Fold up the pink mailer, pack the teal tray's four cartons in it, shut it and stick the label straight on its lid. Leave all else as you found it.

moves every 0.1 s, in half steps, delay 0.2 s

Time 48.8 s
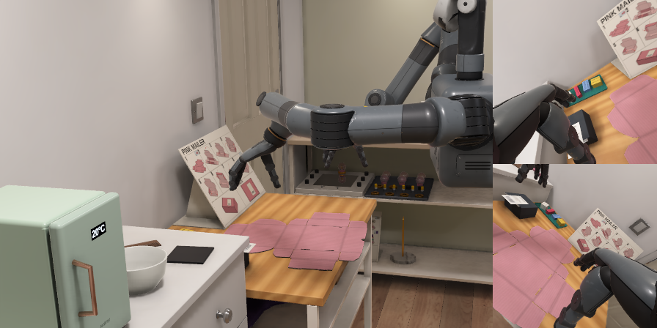C515 R574633752500600500402500518096t517487622i529606624m506607625r482607621e658521750 L500627686500600500598501483096t517513622i529394623m506393625r482393621e544572593

hold
B499500504
B496500516
B493500532
R499498496 L501498496 B490500548
L501498492 B487499559
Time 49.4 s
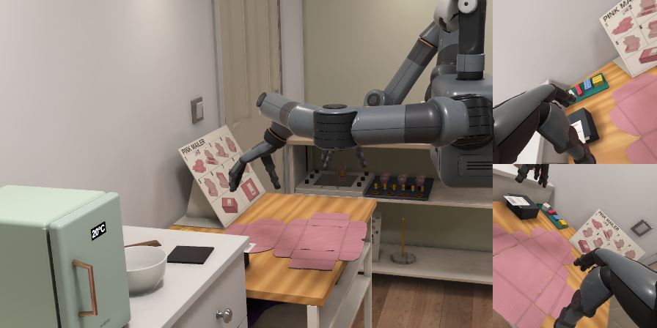C515 R572634750500600500401500515096t517487622i529606624m506607625r482607621e657521750 L500628682500600500599500485096t517513622i529394623m506393625r482393621e545572592

B485499567
B484499571
R502500500 B484499571
B485499568
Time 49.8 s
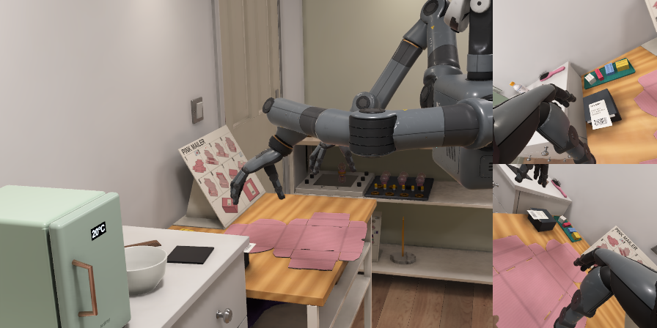C515 R560633733500600500400500497096t517487622i529606624m506607625r482607621e645521750 L503627653500600500600500504096t517513622i529394623m506393625r482393621e562572574

B487499561
B489499551
B491499538
L498500502 B494500523
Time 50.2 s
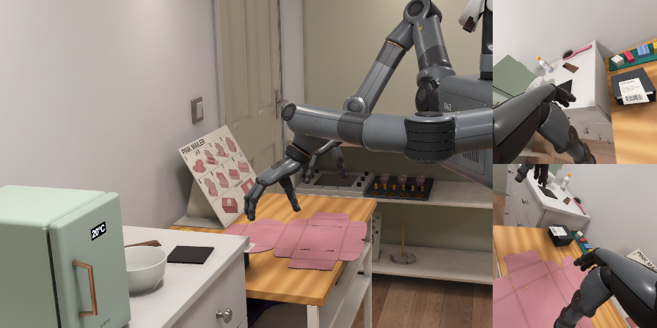C515 R552633714500600500403500477096t517487622i529606624m506607625r482607621e631521746 L511627623499600500597501523096t517513622i529394623m506393625r482393621e586572558

R501500504 L499500504 B496500507
R501500506 L499500506 B490500492
L499500504 B477500479
B462501467
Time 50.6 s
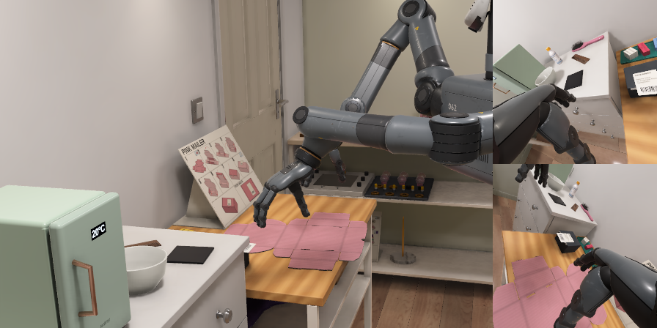C515 R551633708500600500404500472096t517487622i529606623m506607625r482607621e626521744 L516627615499600500596500529096t517513622i529394623m506393625r482393621e596572553

R513496506 L513490506 B451502459
B445502455
L509494503 B444502457
B449502461
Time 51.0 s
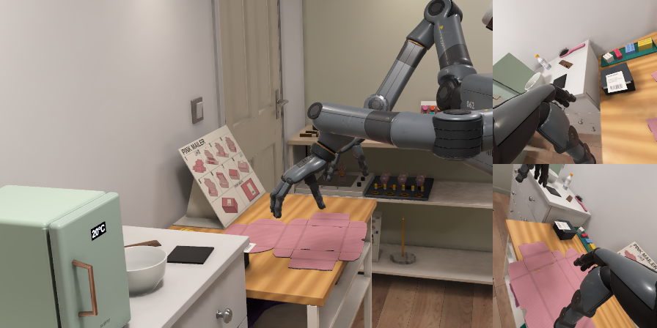C515 R574634724501600500402501481096t517487622i529606623m506607625r482607621e649521751 L530628636500600500598500519096t517513622i529394623m506393625r482393621e602572563

B459501468
B473501479
B488500491
R491502497 L491504495 B501500492
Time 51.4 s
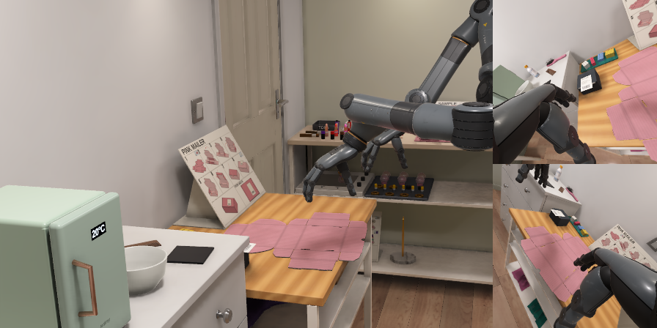C515 R604633738500600500400500492096t517487622i529606623m506607625r482607621e683521758 L550627656499600500600501508096t517513622i529394623m506393625r482393621e614572576

B509500481
L494506499 B515500463
L501502506 B519499447
R503500508 L504498510 B522499437
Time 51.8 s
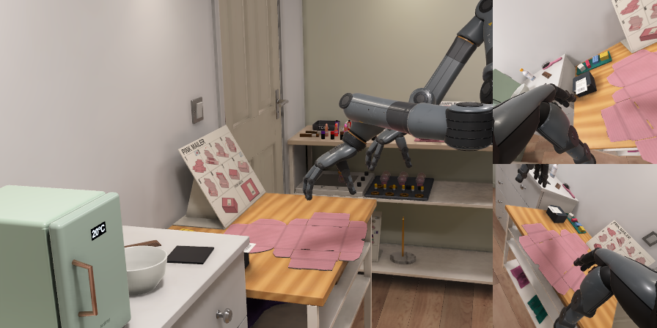C515 R606633742500600500400500497096t517487622i529606623m506607625r482607621e688521758 L548627662499600500600501504096t517513622i529394623m506393625r482393621e612572580

B524498432
B525498431
R500500498 B525499435
B522499443
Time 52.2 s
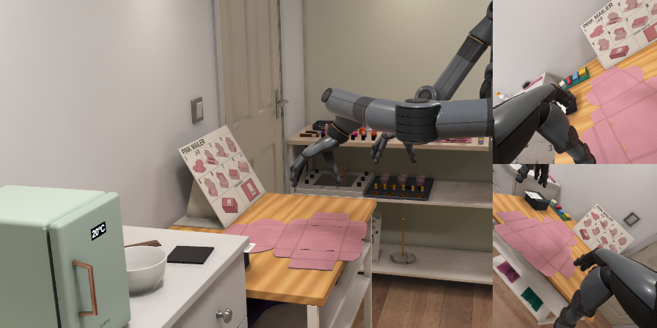C515 R615633760500600500401500517096t517487622i529606623m506607625r482607621e698521759 L543627693499600500599501484096t517513622i529394623m506393625r482393621e590572598

B518499452
R502498498 B512499464
B507500482
R501498496 L501498496
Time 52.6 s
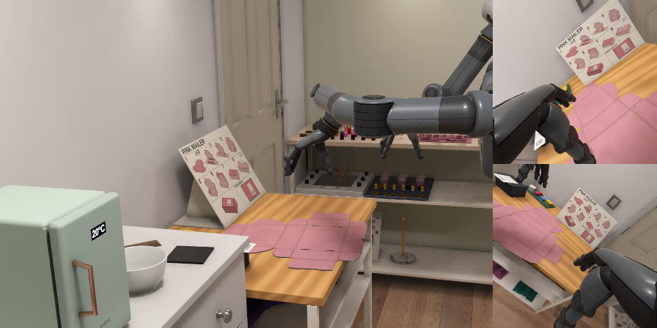C515 R624633774500600500406500533096t517487622i529606623m506607625r482607621e707521759 L541628719500600500595500468096t517513622i529394623m506393625r482393621e572572619

R499498494 L499498492
hold
hold
hold
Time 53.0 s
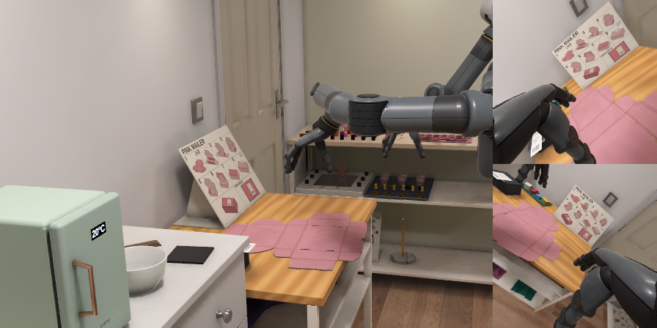C515 R625633774500600500406500535096t517487622i529606623m506607625r482607621e708521758 L541627721500600500594501466096t517513622i529394623m506393625r482393621e569572623

hold
hold
hold
hold
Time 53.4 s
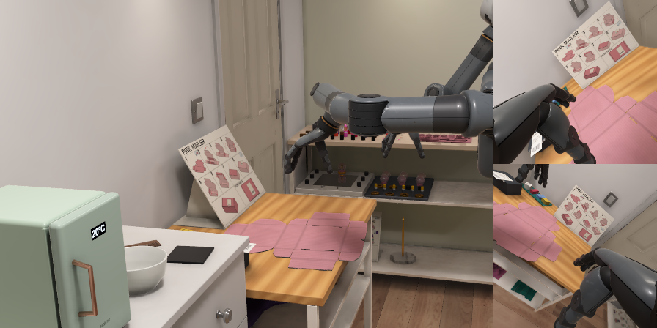C515 R625633775500600500406500534096t517487622i529606623m506607625r482607621e707521758 L541627722500600500594500466096t517513622i529394623m506393625r482393621e569572623

Lt517491502i501493497m500497500
Lt548462497i502482491m500484497r499493497
Lt559432480i503470480m500468489r498480491
Lt538413460i503472478m500468485r497475487
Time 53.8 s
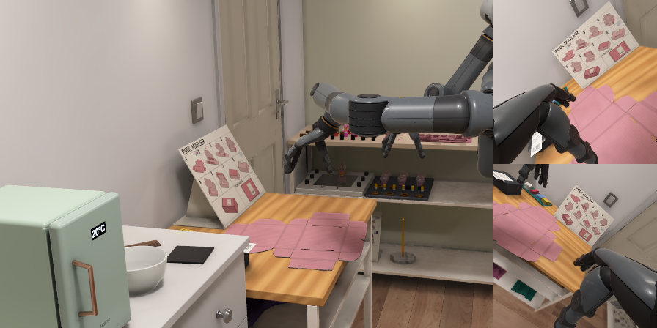C515 R625633774500600500406500534096t517487622i529606623m506607625r482607621e708521758 L541627721500600500594500466096t527508624i529390622m506391625r482393621e569572623

Lt497419455m500473481r497474482
Lt478448470i501494494m500485487r498486489
Lt479477488i500496496m500491492r499491491
Lt490493497r499494494
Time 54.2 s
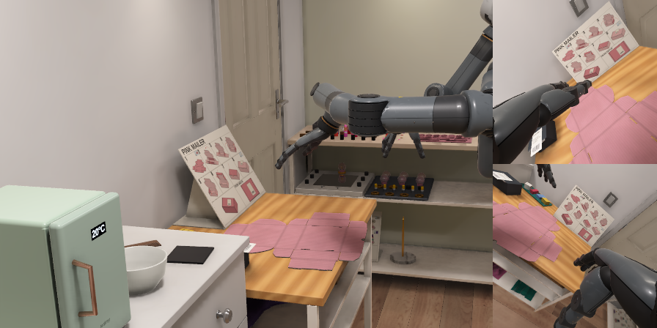C515 R625633774500600500406500535096t517487622i529606623m506607625r482607621e708521758 L542627721500600500594500466038t575411580i533360600m506353607r479363605e569572623

Lt495497499m500499499
L504504501504498497500r500498498
L518512511510496488500
L536522525519494477500t501500500e500518498
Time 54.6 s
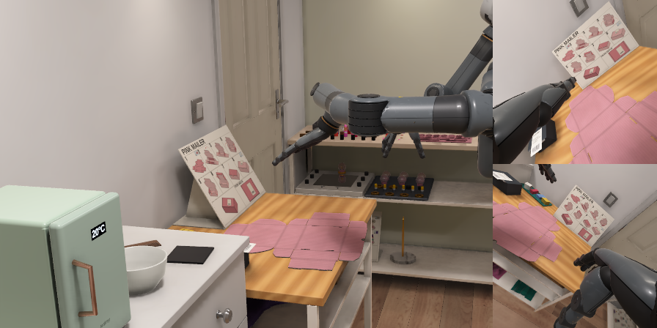C515 R625633775500600500406500535096t517487622i529606623m506607625r482607621e708521758 L542627722500600501594500466029t559397574i533357597m506347602r478355597e569572623

L554530536529488463500t501500500e502532498
Re498500500 L570534548539480451500e502544498
L584530560547474438500e505556495
L591516567551464423500e508564497
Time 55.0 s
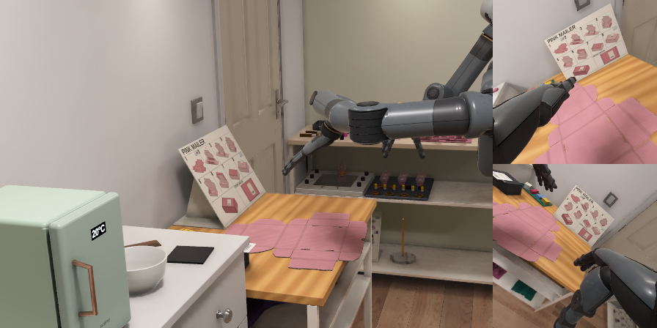C515 R625633774500600500406500534096t517487622i529606623m506607625r482607621e707520759 L552632729520596519595485472029t560397574i533357597m506347602r478356597e569576623

L590496569554454407500t498499500e513572492
L577480569556442392500e519582489
L551462567556432380500e526586486
L521450555554424366500t501500500e536594484
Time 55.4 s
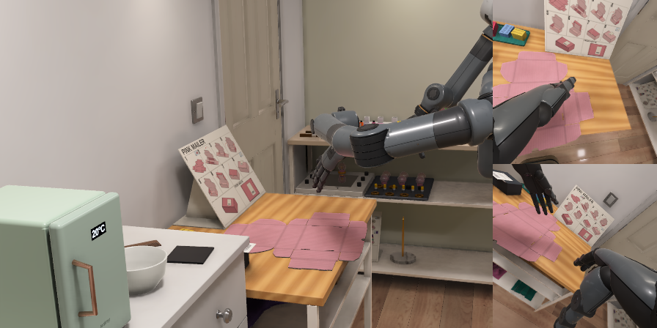C515 R625633774500600500406500534096t517487622i529606623m506607625r482607621e707521758 L572633745556554562577439484028t559397574i533357597m506347602r478356597e571590622

L494436539552422354500e546600481
L479424519556428350500e557604479
L459422494558434349500e570604479
L432444466555436348500t498499500e580598478
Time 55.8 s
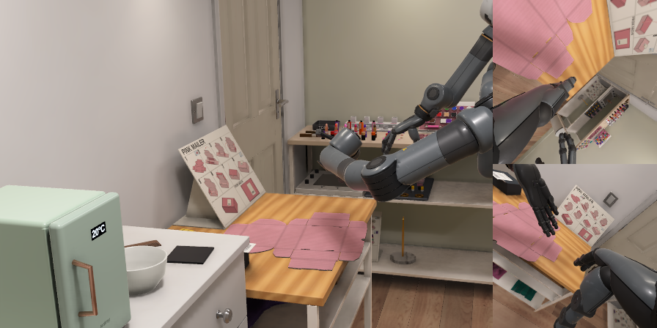C515 R625633775500600500406500534096t517487622i529606623m506607625r482607621e707521758 L574618757521473594499404472029t560397574i533357597m506347602r478356597e578609619

L410486441549438347500
L401532420543438348500
L409576407540440350500t501500500
L432610401536444355500e609568485
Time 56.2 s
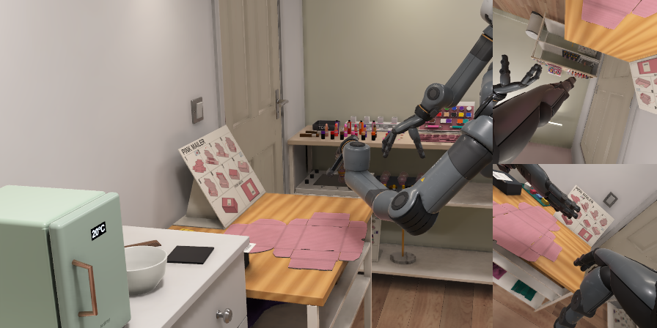C515 R625633775500600500406500534096t517487622i529606623m506607625r482607621e707521758 L555611747435466567441467426028t559397574i533357597m506347602r478356597e593629615

L463630403531448362500e609556487
L494636410527454372500t499500500e599542489
L520632418523458385500e592532490
L538618429519464398500e582524493
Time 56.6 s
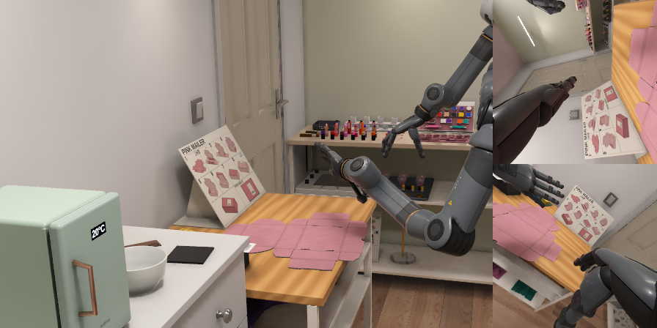C515 R625633774500600500406500534096t517487622i529606623m506607625r482607621e707521758 L542638725416542534482538409029t561398574i533357597m506347602r478356597e614643610

L548598442515470411500t497499500
L550578454511474425500
L545556467507480442500
L535538476506486459500
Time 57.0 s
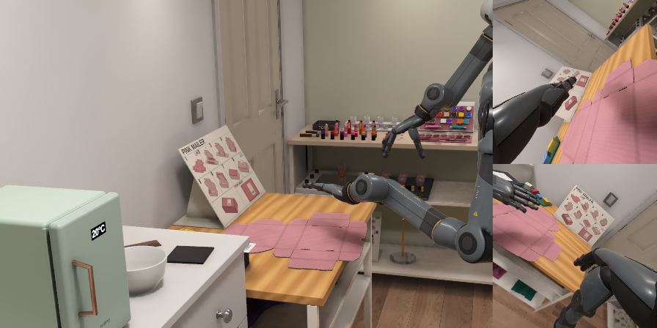C515 R625633774500600500406500534096t517487622i529606623m506607625r482607621e707521758 L553664711458587527537544418029t560398574i533357597m506347602r478356597e632648608

L522522486504492475500
L509510493
Lt499499500
L500500500t499499500
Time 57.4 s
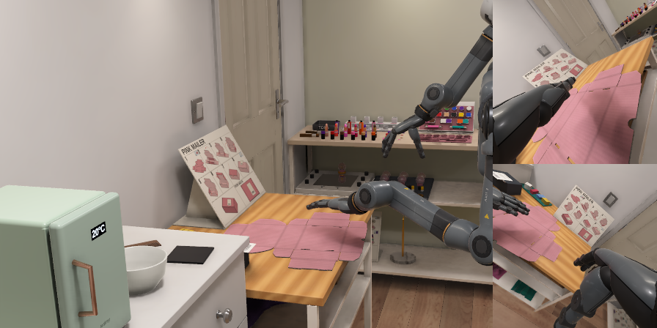C515 R625633774500600500406500534096t517487622i529606623m506607625r482607621e707521758 L560672706480594528555535424029t558397574i533357597m506347602r478356597e639649607

Lt501500500
Lt500500501
R498500500 Lt501501500
R490498502500500502500 Lt499500500
R480494503499502506500
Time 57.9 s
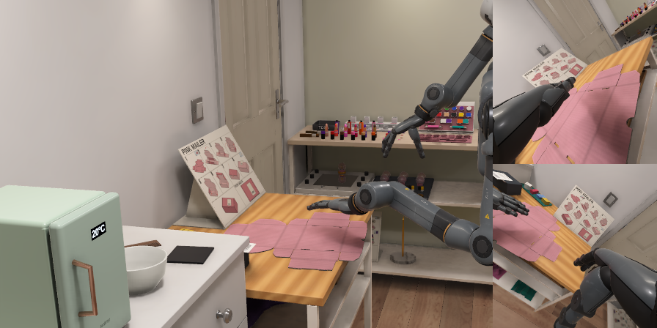C515 R625633774500600500406500534096t517487622i529606623m506607625r482607621e707521758 L560672706480594528555535424028t559397574i533357597m506347602r478356597e640649607

R468490505498502512500
R455486507498502516500
R445482511497504519500
R433478512497506523500e500534538 L500500498
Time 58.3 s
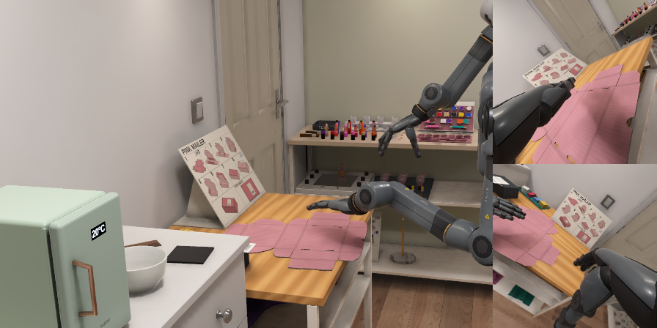C515 R620632775495600499407496535096t517487622i529606623m506607625r482607621e708523761 L560672706480594528555535424028t558397574i533357597m506347602r478356597e640649607

R423472512496508527500e499544545
R417466515494510529500e495550549
R412460518493512531500e492556550
R408456520489516532500e488564550 L500500502
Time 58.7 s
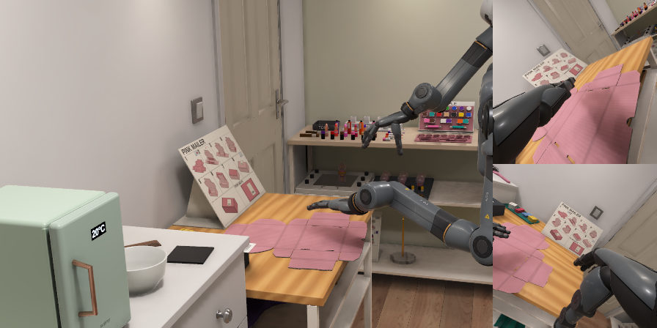C515 R605627778479598497410482540096t517487622i529606623m506607625r482607621e707530769 L560672706480594528555535424028t558397574i533357597m506347602r478356597e640649607

R406452521487518534500
R404448523485522535500
R407446525481524533500
R411448528478526530500
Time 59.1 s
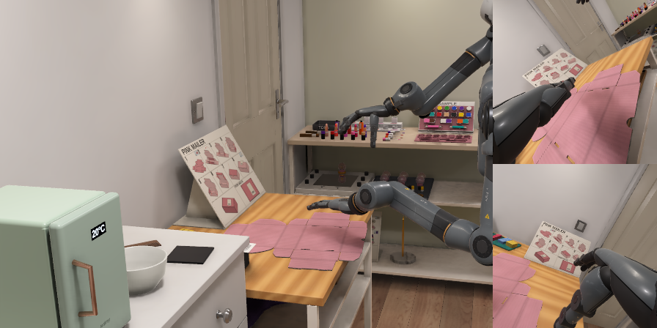C515 R585618782456589494422465551096t517487622i529606623m506607625r482607621e704543780 L560672706480594528555535424028t558397574i533357597m506347602r478356597e640649607

R415452529474528528500
R421460528469530525500
R427470525465530520500e445596523
R432482521462530514500e437602514
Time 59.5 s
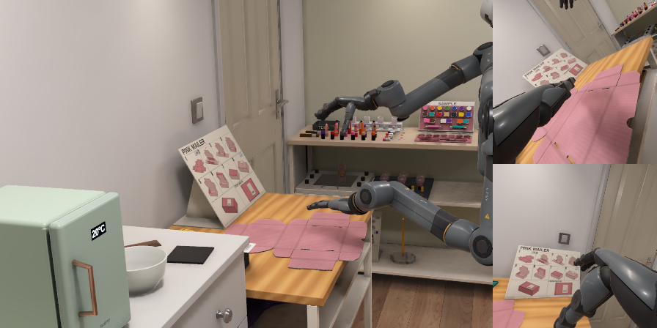C515 R565606788436576490442460571096t517487622i529606623m506607625r482607621e696561789 L560672706480594528555535424028t558397574i533357597m506347602r478356597e640649607

R437496514457528511500e436596504 L500500498
R442508505454524505500e430588495 L500500500
R448520494453522499500e427586485
R453530481450518494500e428580477 L500500500
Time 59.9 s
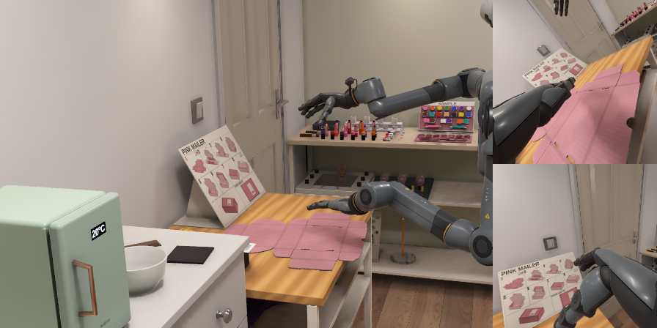C515 R549602792425564484464480591096t517487622i529606623m506607625r482607621e683581792 L560672706480594528555535424028t558397574i533357597m506347602r478356597e640649607

R455538471448512490500e431574470
R459544460450508488500e434568464
R466548451449504484500e437562459
R471548444451498483500e442556454
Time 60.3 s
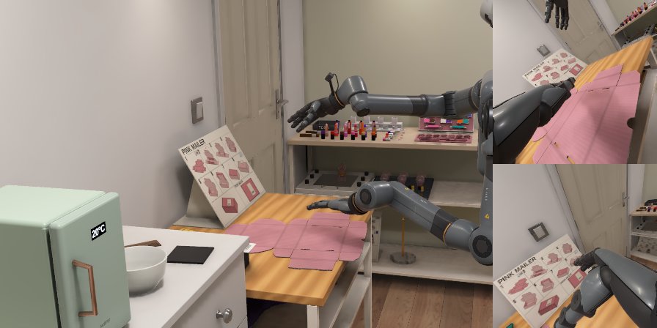C515 R538608789425559471477517596096t517487622i529606623m506607625r482607621e668599787 L560672706480594528555535424028t558397574i533357597m506347602r478356597e640649607

R477550441451496483500e450552453
R486552448451496483500e458548452
R493552457451496485500e469544454
R498550460453496487500e477538457
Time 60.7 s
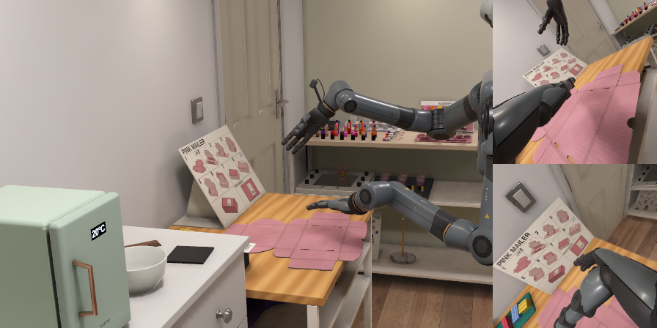C515 R532619776432552449481555581096t517487622i529606623m506607625r482607621e655612777 L560672706480594528555535424028t558397574i533357597m506347602r478356597e640649607

R502544459458494488500e479534459
R502538461464494489500e482528462
R503532465470494490500e487522470
R504522471475496494500e490516475
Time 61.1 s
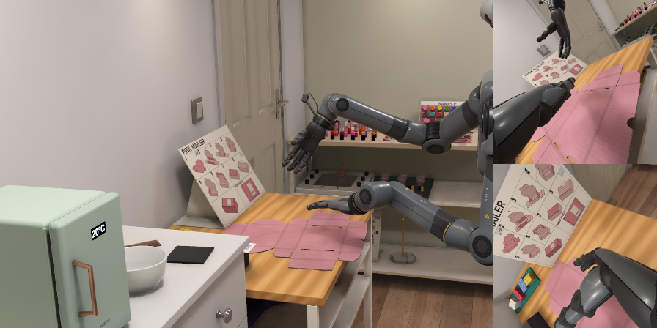C515 R532630765438537430486582556096t517487622i529606623m506607625r482607621e650621767 L560672706480594528555535424028t558397574i533357597m506347602r478356597e640649607

R503516477481496495500e493512481
R502510486490496498500e494508489
R501504494496498499500
hold
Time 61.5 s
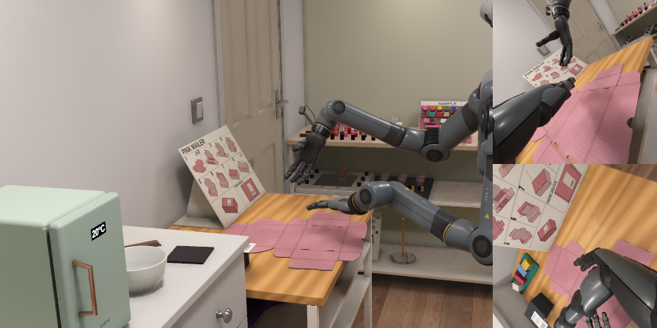C515 R532635758443525422489592538096t517487622i529606623m506607625r482607621e647625762 L560672706480594528555535424028t558397574i533357597m506347602r478356597e640649607

hold
R500534500 L500540500e492496487
R500570498 L500580500498500498500e489496483
R500586498 L500588498495500497500e484496486
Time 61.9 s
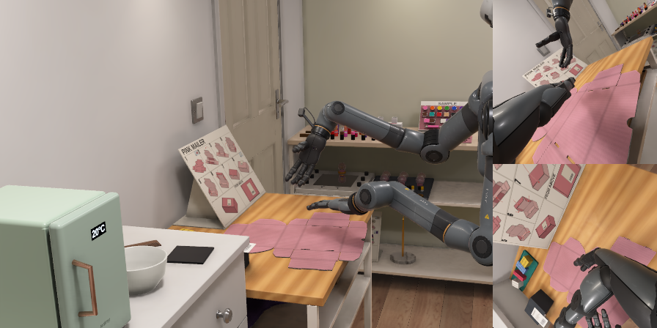C515 R532636757444524421490593536096t517487622i529606623m506607625r482607621e647625761 L560672706480594528555535424028t558397574i533357597m506347602r478356597e640649607

R498584500 L502574500495500495500e483496493
R498582500 L502556498495498495500e490498500
R500576500 L502540498493500497500e495500505
R502546500 L504530497e499502504
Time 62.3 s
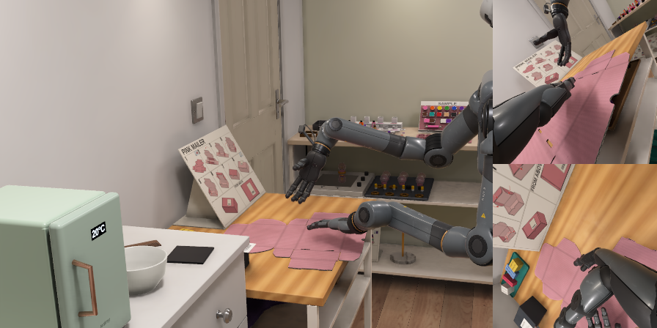C515 R532652757444524421489593536096t517487622i529606623m506607625r482607621e649628758 L560689706482595525556531423028t558397574i533357597m506347602r478356597e636648604

R502514500 L505522495498500498500
L515516477498502498500i500503502
R500500500 L524512460497506496500i500503503
L529510451497508496500i500502501m500503504r500502502
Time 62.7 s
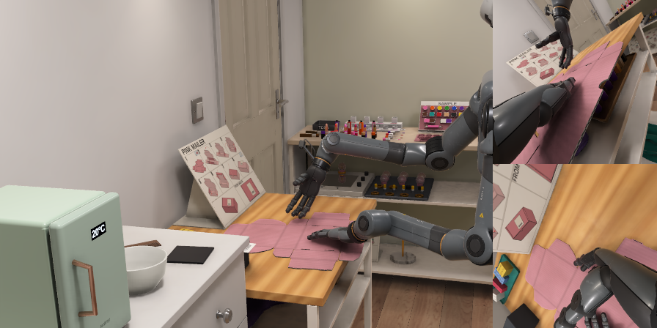C515 R533663757444524421489593536096t517487622i529606623m506607625r482607621e649630756 L561695706483596523556529422030t558397574i533356595m506345599r478355596e636648605

R498500498 L530510447495508497500i500502502m500504505r500502503
L531510449495508497500r500503503
L531510451497508496500i500502502
L531510451495508497500m500505506r500502502
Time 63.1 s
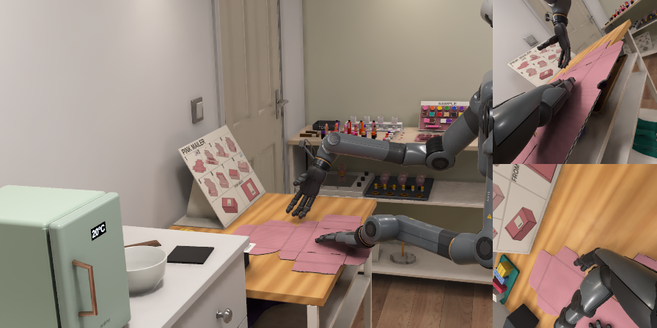C515 R533663757444524421490593536096t517487622i529606623m506607625r482607621e649630756 L566695697484596524552529420031t558397574i534356594m506344598r478354595e638646594

L529508453495508497500i500502503m500505506r500503504
L517508469495506495500i500501502m500506507
Li500502503r500504504
L504510497i500503504m500507507
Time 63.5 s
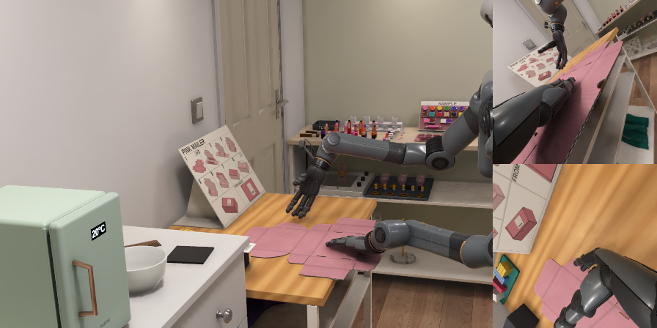C515 R533663757444524421489593536096t517487622i529606623m506607625r482607621e649630756 L572695687485595526547530417030t558397574i534356594m506345599r478354595e641642582

Li500504504m500507507
Lm500507508r500503504
R500500500 Lr500504505
R505500503498504500500 L502514498500500498500i500503503m500507508r500503504
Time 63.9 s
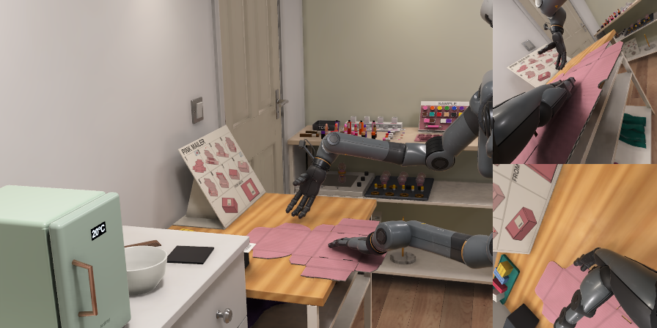C515 R532663757444524421490593536096t517487622i529606623m506607625r482607621e649630756 L573695686485595526546530416029t558397574i533357596m506346600r478356596e640641581

R513500506498508500500 L500518500507500503500i500503504
R515500506500508500500 L498520502511500506500i500503504m500507507
R509500503 L497518505515500508500m500507507
L497518505516502510500i500502502r500502502
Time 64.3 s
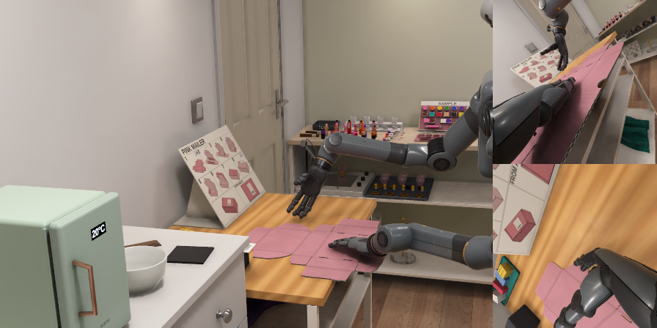C515 R534663758441524423490593536096t517487622i529606623m506607625r482607621e651631756 L573696686483594530545535418028t558397574i533358597m506347601r478356598e642641581

L494516503512502512500
L492514503508500515500r500502501
R500500498 L492512501507500517500t499500500i500499500m500503503r500501500
L492512501505500519500r500499499
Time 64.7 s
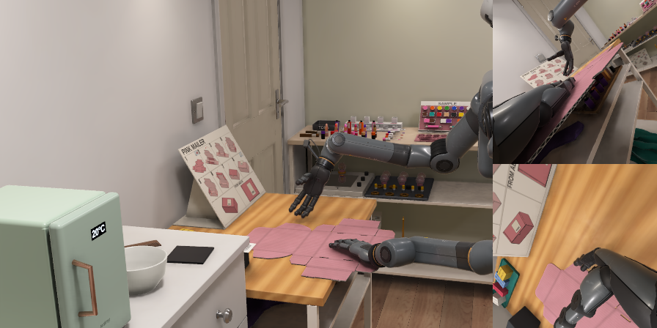C515 R535663758440524424491593536096t517487622i529606623m506607625r482607621e653632756 L571698688475587542541549423026t558397574i533359599m506350604r478358600e644642582

R500502500 L490512504505498521500t501500500i500499499m500502502
L490512504507498521500t502501500i500499498m500502502r500498498
R500500502 L490512504507500521500t502500500m500501502
R497502494495496505500 L490510502504500516500t499500501m500501501
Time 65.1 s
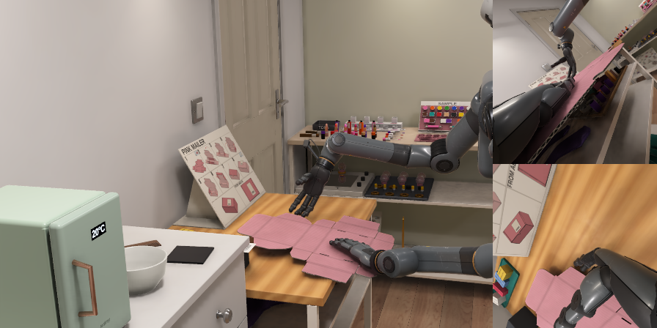C515 R535663758440524424491593536096t517487622i529606623m506607625r482607621e653632756 L569699689462580547533559426026t558397574i533358598m506350604r478357599e648644586

R491504483483490511500 L494506501m500501501
R488506474474486514500
R489506471472484516500 L498504500498500500500t498499500m500501501
R492502473474484518500
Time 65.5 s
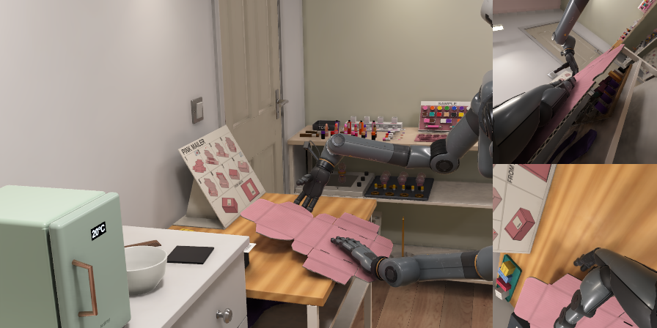C515 R534663756442517420486594530096t517487622i529606623m506607625r482607621e652632755 L568700689454573551526565429028t559397574i533357596m506348603r478356597e649645588

R493498471477484522500 L498504500
R495496466481484523500 L500502498497500494500
R496490460486484526500 L506500497493500483500t499500500
R497490468492488524500 L510498496490500475500
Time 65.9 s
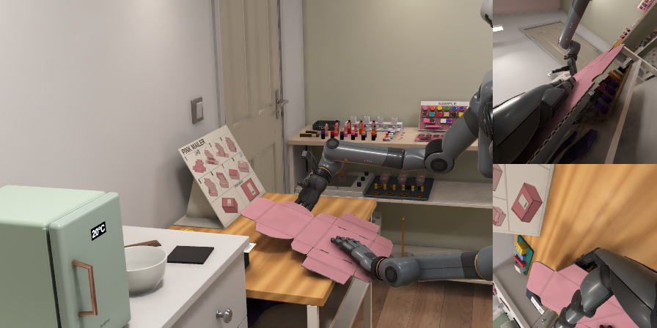C515 R533662749451493413470595509096t517487622i529606623m506607625r482607621e647632752 L567700689454573550525565429028t559397574i533357596m506348602r478356597e649645589

R498496484 L510496496488500474500t499499500m500501502
R500498498500498502500 L510494496488500474500
R500500500 L512494496488500472500r500501502
L509496495484500474500t501500500m500502502
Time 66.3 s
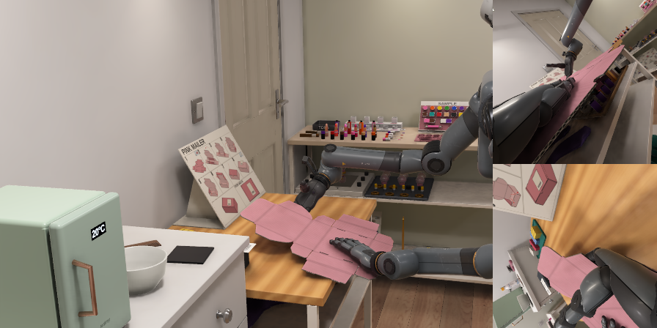C515 R533660743461479410456590499096t517487622i529606623m506607625r482607621e645632750 L570699689465581546535557426029t558397574i533357596m506347601r478355596e647643585

L507498493479500479500t501500500r500503504
L505500491473500484500r500502503
L505502491471502484500t499500500m500502502
R506496499503496508500 L505506493476502486500t501500500m500504504
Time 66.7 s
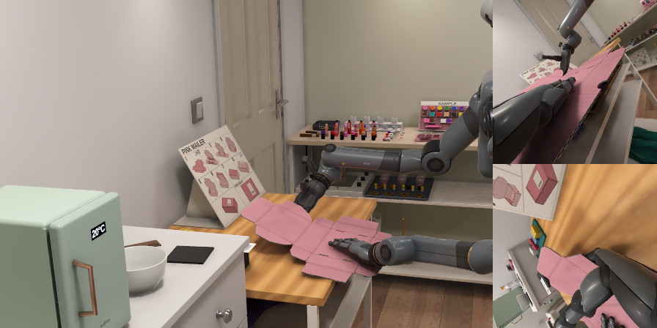C515 R533660743461480410456590499096t517487622i529606623m506607625r482607621e645631750 L572697687479590538543544421030t559397574i533357596m506345599r478353594e643642581

R519490495507490519500 L503510495484500488500t499500500m500506506
R531484493511486529500 Lr500504505
R537482492513484530500 Lt499500500i500502503m500505506
R537484492513484530500i500498501 Li500503504m500506507r501504505
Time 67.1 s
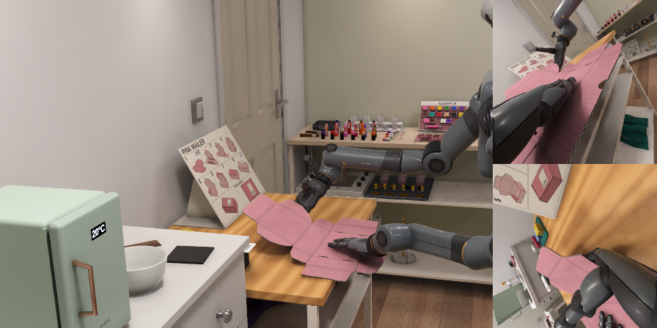C515 R535659742466479408450587499096t517487622i529607623m506607625r482607621e646632750 L573696685484595527546531417031t559397574i534355593m506344597r478353594e640641580

R537488490511484531500 Lr500504504
R537492490511484531500 Li499504505m500507508
R535496491513484530500 Li499504505m500507508
R535500491514484528500i500497501 Li499505506m500507509r501506506
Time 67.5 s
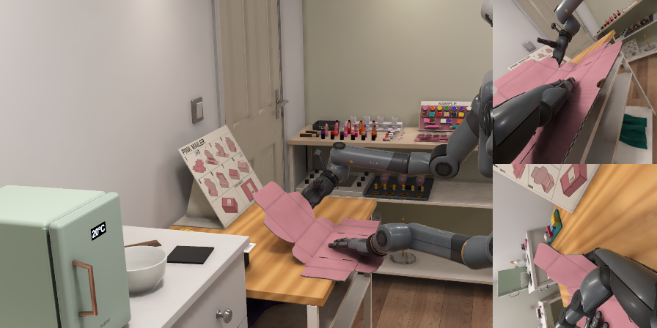C515 R544656741481482403431572500096t517487622i529607623m506607625r482607621e652635750 L573696686485595527545531416031t558397574i534355594m506344597r478354595e640641580

R537504490514482528500 L501514496m500508509
R537506490514482528500 Lm500509510r501506506
R537506492514484528500 Lm500509510r501506506
R535508493516482526500 Lm500509510r501506506
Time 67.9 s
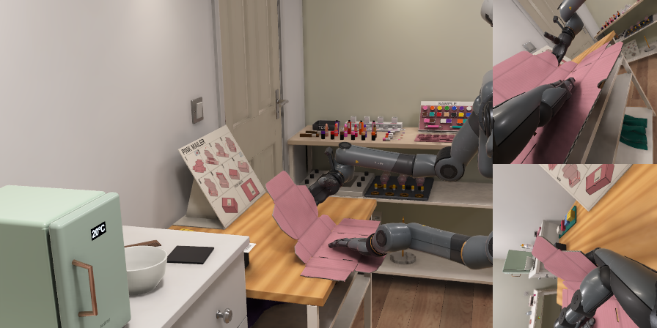C515 R552655738497490401416554497096t517487622i529606623m506607624r482607621e656637750 L573696686485595528545532416029t558397574i533357596m506346599r478356596e639641580

R531508493518480524500 Lm500509510r501506506
R527510494520480523500 Lr501506506
R527512494522480523500m500499500
R525512494521480521500i500496501 Lm500508508r501506506
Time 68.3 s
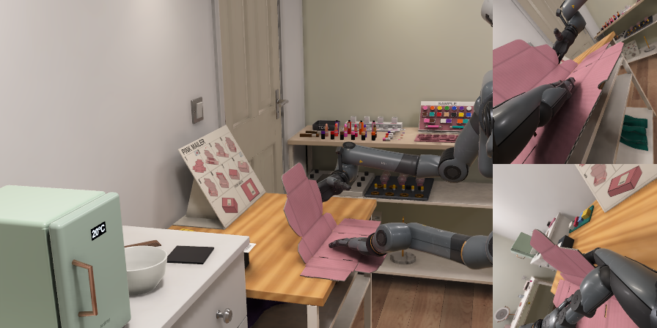C515 R560656737511504401407536491096t517487622i529607623m506608624r482607621e659638750 L573695686484595528545532416029t558397574i533358597m506347601r478357597e639641580

R523512494519480521500
R521512495521480521500m500499500
R522514497525480518500 Lm500509509r501506507
R520514497527480516500 Li500503503
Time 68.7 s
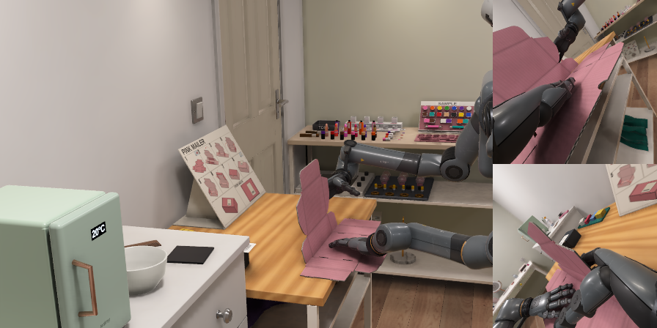C515 R566659736523522405404521482096t517487622i529607623m506607624r482607621e660638752 L573695686484595528545532416028t558397574i533358597m506347601r478357598e639641580

R516512496526482514500 Lr501505506
R512514496527482516500i500496501 Li500502502r500503504
R508516499527480516500i499495501
R502514500525478516500i499493502
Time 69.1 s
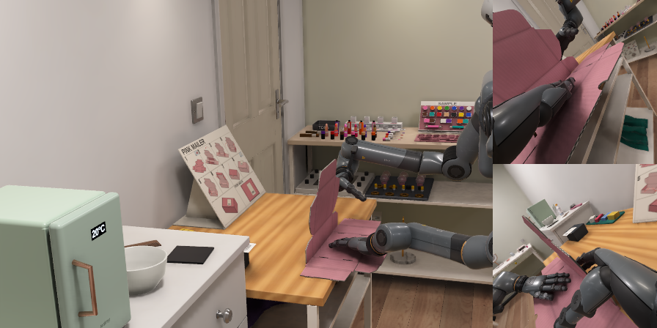C515 R571662735531544415405512471096t517487622i529606623m506607624r482607621e662637753 L573695686484595528545532416028t558397574i533358597m506347602r478357598e639641580

R498510500523478517500i499493502 Lr500503503
R496506501521478519500i499492502 Lr500503504
R496508503521476519500i499492502 Li500502502
R496508503521476519500i499492502 Lr500503503
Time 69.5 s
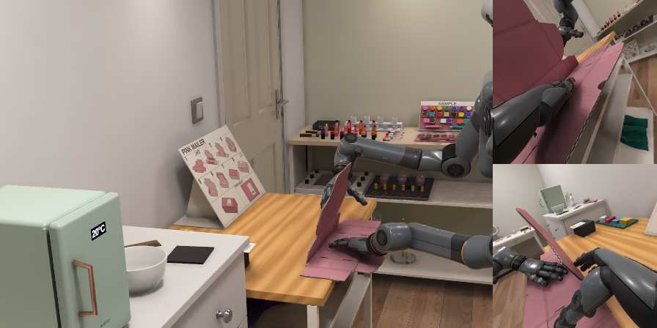C515 R573665735536562431409505458096t517487622i529603624m506607624r482607621e661636755 L573695686484595528545532416028t558397574i533358597m506347601r478356598e640641580

R494506501519476519500i499492502
R494508503519478519500i499492502 L501518496r500502502
R494508503521478519500 Lr500503503
R492508503521476519500i499494501
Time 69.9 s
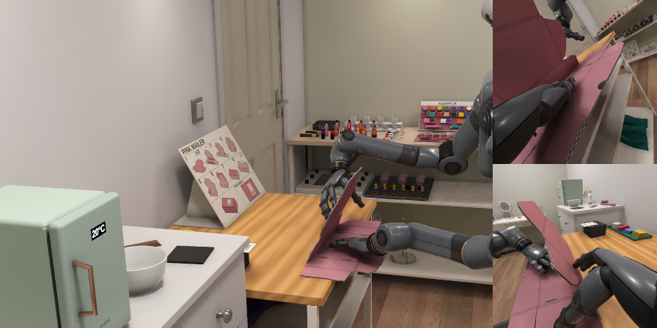C515 R572666736536577447418499443096t517487622i528599625m506607624r482607621e659634757 L573695686484595528545532416028t558397574i533358596m506347601r478356598e640641580

R492508503521476519500
R492510503521478521500
R494510503519478521500 Lm500510510
R494510503519476519500
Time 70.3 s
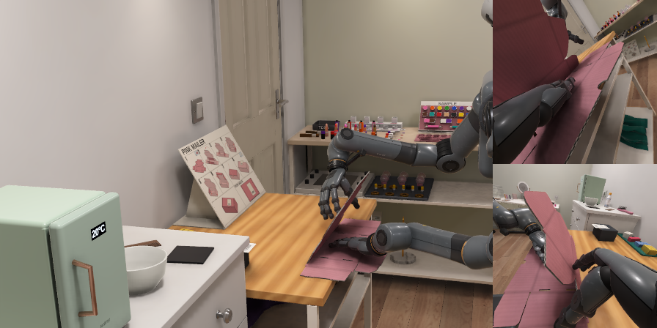C515 R571668737530589466430497429096t517487622i528595626m506607624r482607621e657633759 L573695686484595528545532416028t558397574i533358596m506347601r478356597e640641580

R494510503521476519500
R494510503521476521500i500497501
R494508501519476521500i500498501
R494510503519478519500
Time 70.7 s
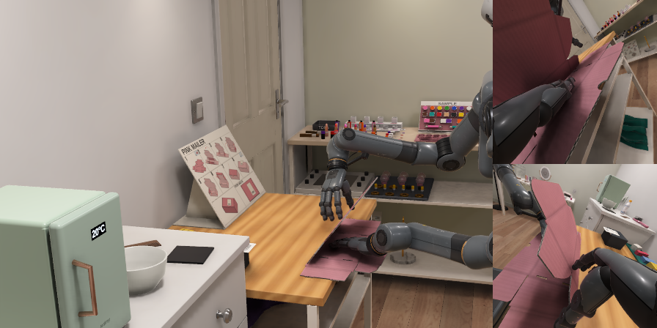C515 R570670739520597484444498417096t517487622i528594626m506607624r482607621e658632760 L573695686484595528545532416028t558397574i533358596m506347601r478356597e640641580

R492514503521478519500 Lm500510510
R483508505517482516500i500499500
R468492513i500501499 Lr500503503
R456484517502498502500i500502499
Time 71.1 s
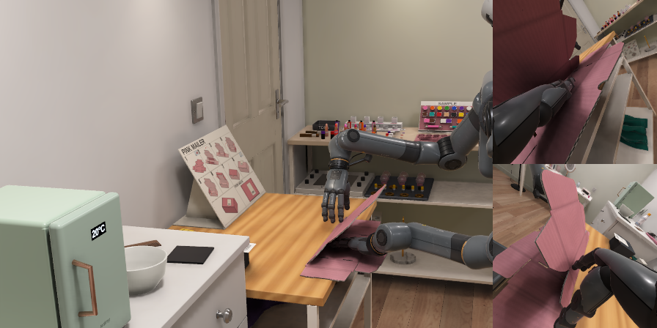C515 R568671739506600501460503408096t517487622i528594627m506607624r482607621e659631761 L573695686484595528545532417028t558397574i533358597m506347601r478356597e640641580

R454488517i500503499 Lr500503502
R458496515
R462502514 Li500501502m500510511r500503503
R468506513 Lr501503504
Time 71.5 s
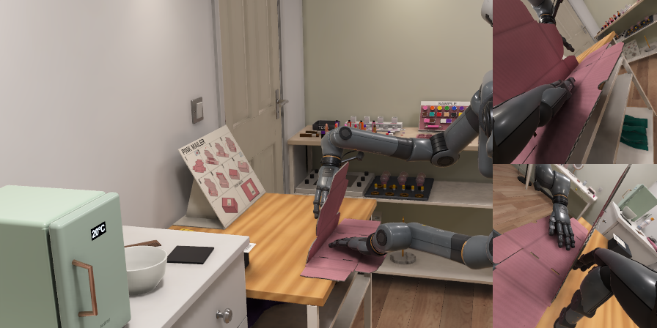C515 R560669743502600504464505407096t517487622i528595626m506607624r482607621e652628761 L573695686484595528545532417028t558397574i533358597m506347601r478356597e640641580

R473508510i500505499 Lm500511511
R477508510i501507499 L501518496m500509509
R479510509i501507498 Li500503503m500509509r500503503
R485510506i500504499 Lm500510510
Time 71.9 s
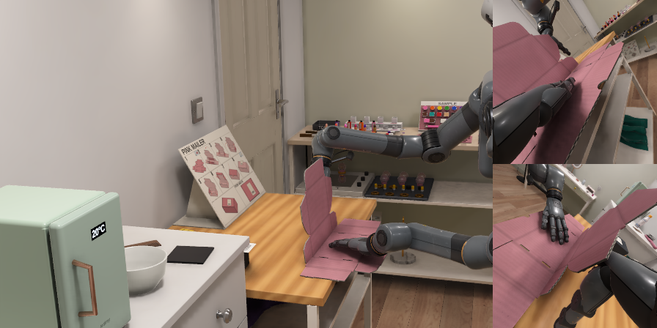C515 R554670745502600504464505407096t517487622i528598625m506607624r482607621e645624760 L573695686484595528545532416029t558397574i533357597m506346601r478356597e639641580

Li500502502m500511511
Ri500501500 Lr500503504
hold
Lr500503503
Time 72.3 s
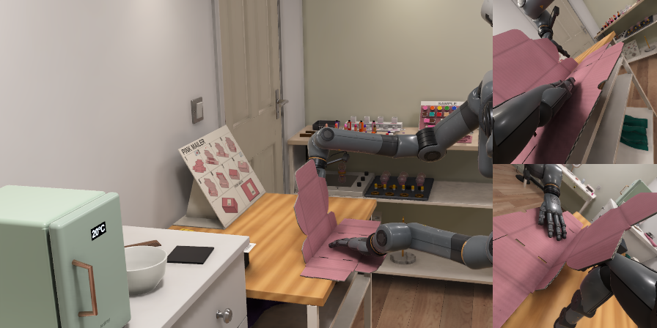C515 R551671747502600504463505407096t517487622i529606623m506607624r482607621e642623759 L573695686484595528545532416029t558397574i533357597m506347601r478356597e640641580

Lr500502503
Li500501501
R496504501 Lm500511511
R494504501 Lr501505505
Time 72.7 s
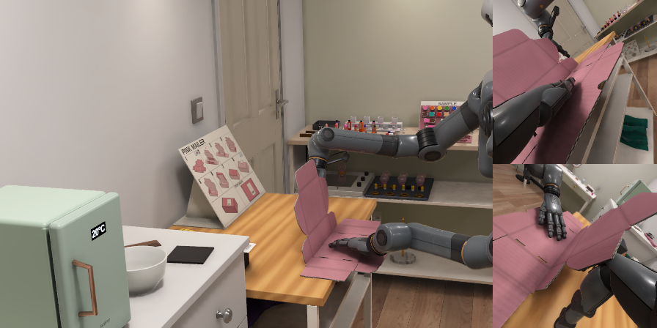C515 R551671747502600504463505407096t517487622i529606624m506607624r482607621e642623759 L573695686484595528545532417029t558397574i533357597m506347601r478356597e640641580

Lr501506506
Lm500512511r501505505
Lr500502502
R499498504504500497500 Lr500501501
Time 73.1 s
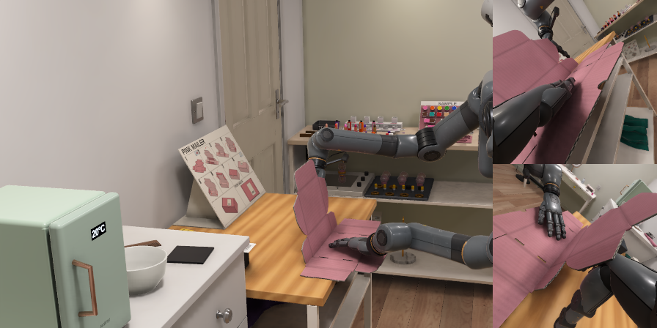C515 R550671747502600504463505407096t517487622i529606624m506607624r482607621e642623759 L573695686484595528545532417028t558397574i533357596m506347601r478357598e640641580

R500486524515502494500
R501472546527504490500 Lr500502501
R505468560527506490500
R513472569523504490500
R523478581513502494500 Lm500512512
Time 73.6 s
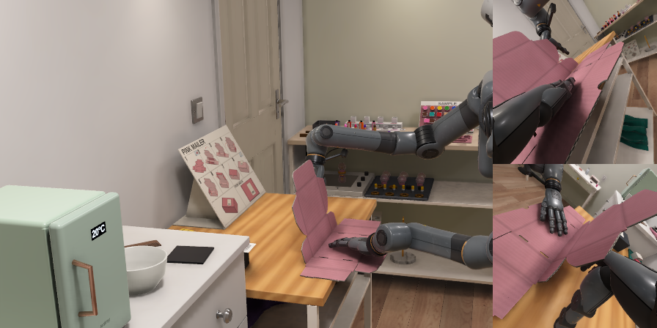C515 R551668752506599515463516409096t517487622i529606624m506607624r482607621e640620761 L573695686484595528545532417029t558397574i533357596m506347601r478356597e640641580

R529486583 Lr500501501
R521494555 Li500502502
Lr500500501
hold
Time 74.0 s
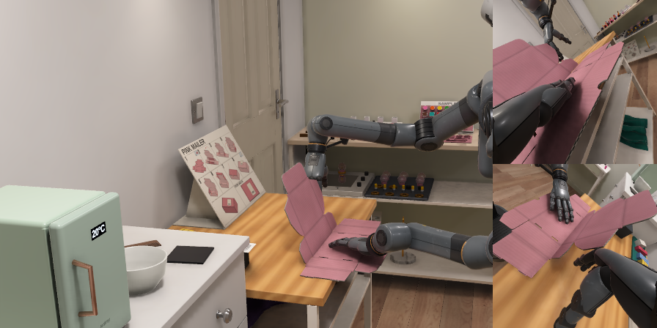C515 R556663769511596525462528412096t517487622i529606624m506607624r482607621e642616767 L573695686484595528545532416029t558397574i533357596m506347600r478356596e639641580

Lr500501502
R503502495t500502501i500498501m500497500r500497500 L501514496m500513513r500503503
R535506478498502500500t500508502i499492501m500491500r501492500 L501492494489500494500
R569510459t500512501i499489501m500487500r501488500 L500468490487502492500
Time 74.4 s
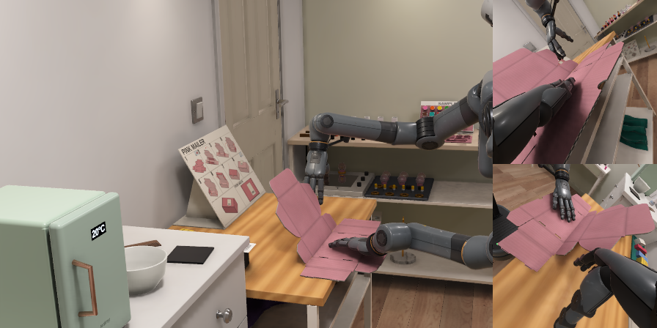C515 R557663771511596525462528412096t517487622i529606624m506607624r482607621e643616768 L573695686484595528545532417029t558397574i533357596m506346600r478355596e640641580

R587510450496502501500t500513501i499488500m500487500r501488500 L497450478482504489500i500500501r500500501
R587508446i499489500m500487500r501488500 L493442467478508487500i500499499r500498499
R565510439494502501500i499488500m500488500r501488500 L485440454474510488500m500498498r500498498
R540512431492504503500t500504498i499488500m500488500r501488500 L479442443472510486500m500490490e430448464
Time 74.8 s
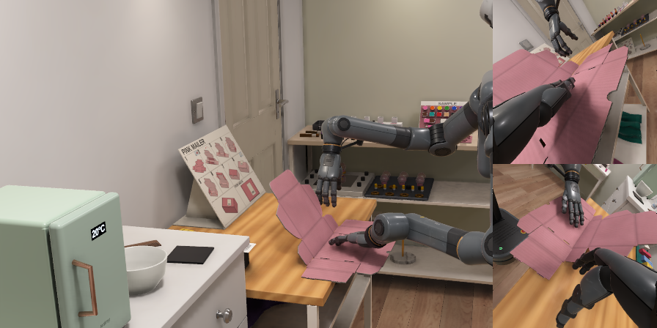C515 R569664764510597524461526412079t517498625i528594625m506594624r483595621e657623770 L572689683489597521545524414023t558397574i533358598m506357612r478357599e635638577

R508514418490504504500t500509499i499489500m500490500r501489500 L472448440472512486500i500499499m500489489r500498497e433446470
R484516409488504504500t500511500i500495500m500495500r500495500 L466456438474514488500r500498497
R471516405487504506500t500502500i500499500m500500501r500496500 L452474439483516493500
R469514406489506506500t500508500i500494499m500497500 L438490441493518497500
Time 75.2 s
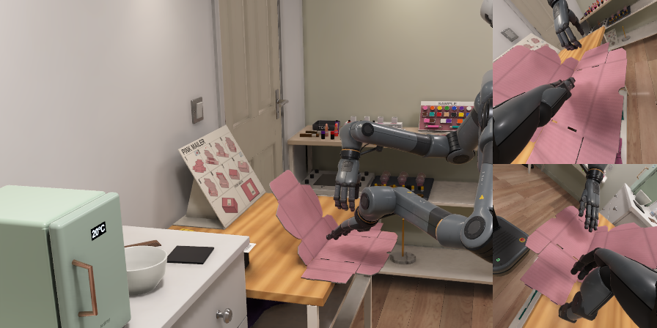C515 R579666749509598519458521412056t517507623i526579625m506579624r484580621e668629767 L569677671499600502539502408027t558397574i533358597m506350605r478358600e620628569

R469514406489506506500t500501500i500498500m500498500 L432502442498518500500
R471516407487506506500t500505500 L431508444500520500500
R472520413489504506500t500506500i500498500m500498500 L429510444500520500500
R474528425491504505500t501517498i499492499m500495499 L428508442498520500500r500497497
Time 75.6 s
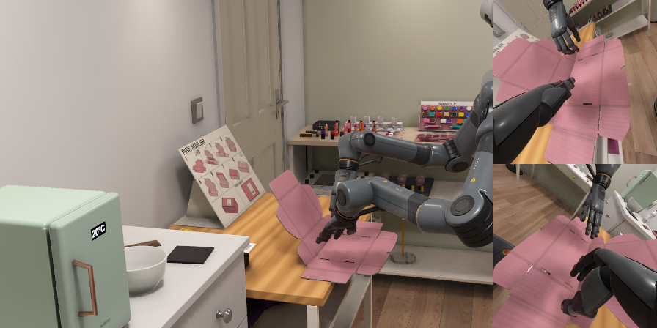C515 R572670727505599510454511412044t517515624i526574624m506576625r485576621e663634759 L557674657501600494526494404028t558397574i533357596m506348602r478358600e611616563

R482538450t500501500i500501500m500500499 L428510442498520498500
R492548475m500502500 L433508446498518498500r500497497
R497544492e505510483 L461504468500510500500r500498497
R500534498 L489502492
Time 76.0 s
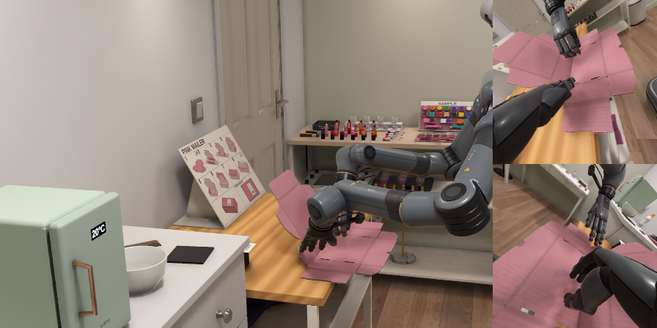C515 R567676711502600504451504413030t518525623i526570624m506573624r485576621e660637752 L541676644501600493511493401028t558397574i533357596m506348602r478356598e604610564

R503520504
Ri500503501 Lr500499498
R503518504502500498500i500503501 Lr500499498
Ri500504501 Lr500498497
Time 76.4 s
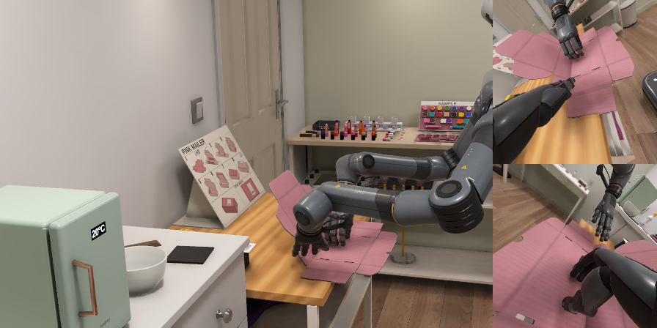C515 R566681710501600503451503413040t517518624i526573624m506575624r485576621e660639749 L536676640500600493507493400028t558397574i533357596m506348602r478357599e602610565

Rm500501501 L498500500r500498497
Ri500505501 L498500498
Ri500506501 L476504504498504500500
Rm500502501 L441512511496510501500
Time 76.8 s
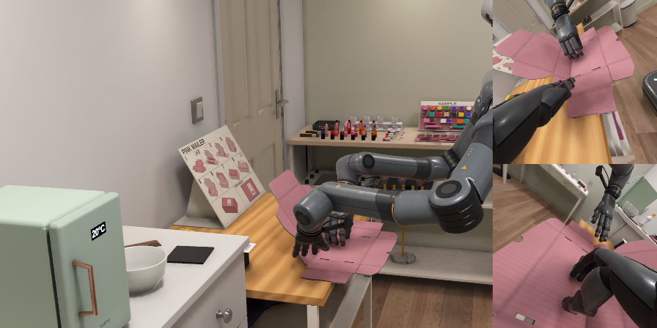C515 R566681710501600502451502413040t517518624i526573624m506575624r485576621e660639749 L536676640500600493507493400028t558397574i533357596m506348602r478358600e602610565

Ri501507502 L416516517494512499500
L408516520492514499500
L432520531500512500500
Ri501508501 L477526546512506500500
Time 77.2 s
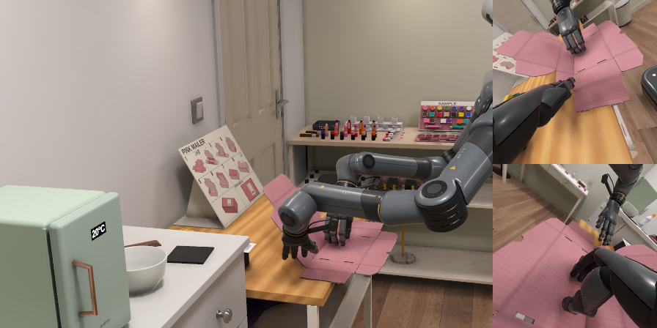C515 R566681710500600502451502413040t517518624i526573624m506575624r485576621e660639749 L526678642500600490501490400028t558397574i533357596m506348602r478359601e595612574

L517524542516502502500
Ri501508501m500501500 L539506518512502500500
Ri501508501 L550492496506504499500
Ri501509501 L555488487502506500500
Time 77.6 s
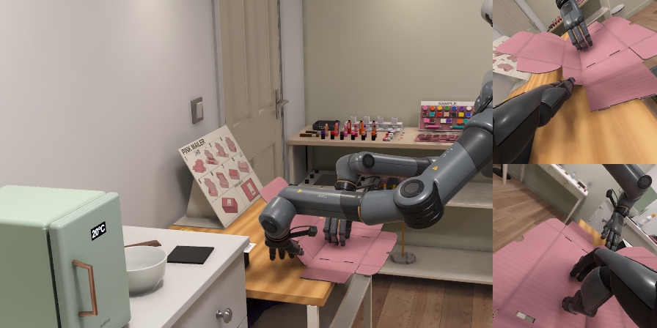C515 R566681710501600501451502413041t517518624i526574625m506576625r485576621e660639750 L519682650500600496495496400028t558397574i533357597m506348602r478359601e589615585

L553484492498510500500
L550480506494518501500
Ri501510501 L547474519488520502500i500500499
L544470522482516503500
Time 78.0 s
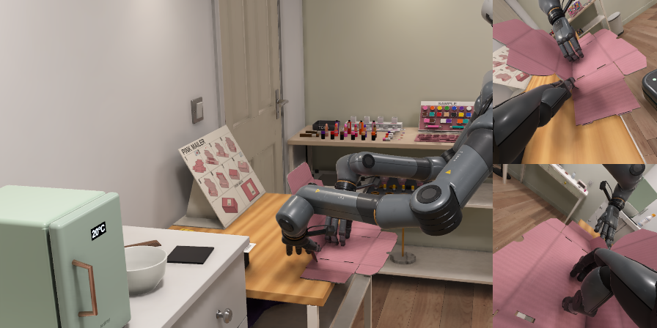C515 R566681710501600502451502413041t517517624i526574625m506576625r485576621e660639750 L531679649499600499490499400028t558397574i533357597m506348602r478359601e596615576

L540474524482510503500
Ri501511501 L539486532486502500500
Ri501511500 L537496541488496500500m500498498
Rm500499500 L531502546490492502500m500498498
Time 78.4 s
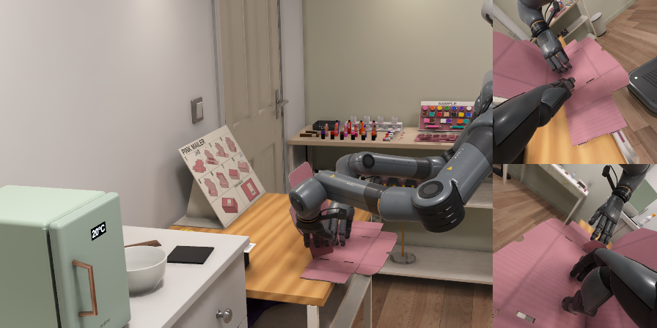C515 R566681710501600502451502413041t517517624i526574625m506577625r485576621e660639750 L540673653496599488480487403027t558397574i533358596m506349603r478359601e596612573

L518508550492490501500m500498498r500498497
Ri501511501m500499500 L500514551490490502500r500497496
L495512523496496501500m500501500
L502506471506504499500m500501501r500496495
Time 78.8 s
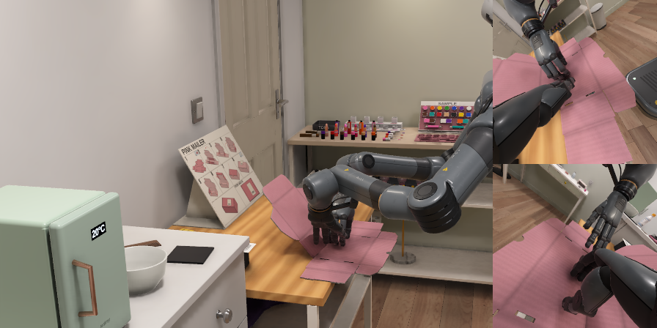C515 R566681710501600502451502413042t517517624i526576624m506577624r485576621e660639750 L547673662496598479485479403028t558397574i533357596m506347601r479359601e594614577

L503506429514510496500i500500501r500496494
L496516410519512495500r500496494
Rm500499500 L502522419524506496500
L527526439526498496500r500497497
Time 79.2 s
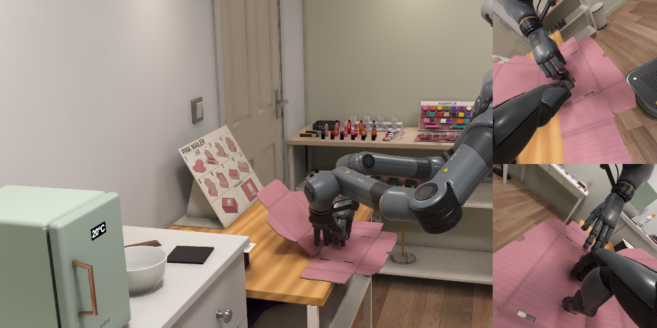C515 R566681710501600502451502413042t517518624i526576624m506577624r485576621e660639750 L548675659497598482483482403028t558397574i533357596m506347601r478358600e596614574

Ri501508501 L554526457528492496500
L574524468530484495500
Ri501507501 L583526477532482495500r500499498
Ri501506501 L586526481532482495500
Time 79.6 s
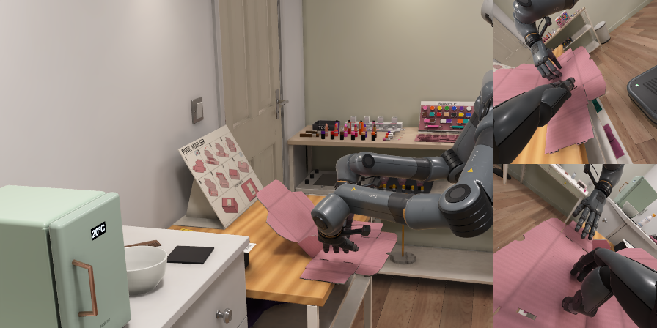C515 R566681710501600501451501413043t517518624i526578624m506576624r485576621e660639750 L554680645499600502483502401028t558397574i533357597m506347602r478356597e609611561

L587528489528482496500r500501500
Ri500505501 L590530496522484497500e581496475
Ri500505502 L592532506518486497500e576498484
L593534514516486500500e576504492
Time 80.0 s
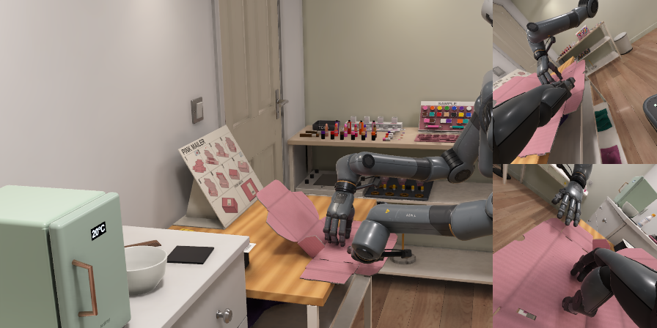C515 R566681710501600501451502413043t517518624i526578625m506576624r485576621e660639750 L574685642499597525497525403028t558397574i533357597m506347602r478355596e630610551

Ri500505501 L590536518516488500500
L586538517514488500500
Ri500505500 L563550517510490500500
Ri500504500 L529572516
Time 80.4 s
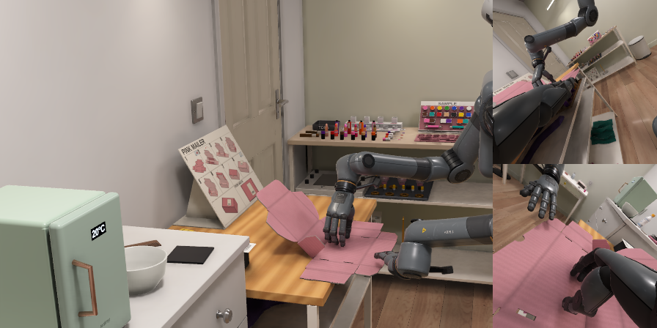C515 R566681710501600501451501413042t517518624i526577626m506576624r485576621e660639750 L594692645496593537507538408028t558397574i533357597m506347602r478356597e647611549

L495566519
L466534526498500498500
Ri500503501 L461498524
L476464514498500498500
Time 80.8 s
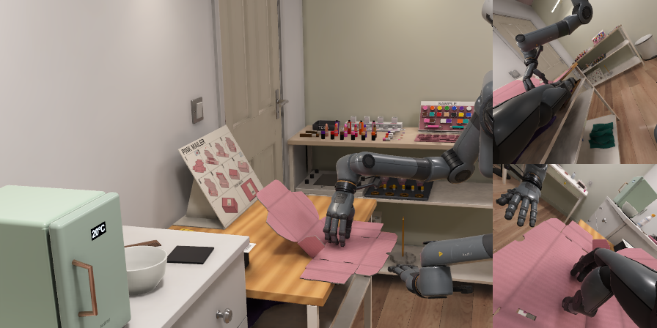C515 R566681710501600501451501413042t517518624i526577625m506576624r485576621e660639750 L602705649494591542511542410028t558397574i533357597m506347602r478356597e655619555

L487442508
L485434508502500500500e482466476
Ri500503500 L474438514506500501500r500497498
L461452520r500496496
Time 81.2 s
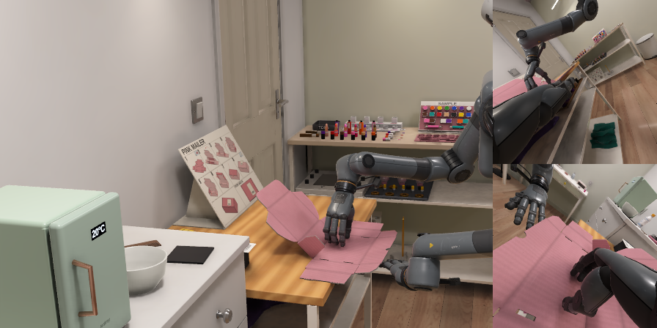C515 R566681710501600501451501413042t517518624i526577625m506576624r485576621e660639750 L597699652495592540512540409028t558397574i533357597m506347602r478358599e649618554

Ri500502500 L453470523506500501500
L445484527506500501500r499492490
L443498525504500501500r499492491
Ri500502501 L443510525500500500500r499492490
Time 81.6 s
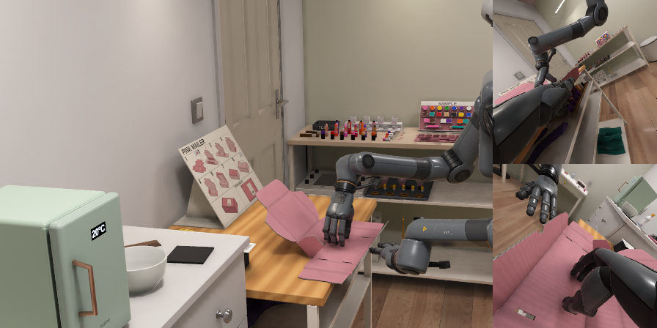C515 R565681710500600502450501413042t517518624i526577625m506576624r485576621e660639749 L590689655495590543511543410028t558397574i533357597m506347602r479361604e644616553

L446518520496498499500r499494492
L456526515490498500500r499495493
Ri500501501 L478512503488498498500
L511478490490498498500r500499498
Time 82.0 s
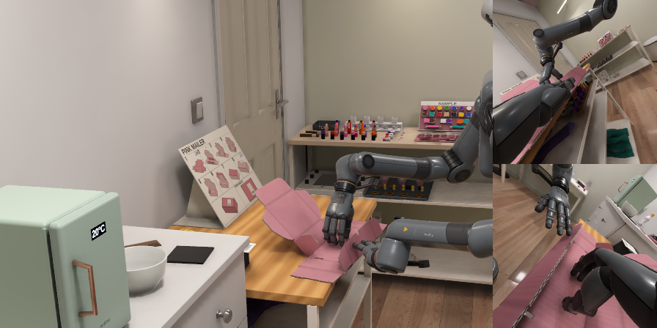C515 R565681710500600502450501413042t517518624i526577625m506576624r485576621e660639749 L579690660495590543510543411028t558397574i533357597m506347602r478355597e636622558

L533462475488500498500
L541464463481502497500
L531476455475510496500r500501501
Ri500501500 L516488447473518498500r500502502
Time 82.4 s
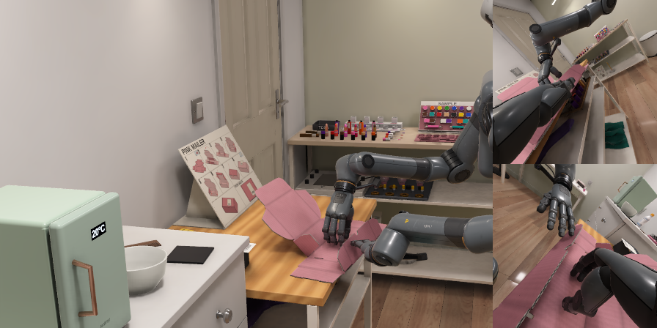C515 R565681710500600501450501413042t517518624i526576625m506576624r485576621e660639749 L580687658495593536510536407028t558397574i533357597m506347602r478354594e635618555

L504492445473524498500r500502503
L492492449474526500500
L485488456472524502500
L478486461470522505500r500501501
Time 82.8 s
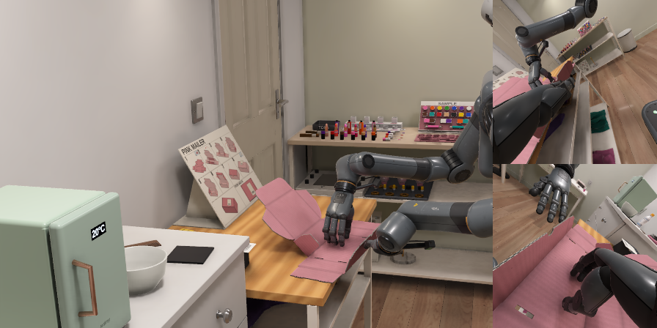C515 R565681710500600501450501413042t517518624i526576625m506576624r485576621e660639749 L585683646499598518499518402028t558397574i533357597m506347602r478355595e632606549

L472486466470524505500
L471486468472524504500
L471486468472522504500
L472486466473522506500
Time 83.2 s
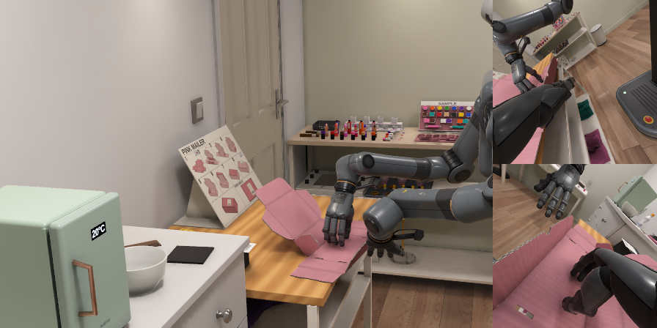C515 R565681710500600501450501413042t517518624i526576625m506576624r485576621e660639749 L581680637497600497481496402028t558397574i533357597m506347602r478356597e623599548

L478488475479518505500
Ri500500501 L488494490488508502500
hold
hold
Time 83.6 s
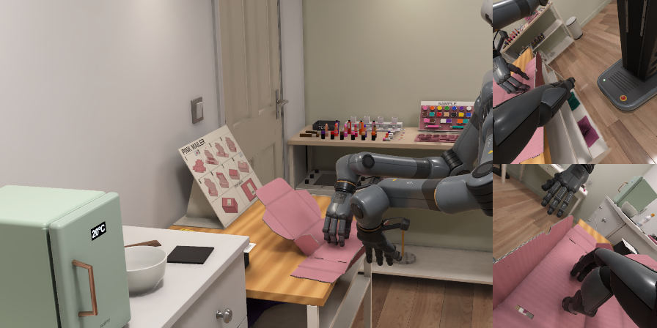C515 R565681710500600501450501413042t517518624i526576624m506576624r485576621e660639749 L575677629491597479466477409028t558397574i533357597m506347602r478356597e617596550

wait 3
L498502502
hold
hold
Ri500501500
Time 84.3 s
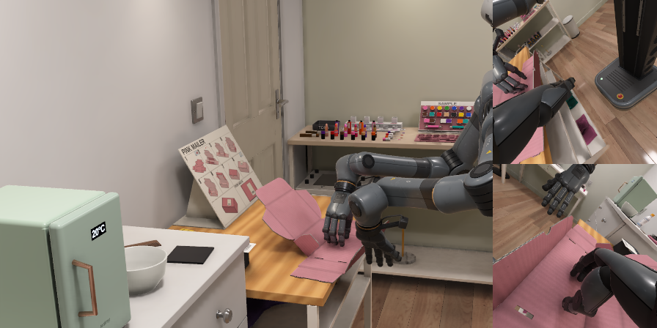C515 R565681710500600501450501413041t517518624i526576625m506576624r485576621e660639749 L575676629491597477466475409028t558397574i533357597m506347602r478356597e616597550

hold
L480500499500506500500
L443502499500518500500
L426502503500520500500
L431500513
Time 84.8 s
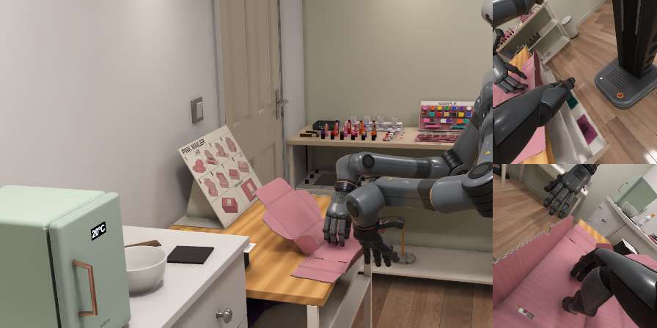C515 R565681710500600501450501413042t517518624i526576624m506576624r485576621e660639749 L571676629490597477462475411028t558397574i533357597m506347602r478356597e615597551

R507518505 L440498519r500501501
L443498523
Ri500500501 L448496528r500501502
L457492537
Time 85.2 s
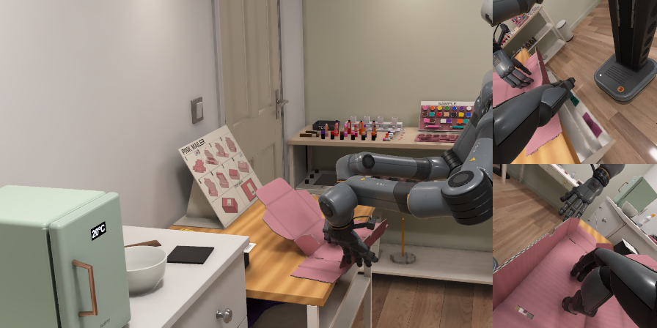C515 R565681710500600501450501413042t517517624i526576624m506576624r485576621e660639749 L557676632488597478456475414028t558397574i533357597m506347602r478357597e607603558

L469490547500500498500r500499500
L478488554497500496500r500498498
L487490557495500493500
L495492559494498485500r500498498
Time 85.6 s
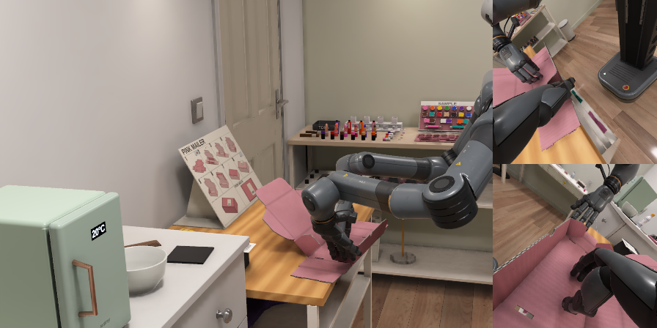C515 R565681710500600501450501413042t517517624i526576625m506576624r485576621e660639749 L549674640489597478456476414028t558397574i533357597m506347602r478357599e600608566

L507496556491498479500r500500499
L518500550486500474500m500498498
L530506540486500474500m500499499
L543514528488500478500i500499498
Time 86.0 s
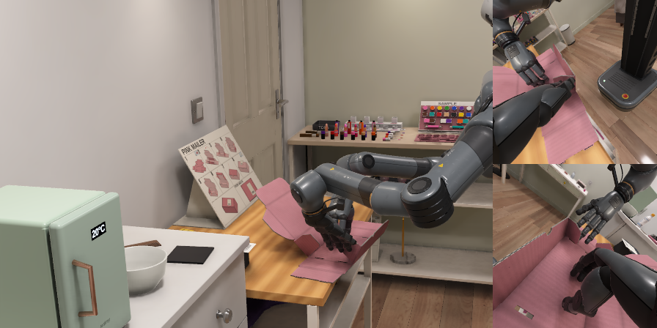C515 R565681710500600501450501413042t517517624i526576625m506576624r485576621e660639749 L549673652502596472453476415027t558397574i533359598m506348602r478356597e591611578

L532502509497500492500i500498498
R505518503 L501470492510498513500
L483454482520494523500i500499499
L485460482528490522500i500499499
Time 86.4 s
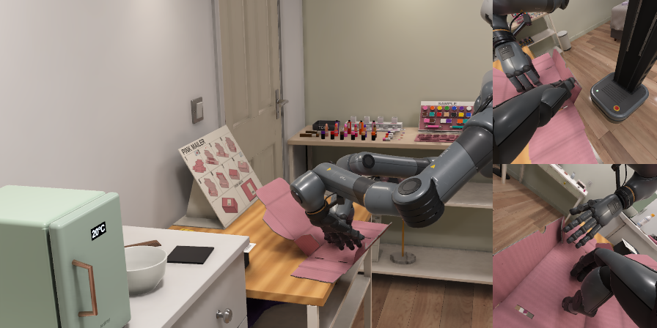C515 R566681710500600501450501413042t517517624i526576625m506576624r485576621e660639749 L556673656511594467450477416029t558397574i533357596m506347601r478356597e588613585

L487470480527488518500
L484476472520484513500
L472482462511476508500
L460492450501468506500
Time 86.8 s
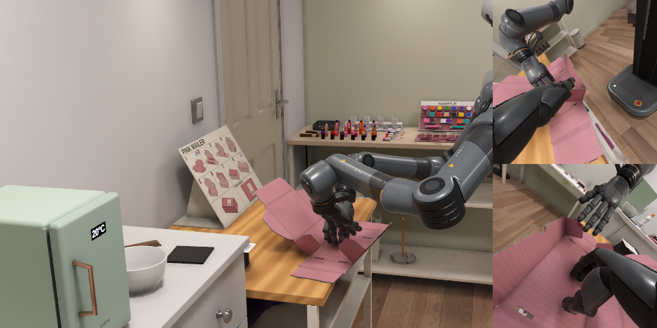C515 R565681710500600501450501413042t517517624i526575625m506576624r485576621e660639749 L552664652498599485461486409029t558397574i534356595m506347601r478356597e596610572

L445508458492466503500
L428526481484468502500
L416538505478470501500
L410544520476472502500
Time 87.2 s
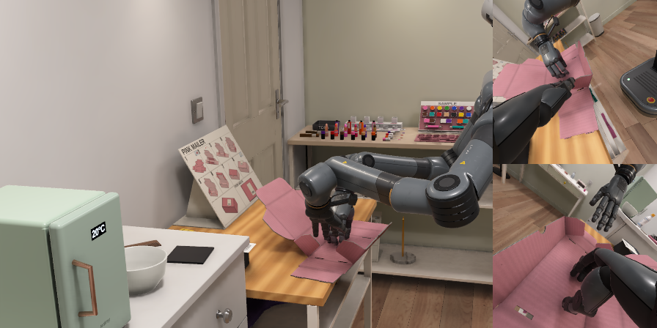C515 R565681709500600502450502413041t517517624i526575625m506576624r485576621e660639749 L543664643497599484484484403030t558397574i534355595m506347601r478356597e600607565

L430536519480480503500
L467518511490490504500
R507518505 L492506503496498503500
hold
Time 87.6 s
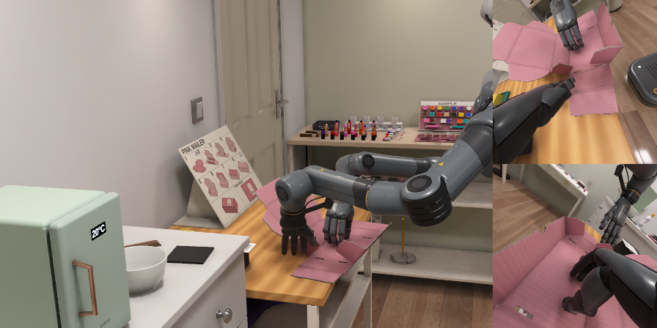C515 R565681710501600501451501413042t517517624i526576625m506576624r485576621e660639749 L527671645501595469501469405030t558397574i534355595m506347601r478356597e591610578

R505520503 L498500500
hold
Ri500501500
R505516505 L500514500
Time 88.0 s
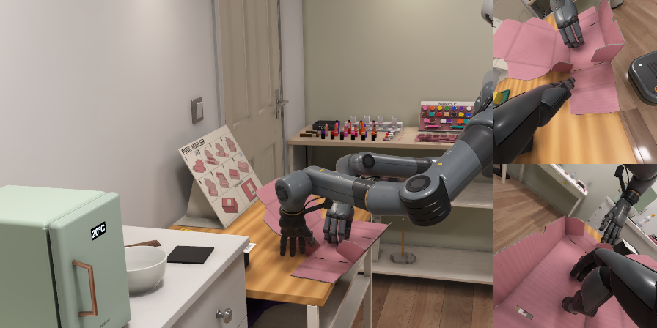C515 R565681709500600501450501413041t517517624i526575625m506576624r485576621e660639749 L527671645500595468502468405030t558397574i534355595m506347601r478356597e590610579

R505512505 L503536495
R505510503i500501501 L507544495
R505510503 L506536499
L506522499
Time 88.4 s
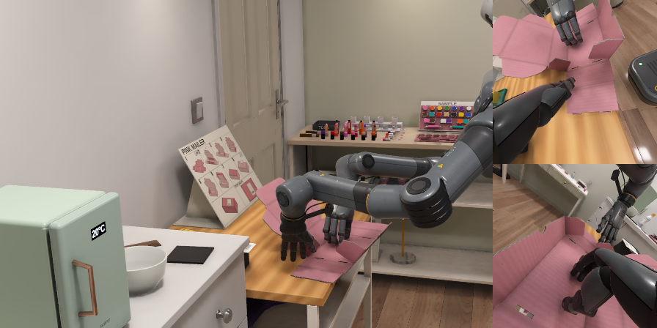C515 R566681710501600502450502413042t517517624i526576624m506576624r485576621e660639750 L528676644500595468502468405030t558397574i534355595m506347601r478356597e591611579

R505510503 L511512494m500501501
L521510489498498498500
L528508486498494498500m500503503
L528506486498492498500m500504505
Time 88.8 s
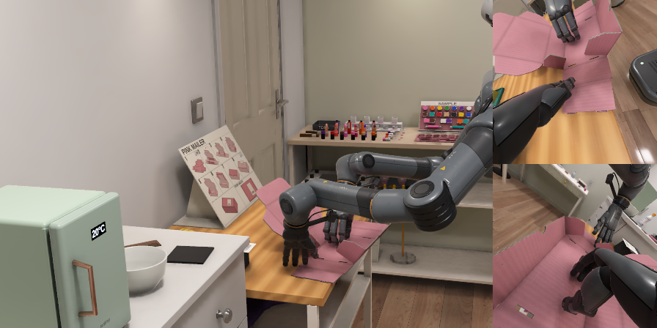C515 R566681710501600502451502413042t517517624i526576625m506576624r485576621e660639750 L529679644500595470503470405031t558397574i534355595m506345598r478356597e593613578

L528506486496490499500m500504505
L526506486495490497500
L526506486497490496500m500505507
L526506484498490498500m500506507
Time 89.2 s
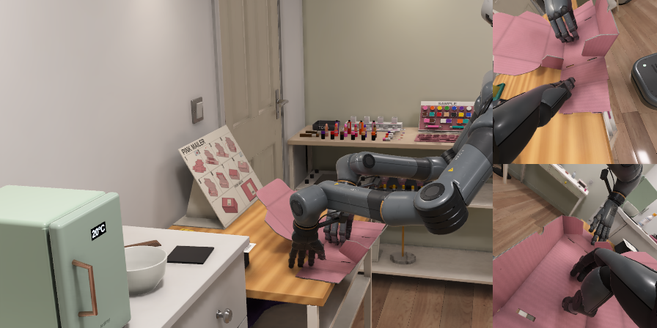C515 R566681710501600502451502413042t517517624i526576625m506576624r485576621e660639750 L535680641502595470511470405031t558397574i534355595m506344597r478356597e597613573

Ri500501500 L526504486496490499500m500508509
R502512502 L519492489495492497500
R500518502 L505472493m500508508
R501518504 L507470495502500500500m500506507
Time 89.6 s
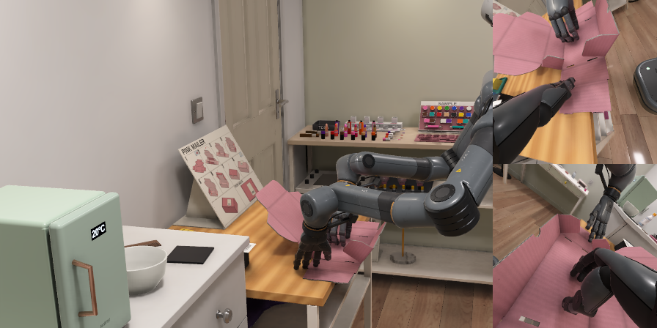C515 R566681710501600502451502413042t517517624i526576625m506576624r485576621e660639750 L540679639505596471519470406030t558397574i534355595m506345599r478356597e601612568

R503518506 L521486495515500504500m500499499e527480465
L539508488525498504500m500496496e551484452
L548520484529498506500
R503518506 L556528483531498507500
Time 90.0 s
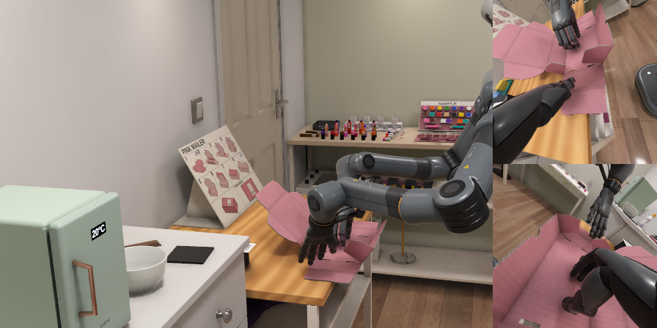C515 R566681709501600501451502413041t517517624i526574624m506576624r485576621e660639749 L544675637503597477520477405028t558397574i534355595m506351605r478356597e604609563

Ri500503501 L556530483533496507500m500499499
L554532484533496507500
Ri500504501m500501501 L554532484531498507500
L554532484531498505500
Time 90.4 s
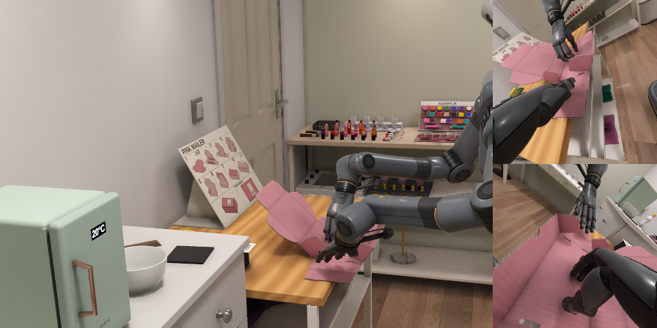C515 R566681709501600501451502413041t517517624i526574624m506576624r485576621e660639749 L556681634498600502523502403029t558397574i534355595m506347602r478356597e620607553

L554532482531496505500
L554532482531496507500
Ri500504501 L554534482531496507500
L554534482531498507500
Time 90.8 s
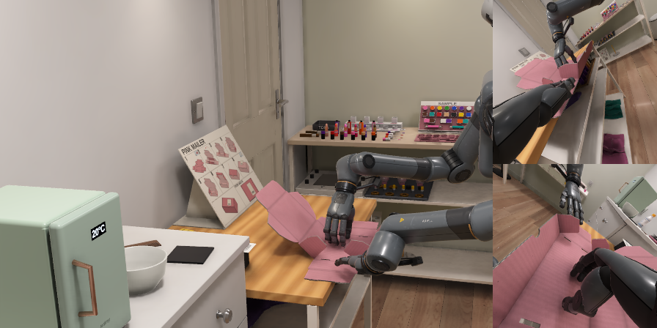C515 R566681709501600501451502413041t517517624i526575624m506576625r485576621e660639750 L569688631492596526524527407029t558397574i534355595m506347602r478356597e635606548

Ri500505501 L554532482533498507500
L541524488525498506500
Rm500500499 L517514495
Rm500500499 L502506502502500500500
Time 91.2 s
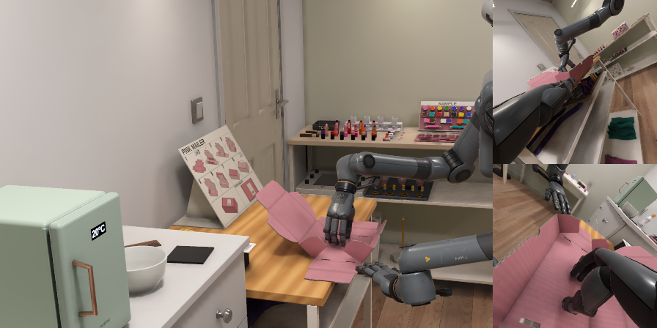C515 R566681709501600501451502413041t517517624i526575625m506576625r485576621e660639750 L581694628486586548524550417029t558397574i534355595m506347602r478356597e657617554

L496502503
Rm500500501
Rm500500501
Ri500505501 L498506500
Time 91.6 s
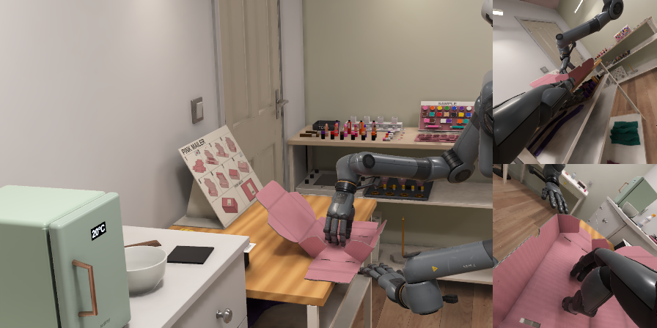C515 R566681710501600501451501413042t517517624i526575625m506576624r485576621e660639750 L582695628484585551524553419029t558397574i534355595m506347602r478356597e661619556

L495534497500502500500
L491562491
L483566495500502500500
Ri501506501 L474556500
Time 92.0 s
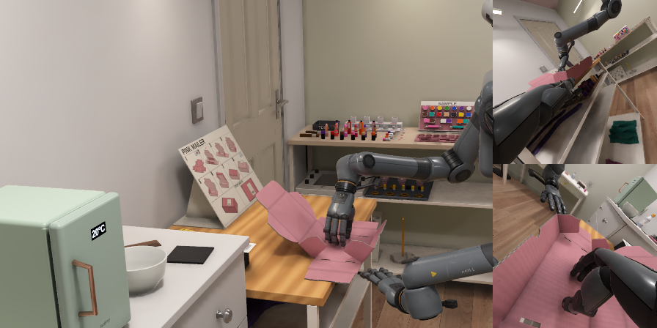C515 R566681710501600501451501413042t517517624i526575625m506576625r485576621e660639750 L582700627485585551523553418029t558397574i534355595m506347602r478356597e660621557

L461534512
L450514520e453516511
L443504525
L445496523498502498500
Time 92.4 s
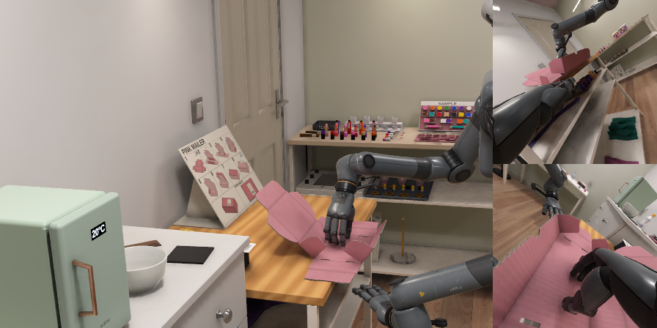C515 R566681710501600501451502413042t517517624i526575625m506576625r485576621e660639750 L575709628485585551522553418029t558397574i534355595m506347602r478356597e654629564

L463466508498504498500
L485438492496506499500
L502428488494508499500
L507428493494510499500e501450455
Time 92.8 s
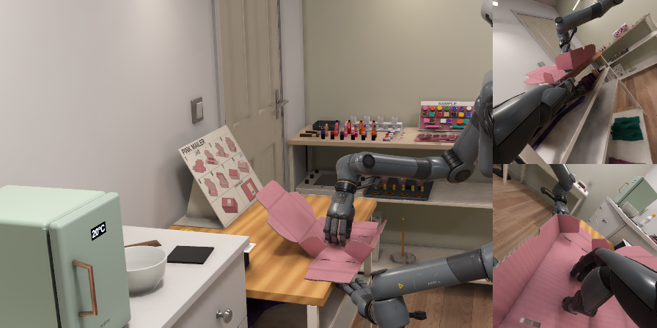C515 R566681710501600501451501413042t517517624i526575625m506576625r485576621e660639750 L566704631487585550521552417029t558397574i534355595m506347602r478356597e645630564

Rm500499499 L494428499493514497500m500499499e480452463
L474428502491518497500e457458472
Ri501507501 L462430502486520498500m500497497
Rm500501501 L460430502482520499500m500497496
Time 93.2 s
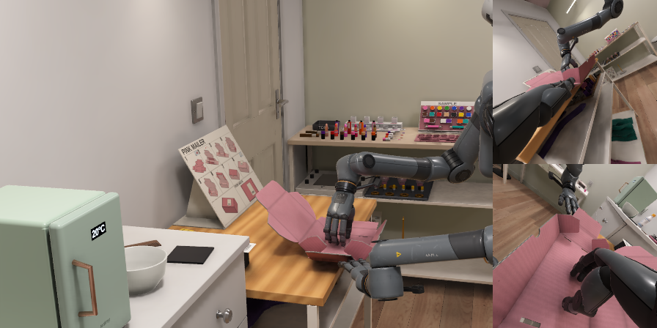C515 R566681710501600501451502413041t517517624i526575625m506575624r485576621e660639750 L566688629492589546514546413028t558397574i534355595m506349604r478356597e643620555

Rm500501501 L462430500478518499500
L463428496476516500500i500501501m500497496
L462428490473516498500i500501501
Ri500504500 L466436487474512500500e446442494
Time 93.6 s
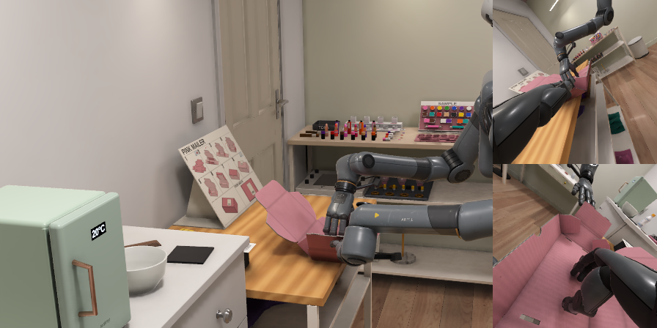C515 R566681710501600501451501413043t517517624i526577625m506576625r485576621e660639750 L558673629498595532501532405029t558397574i534356595m506348602r478356597e631609551

L479462493482506501500i500501501
Ri500503500 L493488497494502499500m500501501
Ri500502501 Lm500502502
hold
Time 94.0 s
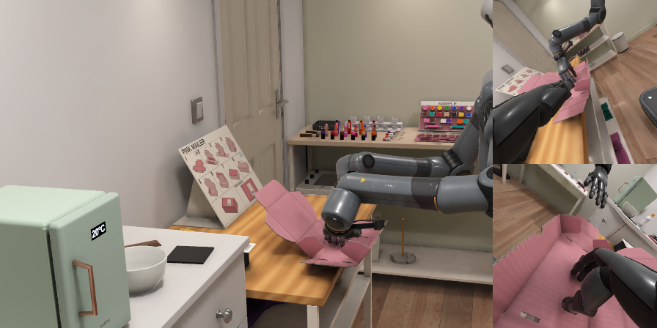C515 R566681710500600501451501413043t517517624i526578624m506576625r485576621e660639750 L553662626500599516494516402029t558397574i533357596m506345599r478356597e621598549

Rt500503500i500500501m500499500
Rt499500500i500499500
Ri500499500
Rt500499500i500498500 L496504503
Rm500501500
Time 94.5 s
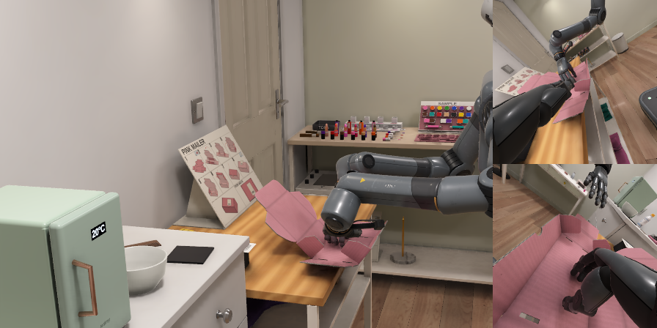C515 R566681710500600501450501413041t517519624i526577625m506575625r485576621e660639750 L553662626501599517494517402028t558397574i533357597m506347601r478356597e621598549

hold
hold
R505492505t500496500i500501501m500504500r500503500 L500490542488506502500
R507466509m500504500 L501480583478510503500
R514454524504502497500t500497500m500502500r500502500 L501474601474510504500
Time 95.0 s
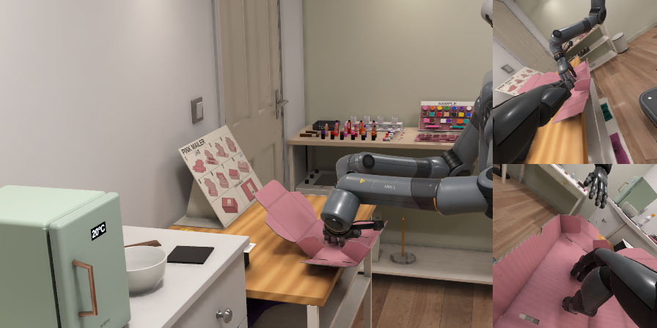C515 R566681709500600501450501413042t517518624i526577624m506576624r485576621e660639749 L553662626501599517494517402028t558397574i533357597m506347601r478356597e621599549

R527464542506506497500t500499500 L505474600474510504500
R540478561507508495500i500500499 L507474596476510504500
R548488574507508495500 L508480592477510506500
R551492579509510493500 L507500584477508506500
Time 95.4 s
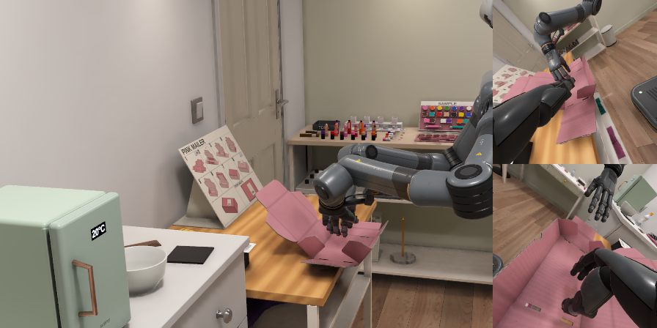C515 R569674715503600504449505414047t517515624i526578625m506579625r485579621e662638753 L553658645499600498486498401028t558397574i533357597m506347601r478356597e606600557

R551494581509510493500i500501500 L507522574476506504500
R551494581509510495500t500501500e550490523 L509552557478504503500
R546494574507510495500 L508574541483500505500
R529496544505506495500 L508578523490500504500
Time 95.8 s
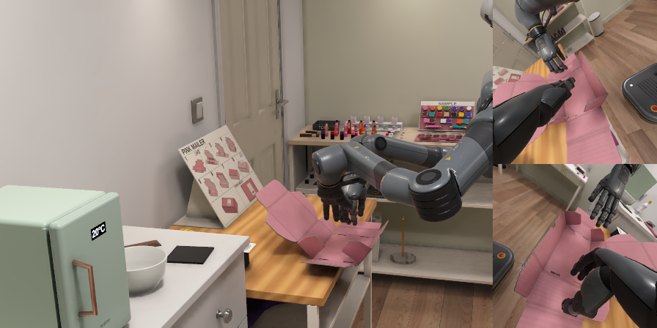C515 R580671732508599510443513419047t517515624i526578624m506579625r485579621e673636761 L554657663496598480480479404028t558397574i533357597m506347601r478356597e592606573

L503574508
L500560500
L500544498
R500500500 L502534498
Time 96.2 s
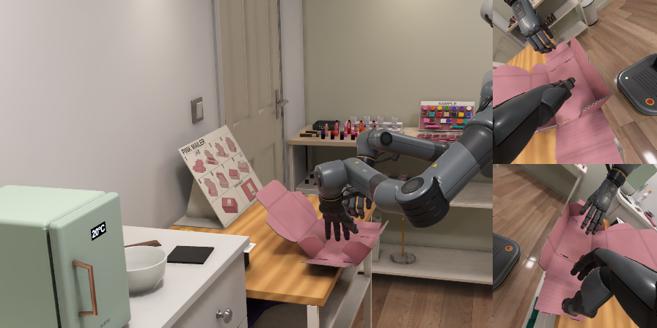C515 R587670742511598514440517422047t517515624i526578625m506579625r485579621e680634763 L556673669494595470480470407028t558397574i533357597m506347601r478356597e590613582

L502528500m500501501
R500500502 L502522500m500501502
R498502502 L502516498m500504506
Lm500506508
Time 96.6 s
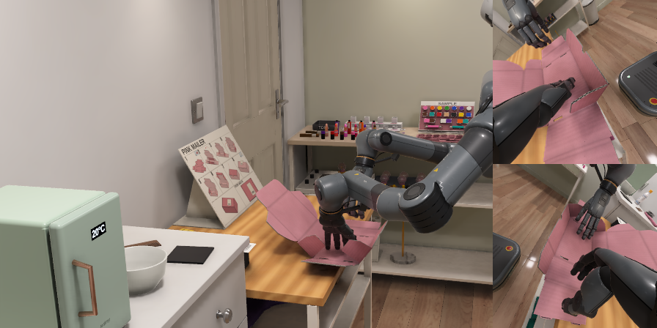C515 R587670742511598514440518422047t517515624i526578625m506579625r485579621e679634763 L555680669493596473481472406030t558397574i533357597m506343596r478356597e592616582

hold
Lm500507509
hold
R500500500 Lm500507509
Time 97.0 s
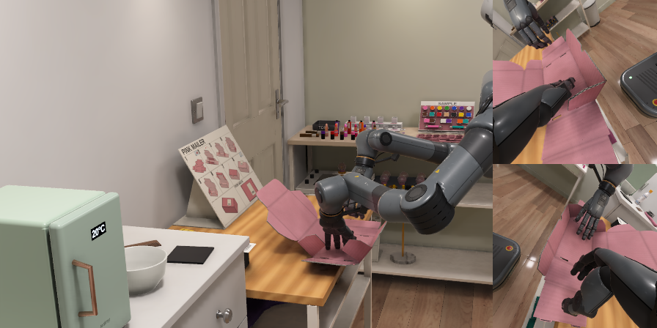C515 R587670742511598514440518422047t517515624i526578625m506579625r485579621e680634763 L555681669494597475481474405031t558397574i533357596m506342595r478356597e592616581

Lm500508510
hold
R498500502 Lm500509511
Lm500510512
Lm500511513
Rt505502501i500504500 L501512496m500511513
R498502500t530517499i502520499m500512502r500505500 Lm500512513
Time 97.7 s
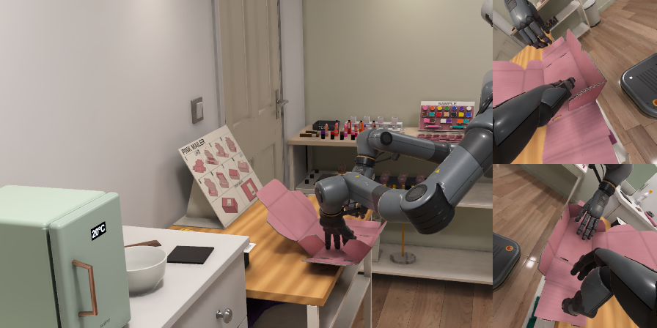C515 R587670742511598514440518422047t517515624i526578625m506579625r485579621e680634763 L555681669494597476480475405030t558397574i533357597m506343597r478356597e592616581

Rt550539486i504540491m500538500r498517500 L501514494
Rt548558468i506552478m500559488r496540495 Lm500512513
Rt519566456i504540477m500556477r495551484 Lm500513513
Rt493552464i503523482m500535478r495546476 Lm500514514
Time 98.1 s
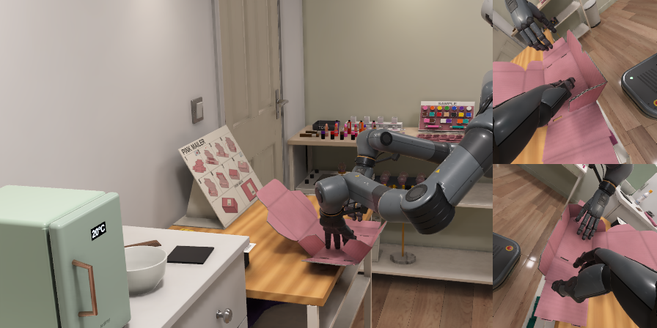C515 R587670742511598514440518422051t558539618i529609621m506605627r484590622e680634763 L556681670493597476480475405030t558397574i533357597m506344598r478356597e592616581

Ri501509491m500515487 Lm500515514
Rt490510494i501505495m500506494 Lm500516515
Rt493505498r500503496
R501506522498506502500r500502497
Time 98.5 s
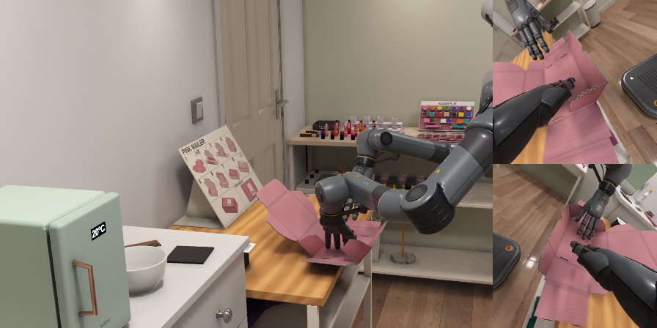C515 R587670742511598514440518422030t563600576i533641599m506651603r478643599e680634763 L556681670493597476480476405029t558397574i533357597m506345599r478356597e592616581

R506518562495514505500i500501498 Lm500515515
R508526590491518507500t498501499r500501498
R509528598491520507500r500502497 Lm500516515
R492526590493516507500i500501498 Lm500516516
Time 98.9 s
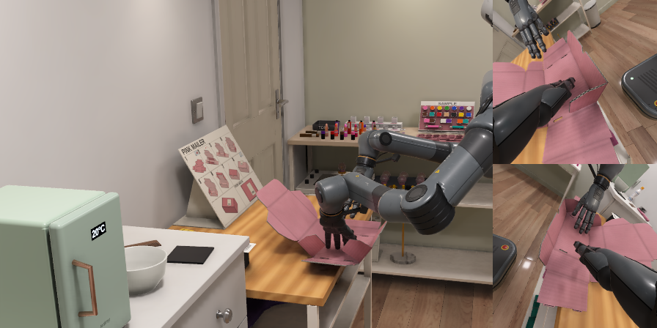C515 R588673751509599511434514426028t559603575i533643597m506653602r478643599e683634764 L556680670494597477480476405029t558397574i533357597m506346599r478356597e593616581

R463522573498506502500i500501498r500503497 Lm500516516
R434518557502496498500i500502497
R416516547504490497500r500503497 Lm500516515
R416520531502490500500i500503497r500502497
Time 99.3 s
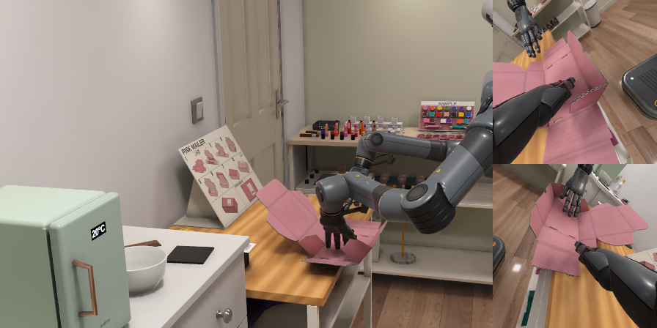C515 R584678769506600506428509431027t558603574i533641599m506653602r478643599e683632766 L556680670493597477481476405029t558397574i533357597m506347601r478356597e592616581

R426524507498492502500
R455522481495494507500i500503497 L500516490m500517515
R488514459491496509500i500502497r500501498
R519504455491498509500r500501498
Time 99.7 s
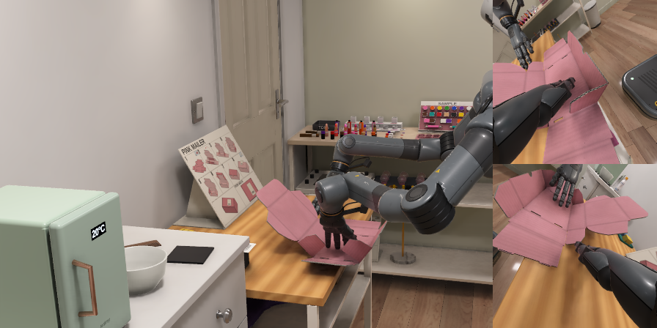C515 R567683774506600505433508426028t558603574i533643597m506653602r478643598e663628767 L556680670493597477480476405029t558397574i533357597m506347601r478356597e593616581

R541492461495498507500r500502497
R551486464500492500500i500500499r500502497
R546484460503488495500e544510495 Lm500516514
R536478456507484495500i500501498
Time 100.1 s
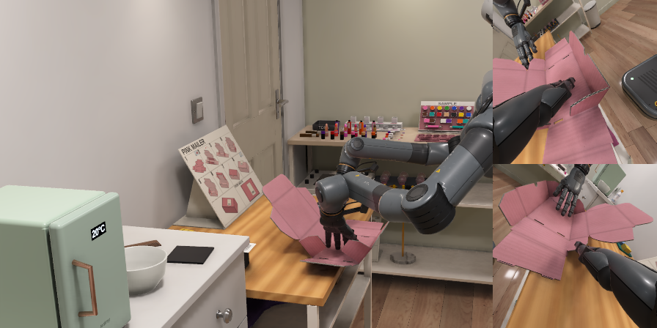C515 R573682765500600500434500425028t558603574i533642598m506653602r478642600e669632765 L556680670493597477480476405027t558397574i533357597m506349603r478356597e593616581

R527472451511482490500 Lm500515513
R520472448512484488500
R510476446513492490500i500504495 Lm500514513
R501486441513500490500
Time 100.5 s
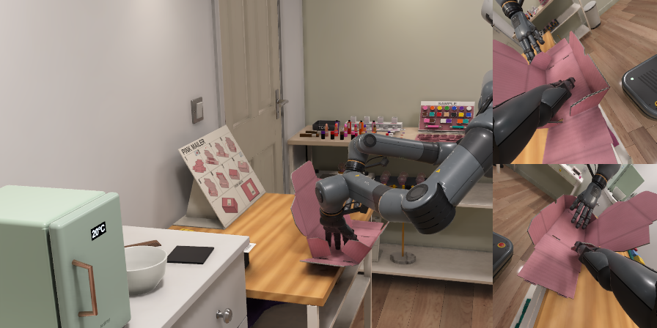C515 R581676755505600507443508418026t558603574i533640601m506653602r478641601e676633765 L556680670493597477480477405027t558397574i533357597m506349603r478356597e593616581

R492498436511506492500 Lm500513512
R477508441509510493500m500502498 Lm500512511
R460514454507510493500r500503496 L498518490m500511511
R469498481505506495500
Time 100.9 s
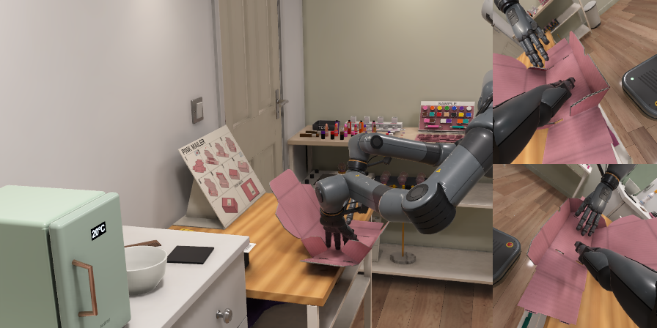C515 R581674742511598516443519420027t558603574i533641599m506653602r479641601e674633763 L556680670493597477480477405027t558397574i533357597m506349603r478356597e593616581

R496466511502498498500m500500499r500504495 Lm500511511
R524442527498494500500m500499500 Lm500511511
R540436526496496503500r500504494 Lm500511511
R557452515496496503500r500502497e550500512
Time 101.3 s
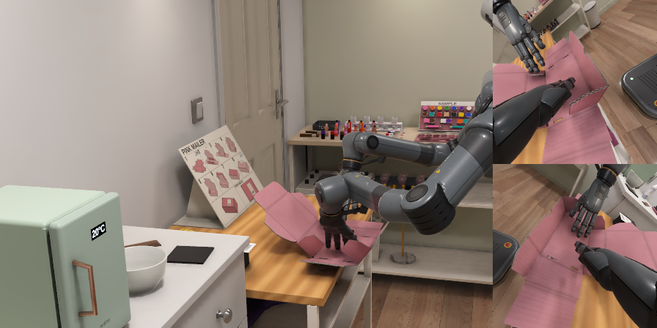C515 R578670740514597519442524422027t558603574i533641599m506653601r478641601e667633762 L556680669494597477480476405028t558397574i533357597m506347602r478356597e593616581

R578480506498492500500r500500499
R592500504502488498500 Lm500510510
R598508503503486495500r500500499
R600508503501486496500r500504495
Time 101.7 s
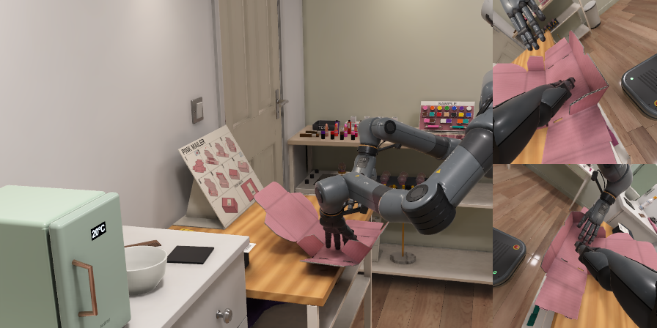C515 R592661743511598518446521419027t558603574i533641599m506653601r479640602e679632766 L556680670494597477480476405028t558397574i533357597m506347602r478356597e593616581

R600508503502486498500
R593514502502486498500e593482486
R583522501501486496500e584482481
R559544503 Lm500510509
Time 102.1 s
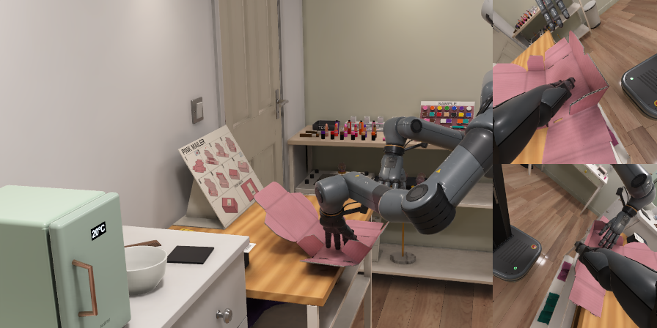C515 R615662743510597521455523414027t558603574i533641599m506653601r479640602e700629766 L556680670493597477480476405028t558397574i533357597m506347602r478356597e593616581

R525574502500496498500
R491574507
R465544520 Lm500510510
R450516528 Lm500511511
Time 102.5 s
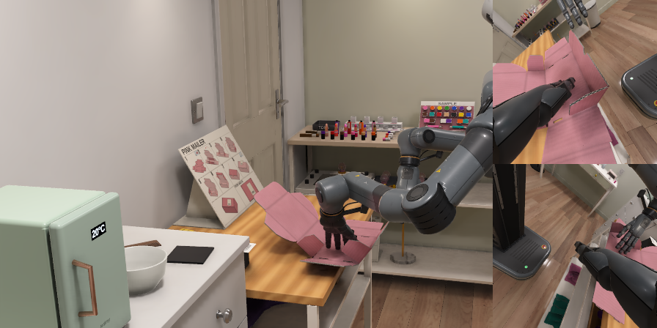C515 R625674743510597522460524411027t558603574i533641599m506653601r479641602e714627762 L556680670493597477480476405028t558397574i533357597m506347601r478356597e593616581

R442502533r500504495
R440496530
R441494521r500504494e443512509 Lm500512512
R438492508r500504494
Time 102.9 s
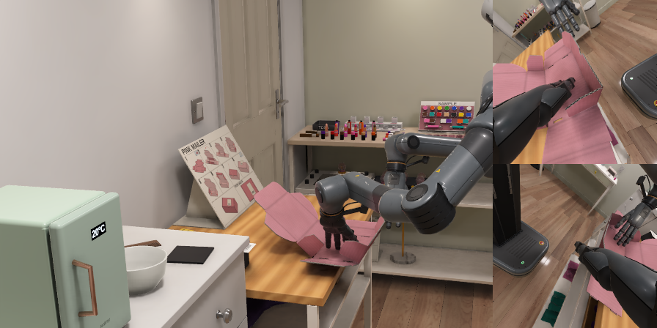C515 R615677750510597522461524411027t558603574i533641599m506653601r479641601e705629764 L556680670493597477480476405028t558397574i533357597m506347601r478356597e593616581

R438488491i500502498r500504493
R440488477499500494500i500503497r499504493
R444490466496500486500r500504494
R453494461491500479500i500502497r500500499
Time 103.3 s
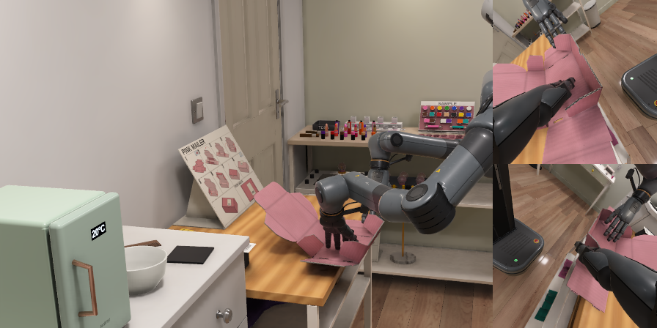C515 R602675750511597522461524411027t558603574i533642598m506652602r478643599e692631766 L556680670493597477480476405028t558397574i533357597m506347601r478356597e593616581

R466500453486500472500 Lm500511512
R484506448486500472500r500500499
R502512447488500476500i500501498r500500499 Lm500511511
R509500468495502491500r500504495 Lm500512511
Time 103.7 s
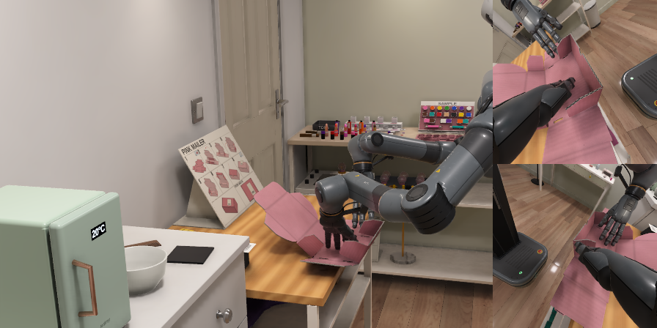C515 R594674740528595514465524409027t558603574i533641599m506652601r479641602e674632765 L555680670493597477480476405028t558397574i533357597m506347602r478356597e593616581

R507472503504502514500i500502497
R503458522504506528500 Lm500511511
R503462522501508532500 L501516494
R507472519495512533500i500503495e566508494
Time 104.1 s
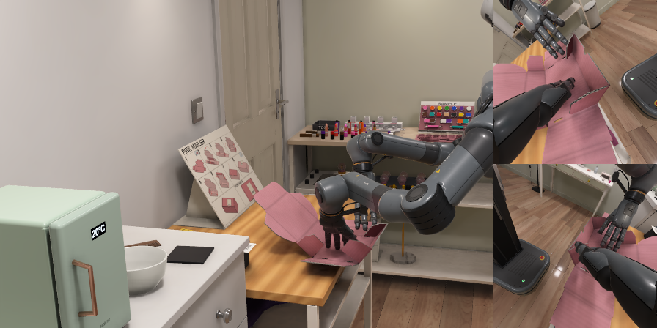C515 R595671736528595513464522409027t558603574i533640600m506652601r479641601e672633764 L555680670494597477480476405028t558397574i533357597m506347601r478356597e593616581

R512480522492514530500e571510487
R519492533488516524500e576508482
R529508546483520519500
R527514544479522511500
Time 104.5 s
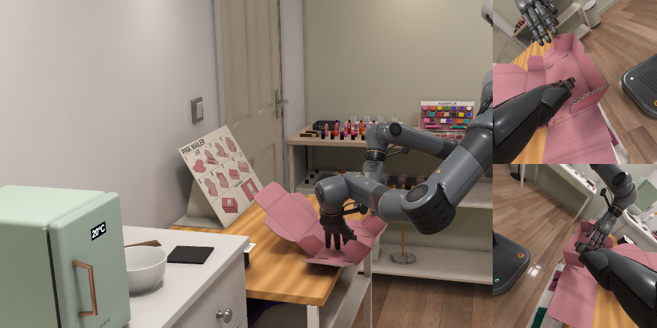C515 R597665740506600507451509413027t558603574i533641599m506653601r478641601e686634763 L556680670493597477480476405028t558397574i533357597m506347601r478356597e593616581

R514508528480522501500
R500500514480524491500
R491498505483526484500
R488496500485526480500
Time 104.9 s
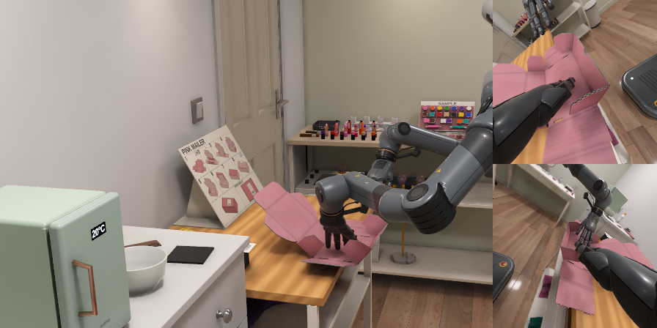C515 R602666747499600492437493422027t558603574i533641599m506653601r478641601e699635758 L556680670493597477480476405028t558397574i533357597m506347602r478356597e593616581

R488494500485526480500
R488492500483526480500
R486492498483526480500
R485492496485524482500
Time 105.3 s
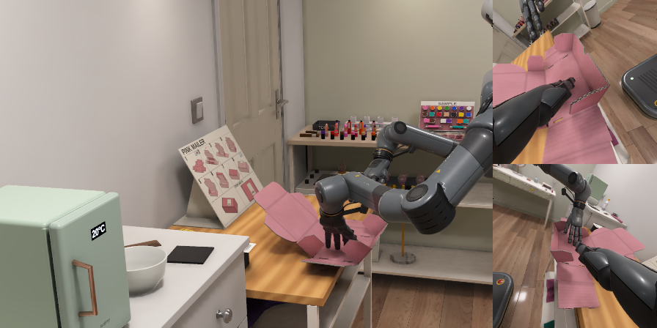C515 R600665747510597479422494438027t558603574i533641599m506653601r478641601e697637758 L556680670493597477480476405028t558397574i533357597m506347602r478356597e593616581

R485492496485524482500
R485492496483526480500
R485492496483526480500
R485492496485526482500 Lm500511510
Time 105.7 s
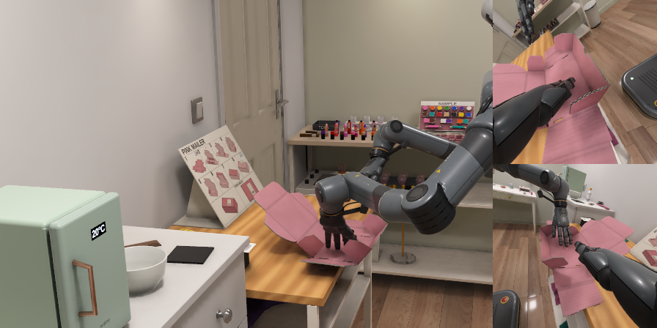C515 R598662745518592464411500454027t558603574i533641599m506653601r478641601e694638757 L556680670493597477480476405028t558397574i533357597m506347602r478356597e593616581

R487494496485526482500
R488494498483526480500
R488492498483526480500 Lm500511511
R487492496485526482500 Lm500512512
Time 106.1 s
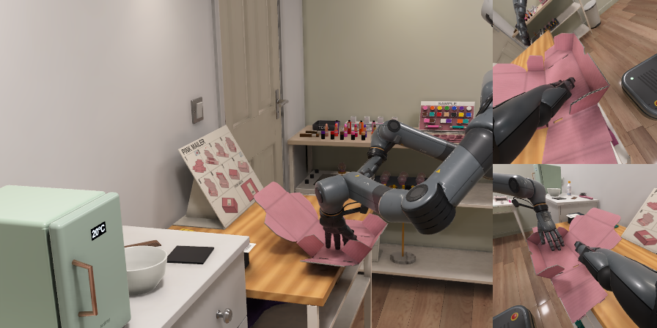C515 R595660744522583449404509473027t558603574i533641599m506653601r478641601e691639755 L556680670493597477480476405028t558397574i533357597m506347601r478356597e593616581

R487492496485524482500e490510485
R487492496483524482500
R485494494483526480500 Lm500511511
R489496496488520486500
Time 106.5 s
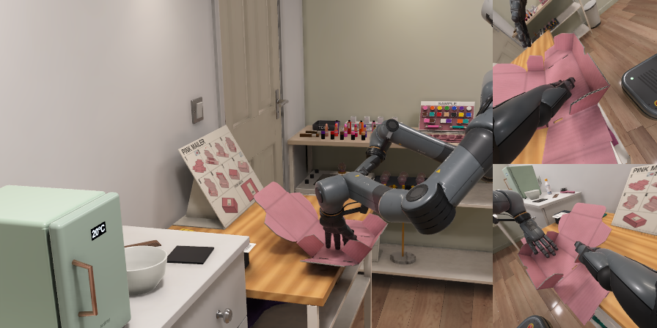C515 R593658742522573435403520490027t558603574i533641599m506653601r478642601e689640753 L556680670493597477480476405028t558397574i533357597m506347601r478356597e593616581

R494498499495508493500
hold
R498502502500500500500
hold
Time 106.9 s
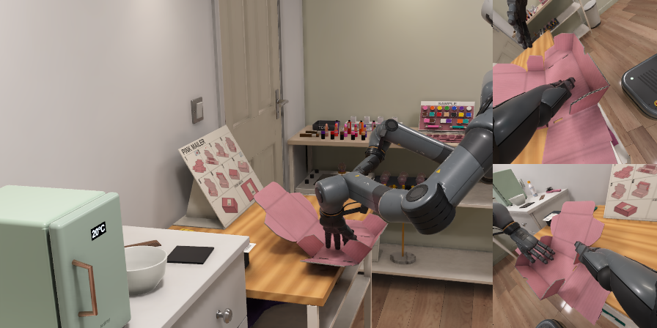C515 R592656741520566428404528499027t558603574i533641599m506653601r478642601e688641752 L556680670493597477480476405028t558397574i533357597m506347601r478356597e593616581

R496500501495506497500
R491496497490516487500
R489494496485524482500
R487492496483526482500
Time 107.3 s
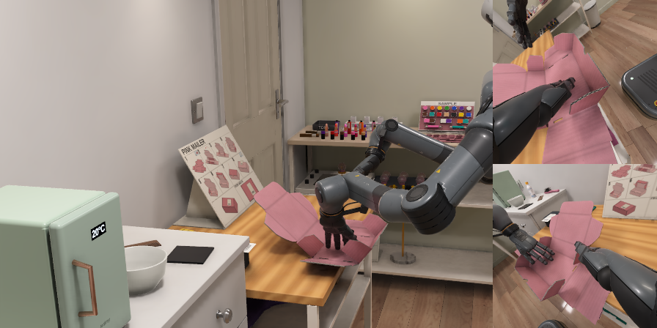C515 R591656741519564425405531502027t558603574i533641599m506653601r478642601e688641751 L556680670493597477480476405028t558397574i533357597m506347601r478356597e593616581

R489492496483526482500 Lm500511512
R489494496485526480500
R491496497487520484500
R494498499
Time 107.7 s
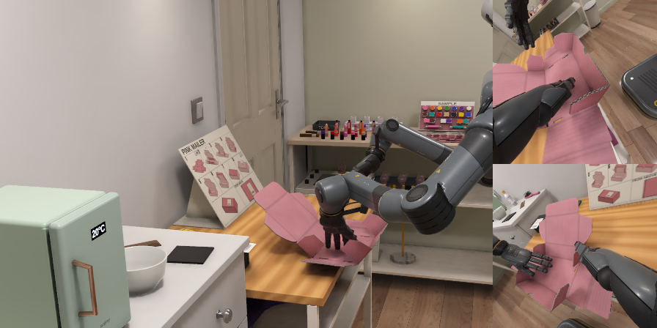C515 R589654740511552415412545516027t558603574i533641599m506653601r478642601e687643749 L556680670493597477480476405028t558397574i533357597m506347601r478356597e593616581

Lm500512512
hold
Lm500513512
hold
R496502501 Lm500512511
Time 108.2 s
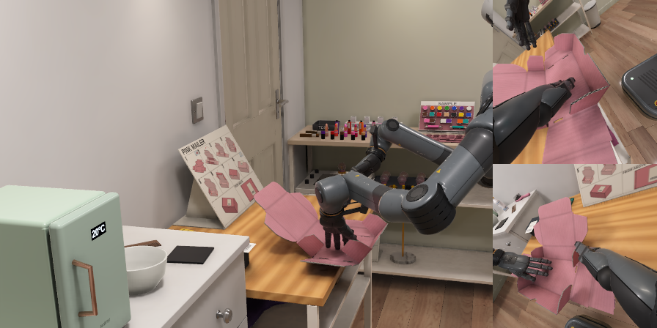C515 R588653739508548413415550519027t558603574i533641599m506653601r478642600e687643748 L556680670493597477480476405028t558397574i533357597m506347602r478356597e593616581

Lm500510510
hold
R496502499 Lm500510510
hold
hold
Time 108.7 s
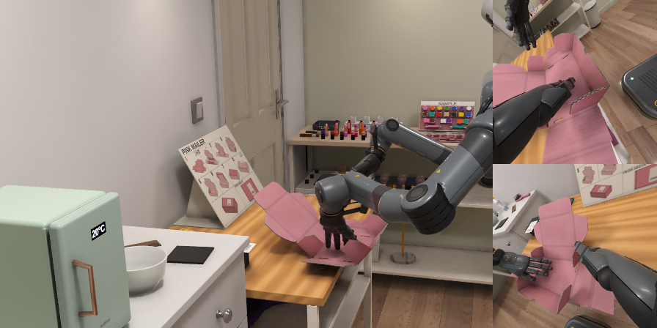C515 R588653739508548413415550519027t558603574i533641599m506653601r478642600e687643748 L556680670493597477480476405028t558397574i533357597m506347602r478356597e593616581

Rt501500500i500501499r500504495
Rt513491504m500499501 Lm500511510
R498502502t528459521i499496503m500495503r500501498
Rt517421538i499494505m500490505r501494504
Rt476393538i499492506m500485505r501491505
Rt440402518i499494504m500487502r501490503 Lm500512511
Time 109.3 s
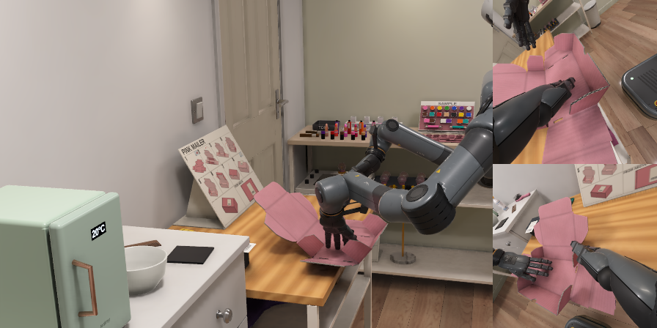C515 R588653739508548413415550519037t572592579i533641599m506651603r478643599e687643748 L556680670493597477480476405028t558397574i533357597m506347601r478356597e593616581

Rt442438499i499494503 Lm500512512
Rt468467488m500495500r500497499
Rt486485489m500497500
Rt493492493
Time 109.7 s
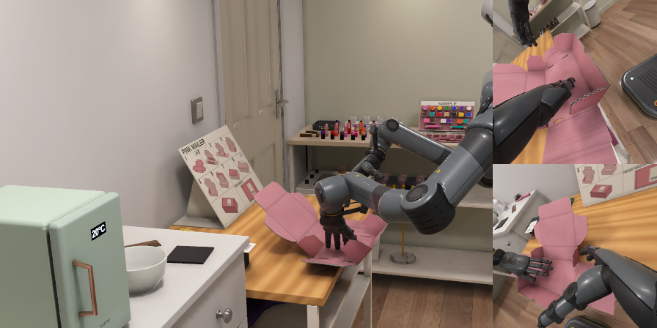C515 R588653739508548413415550519096t532479618i532631606m506634607r479631604e687643748 L556680670493597477480476405028t558397574i533357597m506348601r478356597e593616581

R494502501 Lm500511511
R480504503493506493500
R462508504485514484500
R452512505481518481500
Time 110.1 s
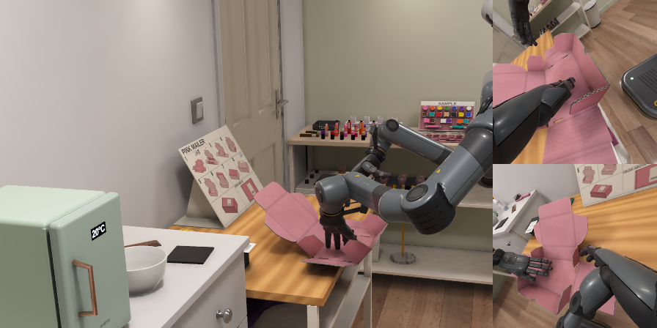C515 R588653739508548413415550519096t518463607i532629606m506631607r480630604e687643748 L556680670493597477480476405028t558397574i533357597m506347601r478356597e593616581

R451512508481518481500
R453510507481520481500
R453510507481520479500
R453512507481518479500
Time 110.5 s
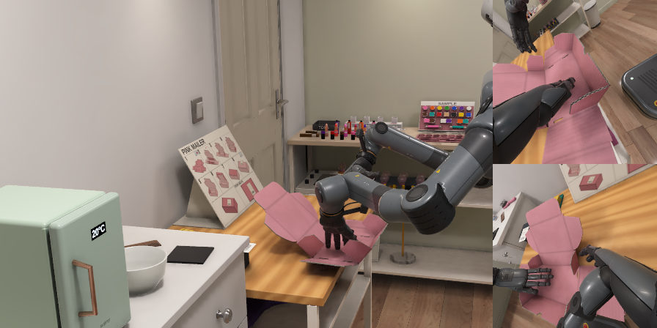C515 R579655740503536407425563521096t517463606i532629606m506631607r480630604e678643748 L556680670493597477480476405028t558397574i533357597m506347601r478356597e593616581

R452512505481518481500
R454512501481518483500
R457512497481518485500
R463512485476512492500
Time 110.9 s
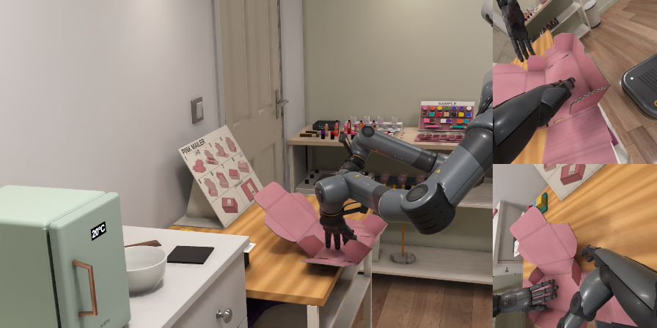C515 R569657741494521402439577520096t517463606i532629606m506631607r480630604e669642748 L556680670493597477480476405028t558397574i533357597m506347601r478356597e593616581

R469514472470506501500 Lm500511512
R474516464469504507500
R476516461471504509500e496504484
R491514469486500514500e513504494
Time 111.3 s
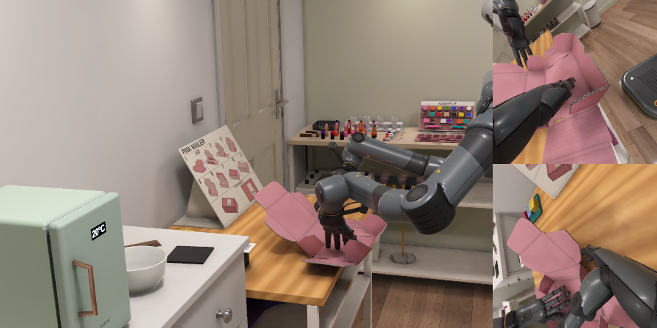C515 R561658737486503401446583510096t517463606i532630606m506631607r480630604e663642744 L556680670493597477480476405028t558397574i533357597m506347601r478356597e593616581

R513512480507496521500 Lm500512512
R524512482520496525500
R524512484522496527500 Lm500512512
R524512484522494527500
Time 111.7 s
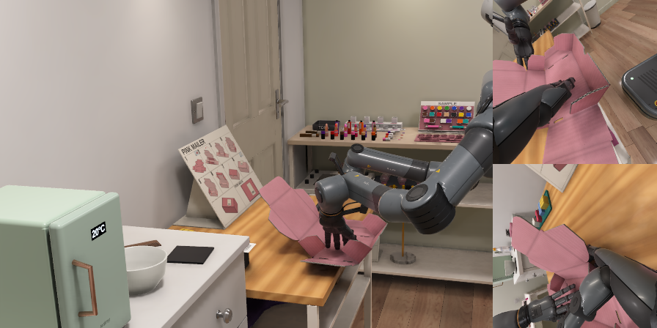C515 R559661731487492401437577503096t517463606i532630606m506631607r480630604e665644741 L555680670493597477480476405028t558397574i533357597m506347602r478356597e593616581

R524512486522494527500
R524514488520496527500 L501518494486500500500
R522518488518496528500e540506494 L501518494m500513512
R521518489519496529500e541502506
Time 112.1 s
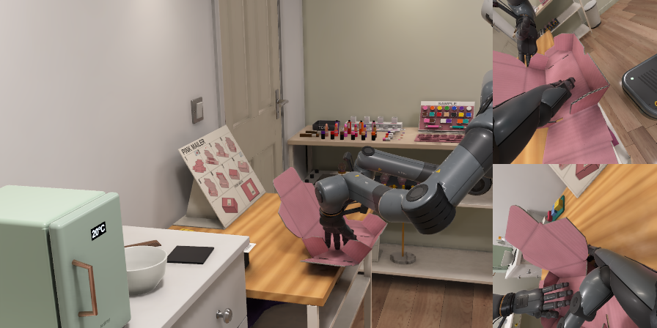C515 R565664727490508401422561512096t517463606i532630606m506631607r480630604e674646738 L555680670493597477480476405028t558397574i533357597m506347602r478356597e593616581

R521520493519496529500e541500502 Lm500512511
R521520491518496528500 Lm500510509
R521520489516498528500
R515522492515500530500
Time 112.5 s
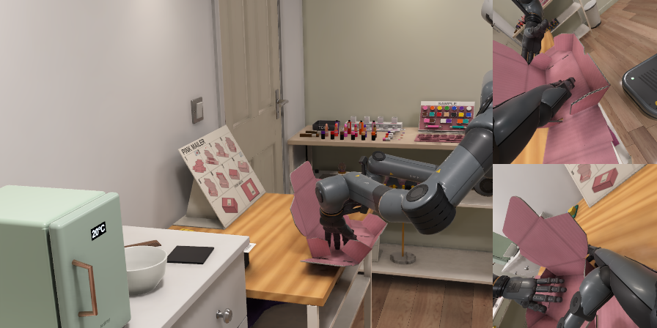C515 R571668725490520403410539518096t517463606i532630606m506631607r480630604e683647738 L555680670493597477480476405028t558397574i533357597m506348603r478356597e593616581

R509526495513500532500i500500501 L501516492
R507526495511502533500e520502487
R507528495511502533500e522500497
R508526497511502533500e515500494 Lm500511511
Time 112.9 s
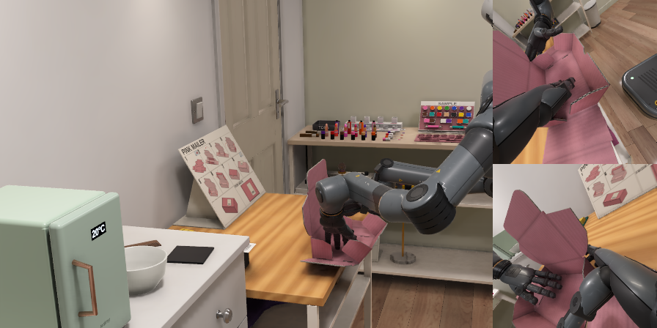C515 R574672723485529406403515520096t517463606i532630606m506631607r480630604e689648733 L555680670493597477480476405028t558397574i533357597m506347601r478356597e593616581

R507526495509504533500e511500492
R503520493506506523500e511500492
R501512494500510510500i500498501e513500492 L499516494
R499506492495512505500e515500490 Lm500511512
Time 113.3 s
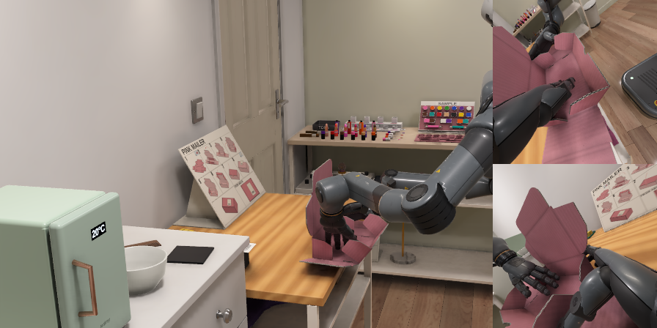C515 R576678722475531408403488523096t517463606i532631606m506631607r480630604e692648732 L556680670493597477480476405028t558397574i533357597m506347601r478356597e593616581

R497504492495512505500i500497502e513500490
R497504492495512505500e513500490
R496508488493512505500e512500486 Lm500510510
R496504490488508502500i500498501
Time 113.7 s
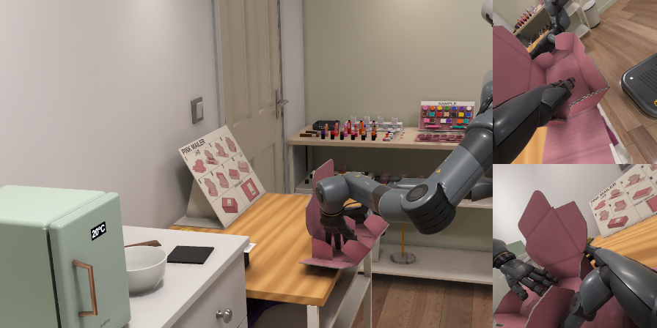C515 R576679721465528411406483531096t517463606i532630606m506631607r480630604e695647730 L556680670493597477480476405028t558397574i533357597m506347602r478356597e593616581

R497498492481504495500i500499500
R495494495476502492500 Lm500510509
R495490495476502492500
R495486497478502491500t504500500
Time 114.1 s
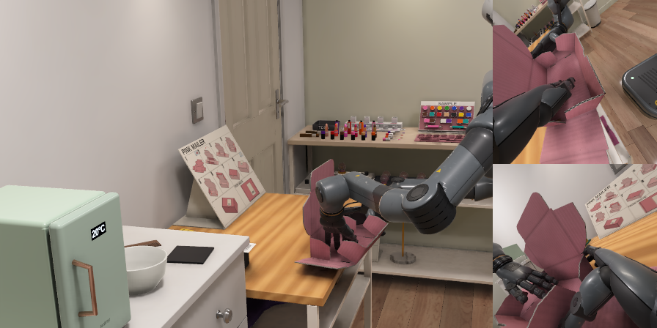C515 R576678721462526411408486535096t515463606i532628607m506631607r480630604e697647731 L555680670493597477481476405028t558397574i533357597m506348602r478356597e593616581

R494484499480502491500
R494488499487502492500t506500500i500501500
R496494499
R498498500t505500500
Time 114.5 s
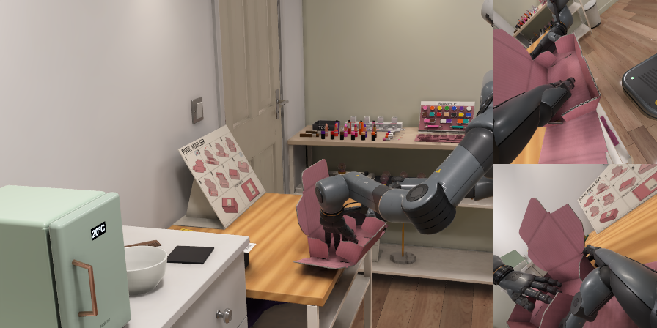C515 R576676720463516408407497537096t514463606i532629607m506631607r480630604e697647731 L555680670493597477480476405028t558397574i533357597m506348602r478356597e593616581

hold
R496498501498500498500t502501501i500499500m500498501r500499502
R496500503494500499500t500502501i500498501m500499500r501494506
R497500505490500498500t499508505i500495503m500498501
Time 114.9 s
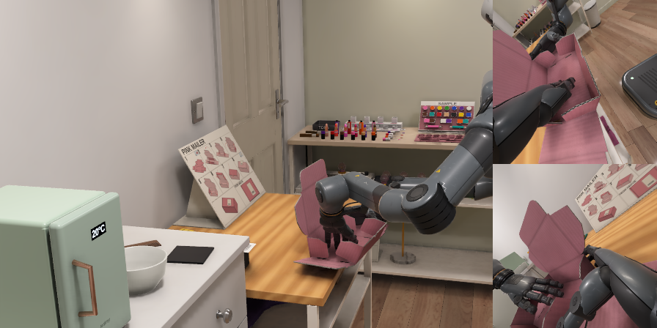C515 R575675720463514408407500537096t518463606i532630607m506631607r480630604e698647731 L555680670493597477480476405028t558397574i533357597m506348602r478356597e593616581

R497500507488500498500t498513509i500492505m500496502
R497502507486500498500t499512508i500493505
R497504507485502496500t500508505m500497503r500499501
R497504505485502496500t501501501i500498502r500496503
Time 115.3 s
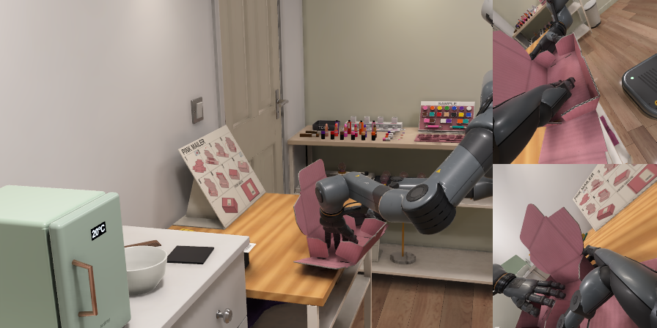C515 R575674721464508407407503536096t517469610i531625609m506628609r480625609e696647731 L555680670493597477480476405028t558397574i533357597m506348602r478356597e593616581

R499506504490500498500t501498499i500500501 Lm500508509
Rt500498499i500500501m500499501 Lm500509510
Rt500499499r500498502 Lm500509509
Rt500499499 Lm500509509
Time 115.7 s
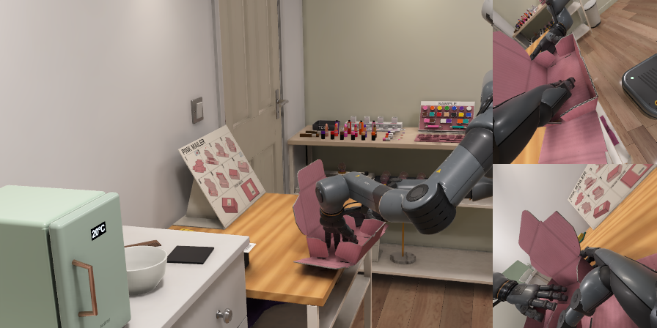C515 R575674722464501407407508536096t516474614i531622612m506626611r480622612e695647732 L555680670493597477480476405028t558397574i533357597m506348602r478356597e593616581

Rm500500501r500498501
Rt500498499 Lm500508509
hold
R502506500502498498500t501498499i500501499m500501499r500501500
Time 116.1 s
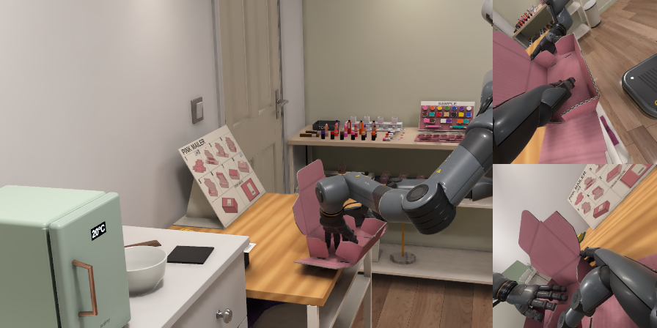C515 R575674722463501407407508537096t516472612i531623612m506625612r481620613e695647731 L555680669493597477480476405028t558397574i533357597m506348602r478356597e593616581

R507500495513496494500t501496497i500503497m500503497r500505497 Lm500510510
R511494492521494491500t500494495i501506495m500505495r499508493
R511492490522494488500t500493495i501505496m500505496
R507492493519494491500i500504497r499507494 Lm500509508
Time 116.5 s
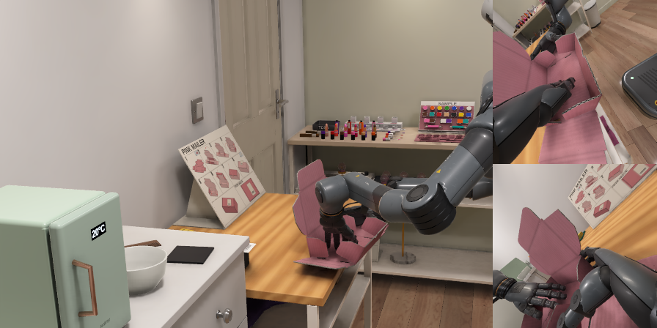C515 R576674722465507407407509536096t517469611i531625611m506626612r481621612e697647733 L555680669493597477480476405028t558397574i533357597m506347602r478356597e593616581

R501496496 Lm500507507
R498498498t500499499i500500499
hold
Ri500499500
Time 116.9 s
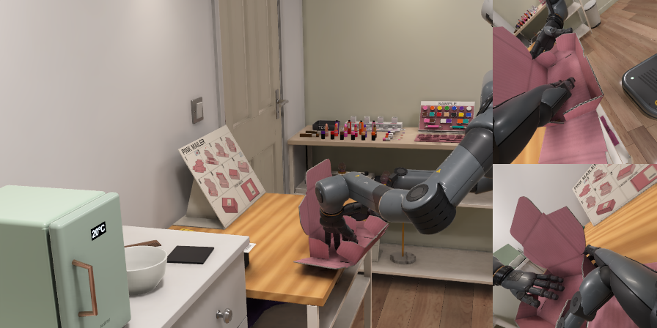C515 R578673720469521407406511533096t517463606i532631606m506631608r480630605e701645738 L555680670493597477480476405028t558397574i533357597m506348602r478356597e593616581

hold
Ri501505494m500496505r500498503
Ri501510491
Ri501510491m500496506r500499503
Ri501509490m500496505r500501500
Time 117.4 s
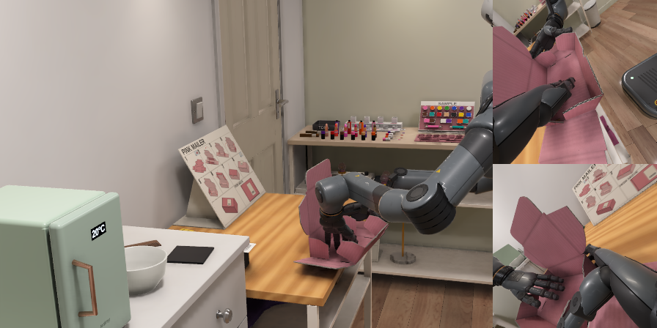C515 R578673720469520407406511533096t517463606i532632604m506630609r480631605e701645738 L555680669493597477480476405028t558397574i533357597m506347601r478356597e593616581

R498502498502500500500i501508490m500496505r500503499
Ri500503497m500496505r500503499
Ri500499502m500495505r500503499
Rm500497504r500503498
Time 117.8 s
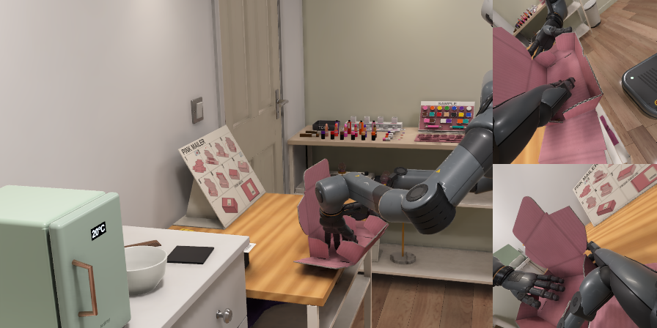C515 R578673720469521407406510534096t517463606i534644591m506629614r480631607e701645738 L555680670493597477480476405029t558397574i533357597m506347601r478356597e593616581

Rm500500502r500504498
Ri500499501m500505499r500504498 Lm500509509
Rm500510495r500503498
Rm500512492r500504497
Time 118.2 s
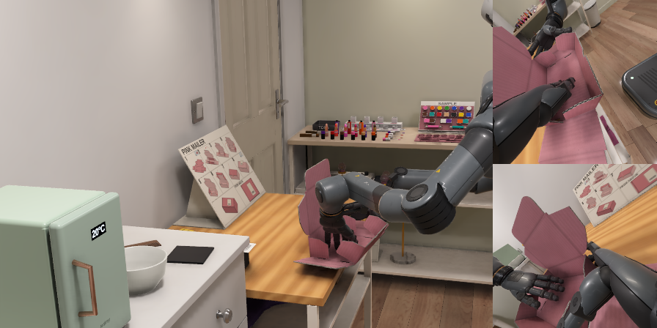C515 R578673720469521407406510534096t517463606i534643593m506629617r479635604e701645738 L555680670493597477480476405029t558397574i533357597m506347601r478356597e593616581

Rm500512491
Ri500499501m500507495
Ri500499502m500503499
R500504502i500498503
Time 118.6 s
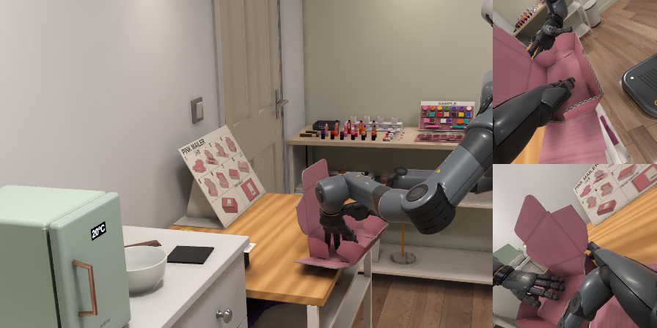C515 R578673720469521407406510533096t517463606i533643593m506643609r479641601e701645738 L555680670493597477480476405028t558397574i533357597m506347601r478356597e593616581

R507508505507498507500m500502500
R513516506514494512500m500503498
R511518504515498516500i500499500
R504514501512502514500i500500499
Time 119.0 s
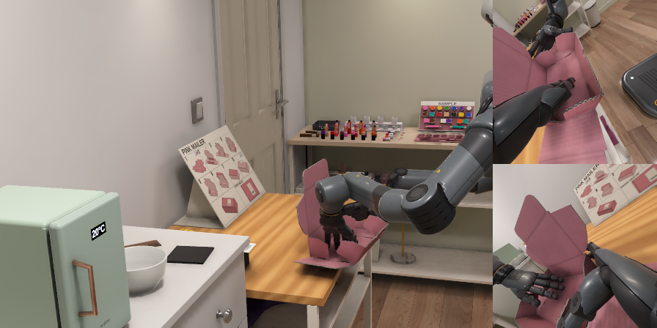C515 R578673720469522407406507533096t517463606i533642595m506646607r478641601e701645737 L555680670493597477480476405029t558397574i533357597m506347601r478356597e593616581

Ri500501497
R500502500i500502496
Ri500503496 Lm500510510
Ri500503498 L498502500500500500500
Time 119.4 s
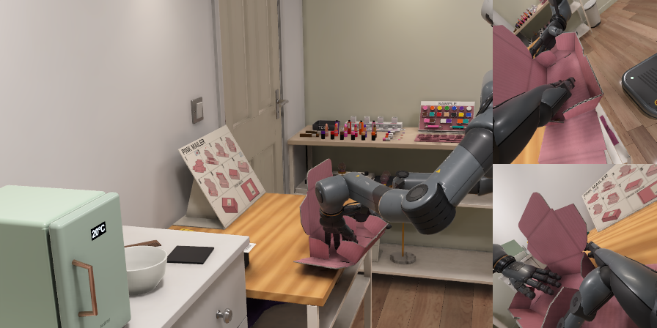C515 R580676721468527409406496533096t517463606i533642594m506649606r478641601e702645736 L555680670493597477480476405029t558397574i533357597m506347601r478356597e593616581

Ri500499503
Ri500498504 Lm500508507
Ri499496506 L500504498
Ri499496506 Lm500505505
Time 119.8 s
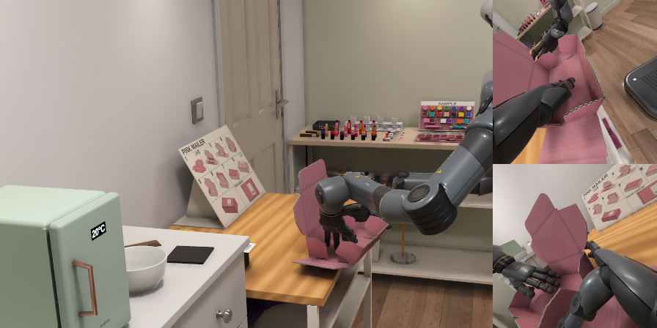C515 R580676721468527409406496533096t517463606i534645591m506649606r478641601e702645736 L555680670493598480480479404026t558397574i533357597m506352606r478356597e593616580

R498502498i499495505 Lm500504504
Ri500497502 Lm500503503
R500502498i500501497 L501512492488498500500m500502502
R502504498502500502500i500503495 L504522487479498497500m500501501
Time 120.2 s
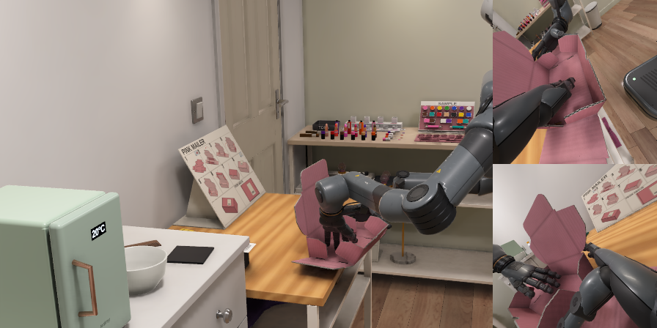C515 R580676721467527409406496533096t517463606i533641596m506649606r478641601e702645735 L555680670493598479480478404026t558397574i533357597m506353607r478356597e593616580

R504508497507502509500i501504493 L506526487479498497500m500502502
R504514497512504514500i501504495 Lm500503505
R499514496512508514500i500503498 L505522493486500498500m500504506
R495510493508510511500i500498505
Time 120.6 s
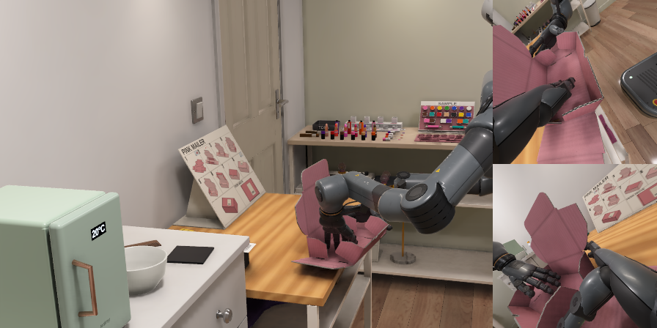C515 R581677720466529410406493533096t517463606i534643591m506649606r478641601e703645734 L555680669493597475481474405029t558397574i533357597m506345599r478356597e592616581

R494506489504512510500i500497506
R492504489501512508500i499494508
R492502489496508503500i499491510 Lm500508510
R492500489490504500500i499492509
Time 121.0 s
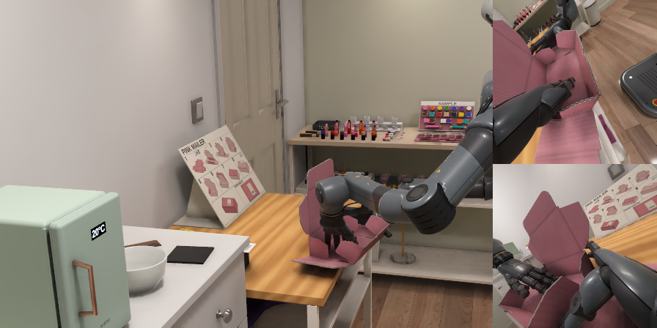C515 R581680719456530415410482540096t517463606i534646590m506649606r478641601e704646728 L556681669494597475481474405031t558397574i533357597m506343596r478356597e593616581

R492496489484502498500i499493507 Lm500508510
R490494489481500497500i499495504 Lm500509510
R491492491481500495500i500500499 Lm500509510
R489490496479500493500i501505493 Lm500510511
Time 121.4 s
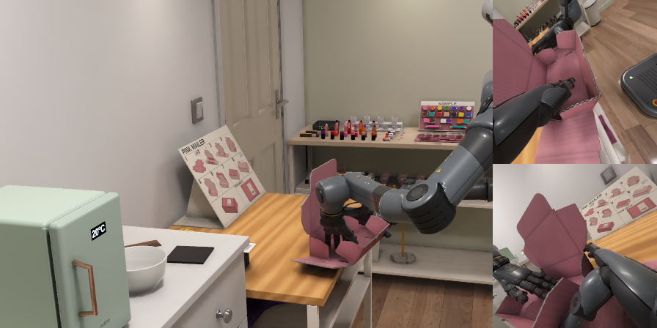C515 R580679719452526416412485545096t515463606i533639598m506649606r478641601e705646726 L556681669494597475481474405030t558397574i533357597m506344597r478356597e593616581

R488488498479500493500i501507491 Lm500510510
R488486500481500493500i501508491 Lm500510510
R490488502487500494500 Lm500509508
Ri500502499 Lm500510508
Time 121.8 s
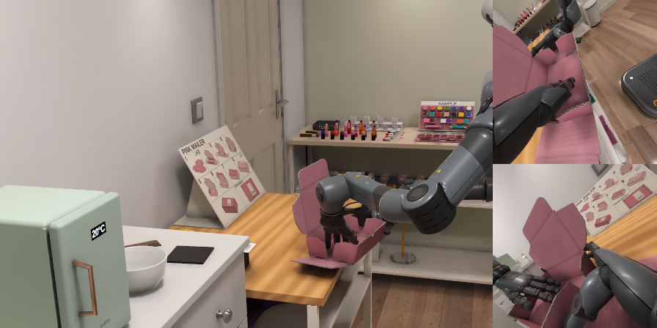C515 R579677718454518413411495546096t512463606i533642593m506649606r478641601e704646726 L556680669493597476481475405029t558397574i533357597m506346600r478356597e593616581

Ri500497505 Lm500507506
R494496499i499493509 Lm500509508
Ri499491510
Ri499491509
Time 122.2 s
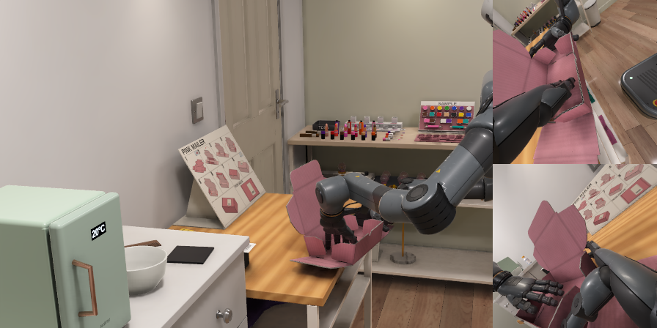C515 R578676718455514412411499546096t512463606i534647589m506649606r478641601e703646727 L556681669494597475481475405030t558397574i533357597m506345597r478356597e593616581

Lm500510511
Lm500511512
hold
Ri501505495 Lm500511513
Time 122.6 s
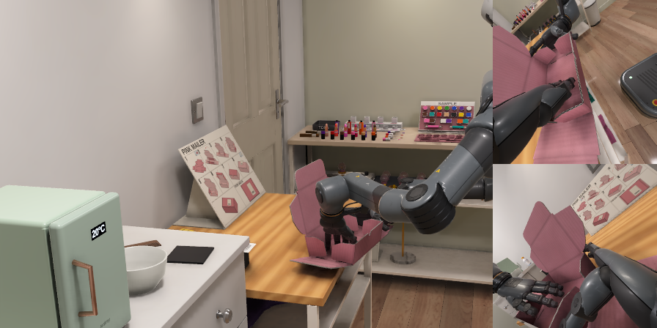C515 R578675719454514412411499546096t514463606i533638598m506649606r478641601e704646727 L556681669494597475481474405030t558397574i533357597m506345596r478356597e593616581

R495498497495500497500t501500500i500503497 Li500500499m499512514
R498498498490502498500t500499500i500499501
R500498500486502498500t501500500m500501499r500501499
R500500502484502498500m500502498r500502498e504498501 Lm499513514
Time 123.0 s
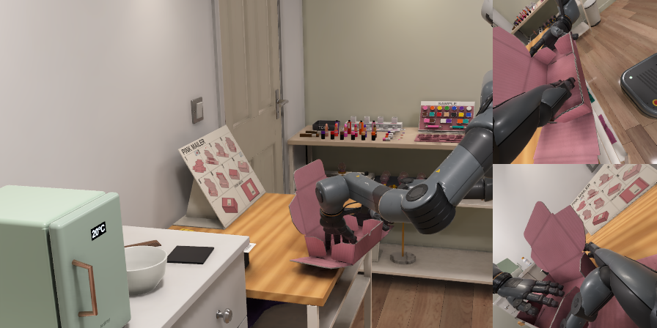C515 R578675718454512412411501546096t512463606i533641595m506649606r478641601e704646727 L556681669494597475481474405029t558397574i533358597m506345597r478356597e593616581

R500502502483504497500t502499499m500502497r500502497e505498509
R502504502483504497500t502499500i500498502m500498501r500499500 Li500500501m499513515
R502506502486504498500t504499500i499495505m500487507r500495503e504500501
Rt505499500i499494506r501492504 Lm499514515
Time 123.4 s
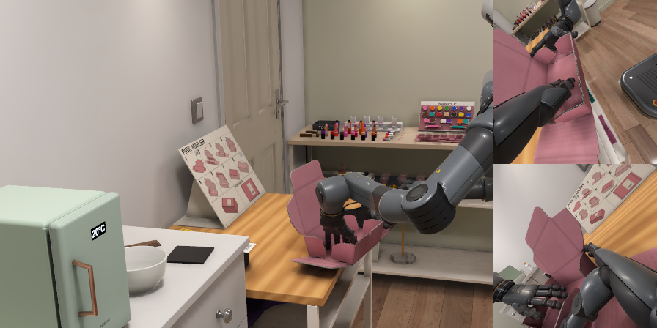C515 R579674719453504412412506547096t512464606i533638598m506650604r478643599e704646727 L556681669494597475481475405029t558397574i533357596m506345598r478356597e593616581

Ri499494505r501493503 L501520494m499516516
Rt504499499i499495504m500497501
Lm499516517
Rr500502498 Lm499517517
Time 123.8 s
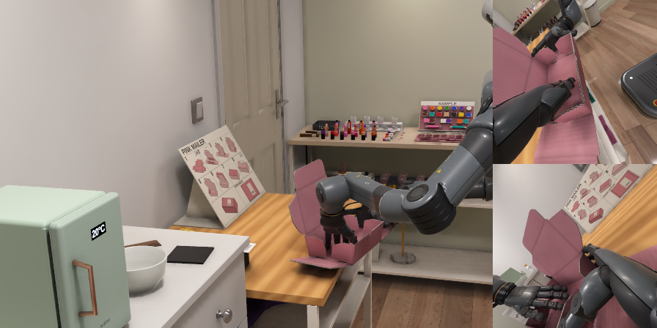C515 R579674719453501412412507547096t515463606i532634602m506637611r479632605e704646729 L556680669494597476481475405029t558397574i533357597m506345599r478356597e593616581

Ri500497503r500503498
Rr500504497 Lm499519518
Lm499518517
R500510500496504501500t501500499
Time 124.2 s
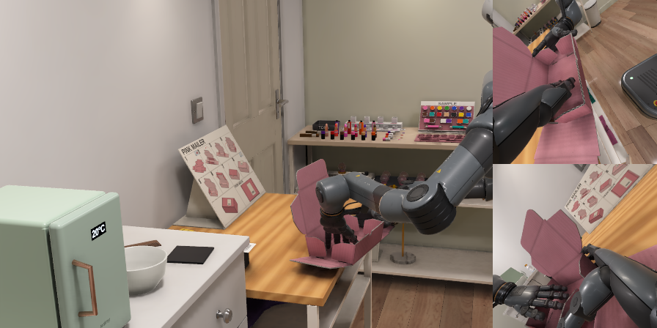C515 R579674719453501412412507547096t517463606i532633603m506636611r479632605e704646729 L556680669493597476481475405029t558397574i533357597m506346601r478356597e593616581

R500512500498506500500r500504497 Lm499518516
R500512498500506500500t500499499
R500512498500506502500i500498501r500504498
R498512498500506502500t498500500r500503498 Lm499516514
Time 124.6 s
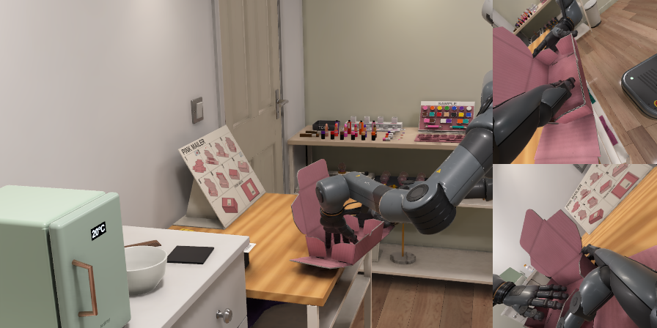C515 R579674719452503412413506548096t517463606i532633604m506636611r479634604e705646729 L556680669493597476481476405028t558397574i533357597m506347601r478356597e593616581

R497512496500506502500
Rt497500499i500499500
Rt496500499i500500501 Lm499517515
R498512498t495500499i500501500r500499500
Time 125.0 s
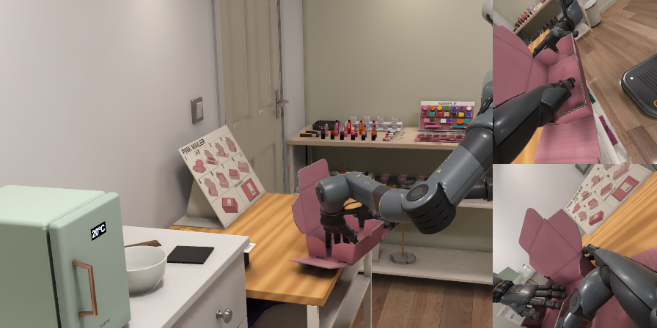C515 R579674719451505413413504549096t519463606i532632604m506636611r479637602e705646728 L556680670493597476481475405028t558397574i533357597m506347601r478356597e593616581

hold
Rt494500499 Lm499517516
Rt497502501i499495504m500481507r501488507 Lm499518516
R498510498496504501500t498505503i499493505m500480507r502483511
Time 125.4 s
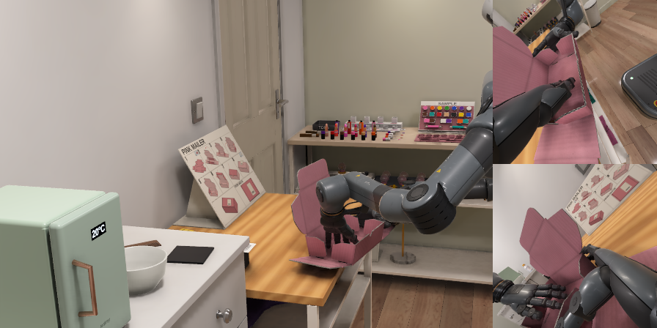C515 R579674719451505413413505549096t518463606i532634603m506636611r479636603e705646728 L556680670493597476481475405028t558397574i533357597m506347601r478356597e593616581

R500508498494504499500t499505504r501487509 Lm499517516
R500508498t499506505i500497502r500495504 Lm499518516
Rt499506504m500494502r500499501
Rt499506504 Lm499517516
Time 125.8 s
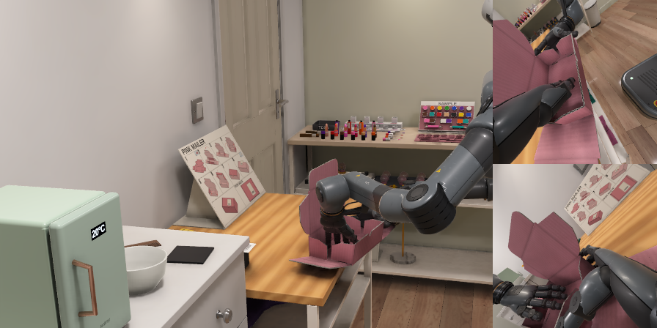C515 R579674719450504413413506550096t518464607i532627608m506621617r480623612e706645728 L556680670493597476481475405028t558397574i533357597m506347601r478356597e593616581

Lm499517516
Lm499517516
Lm499517516
Rt499505504r500498501 Lm499517516
R495510497 Lm499517516
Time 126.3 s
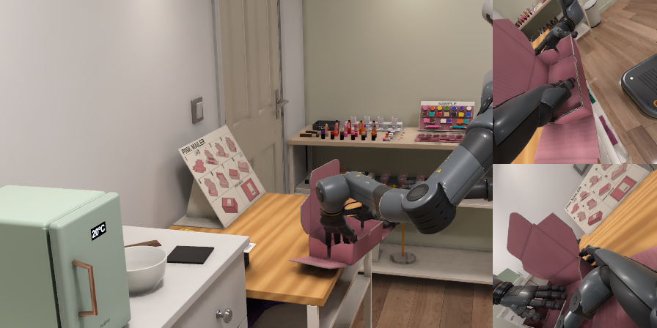C515 R579674719450504413414506550096t518465608i532627608m506620617r480623612e706645728 L556680669493597476481475405028t558397574i533357597m506347601r478356597e593616581

L498520490482502499500m499517515
R495510497 L493504491482508499500m499516515
Rm501495502 L485484494484516498500
Rm501496502 L481468495486520500500m499515513
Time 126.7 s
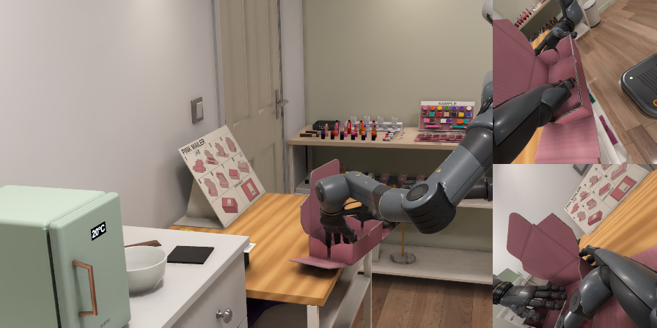C515 R579674719450504413414506550096t518466609i532627608m506620618r480622612e705645728 L556680669493597476480475405028t558397574i533357597m506348603r478356597e592616581

R498508502t499503502m501497501 L480458499488522500500m499511509
Rt499502501 L480452503492522501500m500498498
Rt499500499i500501499m500498500r500499501 L481454505496518501500m500487488
Rt499499499 L488472504498510498500m500486487
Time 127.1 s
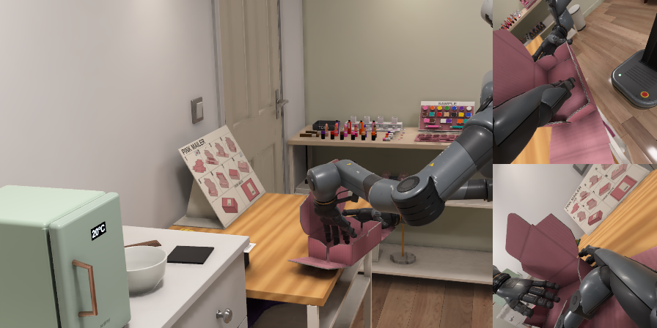C515 R578674718450504414414506550096t518467610i532627608m506618619r481621613e705646728 L552672669489595471466469411020t558397574i533357597m506363616r478356597e588612584

Rm500499500
Rt500502501m500498500 L498500500m500496495
Rt500505504i500499501m500497501r499501499 L498502500500500500500m500498498
Rt500506504
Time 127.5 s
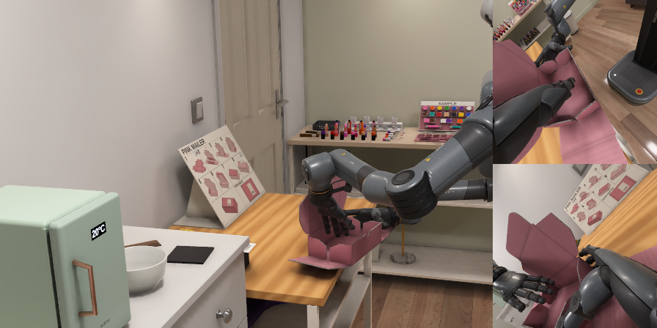C515 R578675718449503414414506551096t518465608i532628607m506618618r481620614e705646727 L550667669488595471460468414028t558397574i533357597m506348603r478356597e585609586

Rt500507505i500497503m500495503r500499501 L499498496502500500500
Ri500496503m500493503r500498502 L502478471512494496500
Rr500498502 L503462443523486492500
Rt500505503r500498501 L507470430529484491500
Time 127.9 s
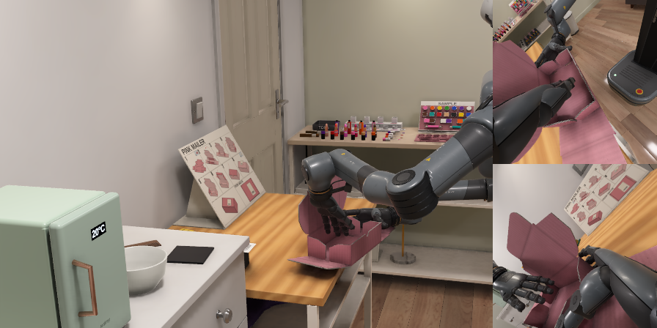C515 R578675719450503414414506551096t518467610i531626609m506619619r481620614e705646727 L550666668488595473460470413028t558397574i533357597m506347601r478356597e585609586

Rt500503502i500501500m500496501 L512488431531484491500
Rt499502501r500497501 L518510434531484491500
Rt499501500r500498501 L521528438529482493500
Ri500501499m500497501 L523538438529482493500
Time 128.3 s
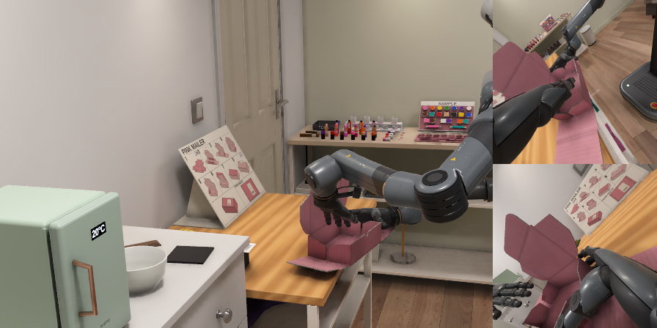C515 R578674718449503414414506551096t518468610i531624611m506617619r481619614e705646727 L552661655496600494470493405028t558397574i533357597m506347601r478356597e596605568

Rt499501500 L525540437529484493500
Rt499501500r500498501 L525540437529484493500
L523540440529484493500
Rt499501501 L523540440530484495500
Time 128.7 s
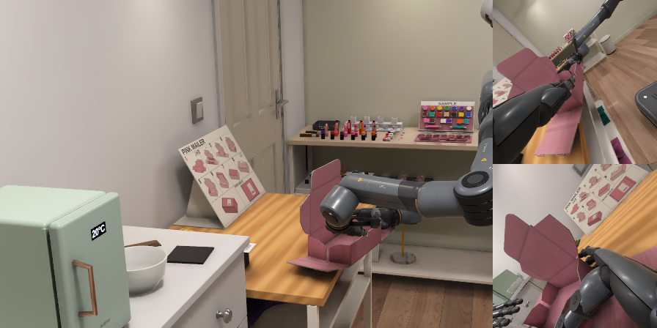C515 R578675719449503414414505551096t518467609i531626610m506617619r481619615e705646727 L558668642499599516482516403028t558397574i533357597m506347601r478356597e612603555

Rt499502501 L523542440530482495500
L521546442529484493500
L516554447525488494500
L504570459518492497500e520548523
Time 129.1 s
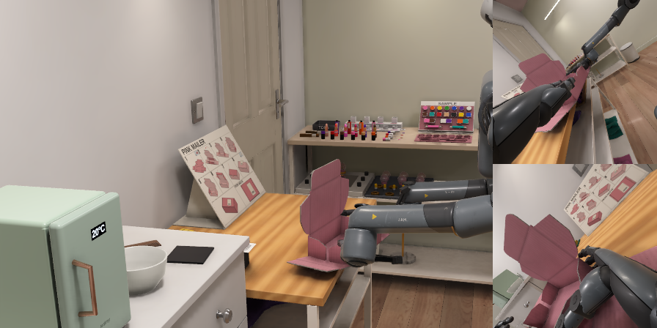C515 R578675719449503414414505551096t518467609i531626610m506617619r481619615e705646727 L563677629499592539496539408028t558397574i533357597m506347601r478356597e628606550

Rt499501501 L492584473510498498500
L478576489506502499500
Rr500498501 L468560503
L455534525500502500500
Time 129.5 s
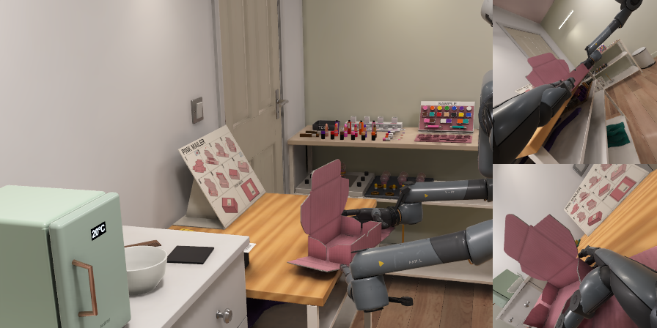C515 R578674719449503414414505551096t518467609i531626610m506617620r481619615e705646727 L563692621499586551500551414028t558397574i533357597m506347601r478356597e634618555

Rt499501500r500498501 L445508539498504500500
Rr500497501 L448470532494510501500
L459442521490514502500e455470495
Rt500502502m500496501 L466428515488516502500
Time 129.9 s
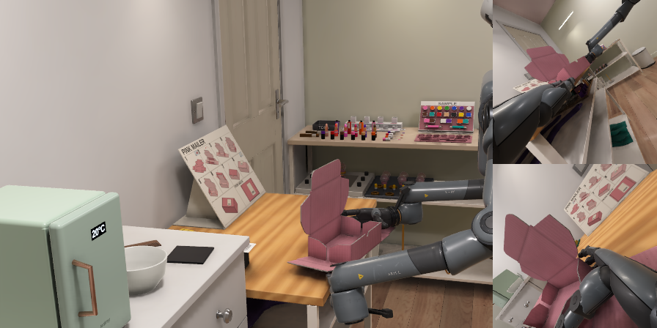C515 R578675719449504414414505551096t518466609i531626610m506617620r481618615e705646727 L554698627501586551498551414028t558397574i533357597m506347601r478356597e624625564

Rt500504503i500499501r500499500 L469428519488520500500
L473434533488524502500m500499499
Rt500503502 L481440547488528504500
Rm500497501 L486446555486530504500m500499498
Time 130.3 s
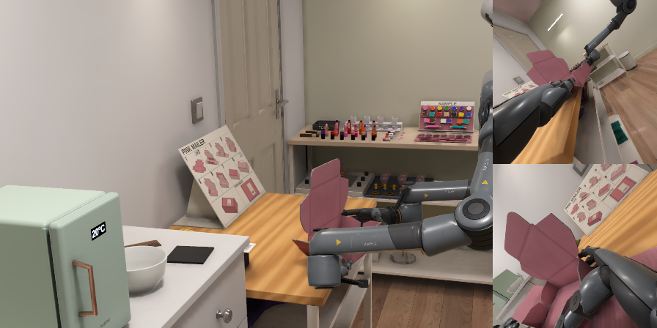C515 R578674719449503414414505551096t518466609i531625610m506617619r481618615e705645727 L546683630507590543485543411028t558397574i533357597m506348603r478356597e615619563

Rt499501501i500501499 L487450557484530504500
L486456555483530505500m500498497
Rt499501500 L488462550483528507500
L491476532491518505500m500499498
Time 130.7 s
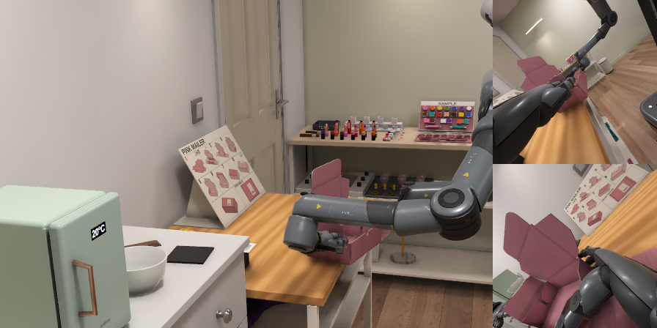C515 R578674719449504414414505551096t518467609i531625610m506617619r481618615e705645727 L543671642512595530464532413028t558397574i533357597m506348602r478356597e603615568

Lm500499499
Rt500502501 L500500500500500500500
Rt500504503i500499501m500496501 Lm500500501
Rr500499500
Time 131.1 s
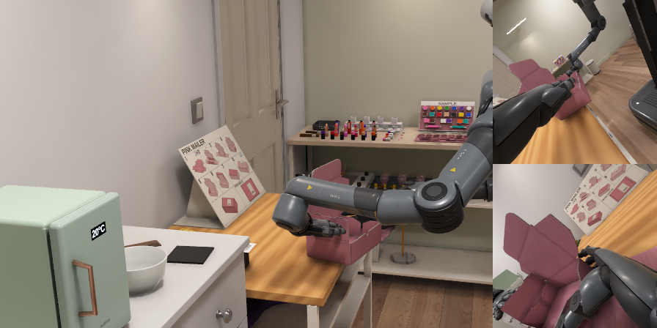C515 R578674719449504414414505551096t518466608i531626610m506617620r481618615e705645727 L542667647512597523453526415028t558397574i533357597m506347601r478356597e596613573

Lt511507504i499504505m500502502r500501502
Lt523532520i498512512m500511509r502520516
Lt514562538i497527522m500525517r507572519
Lt480585545i497526519m500534518r508597485
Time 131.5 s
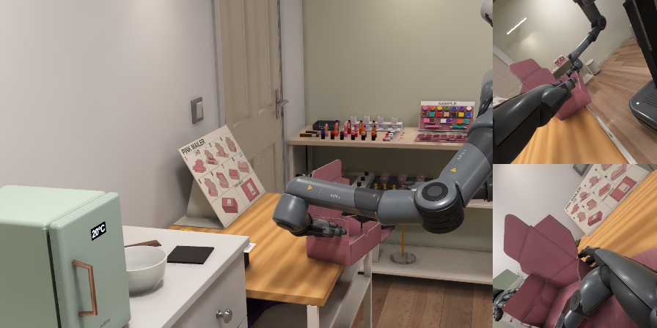C515 R578674718449504414414505551096t518468610i531625610m506617620r481618615e705645727 L542667647512597523454526415030t564401576i533360599m506349604r478357598e596613573

Lt440585530m500527511r506576456
Lt444559511i499513506m500517505r502533456
Lm500513502r500506479
Lt487512497m500511501r500501493
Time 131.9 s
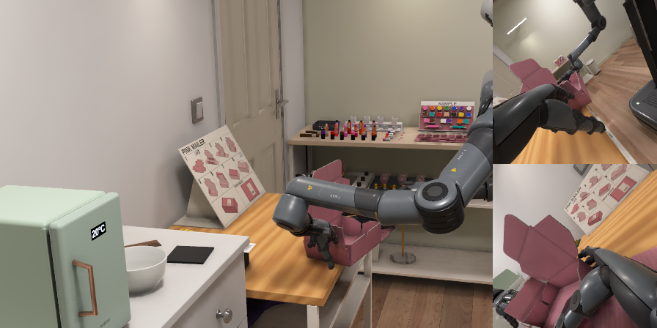C515 R578674718450504414414505551096t518468610i531625610m506617620r481618614e705645727 L542667647512597523454526415091t540494626i530387621m506385623r487458582e596613573

Lr500500495
Rt500501501m500497501
Rt499500500i500501499 L500498502t500498501i499507502m500505500
L500484516t500492502i499513502m500508500
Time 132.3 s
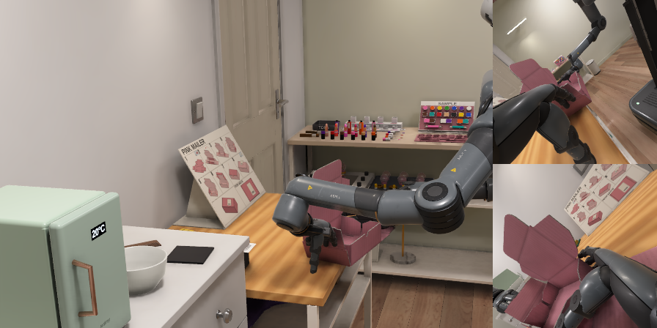C515 R578674718450504414414505551096t518468610i531625610m506617620r481618614e705645727 L542667647512597523454526415096t517513622i529393623m506397625r487460568e596613573

L501466534500502500500t500487502i498516501m500511500
Rm500498501 L503458546500504500500i499512500m500512500
L508462549500504500500t500489500i499511500m500512500e482490513
Rt499500500 L514474552500504500500t500490500i500505500m500505500
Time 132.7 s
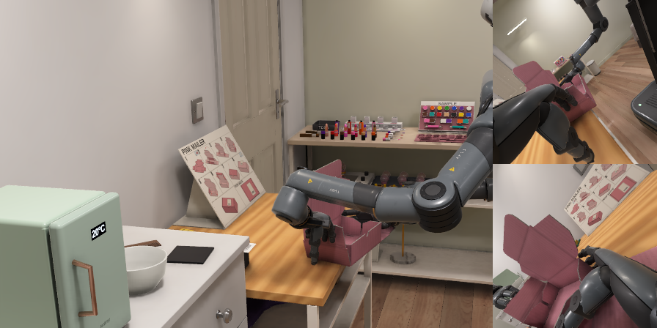C515 R578674718449504414414505551096t518467609i531626610m506617620r481618614e705645727 L542662651512597523453526416078t517503624i528409625m506408625r487460567e595612574

L521484555500504500500t500490500i500505500m500505500
L525494557500504500500t500499500i500501500m500502500
L527500557500504500500t500491500i499507500m500507499r500500498
L531510554498502500500t501479498i499513499m500511498r500500497
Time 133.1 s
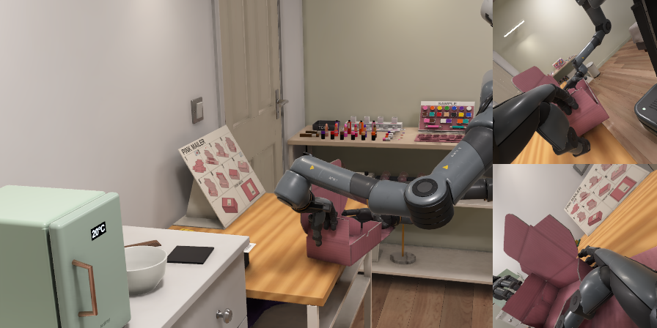C515 R578674718449504414414505551096t517466609i531626610m506617620r481618614e705645727 L546657663513597522450526417058t517491624i527416625m506418625r487460567e592611577

L532518552t502468494i499518497m500514496r500500497
L527534542496500503500t500504500i500495500m500493501r500500501
L519550529493500505500t499515501i501486501m500486502
L511554519485500510500i502482502m500488502
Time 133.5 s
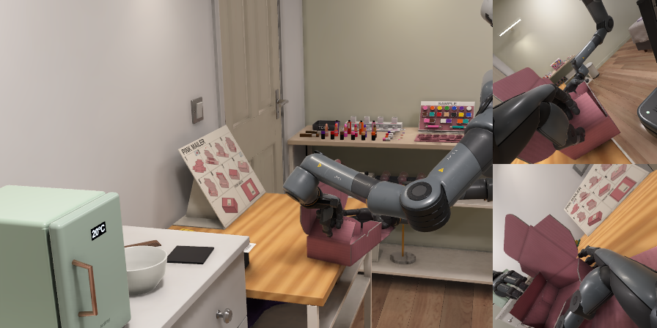C515 R578674718449504414414505551096t517466609i531626610m506617620r481618614e705645727 L553659674513597521449524418019t518468621i525433623m506432622r487460564e591614582

L504548510476500516500i501488501m500496501r500500501
L498534502472502518500i500499500
L497522496471504519500i500503500m500499501
L495510497480502513500i500505500
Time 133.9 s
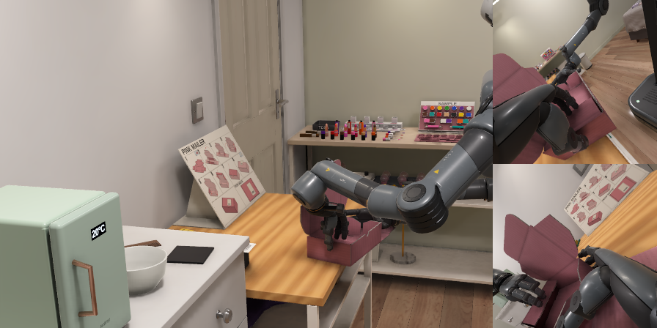C515 R578674718449504414414505551096t517466609i531626610m506617620r481618614e705645727 L554670677504600507447508416054t517487623i527414625m506419624r487460566e591616585

L498504498
hold
Lm500501500
Lt500498500i500502500m500501500
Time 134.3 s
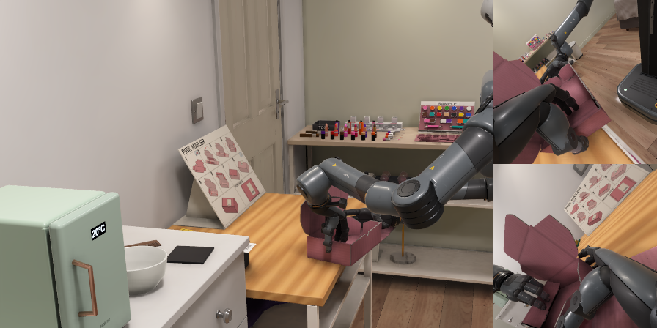C515 R578674718449504414414505551096t517466609i531626610m506617620r481618614e705645727 L554672676496600496446495416053t517488623i527419625m506417625r487460566e589615587

L496506501494502503500t500495500i500505500
L494508501487502508500e485490510
L494508501485504510500t500496500i500499500
L492506501485504510500t500496500i500499500
L492506501485502508500i500499500
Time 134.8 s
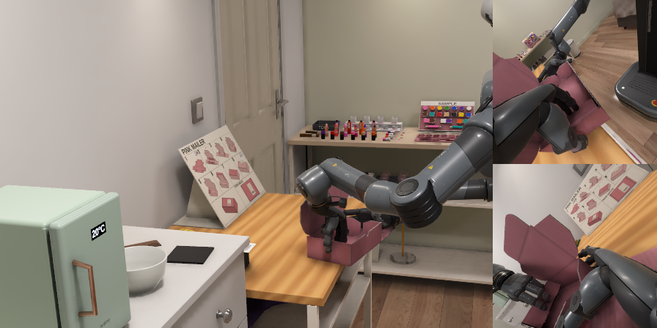C515 R578674718449504414414505551096t517466609i531626610m506617620r481618614e705646727 L553672676494599492445490417049t517484623i526421625m506418625r487460566e587614588

L492506501487502508500t500497500
L494504501491502507500t500497500
Lt500497500
L498504498t500497500
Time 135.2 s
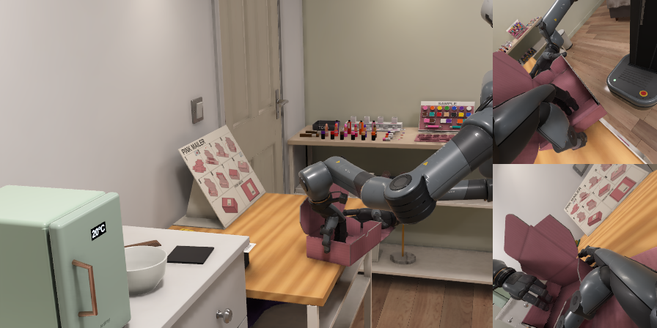C515 R578674718449504414414505551096t517466609i531626610m506617620r481619614e705646727 L552673676487597482444478420045t517481623i527419625m506418625r487460566e585613591

L496504499498500500500
Lt500498500
L498502500498502502500t500498500
L498502498496502503500t500498500
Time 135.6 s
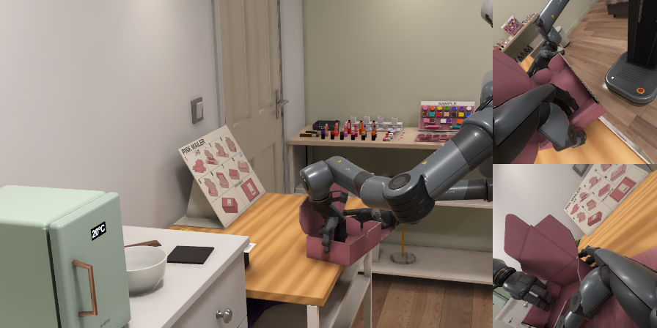C515 R578674718449504414414505551096t517466609i531626610m506618620r481619614e705646727 L551673676485597480444475421042t517477623i527419625m506418625r487460566e585612591

Lt500498500
Lt500498500
L498502500498500502500t500498500
Lt500498500
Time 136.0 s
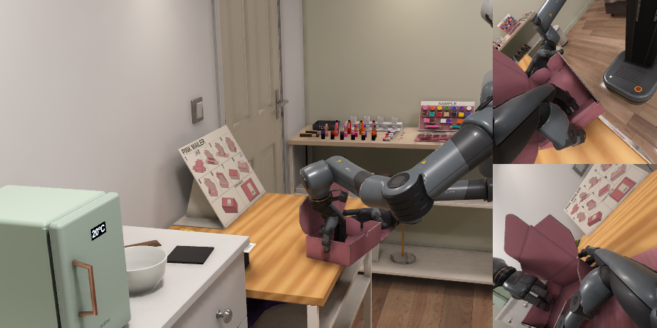C515 R578674718449504414414505551096t517466609i531626610m506618620r481619614e705646727 L551673675484596478444473422041t517475623i527419625m506418625r487460566e584612592

L498502500498500502500t500498500
L498502498t500498500
L498502498498500500500t500498500
L498502498498500500500
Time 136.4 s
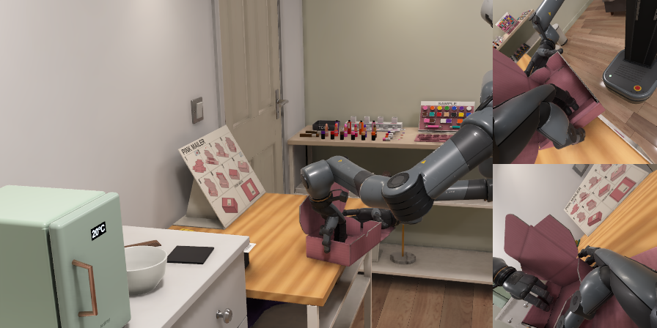C515 R578674718449504414414505551096t517466609i531626610m506618620r481619614e705646727 L551673675483596477444472422038t517473623i527419625m506418625r487460566e584612592

L498502500498500502500
L498502500496500503500t500501500m500502500
L498502498t500497499i500503500m500504499r500500499
L495502497502502498500i500504500r500499498
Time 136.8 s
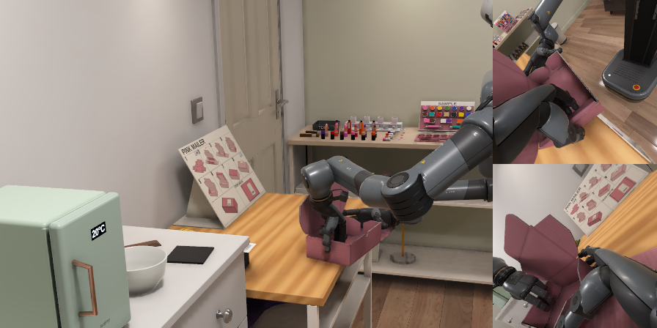C515 R578674718449504414414505551096t517466609i531626610m506618620r481619614e705646727 L551673675482596476444470423037t517471623i527419625m506418625r487460566e584612592

L495500497507502495500
L495498497509500495500r500500498
L493498495509498495500t500499500m500502500
L495500495509500493500r500500499
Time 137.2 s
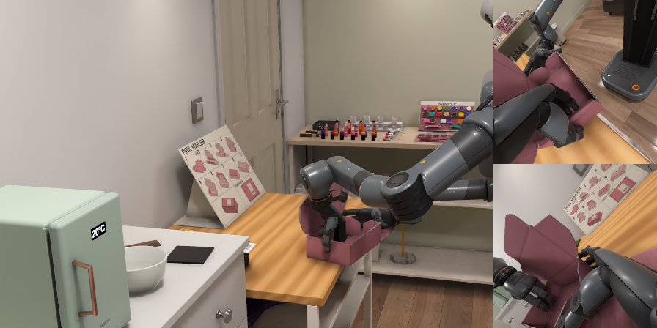C515 R578674718449504414414505551096t517466609i531626610m506618620r481619614e705646727 L551674675483596478443472423033t517469623i527420625m506420624r487459565e584612592

L495500495509500493500
R502508502 L495498495509500493500t500499500
L493498495509500493500i500504500m500503500
L493498495509500495500
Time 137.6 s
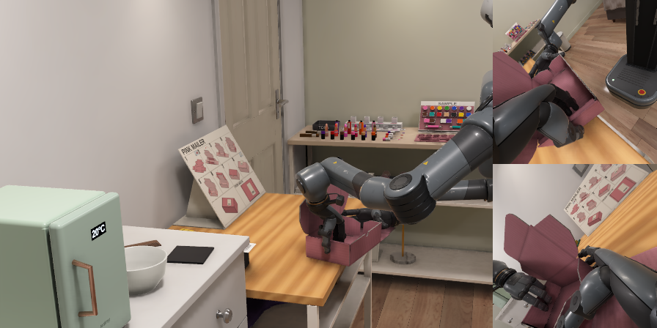C515 R578674718449504414414505551096t517466609i531626610m506618620r481619614e705646727 L550673674488598485442481421032t517468622i527419625m506420624r487459564e585612590

L495498495509500495500
L495498495509500493500
L493498495509500493500t500499500i500504499m500503499
L493498495511500492500
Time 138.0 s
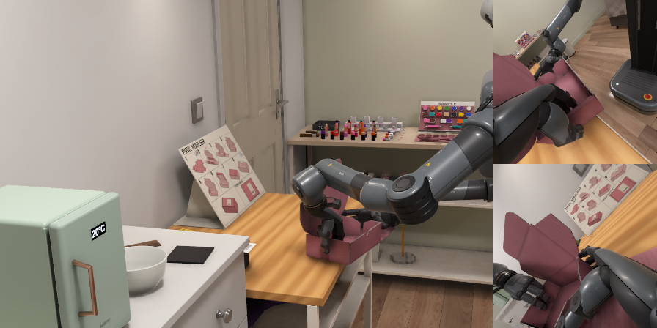C515 R578674718449504414414505551096t517466609i531626610m506618620r481619614e705646727 L550673673493599491441489420031t517467622i527420625m506420625r487459563e586613588

Rt500501500 L495498495511500492500
L495498495509498493500i500504500
L493498495509498495500
Rt500502502m500497501 L495498497506500497500
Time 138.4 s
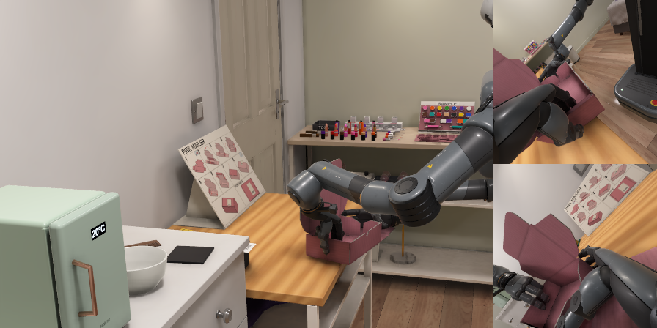C515 R578674718449503414414505551096t517466608i531626610m506618620r481619614e705646727 L549673673499600499441498420030t518466622i527420625m506421625r487459563e587614587

Rt500503502i500499501m500496501
hold
Rt500502501m500497501
Rt500501501
Ri500501500
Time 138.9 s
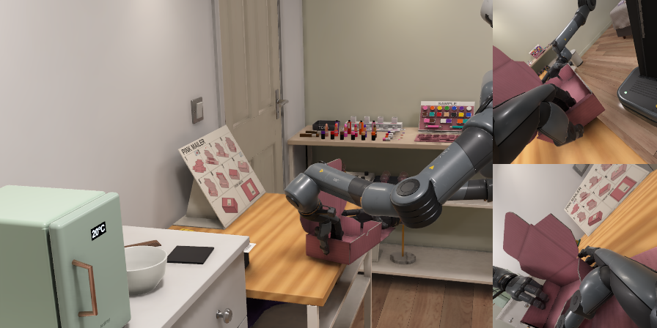C515 R578674718449503414414505551096t517467609i531625610m506617620r481619614e705646727 L549673672501600503441503419030t518466622i527420625m506420625r487459563e588614587

Ri500501499
Rt500501500 L498500502496500503500
L503500508489500508500
L506500513483500511500m500504499
L508500515484500513500t500499499i500504499
L508502513484500513500t500499500m500503500
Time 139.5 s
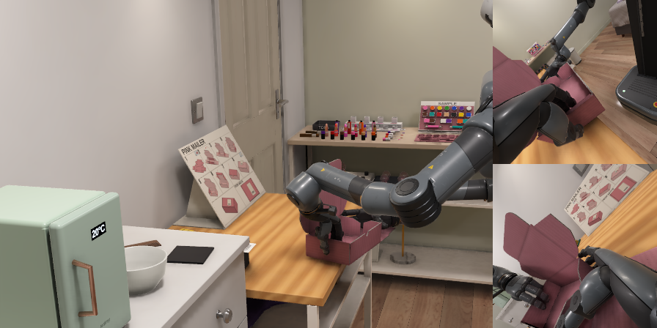C515 R578674718449503414414505551096t517467609i531626610m506617620r481619614e705646727 L549673673499600499441498419029t518466622i526421625m506421624r487459563e587614587

L508502513484500513500i500503500
L506504511485500510500t500497499
L503504508491500505500t500494498i500502500m500501500r500500499
Rt500499500 L501502504496500503500t501492498i500502500m500502500
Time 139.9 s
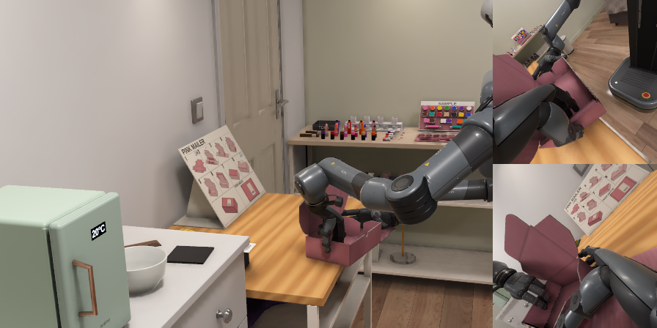C515 R578674718449504414414505551096t517467609i531626610m506618620r481619614e705646727 L551673675489598486442482420027t517468623i526424624m506424624r487459563e585613590

L500502500496500503500t501491498
L500502500496500503500t501490498i500502500m500503500r500500499
L500502502496502503500t501490497i500504499m500504499
L502502502496502503500t501489497i500505500m500505499
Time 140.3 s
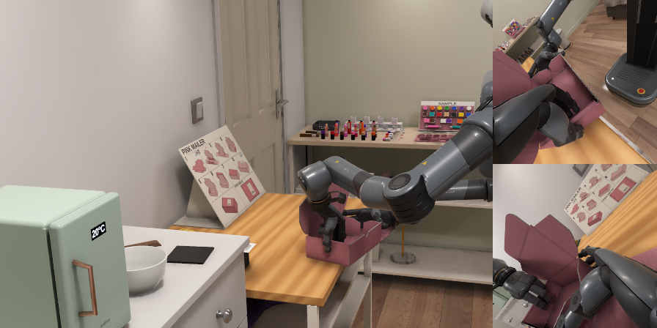C515 R578675718449504414414505551096t517466609i531626610m506618620r481619614e705646727 L551673675486597481443476421025t517466623i526425624m506425624r487459563e585612591

L502502502496500503500t501488496i500505499r500500499
L500502502496500503500t501487496i500505499m500505499
L500502502496500503500t501486496i500506499m500506499r500499499
Lt502485495m500506498r500499499
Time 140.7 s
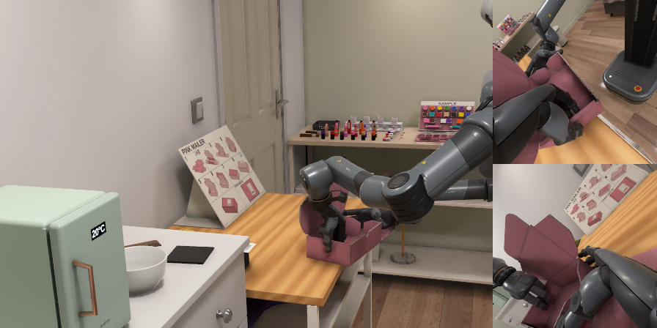C515 R578675719449504414414505551096t517466609i531626610m506617620r481619614e705646727 L551673675483596478443473422021t517464622i526427625m506427624r487459562e584612591

Lt502484494i500507499m500507498
Lt502482494m500508498r500500499
Lt502481493i499508499
hold
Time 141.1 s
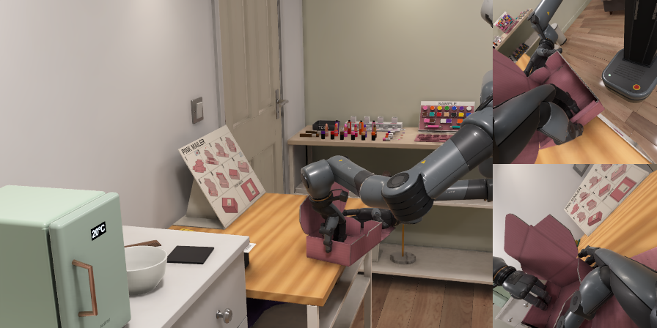C515 R578675719449504414414505551096t517466609i531626610m506617620r481619614e705646727 L551673675482596477444471423021t517464623i526427624m506427624r487458560e584612592

Lt503480492i499509498m500509497r500500499
Lt503479491m500510497
L498502502502500498500
Rt500501500 L498502500505500495500t503477490i499509498m500510497r500499499
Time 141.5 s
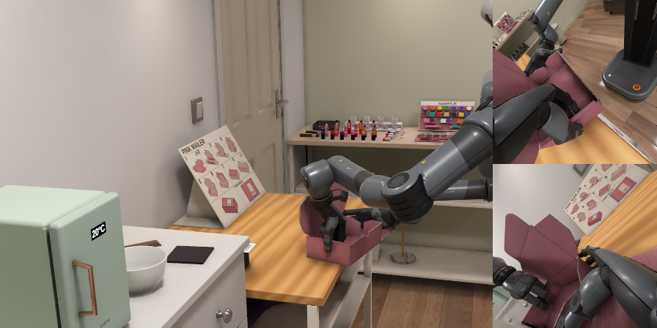C515 R578675719449504414414505551096t517466609i531626610m506618620r481619614e705646727 L551673675482596477444471423020t517464623i526428624m506427624r487459560e584612592

L498500500507500495500
L498500500509500493500t503477490i499510498m500510497
Rt500502501 L498500500511500492500t504477490i499511498m500510497r500500499
Rt500504503i500499501m500496501 L498498502511500492500t504477489i499512497m500510496
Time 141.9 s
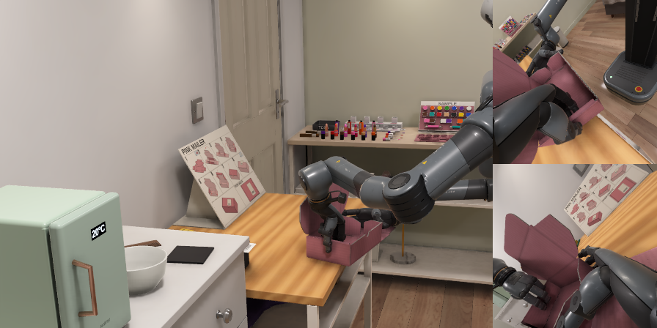C515 R578675719449504414414505551096t517466608i531626610m506618620r481619614e705646727 L550673674485597480443475422015t517461622i526429624m506430624r487458558e585612591

L500498502511500492500t504478489i499512497m500510496r500500499
L501498504511500492500t504479490i499511497m500509497
L501498504511500492500t504479490
Rt500502502m500497501 L500498502511500492500m500509497
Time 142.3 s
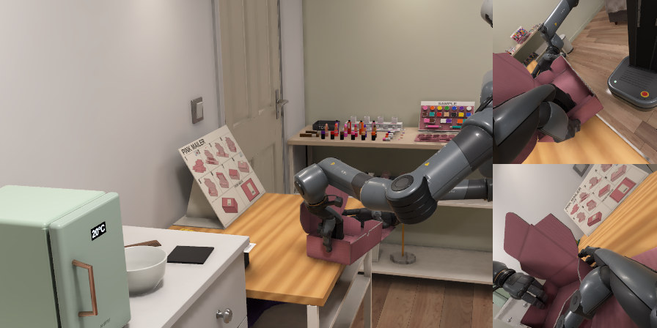C515 R579675719449504414414505551096t517466608i531625610m506617619r481619614e706646727 L550673674490599488442484420005t517455620i525434624m506434622r487458557e586613589

Rt500502501 L500498502511500490500t504478489i499511496m500510496r500499499
Ri500501499 L498498502511500490500t504479490i499512497
Rt500502501 L498498502511502492500
Rr500499500 L498498500511500492500
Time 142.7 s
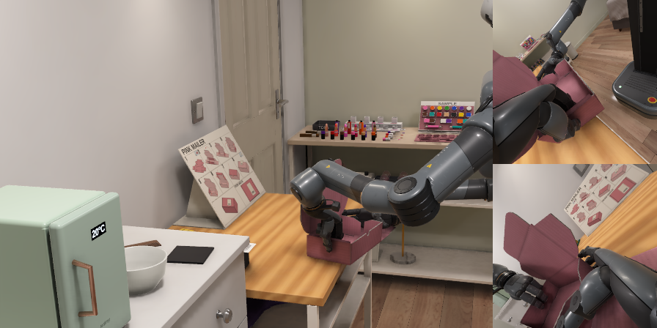C515 R579675719449504414414505551096t517466609i531625610m506617619r481619614e706646727 L550673674496600495441494419004t517454620i525434624m506434623r486457557e587614588

Rt500503502i500499500 L498498500509500493500i499512496
Rt500504503i500499501m500496501
Ri500499501
Rt499505503i500499501
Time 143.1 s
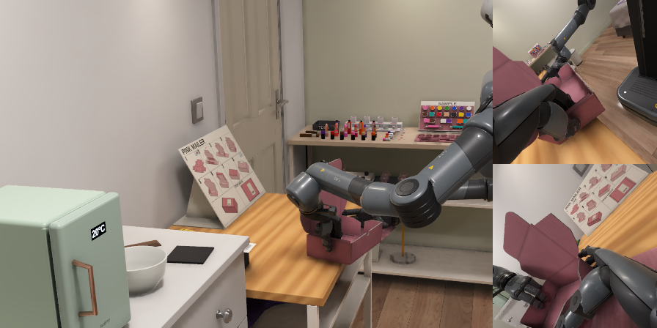C515 R579675719449504414414505551096t517466608i531625610m506617619r481619614e706646727 L550673673501600502441502420004t517454620i525434624m506434623r486456557e588615588

Rt499504503
Rt500503502i500501500 L501504504498498502500t503486494i500509497m500508497
Rt500502501 L501512504491498507500t502491496i500506498m500505498
Rt500501501i500501499m500497501r500499500 L503518504489500508500t502494497i500504498m500504498
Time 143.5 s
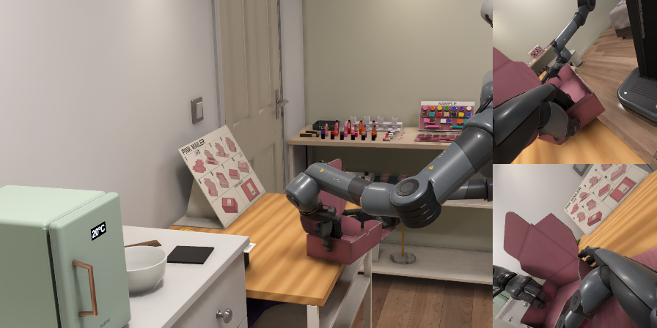C515 R579675719449504414414505551096t517467609i531624611m506618619r481619614e706646728 L550673673501600502441502420004t517454620i525434624m506434623r486456557e588615588

L503520504t501496499i500503499m500503499
L500526502t501498500i500502499m500502499
Rt499500500r500499500 L500532500t501498501i500501500m500501500e501504504
Rr500499500 L500532498t500497499m500499500
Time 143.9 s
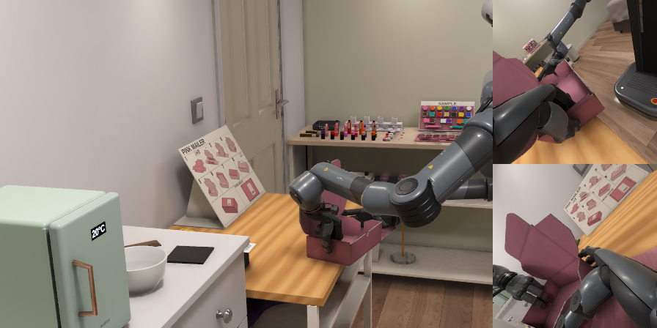C515 R579675719450505414414506551096t517467609i531625610m506618619r481619613e705645728 L550674674496600498441496419006t517456621i525434624m506434623r486457556e587614588

Rr500499500 L499530496497498496500
Rr501500500 Lt500497499
Ri500501500
hold
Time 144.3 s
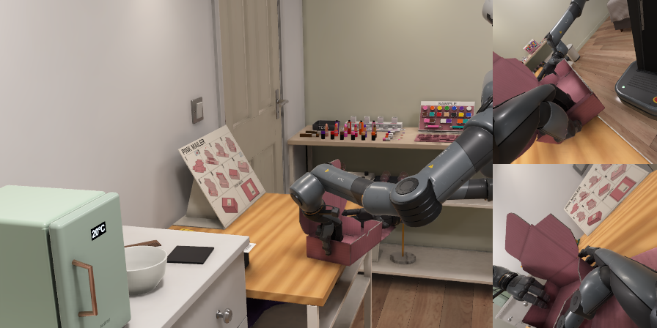C515 R579675719450505414414506551096t517466609i531626610m506618619r481620613e705645728 L550675674495600499441496419008t518458622i525434624m506434623r486457555e587614588

L500522498497500496500t500497499i500499500
R498506498 L500510500500500498500
R494506503494496501500 L502506502500496500500
R489506510494490503500 L509506505500490500500
R488506514496486503500r500499500 L513504506498488498500
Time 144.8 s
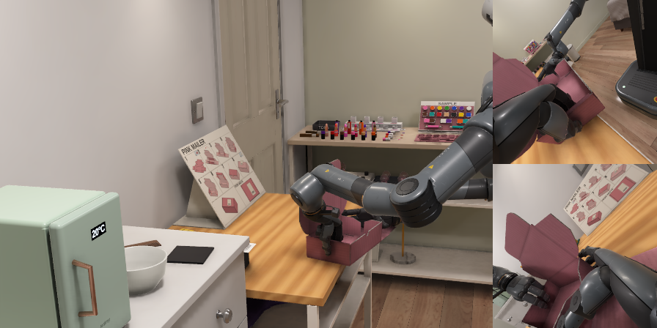C515 R579675719449505414414506551096t517466609i531627610m506618619r481620613e706645728 L550675674495600500441497419008t518458622i525434624m506434623r486457555e588614588

R491506509496490501500t501500500 L509506505498492498500
hold
L502504502
hold
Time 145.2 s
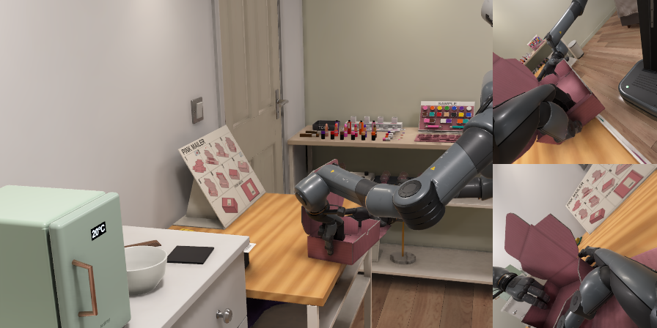C515 R577674721455504411411506545096t517466609i531627610m506618619r481619613e702646732 L551675675494600499446496416009t517459622i525434624m506434623r486457556e589615586

R498502500500500500500 L498502500
hold
hold
R500500500r500501500
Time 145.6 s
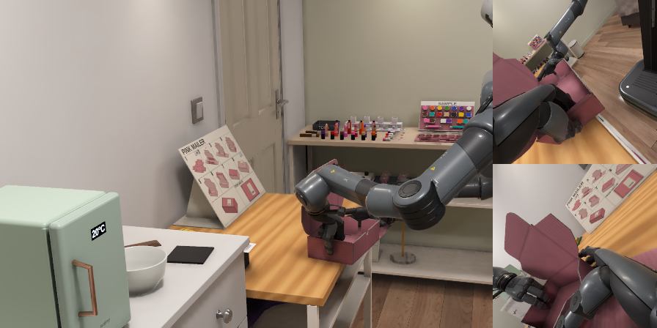C515 R577675721455506411411506546096t517466608i531627610m506618619r481619613e702646732 L551675675495600499446496416009t517459622i525434624m506434623r486457556e589615586

Rt499501500
L500502502
R496504503496496501500r500499500 L505504503500496500500
R495506507494490501500 L511506504500492498500
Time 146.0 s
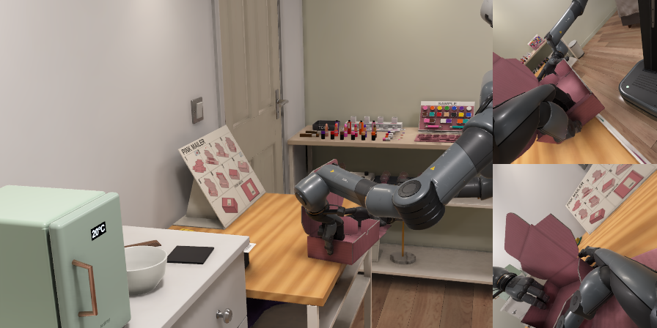C515 R577674721455505411411506545096t517466608i531627610m506618619r481619614e702646732 L551675675495600499446496416009t517458622i525433624m506434623r486457556e589615586

R492506511494486501500 L513506504500488498500
R488506516496484501500t501500500 L513506506500486498500
R490506512496488501500 L509506507500490498500
R495506505 L505506503500496500500
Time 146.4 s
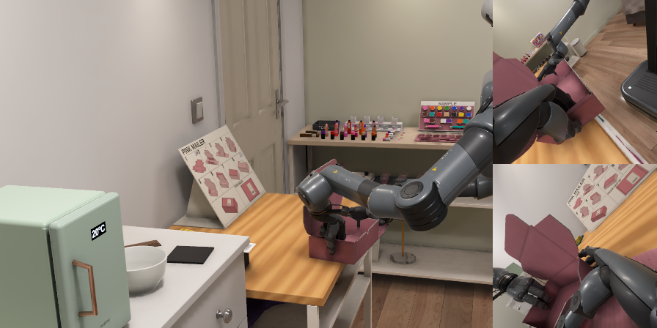C515 R576674723460503409409507540096t516467608i531627610m506617619r481619613e699646734 L553675675495600499451496413009t517459622i525433624m506434623r486457556e590615584

L500506502500498500500
R500506500r500501500
hold
R498502502500500500500 L498502502500500500500
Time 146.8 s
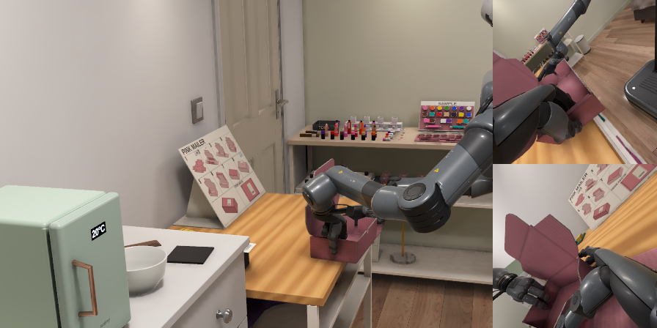C515 R575674724464504407407506536096t517466608i531627610m506617619r481619614e696646737 L554675676495600499455496411009t517459622i525433624m506434623r486457556e591616583

Rr500499500
hold
L500502500
hold
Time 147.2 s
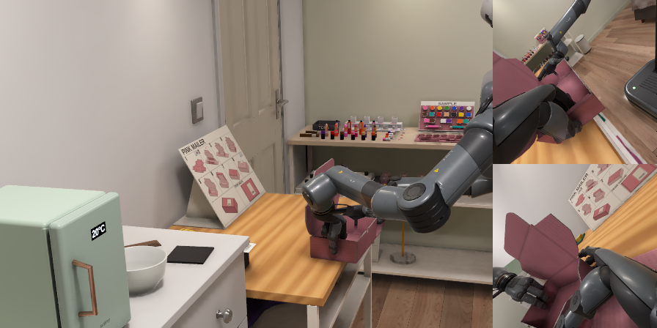C515 R575674725464505407407506537096t517466608i531627610m506617619r481619614e696646737 L554675676495600499455496411009t517459622i525433624m506434623r486457556e591616583

hold
R495504505496492501500 L506504501500494498500
R489506510494486501500 L510506502500488498500
L509506503500492498500
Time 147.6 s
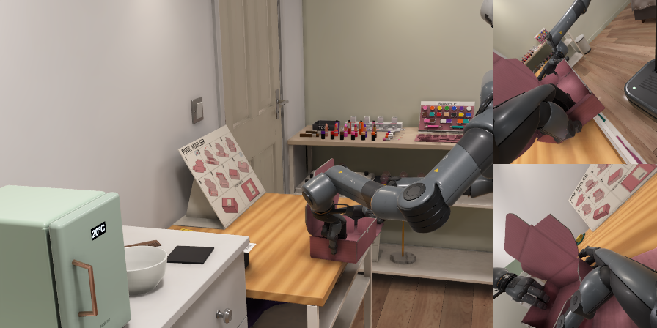C515 R575674725464504407407506536096t517466608i531627610m506617619r481619614e696646737 L554675676495600499456496410009t517459622i525433624m506434623r486456556e591616583

R496506503496496501500r500501500
hold
hold
R500506500r500499500
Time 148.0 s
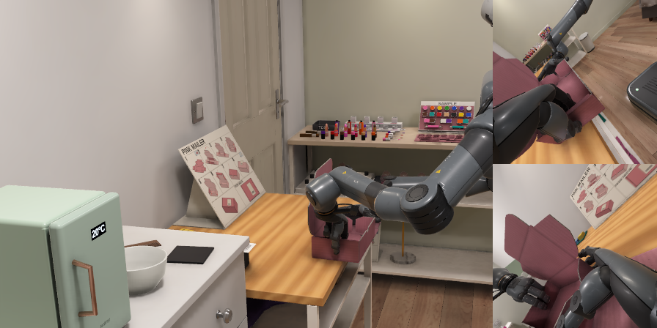C515 R574674726469504405405507531096t517466608i531627610m506617619r481619614e692646740 L555675676495600498460497408009t517459622i525433624m506434623r486457556e592616582

R498502500500500500500 L498502500500500500500
hold
Rr500501500
hold
hold
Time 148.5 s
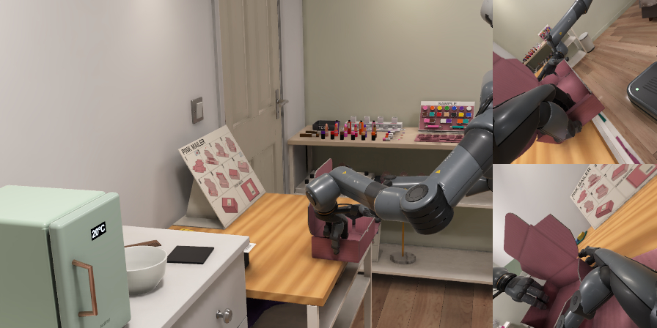C515 R574674726469505405405506531096t517466608i531627610m506617619r481618614e693646740 L555675676495600499460497408009t517459622i525433624m506434623r486456556e592616582

R500504502496498501500r500499500 L500504502
R502504502t499501501 L500506502
R502506500496498501500
hold
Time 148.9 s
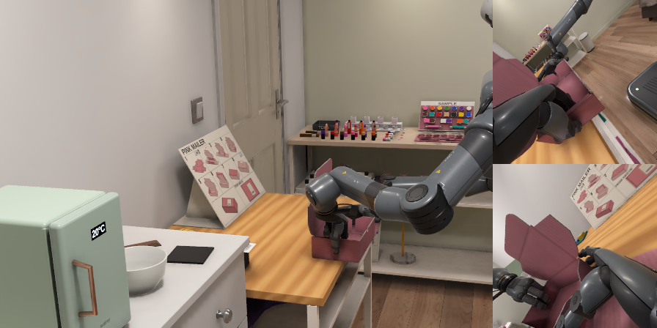C515 R574674726469503405405506531096t517466608i531627610m506617619r481619614e692646740 L555675676495600499460497408009t517459622i525433624m506434623r486456556e592616582

Rr500501500
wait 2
Rr500499501
R498502500500500500500 L498500500500500500500
Rr500498501
Rr500498501 L498502502
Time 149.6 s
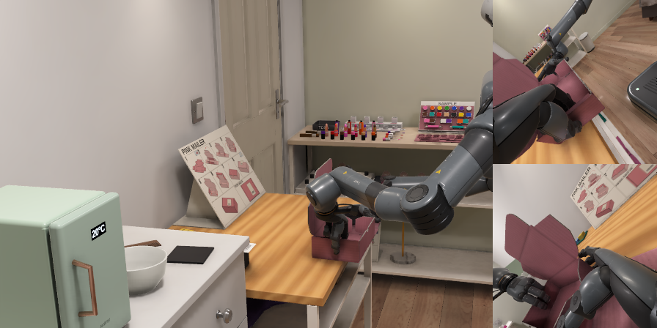C515 R574674726470504405405506531096t517467609i531627610m506617619r481619614e692646740 L555675676495600499460497408009t517459622i525433624m506434623r486456556e592616582

R500500500
hold
Rm500499500 Lt500498499m500499500
Rr500499500 Lt500506501i500497501m500497501r500502503
Rt500499499i500501499m500501499r500501499 Lt499517502i501493501m500493502r500504505
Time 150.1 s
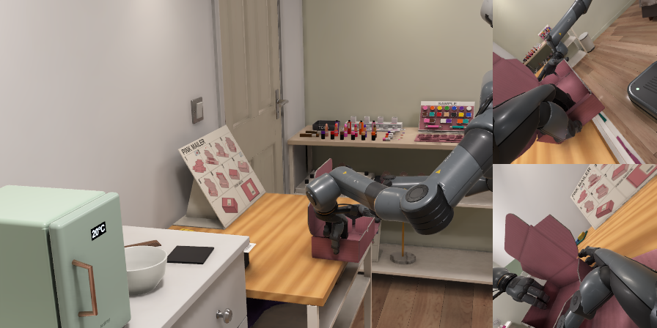C515 R574674726469504405405506531096t517467609i531627610m506617620r481618615e692646740 L555675676495600499460497408009t517459622i525433624m506434623r486457556e592616582

Rt500498498i500502498m500502499r500502499 Lt499522502i501492501m500492502r500501507
Rt500497498i500503497m500503498r500503498 Lt500518501i501494500m500494501r500501506
Rt500497498i500503497m500503498r500503498 Lt500510500m500497500r500500505
Rt500497498m500508494r499509492 Lr500500505
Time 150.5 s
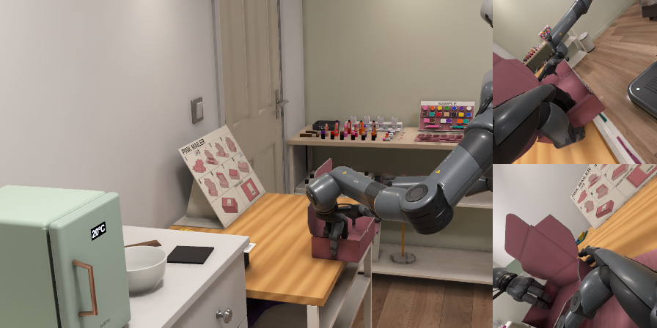C515 R574674726469504405405506531096t517466608i532628608m506618619r481619614e692646740 L555675677495600499460497408033t517476624i526426625m506426625r487459561e592616582

Rm500509492r499509492 Lr500500505
Rm500509492r499508492 Lr500500506
Rt500500499m500506494r499508492 Lr500500505
Rm500503497r499507492 L500500500
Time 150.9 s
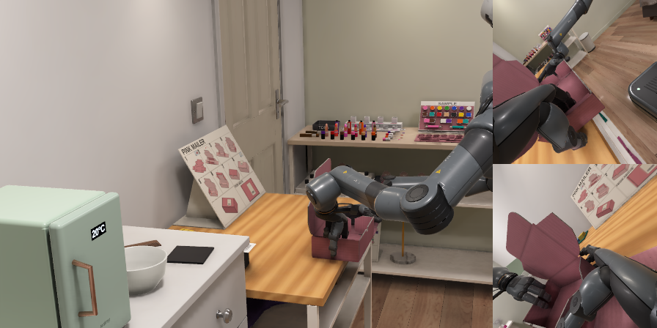C515 R574674726470504405405506530096t516463606i532630606m506627611r480627607e692646740 L555675677494600500460497408041t517482624i526424625m506425625r487460566e592616582

Rr499506494 L500480502497500494500
L501460508498498490500
Rt500499499 L500446510501490492500r500500498
L504448512501482496500r500500497
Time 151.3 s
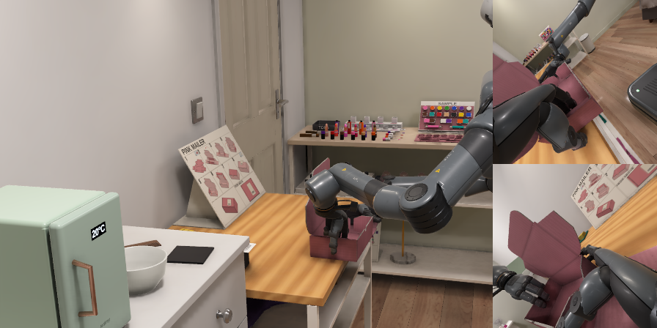C515 R574674726470504405405506530096t517464607i532630606m506631607r479634600e692646740 L555671677497600499460498408041t517482624i526424625m506425625r487460570e592616582

Rr500501500 L508466515500474498500r500500497
L511484521500466498500
Rr500500501 L512494524500464498500
Rr500498502 L514498524498466500500
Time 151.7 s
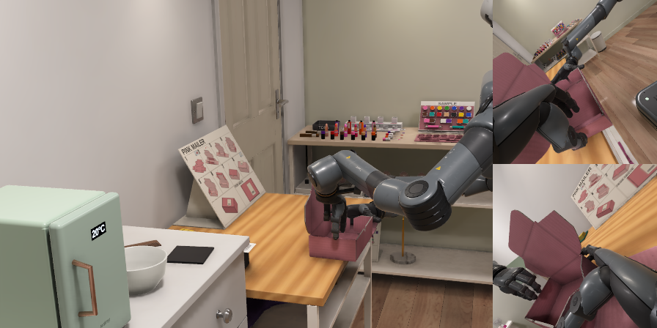C515 R574674726470504405405506530096t517464607i532630606m506631607r479635599e692646740 L557662680500600499475499403041t517482624i526424625m506425625r487460567e591614581

Rr500497503 L514498524498466500500
R502498502500502498500r500496504 L516500526498466500500
R509488507507504493500r500496504 L514498526500466500500
R514480514514506488500 L514498524500466500500
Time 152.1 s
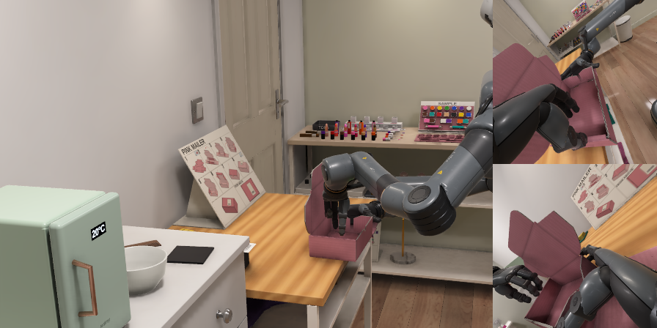C515 R574674726469504405405506531096t517464607i532630606m506631607r479633602e692646740 L560662685501600498502498400041t517482624i526424625m506425625r487460567e593616581

R516478524520502485500r500499501 L516502522498466500500
R517480532526498482500 L513506520498466500500
R514484536529496481500r500501499 L511516521498472500500
R515486532530496483500 L509534517500482500500
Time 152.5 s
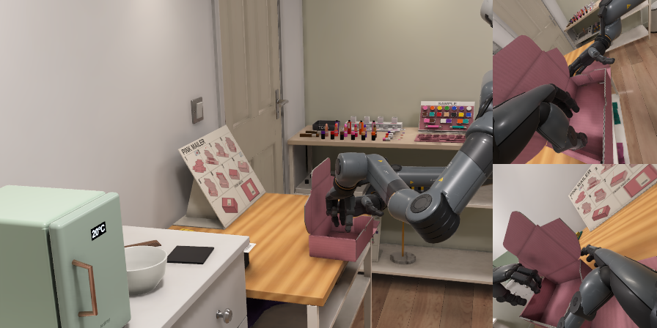C515 R577671731469519407406511534096t517464607i532630606m506631607r480630605e699643745 L563662690502600497528497404041t517482624i526424625m506425625r487460567e596622584

R520490525529494491500 L505554509500492500500
R525498518528492500500 L502566502
R532508511528490510500 L500564498
R538514508527488516500 L500554498
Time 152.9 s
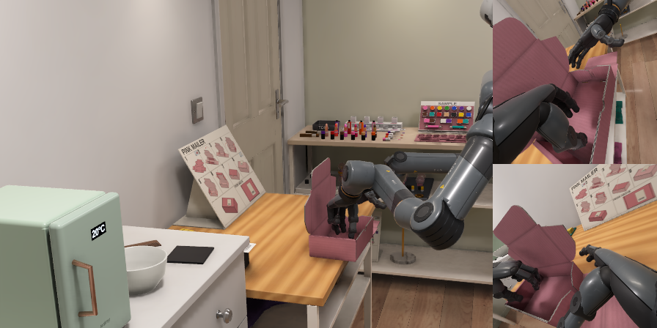C515 R581669738475542413406512533096t517464607i532630606m506631607r479631604e703636756 L564671693502600497539496408041t517482624i526424625m506424625r487460567e600627587

R539516506525486520500 L502542500
R541514504525484520500 L502530500
R541516504527486518500 L501524496
R537518506527486518500 Li500497501m500496501
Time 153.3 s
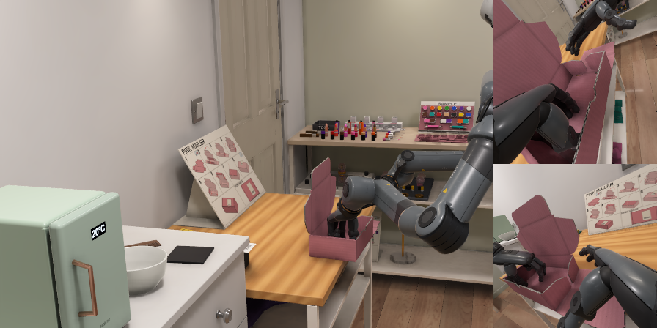C515 R589672739477556421403494524096t517464607i532630606m506631607r479631604e709633756 L564680694501600498538498408039t517482624i526426624m506427624r487460567e603630588

R535518507525486518500
R535516505525486518500 Li500496501m500496501
R537516504525486518500 Lm500495501
R539518506525486518500 L501524496496500499500i500495501
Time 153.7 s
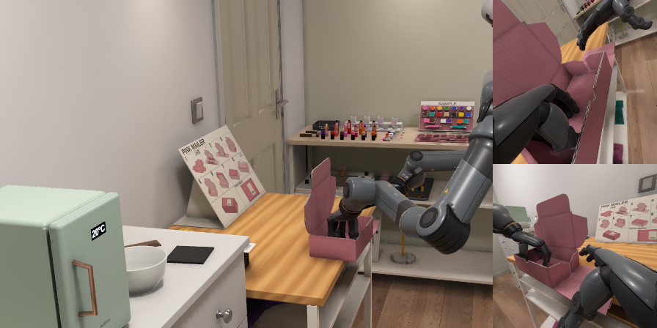C515 R598676741475568431403476511096t517464607i532630606m506631607r479631604e716631754 L564680694501600499538498408040t517482624i526427624m506427624r487460567e603630588

R539518504527486518500 Lm500495501
R537518504527486518500 Li500494502m500495502
R537518506525486518500
R537518506525486518500
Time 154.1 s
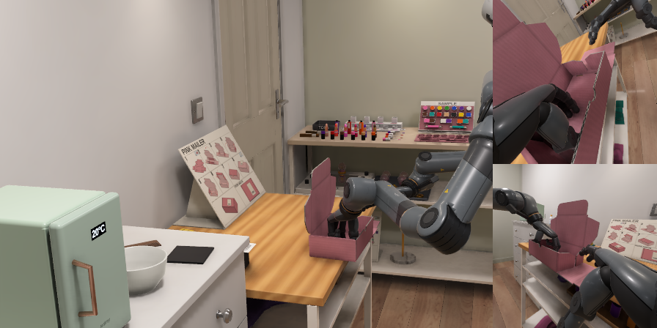C515 R607680742472577443408462494096t517464607i532630606m506631607r479631604e723629750 L564680694501600499539499408040t517482624i526426624m506425624r487460567e603631588

R537520506527486518500 Li501493501
R537520506527486518500 Li501492501
R539520504525486516500
R539520506525486516500 Li501491501
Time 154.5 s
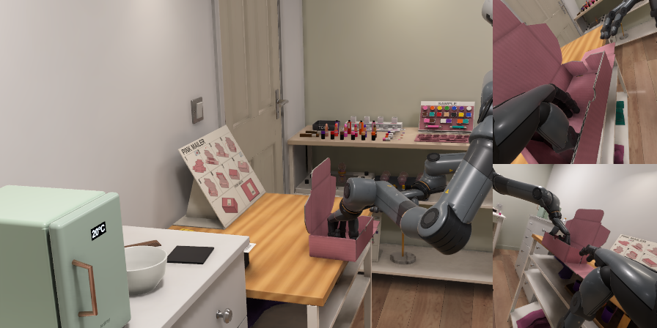C515 R616684743465583456416452476096t517464607i532630606m506631607r479631604e729628745 L564680694500600499538499408040t517482624i526427625m506424624r487460567e603631588

R537520506527486518500
R531516505523488517500 Li501490501
R517510503513492508500
Li501489501
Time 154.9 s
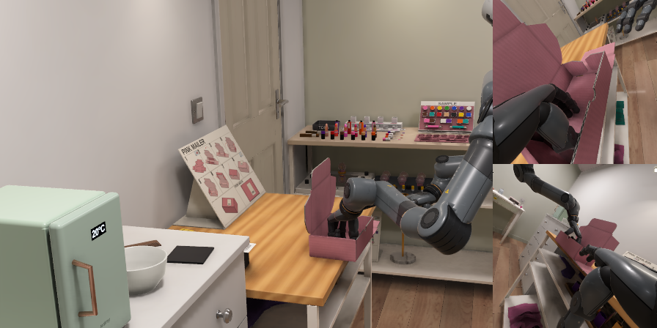C515 R625688744457585469426447458096t517464607i532630606m506631607r479631604e734626739 L564680694500600499538499408040t517482624i526427625m506424624r487460567e603631588

hold
R496502503
Li501488500m500496501
hold
Li501488501
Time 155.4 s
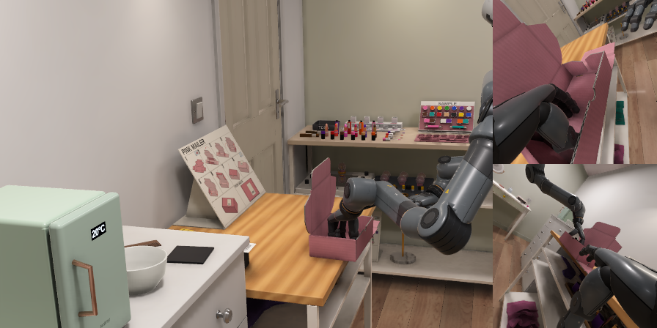C515 R627688745456585471429447454096t517464607i532630606m506631607r479631604e735626738 L564680694500600499538499408040t517482624i526426625m506424625r487460567e603631588

R497502505 Li501490501m500496502
hold
hold
Lt500501500i501491501m500497502
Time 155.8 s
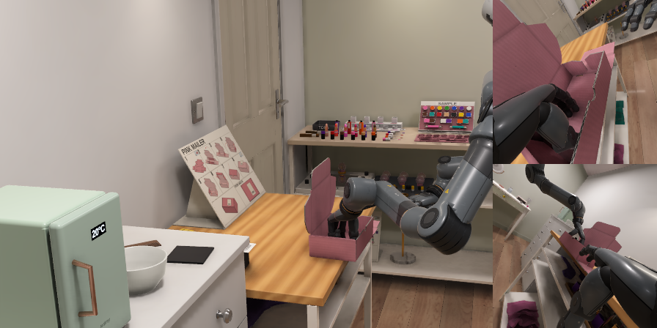C515 R627688745456585471428447454096t517464607i532630606m506631607r479631604e735626738 L564680694500600499538499408042t517482624i526423625m506424624r487460567e603631588

Rt509505504i500501500m500501500
Rt542532511i500504497m500505501r500501500 Lt500502500i501492501
Rt564570500i501506496m500510500r500502500
Rt553602477i501508494m500518495r499509496 Li501492500
Rt508606459i501506495m500515494r499509496
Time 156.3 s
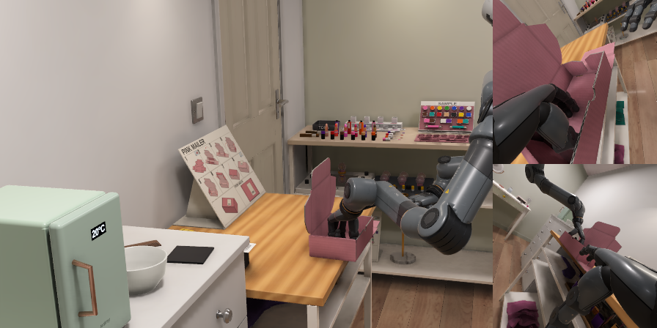C515 R627688745456585471428447454096t544480616i532633604m506635608r479632604e735626738 L564680694500600500538500408042t517482623i526423625m506424625r487460567e604631588

Rt480574466i500504496r499509495
Rt476535484i500503497
Rm500501500r500502498 Li500495501
Rt490505499i500502499r500501499 Li501494500
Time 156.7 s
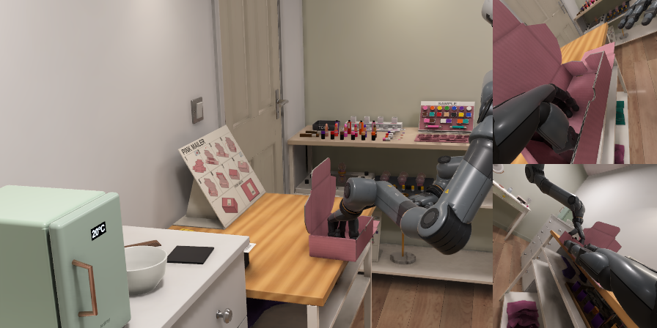C515 R627688745456585471428447454034t571595576i533640598m506652602r478644598e735626738 L564680694500600499538499408044t517483623i526421625m506424624r487460567e603631588

R497530505500502500500t493504499r500500499 Lt500496500i500500501m500501500r500500499
R494570511 Lt501492499i500503500m500503499r500500497
R494590515500502500500 Lt501488499i500505500m500505499
R497590517i500500499 Lt501490498m500504499r500500497
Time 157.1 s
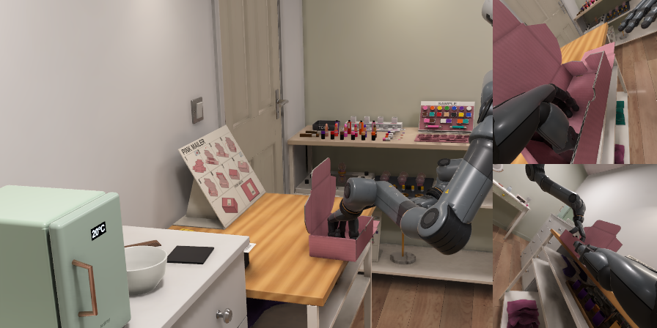C515 R627693746456585471428447455029t559603574i533643597m506653602r478644597e734627738 L564680694500600499538499408043t517483624i526422625m506424624r487460566e603631588

R483568519t501500500 Lt500496500m500501500r500500497
R462540518i500500499 Lt500501500m500498500r500500497
R445518521e454518529 Lt499509501i500501500m500496501r500500504
R435504522 Lt499510501i500501501m500496501
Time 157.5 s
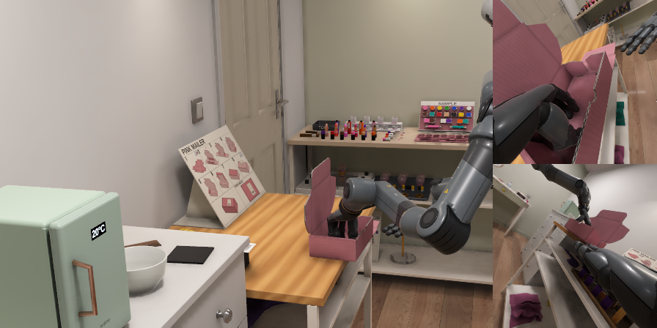C515 R624709749455585471428447455028t560603574i533643596m506653602r478644597e725634737 L564680694500600500538500408031t517474622i526424624m506428624r487460562e603631588

R453478521502498498500t499500500 Lt499511501
R482450517501494496500t498501500 Lt499510501
R504434510501494496500 Lt500508501m500498501
R510430500503494495500 Lm500498501
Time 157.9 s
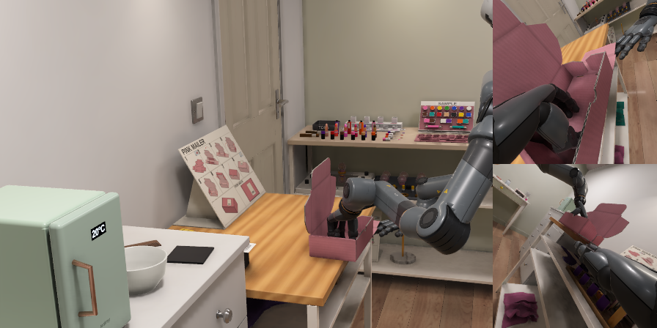C515 R613707754457585471428448454028t559603574i533643596m506653602r478644597e716637743 L564680695501600500538500408040t517481623i526424625m506426624r487460567e603631588

R501432504505490495500t500499500m500501498 Lm500498501
R486434512505484493500t501500500m500501498
R474436516505480493500t499500500m500501498 Lt500501500
R468438513505480493500t500501500m500503497 Lm500498500
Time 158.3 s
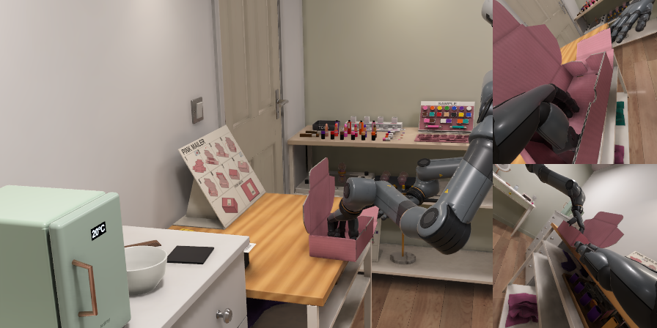C515 R614692755462588471429453447027t558603574i533643596m506651604r478644597e721632748 L564680694500600500538500408045t517485624i526424625m506425625r487460567e603631588

R460442502507478493500m500503497 Lt500500501
R454446489509474491500m500503496 Lt500499500m500497501
R449452484509472491500t501500500m500503496e440484556 Lt500499500
R449458484511472490500t500499500 Lt500498500
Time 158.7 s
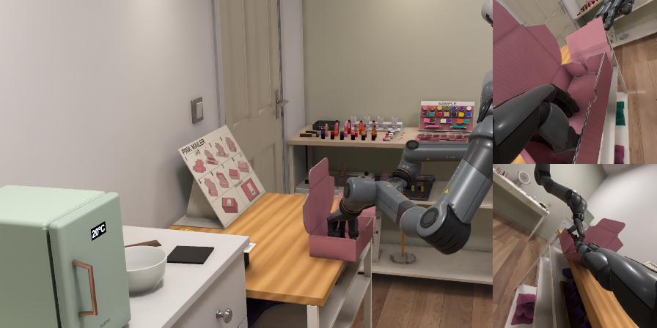C515 R607679757472591471437460434027t559603574i533643596m506651603r478644597e715628760 L564680694500600500539499408045t517485624i526424625m506424624r487460567e603631588

R451462483513474490500m500502498
R453464485515474490500t499500500m500502498 Lt500497500i500502500m500499501
R466476491511482494500
R483490497504492497500t496502500 Lt500497499
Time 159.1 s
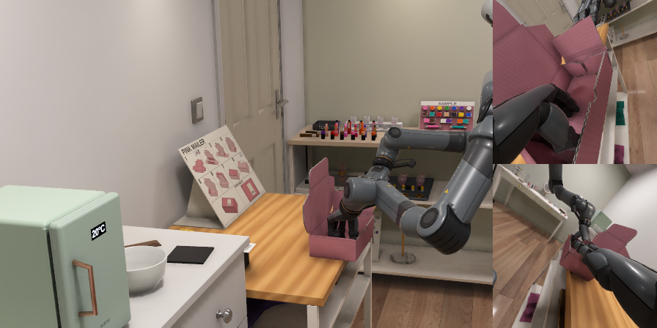C515 R597670753485596475450471419030t562601574i533643596m506653601r478644597e701624771 L564680694500600499539499408045t517485624i526423625m506423625r487460567e603631588

Lt500496499
R498500500500500500500t499501500 Lt500496499
Rt501500500m500499501 Li500502500m500500501
Rt507496502i500498504m500498503r500500501
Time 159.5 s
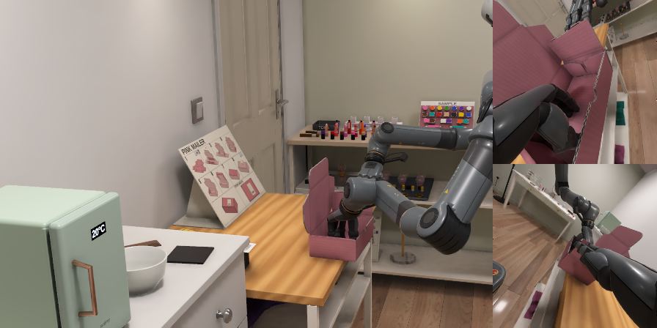C515 R594667752489597477454475415029t558603574i533643596m506654600r478644597e694623774 L564680694500600500538500408042t517482623i526424625m506424625r487460567e603631588

R498502500t521475515i499492509m500490509r502486512
Rt518446534i497478520m500479517r506441523 Li500502500
Rt491421544i496470522m500465519r508406497
Rt447411535m500470514r507418461 Lt500500501
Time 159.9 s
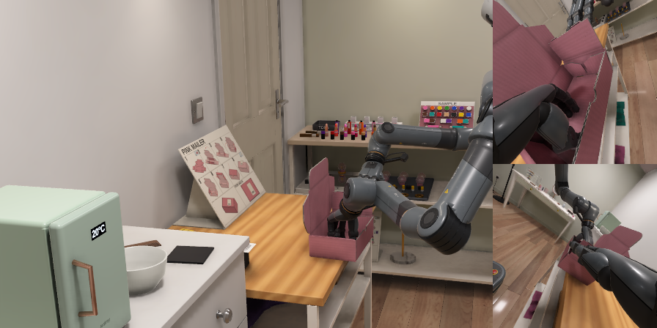C515 R594667752489597477454475415035t573590582i533637602m506648607r479635605e694623774 L564680694500600500538500408041t517481623i526424625m506424625r487460567e603631588

Rt442436517i498484508m500479507r503456449
Rt463466503i499492504m500485503
Rt487484497m500489502 Lt500501500
Rt492493498m500493501r500500497
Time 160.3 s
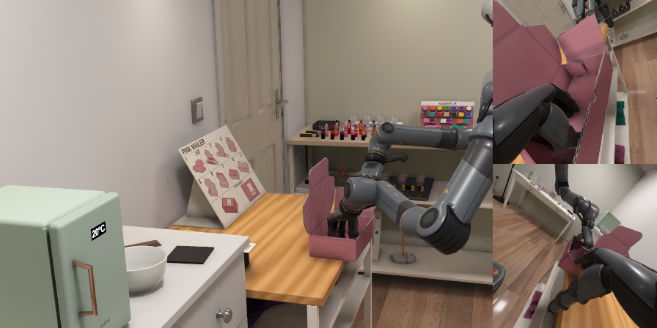C515 R595667752489597477454475415096t528497625i529609622m506612624r487541573e694623774 L564680694500600499538499408040t517481624i526424625m506424625r487460567e603631588

Rm500497500 Lt500502500
Rt495501500i500499500m500498499
R489490494t499507501i499494500m500496499 Li500502500
R475470482t500510501i499490500m500492499
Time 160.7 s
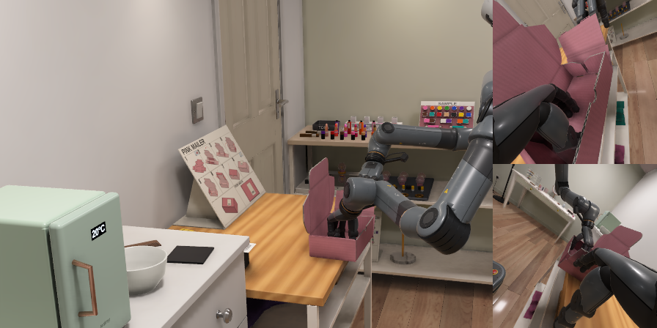C515 R594667752489597477454475415096t518488622i529604624m506603625r487540567e694623774 L564680694500600499538499408040t517481624i526424625m506424625r487460567e603631588

R467460473500498500500t500513501i499490500m500488500 Lm500499501
R465464467500496500500t500513500i499490499m500488500 Lt500502501
R464474461500496500500t500512500i499488500m500488500
R465482455500496500500t500503500i500499500m500499500 Lt500503500
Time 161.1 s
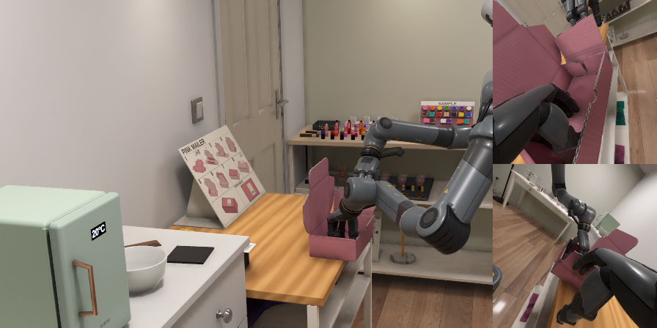C515 R590661748489597477455474414075t517500624i528592625m506591624r487540567e691623775 L564680695500600499538499408040t517481624i526424625m506424625r487460567e603631588

R466492451500496500500t500512500i500495501m500494500r500500498
R466500449t501523498i499490500m500490499r500500497 Lt500504500
R467508446502498500500t502534494i499482499m500484497r500500497 L502524490m500498501
R471516446t502528493i499483497m500487497r500500497
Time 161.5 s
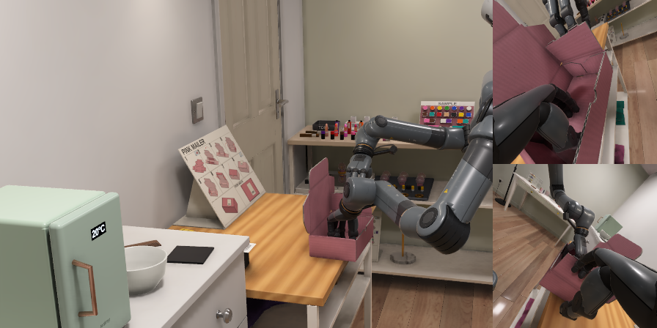C515 R582658738490597477458475413054t517512624i527585625m506582624r487540566e683624774 L564680695500600499538499408041t517482624i526424625m506424624r487460567e603631588

R477530453504500497500t499484502i501505500m500509502r500500502
R482546464506502497500m500516503r500500503
R488554478513500494500i501515502
R492552487522500488500i501510500m500505500
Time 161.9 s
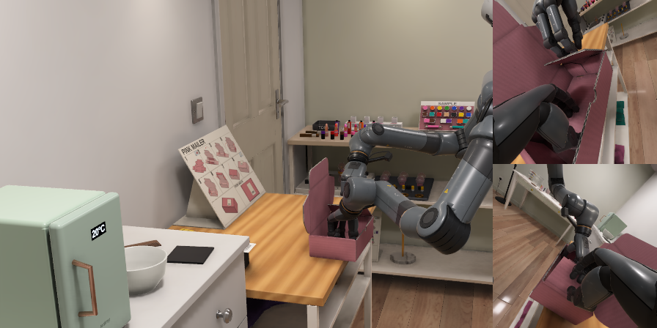C515 R577662727491597479458477412027t518529622i526571624m506575624r487540565e676627772 L564680694500600499538499408042t517482624i526424625m506424624r487460567e603631588

R493538497530500485500i501507500m500499500
R497524505532498485500i500502500m500498500
R499514506525498490500i500498500m500497500
hold
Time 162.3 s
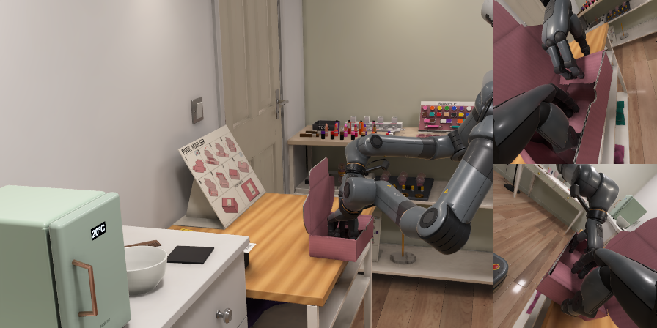C515 R576671726500600497457497410055t517513624i527584625m506583624r487540566e670627770 L564680694500600499538499408042t517482624i526424625m506424624r487460567e603631588

R499504504504500497500i500497500 Lt499503500
Rm500496500
hold
Li500503500
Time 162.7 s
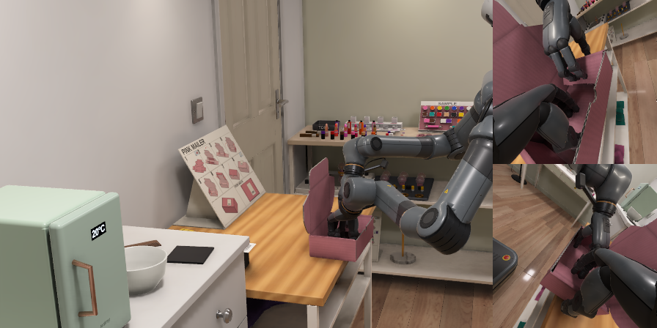C515 R577673726503600505458506409054t517512624i527582625m506583625r487541566e667626771 L564680694500600499538499408042t517482624i526424625m506424624r487460567e603631588

Rm500495500
R498504502506498497500t500504500i500495500m500499500
R498508502515496494500
R498512500521496491500t500504500i500499500m500500499 Lt500502500
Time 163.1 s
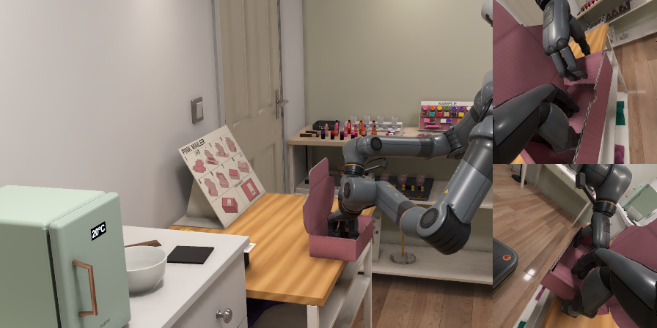C515 R577673727503600505458506409053t517512624i527581625m506582625r487540566e667626771 L564680694500600499538499408042t517483623i526424625m506424624r487460567e603631588

R496512501523496490500t500504500i500501500m500501500
R496510501519496491500t500504500m500501500
R498506500t500504500
Rt500504500 Lt500501500
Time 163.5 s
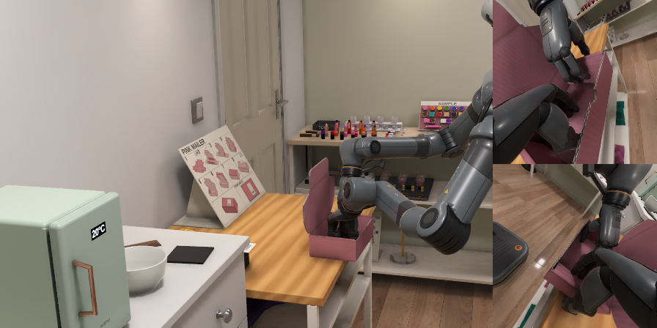C515 R577674727509597520462522410047t517517624i526579625m506583624r487541566e662624770 L564680694500600500538500408043t517483623i526424625m506424624r487460567e603631588

R498504502500498500500t500504500
R498504502502498500500t500504500
Rt500504500
Rt500504500
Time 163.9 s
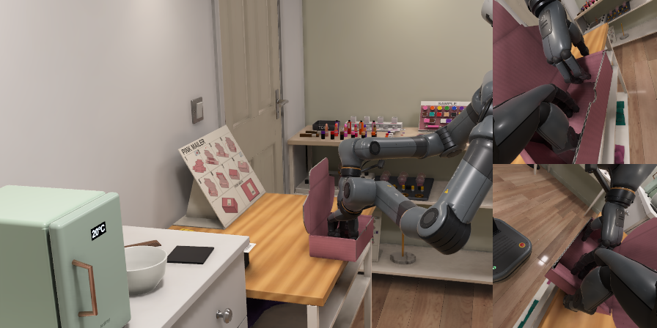C515 R577674728510597523464525410043t517522624i527580625m506583625r487541566e660624770 L564680694500600500538500408043t517483623i526424625m506424624r487460567e603631588

R500504500500498498500t500504500 Lt500500501
Rt500504500
Rt500504500
R498504500502500500500t500503500
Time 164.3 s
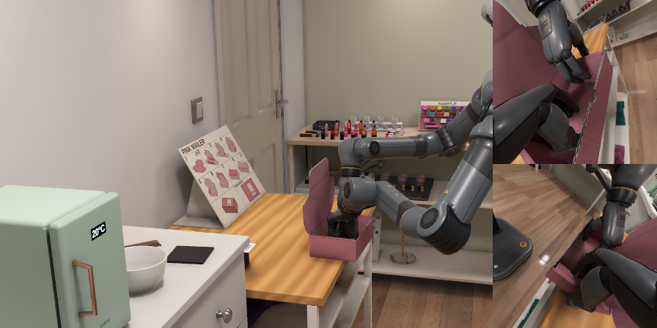C515 R577674728510597524464526410038t517527624i527580625m506583625r487541566e659623770 L564680694500600499538499408043t517483624i526424625m506424624r487460567e603631588

Rt500504500
R500504500t500504500
R500504502502498498500t500504500
Rt500504500 Lt500500499
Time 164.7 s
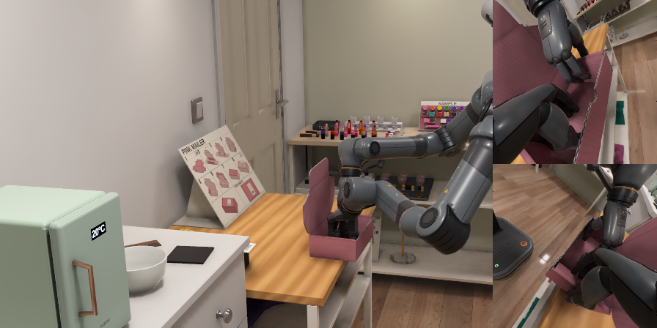C515 R577674728510596525464527411034t517531624i527580625m506583625r487541566e659623770 L564680694500600499538499408042t517483624i526424625m506424625r487460567e603631588

Rt500504500
R500506502502500500500t500501499
Rt500506498i500496500m500497500r500500499
Rr500500498
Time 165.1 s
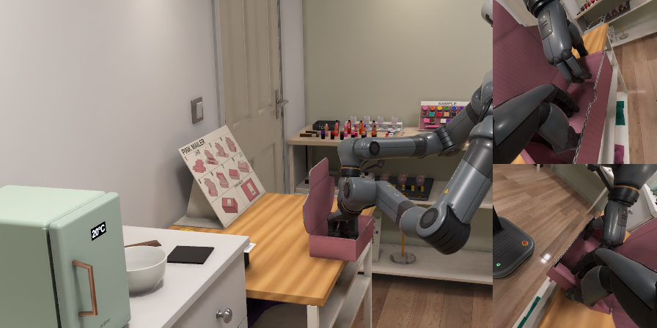C515 R577674728511596526465528411031t517535624i527581625m506583625r487541566e659623770 L564680694500600499538499408042t517483623i526424625m506424624r487460567e603631588

R498504502502500498500m500497500
Rt501505498i500496499m500497499r500500498
Rt501506498i500495499
Rt501506498m500497500r500500498 Lt500499500
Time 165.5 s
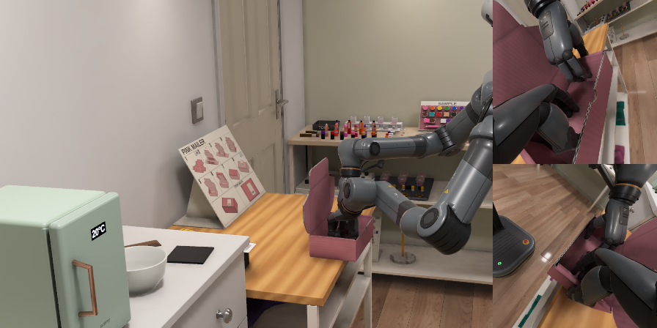C515 R577675729512595527465530411026t517537623i526579625m506580625r487541565e659623770 L564680694500600500538500408042t517483623i526424625m506424624r487460567e603631588

Rt501507498i500495500m500497500 Lt500499501
Rt501508498i500494500
Rt501509497m500497499r500501499
Rt501510497i500493499m500496499 Li500504500
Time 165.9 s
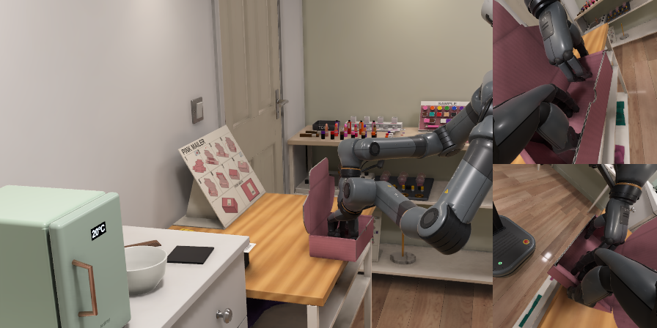C515 R577675729512595527465530411023t517538623i526578624m506578624r487541563e659623770 L564680694500600500538500408042t517483624i526424625m506424624r487460567e603631588

R499500496t501511496m500496499r500500499
Rt502512496i499492499m500496499r500500499
Rt502514495m500495499
Rt502515495i499492499r500500499
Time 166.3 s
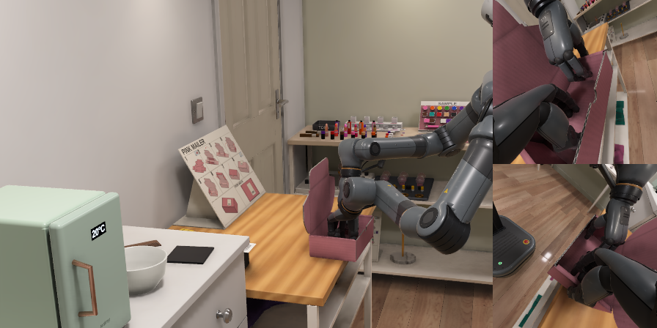C515 R578675729511595527465530411022t517538623i526577624m506577624r487541561e659623770 L564680694500600499538499408042t517483624i526424625m506424624r487460567e603631588

Ri499491499m500494499
Rt503517494r500500499 Lt501499499
R498500500494500501500t503518493i499490498m500493498
R498500502490500504500t503520492i499489498m500492498r500501499 Lt501498499i500503500
R498500502488500504500t503520492 Lt500499500m500497502
R498498502488500504500t503521492i499488498m500492498 Lt500501500
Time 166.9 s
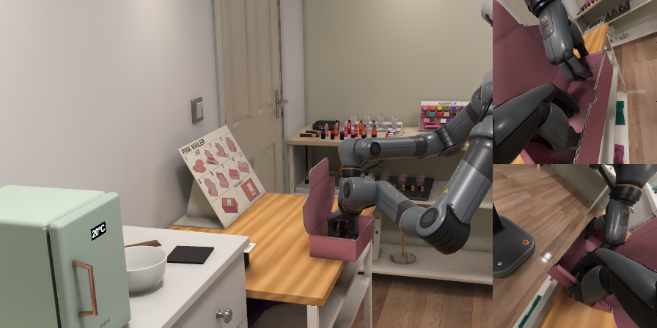C515 R578675729511596526465528411020t517539623i526576625m506576624r487541560e660623771 L564680694500600499538499408041t517482623i526425625m506425624r487460567e603631588

R498498502488498504500t503521491m500492498r500500499
R498498502489498506500t503521491i499487497m500491497 Li500501501
R496498503489500506500t503521491i499486497m500490497r500500499 Lt499501501m500496502
R496496503486500504500t503521490i499486497 Lm500495502
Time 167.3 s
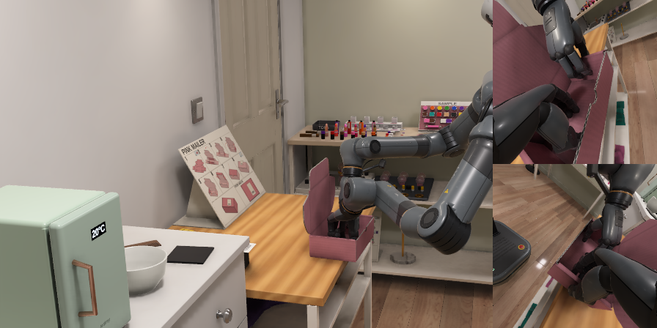C515 R578675729508598518464519409015t517542622i526575625m506574624r487542559e663624771 L564680694500600500538500408040t517482623i526426625m506426624r487460567e603631588

R496494501486500504500t504521490i499486497m500491497r500500499 Li500499500
R496494501489500506500t504521490m500492497 Lt500499500m500495501
R496494501487500506500t504521490i499488497m500493498r500501499
R496494501487500506500t504522489i499487496m500492497r500501499 Li500498500m500494501
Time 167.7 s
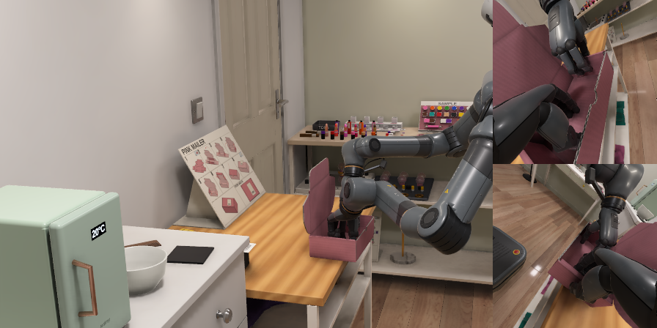C515 R578675730505599509464510407005t517547621i526569624m506568622r487542558e666624772 L564680694500600500539500408041t517483624i526426625m506426625r487460567e603631588

R496492503486500504500m500491497
R496492503488500504500i499486496m500490497 Lt500500499
R496492501492500503500 Li500498500
Rm500490496
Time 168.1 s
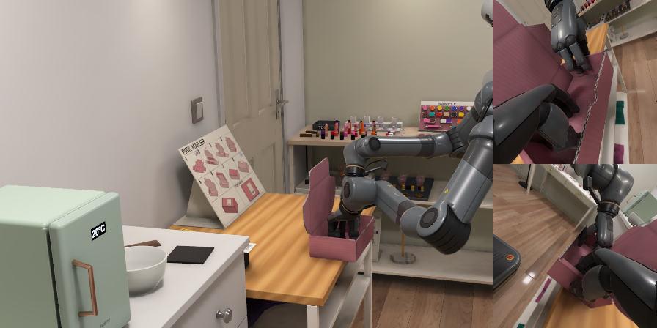C515 R579675730501600500463501407004t517548621i526569624m506568623r486543557e669625772 L564680694500600499539499408041t517482624i526425624m506425624r487460567e603631588

Ri499485496 Li500498501
Lm500494502
hold
L501520494t500502501i500494501m500491502
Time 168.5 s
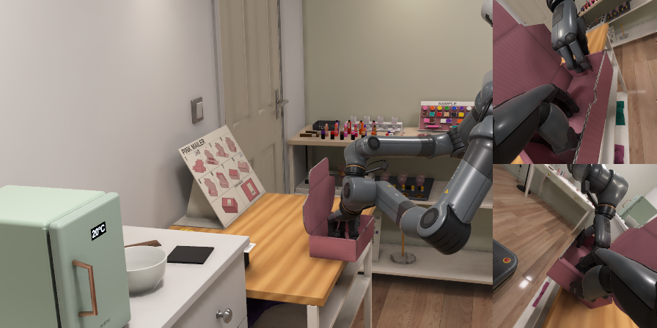C515 R579674730500600497463497407003t517548621i525569624m506568623r486543557e670625772 L564680694500600500539499408041t517482623i526425624m506425624r487460567e604631588

R498498500 L501502494
R499500504500500498500 L500482498i501493501m500491502
R492502526 L488480526t500501500m500493501
R480504552 L476488552i500501500m500501500
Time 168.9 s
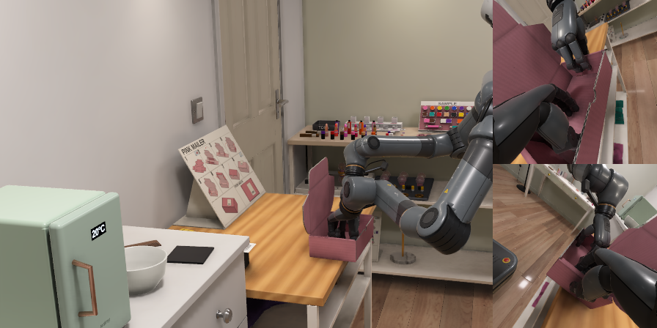C515 R578674730500600497463497407003t517548621i525568624m506568623r486543557e670625772 L564679693501600498539498408048t517484624i526421625m506419625r487460567e603630587

R472502565 L471498563m500505499
R472502565t504521490i499485495m500489496 L469500563i500503500m500506499
R471502563 L471500561
R471500561 L473498561i500501499
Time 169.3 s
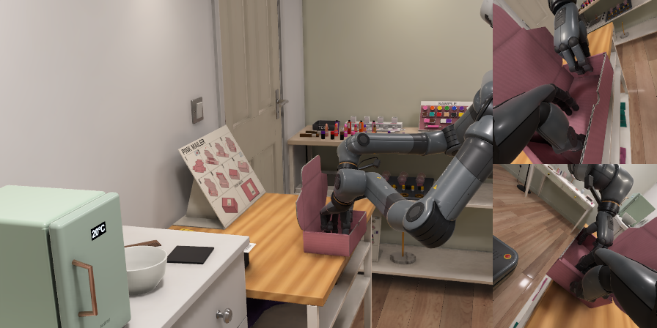C515 R574674741501600497463497407003t517548621i525568624m506568623r486543557e667623773 L559677704502600497538496408049t517485624i527420625m506419625r487460567e598630597

R471500561 L473498561
R471500561 L471500563
R471500563 L469502563
R471500561 L471500561
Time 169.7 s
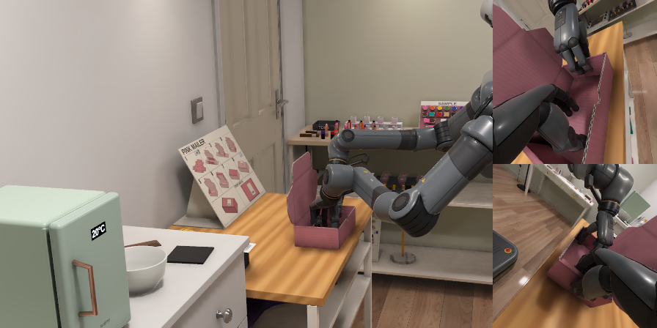C515 R567674755501600497463497407003t516548621i525568624m506568623r486543557e660620774 L553677718502600497538496408047t517485624i526422624m506421625r487460567e593629611

R471500561502502500500 L471498561
R472500557 L474500557
R483500535 L485500535
hold
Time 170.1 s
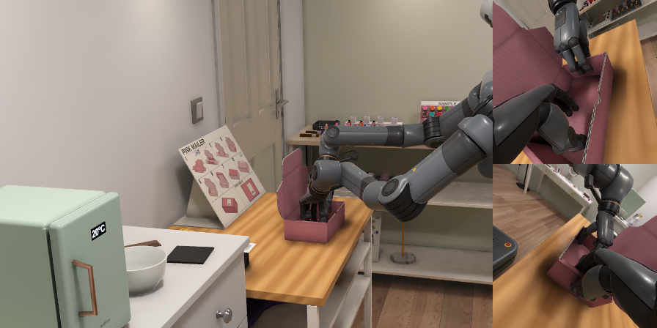C515 R561674769501600497463498407003t516548621i525568624m506568623r486543557e651616773 L546677732502600497538496408047t517485624i526422624m506421625r487460567e590625627

L500498498
R502498500t505520490
hold
hold
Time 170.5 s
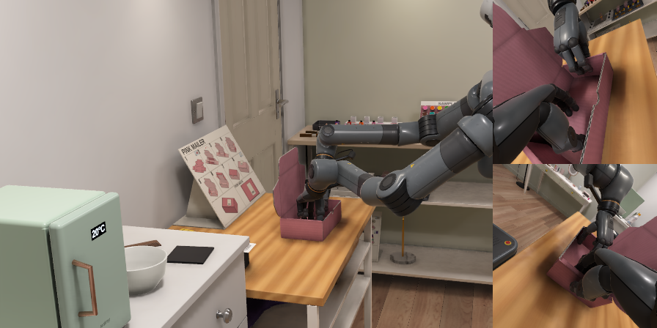C515 R560674771501600497463498407003t516548621i525568624m506568623r486543557e648614772 L545677734502600497538496408047t517485624i526422624m506421625r487460567e590623632

R500500500
hold
R502498500 L502498498
hold
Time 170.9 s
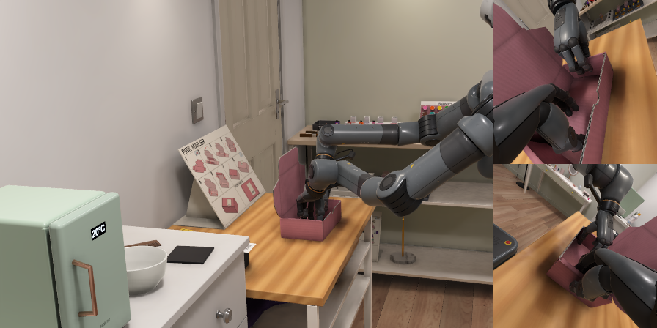C515 R559674772501600497463498407003t517548621i525568624m506568623r486543557e648614772 L545677734502600497538496408047t517485624i526422624m506421625r487460567e590623632

hold
hold
R498508498508498499500t503513494i500489496m500492496r500500499
R496514499516498496500t503510496i500491497m500494497
R498516498t502507498i500493498m500496498
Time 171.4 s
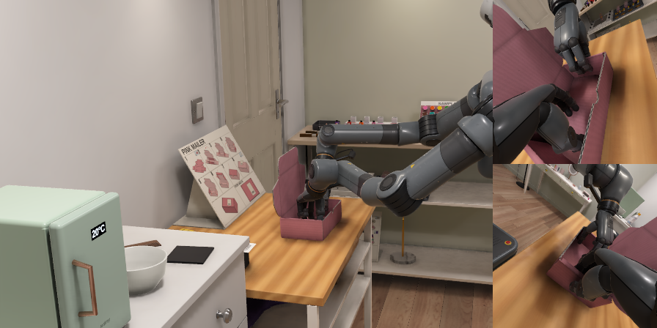C515 R560674772501600497462498407003t517548621i525568624m506568623r486543557e648614772 L545677734502600497538496408047t517485624i526422624m506421625r487460567e590623631

R500524500t501506498i500494498m500497499
R500530502500500500500t501505499i500495499m499498500
R500532502t501507497i500497500m500500501
R500532502498500498500t501507498i500498500
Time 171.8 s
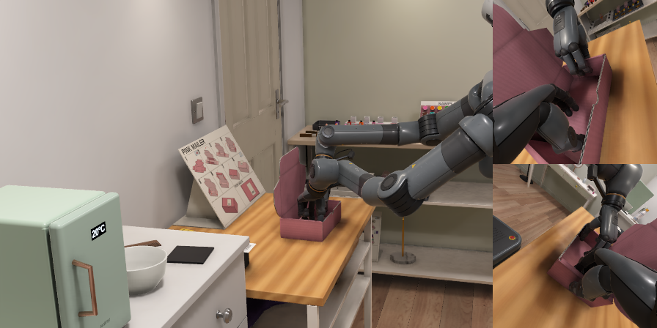C515 R559675772502600504463505407005t517547622i525568624m506568622r486543556e647614772 L545676734501600497538497408047t517485624i526422624m506421625r487460567e590623631

Rt501506498m500501501
hold
Rt501505498
hold
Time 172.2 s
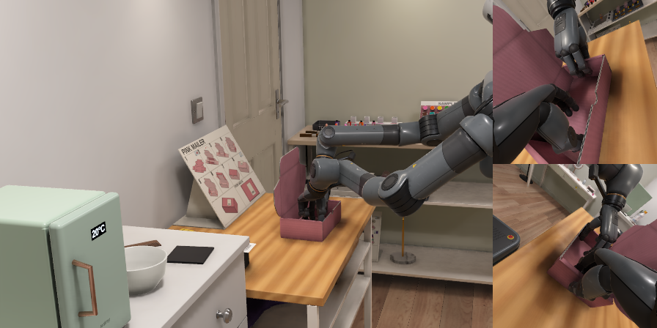C515 R559676772500600503464503407006t517546622i526569624m506569623r486543556e647614771 L545676734501600497538497408047t517485624i526422624m506421625r487460567e590623632

R494506503500500500500i500499500
hold
Ri500498500
R502506500t500504499i500497500
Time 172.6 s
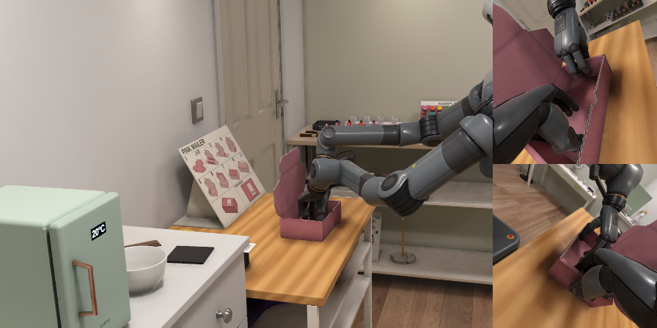C515 R559676772499600504464503407006t517546622i526569624m506569624r486543556e648614772 L545676734501600497538497408047t517485624i526422624m506421625r487460567e590623631

hold
R504506501 L500500502
R502506502500500498500i500496499m500499500
R500500500500500500500t501505499
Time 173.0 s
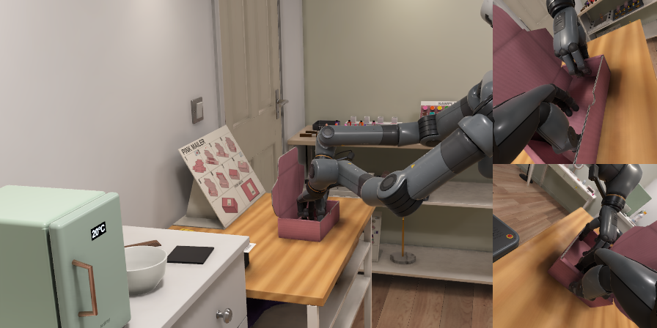C515 R558676772499600503464503407006t517547622i526570625m506570624r486543556e647614772 L545677734502600497539497408047t517485624i526422624m506421625r487460567e590623631

hold
R500502500
Rt501505498i500495499m500498499
R500500500
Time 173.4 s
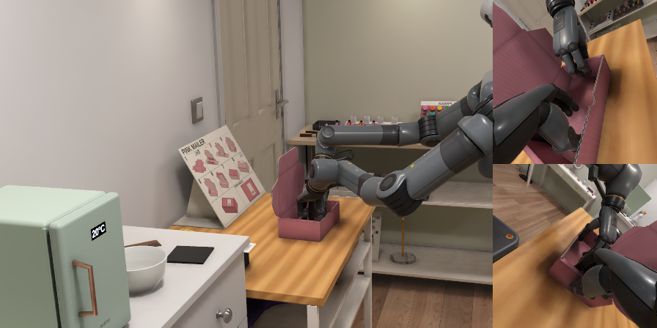C515 R558675772499600503464503407006t517547623i526570624m506570624r486543556e647614772 L545677734502600497539496408047t517485624i526422624m506421625r487460567e590623632

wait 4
Rt501503499i500497500m500499500 L497514507m500501500
Rt500501500i500499500m500499500 L494526511t501493499i500503500m500504499r500500499
R499496494499500494500t500499500i500501500m500501500 L495528509t500498500i500502501m500503500r500501500
R500488490497500494500t500498500i500502500m500502500 L498524502t500494499i500503500m500503499r500500499
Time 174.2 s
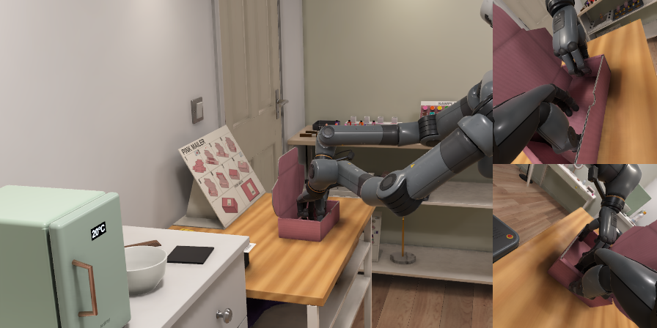C515 R558675772499600503464503407006t517547623i526570625m506570624r486543556e647614772 L545678735502600497539496408047t516485624i526422624m506421625r487460567e590623633

R498474486496498499500t500498500i500503500m500503500 L501524496t500501500i500500501m500499500r500500501
R494458489494498501500t501499499i500503500m500503500 L501524494496500499500i500498501m500498501
R498444502490504504500t501490499i501508500m500508500r500499503 Lm500497501
R507440519485510506500t501478498i501512500m500513500r500499505 Li500497501
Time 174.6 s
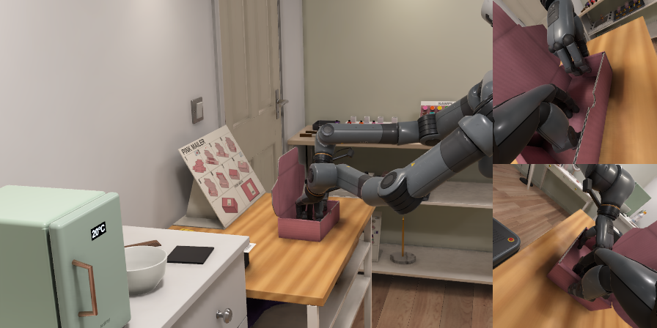C515 R558673770501600502464502407014t516542624i526572625m506572624r486543556e647613772 L544680737501600499538499408038t517480623i526426624m506426624r487460566e591623635

R522462537485520506500t500470498i502516500m500517500r500499505 L503524491i500496501m500497501
R532490552489530506500t500473500i502517500m500518501r500499505 Lm500497501
R535502557489534506500t499479501i502517500m500518501r500499505 Li500496501
R533504558489534506500t500485501i501514499m500516500r500499505
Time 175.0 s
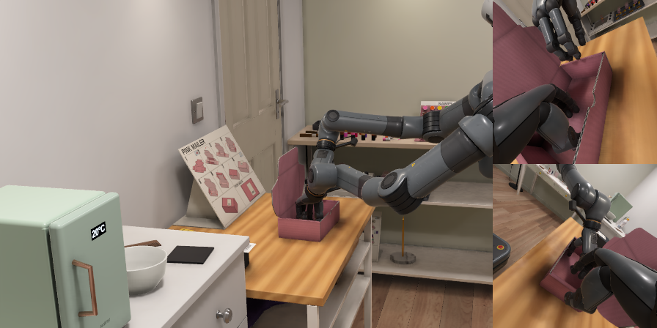C515 R560661773497600493457493410047t517521623i527585625m506585624r487542560e653612776 L544680737501600499538499408040t517482623i526426624m506425624r487460567e591623635

R531504556491536505500i501507499m500509499
R525504555489536506500i500501500m500502500
R506504550484532504500i500498501m500497500 Li500496501
R484504541482530501500i500497501m500496500 Li500496501m500498501
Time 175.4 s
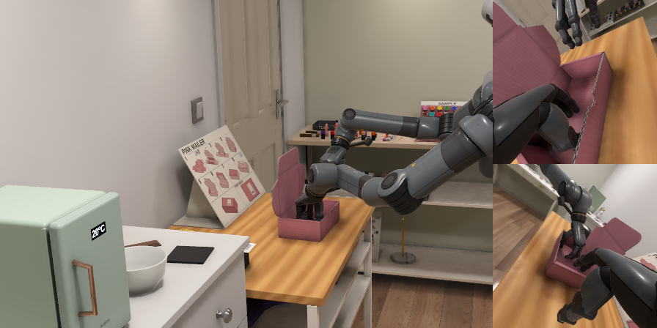C515 R568661785490599488436484425090t517498624i529604624m506605625r487541566e667615779 L544680737501600499538499408041t517482623i526425624m506424624r487460567e591623634

R467502535479530497500i500498500m500496500
R457502533479528497500i500497500m500496500 Li500495501
R452500532479528497500i500499499m500495500
R452502532477528497500i500502499 Lm500498502
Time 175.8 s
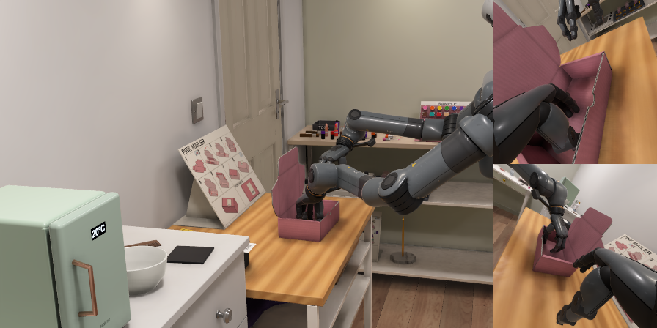C515 R566661794484596478420475446087t517497624i528600625m506602625r487541567e668616779 L544680737501600499538499408041t517482623i526425625m506424624r487460567e591623634

R453502534478530499500i500504498
R456502531480528499500i500504498
R472502518488516498500i500504498
Ri500504498 Li501494500m500497501
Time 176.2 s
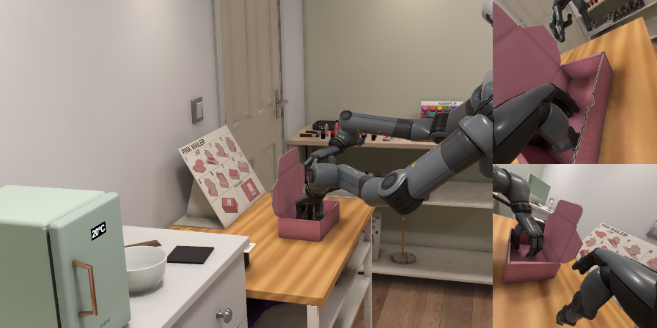C515 R556661800479592466410468469082t517497624i528595627m506597625r487541567e658614777 L544680737500600499538499408041t517482623i526425625m506424625r487460567e591623634

R496504503i500504498
Ri500504498
R493504497i500504498 Li501494501
R476504465500502500500i500504498
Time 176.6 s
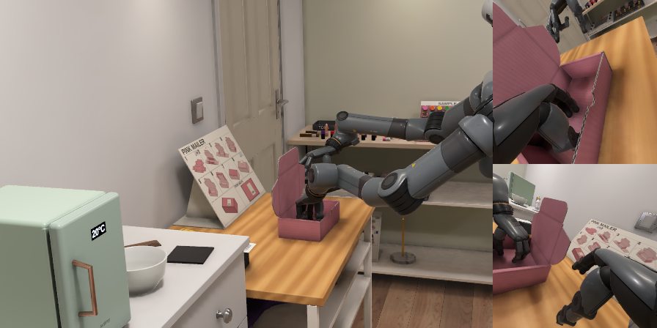C515 R553660802478590462408468478082t517497624i528595627m506597625r487541567e654613776 L544680736500600499538499408041t517482623i526425624m506424624r487460567e591623634

R466506434502504500500i500504498e523524494
R491504441515500506500i500504498
R526504462528496510500i500504498
R545506467532496511500i500503498 Lm500498502
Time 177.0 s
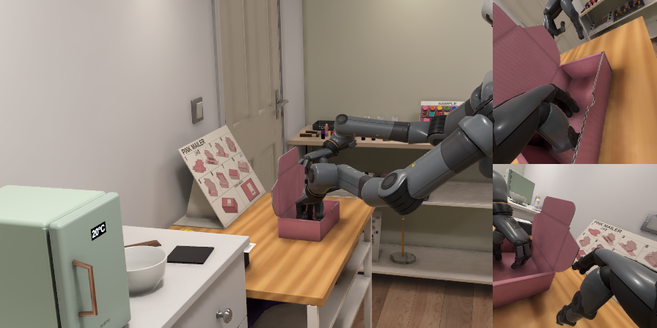C515 R549661793477591465408468478082t517497624i528595627m506597625r487541567e656616775 L544680736500600499538499408041t517482623i526425624m506424624r487460567e591623634

R544508459530494512500i500504497
R526508458520484509500i501505496
R509506464509474505500i501507495 Li501493501
R499504466502474500500i500504496 Lm500497502
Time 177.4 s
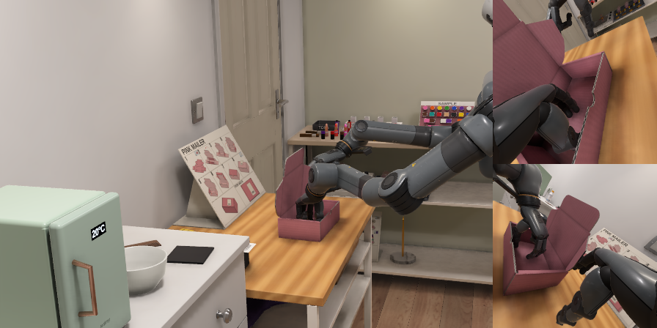C515 R558661786470594485412466467083t517497624i528596626m506597625r487541567e675621776 L544680737500600499538499408041t517482623i526425624m506424624r487460567e590623634

R492502463500480500500 Li501493501
R482496450500496500500i500502499
R471494442500514498500i500499500 Lm500495502
R452496451500520498500i500500502
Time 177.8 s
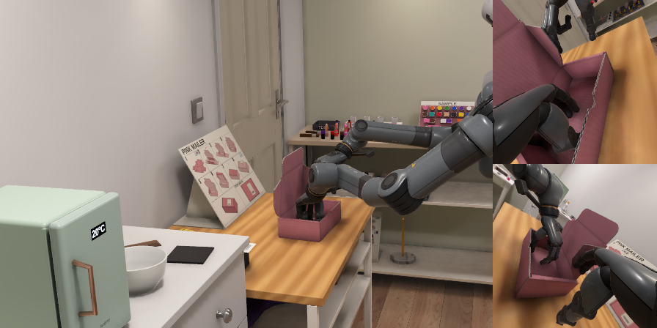C515 R558661777471594482418466453083t517497624i528597622m506597625r487541567e675622776 L544680737500600499538499408041t517482623i526424625m506425625r487460567e590623634

R442498468500520500500i500498503m500503500
R485498482m500504500
R545496489500504498500 Li500495501
R580490492503502491500m500503499
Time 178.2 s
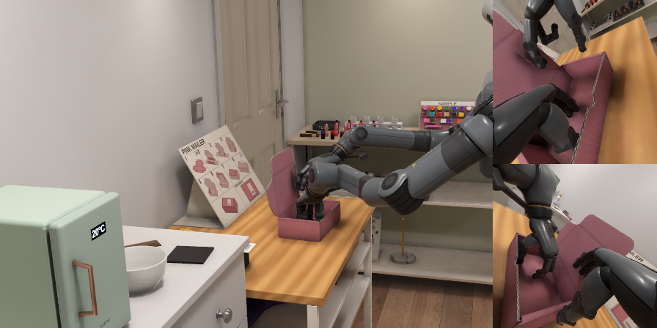C515 R550660768469594486413466465083t517497624i528598624m506595625r487541567e672624773 L544680736500600499538499408042t517482623i526423625m506424625r487460567e591623634

R583488489506500485500
R551494492504500487500
Rm500499500 L499526496i500496500
Lm500497501
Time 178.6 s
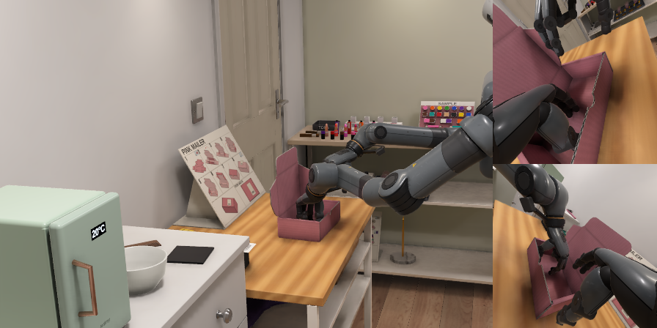C515 R566657765475596490410473465084t517497624i528597625m506598624r487541567e685623775 L544680736500600499538499408043t517482623i526423625m506424625r487460567e591623634

Li500497500
Rm500499500
Lm500496501
R497504505
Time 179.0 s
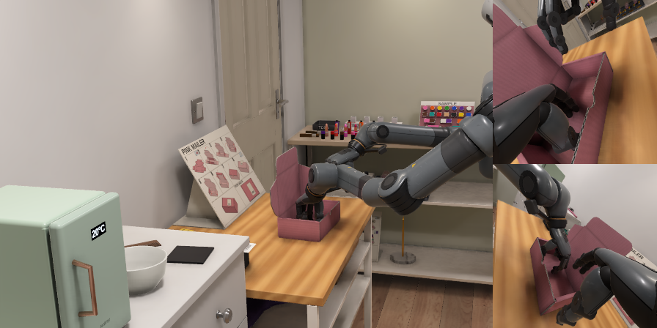C515 R567657765476597490410474465083t517497624i528597625m506597624r487541567e687622776 L544680737500600499538499408042t517482623i526423625m506424625r487460567e591623634

R495506505
Li500497500
hold
Li500498501
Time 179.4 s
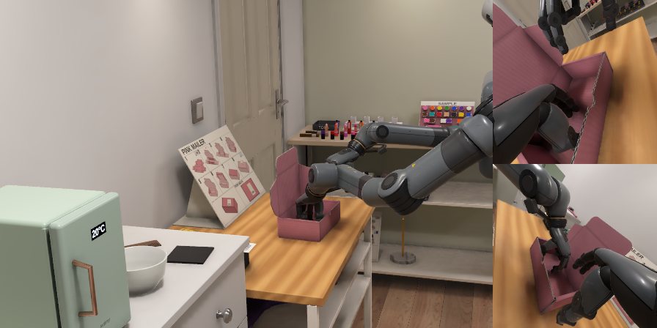C515 R567657765476597490410474465083t517497624i528597625m506597624r487541567e687622776 L544680736500600499538499408042t517482623i526423625m506424624r487460567e591623634

hold
Rt500505500i499495500m500494500 L499508494t500506500i501492501m500490501
Rt500510500i499489500m500489500 L498472488493504497500t500512500i501484500m500482500
Rt500511500i499488500m500487500 L494438485496506499500t500516500i502478498m500476499
Rt500511500i499488500m500488500 L491418481498508500500t500516500i501485499m500485499
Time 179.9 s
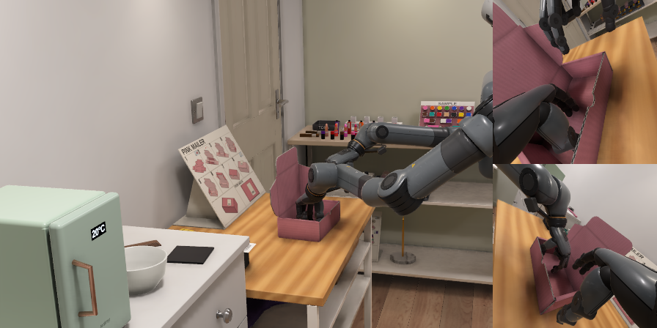C515 R566658765477597489410474465077t517500624i528594625m506594624r487541567e686622776 L544679736501600498538497407050t517485623i527419625m506419625r487460567e590623634

R490502489503500493500t500511500i499489500m500489500 L488424463500512500500i500495500m500496500
R465510469509500482500t500509500i500495500m500495500 L480442438506522501500
R444518454512502472500t500502500i500496500m500496500 L469464418510530500500i500503500
R437520447512502470500t500502500 L459480405512530500500
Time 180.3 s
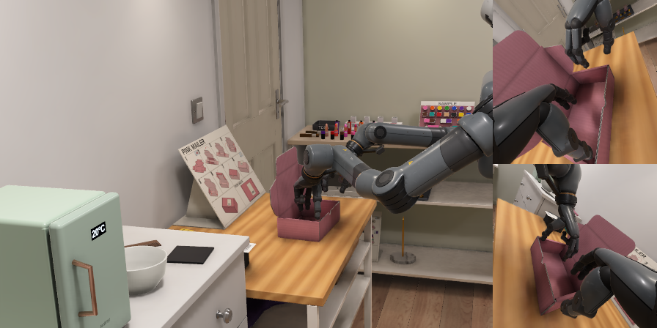C515 R565658764480598491409478464048t517514624i526578625m506578624r487541567e685622776 L542663730500600498530498405085t517502623i528402625m506401625r487460567e586620628

R446528454512502474500t500503500i500497500m500497500 L456490402516528502500m500501500
R465540469509502480500t499500500i500499500m500499500 L459500403520524501500
R483552482504500489500t500504499i500497500m500498500 L458506413522518499500
R495562493t500500499i500501500m500501500 L451508435520508497500
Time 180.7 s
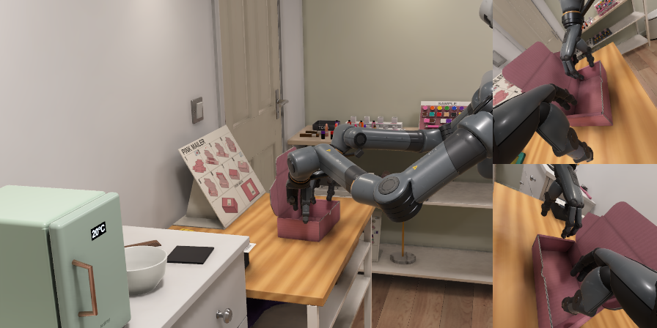C515 R553664754501600500407501464042t517517624i526576625m506575624r487541567e664622773 L533659710499600509508509401083t517503623i528404624m506403625r487460567e584618610

R498566498i500501500 L446506462519496491500
R498560502t500499500 L443504487516482485500
R500548502 L442500505514474484500
R502534500 L443500513513472482500
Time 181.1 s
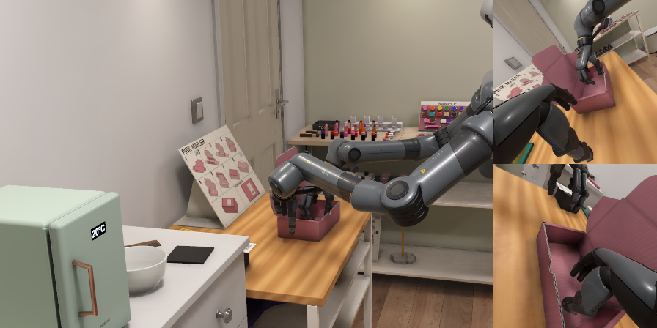C515 R552677753505600501407505464041t517518623i526576625m506576624r487541567e660625769 L523660698504597525507524403083t517503623i528404624m506403625r487460567e585618602

R502526500 L443498513513470482500
L441500513511470482500
L449504512510476486500
R505524503i500503501m500501501 L471506509505488493500
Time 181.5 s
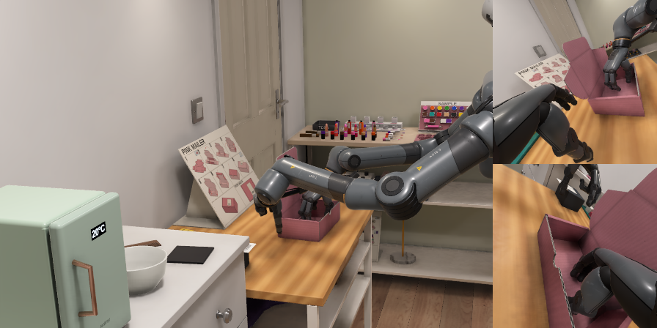C515 R551681752502600500407502464040t517518623i526574624m506575624r487541567e659626767 L511659701511593536531532410083t517503623i528404624m506403625r487460567e583617609

R507524503 L490504504
Ri500504501
Rt500500501
Ri500504501m500501501
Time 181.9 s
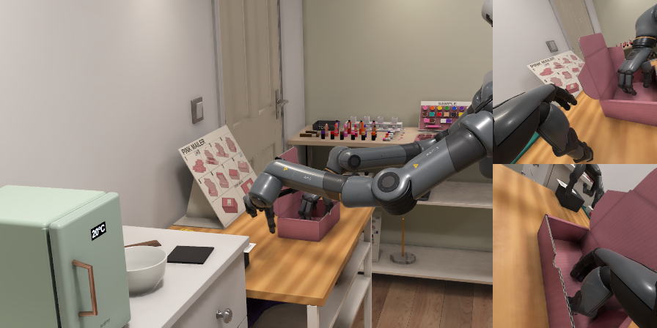C515 R551681752502600500407502464040t517518623i526574624m506575624r487541567e660626767 L506659702512591541540533414083t517503623i528404624m506403625r487460567e582616614

Ri500505501
Rt499499500 L494504503
Rm500501501
Ri500506501 L495504505
hold
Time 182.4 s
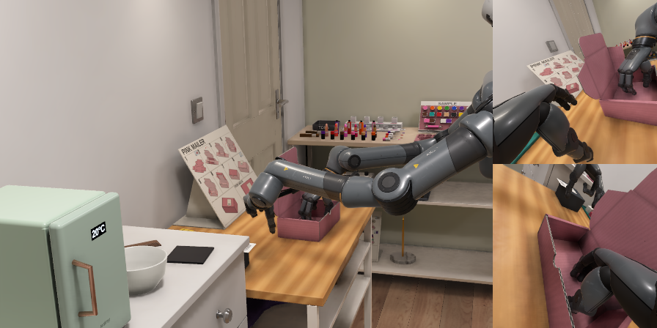C515 R551681752502600500407502464040t517518624i526574624m506576624r487541567e660626768 L506659702512591540540533414083t517503623i528404624m506403625r487460567e582616614

Rm500502501
Ri501507501 L499502504
L509500533500498498500
Rt499498500 L524500563500498500500e502502516
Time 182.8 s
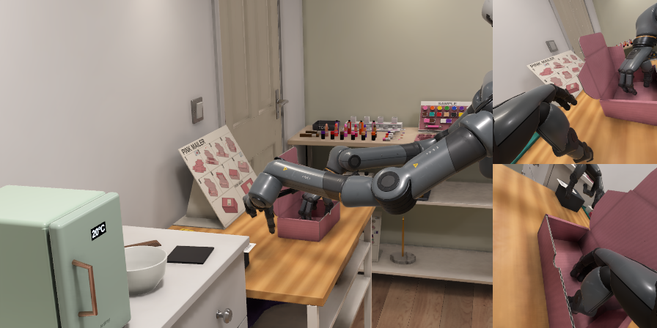C515 R551681752502600500407502464040t517518624i526574624m506576624r487541567e660626768 L506659702512591540540533414083t517503623i528404624m506403625r487460567e582616615

Ri501508502m500502502 L536500549496502511500
L547502513492504524500
L553504492492504528500
Rt501500500i501508501 L560506493492506528500
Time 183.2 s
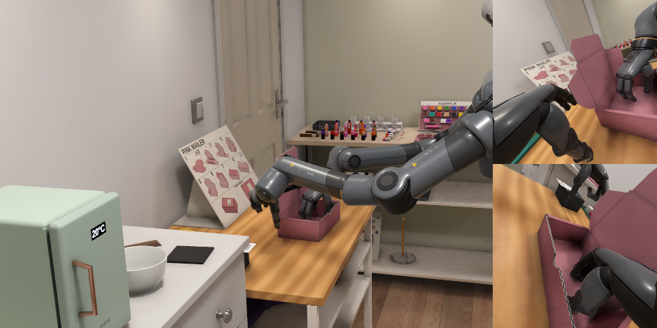C515 R551681753502600500407502464040t517518624i526574624m506576624r487541567e660626767 L511659711509592539539533414083t517503623i528404624m506403625r487460567e583617615

Ri501509501 L554508508493512521500i500499500
Rt500501500 L544508522496518513500
Rt500501500i501510500 L537504533499516504500i500498500
Ri501510500m500502500 L537500541
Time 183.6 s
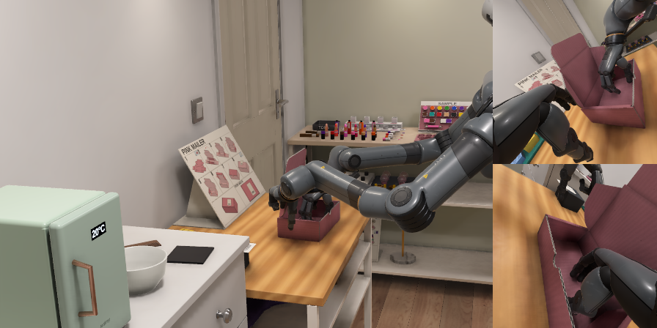C515 R551681753501600500407501464041t517517624i526574625m506575625r487541567e660626768 L522659709492594534528534410083t517503623i528405625m506403625r487460567e589623604

Ri501511500 L530498552500496500500
L520496562500486500500
Rm500502501 L502498566500482498500
L483500561498482498500i500501500m500497499
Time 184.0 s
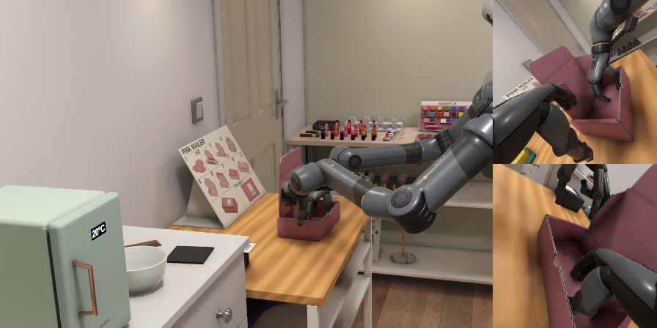C515 R551681753501600500407501464041t517518624i526575625m506576625r487541567e660626768 L530659717491594534523535409082t517503623i528404625m506405625r487460567e590625606

Rm500501501 L497500523498490500500m500496499
Rt500499500m500500501 L529496479
L551490450496496499500m500497500
Rt500504500i500499500m500498500r500500499 L558486440489494494500
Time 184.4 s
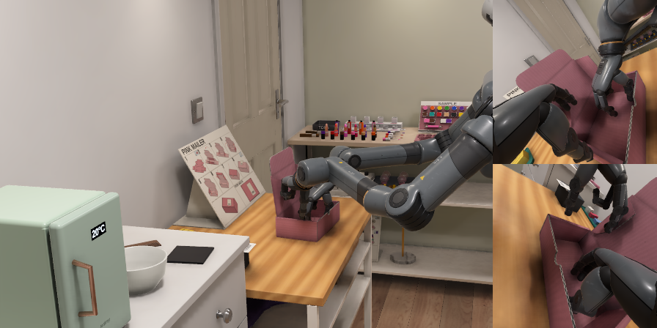C515 R551681753501600500407501464044t517518623i527580625m506577625r487541567e660626768 L531658727488594532533534412083t517503623i528404625m506404624r487460567e592627615

Rt500509499i500496500m500495499r500500497 L559486438483494493500
Rt501513498i500494499m500494498 L558486440481494493500m500501500
Rt501512498m500495499r500500497 L536492460487496494500
Rt500504499i500494500r500500497 Lm500502500
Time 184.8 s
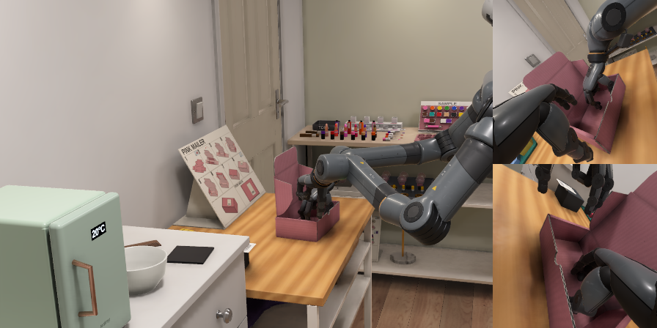C515 R551681753501600500406501465043t517519624i527580625m506576624r487541565e660626768 L544655714489596525537527411084t517503623i528404625m506402624r487460567e598632604

Rt500496501m500501501r500500497
Rt499494501m500502501r500500497
Rt499489502i500498501m500504501r500500505 L498502500
Rt499488502m500504501
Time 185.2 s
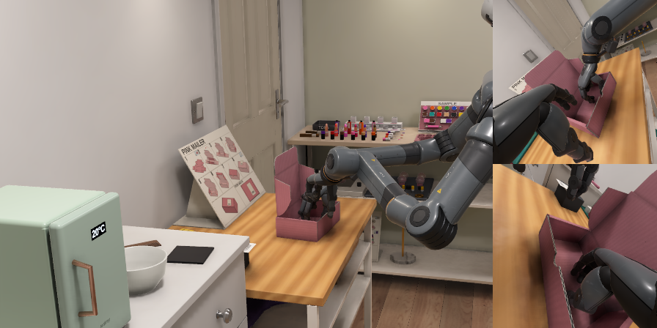C515 R550681752501600500406501465030t517528622i526577624m506572624r487541561e660626767 L549653709491598520540521411083t517503623i528404625m506403624r487460567e600632600

R509510503t500496501i500496500m500499500 L498498484500496498500
R509480503i500495500m500497500 L494490446498486498500
R506448501 L489482417498480498500
R502422500t500504499i500499500m500499500 L492478406498480498500
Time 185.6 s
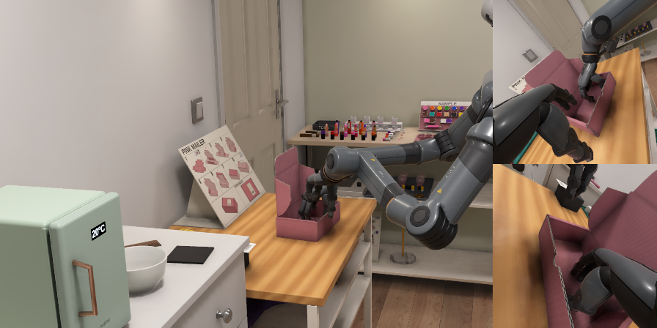C515 R551681753502600500407502465039t517520624i526577625m506575624r487540566e660626768 L549653707492598519541521411083t517503623i528404625m506403624r487460567e600632598

R506418499500502500500t501510498i500498499m500497499r500500498 L493478404498480498500
R511418504500504500500t499500500i500499500m500500501r500500501 L492480406497480496500
R518416511500508502500t500497500r500500501 L490480408495480497500
R527412516499512504500t500495501m500501501 L490480408495478497500
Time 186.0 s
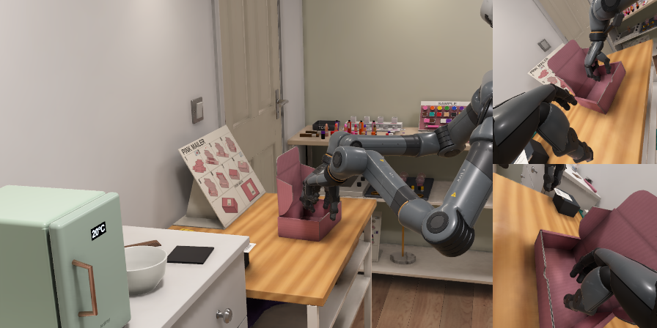C515 R552667753504600500406503465031t517525623i526572624m506571624r487541566e661623771 L547649688490598517554519418083t517503623i528404625m506403624r487460567e607632585

R535408517499514506500 L492480406498478498500
R537406517499516506500 L492480406498480498500
R537406519497516507500 L492480406497480496500
R535408519497514505500 L490480406495480497500
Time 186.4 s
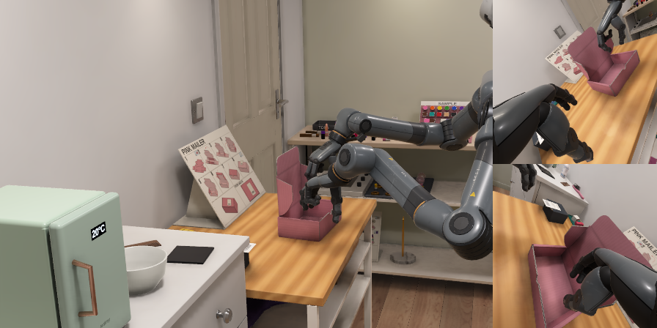C515 R557648756500600500404500473033t517522623i526572625m506572625r487541567e666619776 L544644667490599513567517428083t517503623i528404625m506403624r487460567e615628573

R535408519499516504500 L490480408496480499500
R535408519499516506500 L490480408498478498500
R537406519499514506500 L490478406497478496500
R537406517499514504500 L492480406495480497500
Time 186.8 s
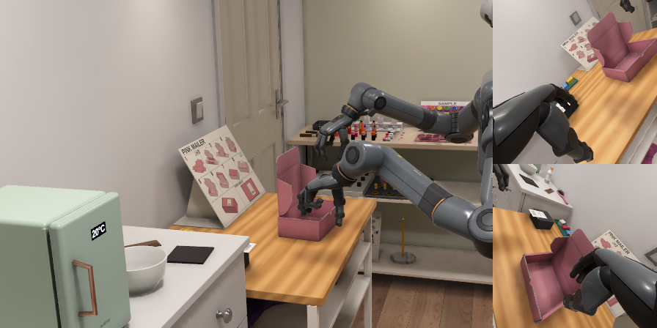C515 R565627760495600499401495485033t517522624i526572625m506572625r487541567e672614781 L542640646490599510578514439083t517503623i528404625m506403624r487460567e624624563

R528426514499512504500 L490480406496480499500
R513464508 L490480408496478499500
R502492502500502500500 L493484426498482498500
L496492462
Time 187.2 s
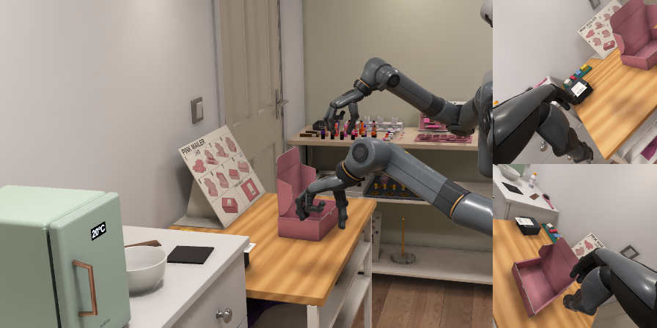C515 R572607763490599499401490496033t517522624i526572625m506572625r487541567e675609784 L541635625490599507587512452083t517503623i528404625m506403624r487460567e633620557

hold
hold
hold
hold
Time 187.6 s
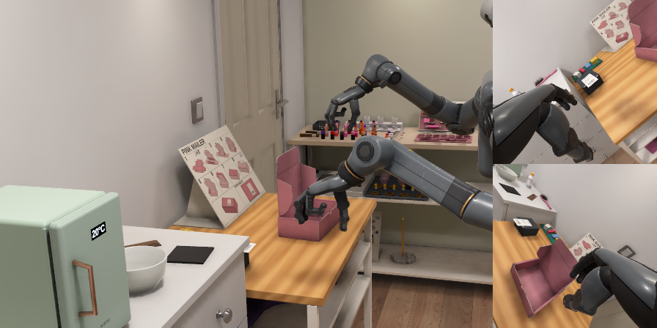C515 R572606764490599499401490497033t517522624i526572625m506572625r487541567e675608784 L540633615490599505590511459083t517503623i528404625m506403624r487460567e637619555

hold
R502498498 L502498500
R504498497
hold
L502500500
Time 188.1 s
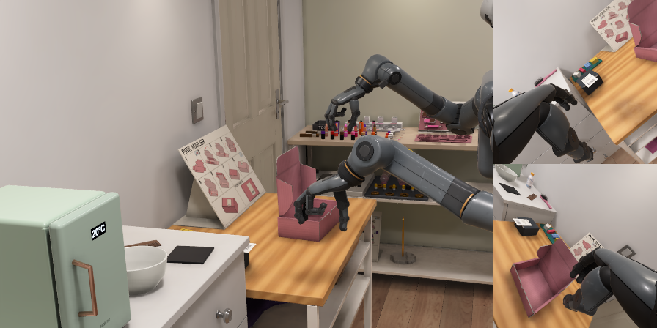C515 R572606763490599499401490497033t517522624i526572625m506572625r487541567e675608784 L540633615490599505590511459083t517503623i528404625m506403624r487460567e636619555

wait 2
Li500499500m500501500
Lt500502500i500497500m500512499
Lt500506500i501494500m500539483
Lt500508499i501493499m500546465
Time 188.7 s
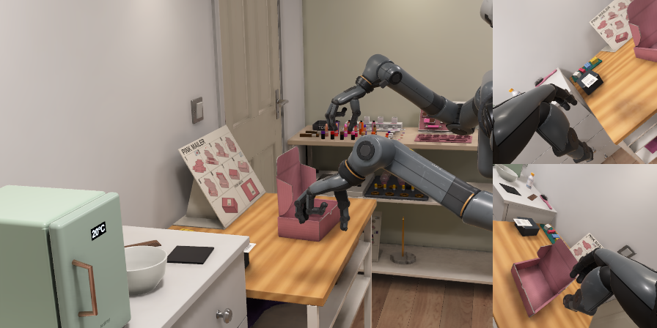C515 R573606763490599499401490497033t517522624i526572625m506572625r487541567e675608784 L540632615490599505590511458083t517503623i528404625m506404624r487460567e637619555

Lt500507498i500495499m500536455
Lt500504499m500515468
hold
Li500499500
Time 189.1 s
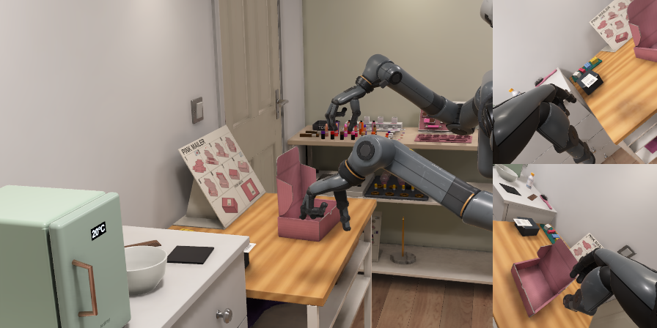C515 R573606763490599499401490497033t517522624i526572625m506572625r487541567e675608784 L540632615490599505590511459070t517511622i529396624m506452591r487460567e637619555

hold
hold
B500500503
B500500511
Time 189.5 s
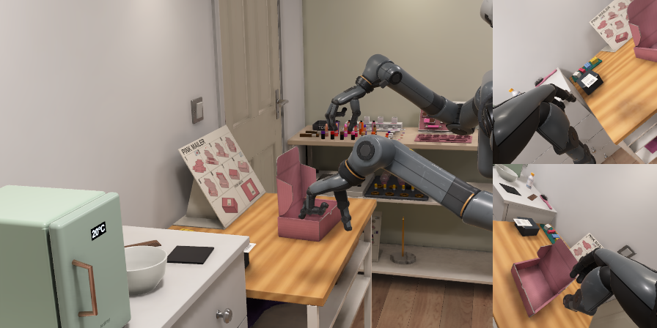C515 R573606763490599499401490497033t517522624i526572625m506572625r487541567e675608784 L540632615490599505590511459072t517513622i529394624m506456576r487460567e637619555

B500500523
R498500498 L499500496 B500500536
R497500496 B500500547
B500500556
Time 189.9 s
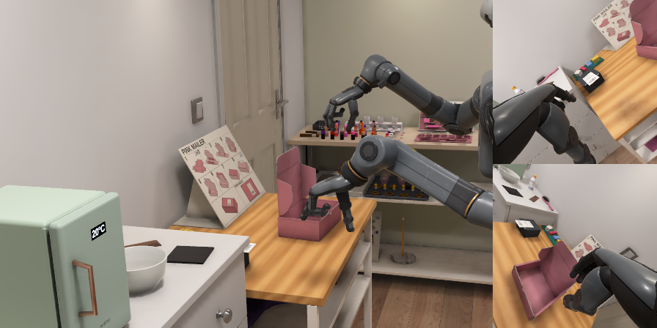C515 R570606760490599498401490494033t517522624i526572625m506572625r487541567e672608784 L542632612490599505592511461072t517513622i529394624m506456575r487460567e640619554

R499498496 L502500498 B500500563
B500500568
B500500573
B500500577
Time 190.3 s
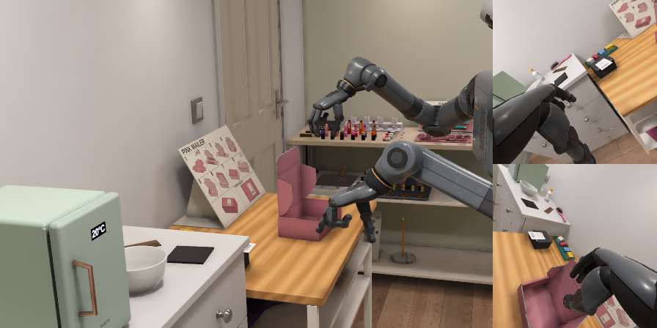C515 R555606740490599497403490478033t517522624i526572625m506572625r487541567e651608781 L551632589490599503597511477072t517513622i529394624m506456575r487460567e658619549

L502500498500498498500 B500500579
B499500578
L500500500500500500500 B499500574
B500500570
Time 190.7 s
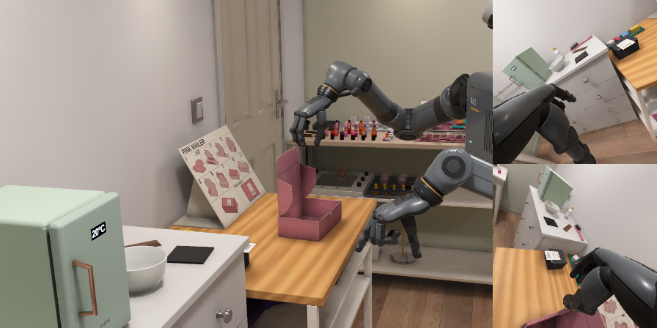C515 R540606709491599495411490456033t517522624i526572625m506572625r487541567e624608771 L571632561490599501599510500072t517513622i529394624m506456575r487460567e684619546

B500500563
B500500555
B500500546
R500500502 B500500536
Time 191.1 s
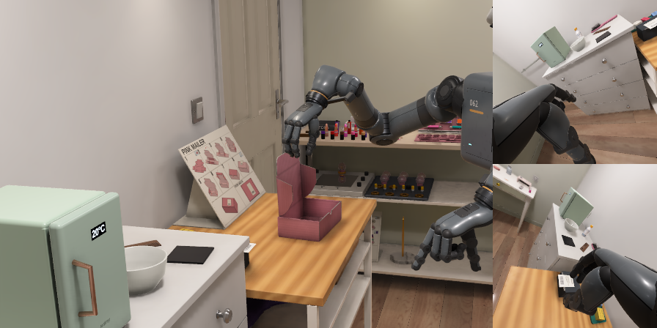C515 R533606678493599493422490438033t517522624i526572625m506572625r487541567e602608756 L595632540490599499597510521071t517513622i529394624m506456575r487460567e708619549

R501500504 L498500502 B499500525
B500500513
R501500504 L498498502 B503500503
B513500499
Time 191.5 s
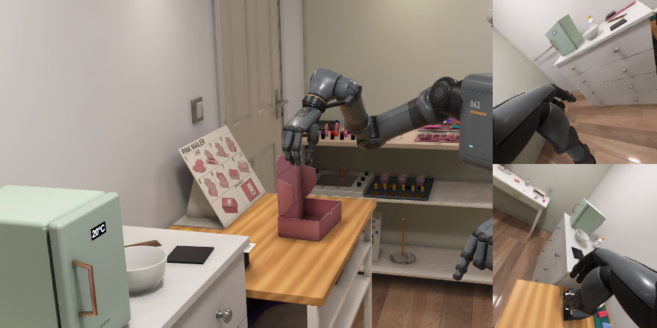C515 R532606661494600492430490429033t517522624i526572625m506572625r487541567e592608747 L609633531490599497594510532071t517513622i529394624m506456575r487460567e721619553

L496500501 B526500498
B539500498
B549500497
B556500497
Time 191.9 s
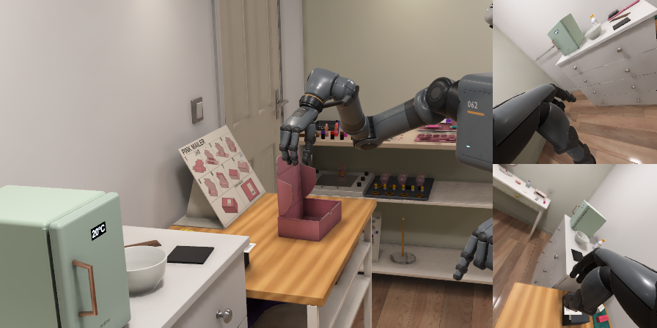C515 R528605659493599492431489429033t517522624i526572625m506572625r487541567e586608744 L606632529489599497594511533071t517513622i529394624m506456575r487460567e716619551

B560500498
B561500498
B559500499
B553500499
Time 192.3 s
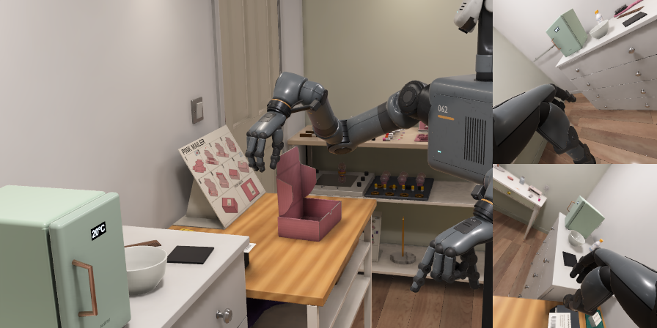C515 R505606649494599492430490429033t517522624i526572625m506572625r487541567e565608735 L583632519490599497594510533071t517513622i529394624m506456575r487460567e694619542

B544500499
B532500499
B519500500
B507500500
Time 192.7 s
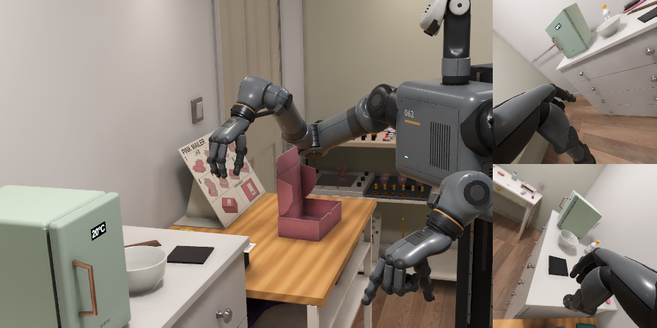C515 R482607640494600492430490429033t517522624i526572625m506572625r487541567e544608726 L560633510490600497594510532071t517513622i529394624m506456575r487460567e672619532

B500500496
B499500490
B500500482
B500500475
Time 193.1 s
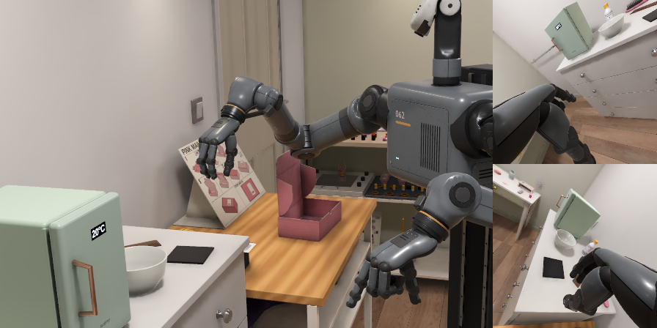C515 R479606639494600492429490430033t517522624i526572625m506572625r487541567e540608724 L556632508490599497594510532071t517513622i529394624m506456575r487460567e667619530

R496502503 L494502501 B500500467
B500500461
R503498504 B500500454
B500500449
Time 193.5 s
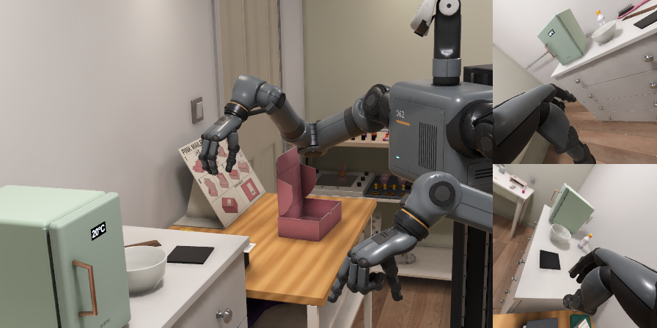C515 R479606650493600493425490435033t517522624i526572625m506572625r487541567e546608731 L546633514490599498596510525071t517513622i529394624m506456575r487460567e659619527

L498500502500502500500 B500500444
B500500439
B500500433
B500500429
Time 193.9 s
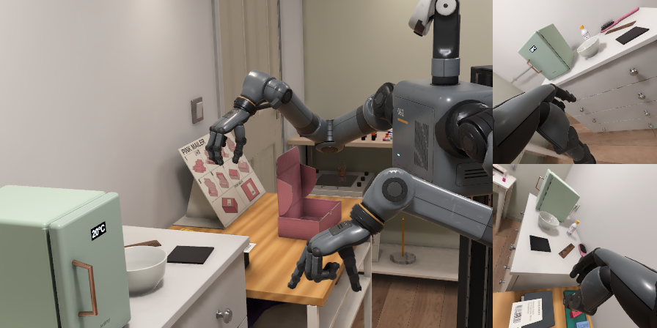C515 R483606673492599494416490447033t517522624i526572625m506572625r487541567e562608742 L528632528490599500599510509071t517513622i529394624m506456575r487460567e642619524

B500500425
R500500502 B501500422
B501500420
B500500418
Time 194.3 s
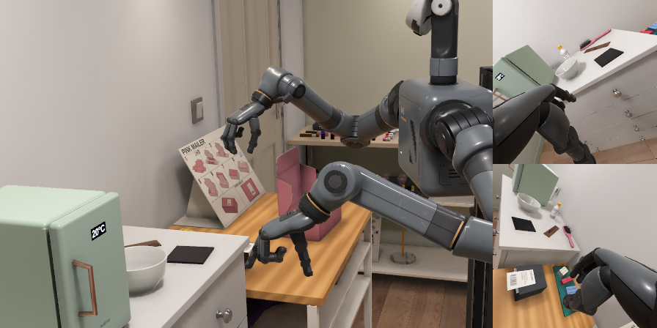C515 R494606703491599496406490466033t517522624i526572625m506572625r487541567e585608754 L508632552490599502599510488071t517513622i529394624m506456575r487460567e618619523

B500500416
B500500416
B500500416
R502500500 B500500416
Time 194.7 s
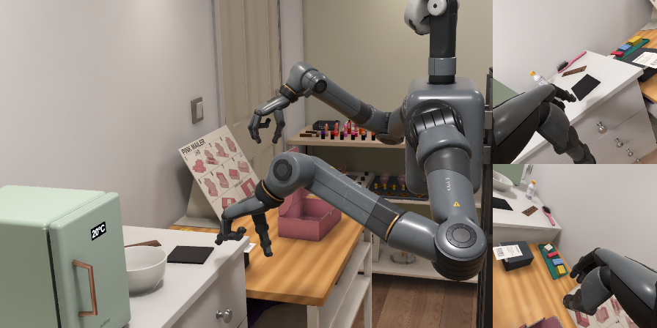C515 R514606734490599498401490490033t517522624i526572625m506572625r487541567e615608761 L490633584491599504593510464071t517513622i529394624m506456575r487460567e590619530

B500500417
B500500420
B500500423
B500500425
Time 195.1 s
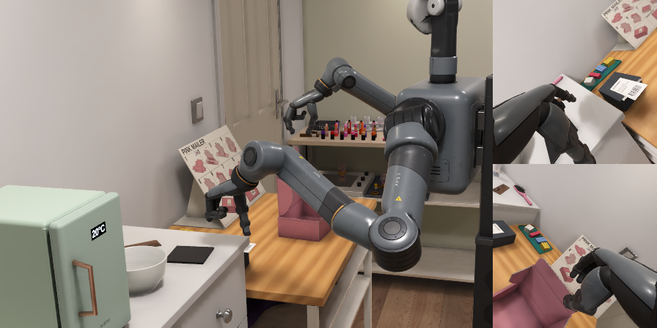C515 R542606760490599501402490516033t517522624i526572625m506572625r487541567e647608760 L481633621492599507581510442071t517513622i529394624m506456575r487460567e564619543

B500500428
B500500433
B500500438
B500500443
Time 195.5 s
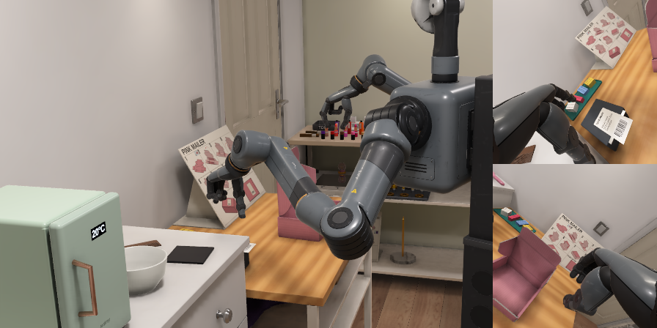C515 R573606776490599503408490538033t517522624i526572625m506572625r487541567e675608752 L481632655494599508565510425071t517513622i529394624m506456575r487460567e544619560

R498498498 L500500498 B500500449
B501500455
R498500500 B501500461
B500500467
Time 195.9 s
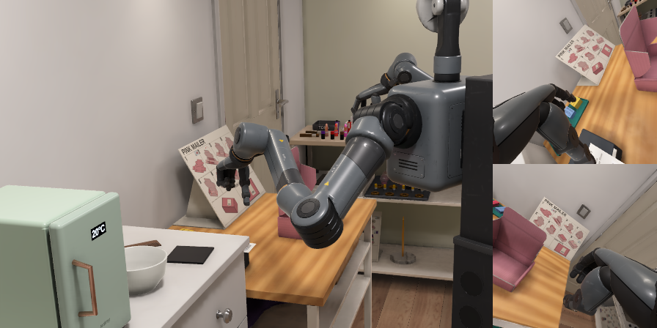C515 R598606783491599505416490553033t517522624i526572625m506572625r487541567e694608742 L487632680495599509551510414071t517513622i529394624m506456575r487460567e532618576

B500500474
R500498498 L499498496 B500500481
B500500488
R496500499
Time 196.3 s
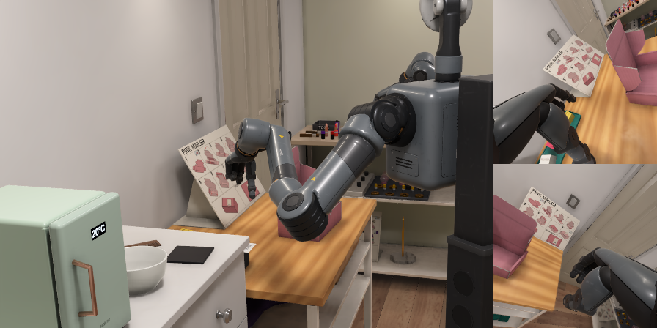C515 R613606786492599506422490562033t517522624i526572625m506572625r487541567e705608735 L492633695496599510542510410071t517513622i529394624m506456575r487460567e526619586

hold
hold
hold
hold
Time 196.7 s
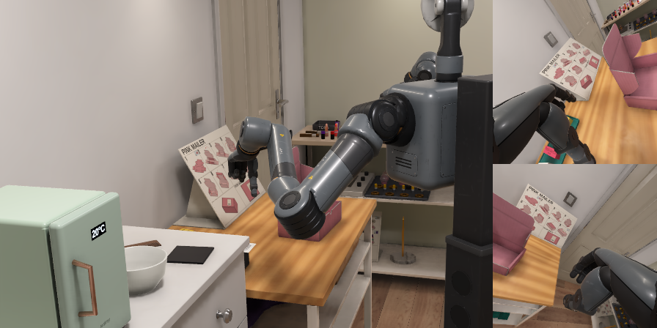C515 R616606786492599506424490564033t517522624i526572625m506572625r487541567e706608734 L493632698496599510540510409071t517513622i529394624m506456575r487460567e525618588

hold
L466520517498488498500t500495501i499505501
L433542535498476498500t500490502i499510502
L420552543497472496500t500488502i499512501
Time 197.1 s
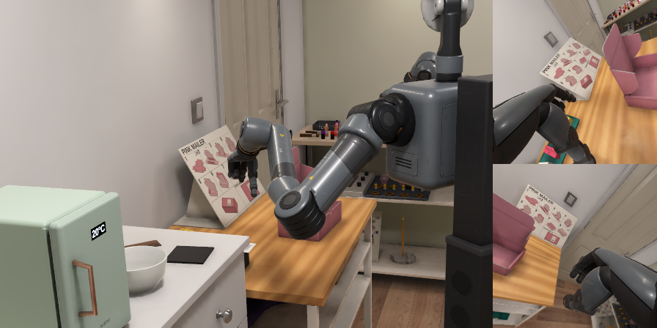C515 R616606786492599506423490563033t517522624i526572625m506572625r487541567e706608734 L492633698496599510541510409071t517513622i529395624m506456575r487460567e525618588

L420550545495470497500t500487501i499512500
L422548542496470499500t500488500i499510500
L424548542498470500500t500490500i499509500
L422550542498470498500t500497500i500504500
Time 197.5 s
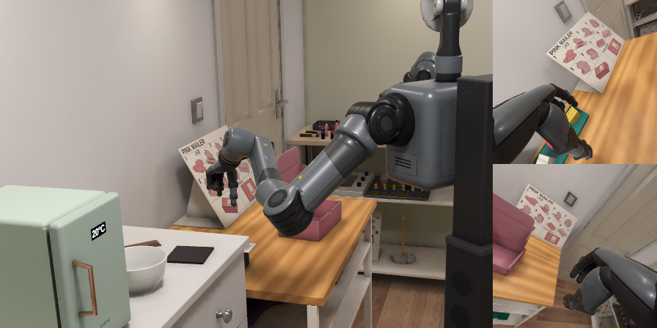C515 R615606786492599506423490564033t517522624i526572625m506572625r487541567e706608734 L475644707498600505559506420049t517498624i527410625m506456575r487460567e519621600

L420550543498470498500t500501500i500499500r500500499
L420550543498470498500t500493500i499506500m500500498
L422550542496472499500t500501500i500502500m500500499
L422548542496472501500t500498500
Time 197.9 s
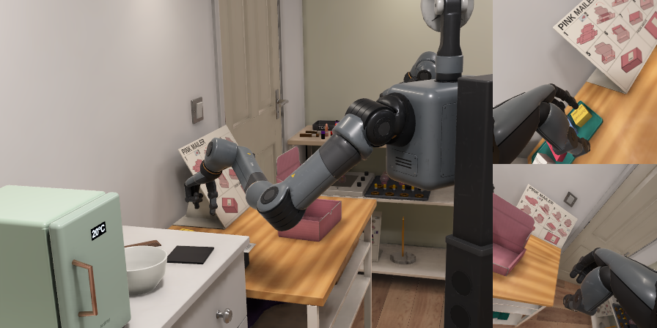C515 R616606786492599506423490564033t517522624i526572625m506572625r487541567e706608734 L458654716499600503576502435041t517493624i527415625m506456575r487460567e516623615

L427544540498472500500m500500501
L455528525500482500500
hold
hold
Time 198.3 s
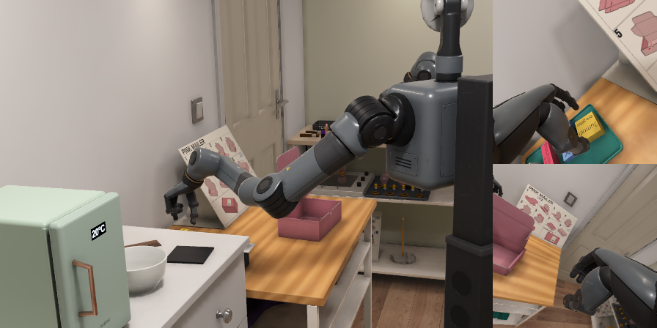C515 R616606786492599506423490564033t517522624i526572625m506572625r487541567e706608734 L442664724501600500587499451037t517490624i527418625m506456575r487460566e514622635

hold
L497524496t500502500i500498500
L497550496
L500554498
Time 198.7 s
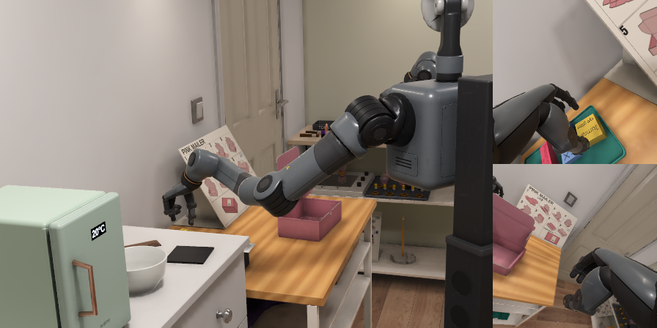C515 R616606786492599506423490564033t517522624i526572625m506572625r487541567e706608734 L441665724500600500588500452037t517490624i527417625m506456575r487460566e514622637

L500544500
L500526500
hold
hold
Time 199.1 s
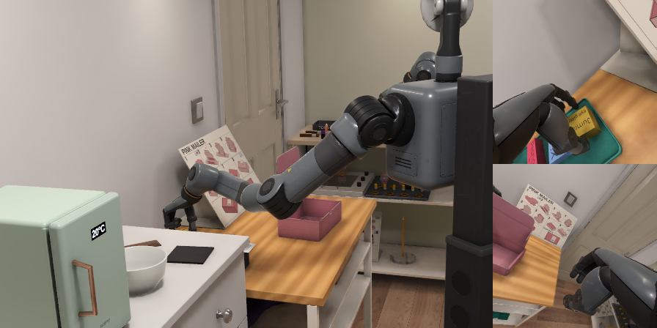C515 R616606786492599506423490564033t517522624i526572625m506572625r487541567e706608734 L441676724500600500588500452039t517491624i527416625m506456575r487460566e516624638

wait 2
Lt500497500i500505500
Lt500491500i499510500
Lt500490500i499511500
Lt500491500i499505500
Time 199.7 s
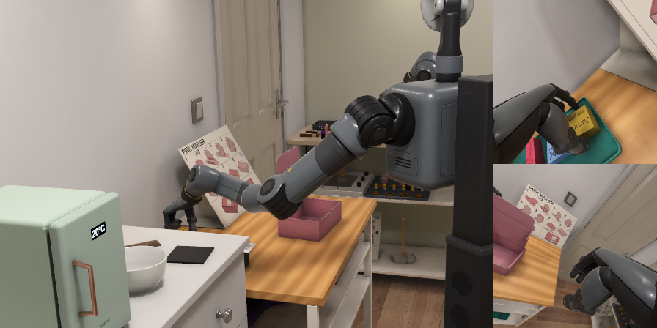C515 R616606786492599506423490564033t517522624i526572625m506572625r487541567e706608734 L441676724500600500588500452037t517490624i527418625m506456575r487460566e516624639

Lt500497500i500502500
Lt501501499i500505499m500500499
Lt501497499i499510498m500500497r500500498
Lt501493499i499512498r500500497
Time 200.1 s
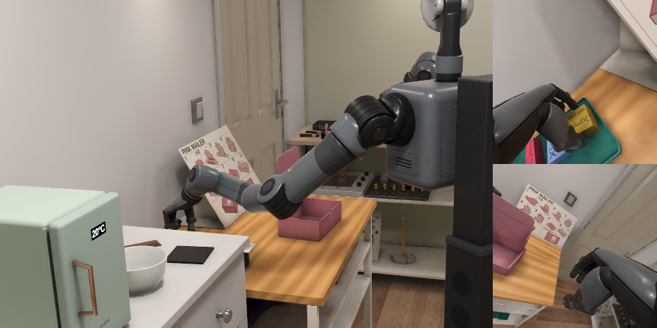C515 R616606786492599506423490564033t517522624i526572625m506572625r487541567e706608734 L441676724500600500588500452027t516484624i526424625m506456575r487460566e516624639

Lt501491499m500500497r500500497
Lt501488498i499510498m500500497r500500497
L502484500t501487498i499510498m500500497r500500497
L502456500m500500497r500500497
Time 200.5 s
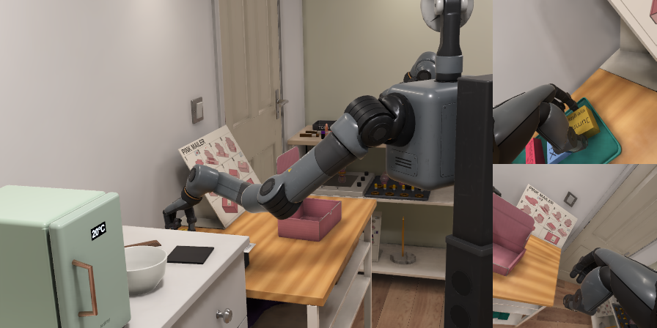C515 R616606786492599506423490564033t517522624i526572625m506572625r487541567e706608734 L441676724500600500588500452027t516485624i526428625m506456572r487460563e516624639

L510442496t502489499i499511498m500500497r500500497
L529448493
L557466489m500500497r500499497
L583482485498498500500e515520451
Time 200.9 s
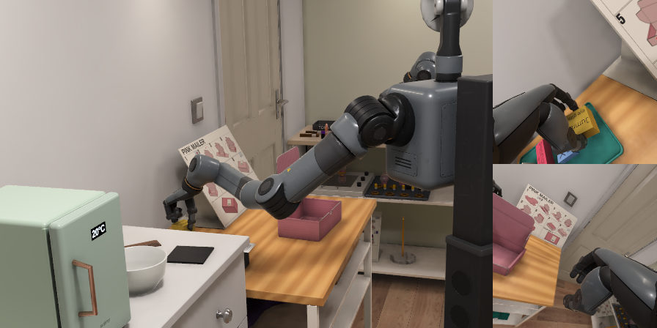C515 R616606786492599506423490564033t517522624i526572625m506572625r487541567e706608734 L443667723500600500588500452026t516484623i526428625m506456568r487460560e515623637

L598492481m500500497
L602494480500498498500m500499498r500499499
L602492482500496498500
L602494482
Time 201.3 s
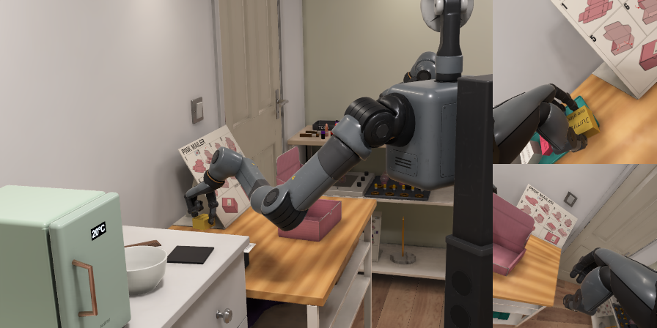C515 R616606786492599506423490564033t517522624i526572625m506572625r487541567e706608734 L461663720499600500588501453026t516485623i526428625m506456564r487459557e518627627

L602494482500498498500
L602494482500498498500
L602494482e527516478
L602494482500498498500e527516480
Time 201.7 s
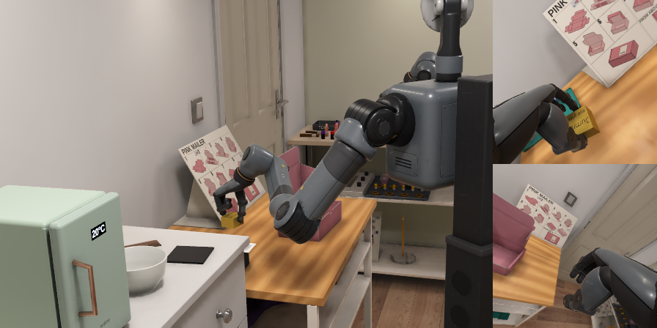C515 R616606786492599506423490564033t517522624i526572625m506572625r487541567e706608734 L483661716499600501589501455027t516485623i526428625m506455564r487458557e525633619

L602494482500496498500e530518485
L602494482
L602494482498498498500
L602494482
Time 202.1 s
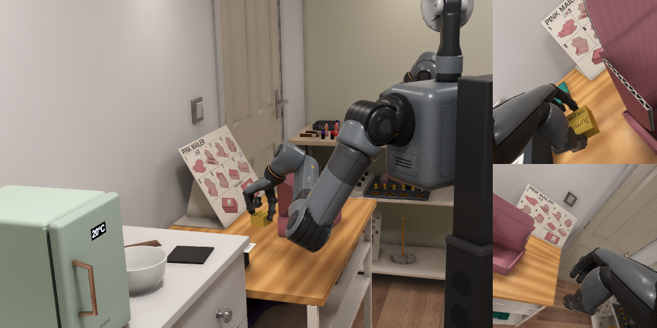C515 R616606786492599506423490564033t517522624i526572625m506572625r487541567e706608734 L505660712500600501590501457027t516485623i526428625m506455564r487458557e532637614

L599494487500498500500
L596494491500496500500
L588494509e521516533
L577496537e517516560
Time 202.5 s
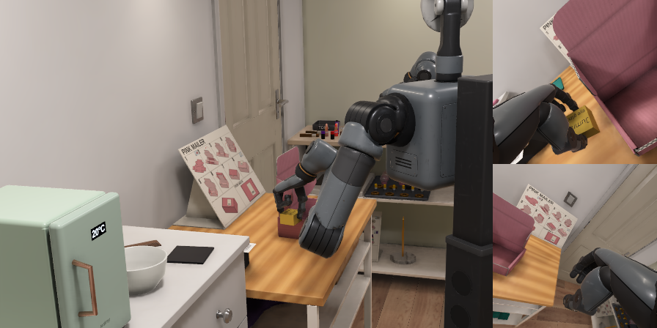C515 R616606786492599506423490564033t517522624i526572625m506572625r487541567e706608734 L527659709499600501591501458027t516485623i526428625m506455564r487458557e539641613

L560500564498498498500e519514582
L547502584e521510598
L537500593500498498500e520502600
L529500597t503489499r500499500
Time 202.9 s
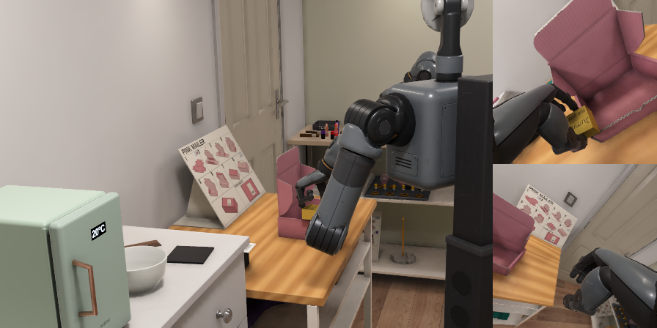C515 R616606786492599506423490564033t517522624i526572625m506572625r487541567e706608734 L543658718500600500592500460027t516485623i526428625m506455564r487458557e543644625

L521498598502498500500
L513498599
L510500602502498500500
L508500604
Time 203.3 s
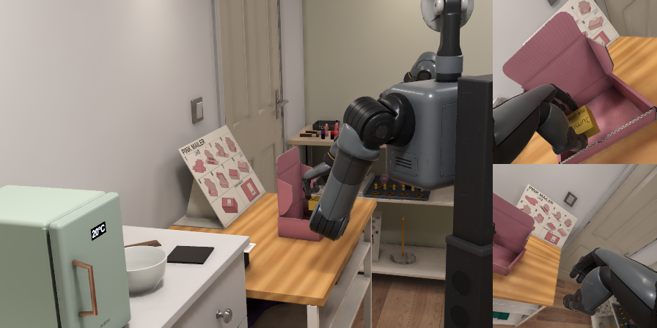C515 R616606786492599506423490564033t517522624i526572625m506572625r487541567e706608734 L549658740500600499592500462027t517485623i526428625m506455564r486457557e548643647

L506500580502498500500
L504500536
L499500506
hold
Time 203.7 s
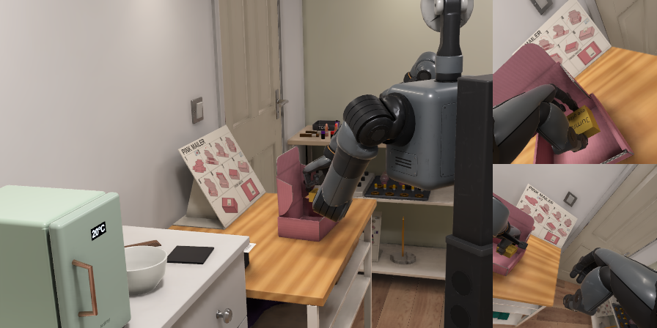C515 R616606787492599506423490564033t517522624i526572625m506572625r487541567e706608734 L550658759500600499593500463027t517485623i526428625m506455564r486457557e552637665

hold
hold
hold
L500500500
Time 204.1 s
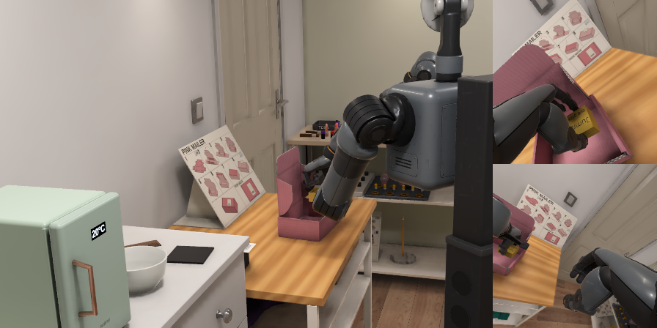C515 R616606786492599506423490564033t517522624i526572625m506572625r487541567e706608734 L550658759500600500593500463027t517485623i526428625m506455564r486457557e552636665

L500500500
hold
hold
hold
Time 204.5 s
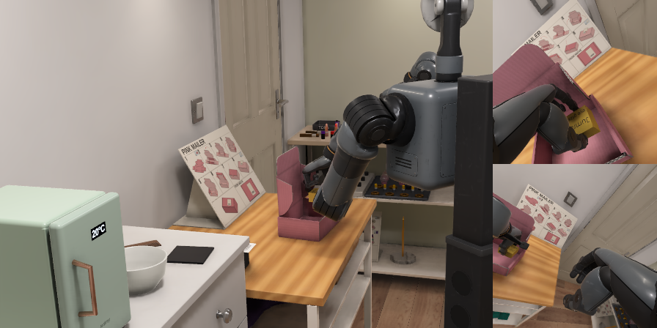C515 R616606786492599506423490564033t517522624i526572625m506572625r487541567e706608734 L550658759500600500593500463027t517485623i526428625m506455564r486457557e552636665

L500528500e493502495
L498556498
L495566497
L496558499
L498550500
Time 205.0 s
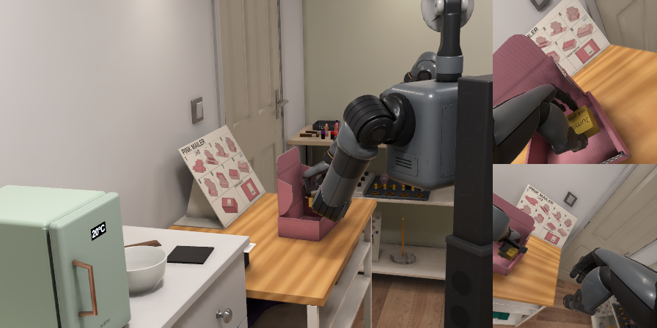C515 R616606786492599506423490564033t517522624i526572625m506572625r487541567e706608734 L550664759500600500593500463027t517485623i526428625m506455564r486457557e551637664

L500538500500500500500
L502520500
hold
hold
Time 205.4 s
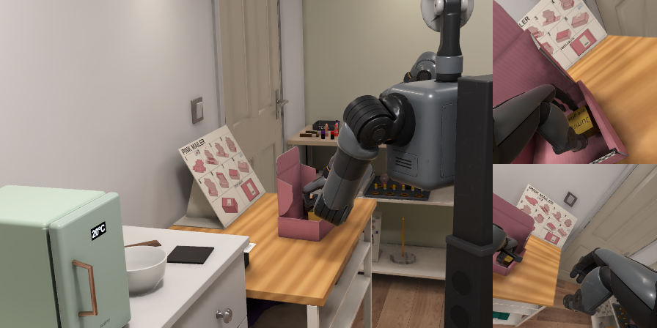C515 R616606786492599506423490564033t517522624i526572625m506572625r487541567e706608734 L549676759500600500593500463027t517485623i526428625m506455564r486457557e552639662

hold
hold
hold
L500498498
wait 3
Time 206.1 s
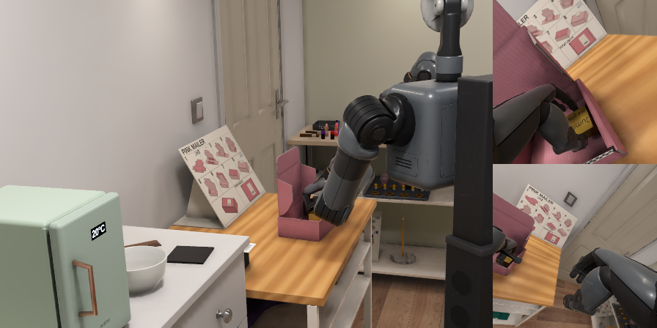C515 R616606786492599506423490564033t517522624i526572625m506572625r487541567e706608734 L550676759500600500593500463027t517485623i526428625m506455564r486457557e553639661

Lt501494500i500506499
Lt501500500i500501500
Lt500501500i500499500
Lt500501500i500498500
Lt500502500i500498500
Lt500502500i500498500
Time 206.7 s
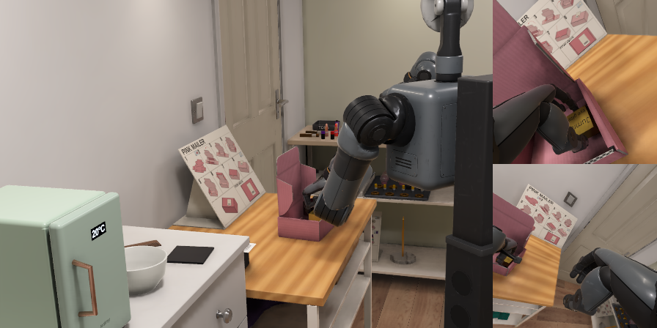C515 R616606786492599506423490564033t517522624i526572625m506572625r487541567e706608734 L550676759500600500593500463029t517486624i526427625m506455564r486457557e553639661

Lt500503500i501494500m500501504r500501504
Lt500501500m500500506r500502506
Lt500499500i500497500m500500506r500502507
Lt500498500m500500506r500501505
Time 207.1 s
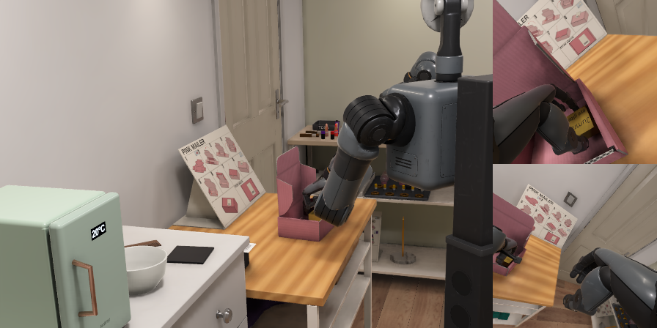C515 R616606786492599506423490564033t517522624i526572625m506572625r487541567e706608734 L550676759500600500593500463033t517489624i526424625m506455565r486457557e553639661

L500484500m500501505r500501504
L500452500m500501504
L500430500
L500426500m500500501r500500501e491486518
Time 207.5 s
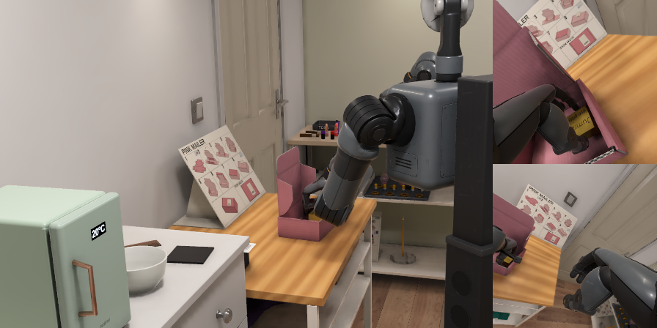C515 R616606786492599506423490564033t517522624i526572625m506572625r487541567e706608734 L549675759500600500593500463033t517488624i526420625m506456573r487459565e552639661

L498444476496506503500
L494474434493518505500
L491494404493528505500
L490498394491530505500
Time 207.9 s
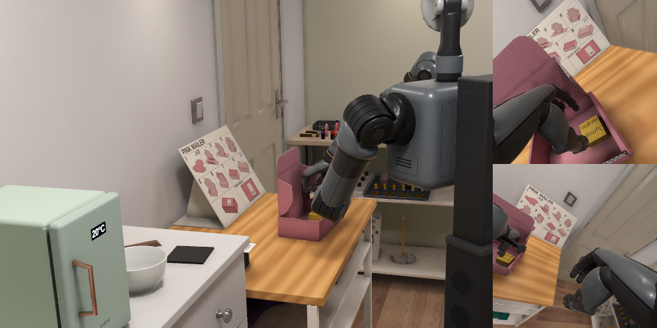C515 R616606786492599506423490564033t517522624i526572625m506572625r487541567e706608734 L550661757499600499592500462033t517487624i526421625m506456575r487460567e550637663

L488500395489530506500e459512403
L484502399491530505500e454502400
L477502402491530507500
L469502404491530507500
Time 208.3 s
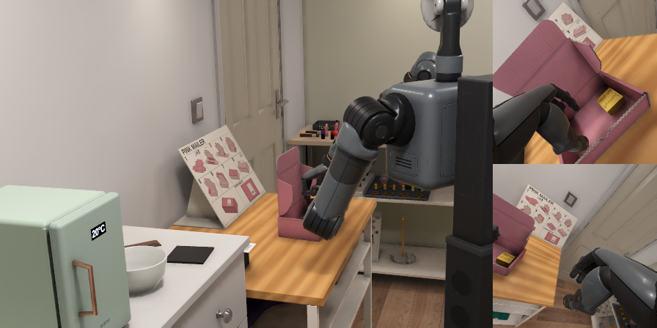C515 R616606786492599506423490563033t517522624i526572625m506572625r487541567e706608734 L547659735494600494582501443033t517487624i526421625m506456575r487460567e542642643

L456500412491530507500
L442500428493530509500
L430502452496530511500
L416504479498530510500e451442433
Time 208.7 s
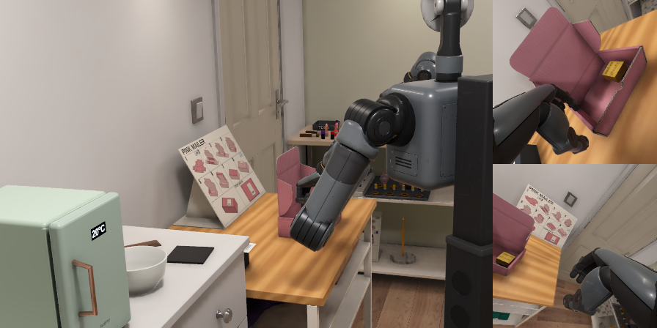C515 R616606786492599506423490563033t517522624i526572625m506572625r487541567e706608734 L540660714487599490566502425033t517487624i526421625m506456575r487460567e533638619

L406506494498528510500e454438448
L399506501500528510500
L397506504500530512500
L399504503500530512500
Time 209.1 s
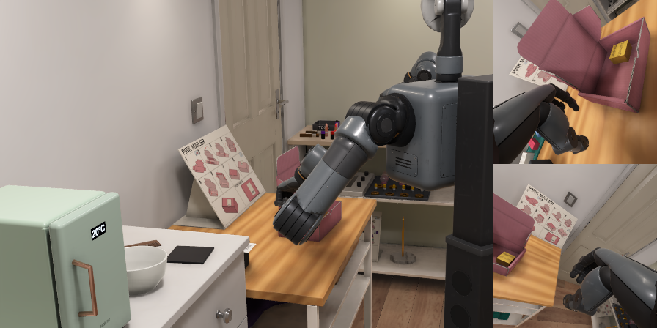C515 R616606786492599506423490564033t517522624i526572625m506572625r487541567e706608734 L522660708477597492547504412033t517487624i526421625m506456575r487460567e523626603

L399504503500528512500
L398506506502528512500
L398506506502530510500
L399506503500530510500
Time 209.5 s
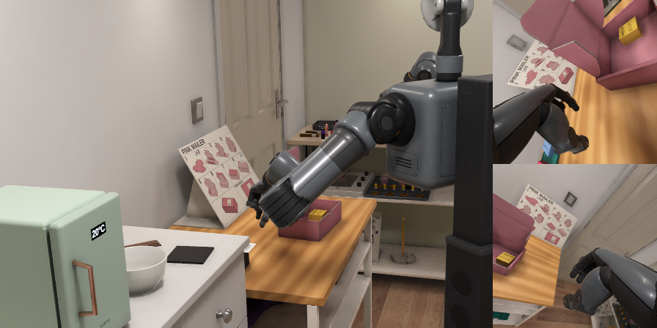C515 R616606786492599506423490564033t517522624i526572625m506572625r487541567e706608734 L499661709467594497526506404033t517487624i526421625m506456575r487460567e516613596

L399504503500530512500
L397506504500530512500
L397506504500530510500
L399506503502530510500
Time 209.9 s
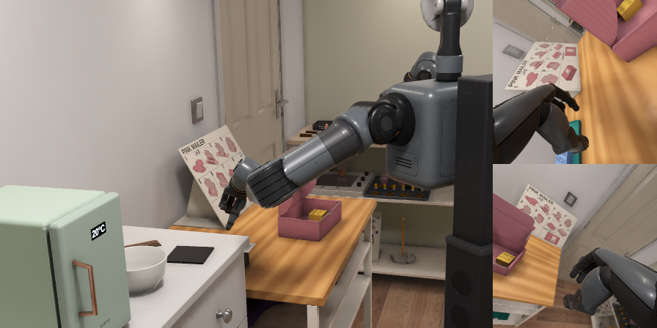C515 R616606786492599506423490564033t517522624i526572625m506572625r487541567e706608734 L476662710460591505503507400033t517487624i526421625m506456575r487460567e509601597

L407504502502526510500
L423502502499520508500
L433500500499516508500
L435502500499516508500e491502534
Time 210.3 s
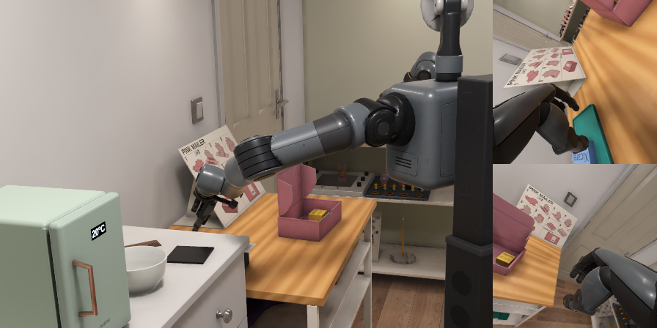C515 R616606786492599506423490564033t517522624i526572625m506572625r487541567e706608734 L454664711455588515480507402033t517487624i526421625m506456575r487460567e502588605

L432502502499520508500e499546531
L428504503499524508500e504568540
L441506501499520506500e504550542
L474504502
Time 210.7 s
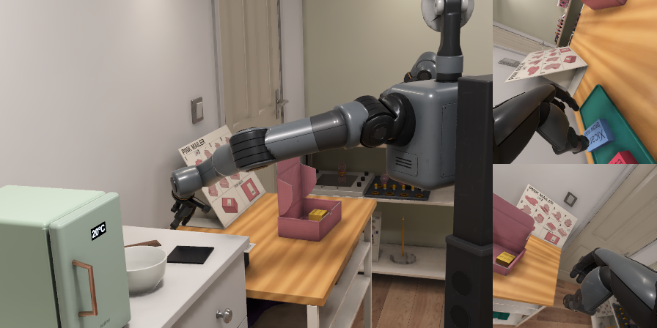C515 R616606786492599506423490564033t517522624i526572625m506572625r487541567e706608734 L439663711452585521467505406033t517487624i526421625m506456575r487460567e500589613

hold
hold
L502498498
L500510498i500499500
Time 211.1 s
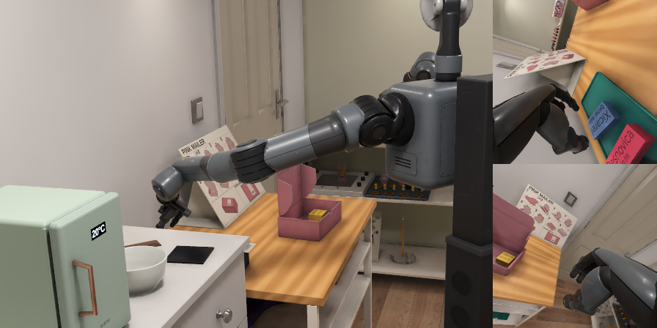C515 R615606786492599506423490564033t517522624i526572625m506572625r487541567e706608734 L431664712452584525459504409033t517487624i526421625m506456575r487460567e500595618

L502530500
L504542501
L502540502
L500536502
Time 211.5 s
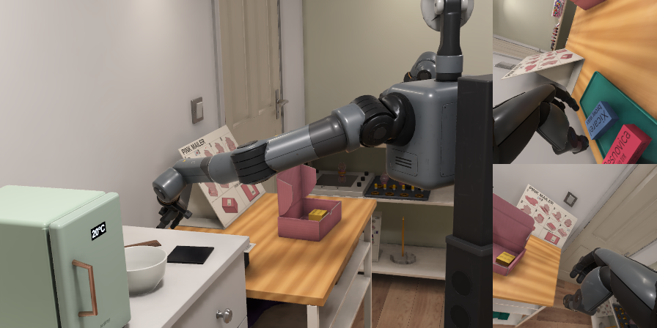C515 R616606786492599506423490564033t517522624i526572625m506572625r487541567e706608734 L431667712452584525459503409033t517487624i527420625m506456575r487460567e501597619

L500536500
L500528500
L500514500
hold
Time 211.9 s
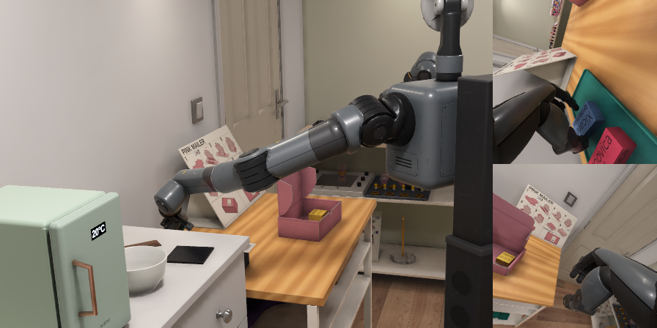C515 R616606786492599506423490564033t517522624i526572625m506572625r487541567e706608734 L432676712452584525459503409033t517487624i527420625m506456575r487460567e502602622

hold
Lt500497500i500503500
Lt500492500i499509500
Lt500499500i500503500
Lt500494499i499506499m500500499r500500499
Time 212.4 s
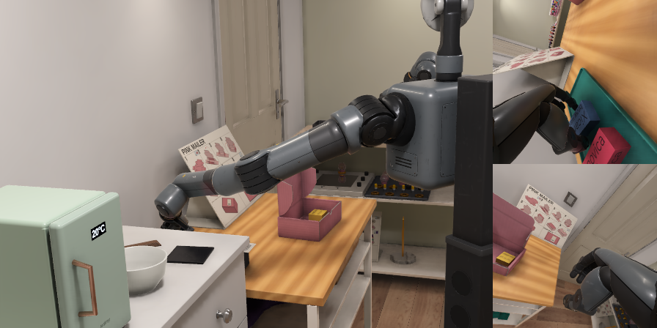C515 R616606786492599506423490564033t517522624i526572625m506572625r487541567e706608734 L432677712451584525459503409032t517487624i527420625m506456575r487460567e503603623

Lt500490499i499509498m500500497r500500497
Lt501488499i499511498
Lt501490499m500500497r500500497
Lt502489498i499511498m500500497r500500497
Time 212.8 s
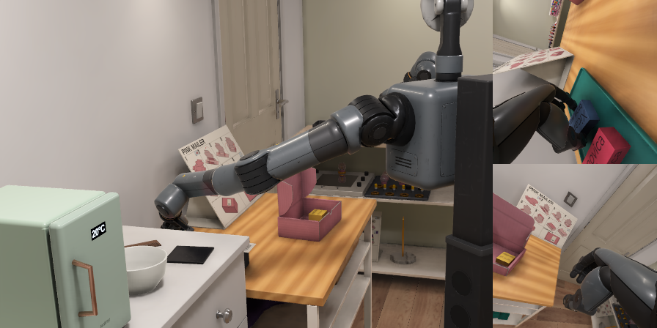C515 R616606786492599506423490564033t517522624i526572625m506572625r487541567e706608734 L432677712451584525459503409023t516481623i526427625m506456574r487460566e503603623

L502494500m500500497r500500497
L502470500m500500497r500500497
L502448500m500500497r500500497
L518444497e489456465
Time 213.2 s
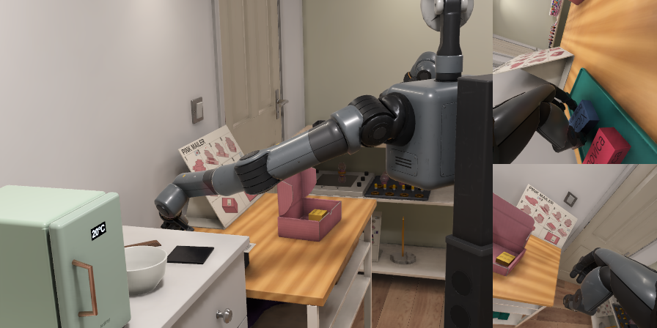C515 R616606786492599506423490564033t517522624i526572625m506572625r487541567e706608734 L432677712451584525459503409022t516480623i526427625m506456570r487460562e502603623

L542456498m500500497r500499498e491450457
L568474498e496446450
L588486496
L596494495m500499498r500499499
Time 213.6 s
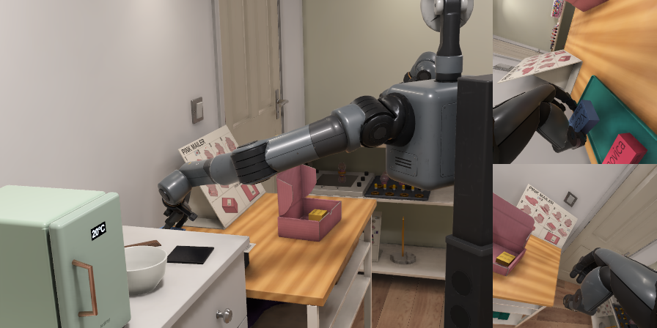C515 R616606786492599506423490564033t517522624i526572625m506572625r487541567e706608734 L436667712451584525459503409022t516480623i526427625m506456566r487459559e501594615

L597494497502500498500e508470460
L603496498e517510453
L603494498e526538445
L601492497e529548451
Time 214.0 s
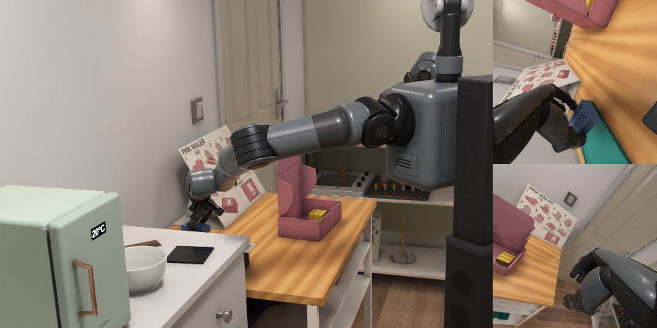C515 R616606786492599506423490564033t517522624i526572625m506572625r487541567e706608734 L456664711451584525459503409022t516480623i526427625m506455564r487458557e501584606

L599492497500498500500e530548457
L599492497
L599492497
L599492497
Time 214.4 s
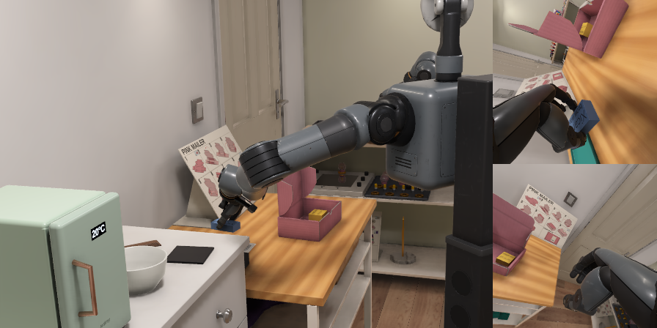C515 R616606786492599506423490563033t517522624i526572625m506572625r487541567e706608734 L478663710452584524460503408022t516480623i526427625m506455563r487458557e507593595

L599492497502498500500
L599492497
L601492497
L601492499
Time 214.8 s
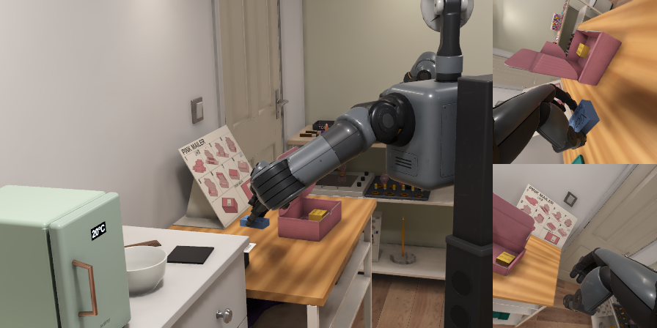C515 R616606786492599506423490564033t517522624i526572625m506572625r487541567e706608734 L500662710451584524461504408022t516480623i526427625m506455563r487458557e514604589

L601494499
L596494503500498500500
L589494513
L577496537
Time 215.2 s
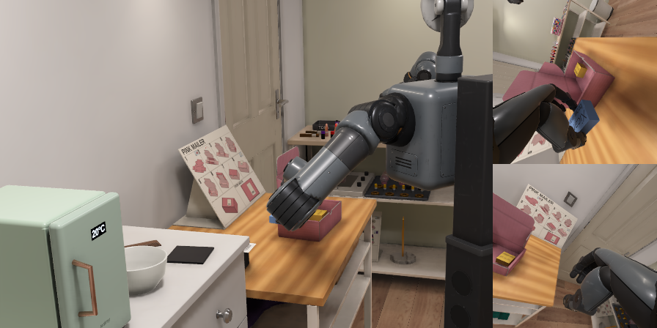C515 R616606786492599506423490564033t517522624i526572625m506572625r487541567e706608734 L523660709451584524461504408022t516480623i526427625m506455563r487458557e522615588

L562498559
L546500574
L530500578
L503500583500500498500
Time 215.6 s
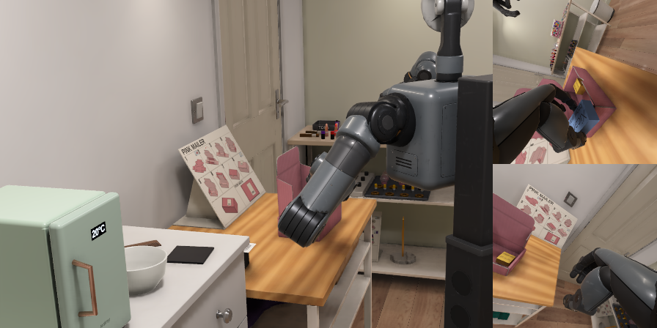C515 R616606786492599506423490564033t517522624i526572625m506572625r487541567e706608734 L540659717450584524462504408022t516480623i526427625m506455563r487458557e527628599

L474500583
L472498557
L487498520
hold
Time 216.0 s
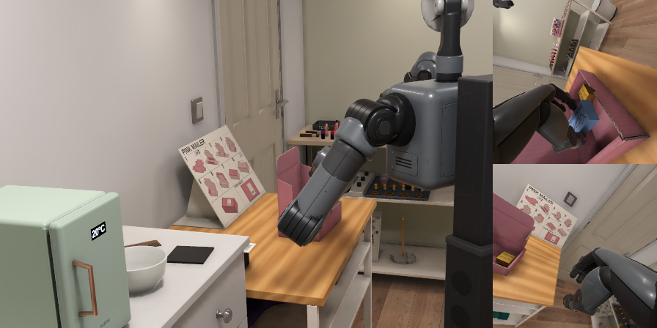C515 R616606786492599506423490564033t517522624i526572625m506572625r487541567e706608734 L541659735451584523462503407022t516480623i526427625m506455563r487458557e526634619

L499500496
L500502498
L498524500
L498552500
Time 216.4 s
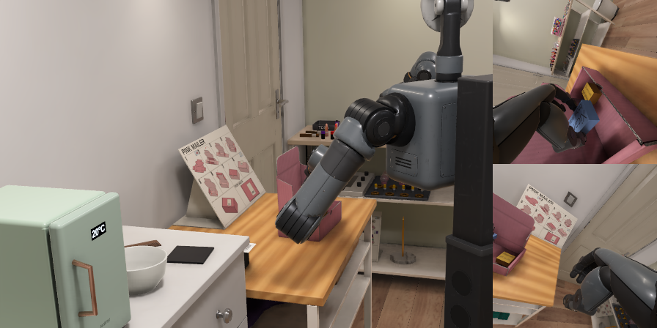C515 R616606786492599506423490564033t517522624i526572625m506572625r487541567e706608734 L539659738451584523462504407022t516480623i526427625m506455563r487458557e526634621

L498564500
L500564498t503490499r500499499
L500554498
L500544500
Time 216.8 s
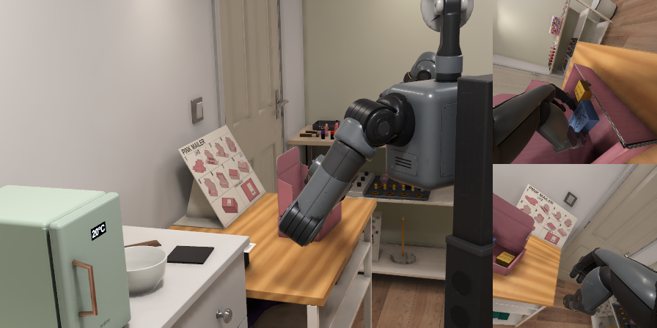C515 R616606786492599506423490564033t517522624i526572625m506572625r487541567e706608734 L539668738451584523462504407022t516480623i526427625m506455563r487458557e528635619

L500526500
L500510500
hold
hold
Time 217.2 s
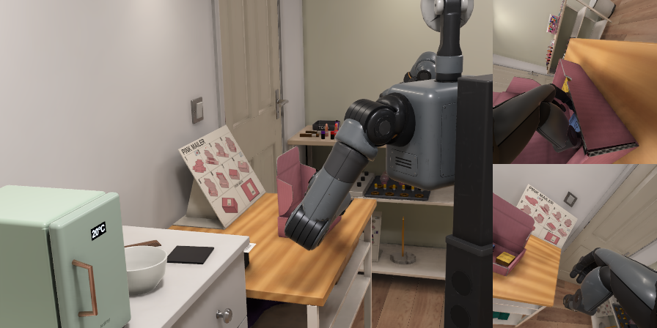C515 R616606786492599506423490564033t517522624i526572625m506572625r487541567e706608734 L539678738451584523462504407023t517480624i526427625m506455563r486457556e531637618

Lt501491498i499509498
Lt501496499i500504499
Lt500501500i500499500
Lt500501500i500499500
Lt500502500i500498500
Lt500502500i500498500
Lt500503500i500497500
Lt500503500m500501502r500501502
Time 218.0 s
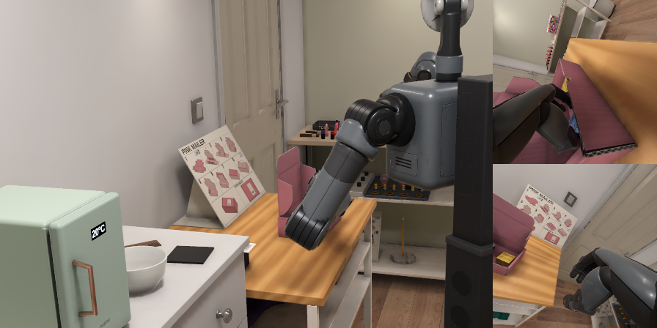C515 R616606786492599506423490564033t517522624i526572625m506572625r487541567e706608734 L539678738451584524462504407026t517483624i526425625m506455563r486457556e531637618

L500498500t500502500m500500506r500502506
L500480498m500500506r500503507
L500458498m500500506r500502506
L500448500m500500505r500500505
L500446500m500501505
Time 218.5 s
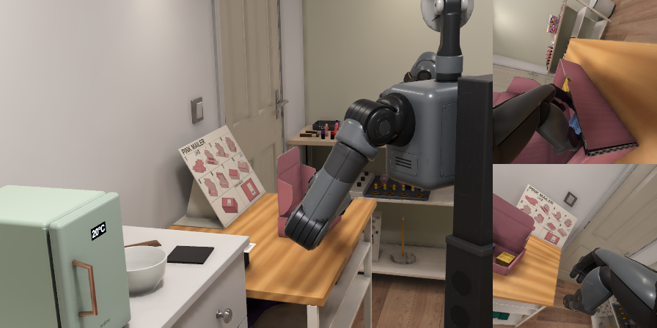C515 R616606786492599506423490564033t517522624i526572625m506572625r487541567e706608734 L539676738451584524462504408030t517486624i526423625m506456568r487459561e531637618

L500444500m500500503
L500444498r500500501
L508458472498488498500
L515474439497472496500
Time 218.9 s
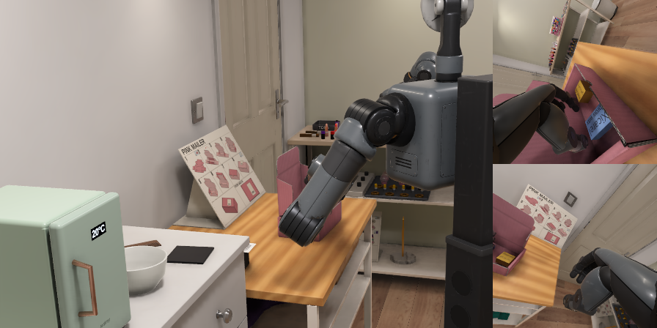C515 R616606786492599506423490564033t517522624i526572625m506572625r487541567e706608734 L539664738451584524462504408030t517486624i526422625m506456574r487459566e527635620

L508482424499464494500
L492484424499462494500
L473486429497462494500
L456490436497464492500
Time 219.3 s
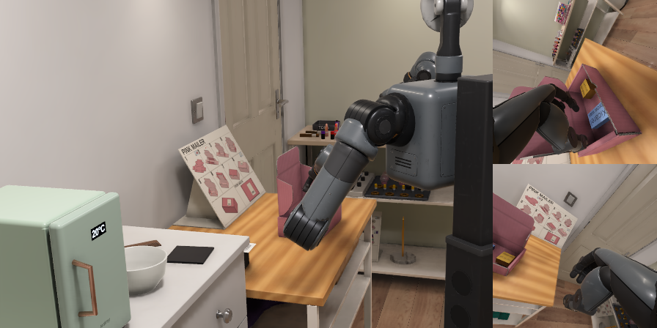C515 R616606786492599506423490564033t517522624i526572625m506572625r487541567e706608734 L540658727451586515478504403030t517486624i526422625m506456575r487460567e531636614

L444492440499464492500e511490454
L438492441499462494500
L433492448499462496500
L427494459501464496500
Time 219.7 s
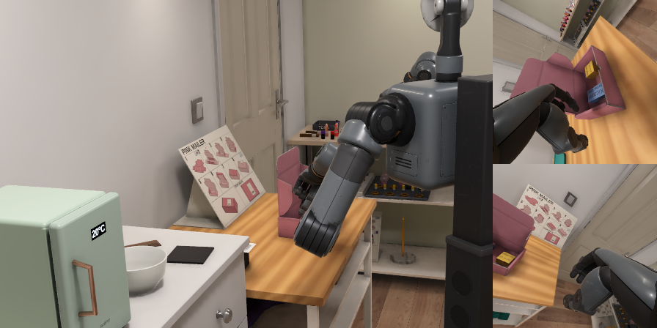C515 R616606786492599506423490564033t517522624i526572625m506572625r487541567e706608734 L532655712454589501506504400030t517486624i526422625m506456575r487460567e536636603

L420498470503464495500
L418500478505464495500
L416500483506464497500
L414500483506464497500
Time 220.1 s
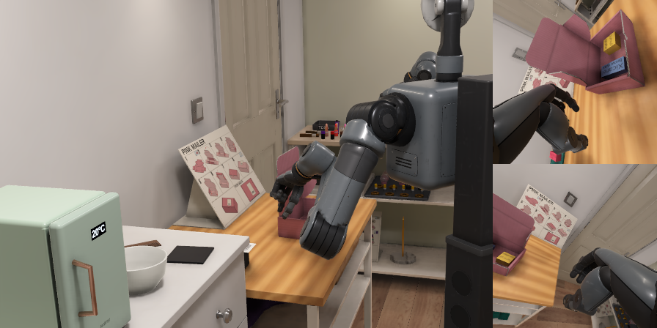C515 R616606786492599506423490564033t517522624i526572625m506572625r487541567e706608734 L516654701459591490533504406030t517486624i526422625m506456575r487460567e538635597

L414500483506464497500
L414500483505464495500e491504520
L414498483506464497500
L414498483506464497500
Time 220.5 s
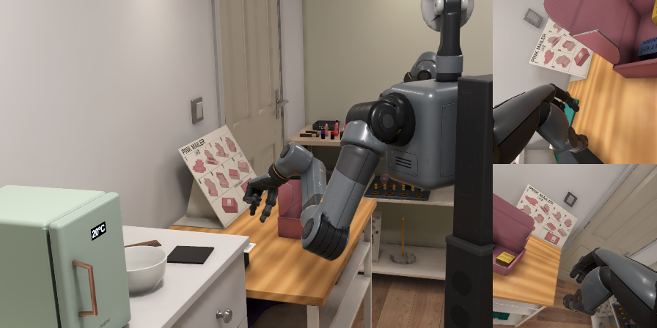C515 R616606786492599506423490564033t517522624i526572625m506572625r487541567e706608734 L498654697466593484558507419030t517486624i526422625m506456575r487460567e540637600

L414500481506464497500
L414500481506464497500
L414500483506464497500
L414500483505466495500
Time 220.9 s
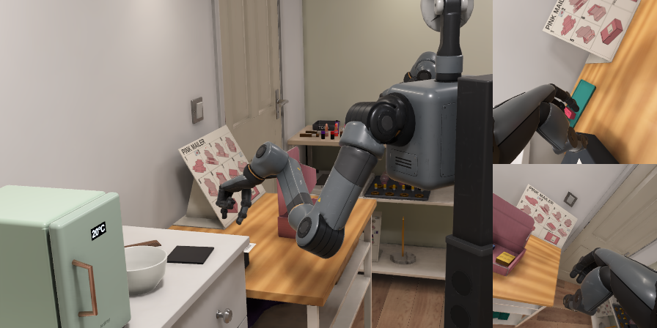C515 R616606786492599506423490564033t517522624i526572625m506572625r487541567e706608734 L479654693475595479578507438030t517486624i526422625m506456575r487460567e537638606

L414498483505466495500e471490537
L414498481506464497500e467488537
L414498481506464497500e468486541
L414500481506464497500
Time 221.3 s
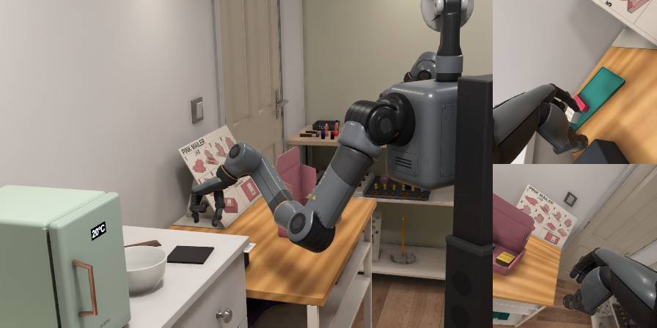C515 R616606786492599506423490564033t517522624i526572625m506572625r487541567e706608734 L461654689485596478592506462030t517486624i526422625m506456575r487460567e532637615

L414500481506464497500
L414500481506464497500
L420502482506466497500
L429508485506466497500
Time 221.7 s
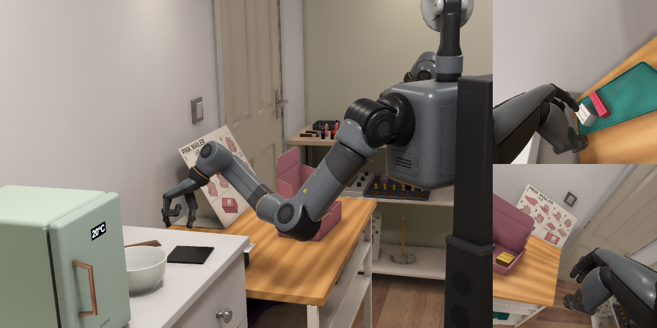C515 R616606786492599506423490564033t517522624i526572625m506572625r487541567e706608734 L442654684494598479599504489030t517486624i526422625m506456575r487460567e525633624

L446534488504476499500
L467562493502490502500
L483554495500498502500
hold
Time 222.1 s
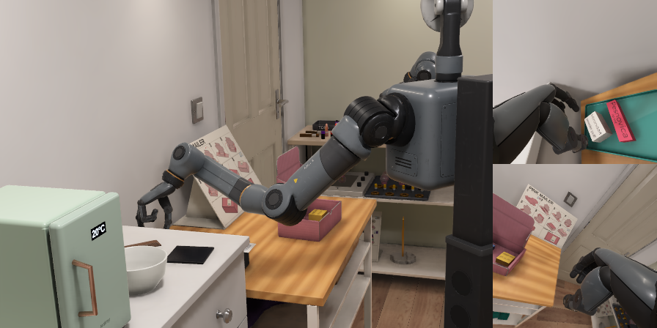C515 R616606786492599506423490564033t517522624i526572625m506572625r487541567e706608734 L427658681502598483599500513030t517486624i526422625m506456575r487460567e518627634

hold
hold
hold
hold
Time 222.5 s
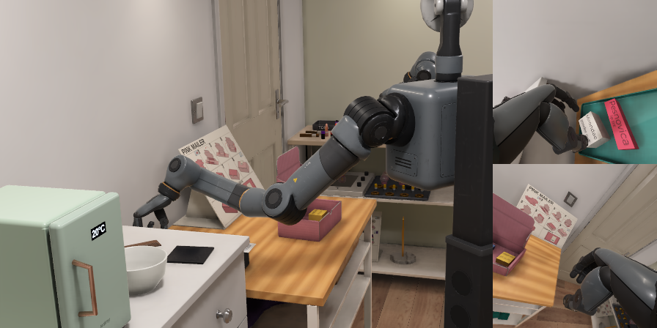C515 R616606786492599506423490564033t517522624i526572625m506572625r487541567e706608734 L425664680501599483599501514030t517486624i526422625m506456575r487460567e519627635

L500502500
L500502502
hold
hold
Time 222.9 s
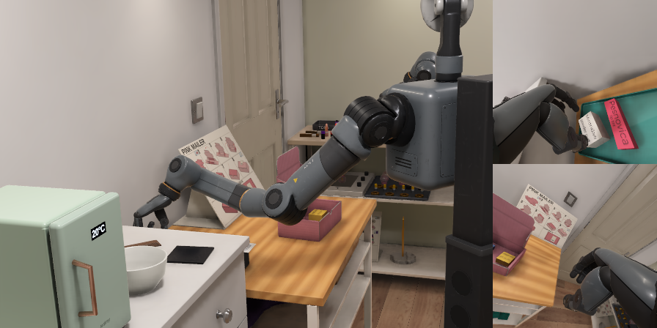C515 R616606786492599506423490564033t517522624i526572625m506572625r487541567e706608734 L425665680501599483599501514030t517486624i526422625m506456575r487460567e519628635

hold
L500510498t500504500i500495500
L501522496t500510500i501490500
L502528498t500511500i501489500
L500530498
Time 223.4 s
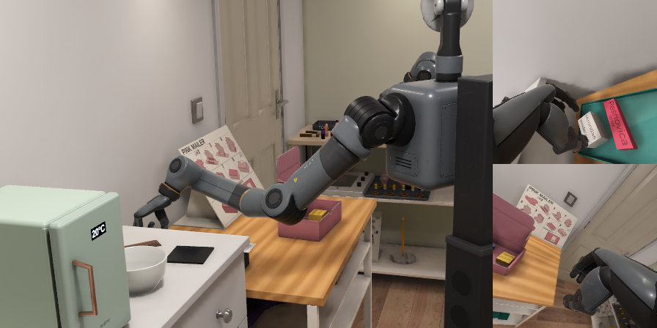C515 R616606786492599506423490564033t517522624i526572625m506572625r487541567e706608734 L425665681501599483599501514031t517486624i526421625m506456575r487460567e519628635

L500536498
L500538498
L500524500
hold
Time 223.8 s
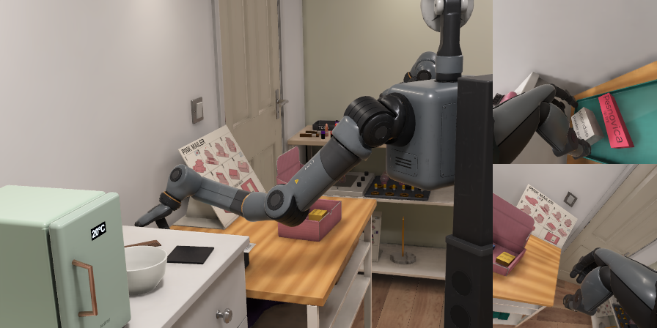C515 R616606786492599506423490564033t517522624i526572625m506572625r487541567e706608734 L425672680501598483599501514047t517497624i527411625m506456575r487460567e520629635

hold
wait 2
Lt500497500i500503500
Lt500492500i499508500
Lt500489500i499512500
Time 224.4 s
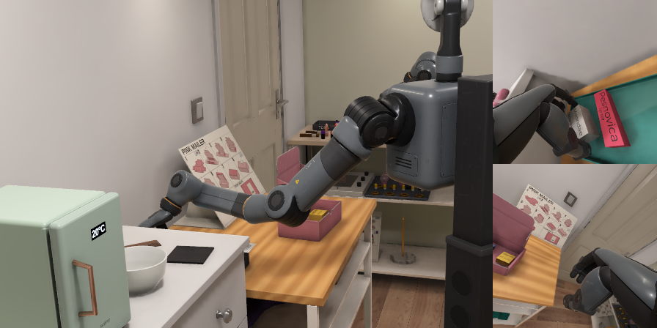C515 R616606786492599506423490564033t517522624i526572625m506572625r487541567e706608734 L425675680501599483599501514048t517497624i527411625m506456575r487460567e521629636

Lt500489500i499510500
Lt500498500i500503500
Lt501495500i500505499m500500498r500500498
Lt501491500i499509499m500500497r500500497
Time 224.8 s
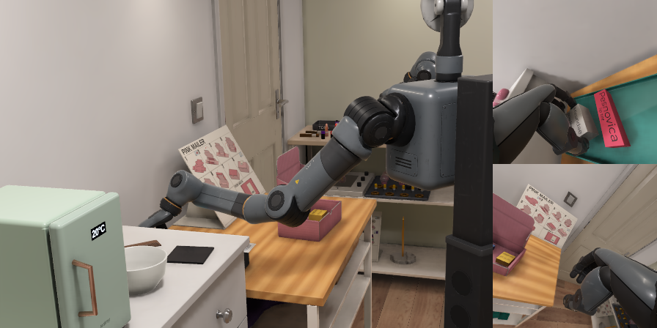C515 R616606786492599506423490564033t517522624i526572625m506572625r487541567e706608734 L425676680501599483599501514035t516489624i527420625m506456575r487460567e521629636

Lm500500497
L500496500t501489499i499510499m500500497r500500497
L500472500i499511499m500500497r500500497
L500444500m500500497r500500497
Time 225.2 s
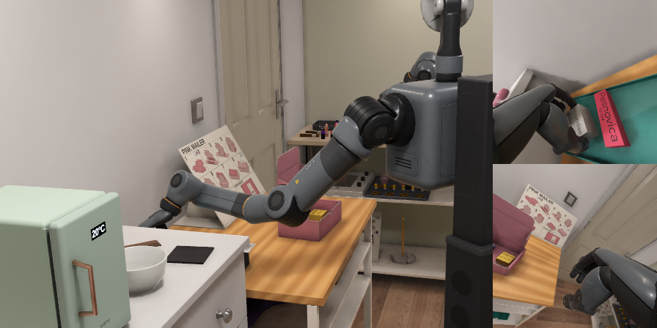C515 R616606786492599506423490564033t517522624i526572625m506572625r487541567e706608734 L425676680501599483599501514034t516489624i527421625m506456572r487460564e521629636

L500426498m500500497r500500497e486488490
L504420499e485486492
L519424503m500500497r500499497e493494493
L538436508500502500500
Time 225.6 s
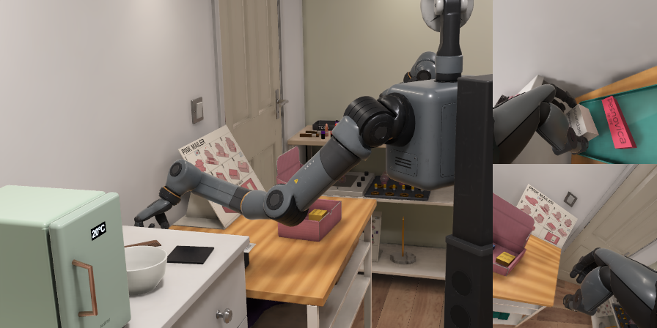C515 R616606786492599506423490564033t517522624i526572625m506572625r487541567e706608734 L425665680501599483599501514034t516488624i526421625m506456568r487460561e519628634

L563462513500506500500t502489499m500500497r500499498
L583484515498508498500
L596496518498510498500
L600500521500510498500m500499499r500499499
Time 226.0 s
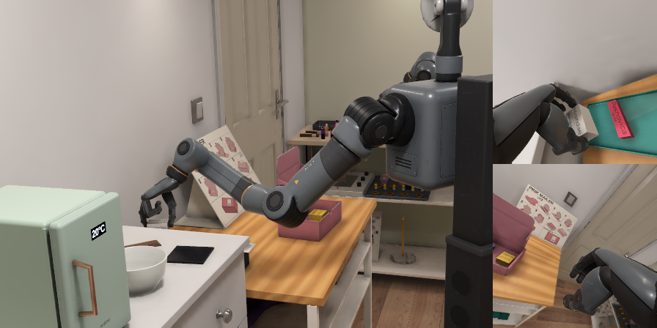C515 R616606786492599506423490564033t517522624i526572625m506572625r487541567e706608734 L433652682500599483599502512034t516488624i526421625m506456565r487458558e520629632

L600502521500510498500
L600502521500510498500e540526482
L602502521500508498500e538522482
L602502521500508498500
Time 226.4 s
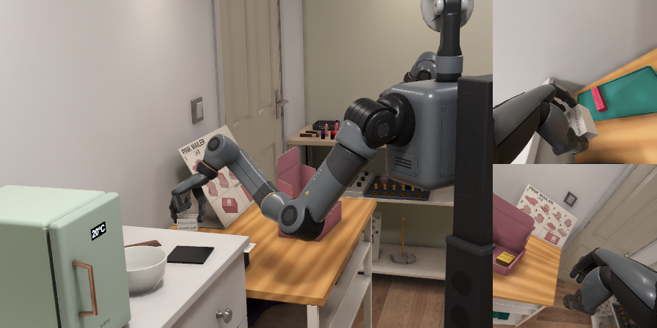C515 R616606786492599506423490564033t517522624i526572625m506572625r487541567e706608734 L454651686499598483600502504034t516488623i526421625m506455563r486458556e530637627

L602502521500510498500
L602502521500510498500
L600502521500510498500
L600502521500510498500
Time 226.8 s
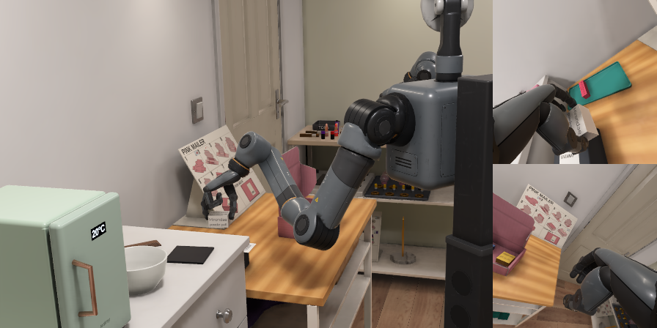C515 R616606786492599506423490564033t517522624i526572625m506572625r487541567e706608734 L476651690498598483600502497034t516488623i526421625m506455563r486457556e538642624

L602500521500510500500e530512497
L602500521500508500500e526510500
L600502521500508498500e544514511
L600502521500510498500e562518519
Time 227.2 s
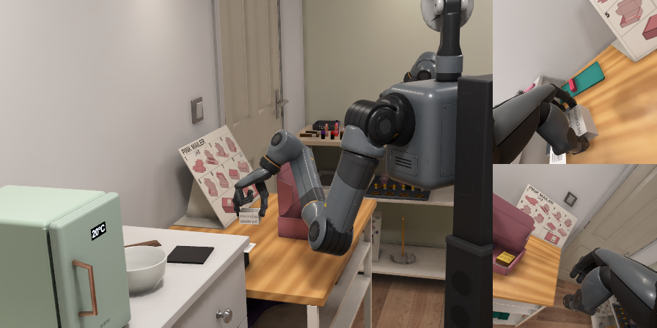C515 R616606786492599506423490564033t517522624i526572625m506572625r487541567e706608734 L498651695496598483599502489034t516488623i526421625m506455563r486457556e546645623

L600500521500510498500e574518521
L599500523500508498500e576512523
L592502532500510498500e567506526
L584506544500510500500e552502532
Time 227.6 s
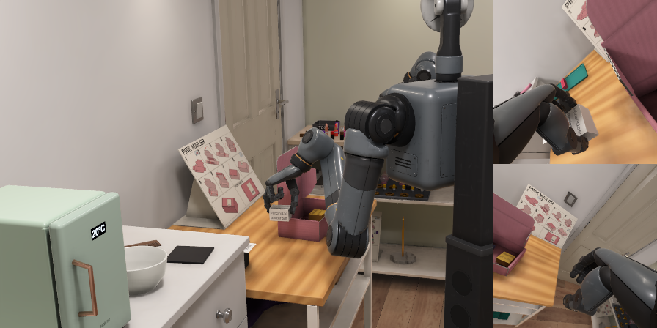C515 R616606786492600506423490564033t517522624i526572625m506572625r487541567e706608734 L520651700495599484598502483034t516488623i526421625m506455563r486457556e558648626

L572508560500510500500
L562512573500510498500
L549512583500508498500t503490500e504490562
L538512589500508500500e484488567
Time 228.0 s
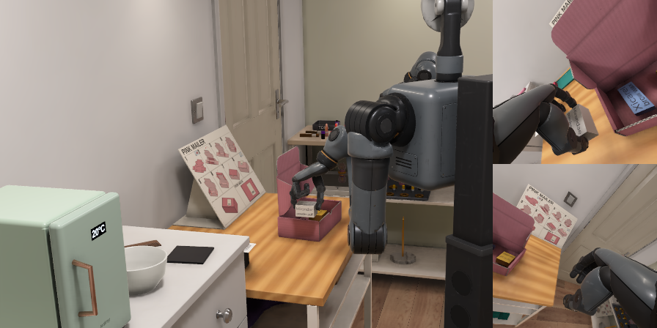C515 R616606786492599506423490564033t517522624i526572625m506572625r487541567e706608734 L539652709494598484597502475034t516488623i526421625m506455563r486457556e570649633

L520512592500510500500e468484568
L503512595502510498500e456478570
L489512597502510498500e462472569
L484512592502510500500e477472562
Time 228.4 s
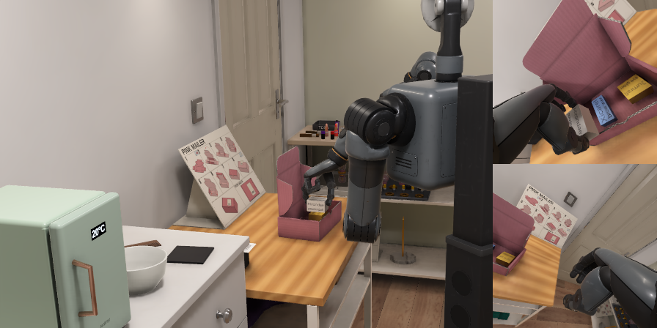C515 R616606786492599506423490564033t517522624i526572625m506572625r487541567e706608734 L547655728493598483595502469034t517489624i526421625m506455563r486457556e567646648

L488508556
L495502519
hold
hold
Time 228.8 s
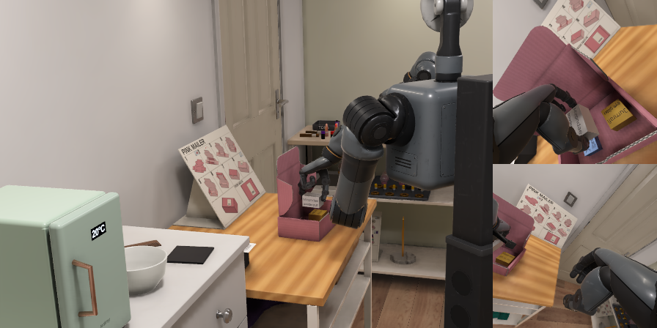C515 R616606787492599506423490564033t517522624i526572625m506572625r487541567e706608734 L545658746492598483593501463034t517489624i526421625m506455563r486457556e562641660

hold
hold
L498530502t501489499
L498558502
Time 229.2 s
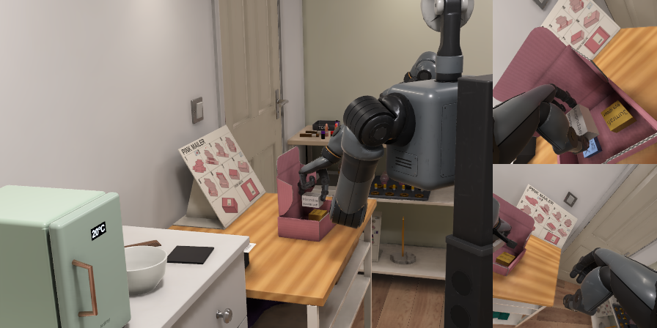C515 R616606786492599506423490564033t517522624i526572625m506572625r487541567e706608734 L545657746492598484593501463034t517489624i526421625m506455563r486457556e562641660

L498566502
L500560502
L500550500
L500538500
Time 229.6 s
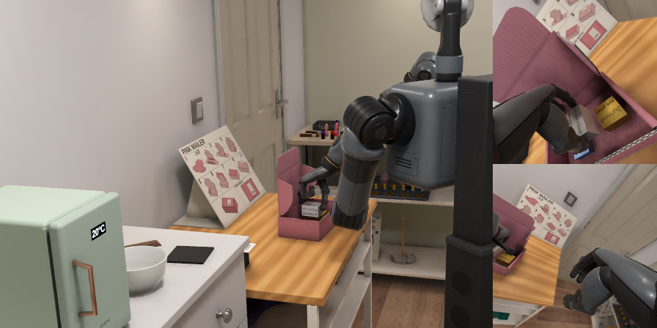C515 R616606786492599506423490564033t517522624i526572625m506572625r487541567e706608734 L545667747492598484593501463034t517488624i526421625m506455563r486457556e562642658

L500520500
L500506500
hold
hold
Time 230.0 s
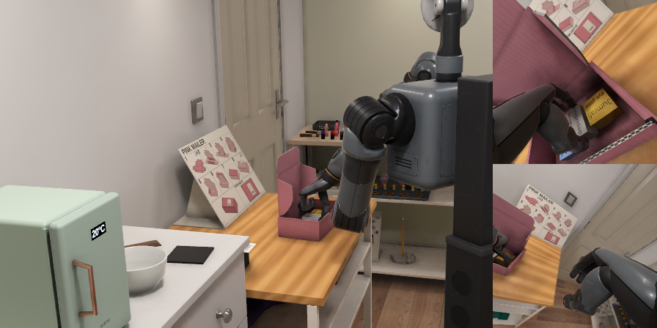C515 R616606786492599506423490564033t517522624i526572625m506572625r487541567e706608734 L545676747492598484593501463034t517488624i526421625m506455563r486457556e563643656

hold
hold
L500498498
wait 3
Lt501495500i500505500
Lt499500500i500501500
Lt500501500i500499500
Lt500502500i500499500
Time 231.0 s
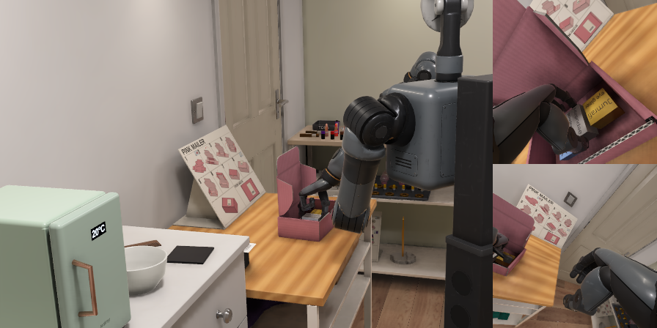C515 R616606786492599506423490564033t517522624i526572625m506572625r487541567e706608734 L545676747492598484593501463035t516489624i527420625m506455563r486457556e563643656

Li500498500
Lt500503500i500497500
Lt500503500i500497500
Lt500502500i500497500m500501503r500501503
L500482500m500502507r500501505
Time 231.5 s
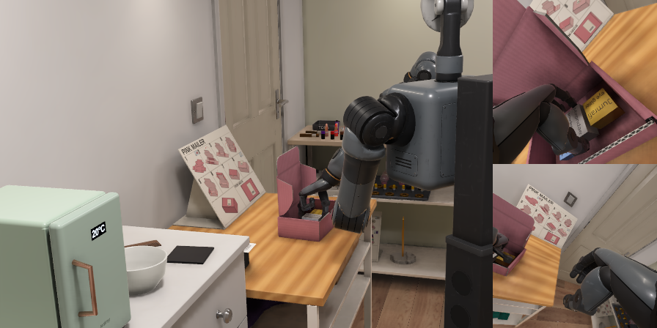C515 R616606786492599506423490564033t517522624i526572625m506572625r487541567e706608734 L545676747492598484593501463039t516491624i527418625m506455563r486457556e563643656

L500454500m500502507r500501505
L500434500m500500507r500501506
L500428500t501499500m500499505r500501505
L503442477498506500500r500501504e489500496
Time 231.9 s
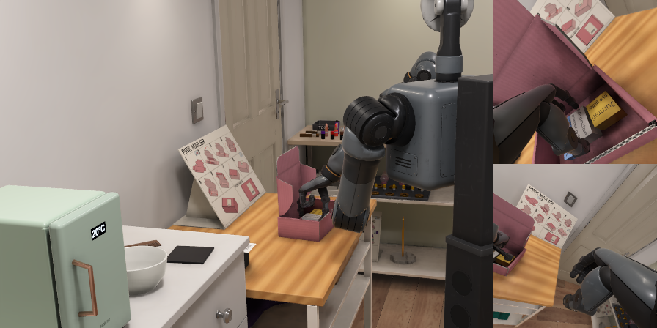C515 R616606786492599506423490564033t517522624i526572625m506572625r487541567e706608734 L545671747492599485593502463041t516493624i527415625m506457569r487458561e563643657

L509468438498516500500m500500502e484520450
L506488410498522500500r500500501e483530414
L501494401496524501500
L491494404496524503500
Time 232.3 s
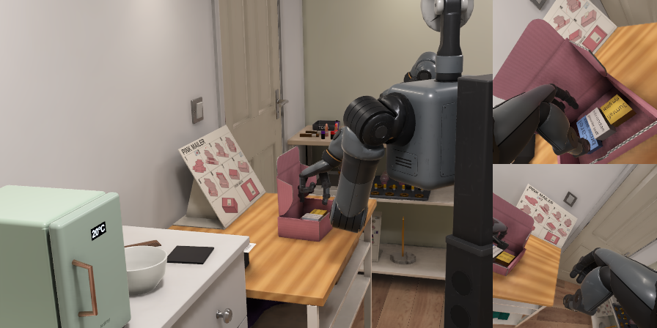C515 R616606787492599506423490564033t517522624i526572625m506572625r487541567e706608734 L546659741491598485591501458041t517493624i527415625m506456574r487460566e561644654

L478494408496524503500
L465494416496524501500
L452496424496524501500
L438496439498524502500e460482411
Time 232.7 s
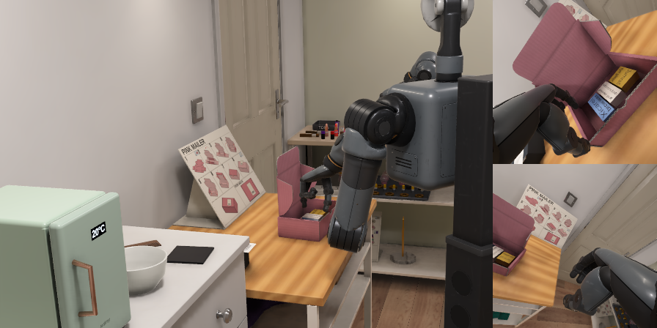C515 R616606786492599506423490563033t517522624i526572625m506572625r487541567e706608734 L544657720487598485581502442041t517493624i527415625m506456575r487460566e557648632

L425498457498524502500
L415500475498524502500
L409500486499524504500
L405500490501524504500
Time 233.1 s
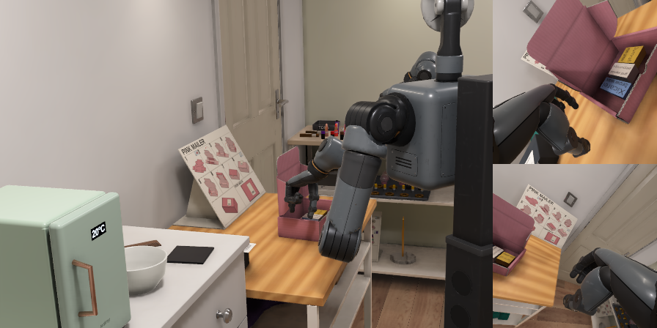C515 R616606786492599506423490563033t517522624i526572625m506572625r487541567e706608734 L530657707483598486569502428041t517493624i527415625m506456575r487460566e549645613

L403500491500524502500
L403500489498524502500
L403500491501524504500
L403500491501524504500
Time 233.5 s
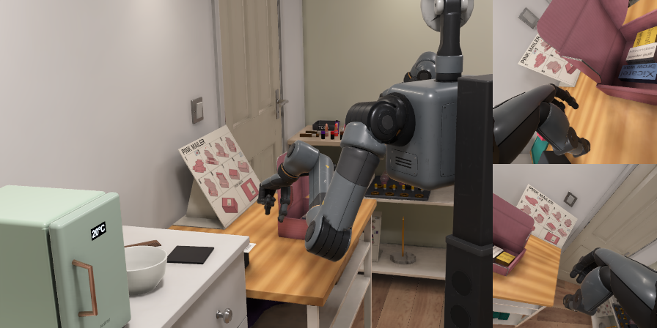C515 R616606786492599506423490564033t517522624i526572625m506572625r487541567e706608734 L509657704479597489554502416041t517493624i527415625m506456575r487460566e541639604

L403500491501524504500
L403500491501524504500
L405500488500524502500
L403500489500524502500
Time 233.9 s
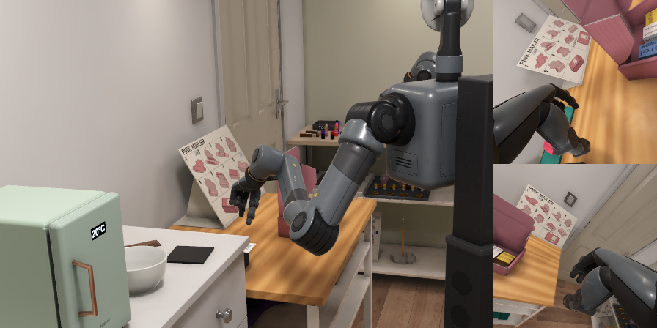C515 R616606786492599506423490564033t517522624i526572625m506572625r487541567e706608734 L488657702476597493538503407041t517493624i527415625m506456575r487460566e532632599

L403500491499524504500
L403500491499524504500
L403500491500526502500
L405500488500526502500
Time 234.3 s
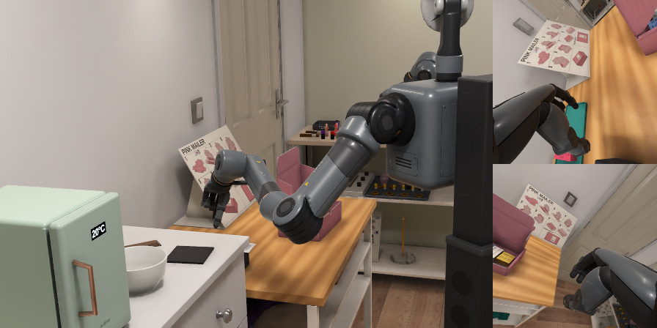C515 R616606786492599506423490564033t517522624i526572625m506572625r487541567e706608734 L466657700473596497520503402041t517493624i527415625m506456575r487460566e523624599

L405500488501524504500
L405502490499524504500
L410502492499524504500
L424516492500520502500
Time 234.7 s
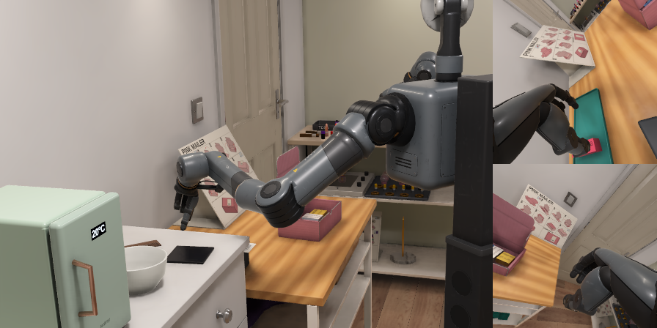C515 R616606786492599506423490564033t517522624i526572625m506572625r487541567e706608734 L445657697471596502501503400041t517493624i527415625m506456575r487460566e514616604

L444542492500514502500
L467546495498508502500
L488524498
hold
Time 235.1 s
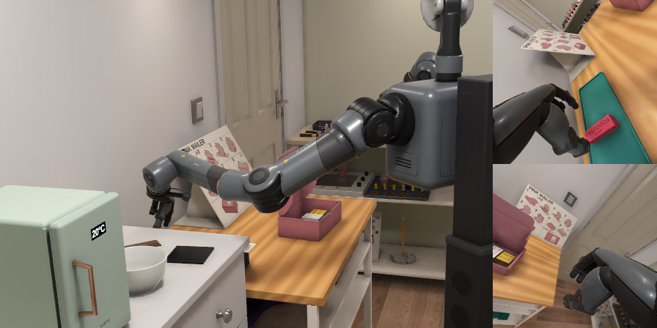C515 R616606786492599506423490564033t517522624i526572625m506572625r487541567e706608734 L428661696470595507486503401041t517493624i527415625m506456575r487460566e507612617

hold
hold
L498512500t500497500i500504500
L496524503t500491500i499510500
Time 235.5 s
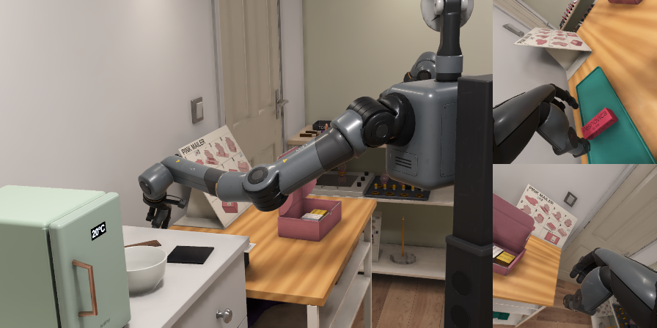C515 R616606786492599506423490564033t517522624i526572625m506572625r487541567e706608734 L427664696470595507484502401041t517493624i527415625m506456575r487460566e507612619

L498532502t500490500i499510500
L500538502t500492500i500505500
L500544500t500502500i500503500
L500544500t500498500i499507499m500500499r500500499
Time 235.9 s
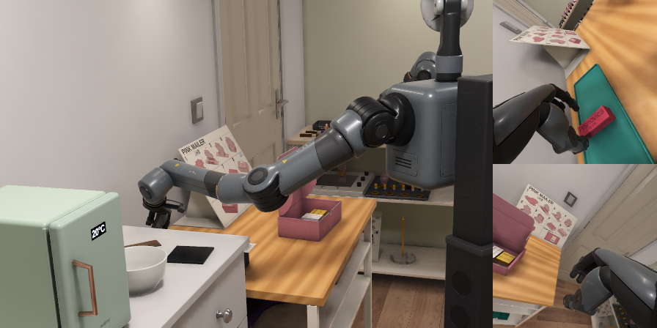C515 R616606786492599506423490564033t517522624i526572625m506572625r487541567e706608734 L426669696470595507484502401030t517486624i526423625m506456575r487460566e508613621

L502528500t500499500i500501500m500500501r500500501
L500508500t500497499i500502499m500499500r500500501
L500500500i500497500m500500501
Lt500499500
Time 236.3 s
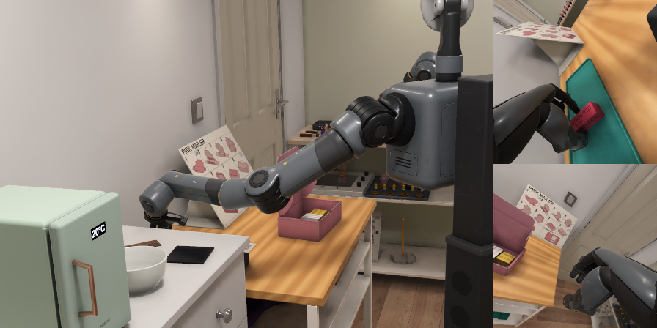C515 R616606786492599506423490564033t517522624i526572625m506572625r487541567e706608734 L426677696470595506485502401024t517483624i526429625m506456574r487460566e509615624

Lt500498500i500502500
Lt499493500i499509500
Lt500488500i499511500
Lt500489500i499510500
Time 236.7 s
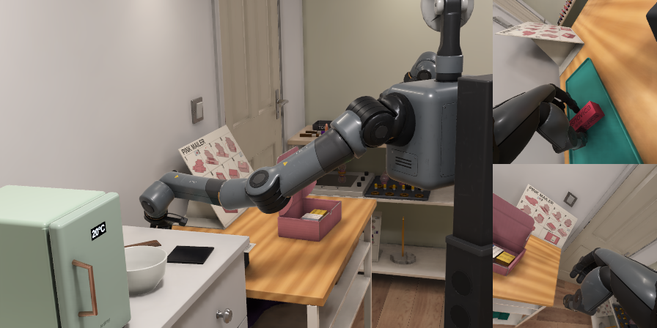C515 R616606786492599506423490564033t517522624i526572625m506572625r487541567e706608734 L426677696470595507484502401023t517481623i526427625m506456575r487460567e509615625

Lt500492500i499505500
Lt501500499i500503499m500500499r500500499
Lt501496498i500507497m500500497r500500498
Lt501492497i499511496r500500497
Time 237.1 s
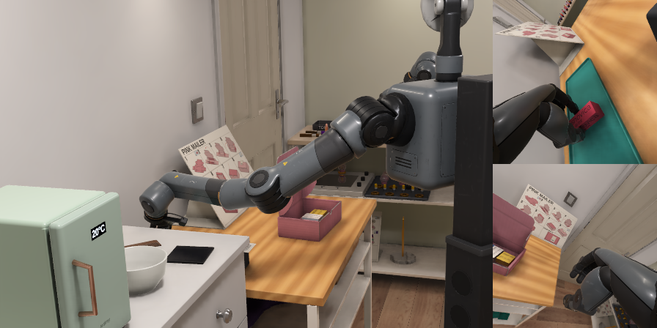C515 R616606786492599506423490564033t517522624i526572625m506572625r487541567e706608734 L426677696470595507485502401011t516473624i525435626m506456575r487460567e509615625

Li499509497m500500497r500500497
Lt501490498i499509498m500500497r500500497
L500494500t502490498m500500497r500500497
L500470500i499509497m500500497r500500497
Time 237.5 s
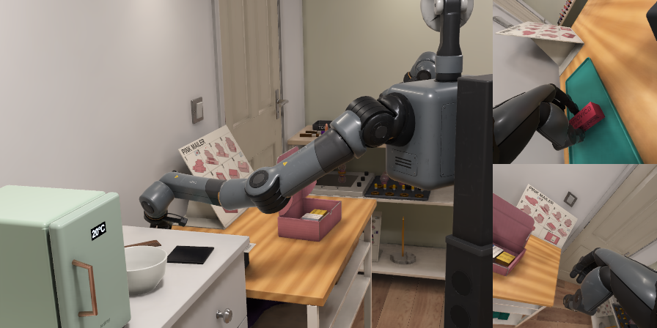C515 R616606786492599506423490564033t517522624i526572625m506572625r487541567e706608734 L426677696470595506485502401010t516474623i525437624m506456572r487460564e509615625

L500444500
L504428499m500500497r500500497
L512426500
L539446502500502500500m500500497r500499497
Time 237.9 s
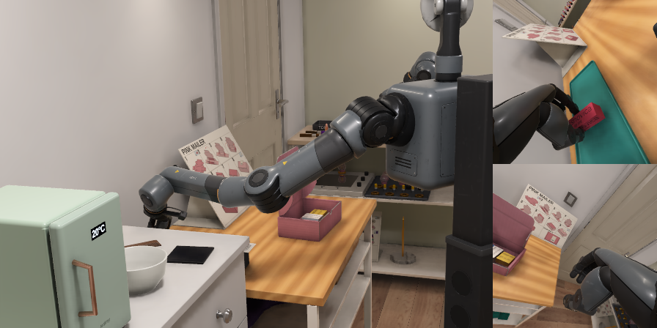C515 R616606786492599506423490564033t517522624i526572625m506572625r487541567e706608734 L426671696470595507484502401010t516473623i525437625m506456569r487460561e508614622

L569472503
L590490506502504498500t503491498m500499497
L598496507502506498500r500499499
L602500508500506500500
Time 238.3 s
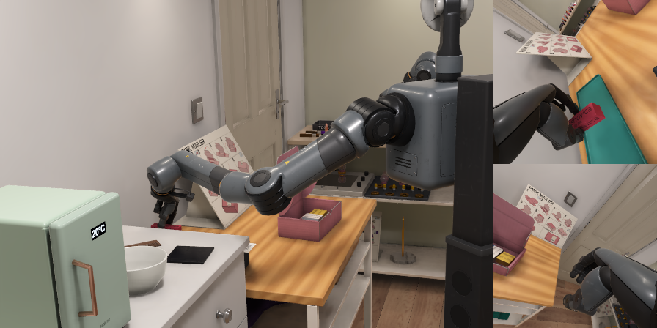C515 R616606786492600506423490564033t517522624i526572625m506572625r487541567e706608734 L435659697469595507484502401010t516473623i525437624m506456565r487459557e509613612

L602500508500504500500
L604500508500504498500
L602500508500506498500
L602500508500506500500
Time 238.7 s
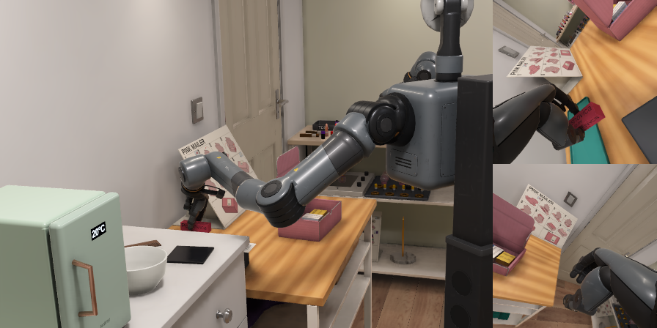C515 R616606786492599506423490564033t517522624i526572625m506572625r487541567e706608734 L457659699469595508480502402011t516473623i525437624m506455563r486458557e516616600

L602500508500506500500
L601500509
L601500509500504498500
L602500508502506498500
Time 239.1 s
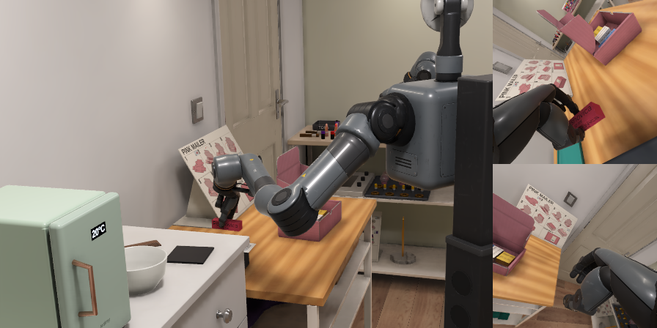C515 R616606786492599506423490564033t517522624i526572625m506572625r487541567e706608734 L479659701470595509476502403011t516473623i525437624m506455563r486458557e522619592

L602500508
L602500506500504500500
L600498507500506500500
L601500509500506498500
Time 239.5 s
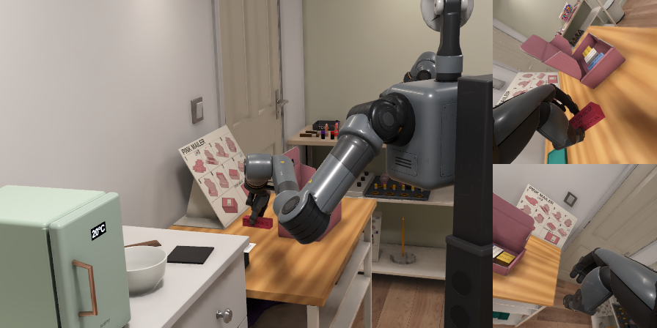C515 R616606786492599506423490564033t517522624i526572625m506572625r487541567e706608734 L502659703470595510474502404011t516473623i525437624m506455563r486458557e528622589

L599500513500506498500
L591498526e519534529
L581500542500504500500e514540548
L572500560500506498500e503542570
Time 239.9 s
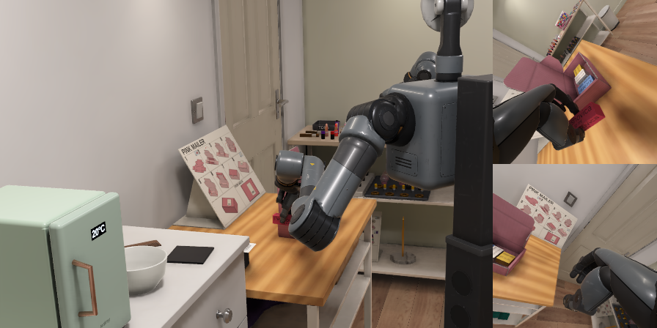C515 R616606786492599506423490564033t517522624i526572625m506572625r487541567e706608734 L524659705471595511470502405011t516473623i525437624m506455563r486458557e533627589

L560500574500506498500
L543500580500506500500
L522500580
L490500578500504500500
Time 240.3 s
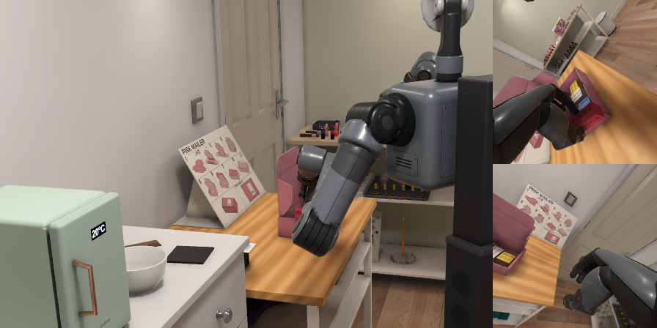C515 R616606786492599506423490564033t517522624i526572625m506572625r487541567e706608734 L540659717472595512466502406011t516473623i525437624m506455563r486458557e534636604

L463500573502506498500
L467498546502504498500
L486498514
hold
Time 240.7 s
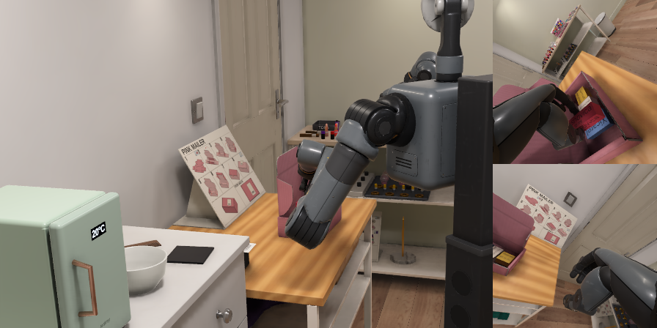C515 R616606786492599506423490564033t517522624i526572625m506572625r487541567e706608734 L539659735472595513463502407011t516473623i525437624m506455563r486458557e530637622

hold
hold
hold
L498502500
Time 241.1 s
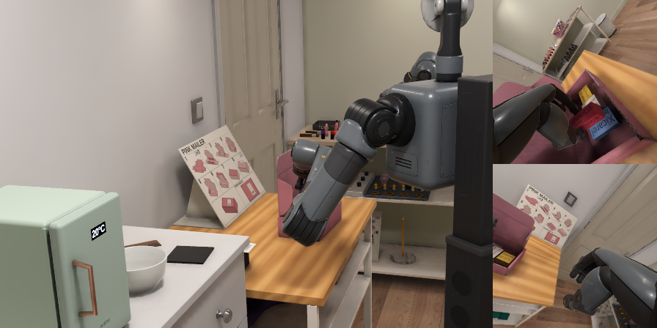C515 R616606786492599506423490564033t517522624i526572625m506572625r487541567e706608734 L537659737473595513463502407011t516473623i525437624m506455563r486458557e530637624

L498502500
hold
hold
hold
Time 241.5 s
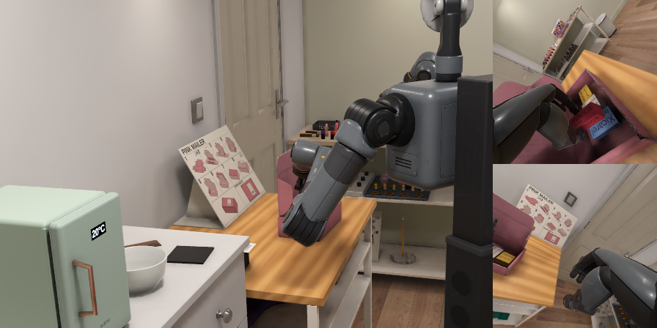C515 R616606786492599506423490564033t517522624i526572625m506572625r487541567e706608734 L537659737473595513463502407011t516473623i525437624m506455563r486458557e530637623

L500522502
L500544502
L502548502
L502542502
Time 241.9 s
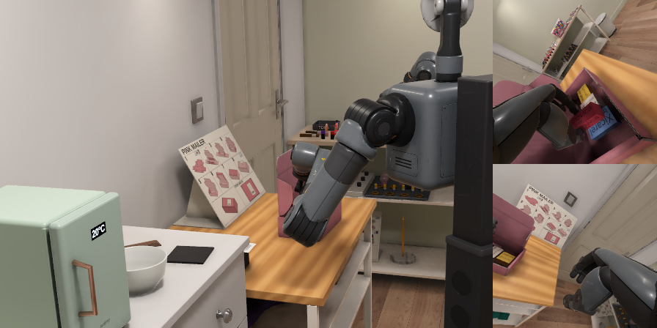C515 R616606786492599506423490564033t517522624i526572625m506572625r487541567e706608734 L537663737473595513463502407011t516473623i525437624m506455563r486458557e530637623

L500534502
L500526500
L500514500
L500504500
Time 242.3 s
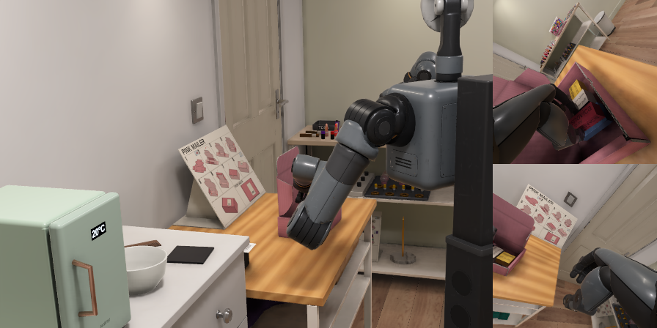C515 R616606786492599506423490564033t517522624i526572625m506572625r487541567e706608734 L537671737472595513463502407011t516473623i525437624m506455563r486458557e532638622

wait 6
Lt501495499i499505499
Lt501500500i500501500
Lt500501500i500499500
L500496500t500502500i500499500
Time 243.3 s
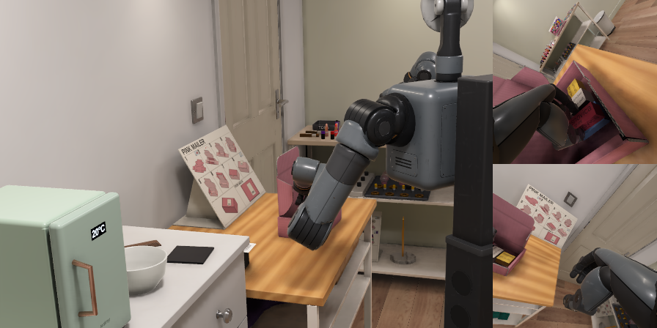C515 R616606786492599506423490564033t517522624i526572625m506572625r487541567e706608734 L537672737472595513463502407011t516473623i525437625m506455563r486458557e533639622

L500476500t500502500i500498500
L500454500t500502500i500497500
L500444500t500502500
L504444499500498500500t500501500i500497500m500501505r500501504
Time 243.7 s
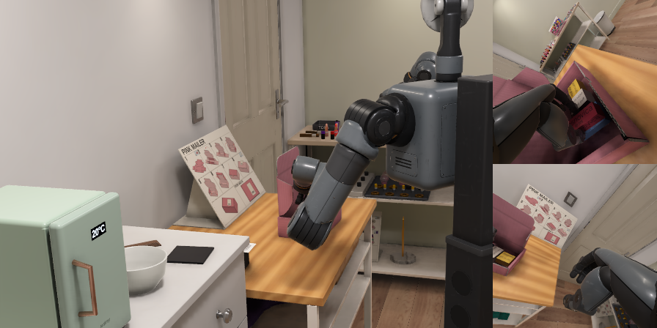C515 R616606786492599506423490564033t517522624i526572625m506572625r487541567e706608734 L537670737472595513463502407014t516476623i525435625m506455563r486458557e532638622

L516454496501490492500m500502507r500502506
L527466494503482481500i500498500m500502507r500502508
L533472493503478477500m500500506
L535472493503478479500m500499504r500500504
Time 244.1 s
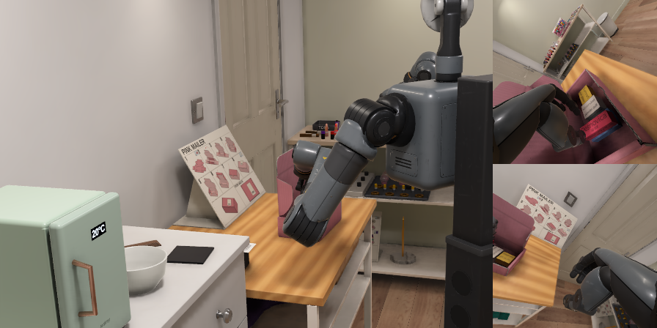C515 R616606786492599506423490564033t517522624i526572625m506572625r487541567e706608734 L539659737474596513466504406017t516477623i525431625m506457568r487459560e531638624

L534472495503478479500t501500500m500499503
L534474495503478477500
L535474493503478477500
L535474493505478479500m500500501e545518501
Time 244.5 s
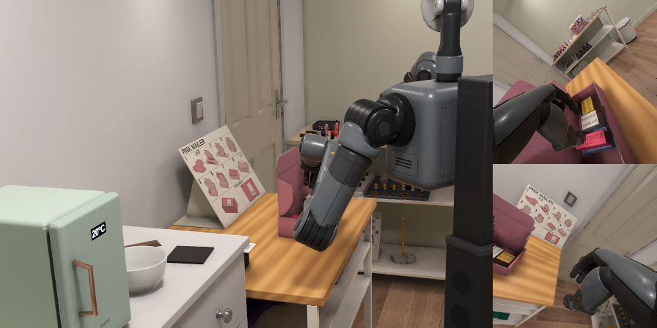C515 R616606786492599506423490564033t517522624i526572625m506572625r487541567e706608734 L547653736488599513483511402018t516477623i526430625m506456574r487460566e537641624

L535472493505476479500
L533472491503476477500
L533474493503478477500
L531476493503480479500
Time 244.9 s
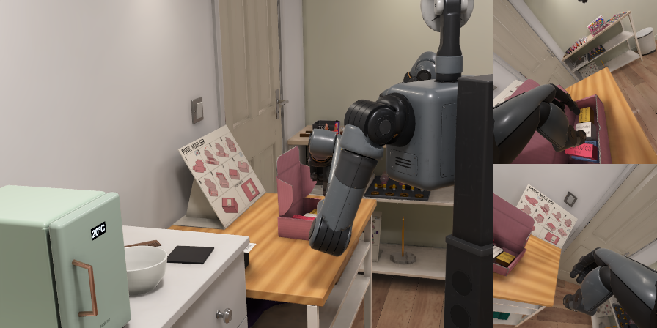C515 R616606786492599506423490564033t517522624i526572625m506572625r487541567e706608734 L555647734503599515503515401018t517477623i526430625m506456575r487460566e546645624

L519484495502488488500
hold
hold
hold
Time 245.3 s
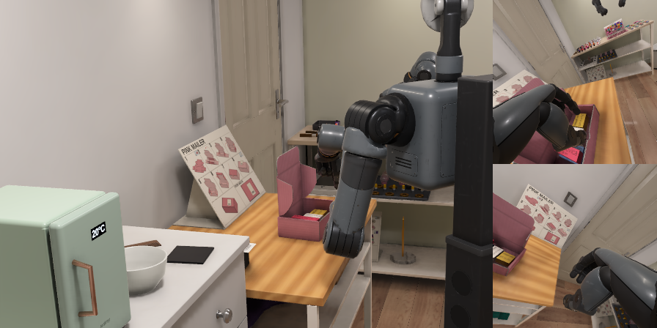C515 R616606786492599506423490564033t517522624i526572625m506572625r487541567e706608734 L562642733515597518519515403018t517477623i526430625m506456575r487460566e554647625

hold
hold
B500500503
B500500508
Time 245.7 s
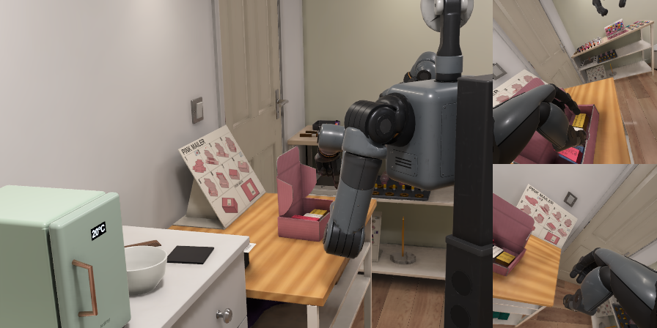C515 R616606786492599506423490564033t517522624i526572625m506572625r487541567e706608734 L561642733515597518519515403018t517477623i526430625m506456575r487460566e554647625

L500500500 B500500515
B500500522
R498500498 B500500528
B500500534
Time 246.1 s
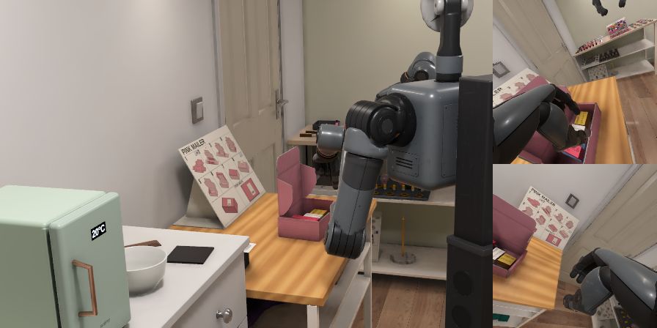C515 R612606786491599506422490561033t517522624i526572625m506572625r487541567e704608735 L559642731514597519521515403018t517477623i526430625m506456575r487460566e554647623

R498500500 B500500539
L498500498 B500500544
B500500548
R498498498 B500500553
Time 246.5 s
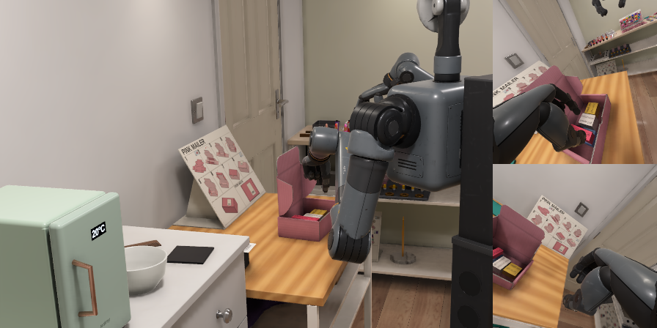C515 R595606783491599505415490552033t517522624i526572625m506572625r487541567e694608743 L549642723512597520532515406018t517477623i526430625m506456575r487460566e556647616

B500500558
B500500563
B500500567
B500500570
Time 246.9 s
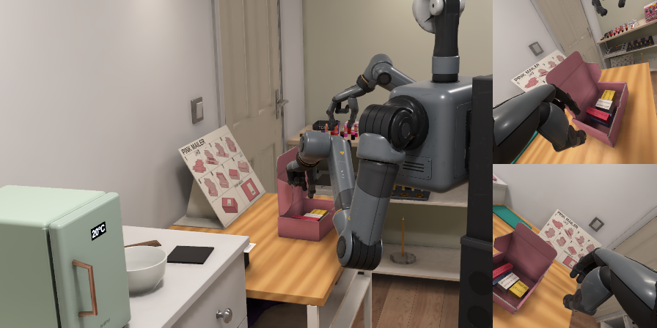C515 R571606776490599503408490538033t517522624i526572625m506572625r487541567e676608752 L536642708508597522547515413018t517477623i526430625m506456575r487460566e560647605

R500500498 L500500498500498500500 B500500573
B500500576
B500500580
B500500582
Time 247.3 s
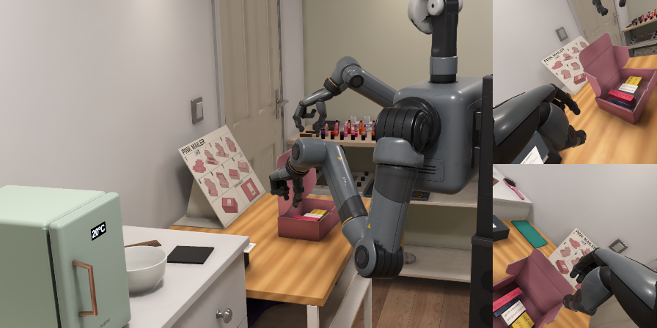C515 R543606760490599501402490517033t517522624i526572625m506572625r487541567e651608759 L523642687503597523565515425018t517477623i526430625m506456575r487460566e569647591

B500500584
B500500584
B500500585
B500500585
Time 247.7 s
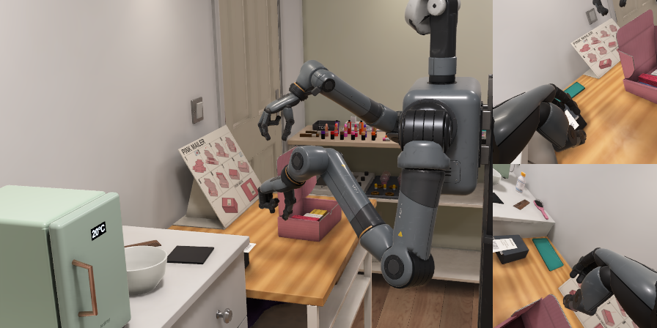C515 R515606735490599498401490492033t517522624i526572625m506572625r487541567e621608761 L514642659498597523581515444018t517477623i526430625m506456575r487460566e582647578

B500500586
B500500585
R500500498 B500500584
B500500583
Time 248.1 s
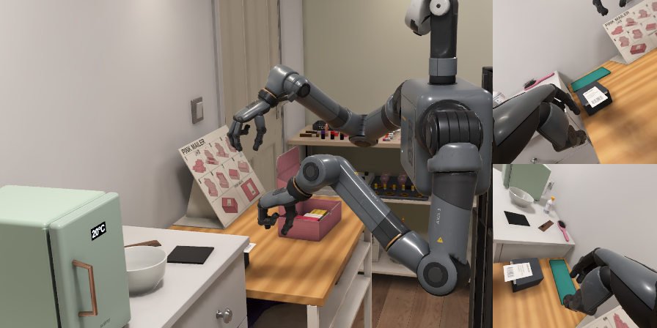C515 R494606703491599496406490467033t517522624i526572625m506572625r487541567e589608755 L512642629492597522593515467018t517477623i526430625m506456575r487460566e599647568

B500500581
B500500578
B500500575
B500500572
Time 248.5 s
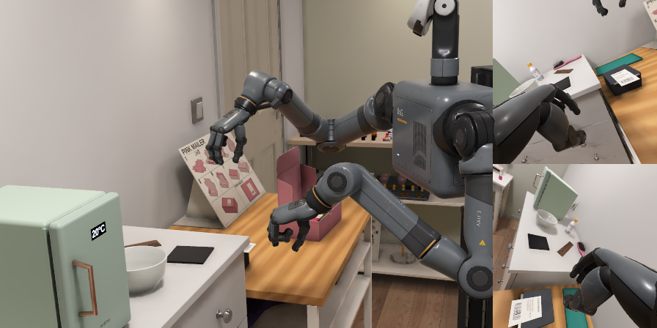C515 R482606667492600494417490445033t517522624i526572625m506572625r487541567e561608742 L518642601487597519598515491018t517477623i526430625m506456575r487460566e617647563

R500498502 B500500569
B500500565
R500500502 B500500561
B500500556
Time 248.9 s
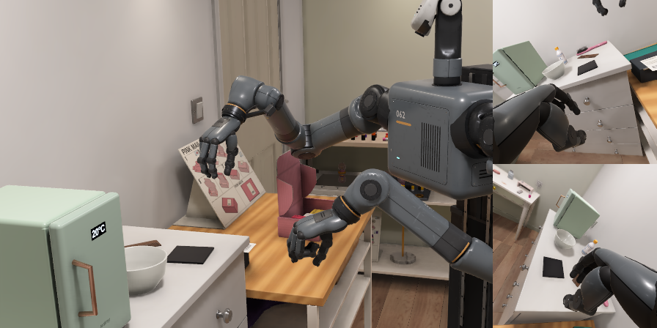C515 R479606635494599492431490428033t517522624i526572625m506572625r487541567e539608724 L528642578483597516598515512018t517477623i526430625m506456575r487460566e634647562

B500500551
B500500546
L498500502 B500500541
R500500502 B500500535
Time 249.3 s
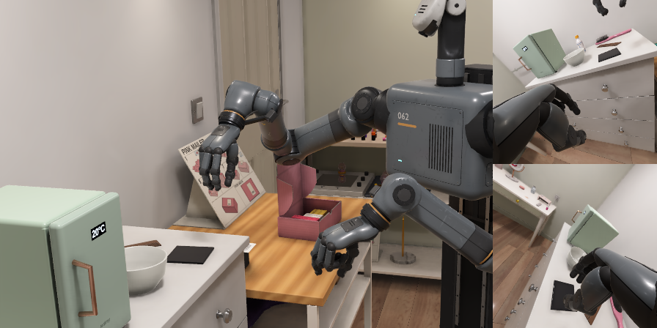C515 R481606610495600491444490418033t517522624i526572625m506572625r487541567e526608708 L540642562480597513595515528018t517477623i526430625m506456575r487460566e647647564

B500500529
B500500524
B500500518
R500500502 L500500502500502500500 B500500512
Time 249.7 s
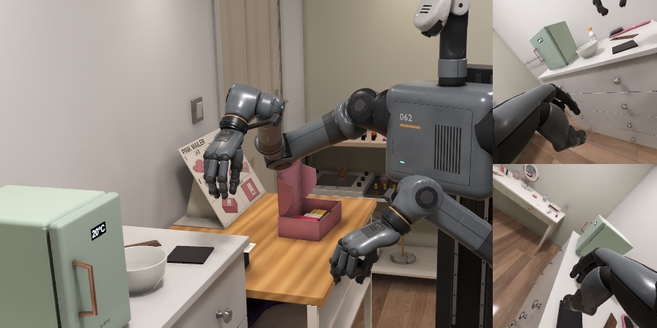C515 R485606596496599491453490412033t517522624i526572625m506572625r487541567e519608696 L548642553479597511591515538018t517477623i526430625m506456575r487460566e654647567

B500500506
B495500502
B482500500
R503496504 B466500499
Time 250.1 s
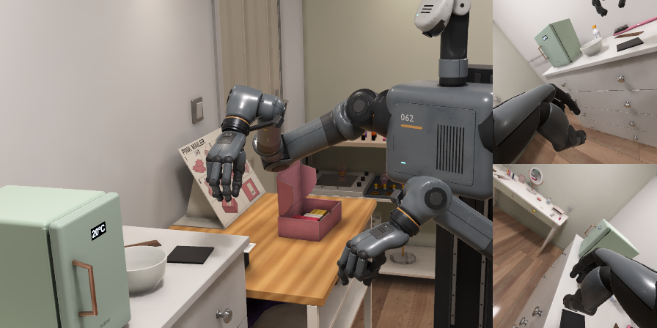C515 R486606591496599491456490411033t517522624i526572625m506572625r487541567e516608692 L550642551479597510590515540018t517477623i526430625m506456575r487460566e657647568

R509492509 B454500500
L509492509 B450500500
B453500500
B463500500
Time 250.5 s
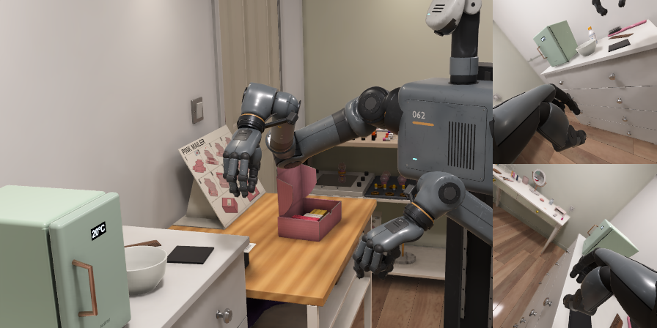C515 R498606602496600491456490411033t517522624i526572625m506572625r487541567e526608700 L562642561479597510590515540018t517477623i526430625m506456575r487460566e667647576

B478500500
B493500499
B501500493
B502500483
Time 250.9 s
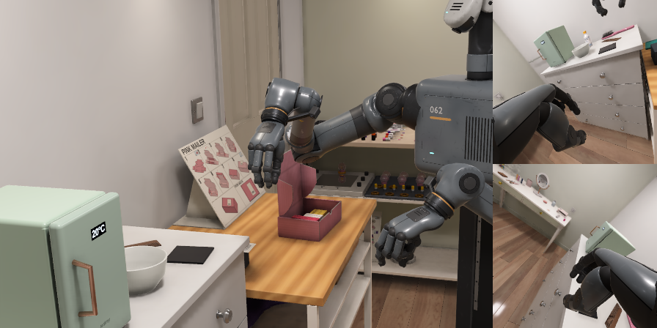C515 R509605612496599490456489411033t517522624i526572625m506572625r487541567e538608711 L573642571479597510590516540018t517477623i526430625m506456575r487460566e679647587

B500500472
R503496508 B499500463
B500500456
B500500448
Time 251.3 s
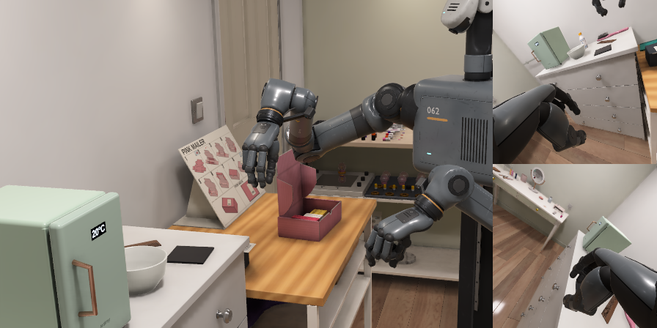C515 R505606618496600491451490414033t517522624i526572625m506572625r487541567e540608716 L567642575480597511592515535018t517477623i526430625m506456575r487460566e676647586

R496502499 L496502499 B500500442
R498502500 B500500436
B500500431
B500500426
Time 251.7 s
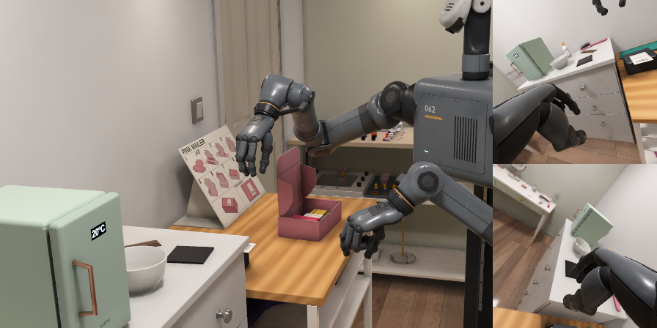C515 R501606643494600492437490423033t517522624i526572625m506572625r487541567e551608732 L555642589482597514597515519018t517477623i526430625m506456575r487460566e665647583

B500500422
R500500500 B500500420
L500500500 B500500419
B500500419
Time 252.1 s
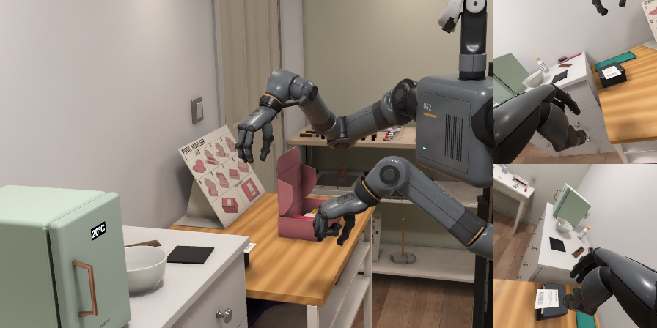C515 R502606677493599493421490439033t517522624i526572625m506572625r487541567e570608752 L542642613486597518599515497018t517477623i526430625m506456575r487460566e648647582

B500500419
B500500421
B500500425
B500500430
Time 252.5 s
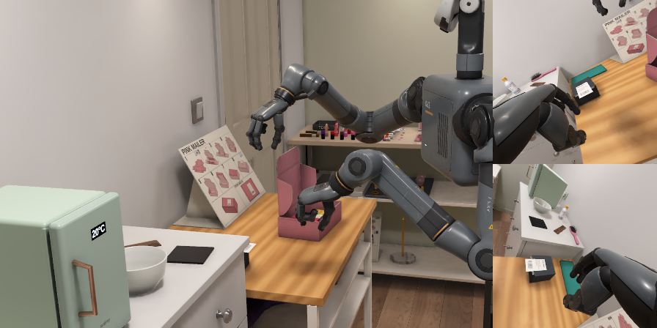C515 R511606713491599495409490460033t517522624i526572625m506572625r487541567e596608768 L535642641490597521595515473018t517477623i526430625m506456575r487460566e630647584

B500500435
B500500440
B500500447
B500500455
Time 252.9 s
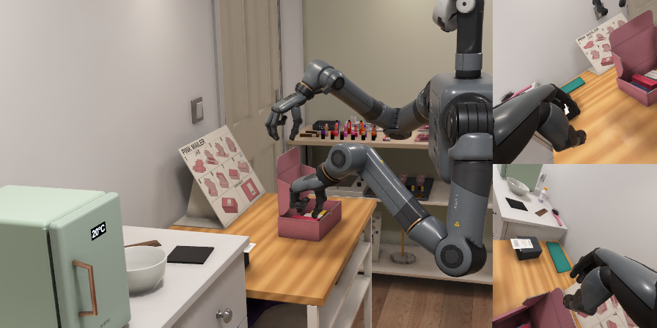C515 R526606741490599497403490480033t517522624i526572625m506572625r487541567e621608778 L534642665495597523587515454018t517477623i526430625m506456575r487460566e614647590

L500500498 B500500463
B500500472
R497500496 B500500481
L500500498 B500500490
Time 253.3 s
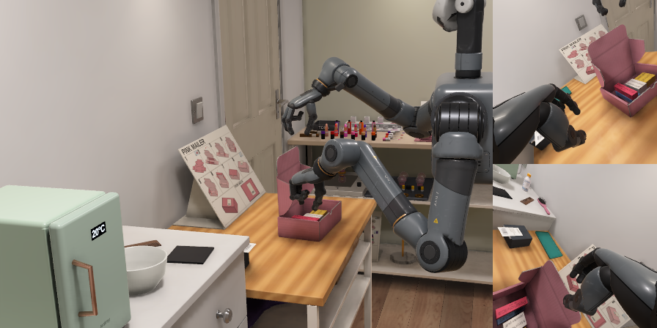C515 R538606756490599498401490493033t517522624i526572625m506572625r487541567e639608780 L536642680498597523580515443018t517477623i526430625m506456575r487460566e605647596

L499500496
hold
hold
hold
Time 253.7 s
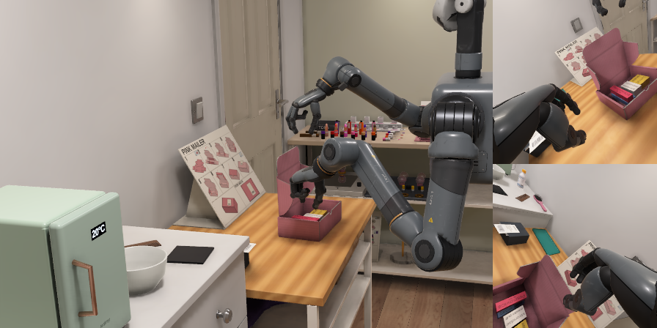C515 R541606759490599499401490496033t517522624i526572625m506572625r487541567e643608781 L536642683499597523579515440018t517477623i526430625m506456575r487460566e603647598

hold
R492504487500514502500 L494510515504516497500t500506500i501494500
R482508474501526506500 L486520530507530495500t500512500i501488500
R477508469503530508500 L481522535509534493500t500514500i502486500
R477510469501530506500 L481522535509536493500
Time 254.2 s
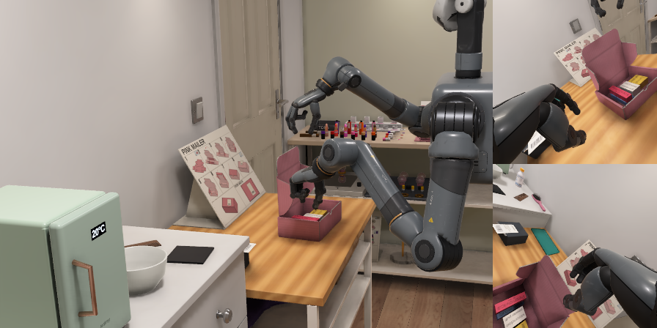C515 R540606758489599499401489500033t517522624i526572625m506572625r487541567e642608781 L536643684500597524576515437019t517478623i526429625m506456575r487460566e602647597

R477510471501530506500 L483522537507536495500
R480508473501530508500 L485522537507536495500
R480508475501530508500 L485522537509536493500
R476512477503528506500 L485520535509534493500
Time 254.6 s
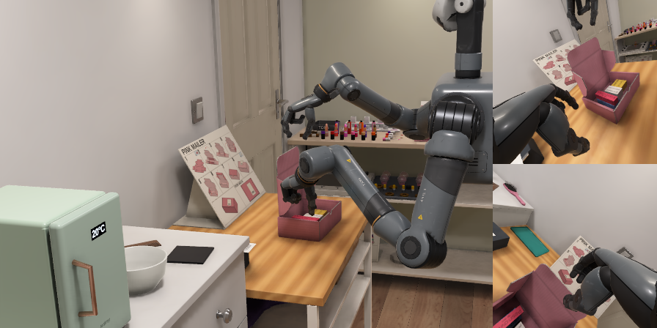C515 R535609751485599504404485522033t517522624i526572625m506572625r487541567e636610779 L533648692512595528557516420039t517492623i527415625m506456575r487460566e593645598

R462524492502520502500 L487516532506524489500
R454532503500510500500 L490514530504512485500
R470522505498504500500 L494510525499496482500
R490506504 L495508519496482476500
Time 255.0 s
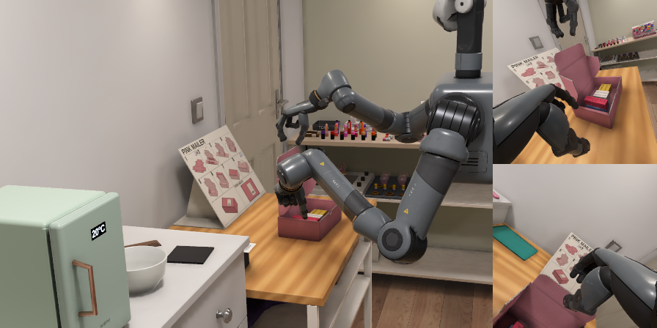C515 R529612748482598509411480541033t517522624i526572625m506572625r487541567e628612776 L530652700526592529538518409040t517492623i527415625m506456575r487460566e583642602

R502500502500500500500 L497506517494476473500
L496506515494476473500
R500500498 L494506515494476475500
L494506515492476475500e489494506
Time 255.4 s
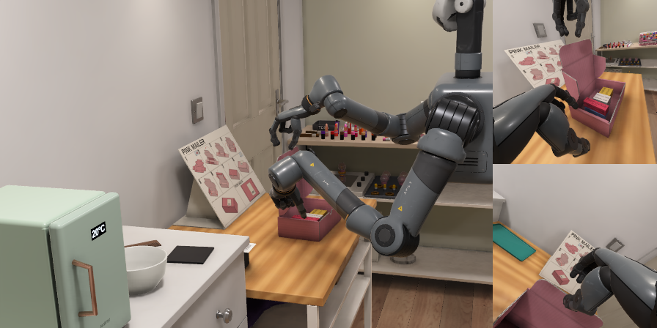C515 R525615748483598508412481543033t517522624i526572625m506572625r487541567e626612774 L529654705539587530548508413040t517492623i527415625m506456575r487460566e581642608

R500500500 L496506515492474473500e486494502
L496506513494474473500e493498509
L498506514494476473500e488494504
L497504517494476475500e486492502
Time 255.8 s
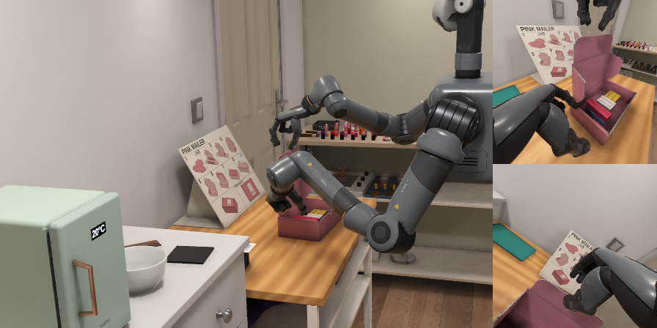C515 R525615748483598508412481543033t517522624i526572625m506572625r487541567e626612774 L528655708550580534564492424040t517492623i527415625m506456575r487460566e580641610

L496506515492476475500e494496511
L498506514492476473500e491496507
L498506514494476473500e486492500
L496506513494476475500e493494507
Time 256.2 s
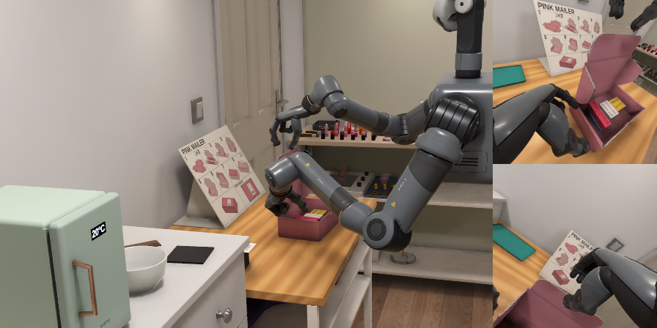C515 R525615748483598508412481543033t517522624i526572625m506572625r487541567e626612774 L528657712559570540574474437040t517492623i527415625m506456575r487460566e578640612

L496506513494474475500e496496511
L498506514494476475500e486492500
L499502508496486484500e487492496
L500500502e495496497
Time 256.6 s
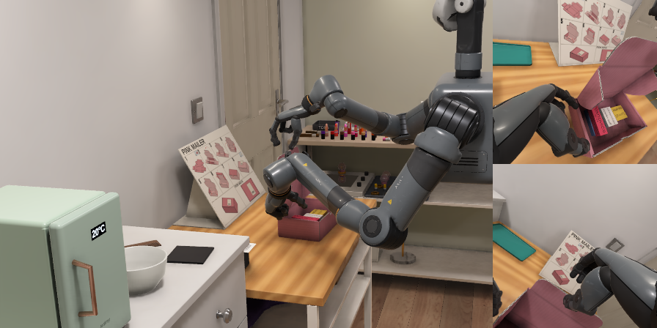C515 R525615748483598508412481542033t517522624i526572625m506572625r487541567e626612774 L527658715564560549577456454040t517492623i527415625m506456575r487460566e576639614

hold
hold
R500516500t500503500i500498500m500496499 L503506508
R498532500500500498500t500505500i500496500m500494499 L506514513
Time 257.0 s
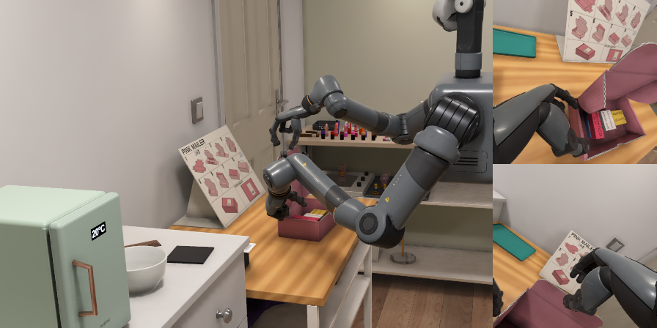C515 R525615748483598508412481542033t517522624i526572625m506572625r487541567e626612774 L527658717565556552576450459040t517492623i527415625m506456575r487460566e574637613

R498538502t500505500i500495500m500494500 L506518511
R500536502t500505500i500495500m500495500 L503518506
R500538500498498498500t500504500i500495500m500495500 L502518502
R500534500500498500500t500504500i500495500m500495500 L502518500
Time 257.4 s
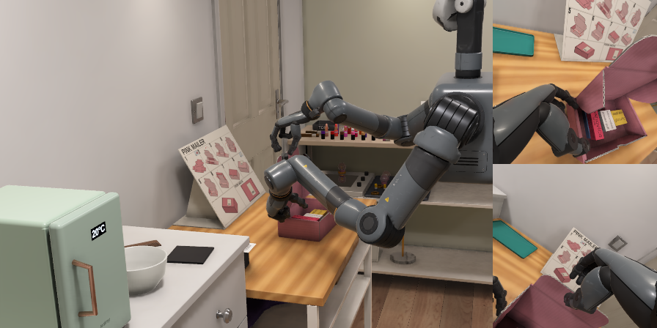C515 R525620749484598508411482543025t517526624i525568625m506566624r487541567e627614774 L528660718565557551576450459040t517492623i527415625m506456575r487460566e574638614

R502522500503500508500t500504500i500495500m500495500
R502508498506500515500t499504500i500495500m500495500 Li500498500
R502502498509500519500t499504500i500495500m500495500 Li500497500
R502502500509500519500t500504500i500495500m500495500
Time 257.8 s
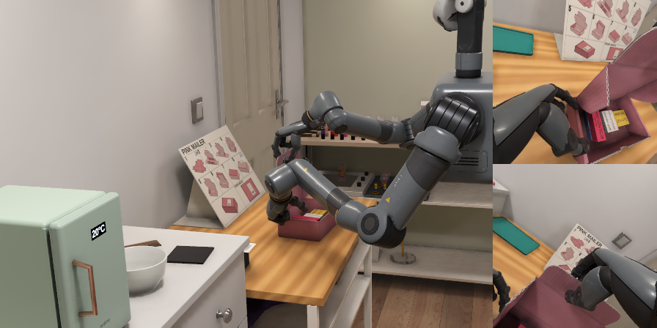C515 R525627748482598509411480542014t517531624i525562625m506560625r487541567e631617773 L528662719564556552577451459039t517492623i527417625m506456575r487460566e575638614

R504502499509500519500t500505500i500495500m500495500e527506502 Li500496500
R502502500509502521500t500505500i499495500m500495500
R500504502510502525500t500503500i500495500m500499500 Li501495500
R500506502512500528500t501511496i500495498m500494497r500500499
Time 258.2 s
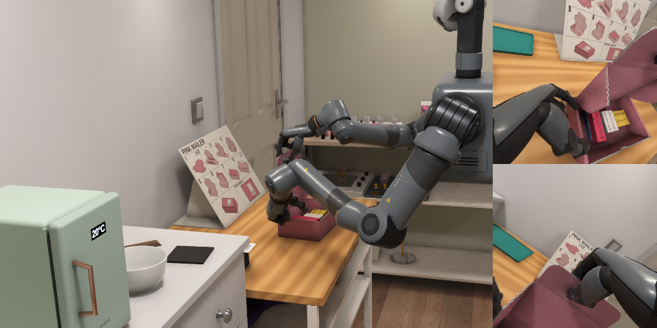C515 R525627748468593515415465540003t517535624i524556625m506554625r487541567e637619773 L528662719564557552577452459039t517493623i527417625m506456575r487460566e575638614

R500508502515500532500t503524490i499489495m500490494r500500497
R498510502515500532500t505532484i499484492m500486491
R498510502515500532500r500500497e530518487 L502512500i501495501
R496510503515500532500t505531485i499485493m500485491r500500497e528516488
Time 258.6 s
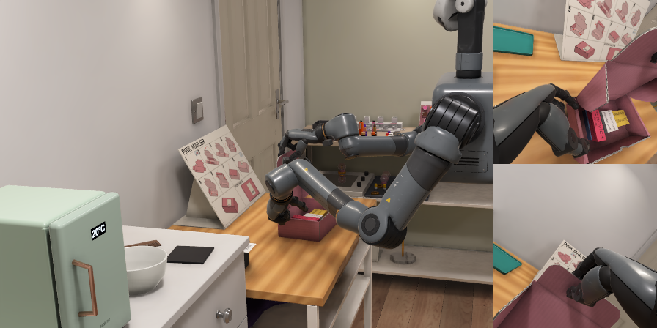C515 R525627748449583524425444536000t517537624i524554625m506553625r487541566e644623772 L528662719564557552577452459040t517493623i527416625m506456575r487460566e575638614

R497512505515500534500r500500497e526518484 Li501494500
R497514505515500534500r500500497
R495516505515502532500
R495518505515502532500r500501497 Li501494500
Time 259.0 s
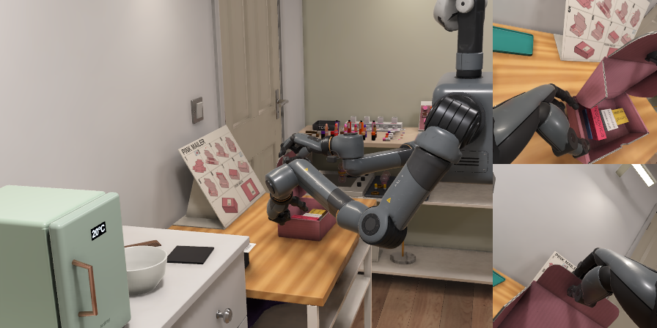C515 R525628748432566532441425528000t516538623i524553624m506553624r487541562e650626769 L528662719564556553577452458040t517493623i527416625m506456575r487460566e575638614

R502524502512500528500 Li501494500
R510530498512500524500 Li501493500
R510534498512502524500t505529486m500484491r500501498
R508538499510502523500
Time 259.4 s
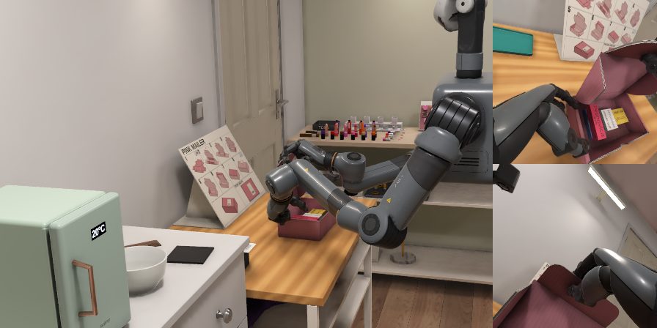C515 R525631748419545538459411519000t516539623i524553624m506553625r487542558e653629766 L528662719564556552577452458040t517493623i527416625m506456575r487460566e575638614

R506542499510500523500m500482490
R504542499510500523500
R500530502506500513500
hold
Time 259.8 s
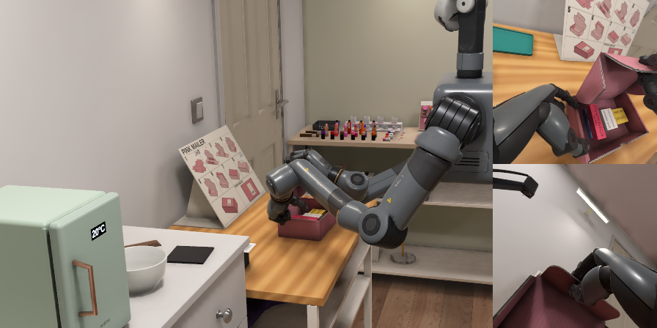C515 R528635747413525542477403511000t516540623i524553624m506553624r486542557e652631764 L529662719564557553577452458040t517493623i527415625m506456575r487460566e575638614

hold
hold
R496496503494500487500t502515494i499493497m500492496
R498482502488500478500t500501500i500499500m500499500
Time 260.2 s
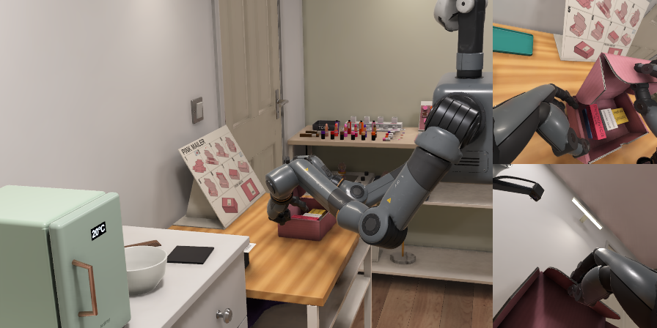C515 R529638747411518542484402508000t516539623i524553624m506553624r486543557e651631764 L528662719564557553577452458040t517493623i527415625m506456575r487460566e575638614

R502474502488500476500t500499500i500501500m500501500 Li501492499
R508468499488502476500t500499499i500502500m500502500e523492507
R517464493486502472500t500499500i500502500m500502500
R525462490485500468500t500498500i500503500m500503500
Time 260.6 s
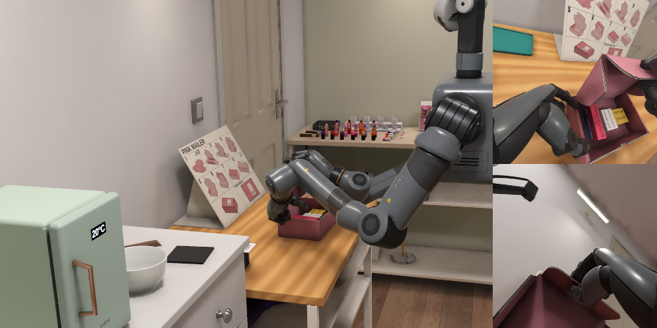C515 R529634746414531540472405513000t516537624i524553624m506554624r486543556e655630765 L528662719564556552577452458040t517493623i527416625m506456575r487460566e575638614

R532458487485500468500t500492500i501509500m500509500r500499504
R532458485485500468500t501487500i501515501m500514500r500498506 Li501491500
R507464491487496468500t501484500i502518501m500518500r500498507
R478468499487492468500t500483500i502519500m500518500r500499505e455484523
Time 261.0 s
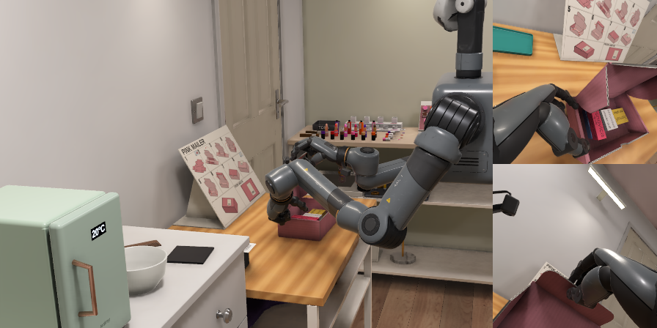C515 R535627744424554536451416523008t516534623i524558624m506558624r487542557e661629765 L528662719564556552577452458040t517493623i527416625m506456575r487460566e575638614

R456470505487490468500t500484500i502517500m500517500r500500504e434476530
R446470506489488467500e422468530
R442470507489486467500r500500502e417462529
R446472506489486471500e423460524 Li501491500
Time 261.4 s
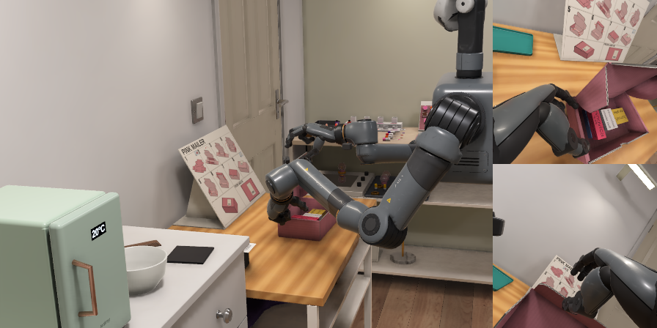C515 R533619742438574526432433528050t517514623i527581624m506580624r487540565e653626769 L528662719564556552577452458040t517493623i527415625m506456575r487460566e575638614

R466482503491492483500t500499500
hold
R498502502500500498500 Li501490499
hold
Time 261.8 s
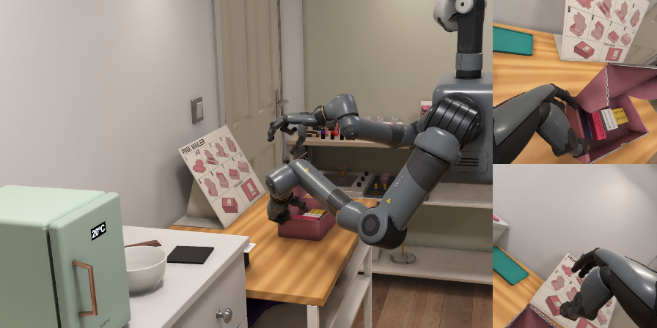C515 R523614743452586515418449526061t517508623i527586625m506586624r487540567e638619774 L528662719564556552577452458040t517493623i527416625m506456575r487460566e575639614

R498502502 Li501490499
hold
hold
R496504503
R494504503 Li501490500
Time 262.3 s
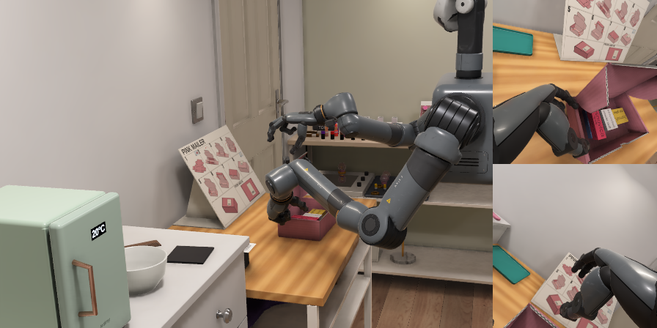C515 R523614743452587515417450526062t517507623i527586625m506586624r487540567e637618774 L528662719564556552577452458040t517493623i527415625m506456575r487460566e575638614

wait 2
R498502502 Li501489499
hold
R491508505497500494500
R477520508495498483500
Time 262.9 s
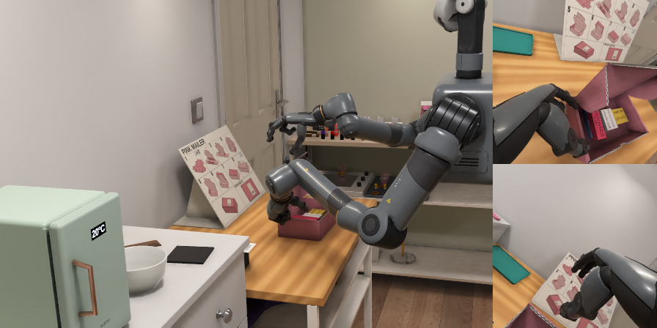C515 R523614743452587515417450526062t517507623i527586625m506586624r487540567e637618774 L528662719564556552577452458040t517493623i527415625m506456575r487460566e575638614

R469528511494494477500
R467532511492494475500
R481530507492496475500
R506528497495498479500
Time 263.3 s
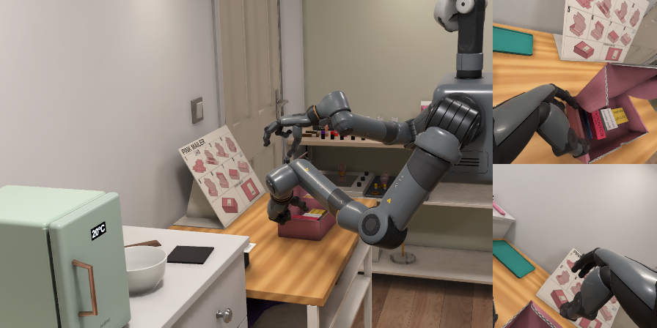C515 R520618745461592512412460525062t517507623i527586625m506586624r487540567e633617774 L529662719564556552577452458040t517493623i527415625m506456575r487460566e575638614

R526528488496500484500
R538528484496500488500
R542528483496500490500
R542528483496500490500t500499500 Li501489499
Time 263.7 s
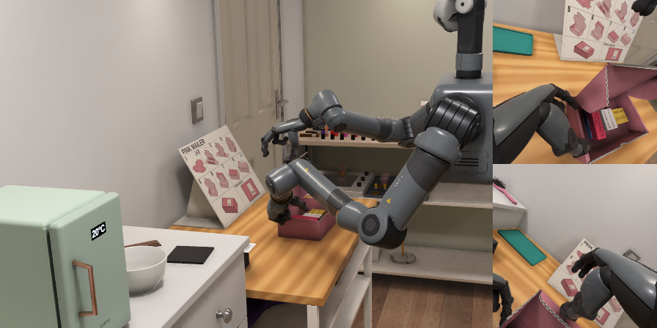C515 R521624744476597507406475525062t517508623i527586625m506586624r487540567e630615774 L528662719564556552577452458040t517493623i527415625m506456575r487460566e575639614

R534532485496500486500
R525538490495500483500
R517542491495500481500t500497500e500498500
R515544494495500481500 Li501489499
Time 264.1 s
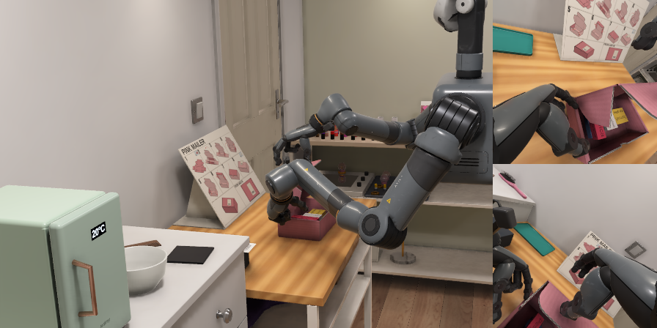C515 R530630740484599504405483526060t517509623i527586625m506586624r487540567e635617774 L529662719564556552577452458040t517493623i527415625m506456575r487460566e575638614

R512544496495500479500t500497500
R506546497494500475500
R500548500494500473500
R496550503491500471500t499501500
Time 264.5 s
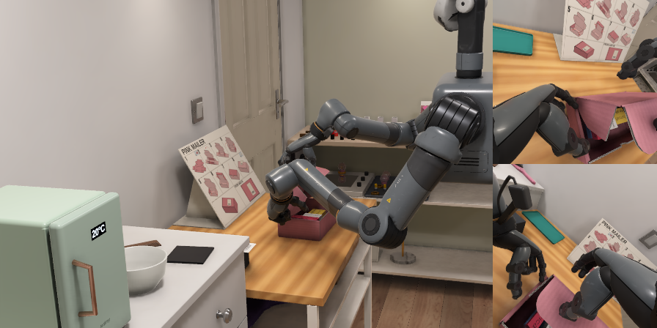C515 R535639738499600500404499527063t517506623i527586625m506586624r487540567e635617774 L529662719564556552577452458041t517493623i527415625m506456575r487460566e575638614

R494540503494500477500
Rt499505501
Rt500507501
Rt500509501
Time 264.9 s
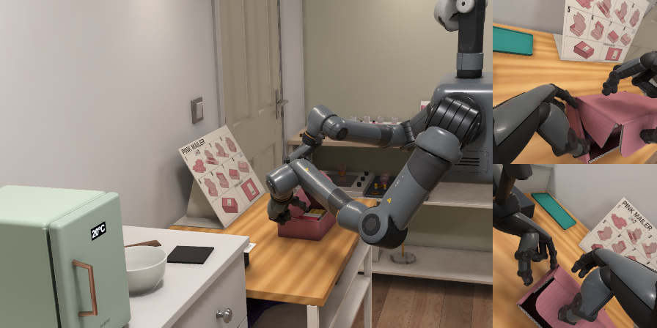C515 R536647737520598495406520526068t516502623i527586625m506586624r487540567e629618772 L529662719564556552577452458041t517493623i527413625m506456575r487460566e575638614

Rt501510501 Li501491499
R496514503498498498500t501510500 Li501492499
R498530502497494494500t501511500
R502538502500494498500t501511500 Li501493500
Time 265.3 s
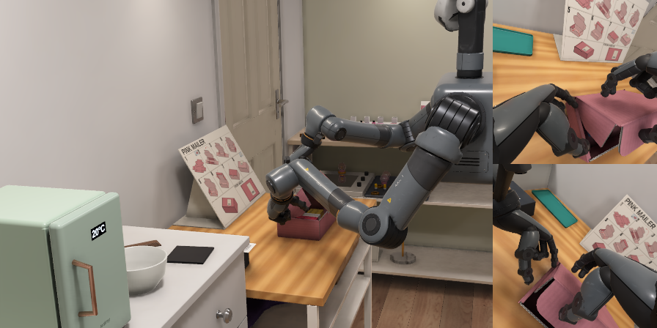C515 R536648737520598495406521526067t516502623i527586625m506586624r487540567e628618772 L529662719564557553577452458042t517493623i527413625m506456575r487460566e575638614

R506538499501498506500
R508532497502500516500t502511500 Li500496500
R510526496506500523500
R506518497505500521500t503512500 Li500497500
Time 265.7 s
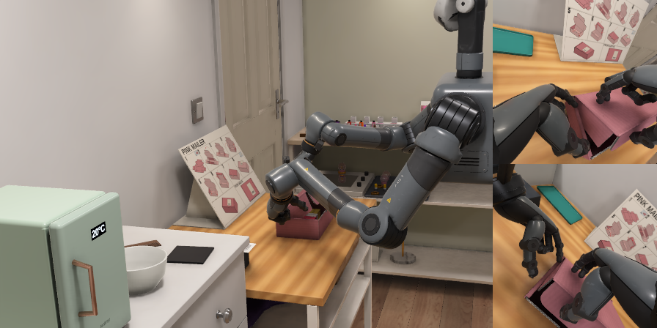C515 R538654737522597495405523523065t515505623i527586625m506586624r487540567e631619772 L528662719563557553577452458042t517493623i527411625m506456575r487460566e575638614

R500510500502500512500
R494504501 Li500498500
Rt503512501 Li500499500
Rt504512501m500500501
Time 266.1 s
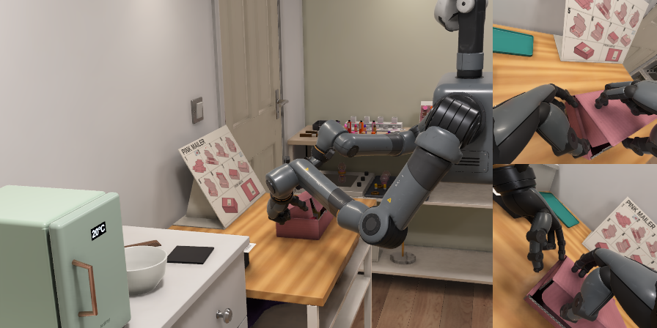C515 R540657736510599498403510523064t516506623i527587625m506587624r487540567e639621772 L528662719563557553577452458042t517493623i527411625m506456575r487460566e575638614

Ri500499500 Li500500501
Rt504512500
R494506501501500506500t503508500 Li500501501
R498514502503496520500t502506500i500498500m500498499r500500499 Li500501500
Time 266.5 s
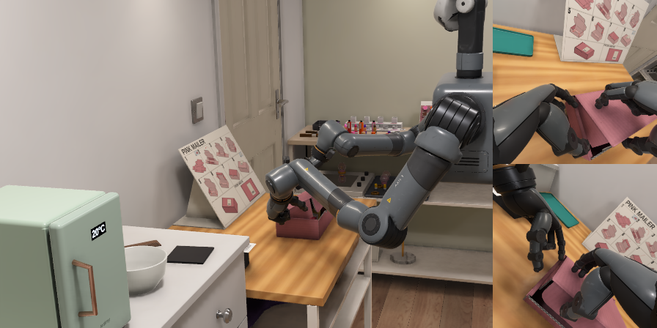C515 R540657736510599498403510523063t516507624i527587625m506587625r487540567e639621772 L528662719563557553578452458042t517493623i527412625m506456575r487460566e575638614

R504522501505492534500t501508500i500496500m500496499r500500497 Li500501500
R510524500508494537500t501503500i500501500m500500499r500500501
R510522498507498533500i500502500m500502500r500500501
R504512499503500520500
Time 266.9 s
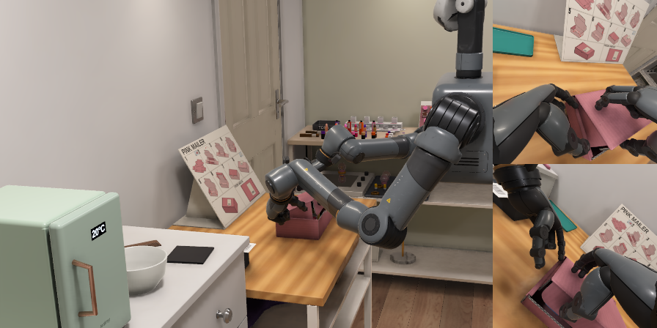C515 R541660736498600500402498520062t516505624i527584625m506585624r487540566e646623772 L528662719563557553577452458041t517492623i527414625m506456575r487460566e575638614

Rt500505500 L504514499
Li500501500
Rt500506500
R498500500500500498500t500501500i500505500m500505500
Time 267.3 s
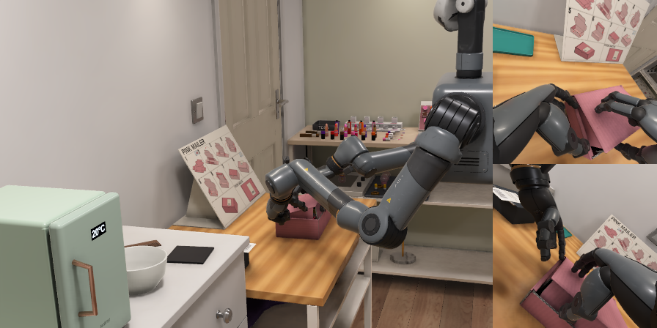C515 R542662736483599503403483519066t517504623i527586625m506586624r487540567e655625770 L528662719563557553577452459041t517492623i527414625m506456575r487460566e575638614

R500502500498500490500t500496501i501509500m500509500 L506510497
R500504500497500482500t500495501 L504508497495500497500
R502508498494500473500t501495501e460484514 L502504498495498497500
R506510497493500465500t500497500i500502500 L500494498497492496500i500498499
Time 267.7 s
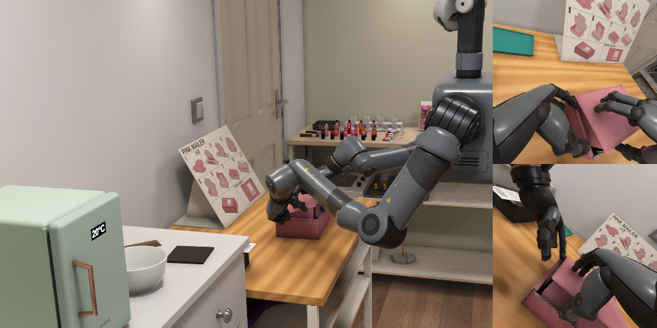C515 R543663736487599503403487519071t516503623i528591625m506591624r487540567e653625770 L528662719563557553577452459040t517492623i527416625m506456575r487460566e575638614

R506516497494498460500m500500501 L495478497498484498500
R504514497495498466500 L493460495500482498500i500499500
R504506497495500483500 L494450489
L496458488
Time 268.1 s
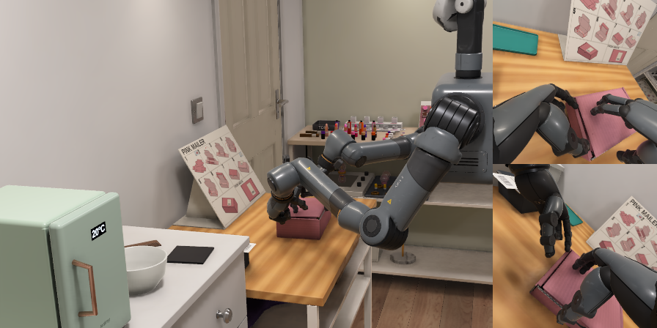C515 R544665735511599498402511519082t517498624i528596625m506597624r487540567e644622772 L528660719560557556579450464040t517492623i527415624m506456575r487460566e576639614

Rm500498502 L497478494500500500500
R502512500 L496494499
Rm500497502
hold
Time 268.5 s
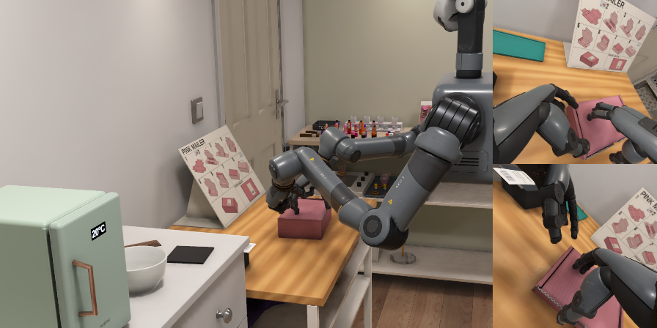C515 R545664735517599497403517519082t517498624i528596625m506597624r487540567e641621772 L527652717558556559581450468040t517492623i527414625m506456575r487460566e576639613

hold
hold
L498502502
hold
L498502502
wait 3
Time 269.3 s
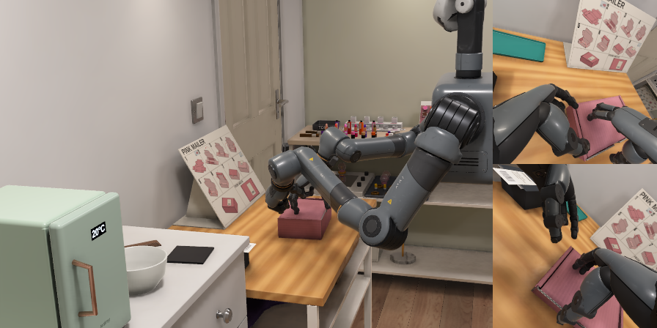C515 R544664735516599497403517519081t517498624i528596625m506596625r487540567e641621772 L527652717558556559581450468040t517492623i527414625m506456575r487460566e575639613

Lt500502500i500498500m500500502
Lt500507501i501492501m500497517
Lt500514500i501488500m500477539
Rm500497501 Lt500516499i502484498m500455543
Lt500513498i501490499m500446531
Li501494499
Li500497499m500477501
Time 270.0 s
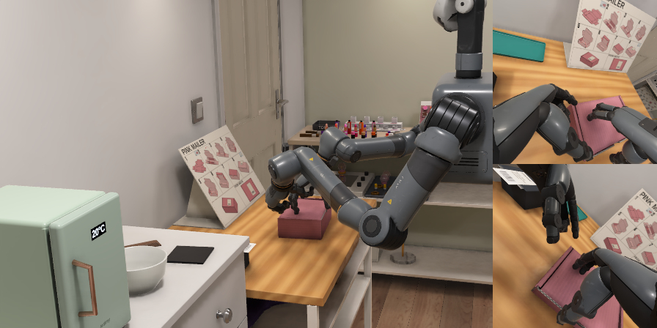C515 R544664735516599497403517519081t517498624i528596625m506596625r487540567e641621772 L527652717558556559581450468070t517505623i528402625m506436614r487460566e575639613

hold
hold
R504494499t500498500i500502500m500500501 L495502481494498515500t500495502i500502501m500500499
R504474499t500494500i500504501m500505501 L490502459490496528500t500488502i499511502m500507500
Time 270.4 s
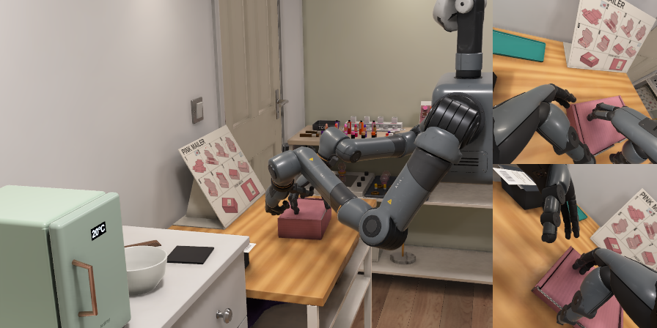C515 R544664735516599497403517519081t517498624i528596625m506596625r487540567e641621772 L527652717558556559581450468096t517512622i529395624m506395625r487460566e575639613

R500458500i500504500m500507500 L488500451491496532500t500484501i498516501m500512500
R500454502500498500500i500503500m500505499 L490500451491498534500t500489500m500513500
R499470520502486502500 L489502453489498534500i499509499m500512500
R499488543507472503500 L489502453489498532500i499510500m500512500
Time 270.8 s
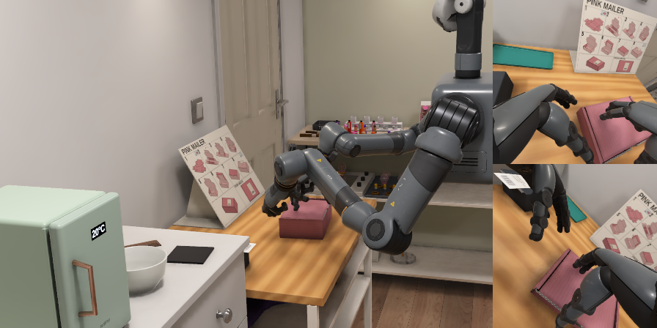C515 R545659735518598496404518519091t516493624i529601625m506600626r487540567e640620773 L524652710546568556589463472084t517503624i528405625m506400625r487460566e577640607

R498496553507466503500 L489502455489498532500t500498498i499513500m500512500
R500500553505464503500 L491504455489496532500t500492499i499512500m500512500
R500498551505464505500 L491504453491496532500t500488500i499512500m500512500
R500496551505464505500 L488504451491496532500t500488500i500505500m500512500
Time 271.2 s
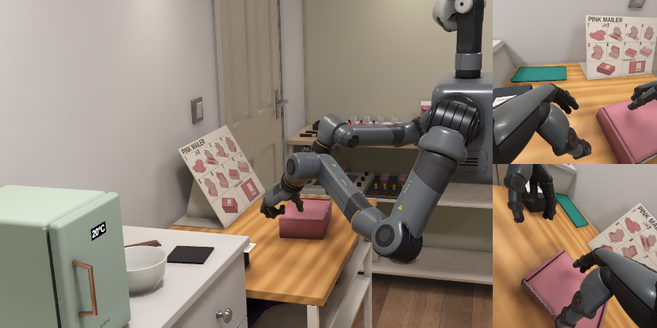C515 R545655743517599503401517502093t517492623i529601625m506602625r487540567e643614777 L521653699526582551596484476062t517496624i527419625m506416624r487460566e581640597

R502498550507464505500 L489504453489498534500t500488500i500505500m500505500
R500498553507466505500 L491504453489498534500t500490500i500503500m500505500
R500498553505466503500 L491504453491496532500t500499500i500503500
R500498553505464503500 L489504453491496532500t501490498i499508498m500509498r500500498e530494461
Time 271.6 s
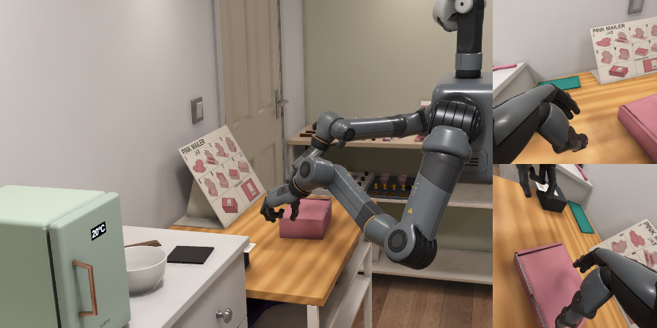C515 R544654754511599511404513475093t517492623i529601625m506602625r487540567e648607782 L518654688503590544597507479036t517482623i526429625m506430625r487460566e587640588

R502498552507464505500 L489506453489496532500t500497500i500501500m500501500r500500501e530492461
R500498553507466505500 L489506453489496534500t500492499i500503499m500503499r500500499
R500498553507466505500 L489506453491498534500t499501501i500496501m500496501r500500501
R500496553507464505500 L489506453491498532500
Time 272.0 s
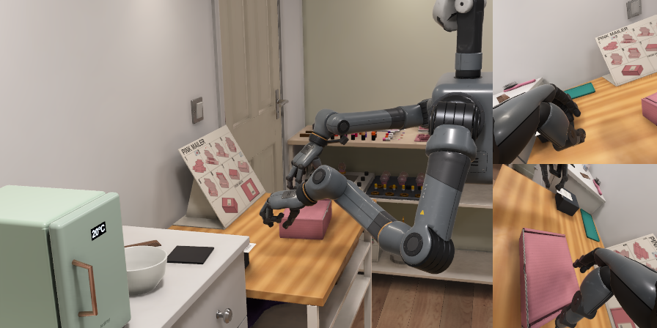C515 R544654766504599517414512451093t517492623i529601625m506602625r487540567e650601784 L515655677479591536593529480022t517474623i525436624m506436624r487460566e594639580

R500496553505464503500 L489506453489496532500
R500498553505464503500 L489506453489496534500t500501500
R500498553507464505500 L488510459491496534500e547502491
R500498553507464505500 L484514464493496533500
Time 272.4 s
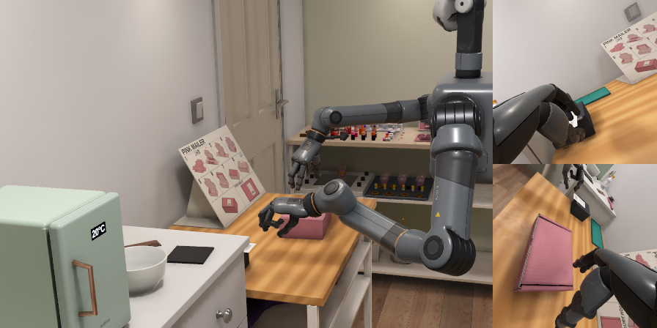C515 R544653778496598520429511430093t517492623i529601625m506602625r487540567e649598785 L511656667456585529584550479026t517474624i525432625m506432624r487460566e603639574

R502498552507464503500 L474534476496498529500
R499498549507468503500 L468552491499498522500
R499500531505480503500 L477540497502500512500
hold
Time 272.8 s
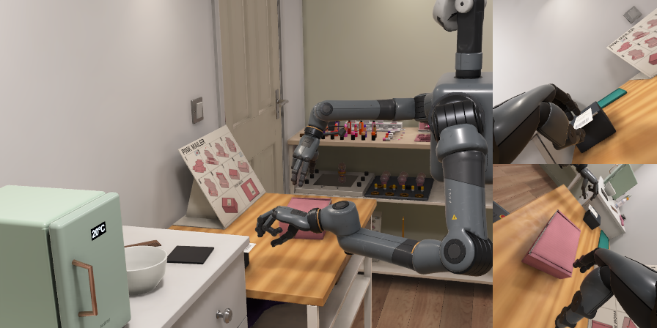C515 R544653789486597522450513414093t517492623i529601625m506602625r487540567e646597785 L507659659436573523570568477026t517474623i525432625m506432625r487460566e613640575

R502498500 L498500498500500502500
hold
L500498500
hold
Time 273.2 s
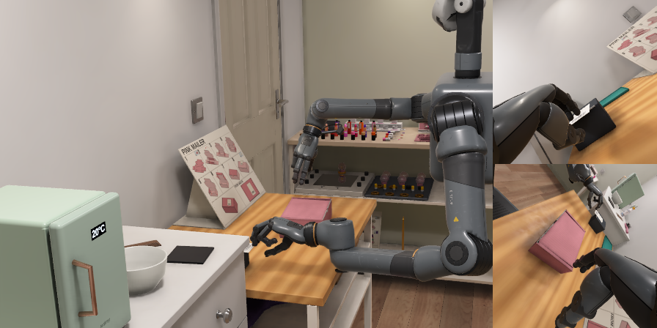C515 R544652793483596522458513410093t517492623i529601625m506602625r487540567e644598785 L504664659432570523566572478026t517474623i525432625m506432625r487460566e614642578

hold
R502500500
L502498500
R502498498
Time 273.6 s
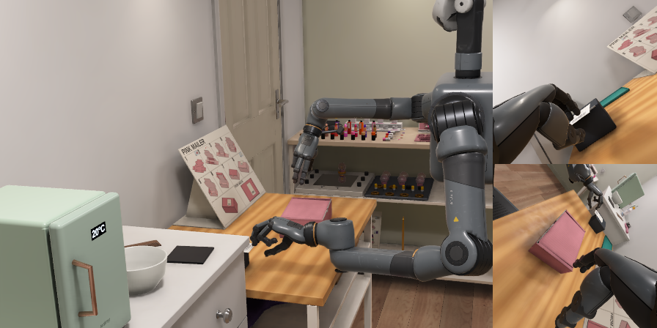C515 R544652793483596523458514410093t517492623i529601625m506602625r487540567e644597785 L504664659432570523566572478026t517474623i525432625m506432625r487460566e614642578

hold
R500500500
hold
L490502502
L475504506
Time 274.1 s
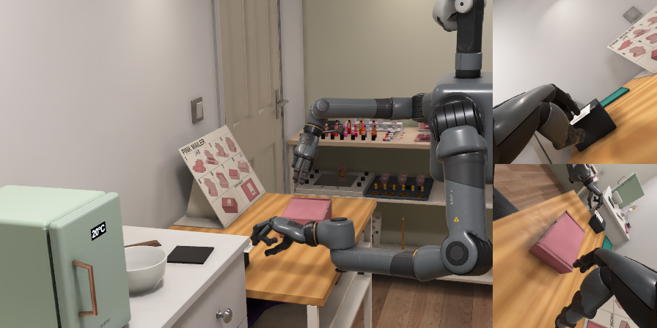C515 R544652793483596523458514410093t517492623i529601625m506602625r487540567e645597785 L504664659432570523566572478026t517474623i525432625m506432625r487460566e614642578

L465504509
L469502509
L475502508
L477500508
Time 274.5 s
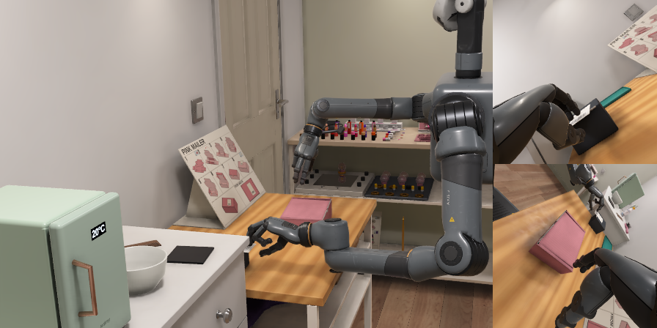C515 R544652793483596523458514410093t517492623i529601625m506602625r487540567e645597785 L499665660432569523566572478026t517474623i525432625m506432625r487460566e611643580

L483498507
L492500503
hold
L500500500
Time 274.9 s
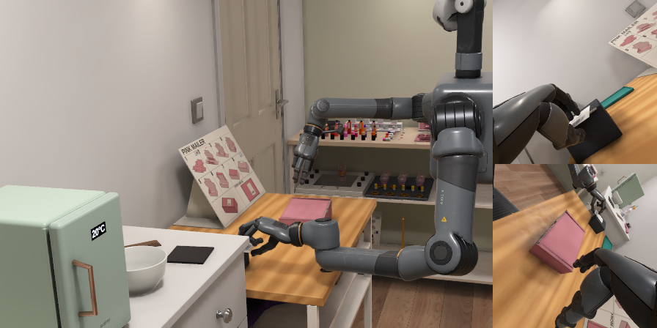C515 R544652793483596523458514410093t517492623i529601625m506602625r487540567e645597785 L494665661432570523566572478026t517474623i525432625m506432625r487460566e606644583

hold
Le481490483
Le457474460
L500500500e442462450
Le436456453
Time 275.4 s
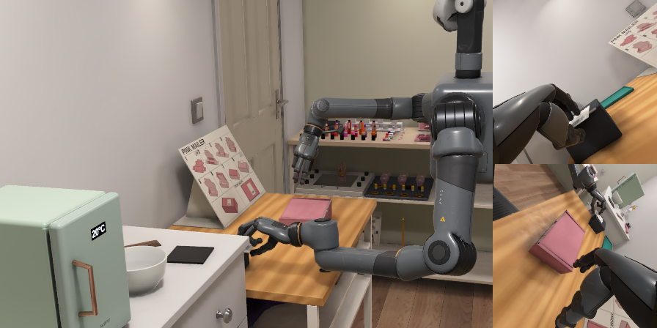C515 R544652793483596523458514410093t517492623i529601625m506602625r487540567e645597785 L494665662432569523566572478026t517474623i525432625m506432625r487460566e605643582

Le435454459
L502502500e436452465
Le437448473
Le438448481
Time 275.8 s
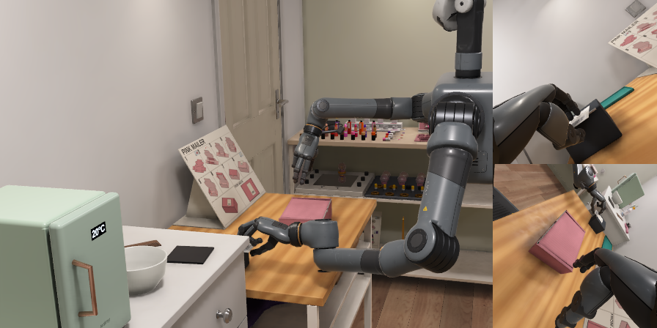C515 R544652793483596523458514410093t517492623i529601625m506602625r487540567e644597785 L494665662432569523566572478026t517474623i525432625m506432625r487460566e591634572

Le439448487
Le442448493
L500500500e445446496
Le448448502
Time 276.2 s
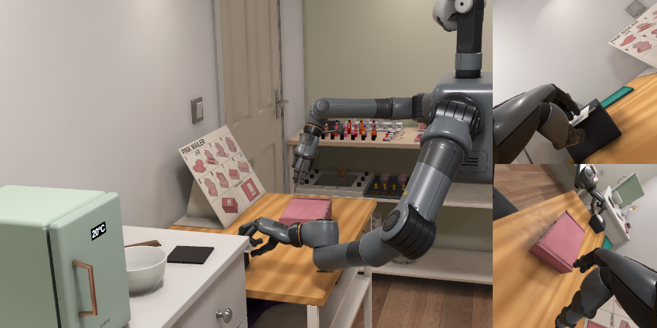C515 R544652793483596523458514410093t517492623i529601625m506602625r487540567e645597785 L494665662431569523565572478026t517474623i525432625m506432625r487460566e578623567

L500502500500500498500e451450508
Le453450511
Le454450515
Le456452519
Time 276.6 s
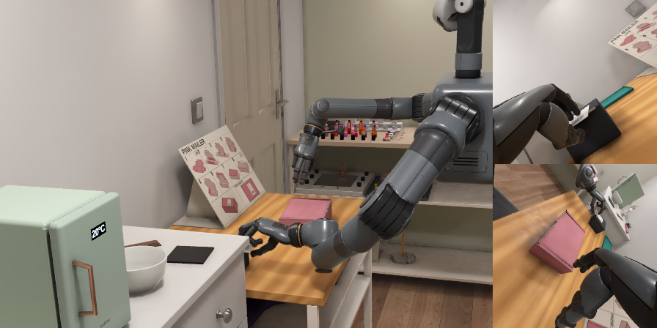C515 R544652793483596523458514410093t517492623i529601625m506602625r487540567e645597785 L494665662432569523566572478026t517474623i525432625m506432625r487460566e566611568

Lt500496500i500504500m500504500e464458518
L500498500t500495500i500505500m500505500
Li499505500m500505500
Lt500496500i499505500m500505500
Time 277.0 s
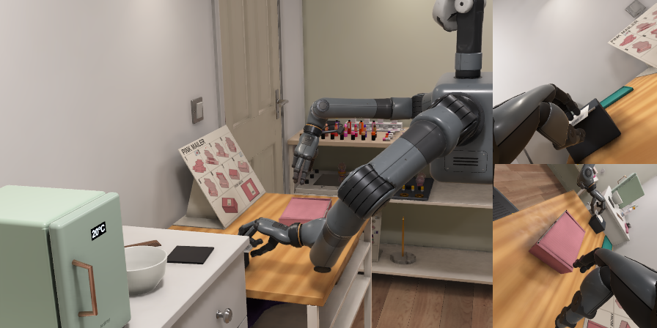C515 R544652793483596523458514410093t517492623i529601625m506602625r487540567e645597785 L494665662432569523566572478025t517474623i525432625m506433625r487460566e557601572

Lt500497500i499505500m500505500
Lt500496500i499506500m500501500
Lt500496500i499506499m500500499
Lt500496500i500501499
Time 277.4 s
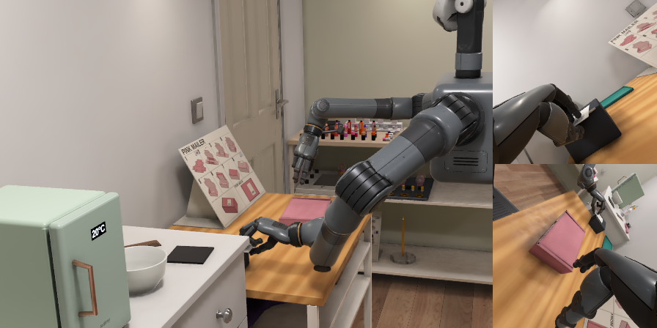C515 R544652793483596523458514410093t517492623i529601625m506602625r487540567e645597785 L494664662432569523566572478013t517468623i525439625m506438625r487460566e556601572

Lt500499499i500503499m500503499
Lt501495498i500505498m500504499r500500499
L500496500i499506498m500505499r500500497
L498486500
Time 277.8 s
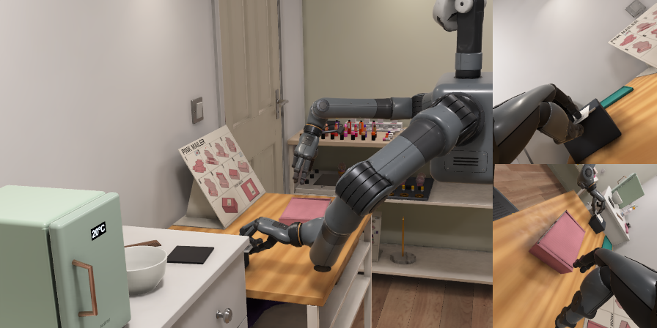C515 R544652793483596523458514410093t517492623i529601625m506602625r487540567e644597785 L494664662432569523566572478010t517466624i525440625m506438624r487460566e556601572

L498474500r500500497
L500462500t500498499r500500497e496474490
L504456499500500498500t500497499i500502500m500501499r500500497
L512448498497500496500t500496499i500502500m500502499r500500497
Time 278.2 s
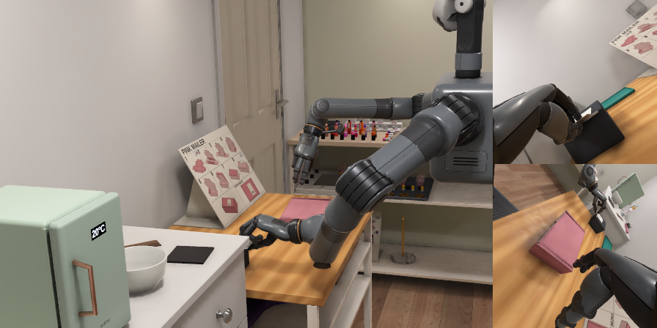C515 R544652793483596523458514410093t517492623i529601625m506602625r487540567e645597785 L494662662432570523566572478002t517462622i524445623m506443623r487460563e557599571

L519446507497500496500r500500497
L527456528499500496500t500497499i500502499
L532472552t500496499i500503499r500499498e484508525
L538486575500498498500m500502500e473528551
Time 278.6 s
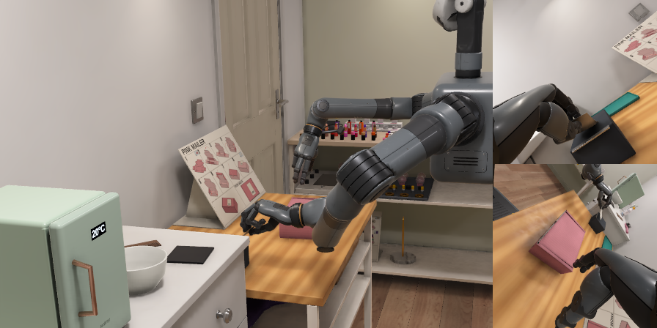C515 R544652793483596523458514410093t517492623i529601625m506602625r487540567e644597785 L496651662434571522567570477000t517460621i524446624m506444623r487460559e557593567

L540494589498496498500r500499499e472546569
R502500502 L543498597i500504499r500499499e474550579
R500500500 L543498595500498498500t501496499r500499499e479546584
L545498592500498498500m500502499r500499499e485542587
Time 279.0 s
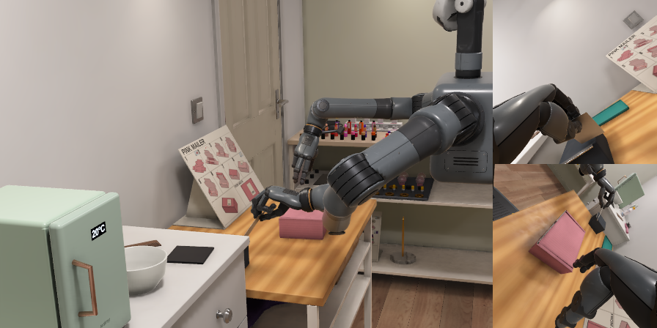C515 R544652793483596523458514410093t517492623i529601625m506602625r487540567e644597785 L504647677435573521569568478000t517460622i524446624m506444623r487459558e552598577

L545498592500498498500t501495499e492540590
L543498593500498498500e496536594
L543498595500498498500e503532597
L545498594500498498500m500503499e509526598
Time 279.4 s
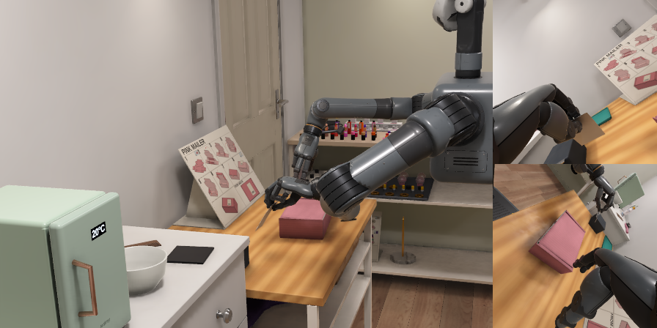C515 R544652793483596523458514410093t517492623i529601625m506602625r487540567e644597785 L514647698436574520571567478000t517460622i524447624m506445623r486457556e548608596

L545496592500498498500i500505498e515522597
L543496593e523518596
L543498593500498498500t501494498e529512597
L545498592i500504499e535506598
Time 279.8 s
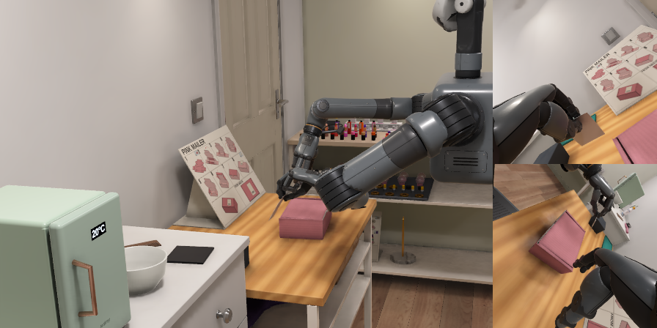C515 R544652793483596523458514410093t517492623i529601625m506602625r487540567e644598785 L523647719436575518572566479000t517460622i524447624m506445623r486457556e550614618

L545498592500498498500e541502595
L543498593i500505499e547498594
L542502587500500498500e544484588
L532512564500500498500e533476570
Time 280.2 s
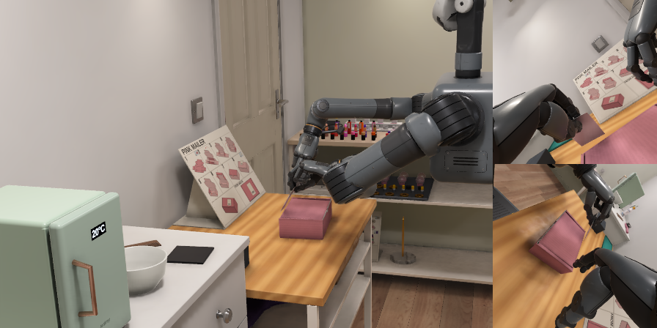C515 R544652793483596523458514410093t517492623i529601625m506602625r487540567e644597785 L533646739437576516573565481000t517460622i524447624m506445623r486457556e558616640

L518518538e523480545
L506512515e509490519
Lt500493498
hold
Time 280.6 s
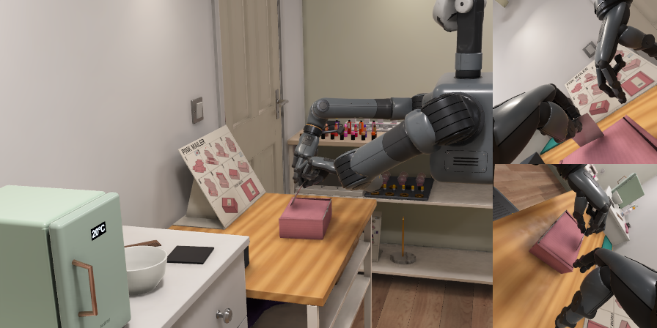C515 R544652793483596523458514410093t517492623i529601625m506602625r487540567e644597785 L539649754437576515574565481000t518460622i524447624m506445623r486457556e566612655

hold
R486514464500498500500 L512512498503500504500i500505498e505498505
R473526431 L523526494503500508500e511504508
R479520445500498500500 L527530492502500510500
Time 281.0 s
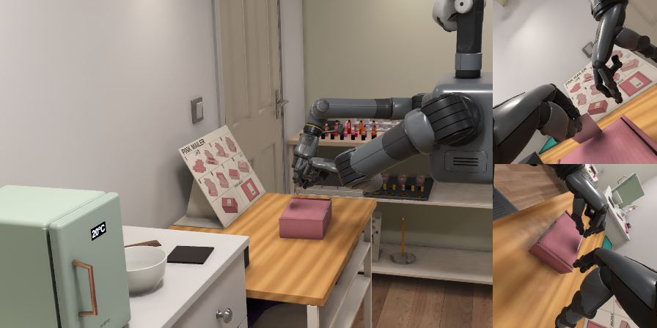C515 R544652793483596523458514410093t517492623i529601625m506602625r487540567e644597785 L539649754438577516574564481000t517460622i524447624m506445623r486457556e566612655

L525530492502500510500
L523530494504500510500
L522532497503500508500
R502500502 L517532495501500508500
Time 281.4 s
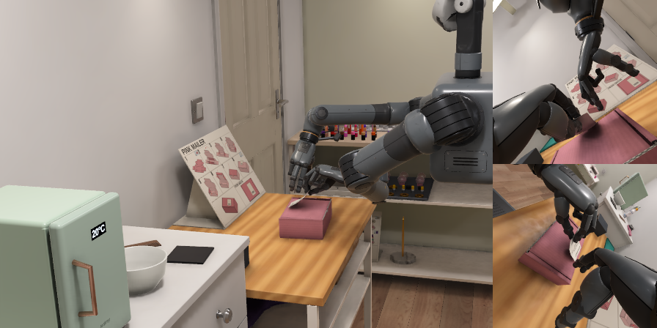C515 R540656783483596522459514410093t517492623i529601625m506602625r487540567e642600784 L544655753432572517569570482000t517460622i524447624m506445623r486457556e569614657

L514528496501500506500
L506516497
hold
L500500500500500500500
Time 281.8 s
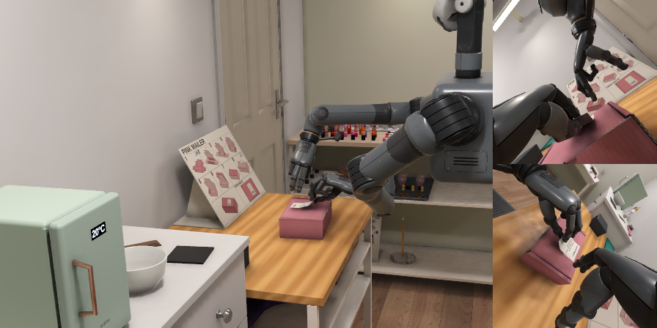C515 R541656784483596522459514410093t517492623i529601625m506602625r487540567e642600784 L548662752428567518565574483000t517460622i524447624m506445623r486457556e574617658

hold
R497500492
R490506463
R482512434
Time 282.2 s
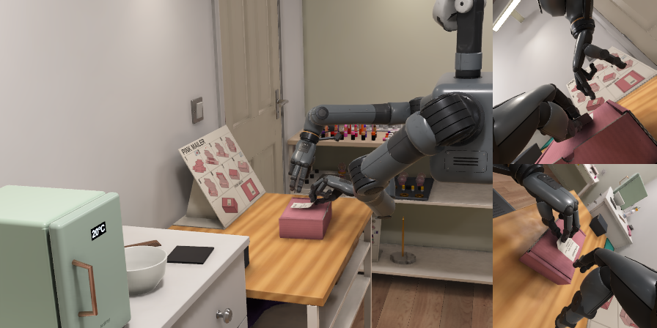C515 R541656784483596522459514410093t517492623i529601625m506602625r487540567e642600784 L548662752428567518565574483000t517460622i524447624m506445623r486457556e575618658

R481516430
R485518442
R491520467
R496524488
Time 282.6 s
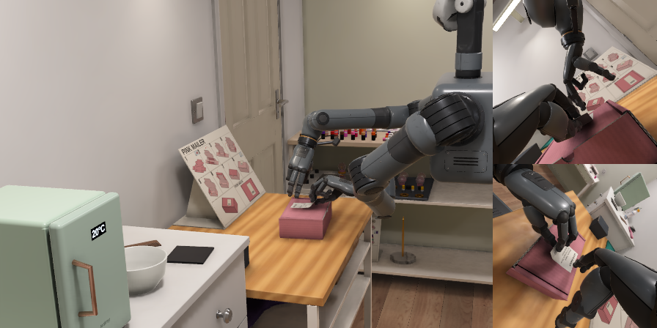C515 R537659773483596522459514410093t517492623i529601625m506602625r487540567e640603783 L548662752428567518565574483000t517460622i524447624m506445623r486457556e575618658

R500526500
R502524500
R502520500
Li499507497m500501500
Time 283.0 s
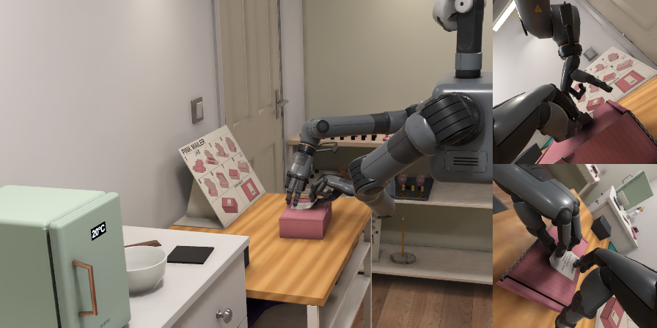C515 R536663768483596522459513410093t517492623i529601625m506602625r487540567e639606781 L548662752428567518565574483000t517460622i524447624m506446623r486457556e575618658

hold
Ri500501499
Ri500501499 Lt501500500i500498500m500498500
Ri500501499 L498500500t501500500
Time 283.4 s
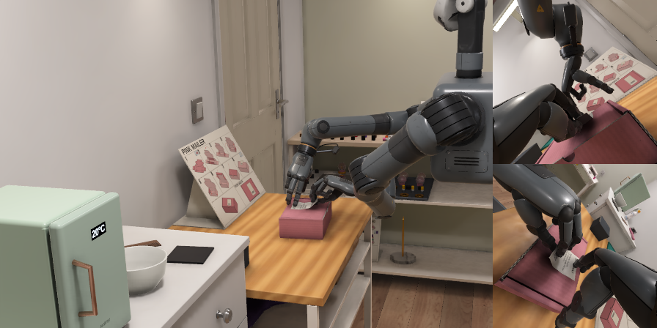C515 R536664768482596520459511410093t517492623i529601625m506602625r487540567e639606781 L549662752428567518565574483000t517460623i524447624m506446623r486457556e575618658

Ri500504498 Lt499500500i500498500m500498500
Ri501505497 Lt499500500i500498500m500498500
Ri501506497 Li500498500m500498500
Ri501507496 Li500498500m500498500
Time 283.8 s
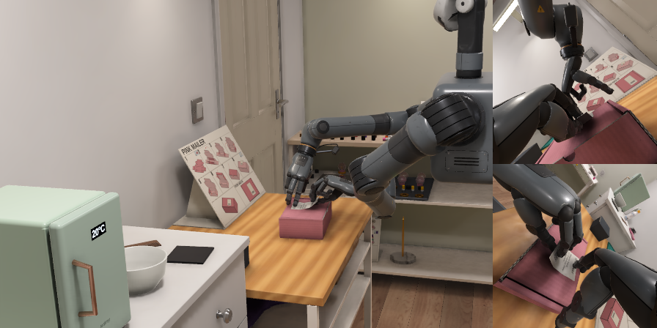C515 R536664768482596520459511410092t517492623i528600625m506602625r487540567e639606781 L549662752428567519565574483000t518460623i524445624m506444623r486457556e575618658

Ri501508496 Li500498500m500498500
Lt501500500i500498500m500498500
Ri500503498 Li500498500m500498500
Ri500499500 Li500498500m500498500
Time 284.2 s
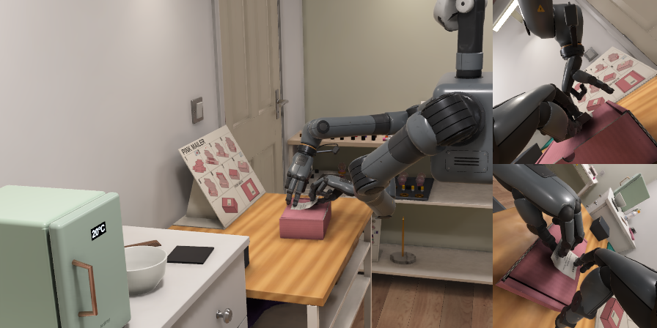C515 R536664768482596520459511410094t517492623i529605623m506602625r487540567e639606781 L549662752428567518565574483001t516460623i524442624m506442623r486457556e575618658

Ri500498501 Li500498500m500498500
Ri500497502 Li500498500m500498500
Ri500496502 Li500498500m500498500
Ri500496502 Li500498500m500498500
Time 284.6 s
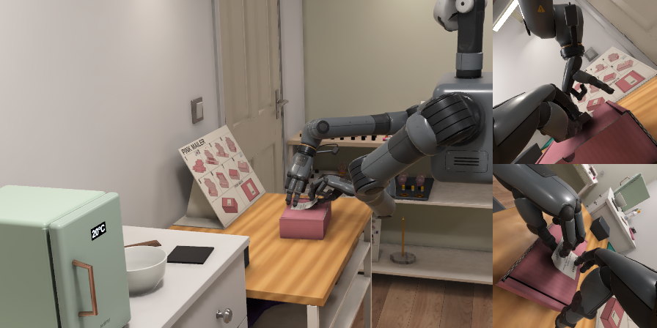C515 R536664768482596520459511410094t517492623i529605622m506602625r487540567e639606781 L549662752428567518565574483004t517460623i525440624m506439623r486457556e575618658

Ri500498502 Li500498500m500498500
Li500497500m500498500
Ri500498501 L496504503i500497500m500498499
Li500497500m500498499
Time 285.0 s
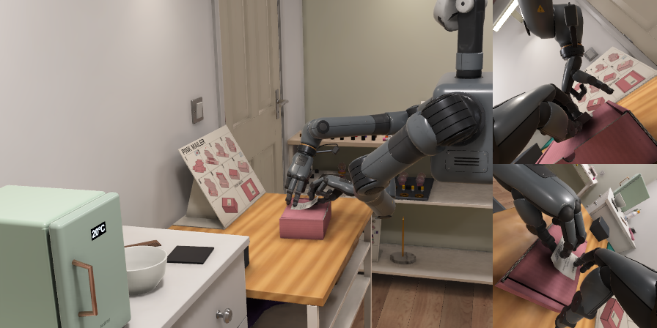C515 R536664768481596520459511409094t517492623i529603624m506602625r487540567e639606781 L549662752428567518565574483006t517460623i525438624m506437623r486457556e575618658

Ri500498501 Li500496501m500497500
Ri500497501 Li500496501m500496501
Li500496501m500496501
L498502500499500492500i500497500m500497500
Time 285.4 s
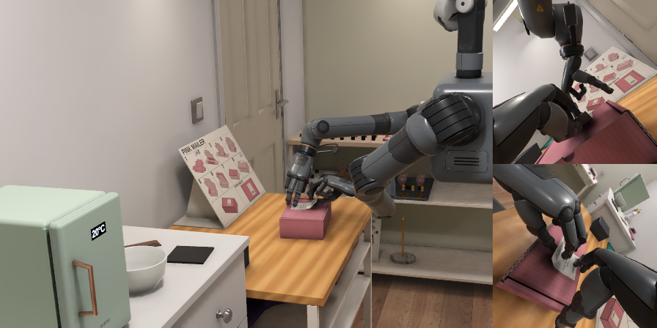C515 R536664768482596520459511409093t517492623i529603625m506602625r487540567e639606781 L548662752428567518565574483010t517460623i525434625m506434623r486457556e575618658

L496502501495500479500m500497500
Ri500497500 L494500501491500467500m500497500e474490490
L494500503491500465500i500499500
L496500503491500467500e475480496
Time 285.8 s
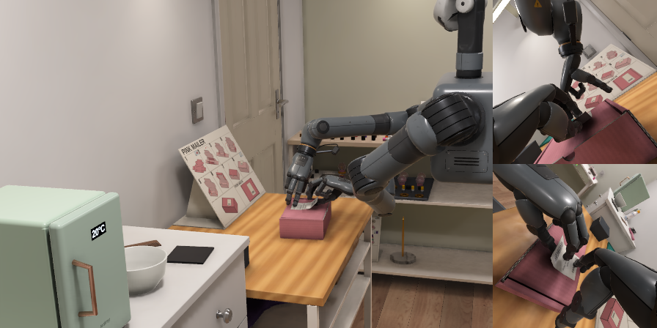C515 R536664768482596520459511410093t517492623i529602625m506602625r487540567e639607781 L549663752433573517570569482014t517460623i526430625m506430623r486457556e573617657

L498500500491500471500e474472500
Ri500496501 L502500502495500481500e478474503
Re496496503 L508502499496500488500
L510502498e494488503
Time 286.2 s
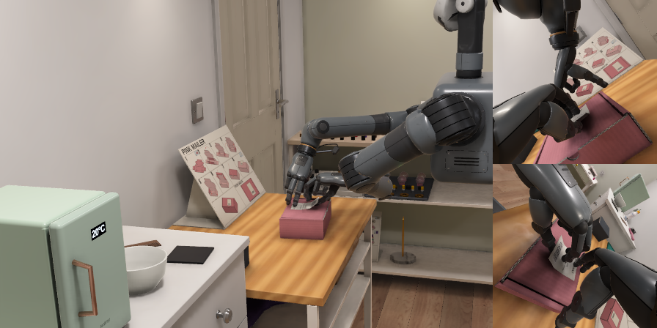C515 R536664768481596520459511409093t517492623i529603624m506602625r487540567e639606781 L549663752453588512585548478015t517460623i526429625m506428623r486457556e568613656

Ri499495502 L514500498499500496500e495486505
L514498498e496492503
Li500499500m500499501e498496500
Ri499494502
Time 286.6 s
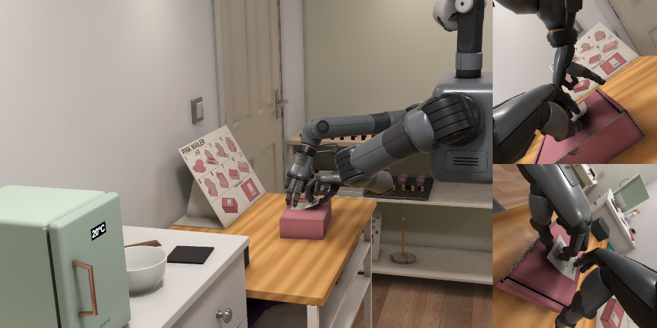C515 R536664768482596520459511409093t517492623i529603624m506602625r487540567e639606782 L551663751459590511588543478014t518459622i526429625m506428623r486457556e566610656

Li500498500
hold
L508496499
L525486492
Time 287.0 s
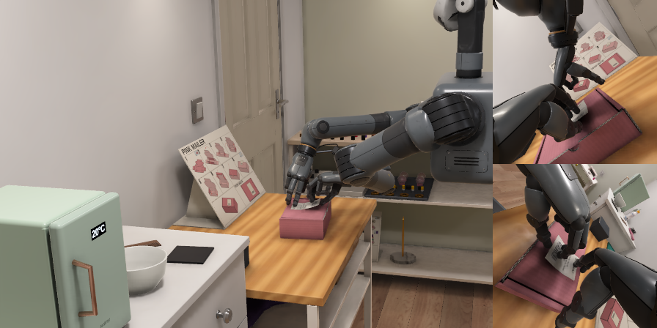C515 R536664768482596520459511409093t517492623i529602625m506602625r487540567e639606781 L552663751459590511588543478016t517460623i526428625m506427624r486457556e565609657

R502504502506498497500 L537468478e483486495
R502484500506496497500i499495501 L535450462e468470489
R510476496i500496500 L531440453e465472481
R525486492i500501499 L532432446e470482476
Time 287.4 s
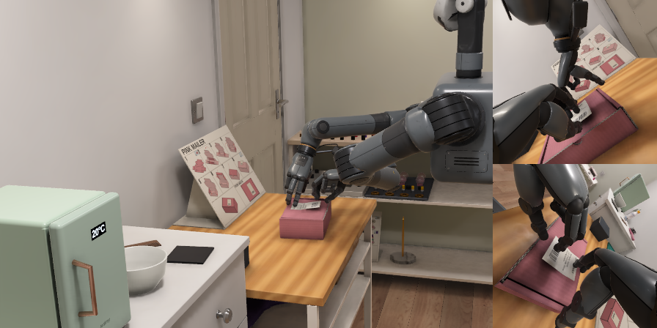C515 R536664768482596520459511409092t517492623i529601625m506602625r487540567e639606782 L557659749459590511588543478017t517460623i526427625m506427624r486457556e564608656

R531510491i500505499 L527444455e479490481
R517528495 L513472480
R504532501
Ri500501500
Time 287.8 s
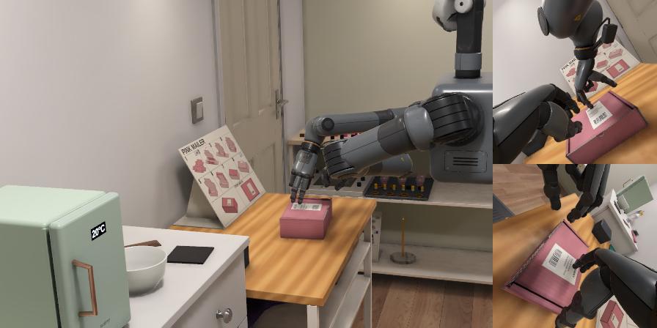C515 R540662766482596522461513409092t517492623i528599625m506602625r487540567e643604783 L564646739459590511588543478017t517460623i526427625m506427624r486457556e557604651

R502506500
R506484497i500499500 L498502498
R516476496i500499500
R531486493
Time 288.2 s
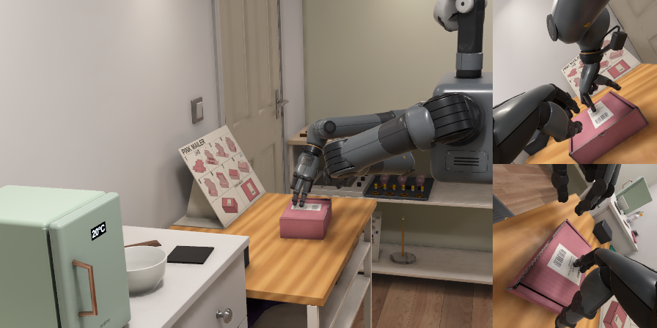C515 R541664766482596521460512409093t517492623i529602625m506602625r487540567e644604783 L564646738459590511588543478017t517460623i526427625m506427624r486457556e557604651

R533508493
R518530497
R504532499
Ri501505498
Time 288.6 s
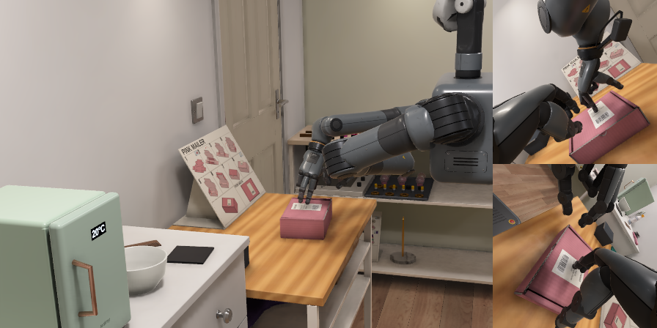C515 R546662765482596522461513409091t517492623i528597626m506602625r487540567e648602784 L564646738459590511588543478017t517460623i526427625m506427624r486457556e557604651

R502504500
R504484499i501506498
R514476498
R531486493i500505498
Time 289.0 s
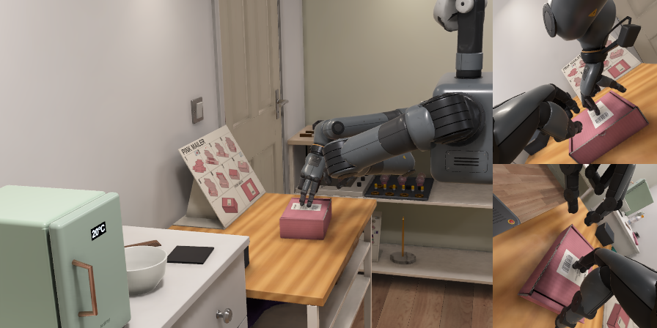C515 R547664765482596521460512409091t517492623i528598626m506602625r487540567e649603783 L564646738459590511588543478017t517460623i526427625m506427624r486457556e557604651

R533508491i500503499
R517528495
R502530500
R498518500
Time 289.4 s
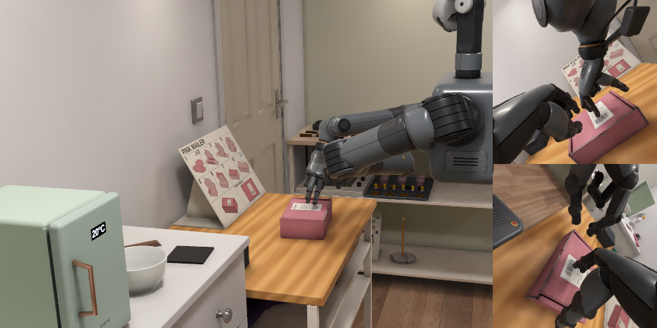C515 R552662764482596522461514409092t517492623i528599626m506602625r487540567e654600784 L564646738459590511588543478017t517460623i526427625m506427624r486457556e557604651

Ri500504499
Ri500505498
hold
Ri500503498
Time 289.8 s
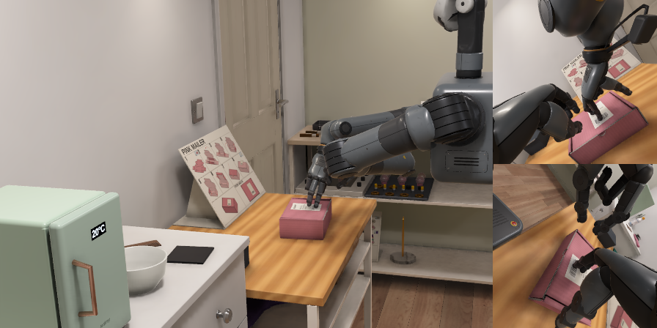C515 R552664764481596521461512409092t517492623i528599626m506602625r487540567e654601784 L564645738459590511588543478017t517460623i526427625m506427624r486457556e557604651

Ri500504498
Ri500504497
hold
Ri500503497
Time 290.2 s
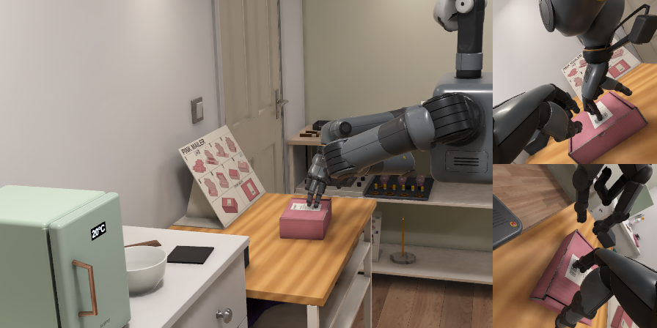C515 R552664764481596520461512409092t517492623i528600625m506602625r487540567e654601784 L564646738459590511588543478017t517460623i526427625m506427624r486457556e557604651

L498500500
Ri500501500
Ri500499501
Ri500498502
R500508500i500497502 Lt499515501i500505499m500505500r500502507
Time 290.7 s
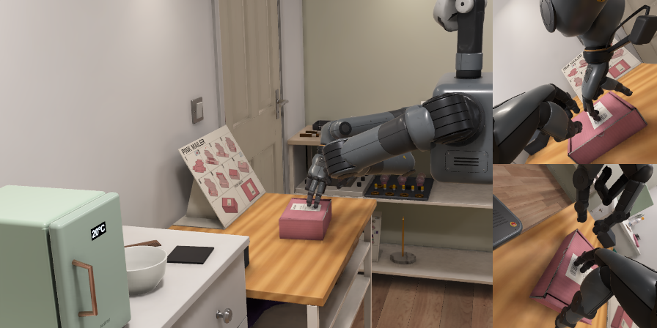C515 R552664764481596520461511409094t517492623i529604622m506602625r487540567e654601784 L564645738459590511588543478017t517460623i526427625m506427624r486457556e557604651

R500488502t500495499i500501501m500506500 Lt499520501i500499499m500499500
R503466506 Lt500523501i501493500m500493500
R505450517i500503500m500504500 Lt500520500i501486500m500486500r500500505
R515450534 Lt500519500i502484500m500483500
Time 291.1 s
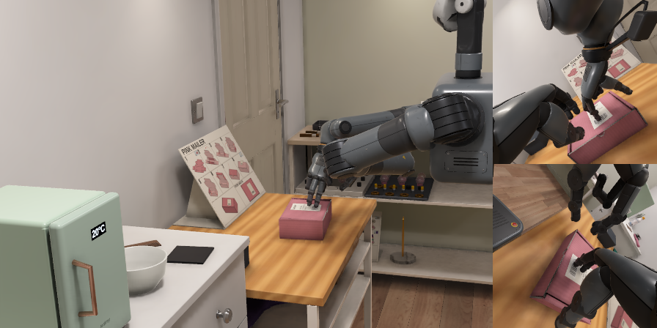C515 R552662764482596521461512409096t517489623i529604624m506605625r487540567e654601784 L564646738459590511588543478030t517475624i526428624m506428624r487459562e557604651

R523456555 Lt500514500i501488500m500487500r500500503
R527464569500500498500 Li501493500
R528468575
R528466577
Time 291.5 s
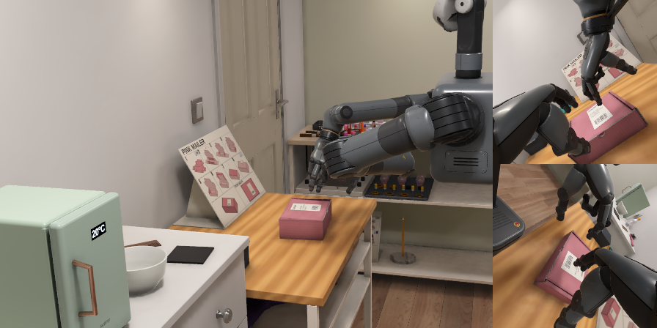C515 R556652773482596522461514409096t517487622i529605624m506607625r487540567e658593786 L564645738459590511588543478069t517496624i527410625m506410625r487459567e557604651

R530464574 L500500500
R527466569e512468502
R515480542
hold
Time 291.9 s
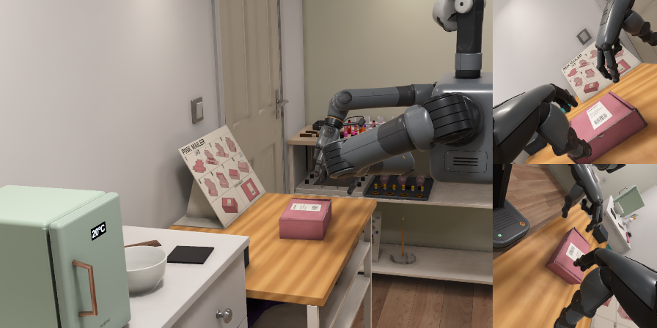C515 R562644790482596521461513409096t517487622i529605624m506607625r487540567e663586787 L564646738459590511588543478073t517498624i528409625m506409624r487459567e557604651

hold
hold
R502500498
hold
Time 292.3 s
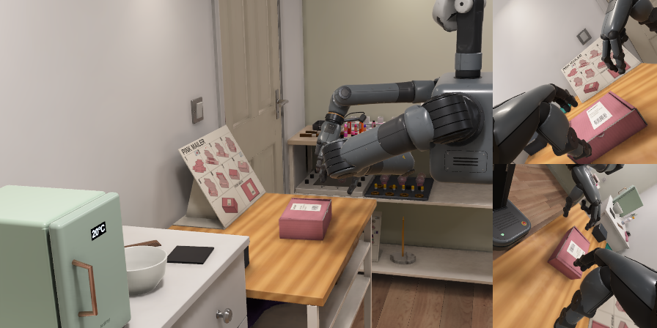C515 R563643793483596522461513409096t517487622i529605624m506607625r487540567e663584787 L564646738459590511588543478073t517498624i528409625m506409624r487459567e557604651

hold
L502500498
hold
hold
hold
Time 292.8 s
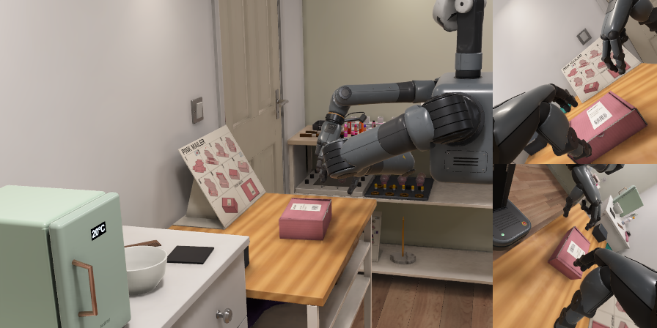C515 R564643793483596522461513409096t517487622i529605624m506607625r487540567e663584787 L564646738459590511588543478073t517498624i528409625m506409624r487459567e557604651

hold
hold
hold
hold
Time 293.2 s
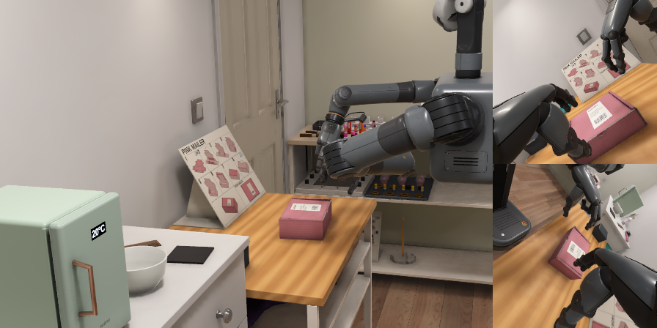C515 R564643793483596522461514409096t517487622i529605624m506607625r487540567e663584787 L564646738459590511588543478073t517498624i528409625m506409624r487459567e557604651

hold
hold
hold
hold
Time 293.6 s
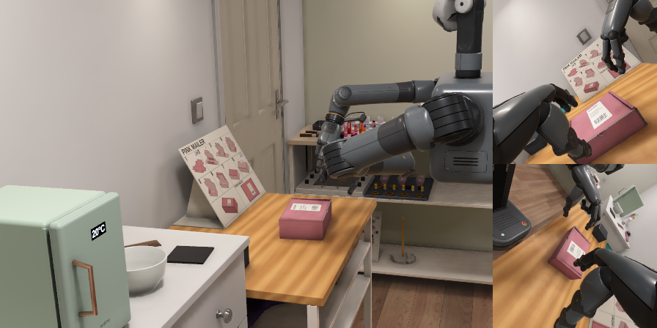C515 R564643793483596522461514409096t517487622i529605624m506607625r487540567e663584787 L564646738459590511588543478073t517498624i528409625m506409624r487459567e557604651

done
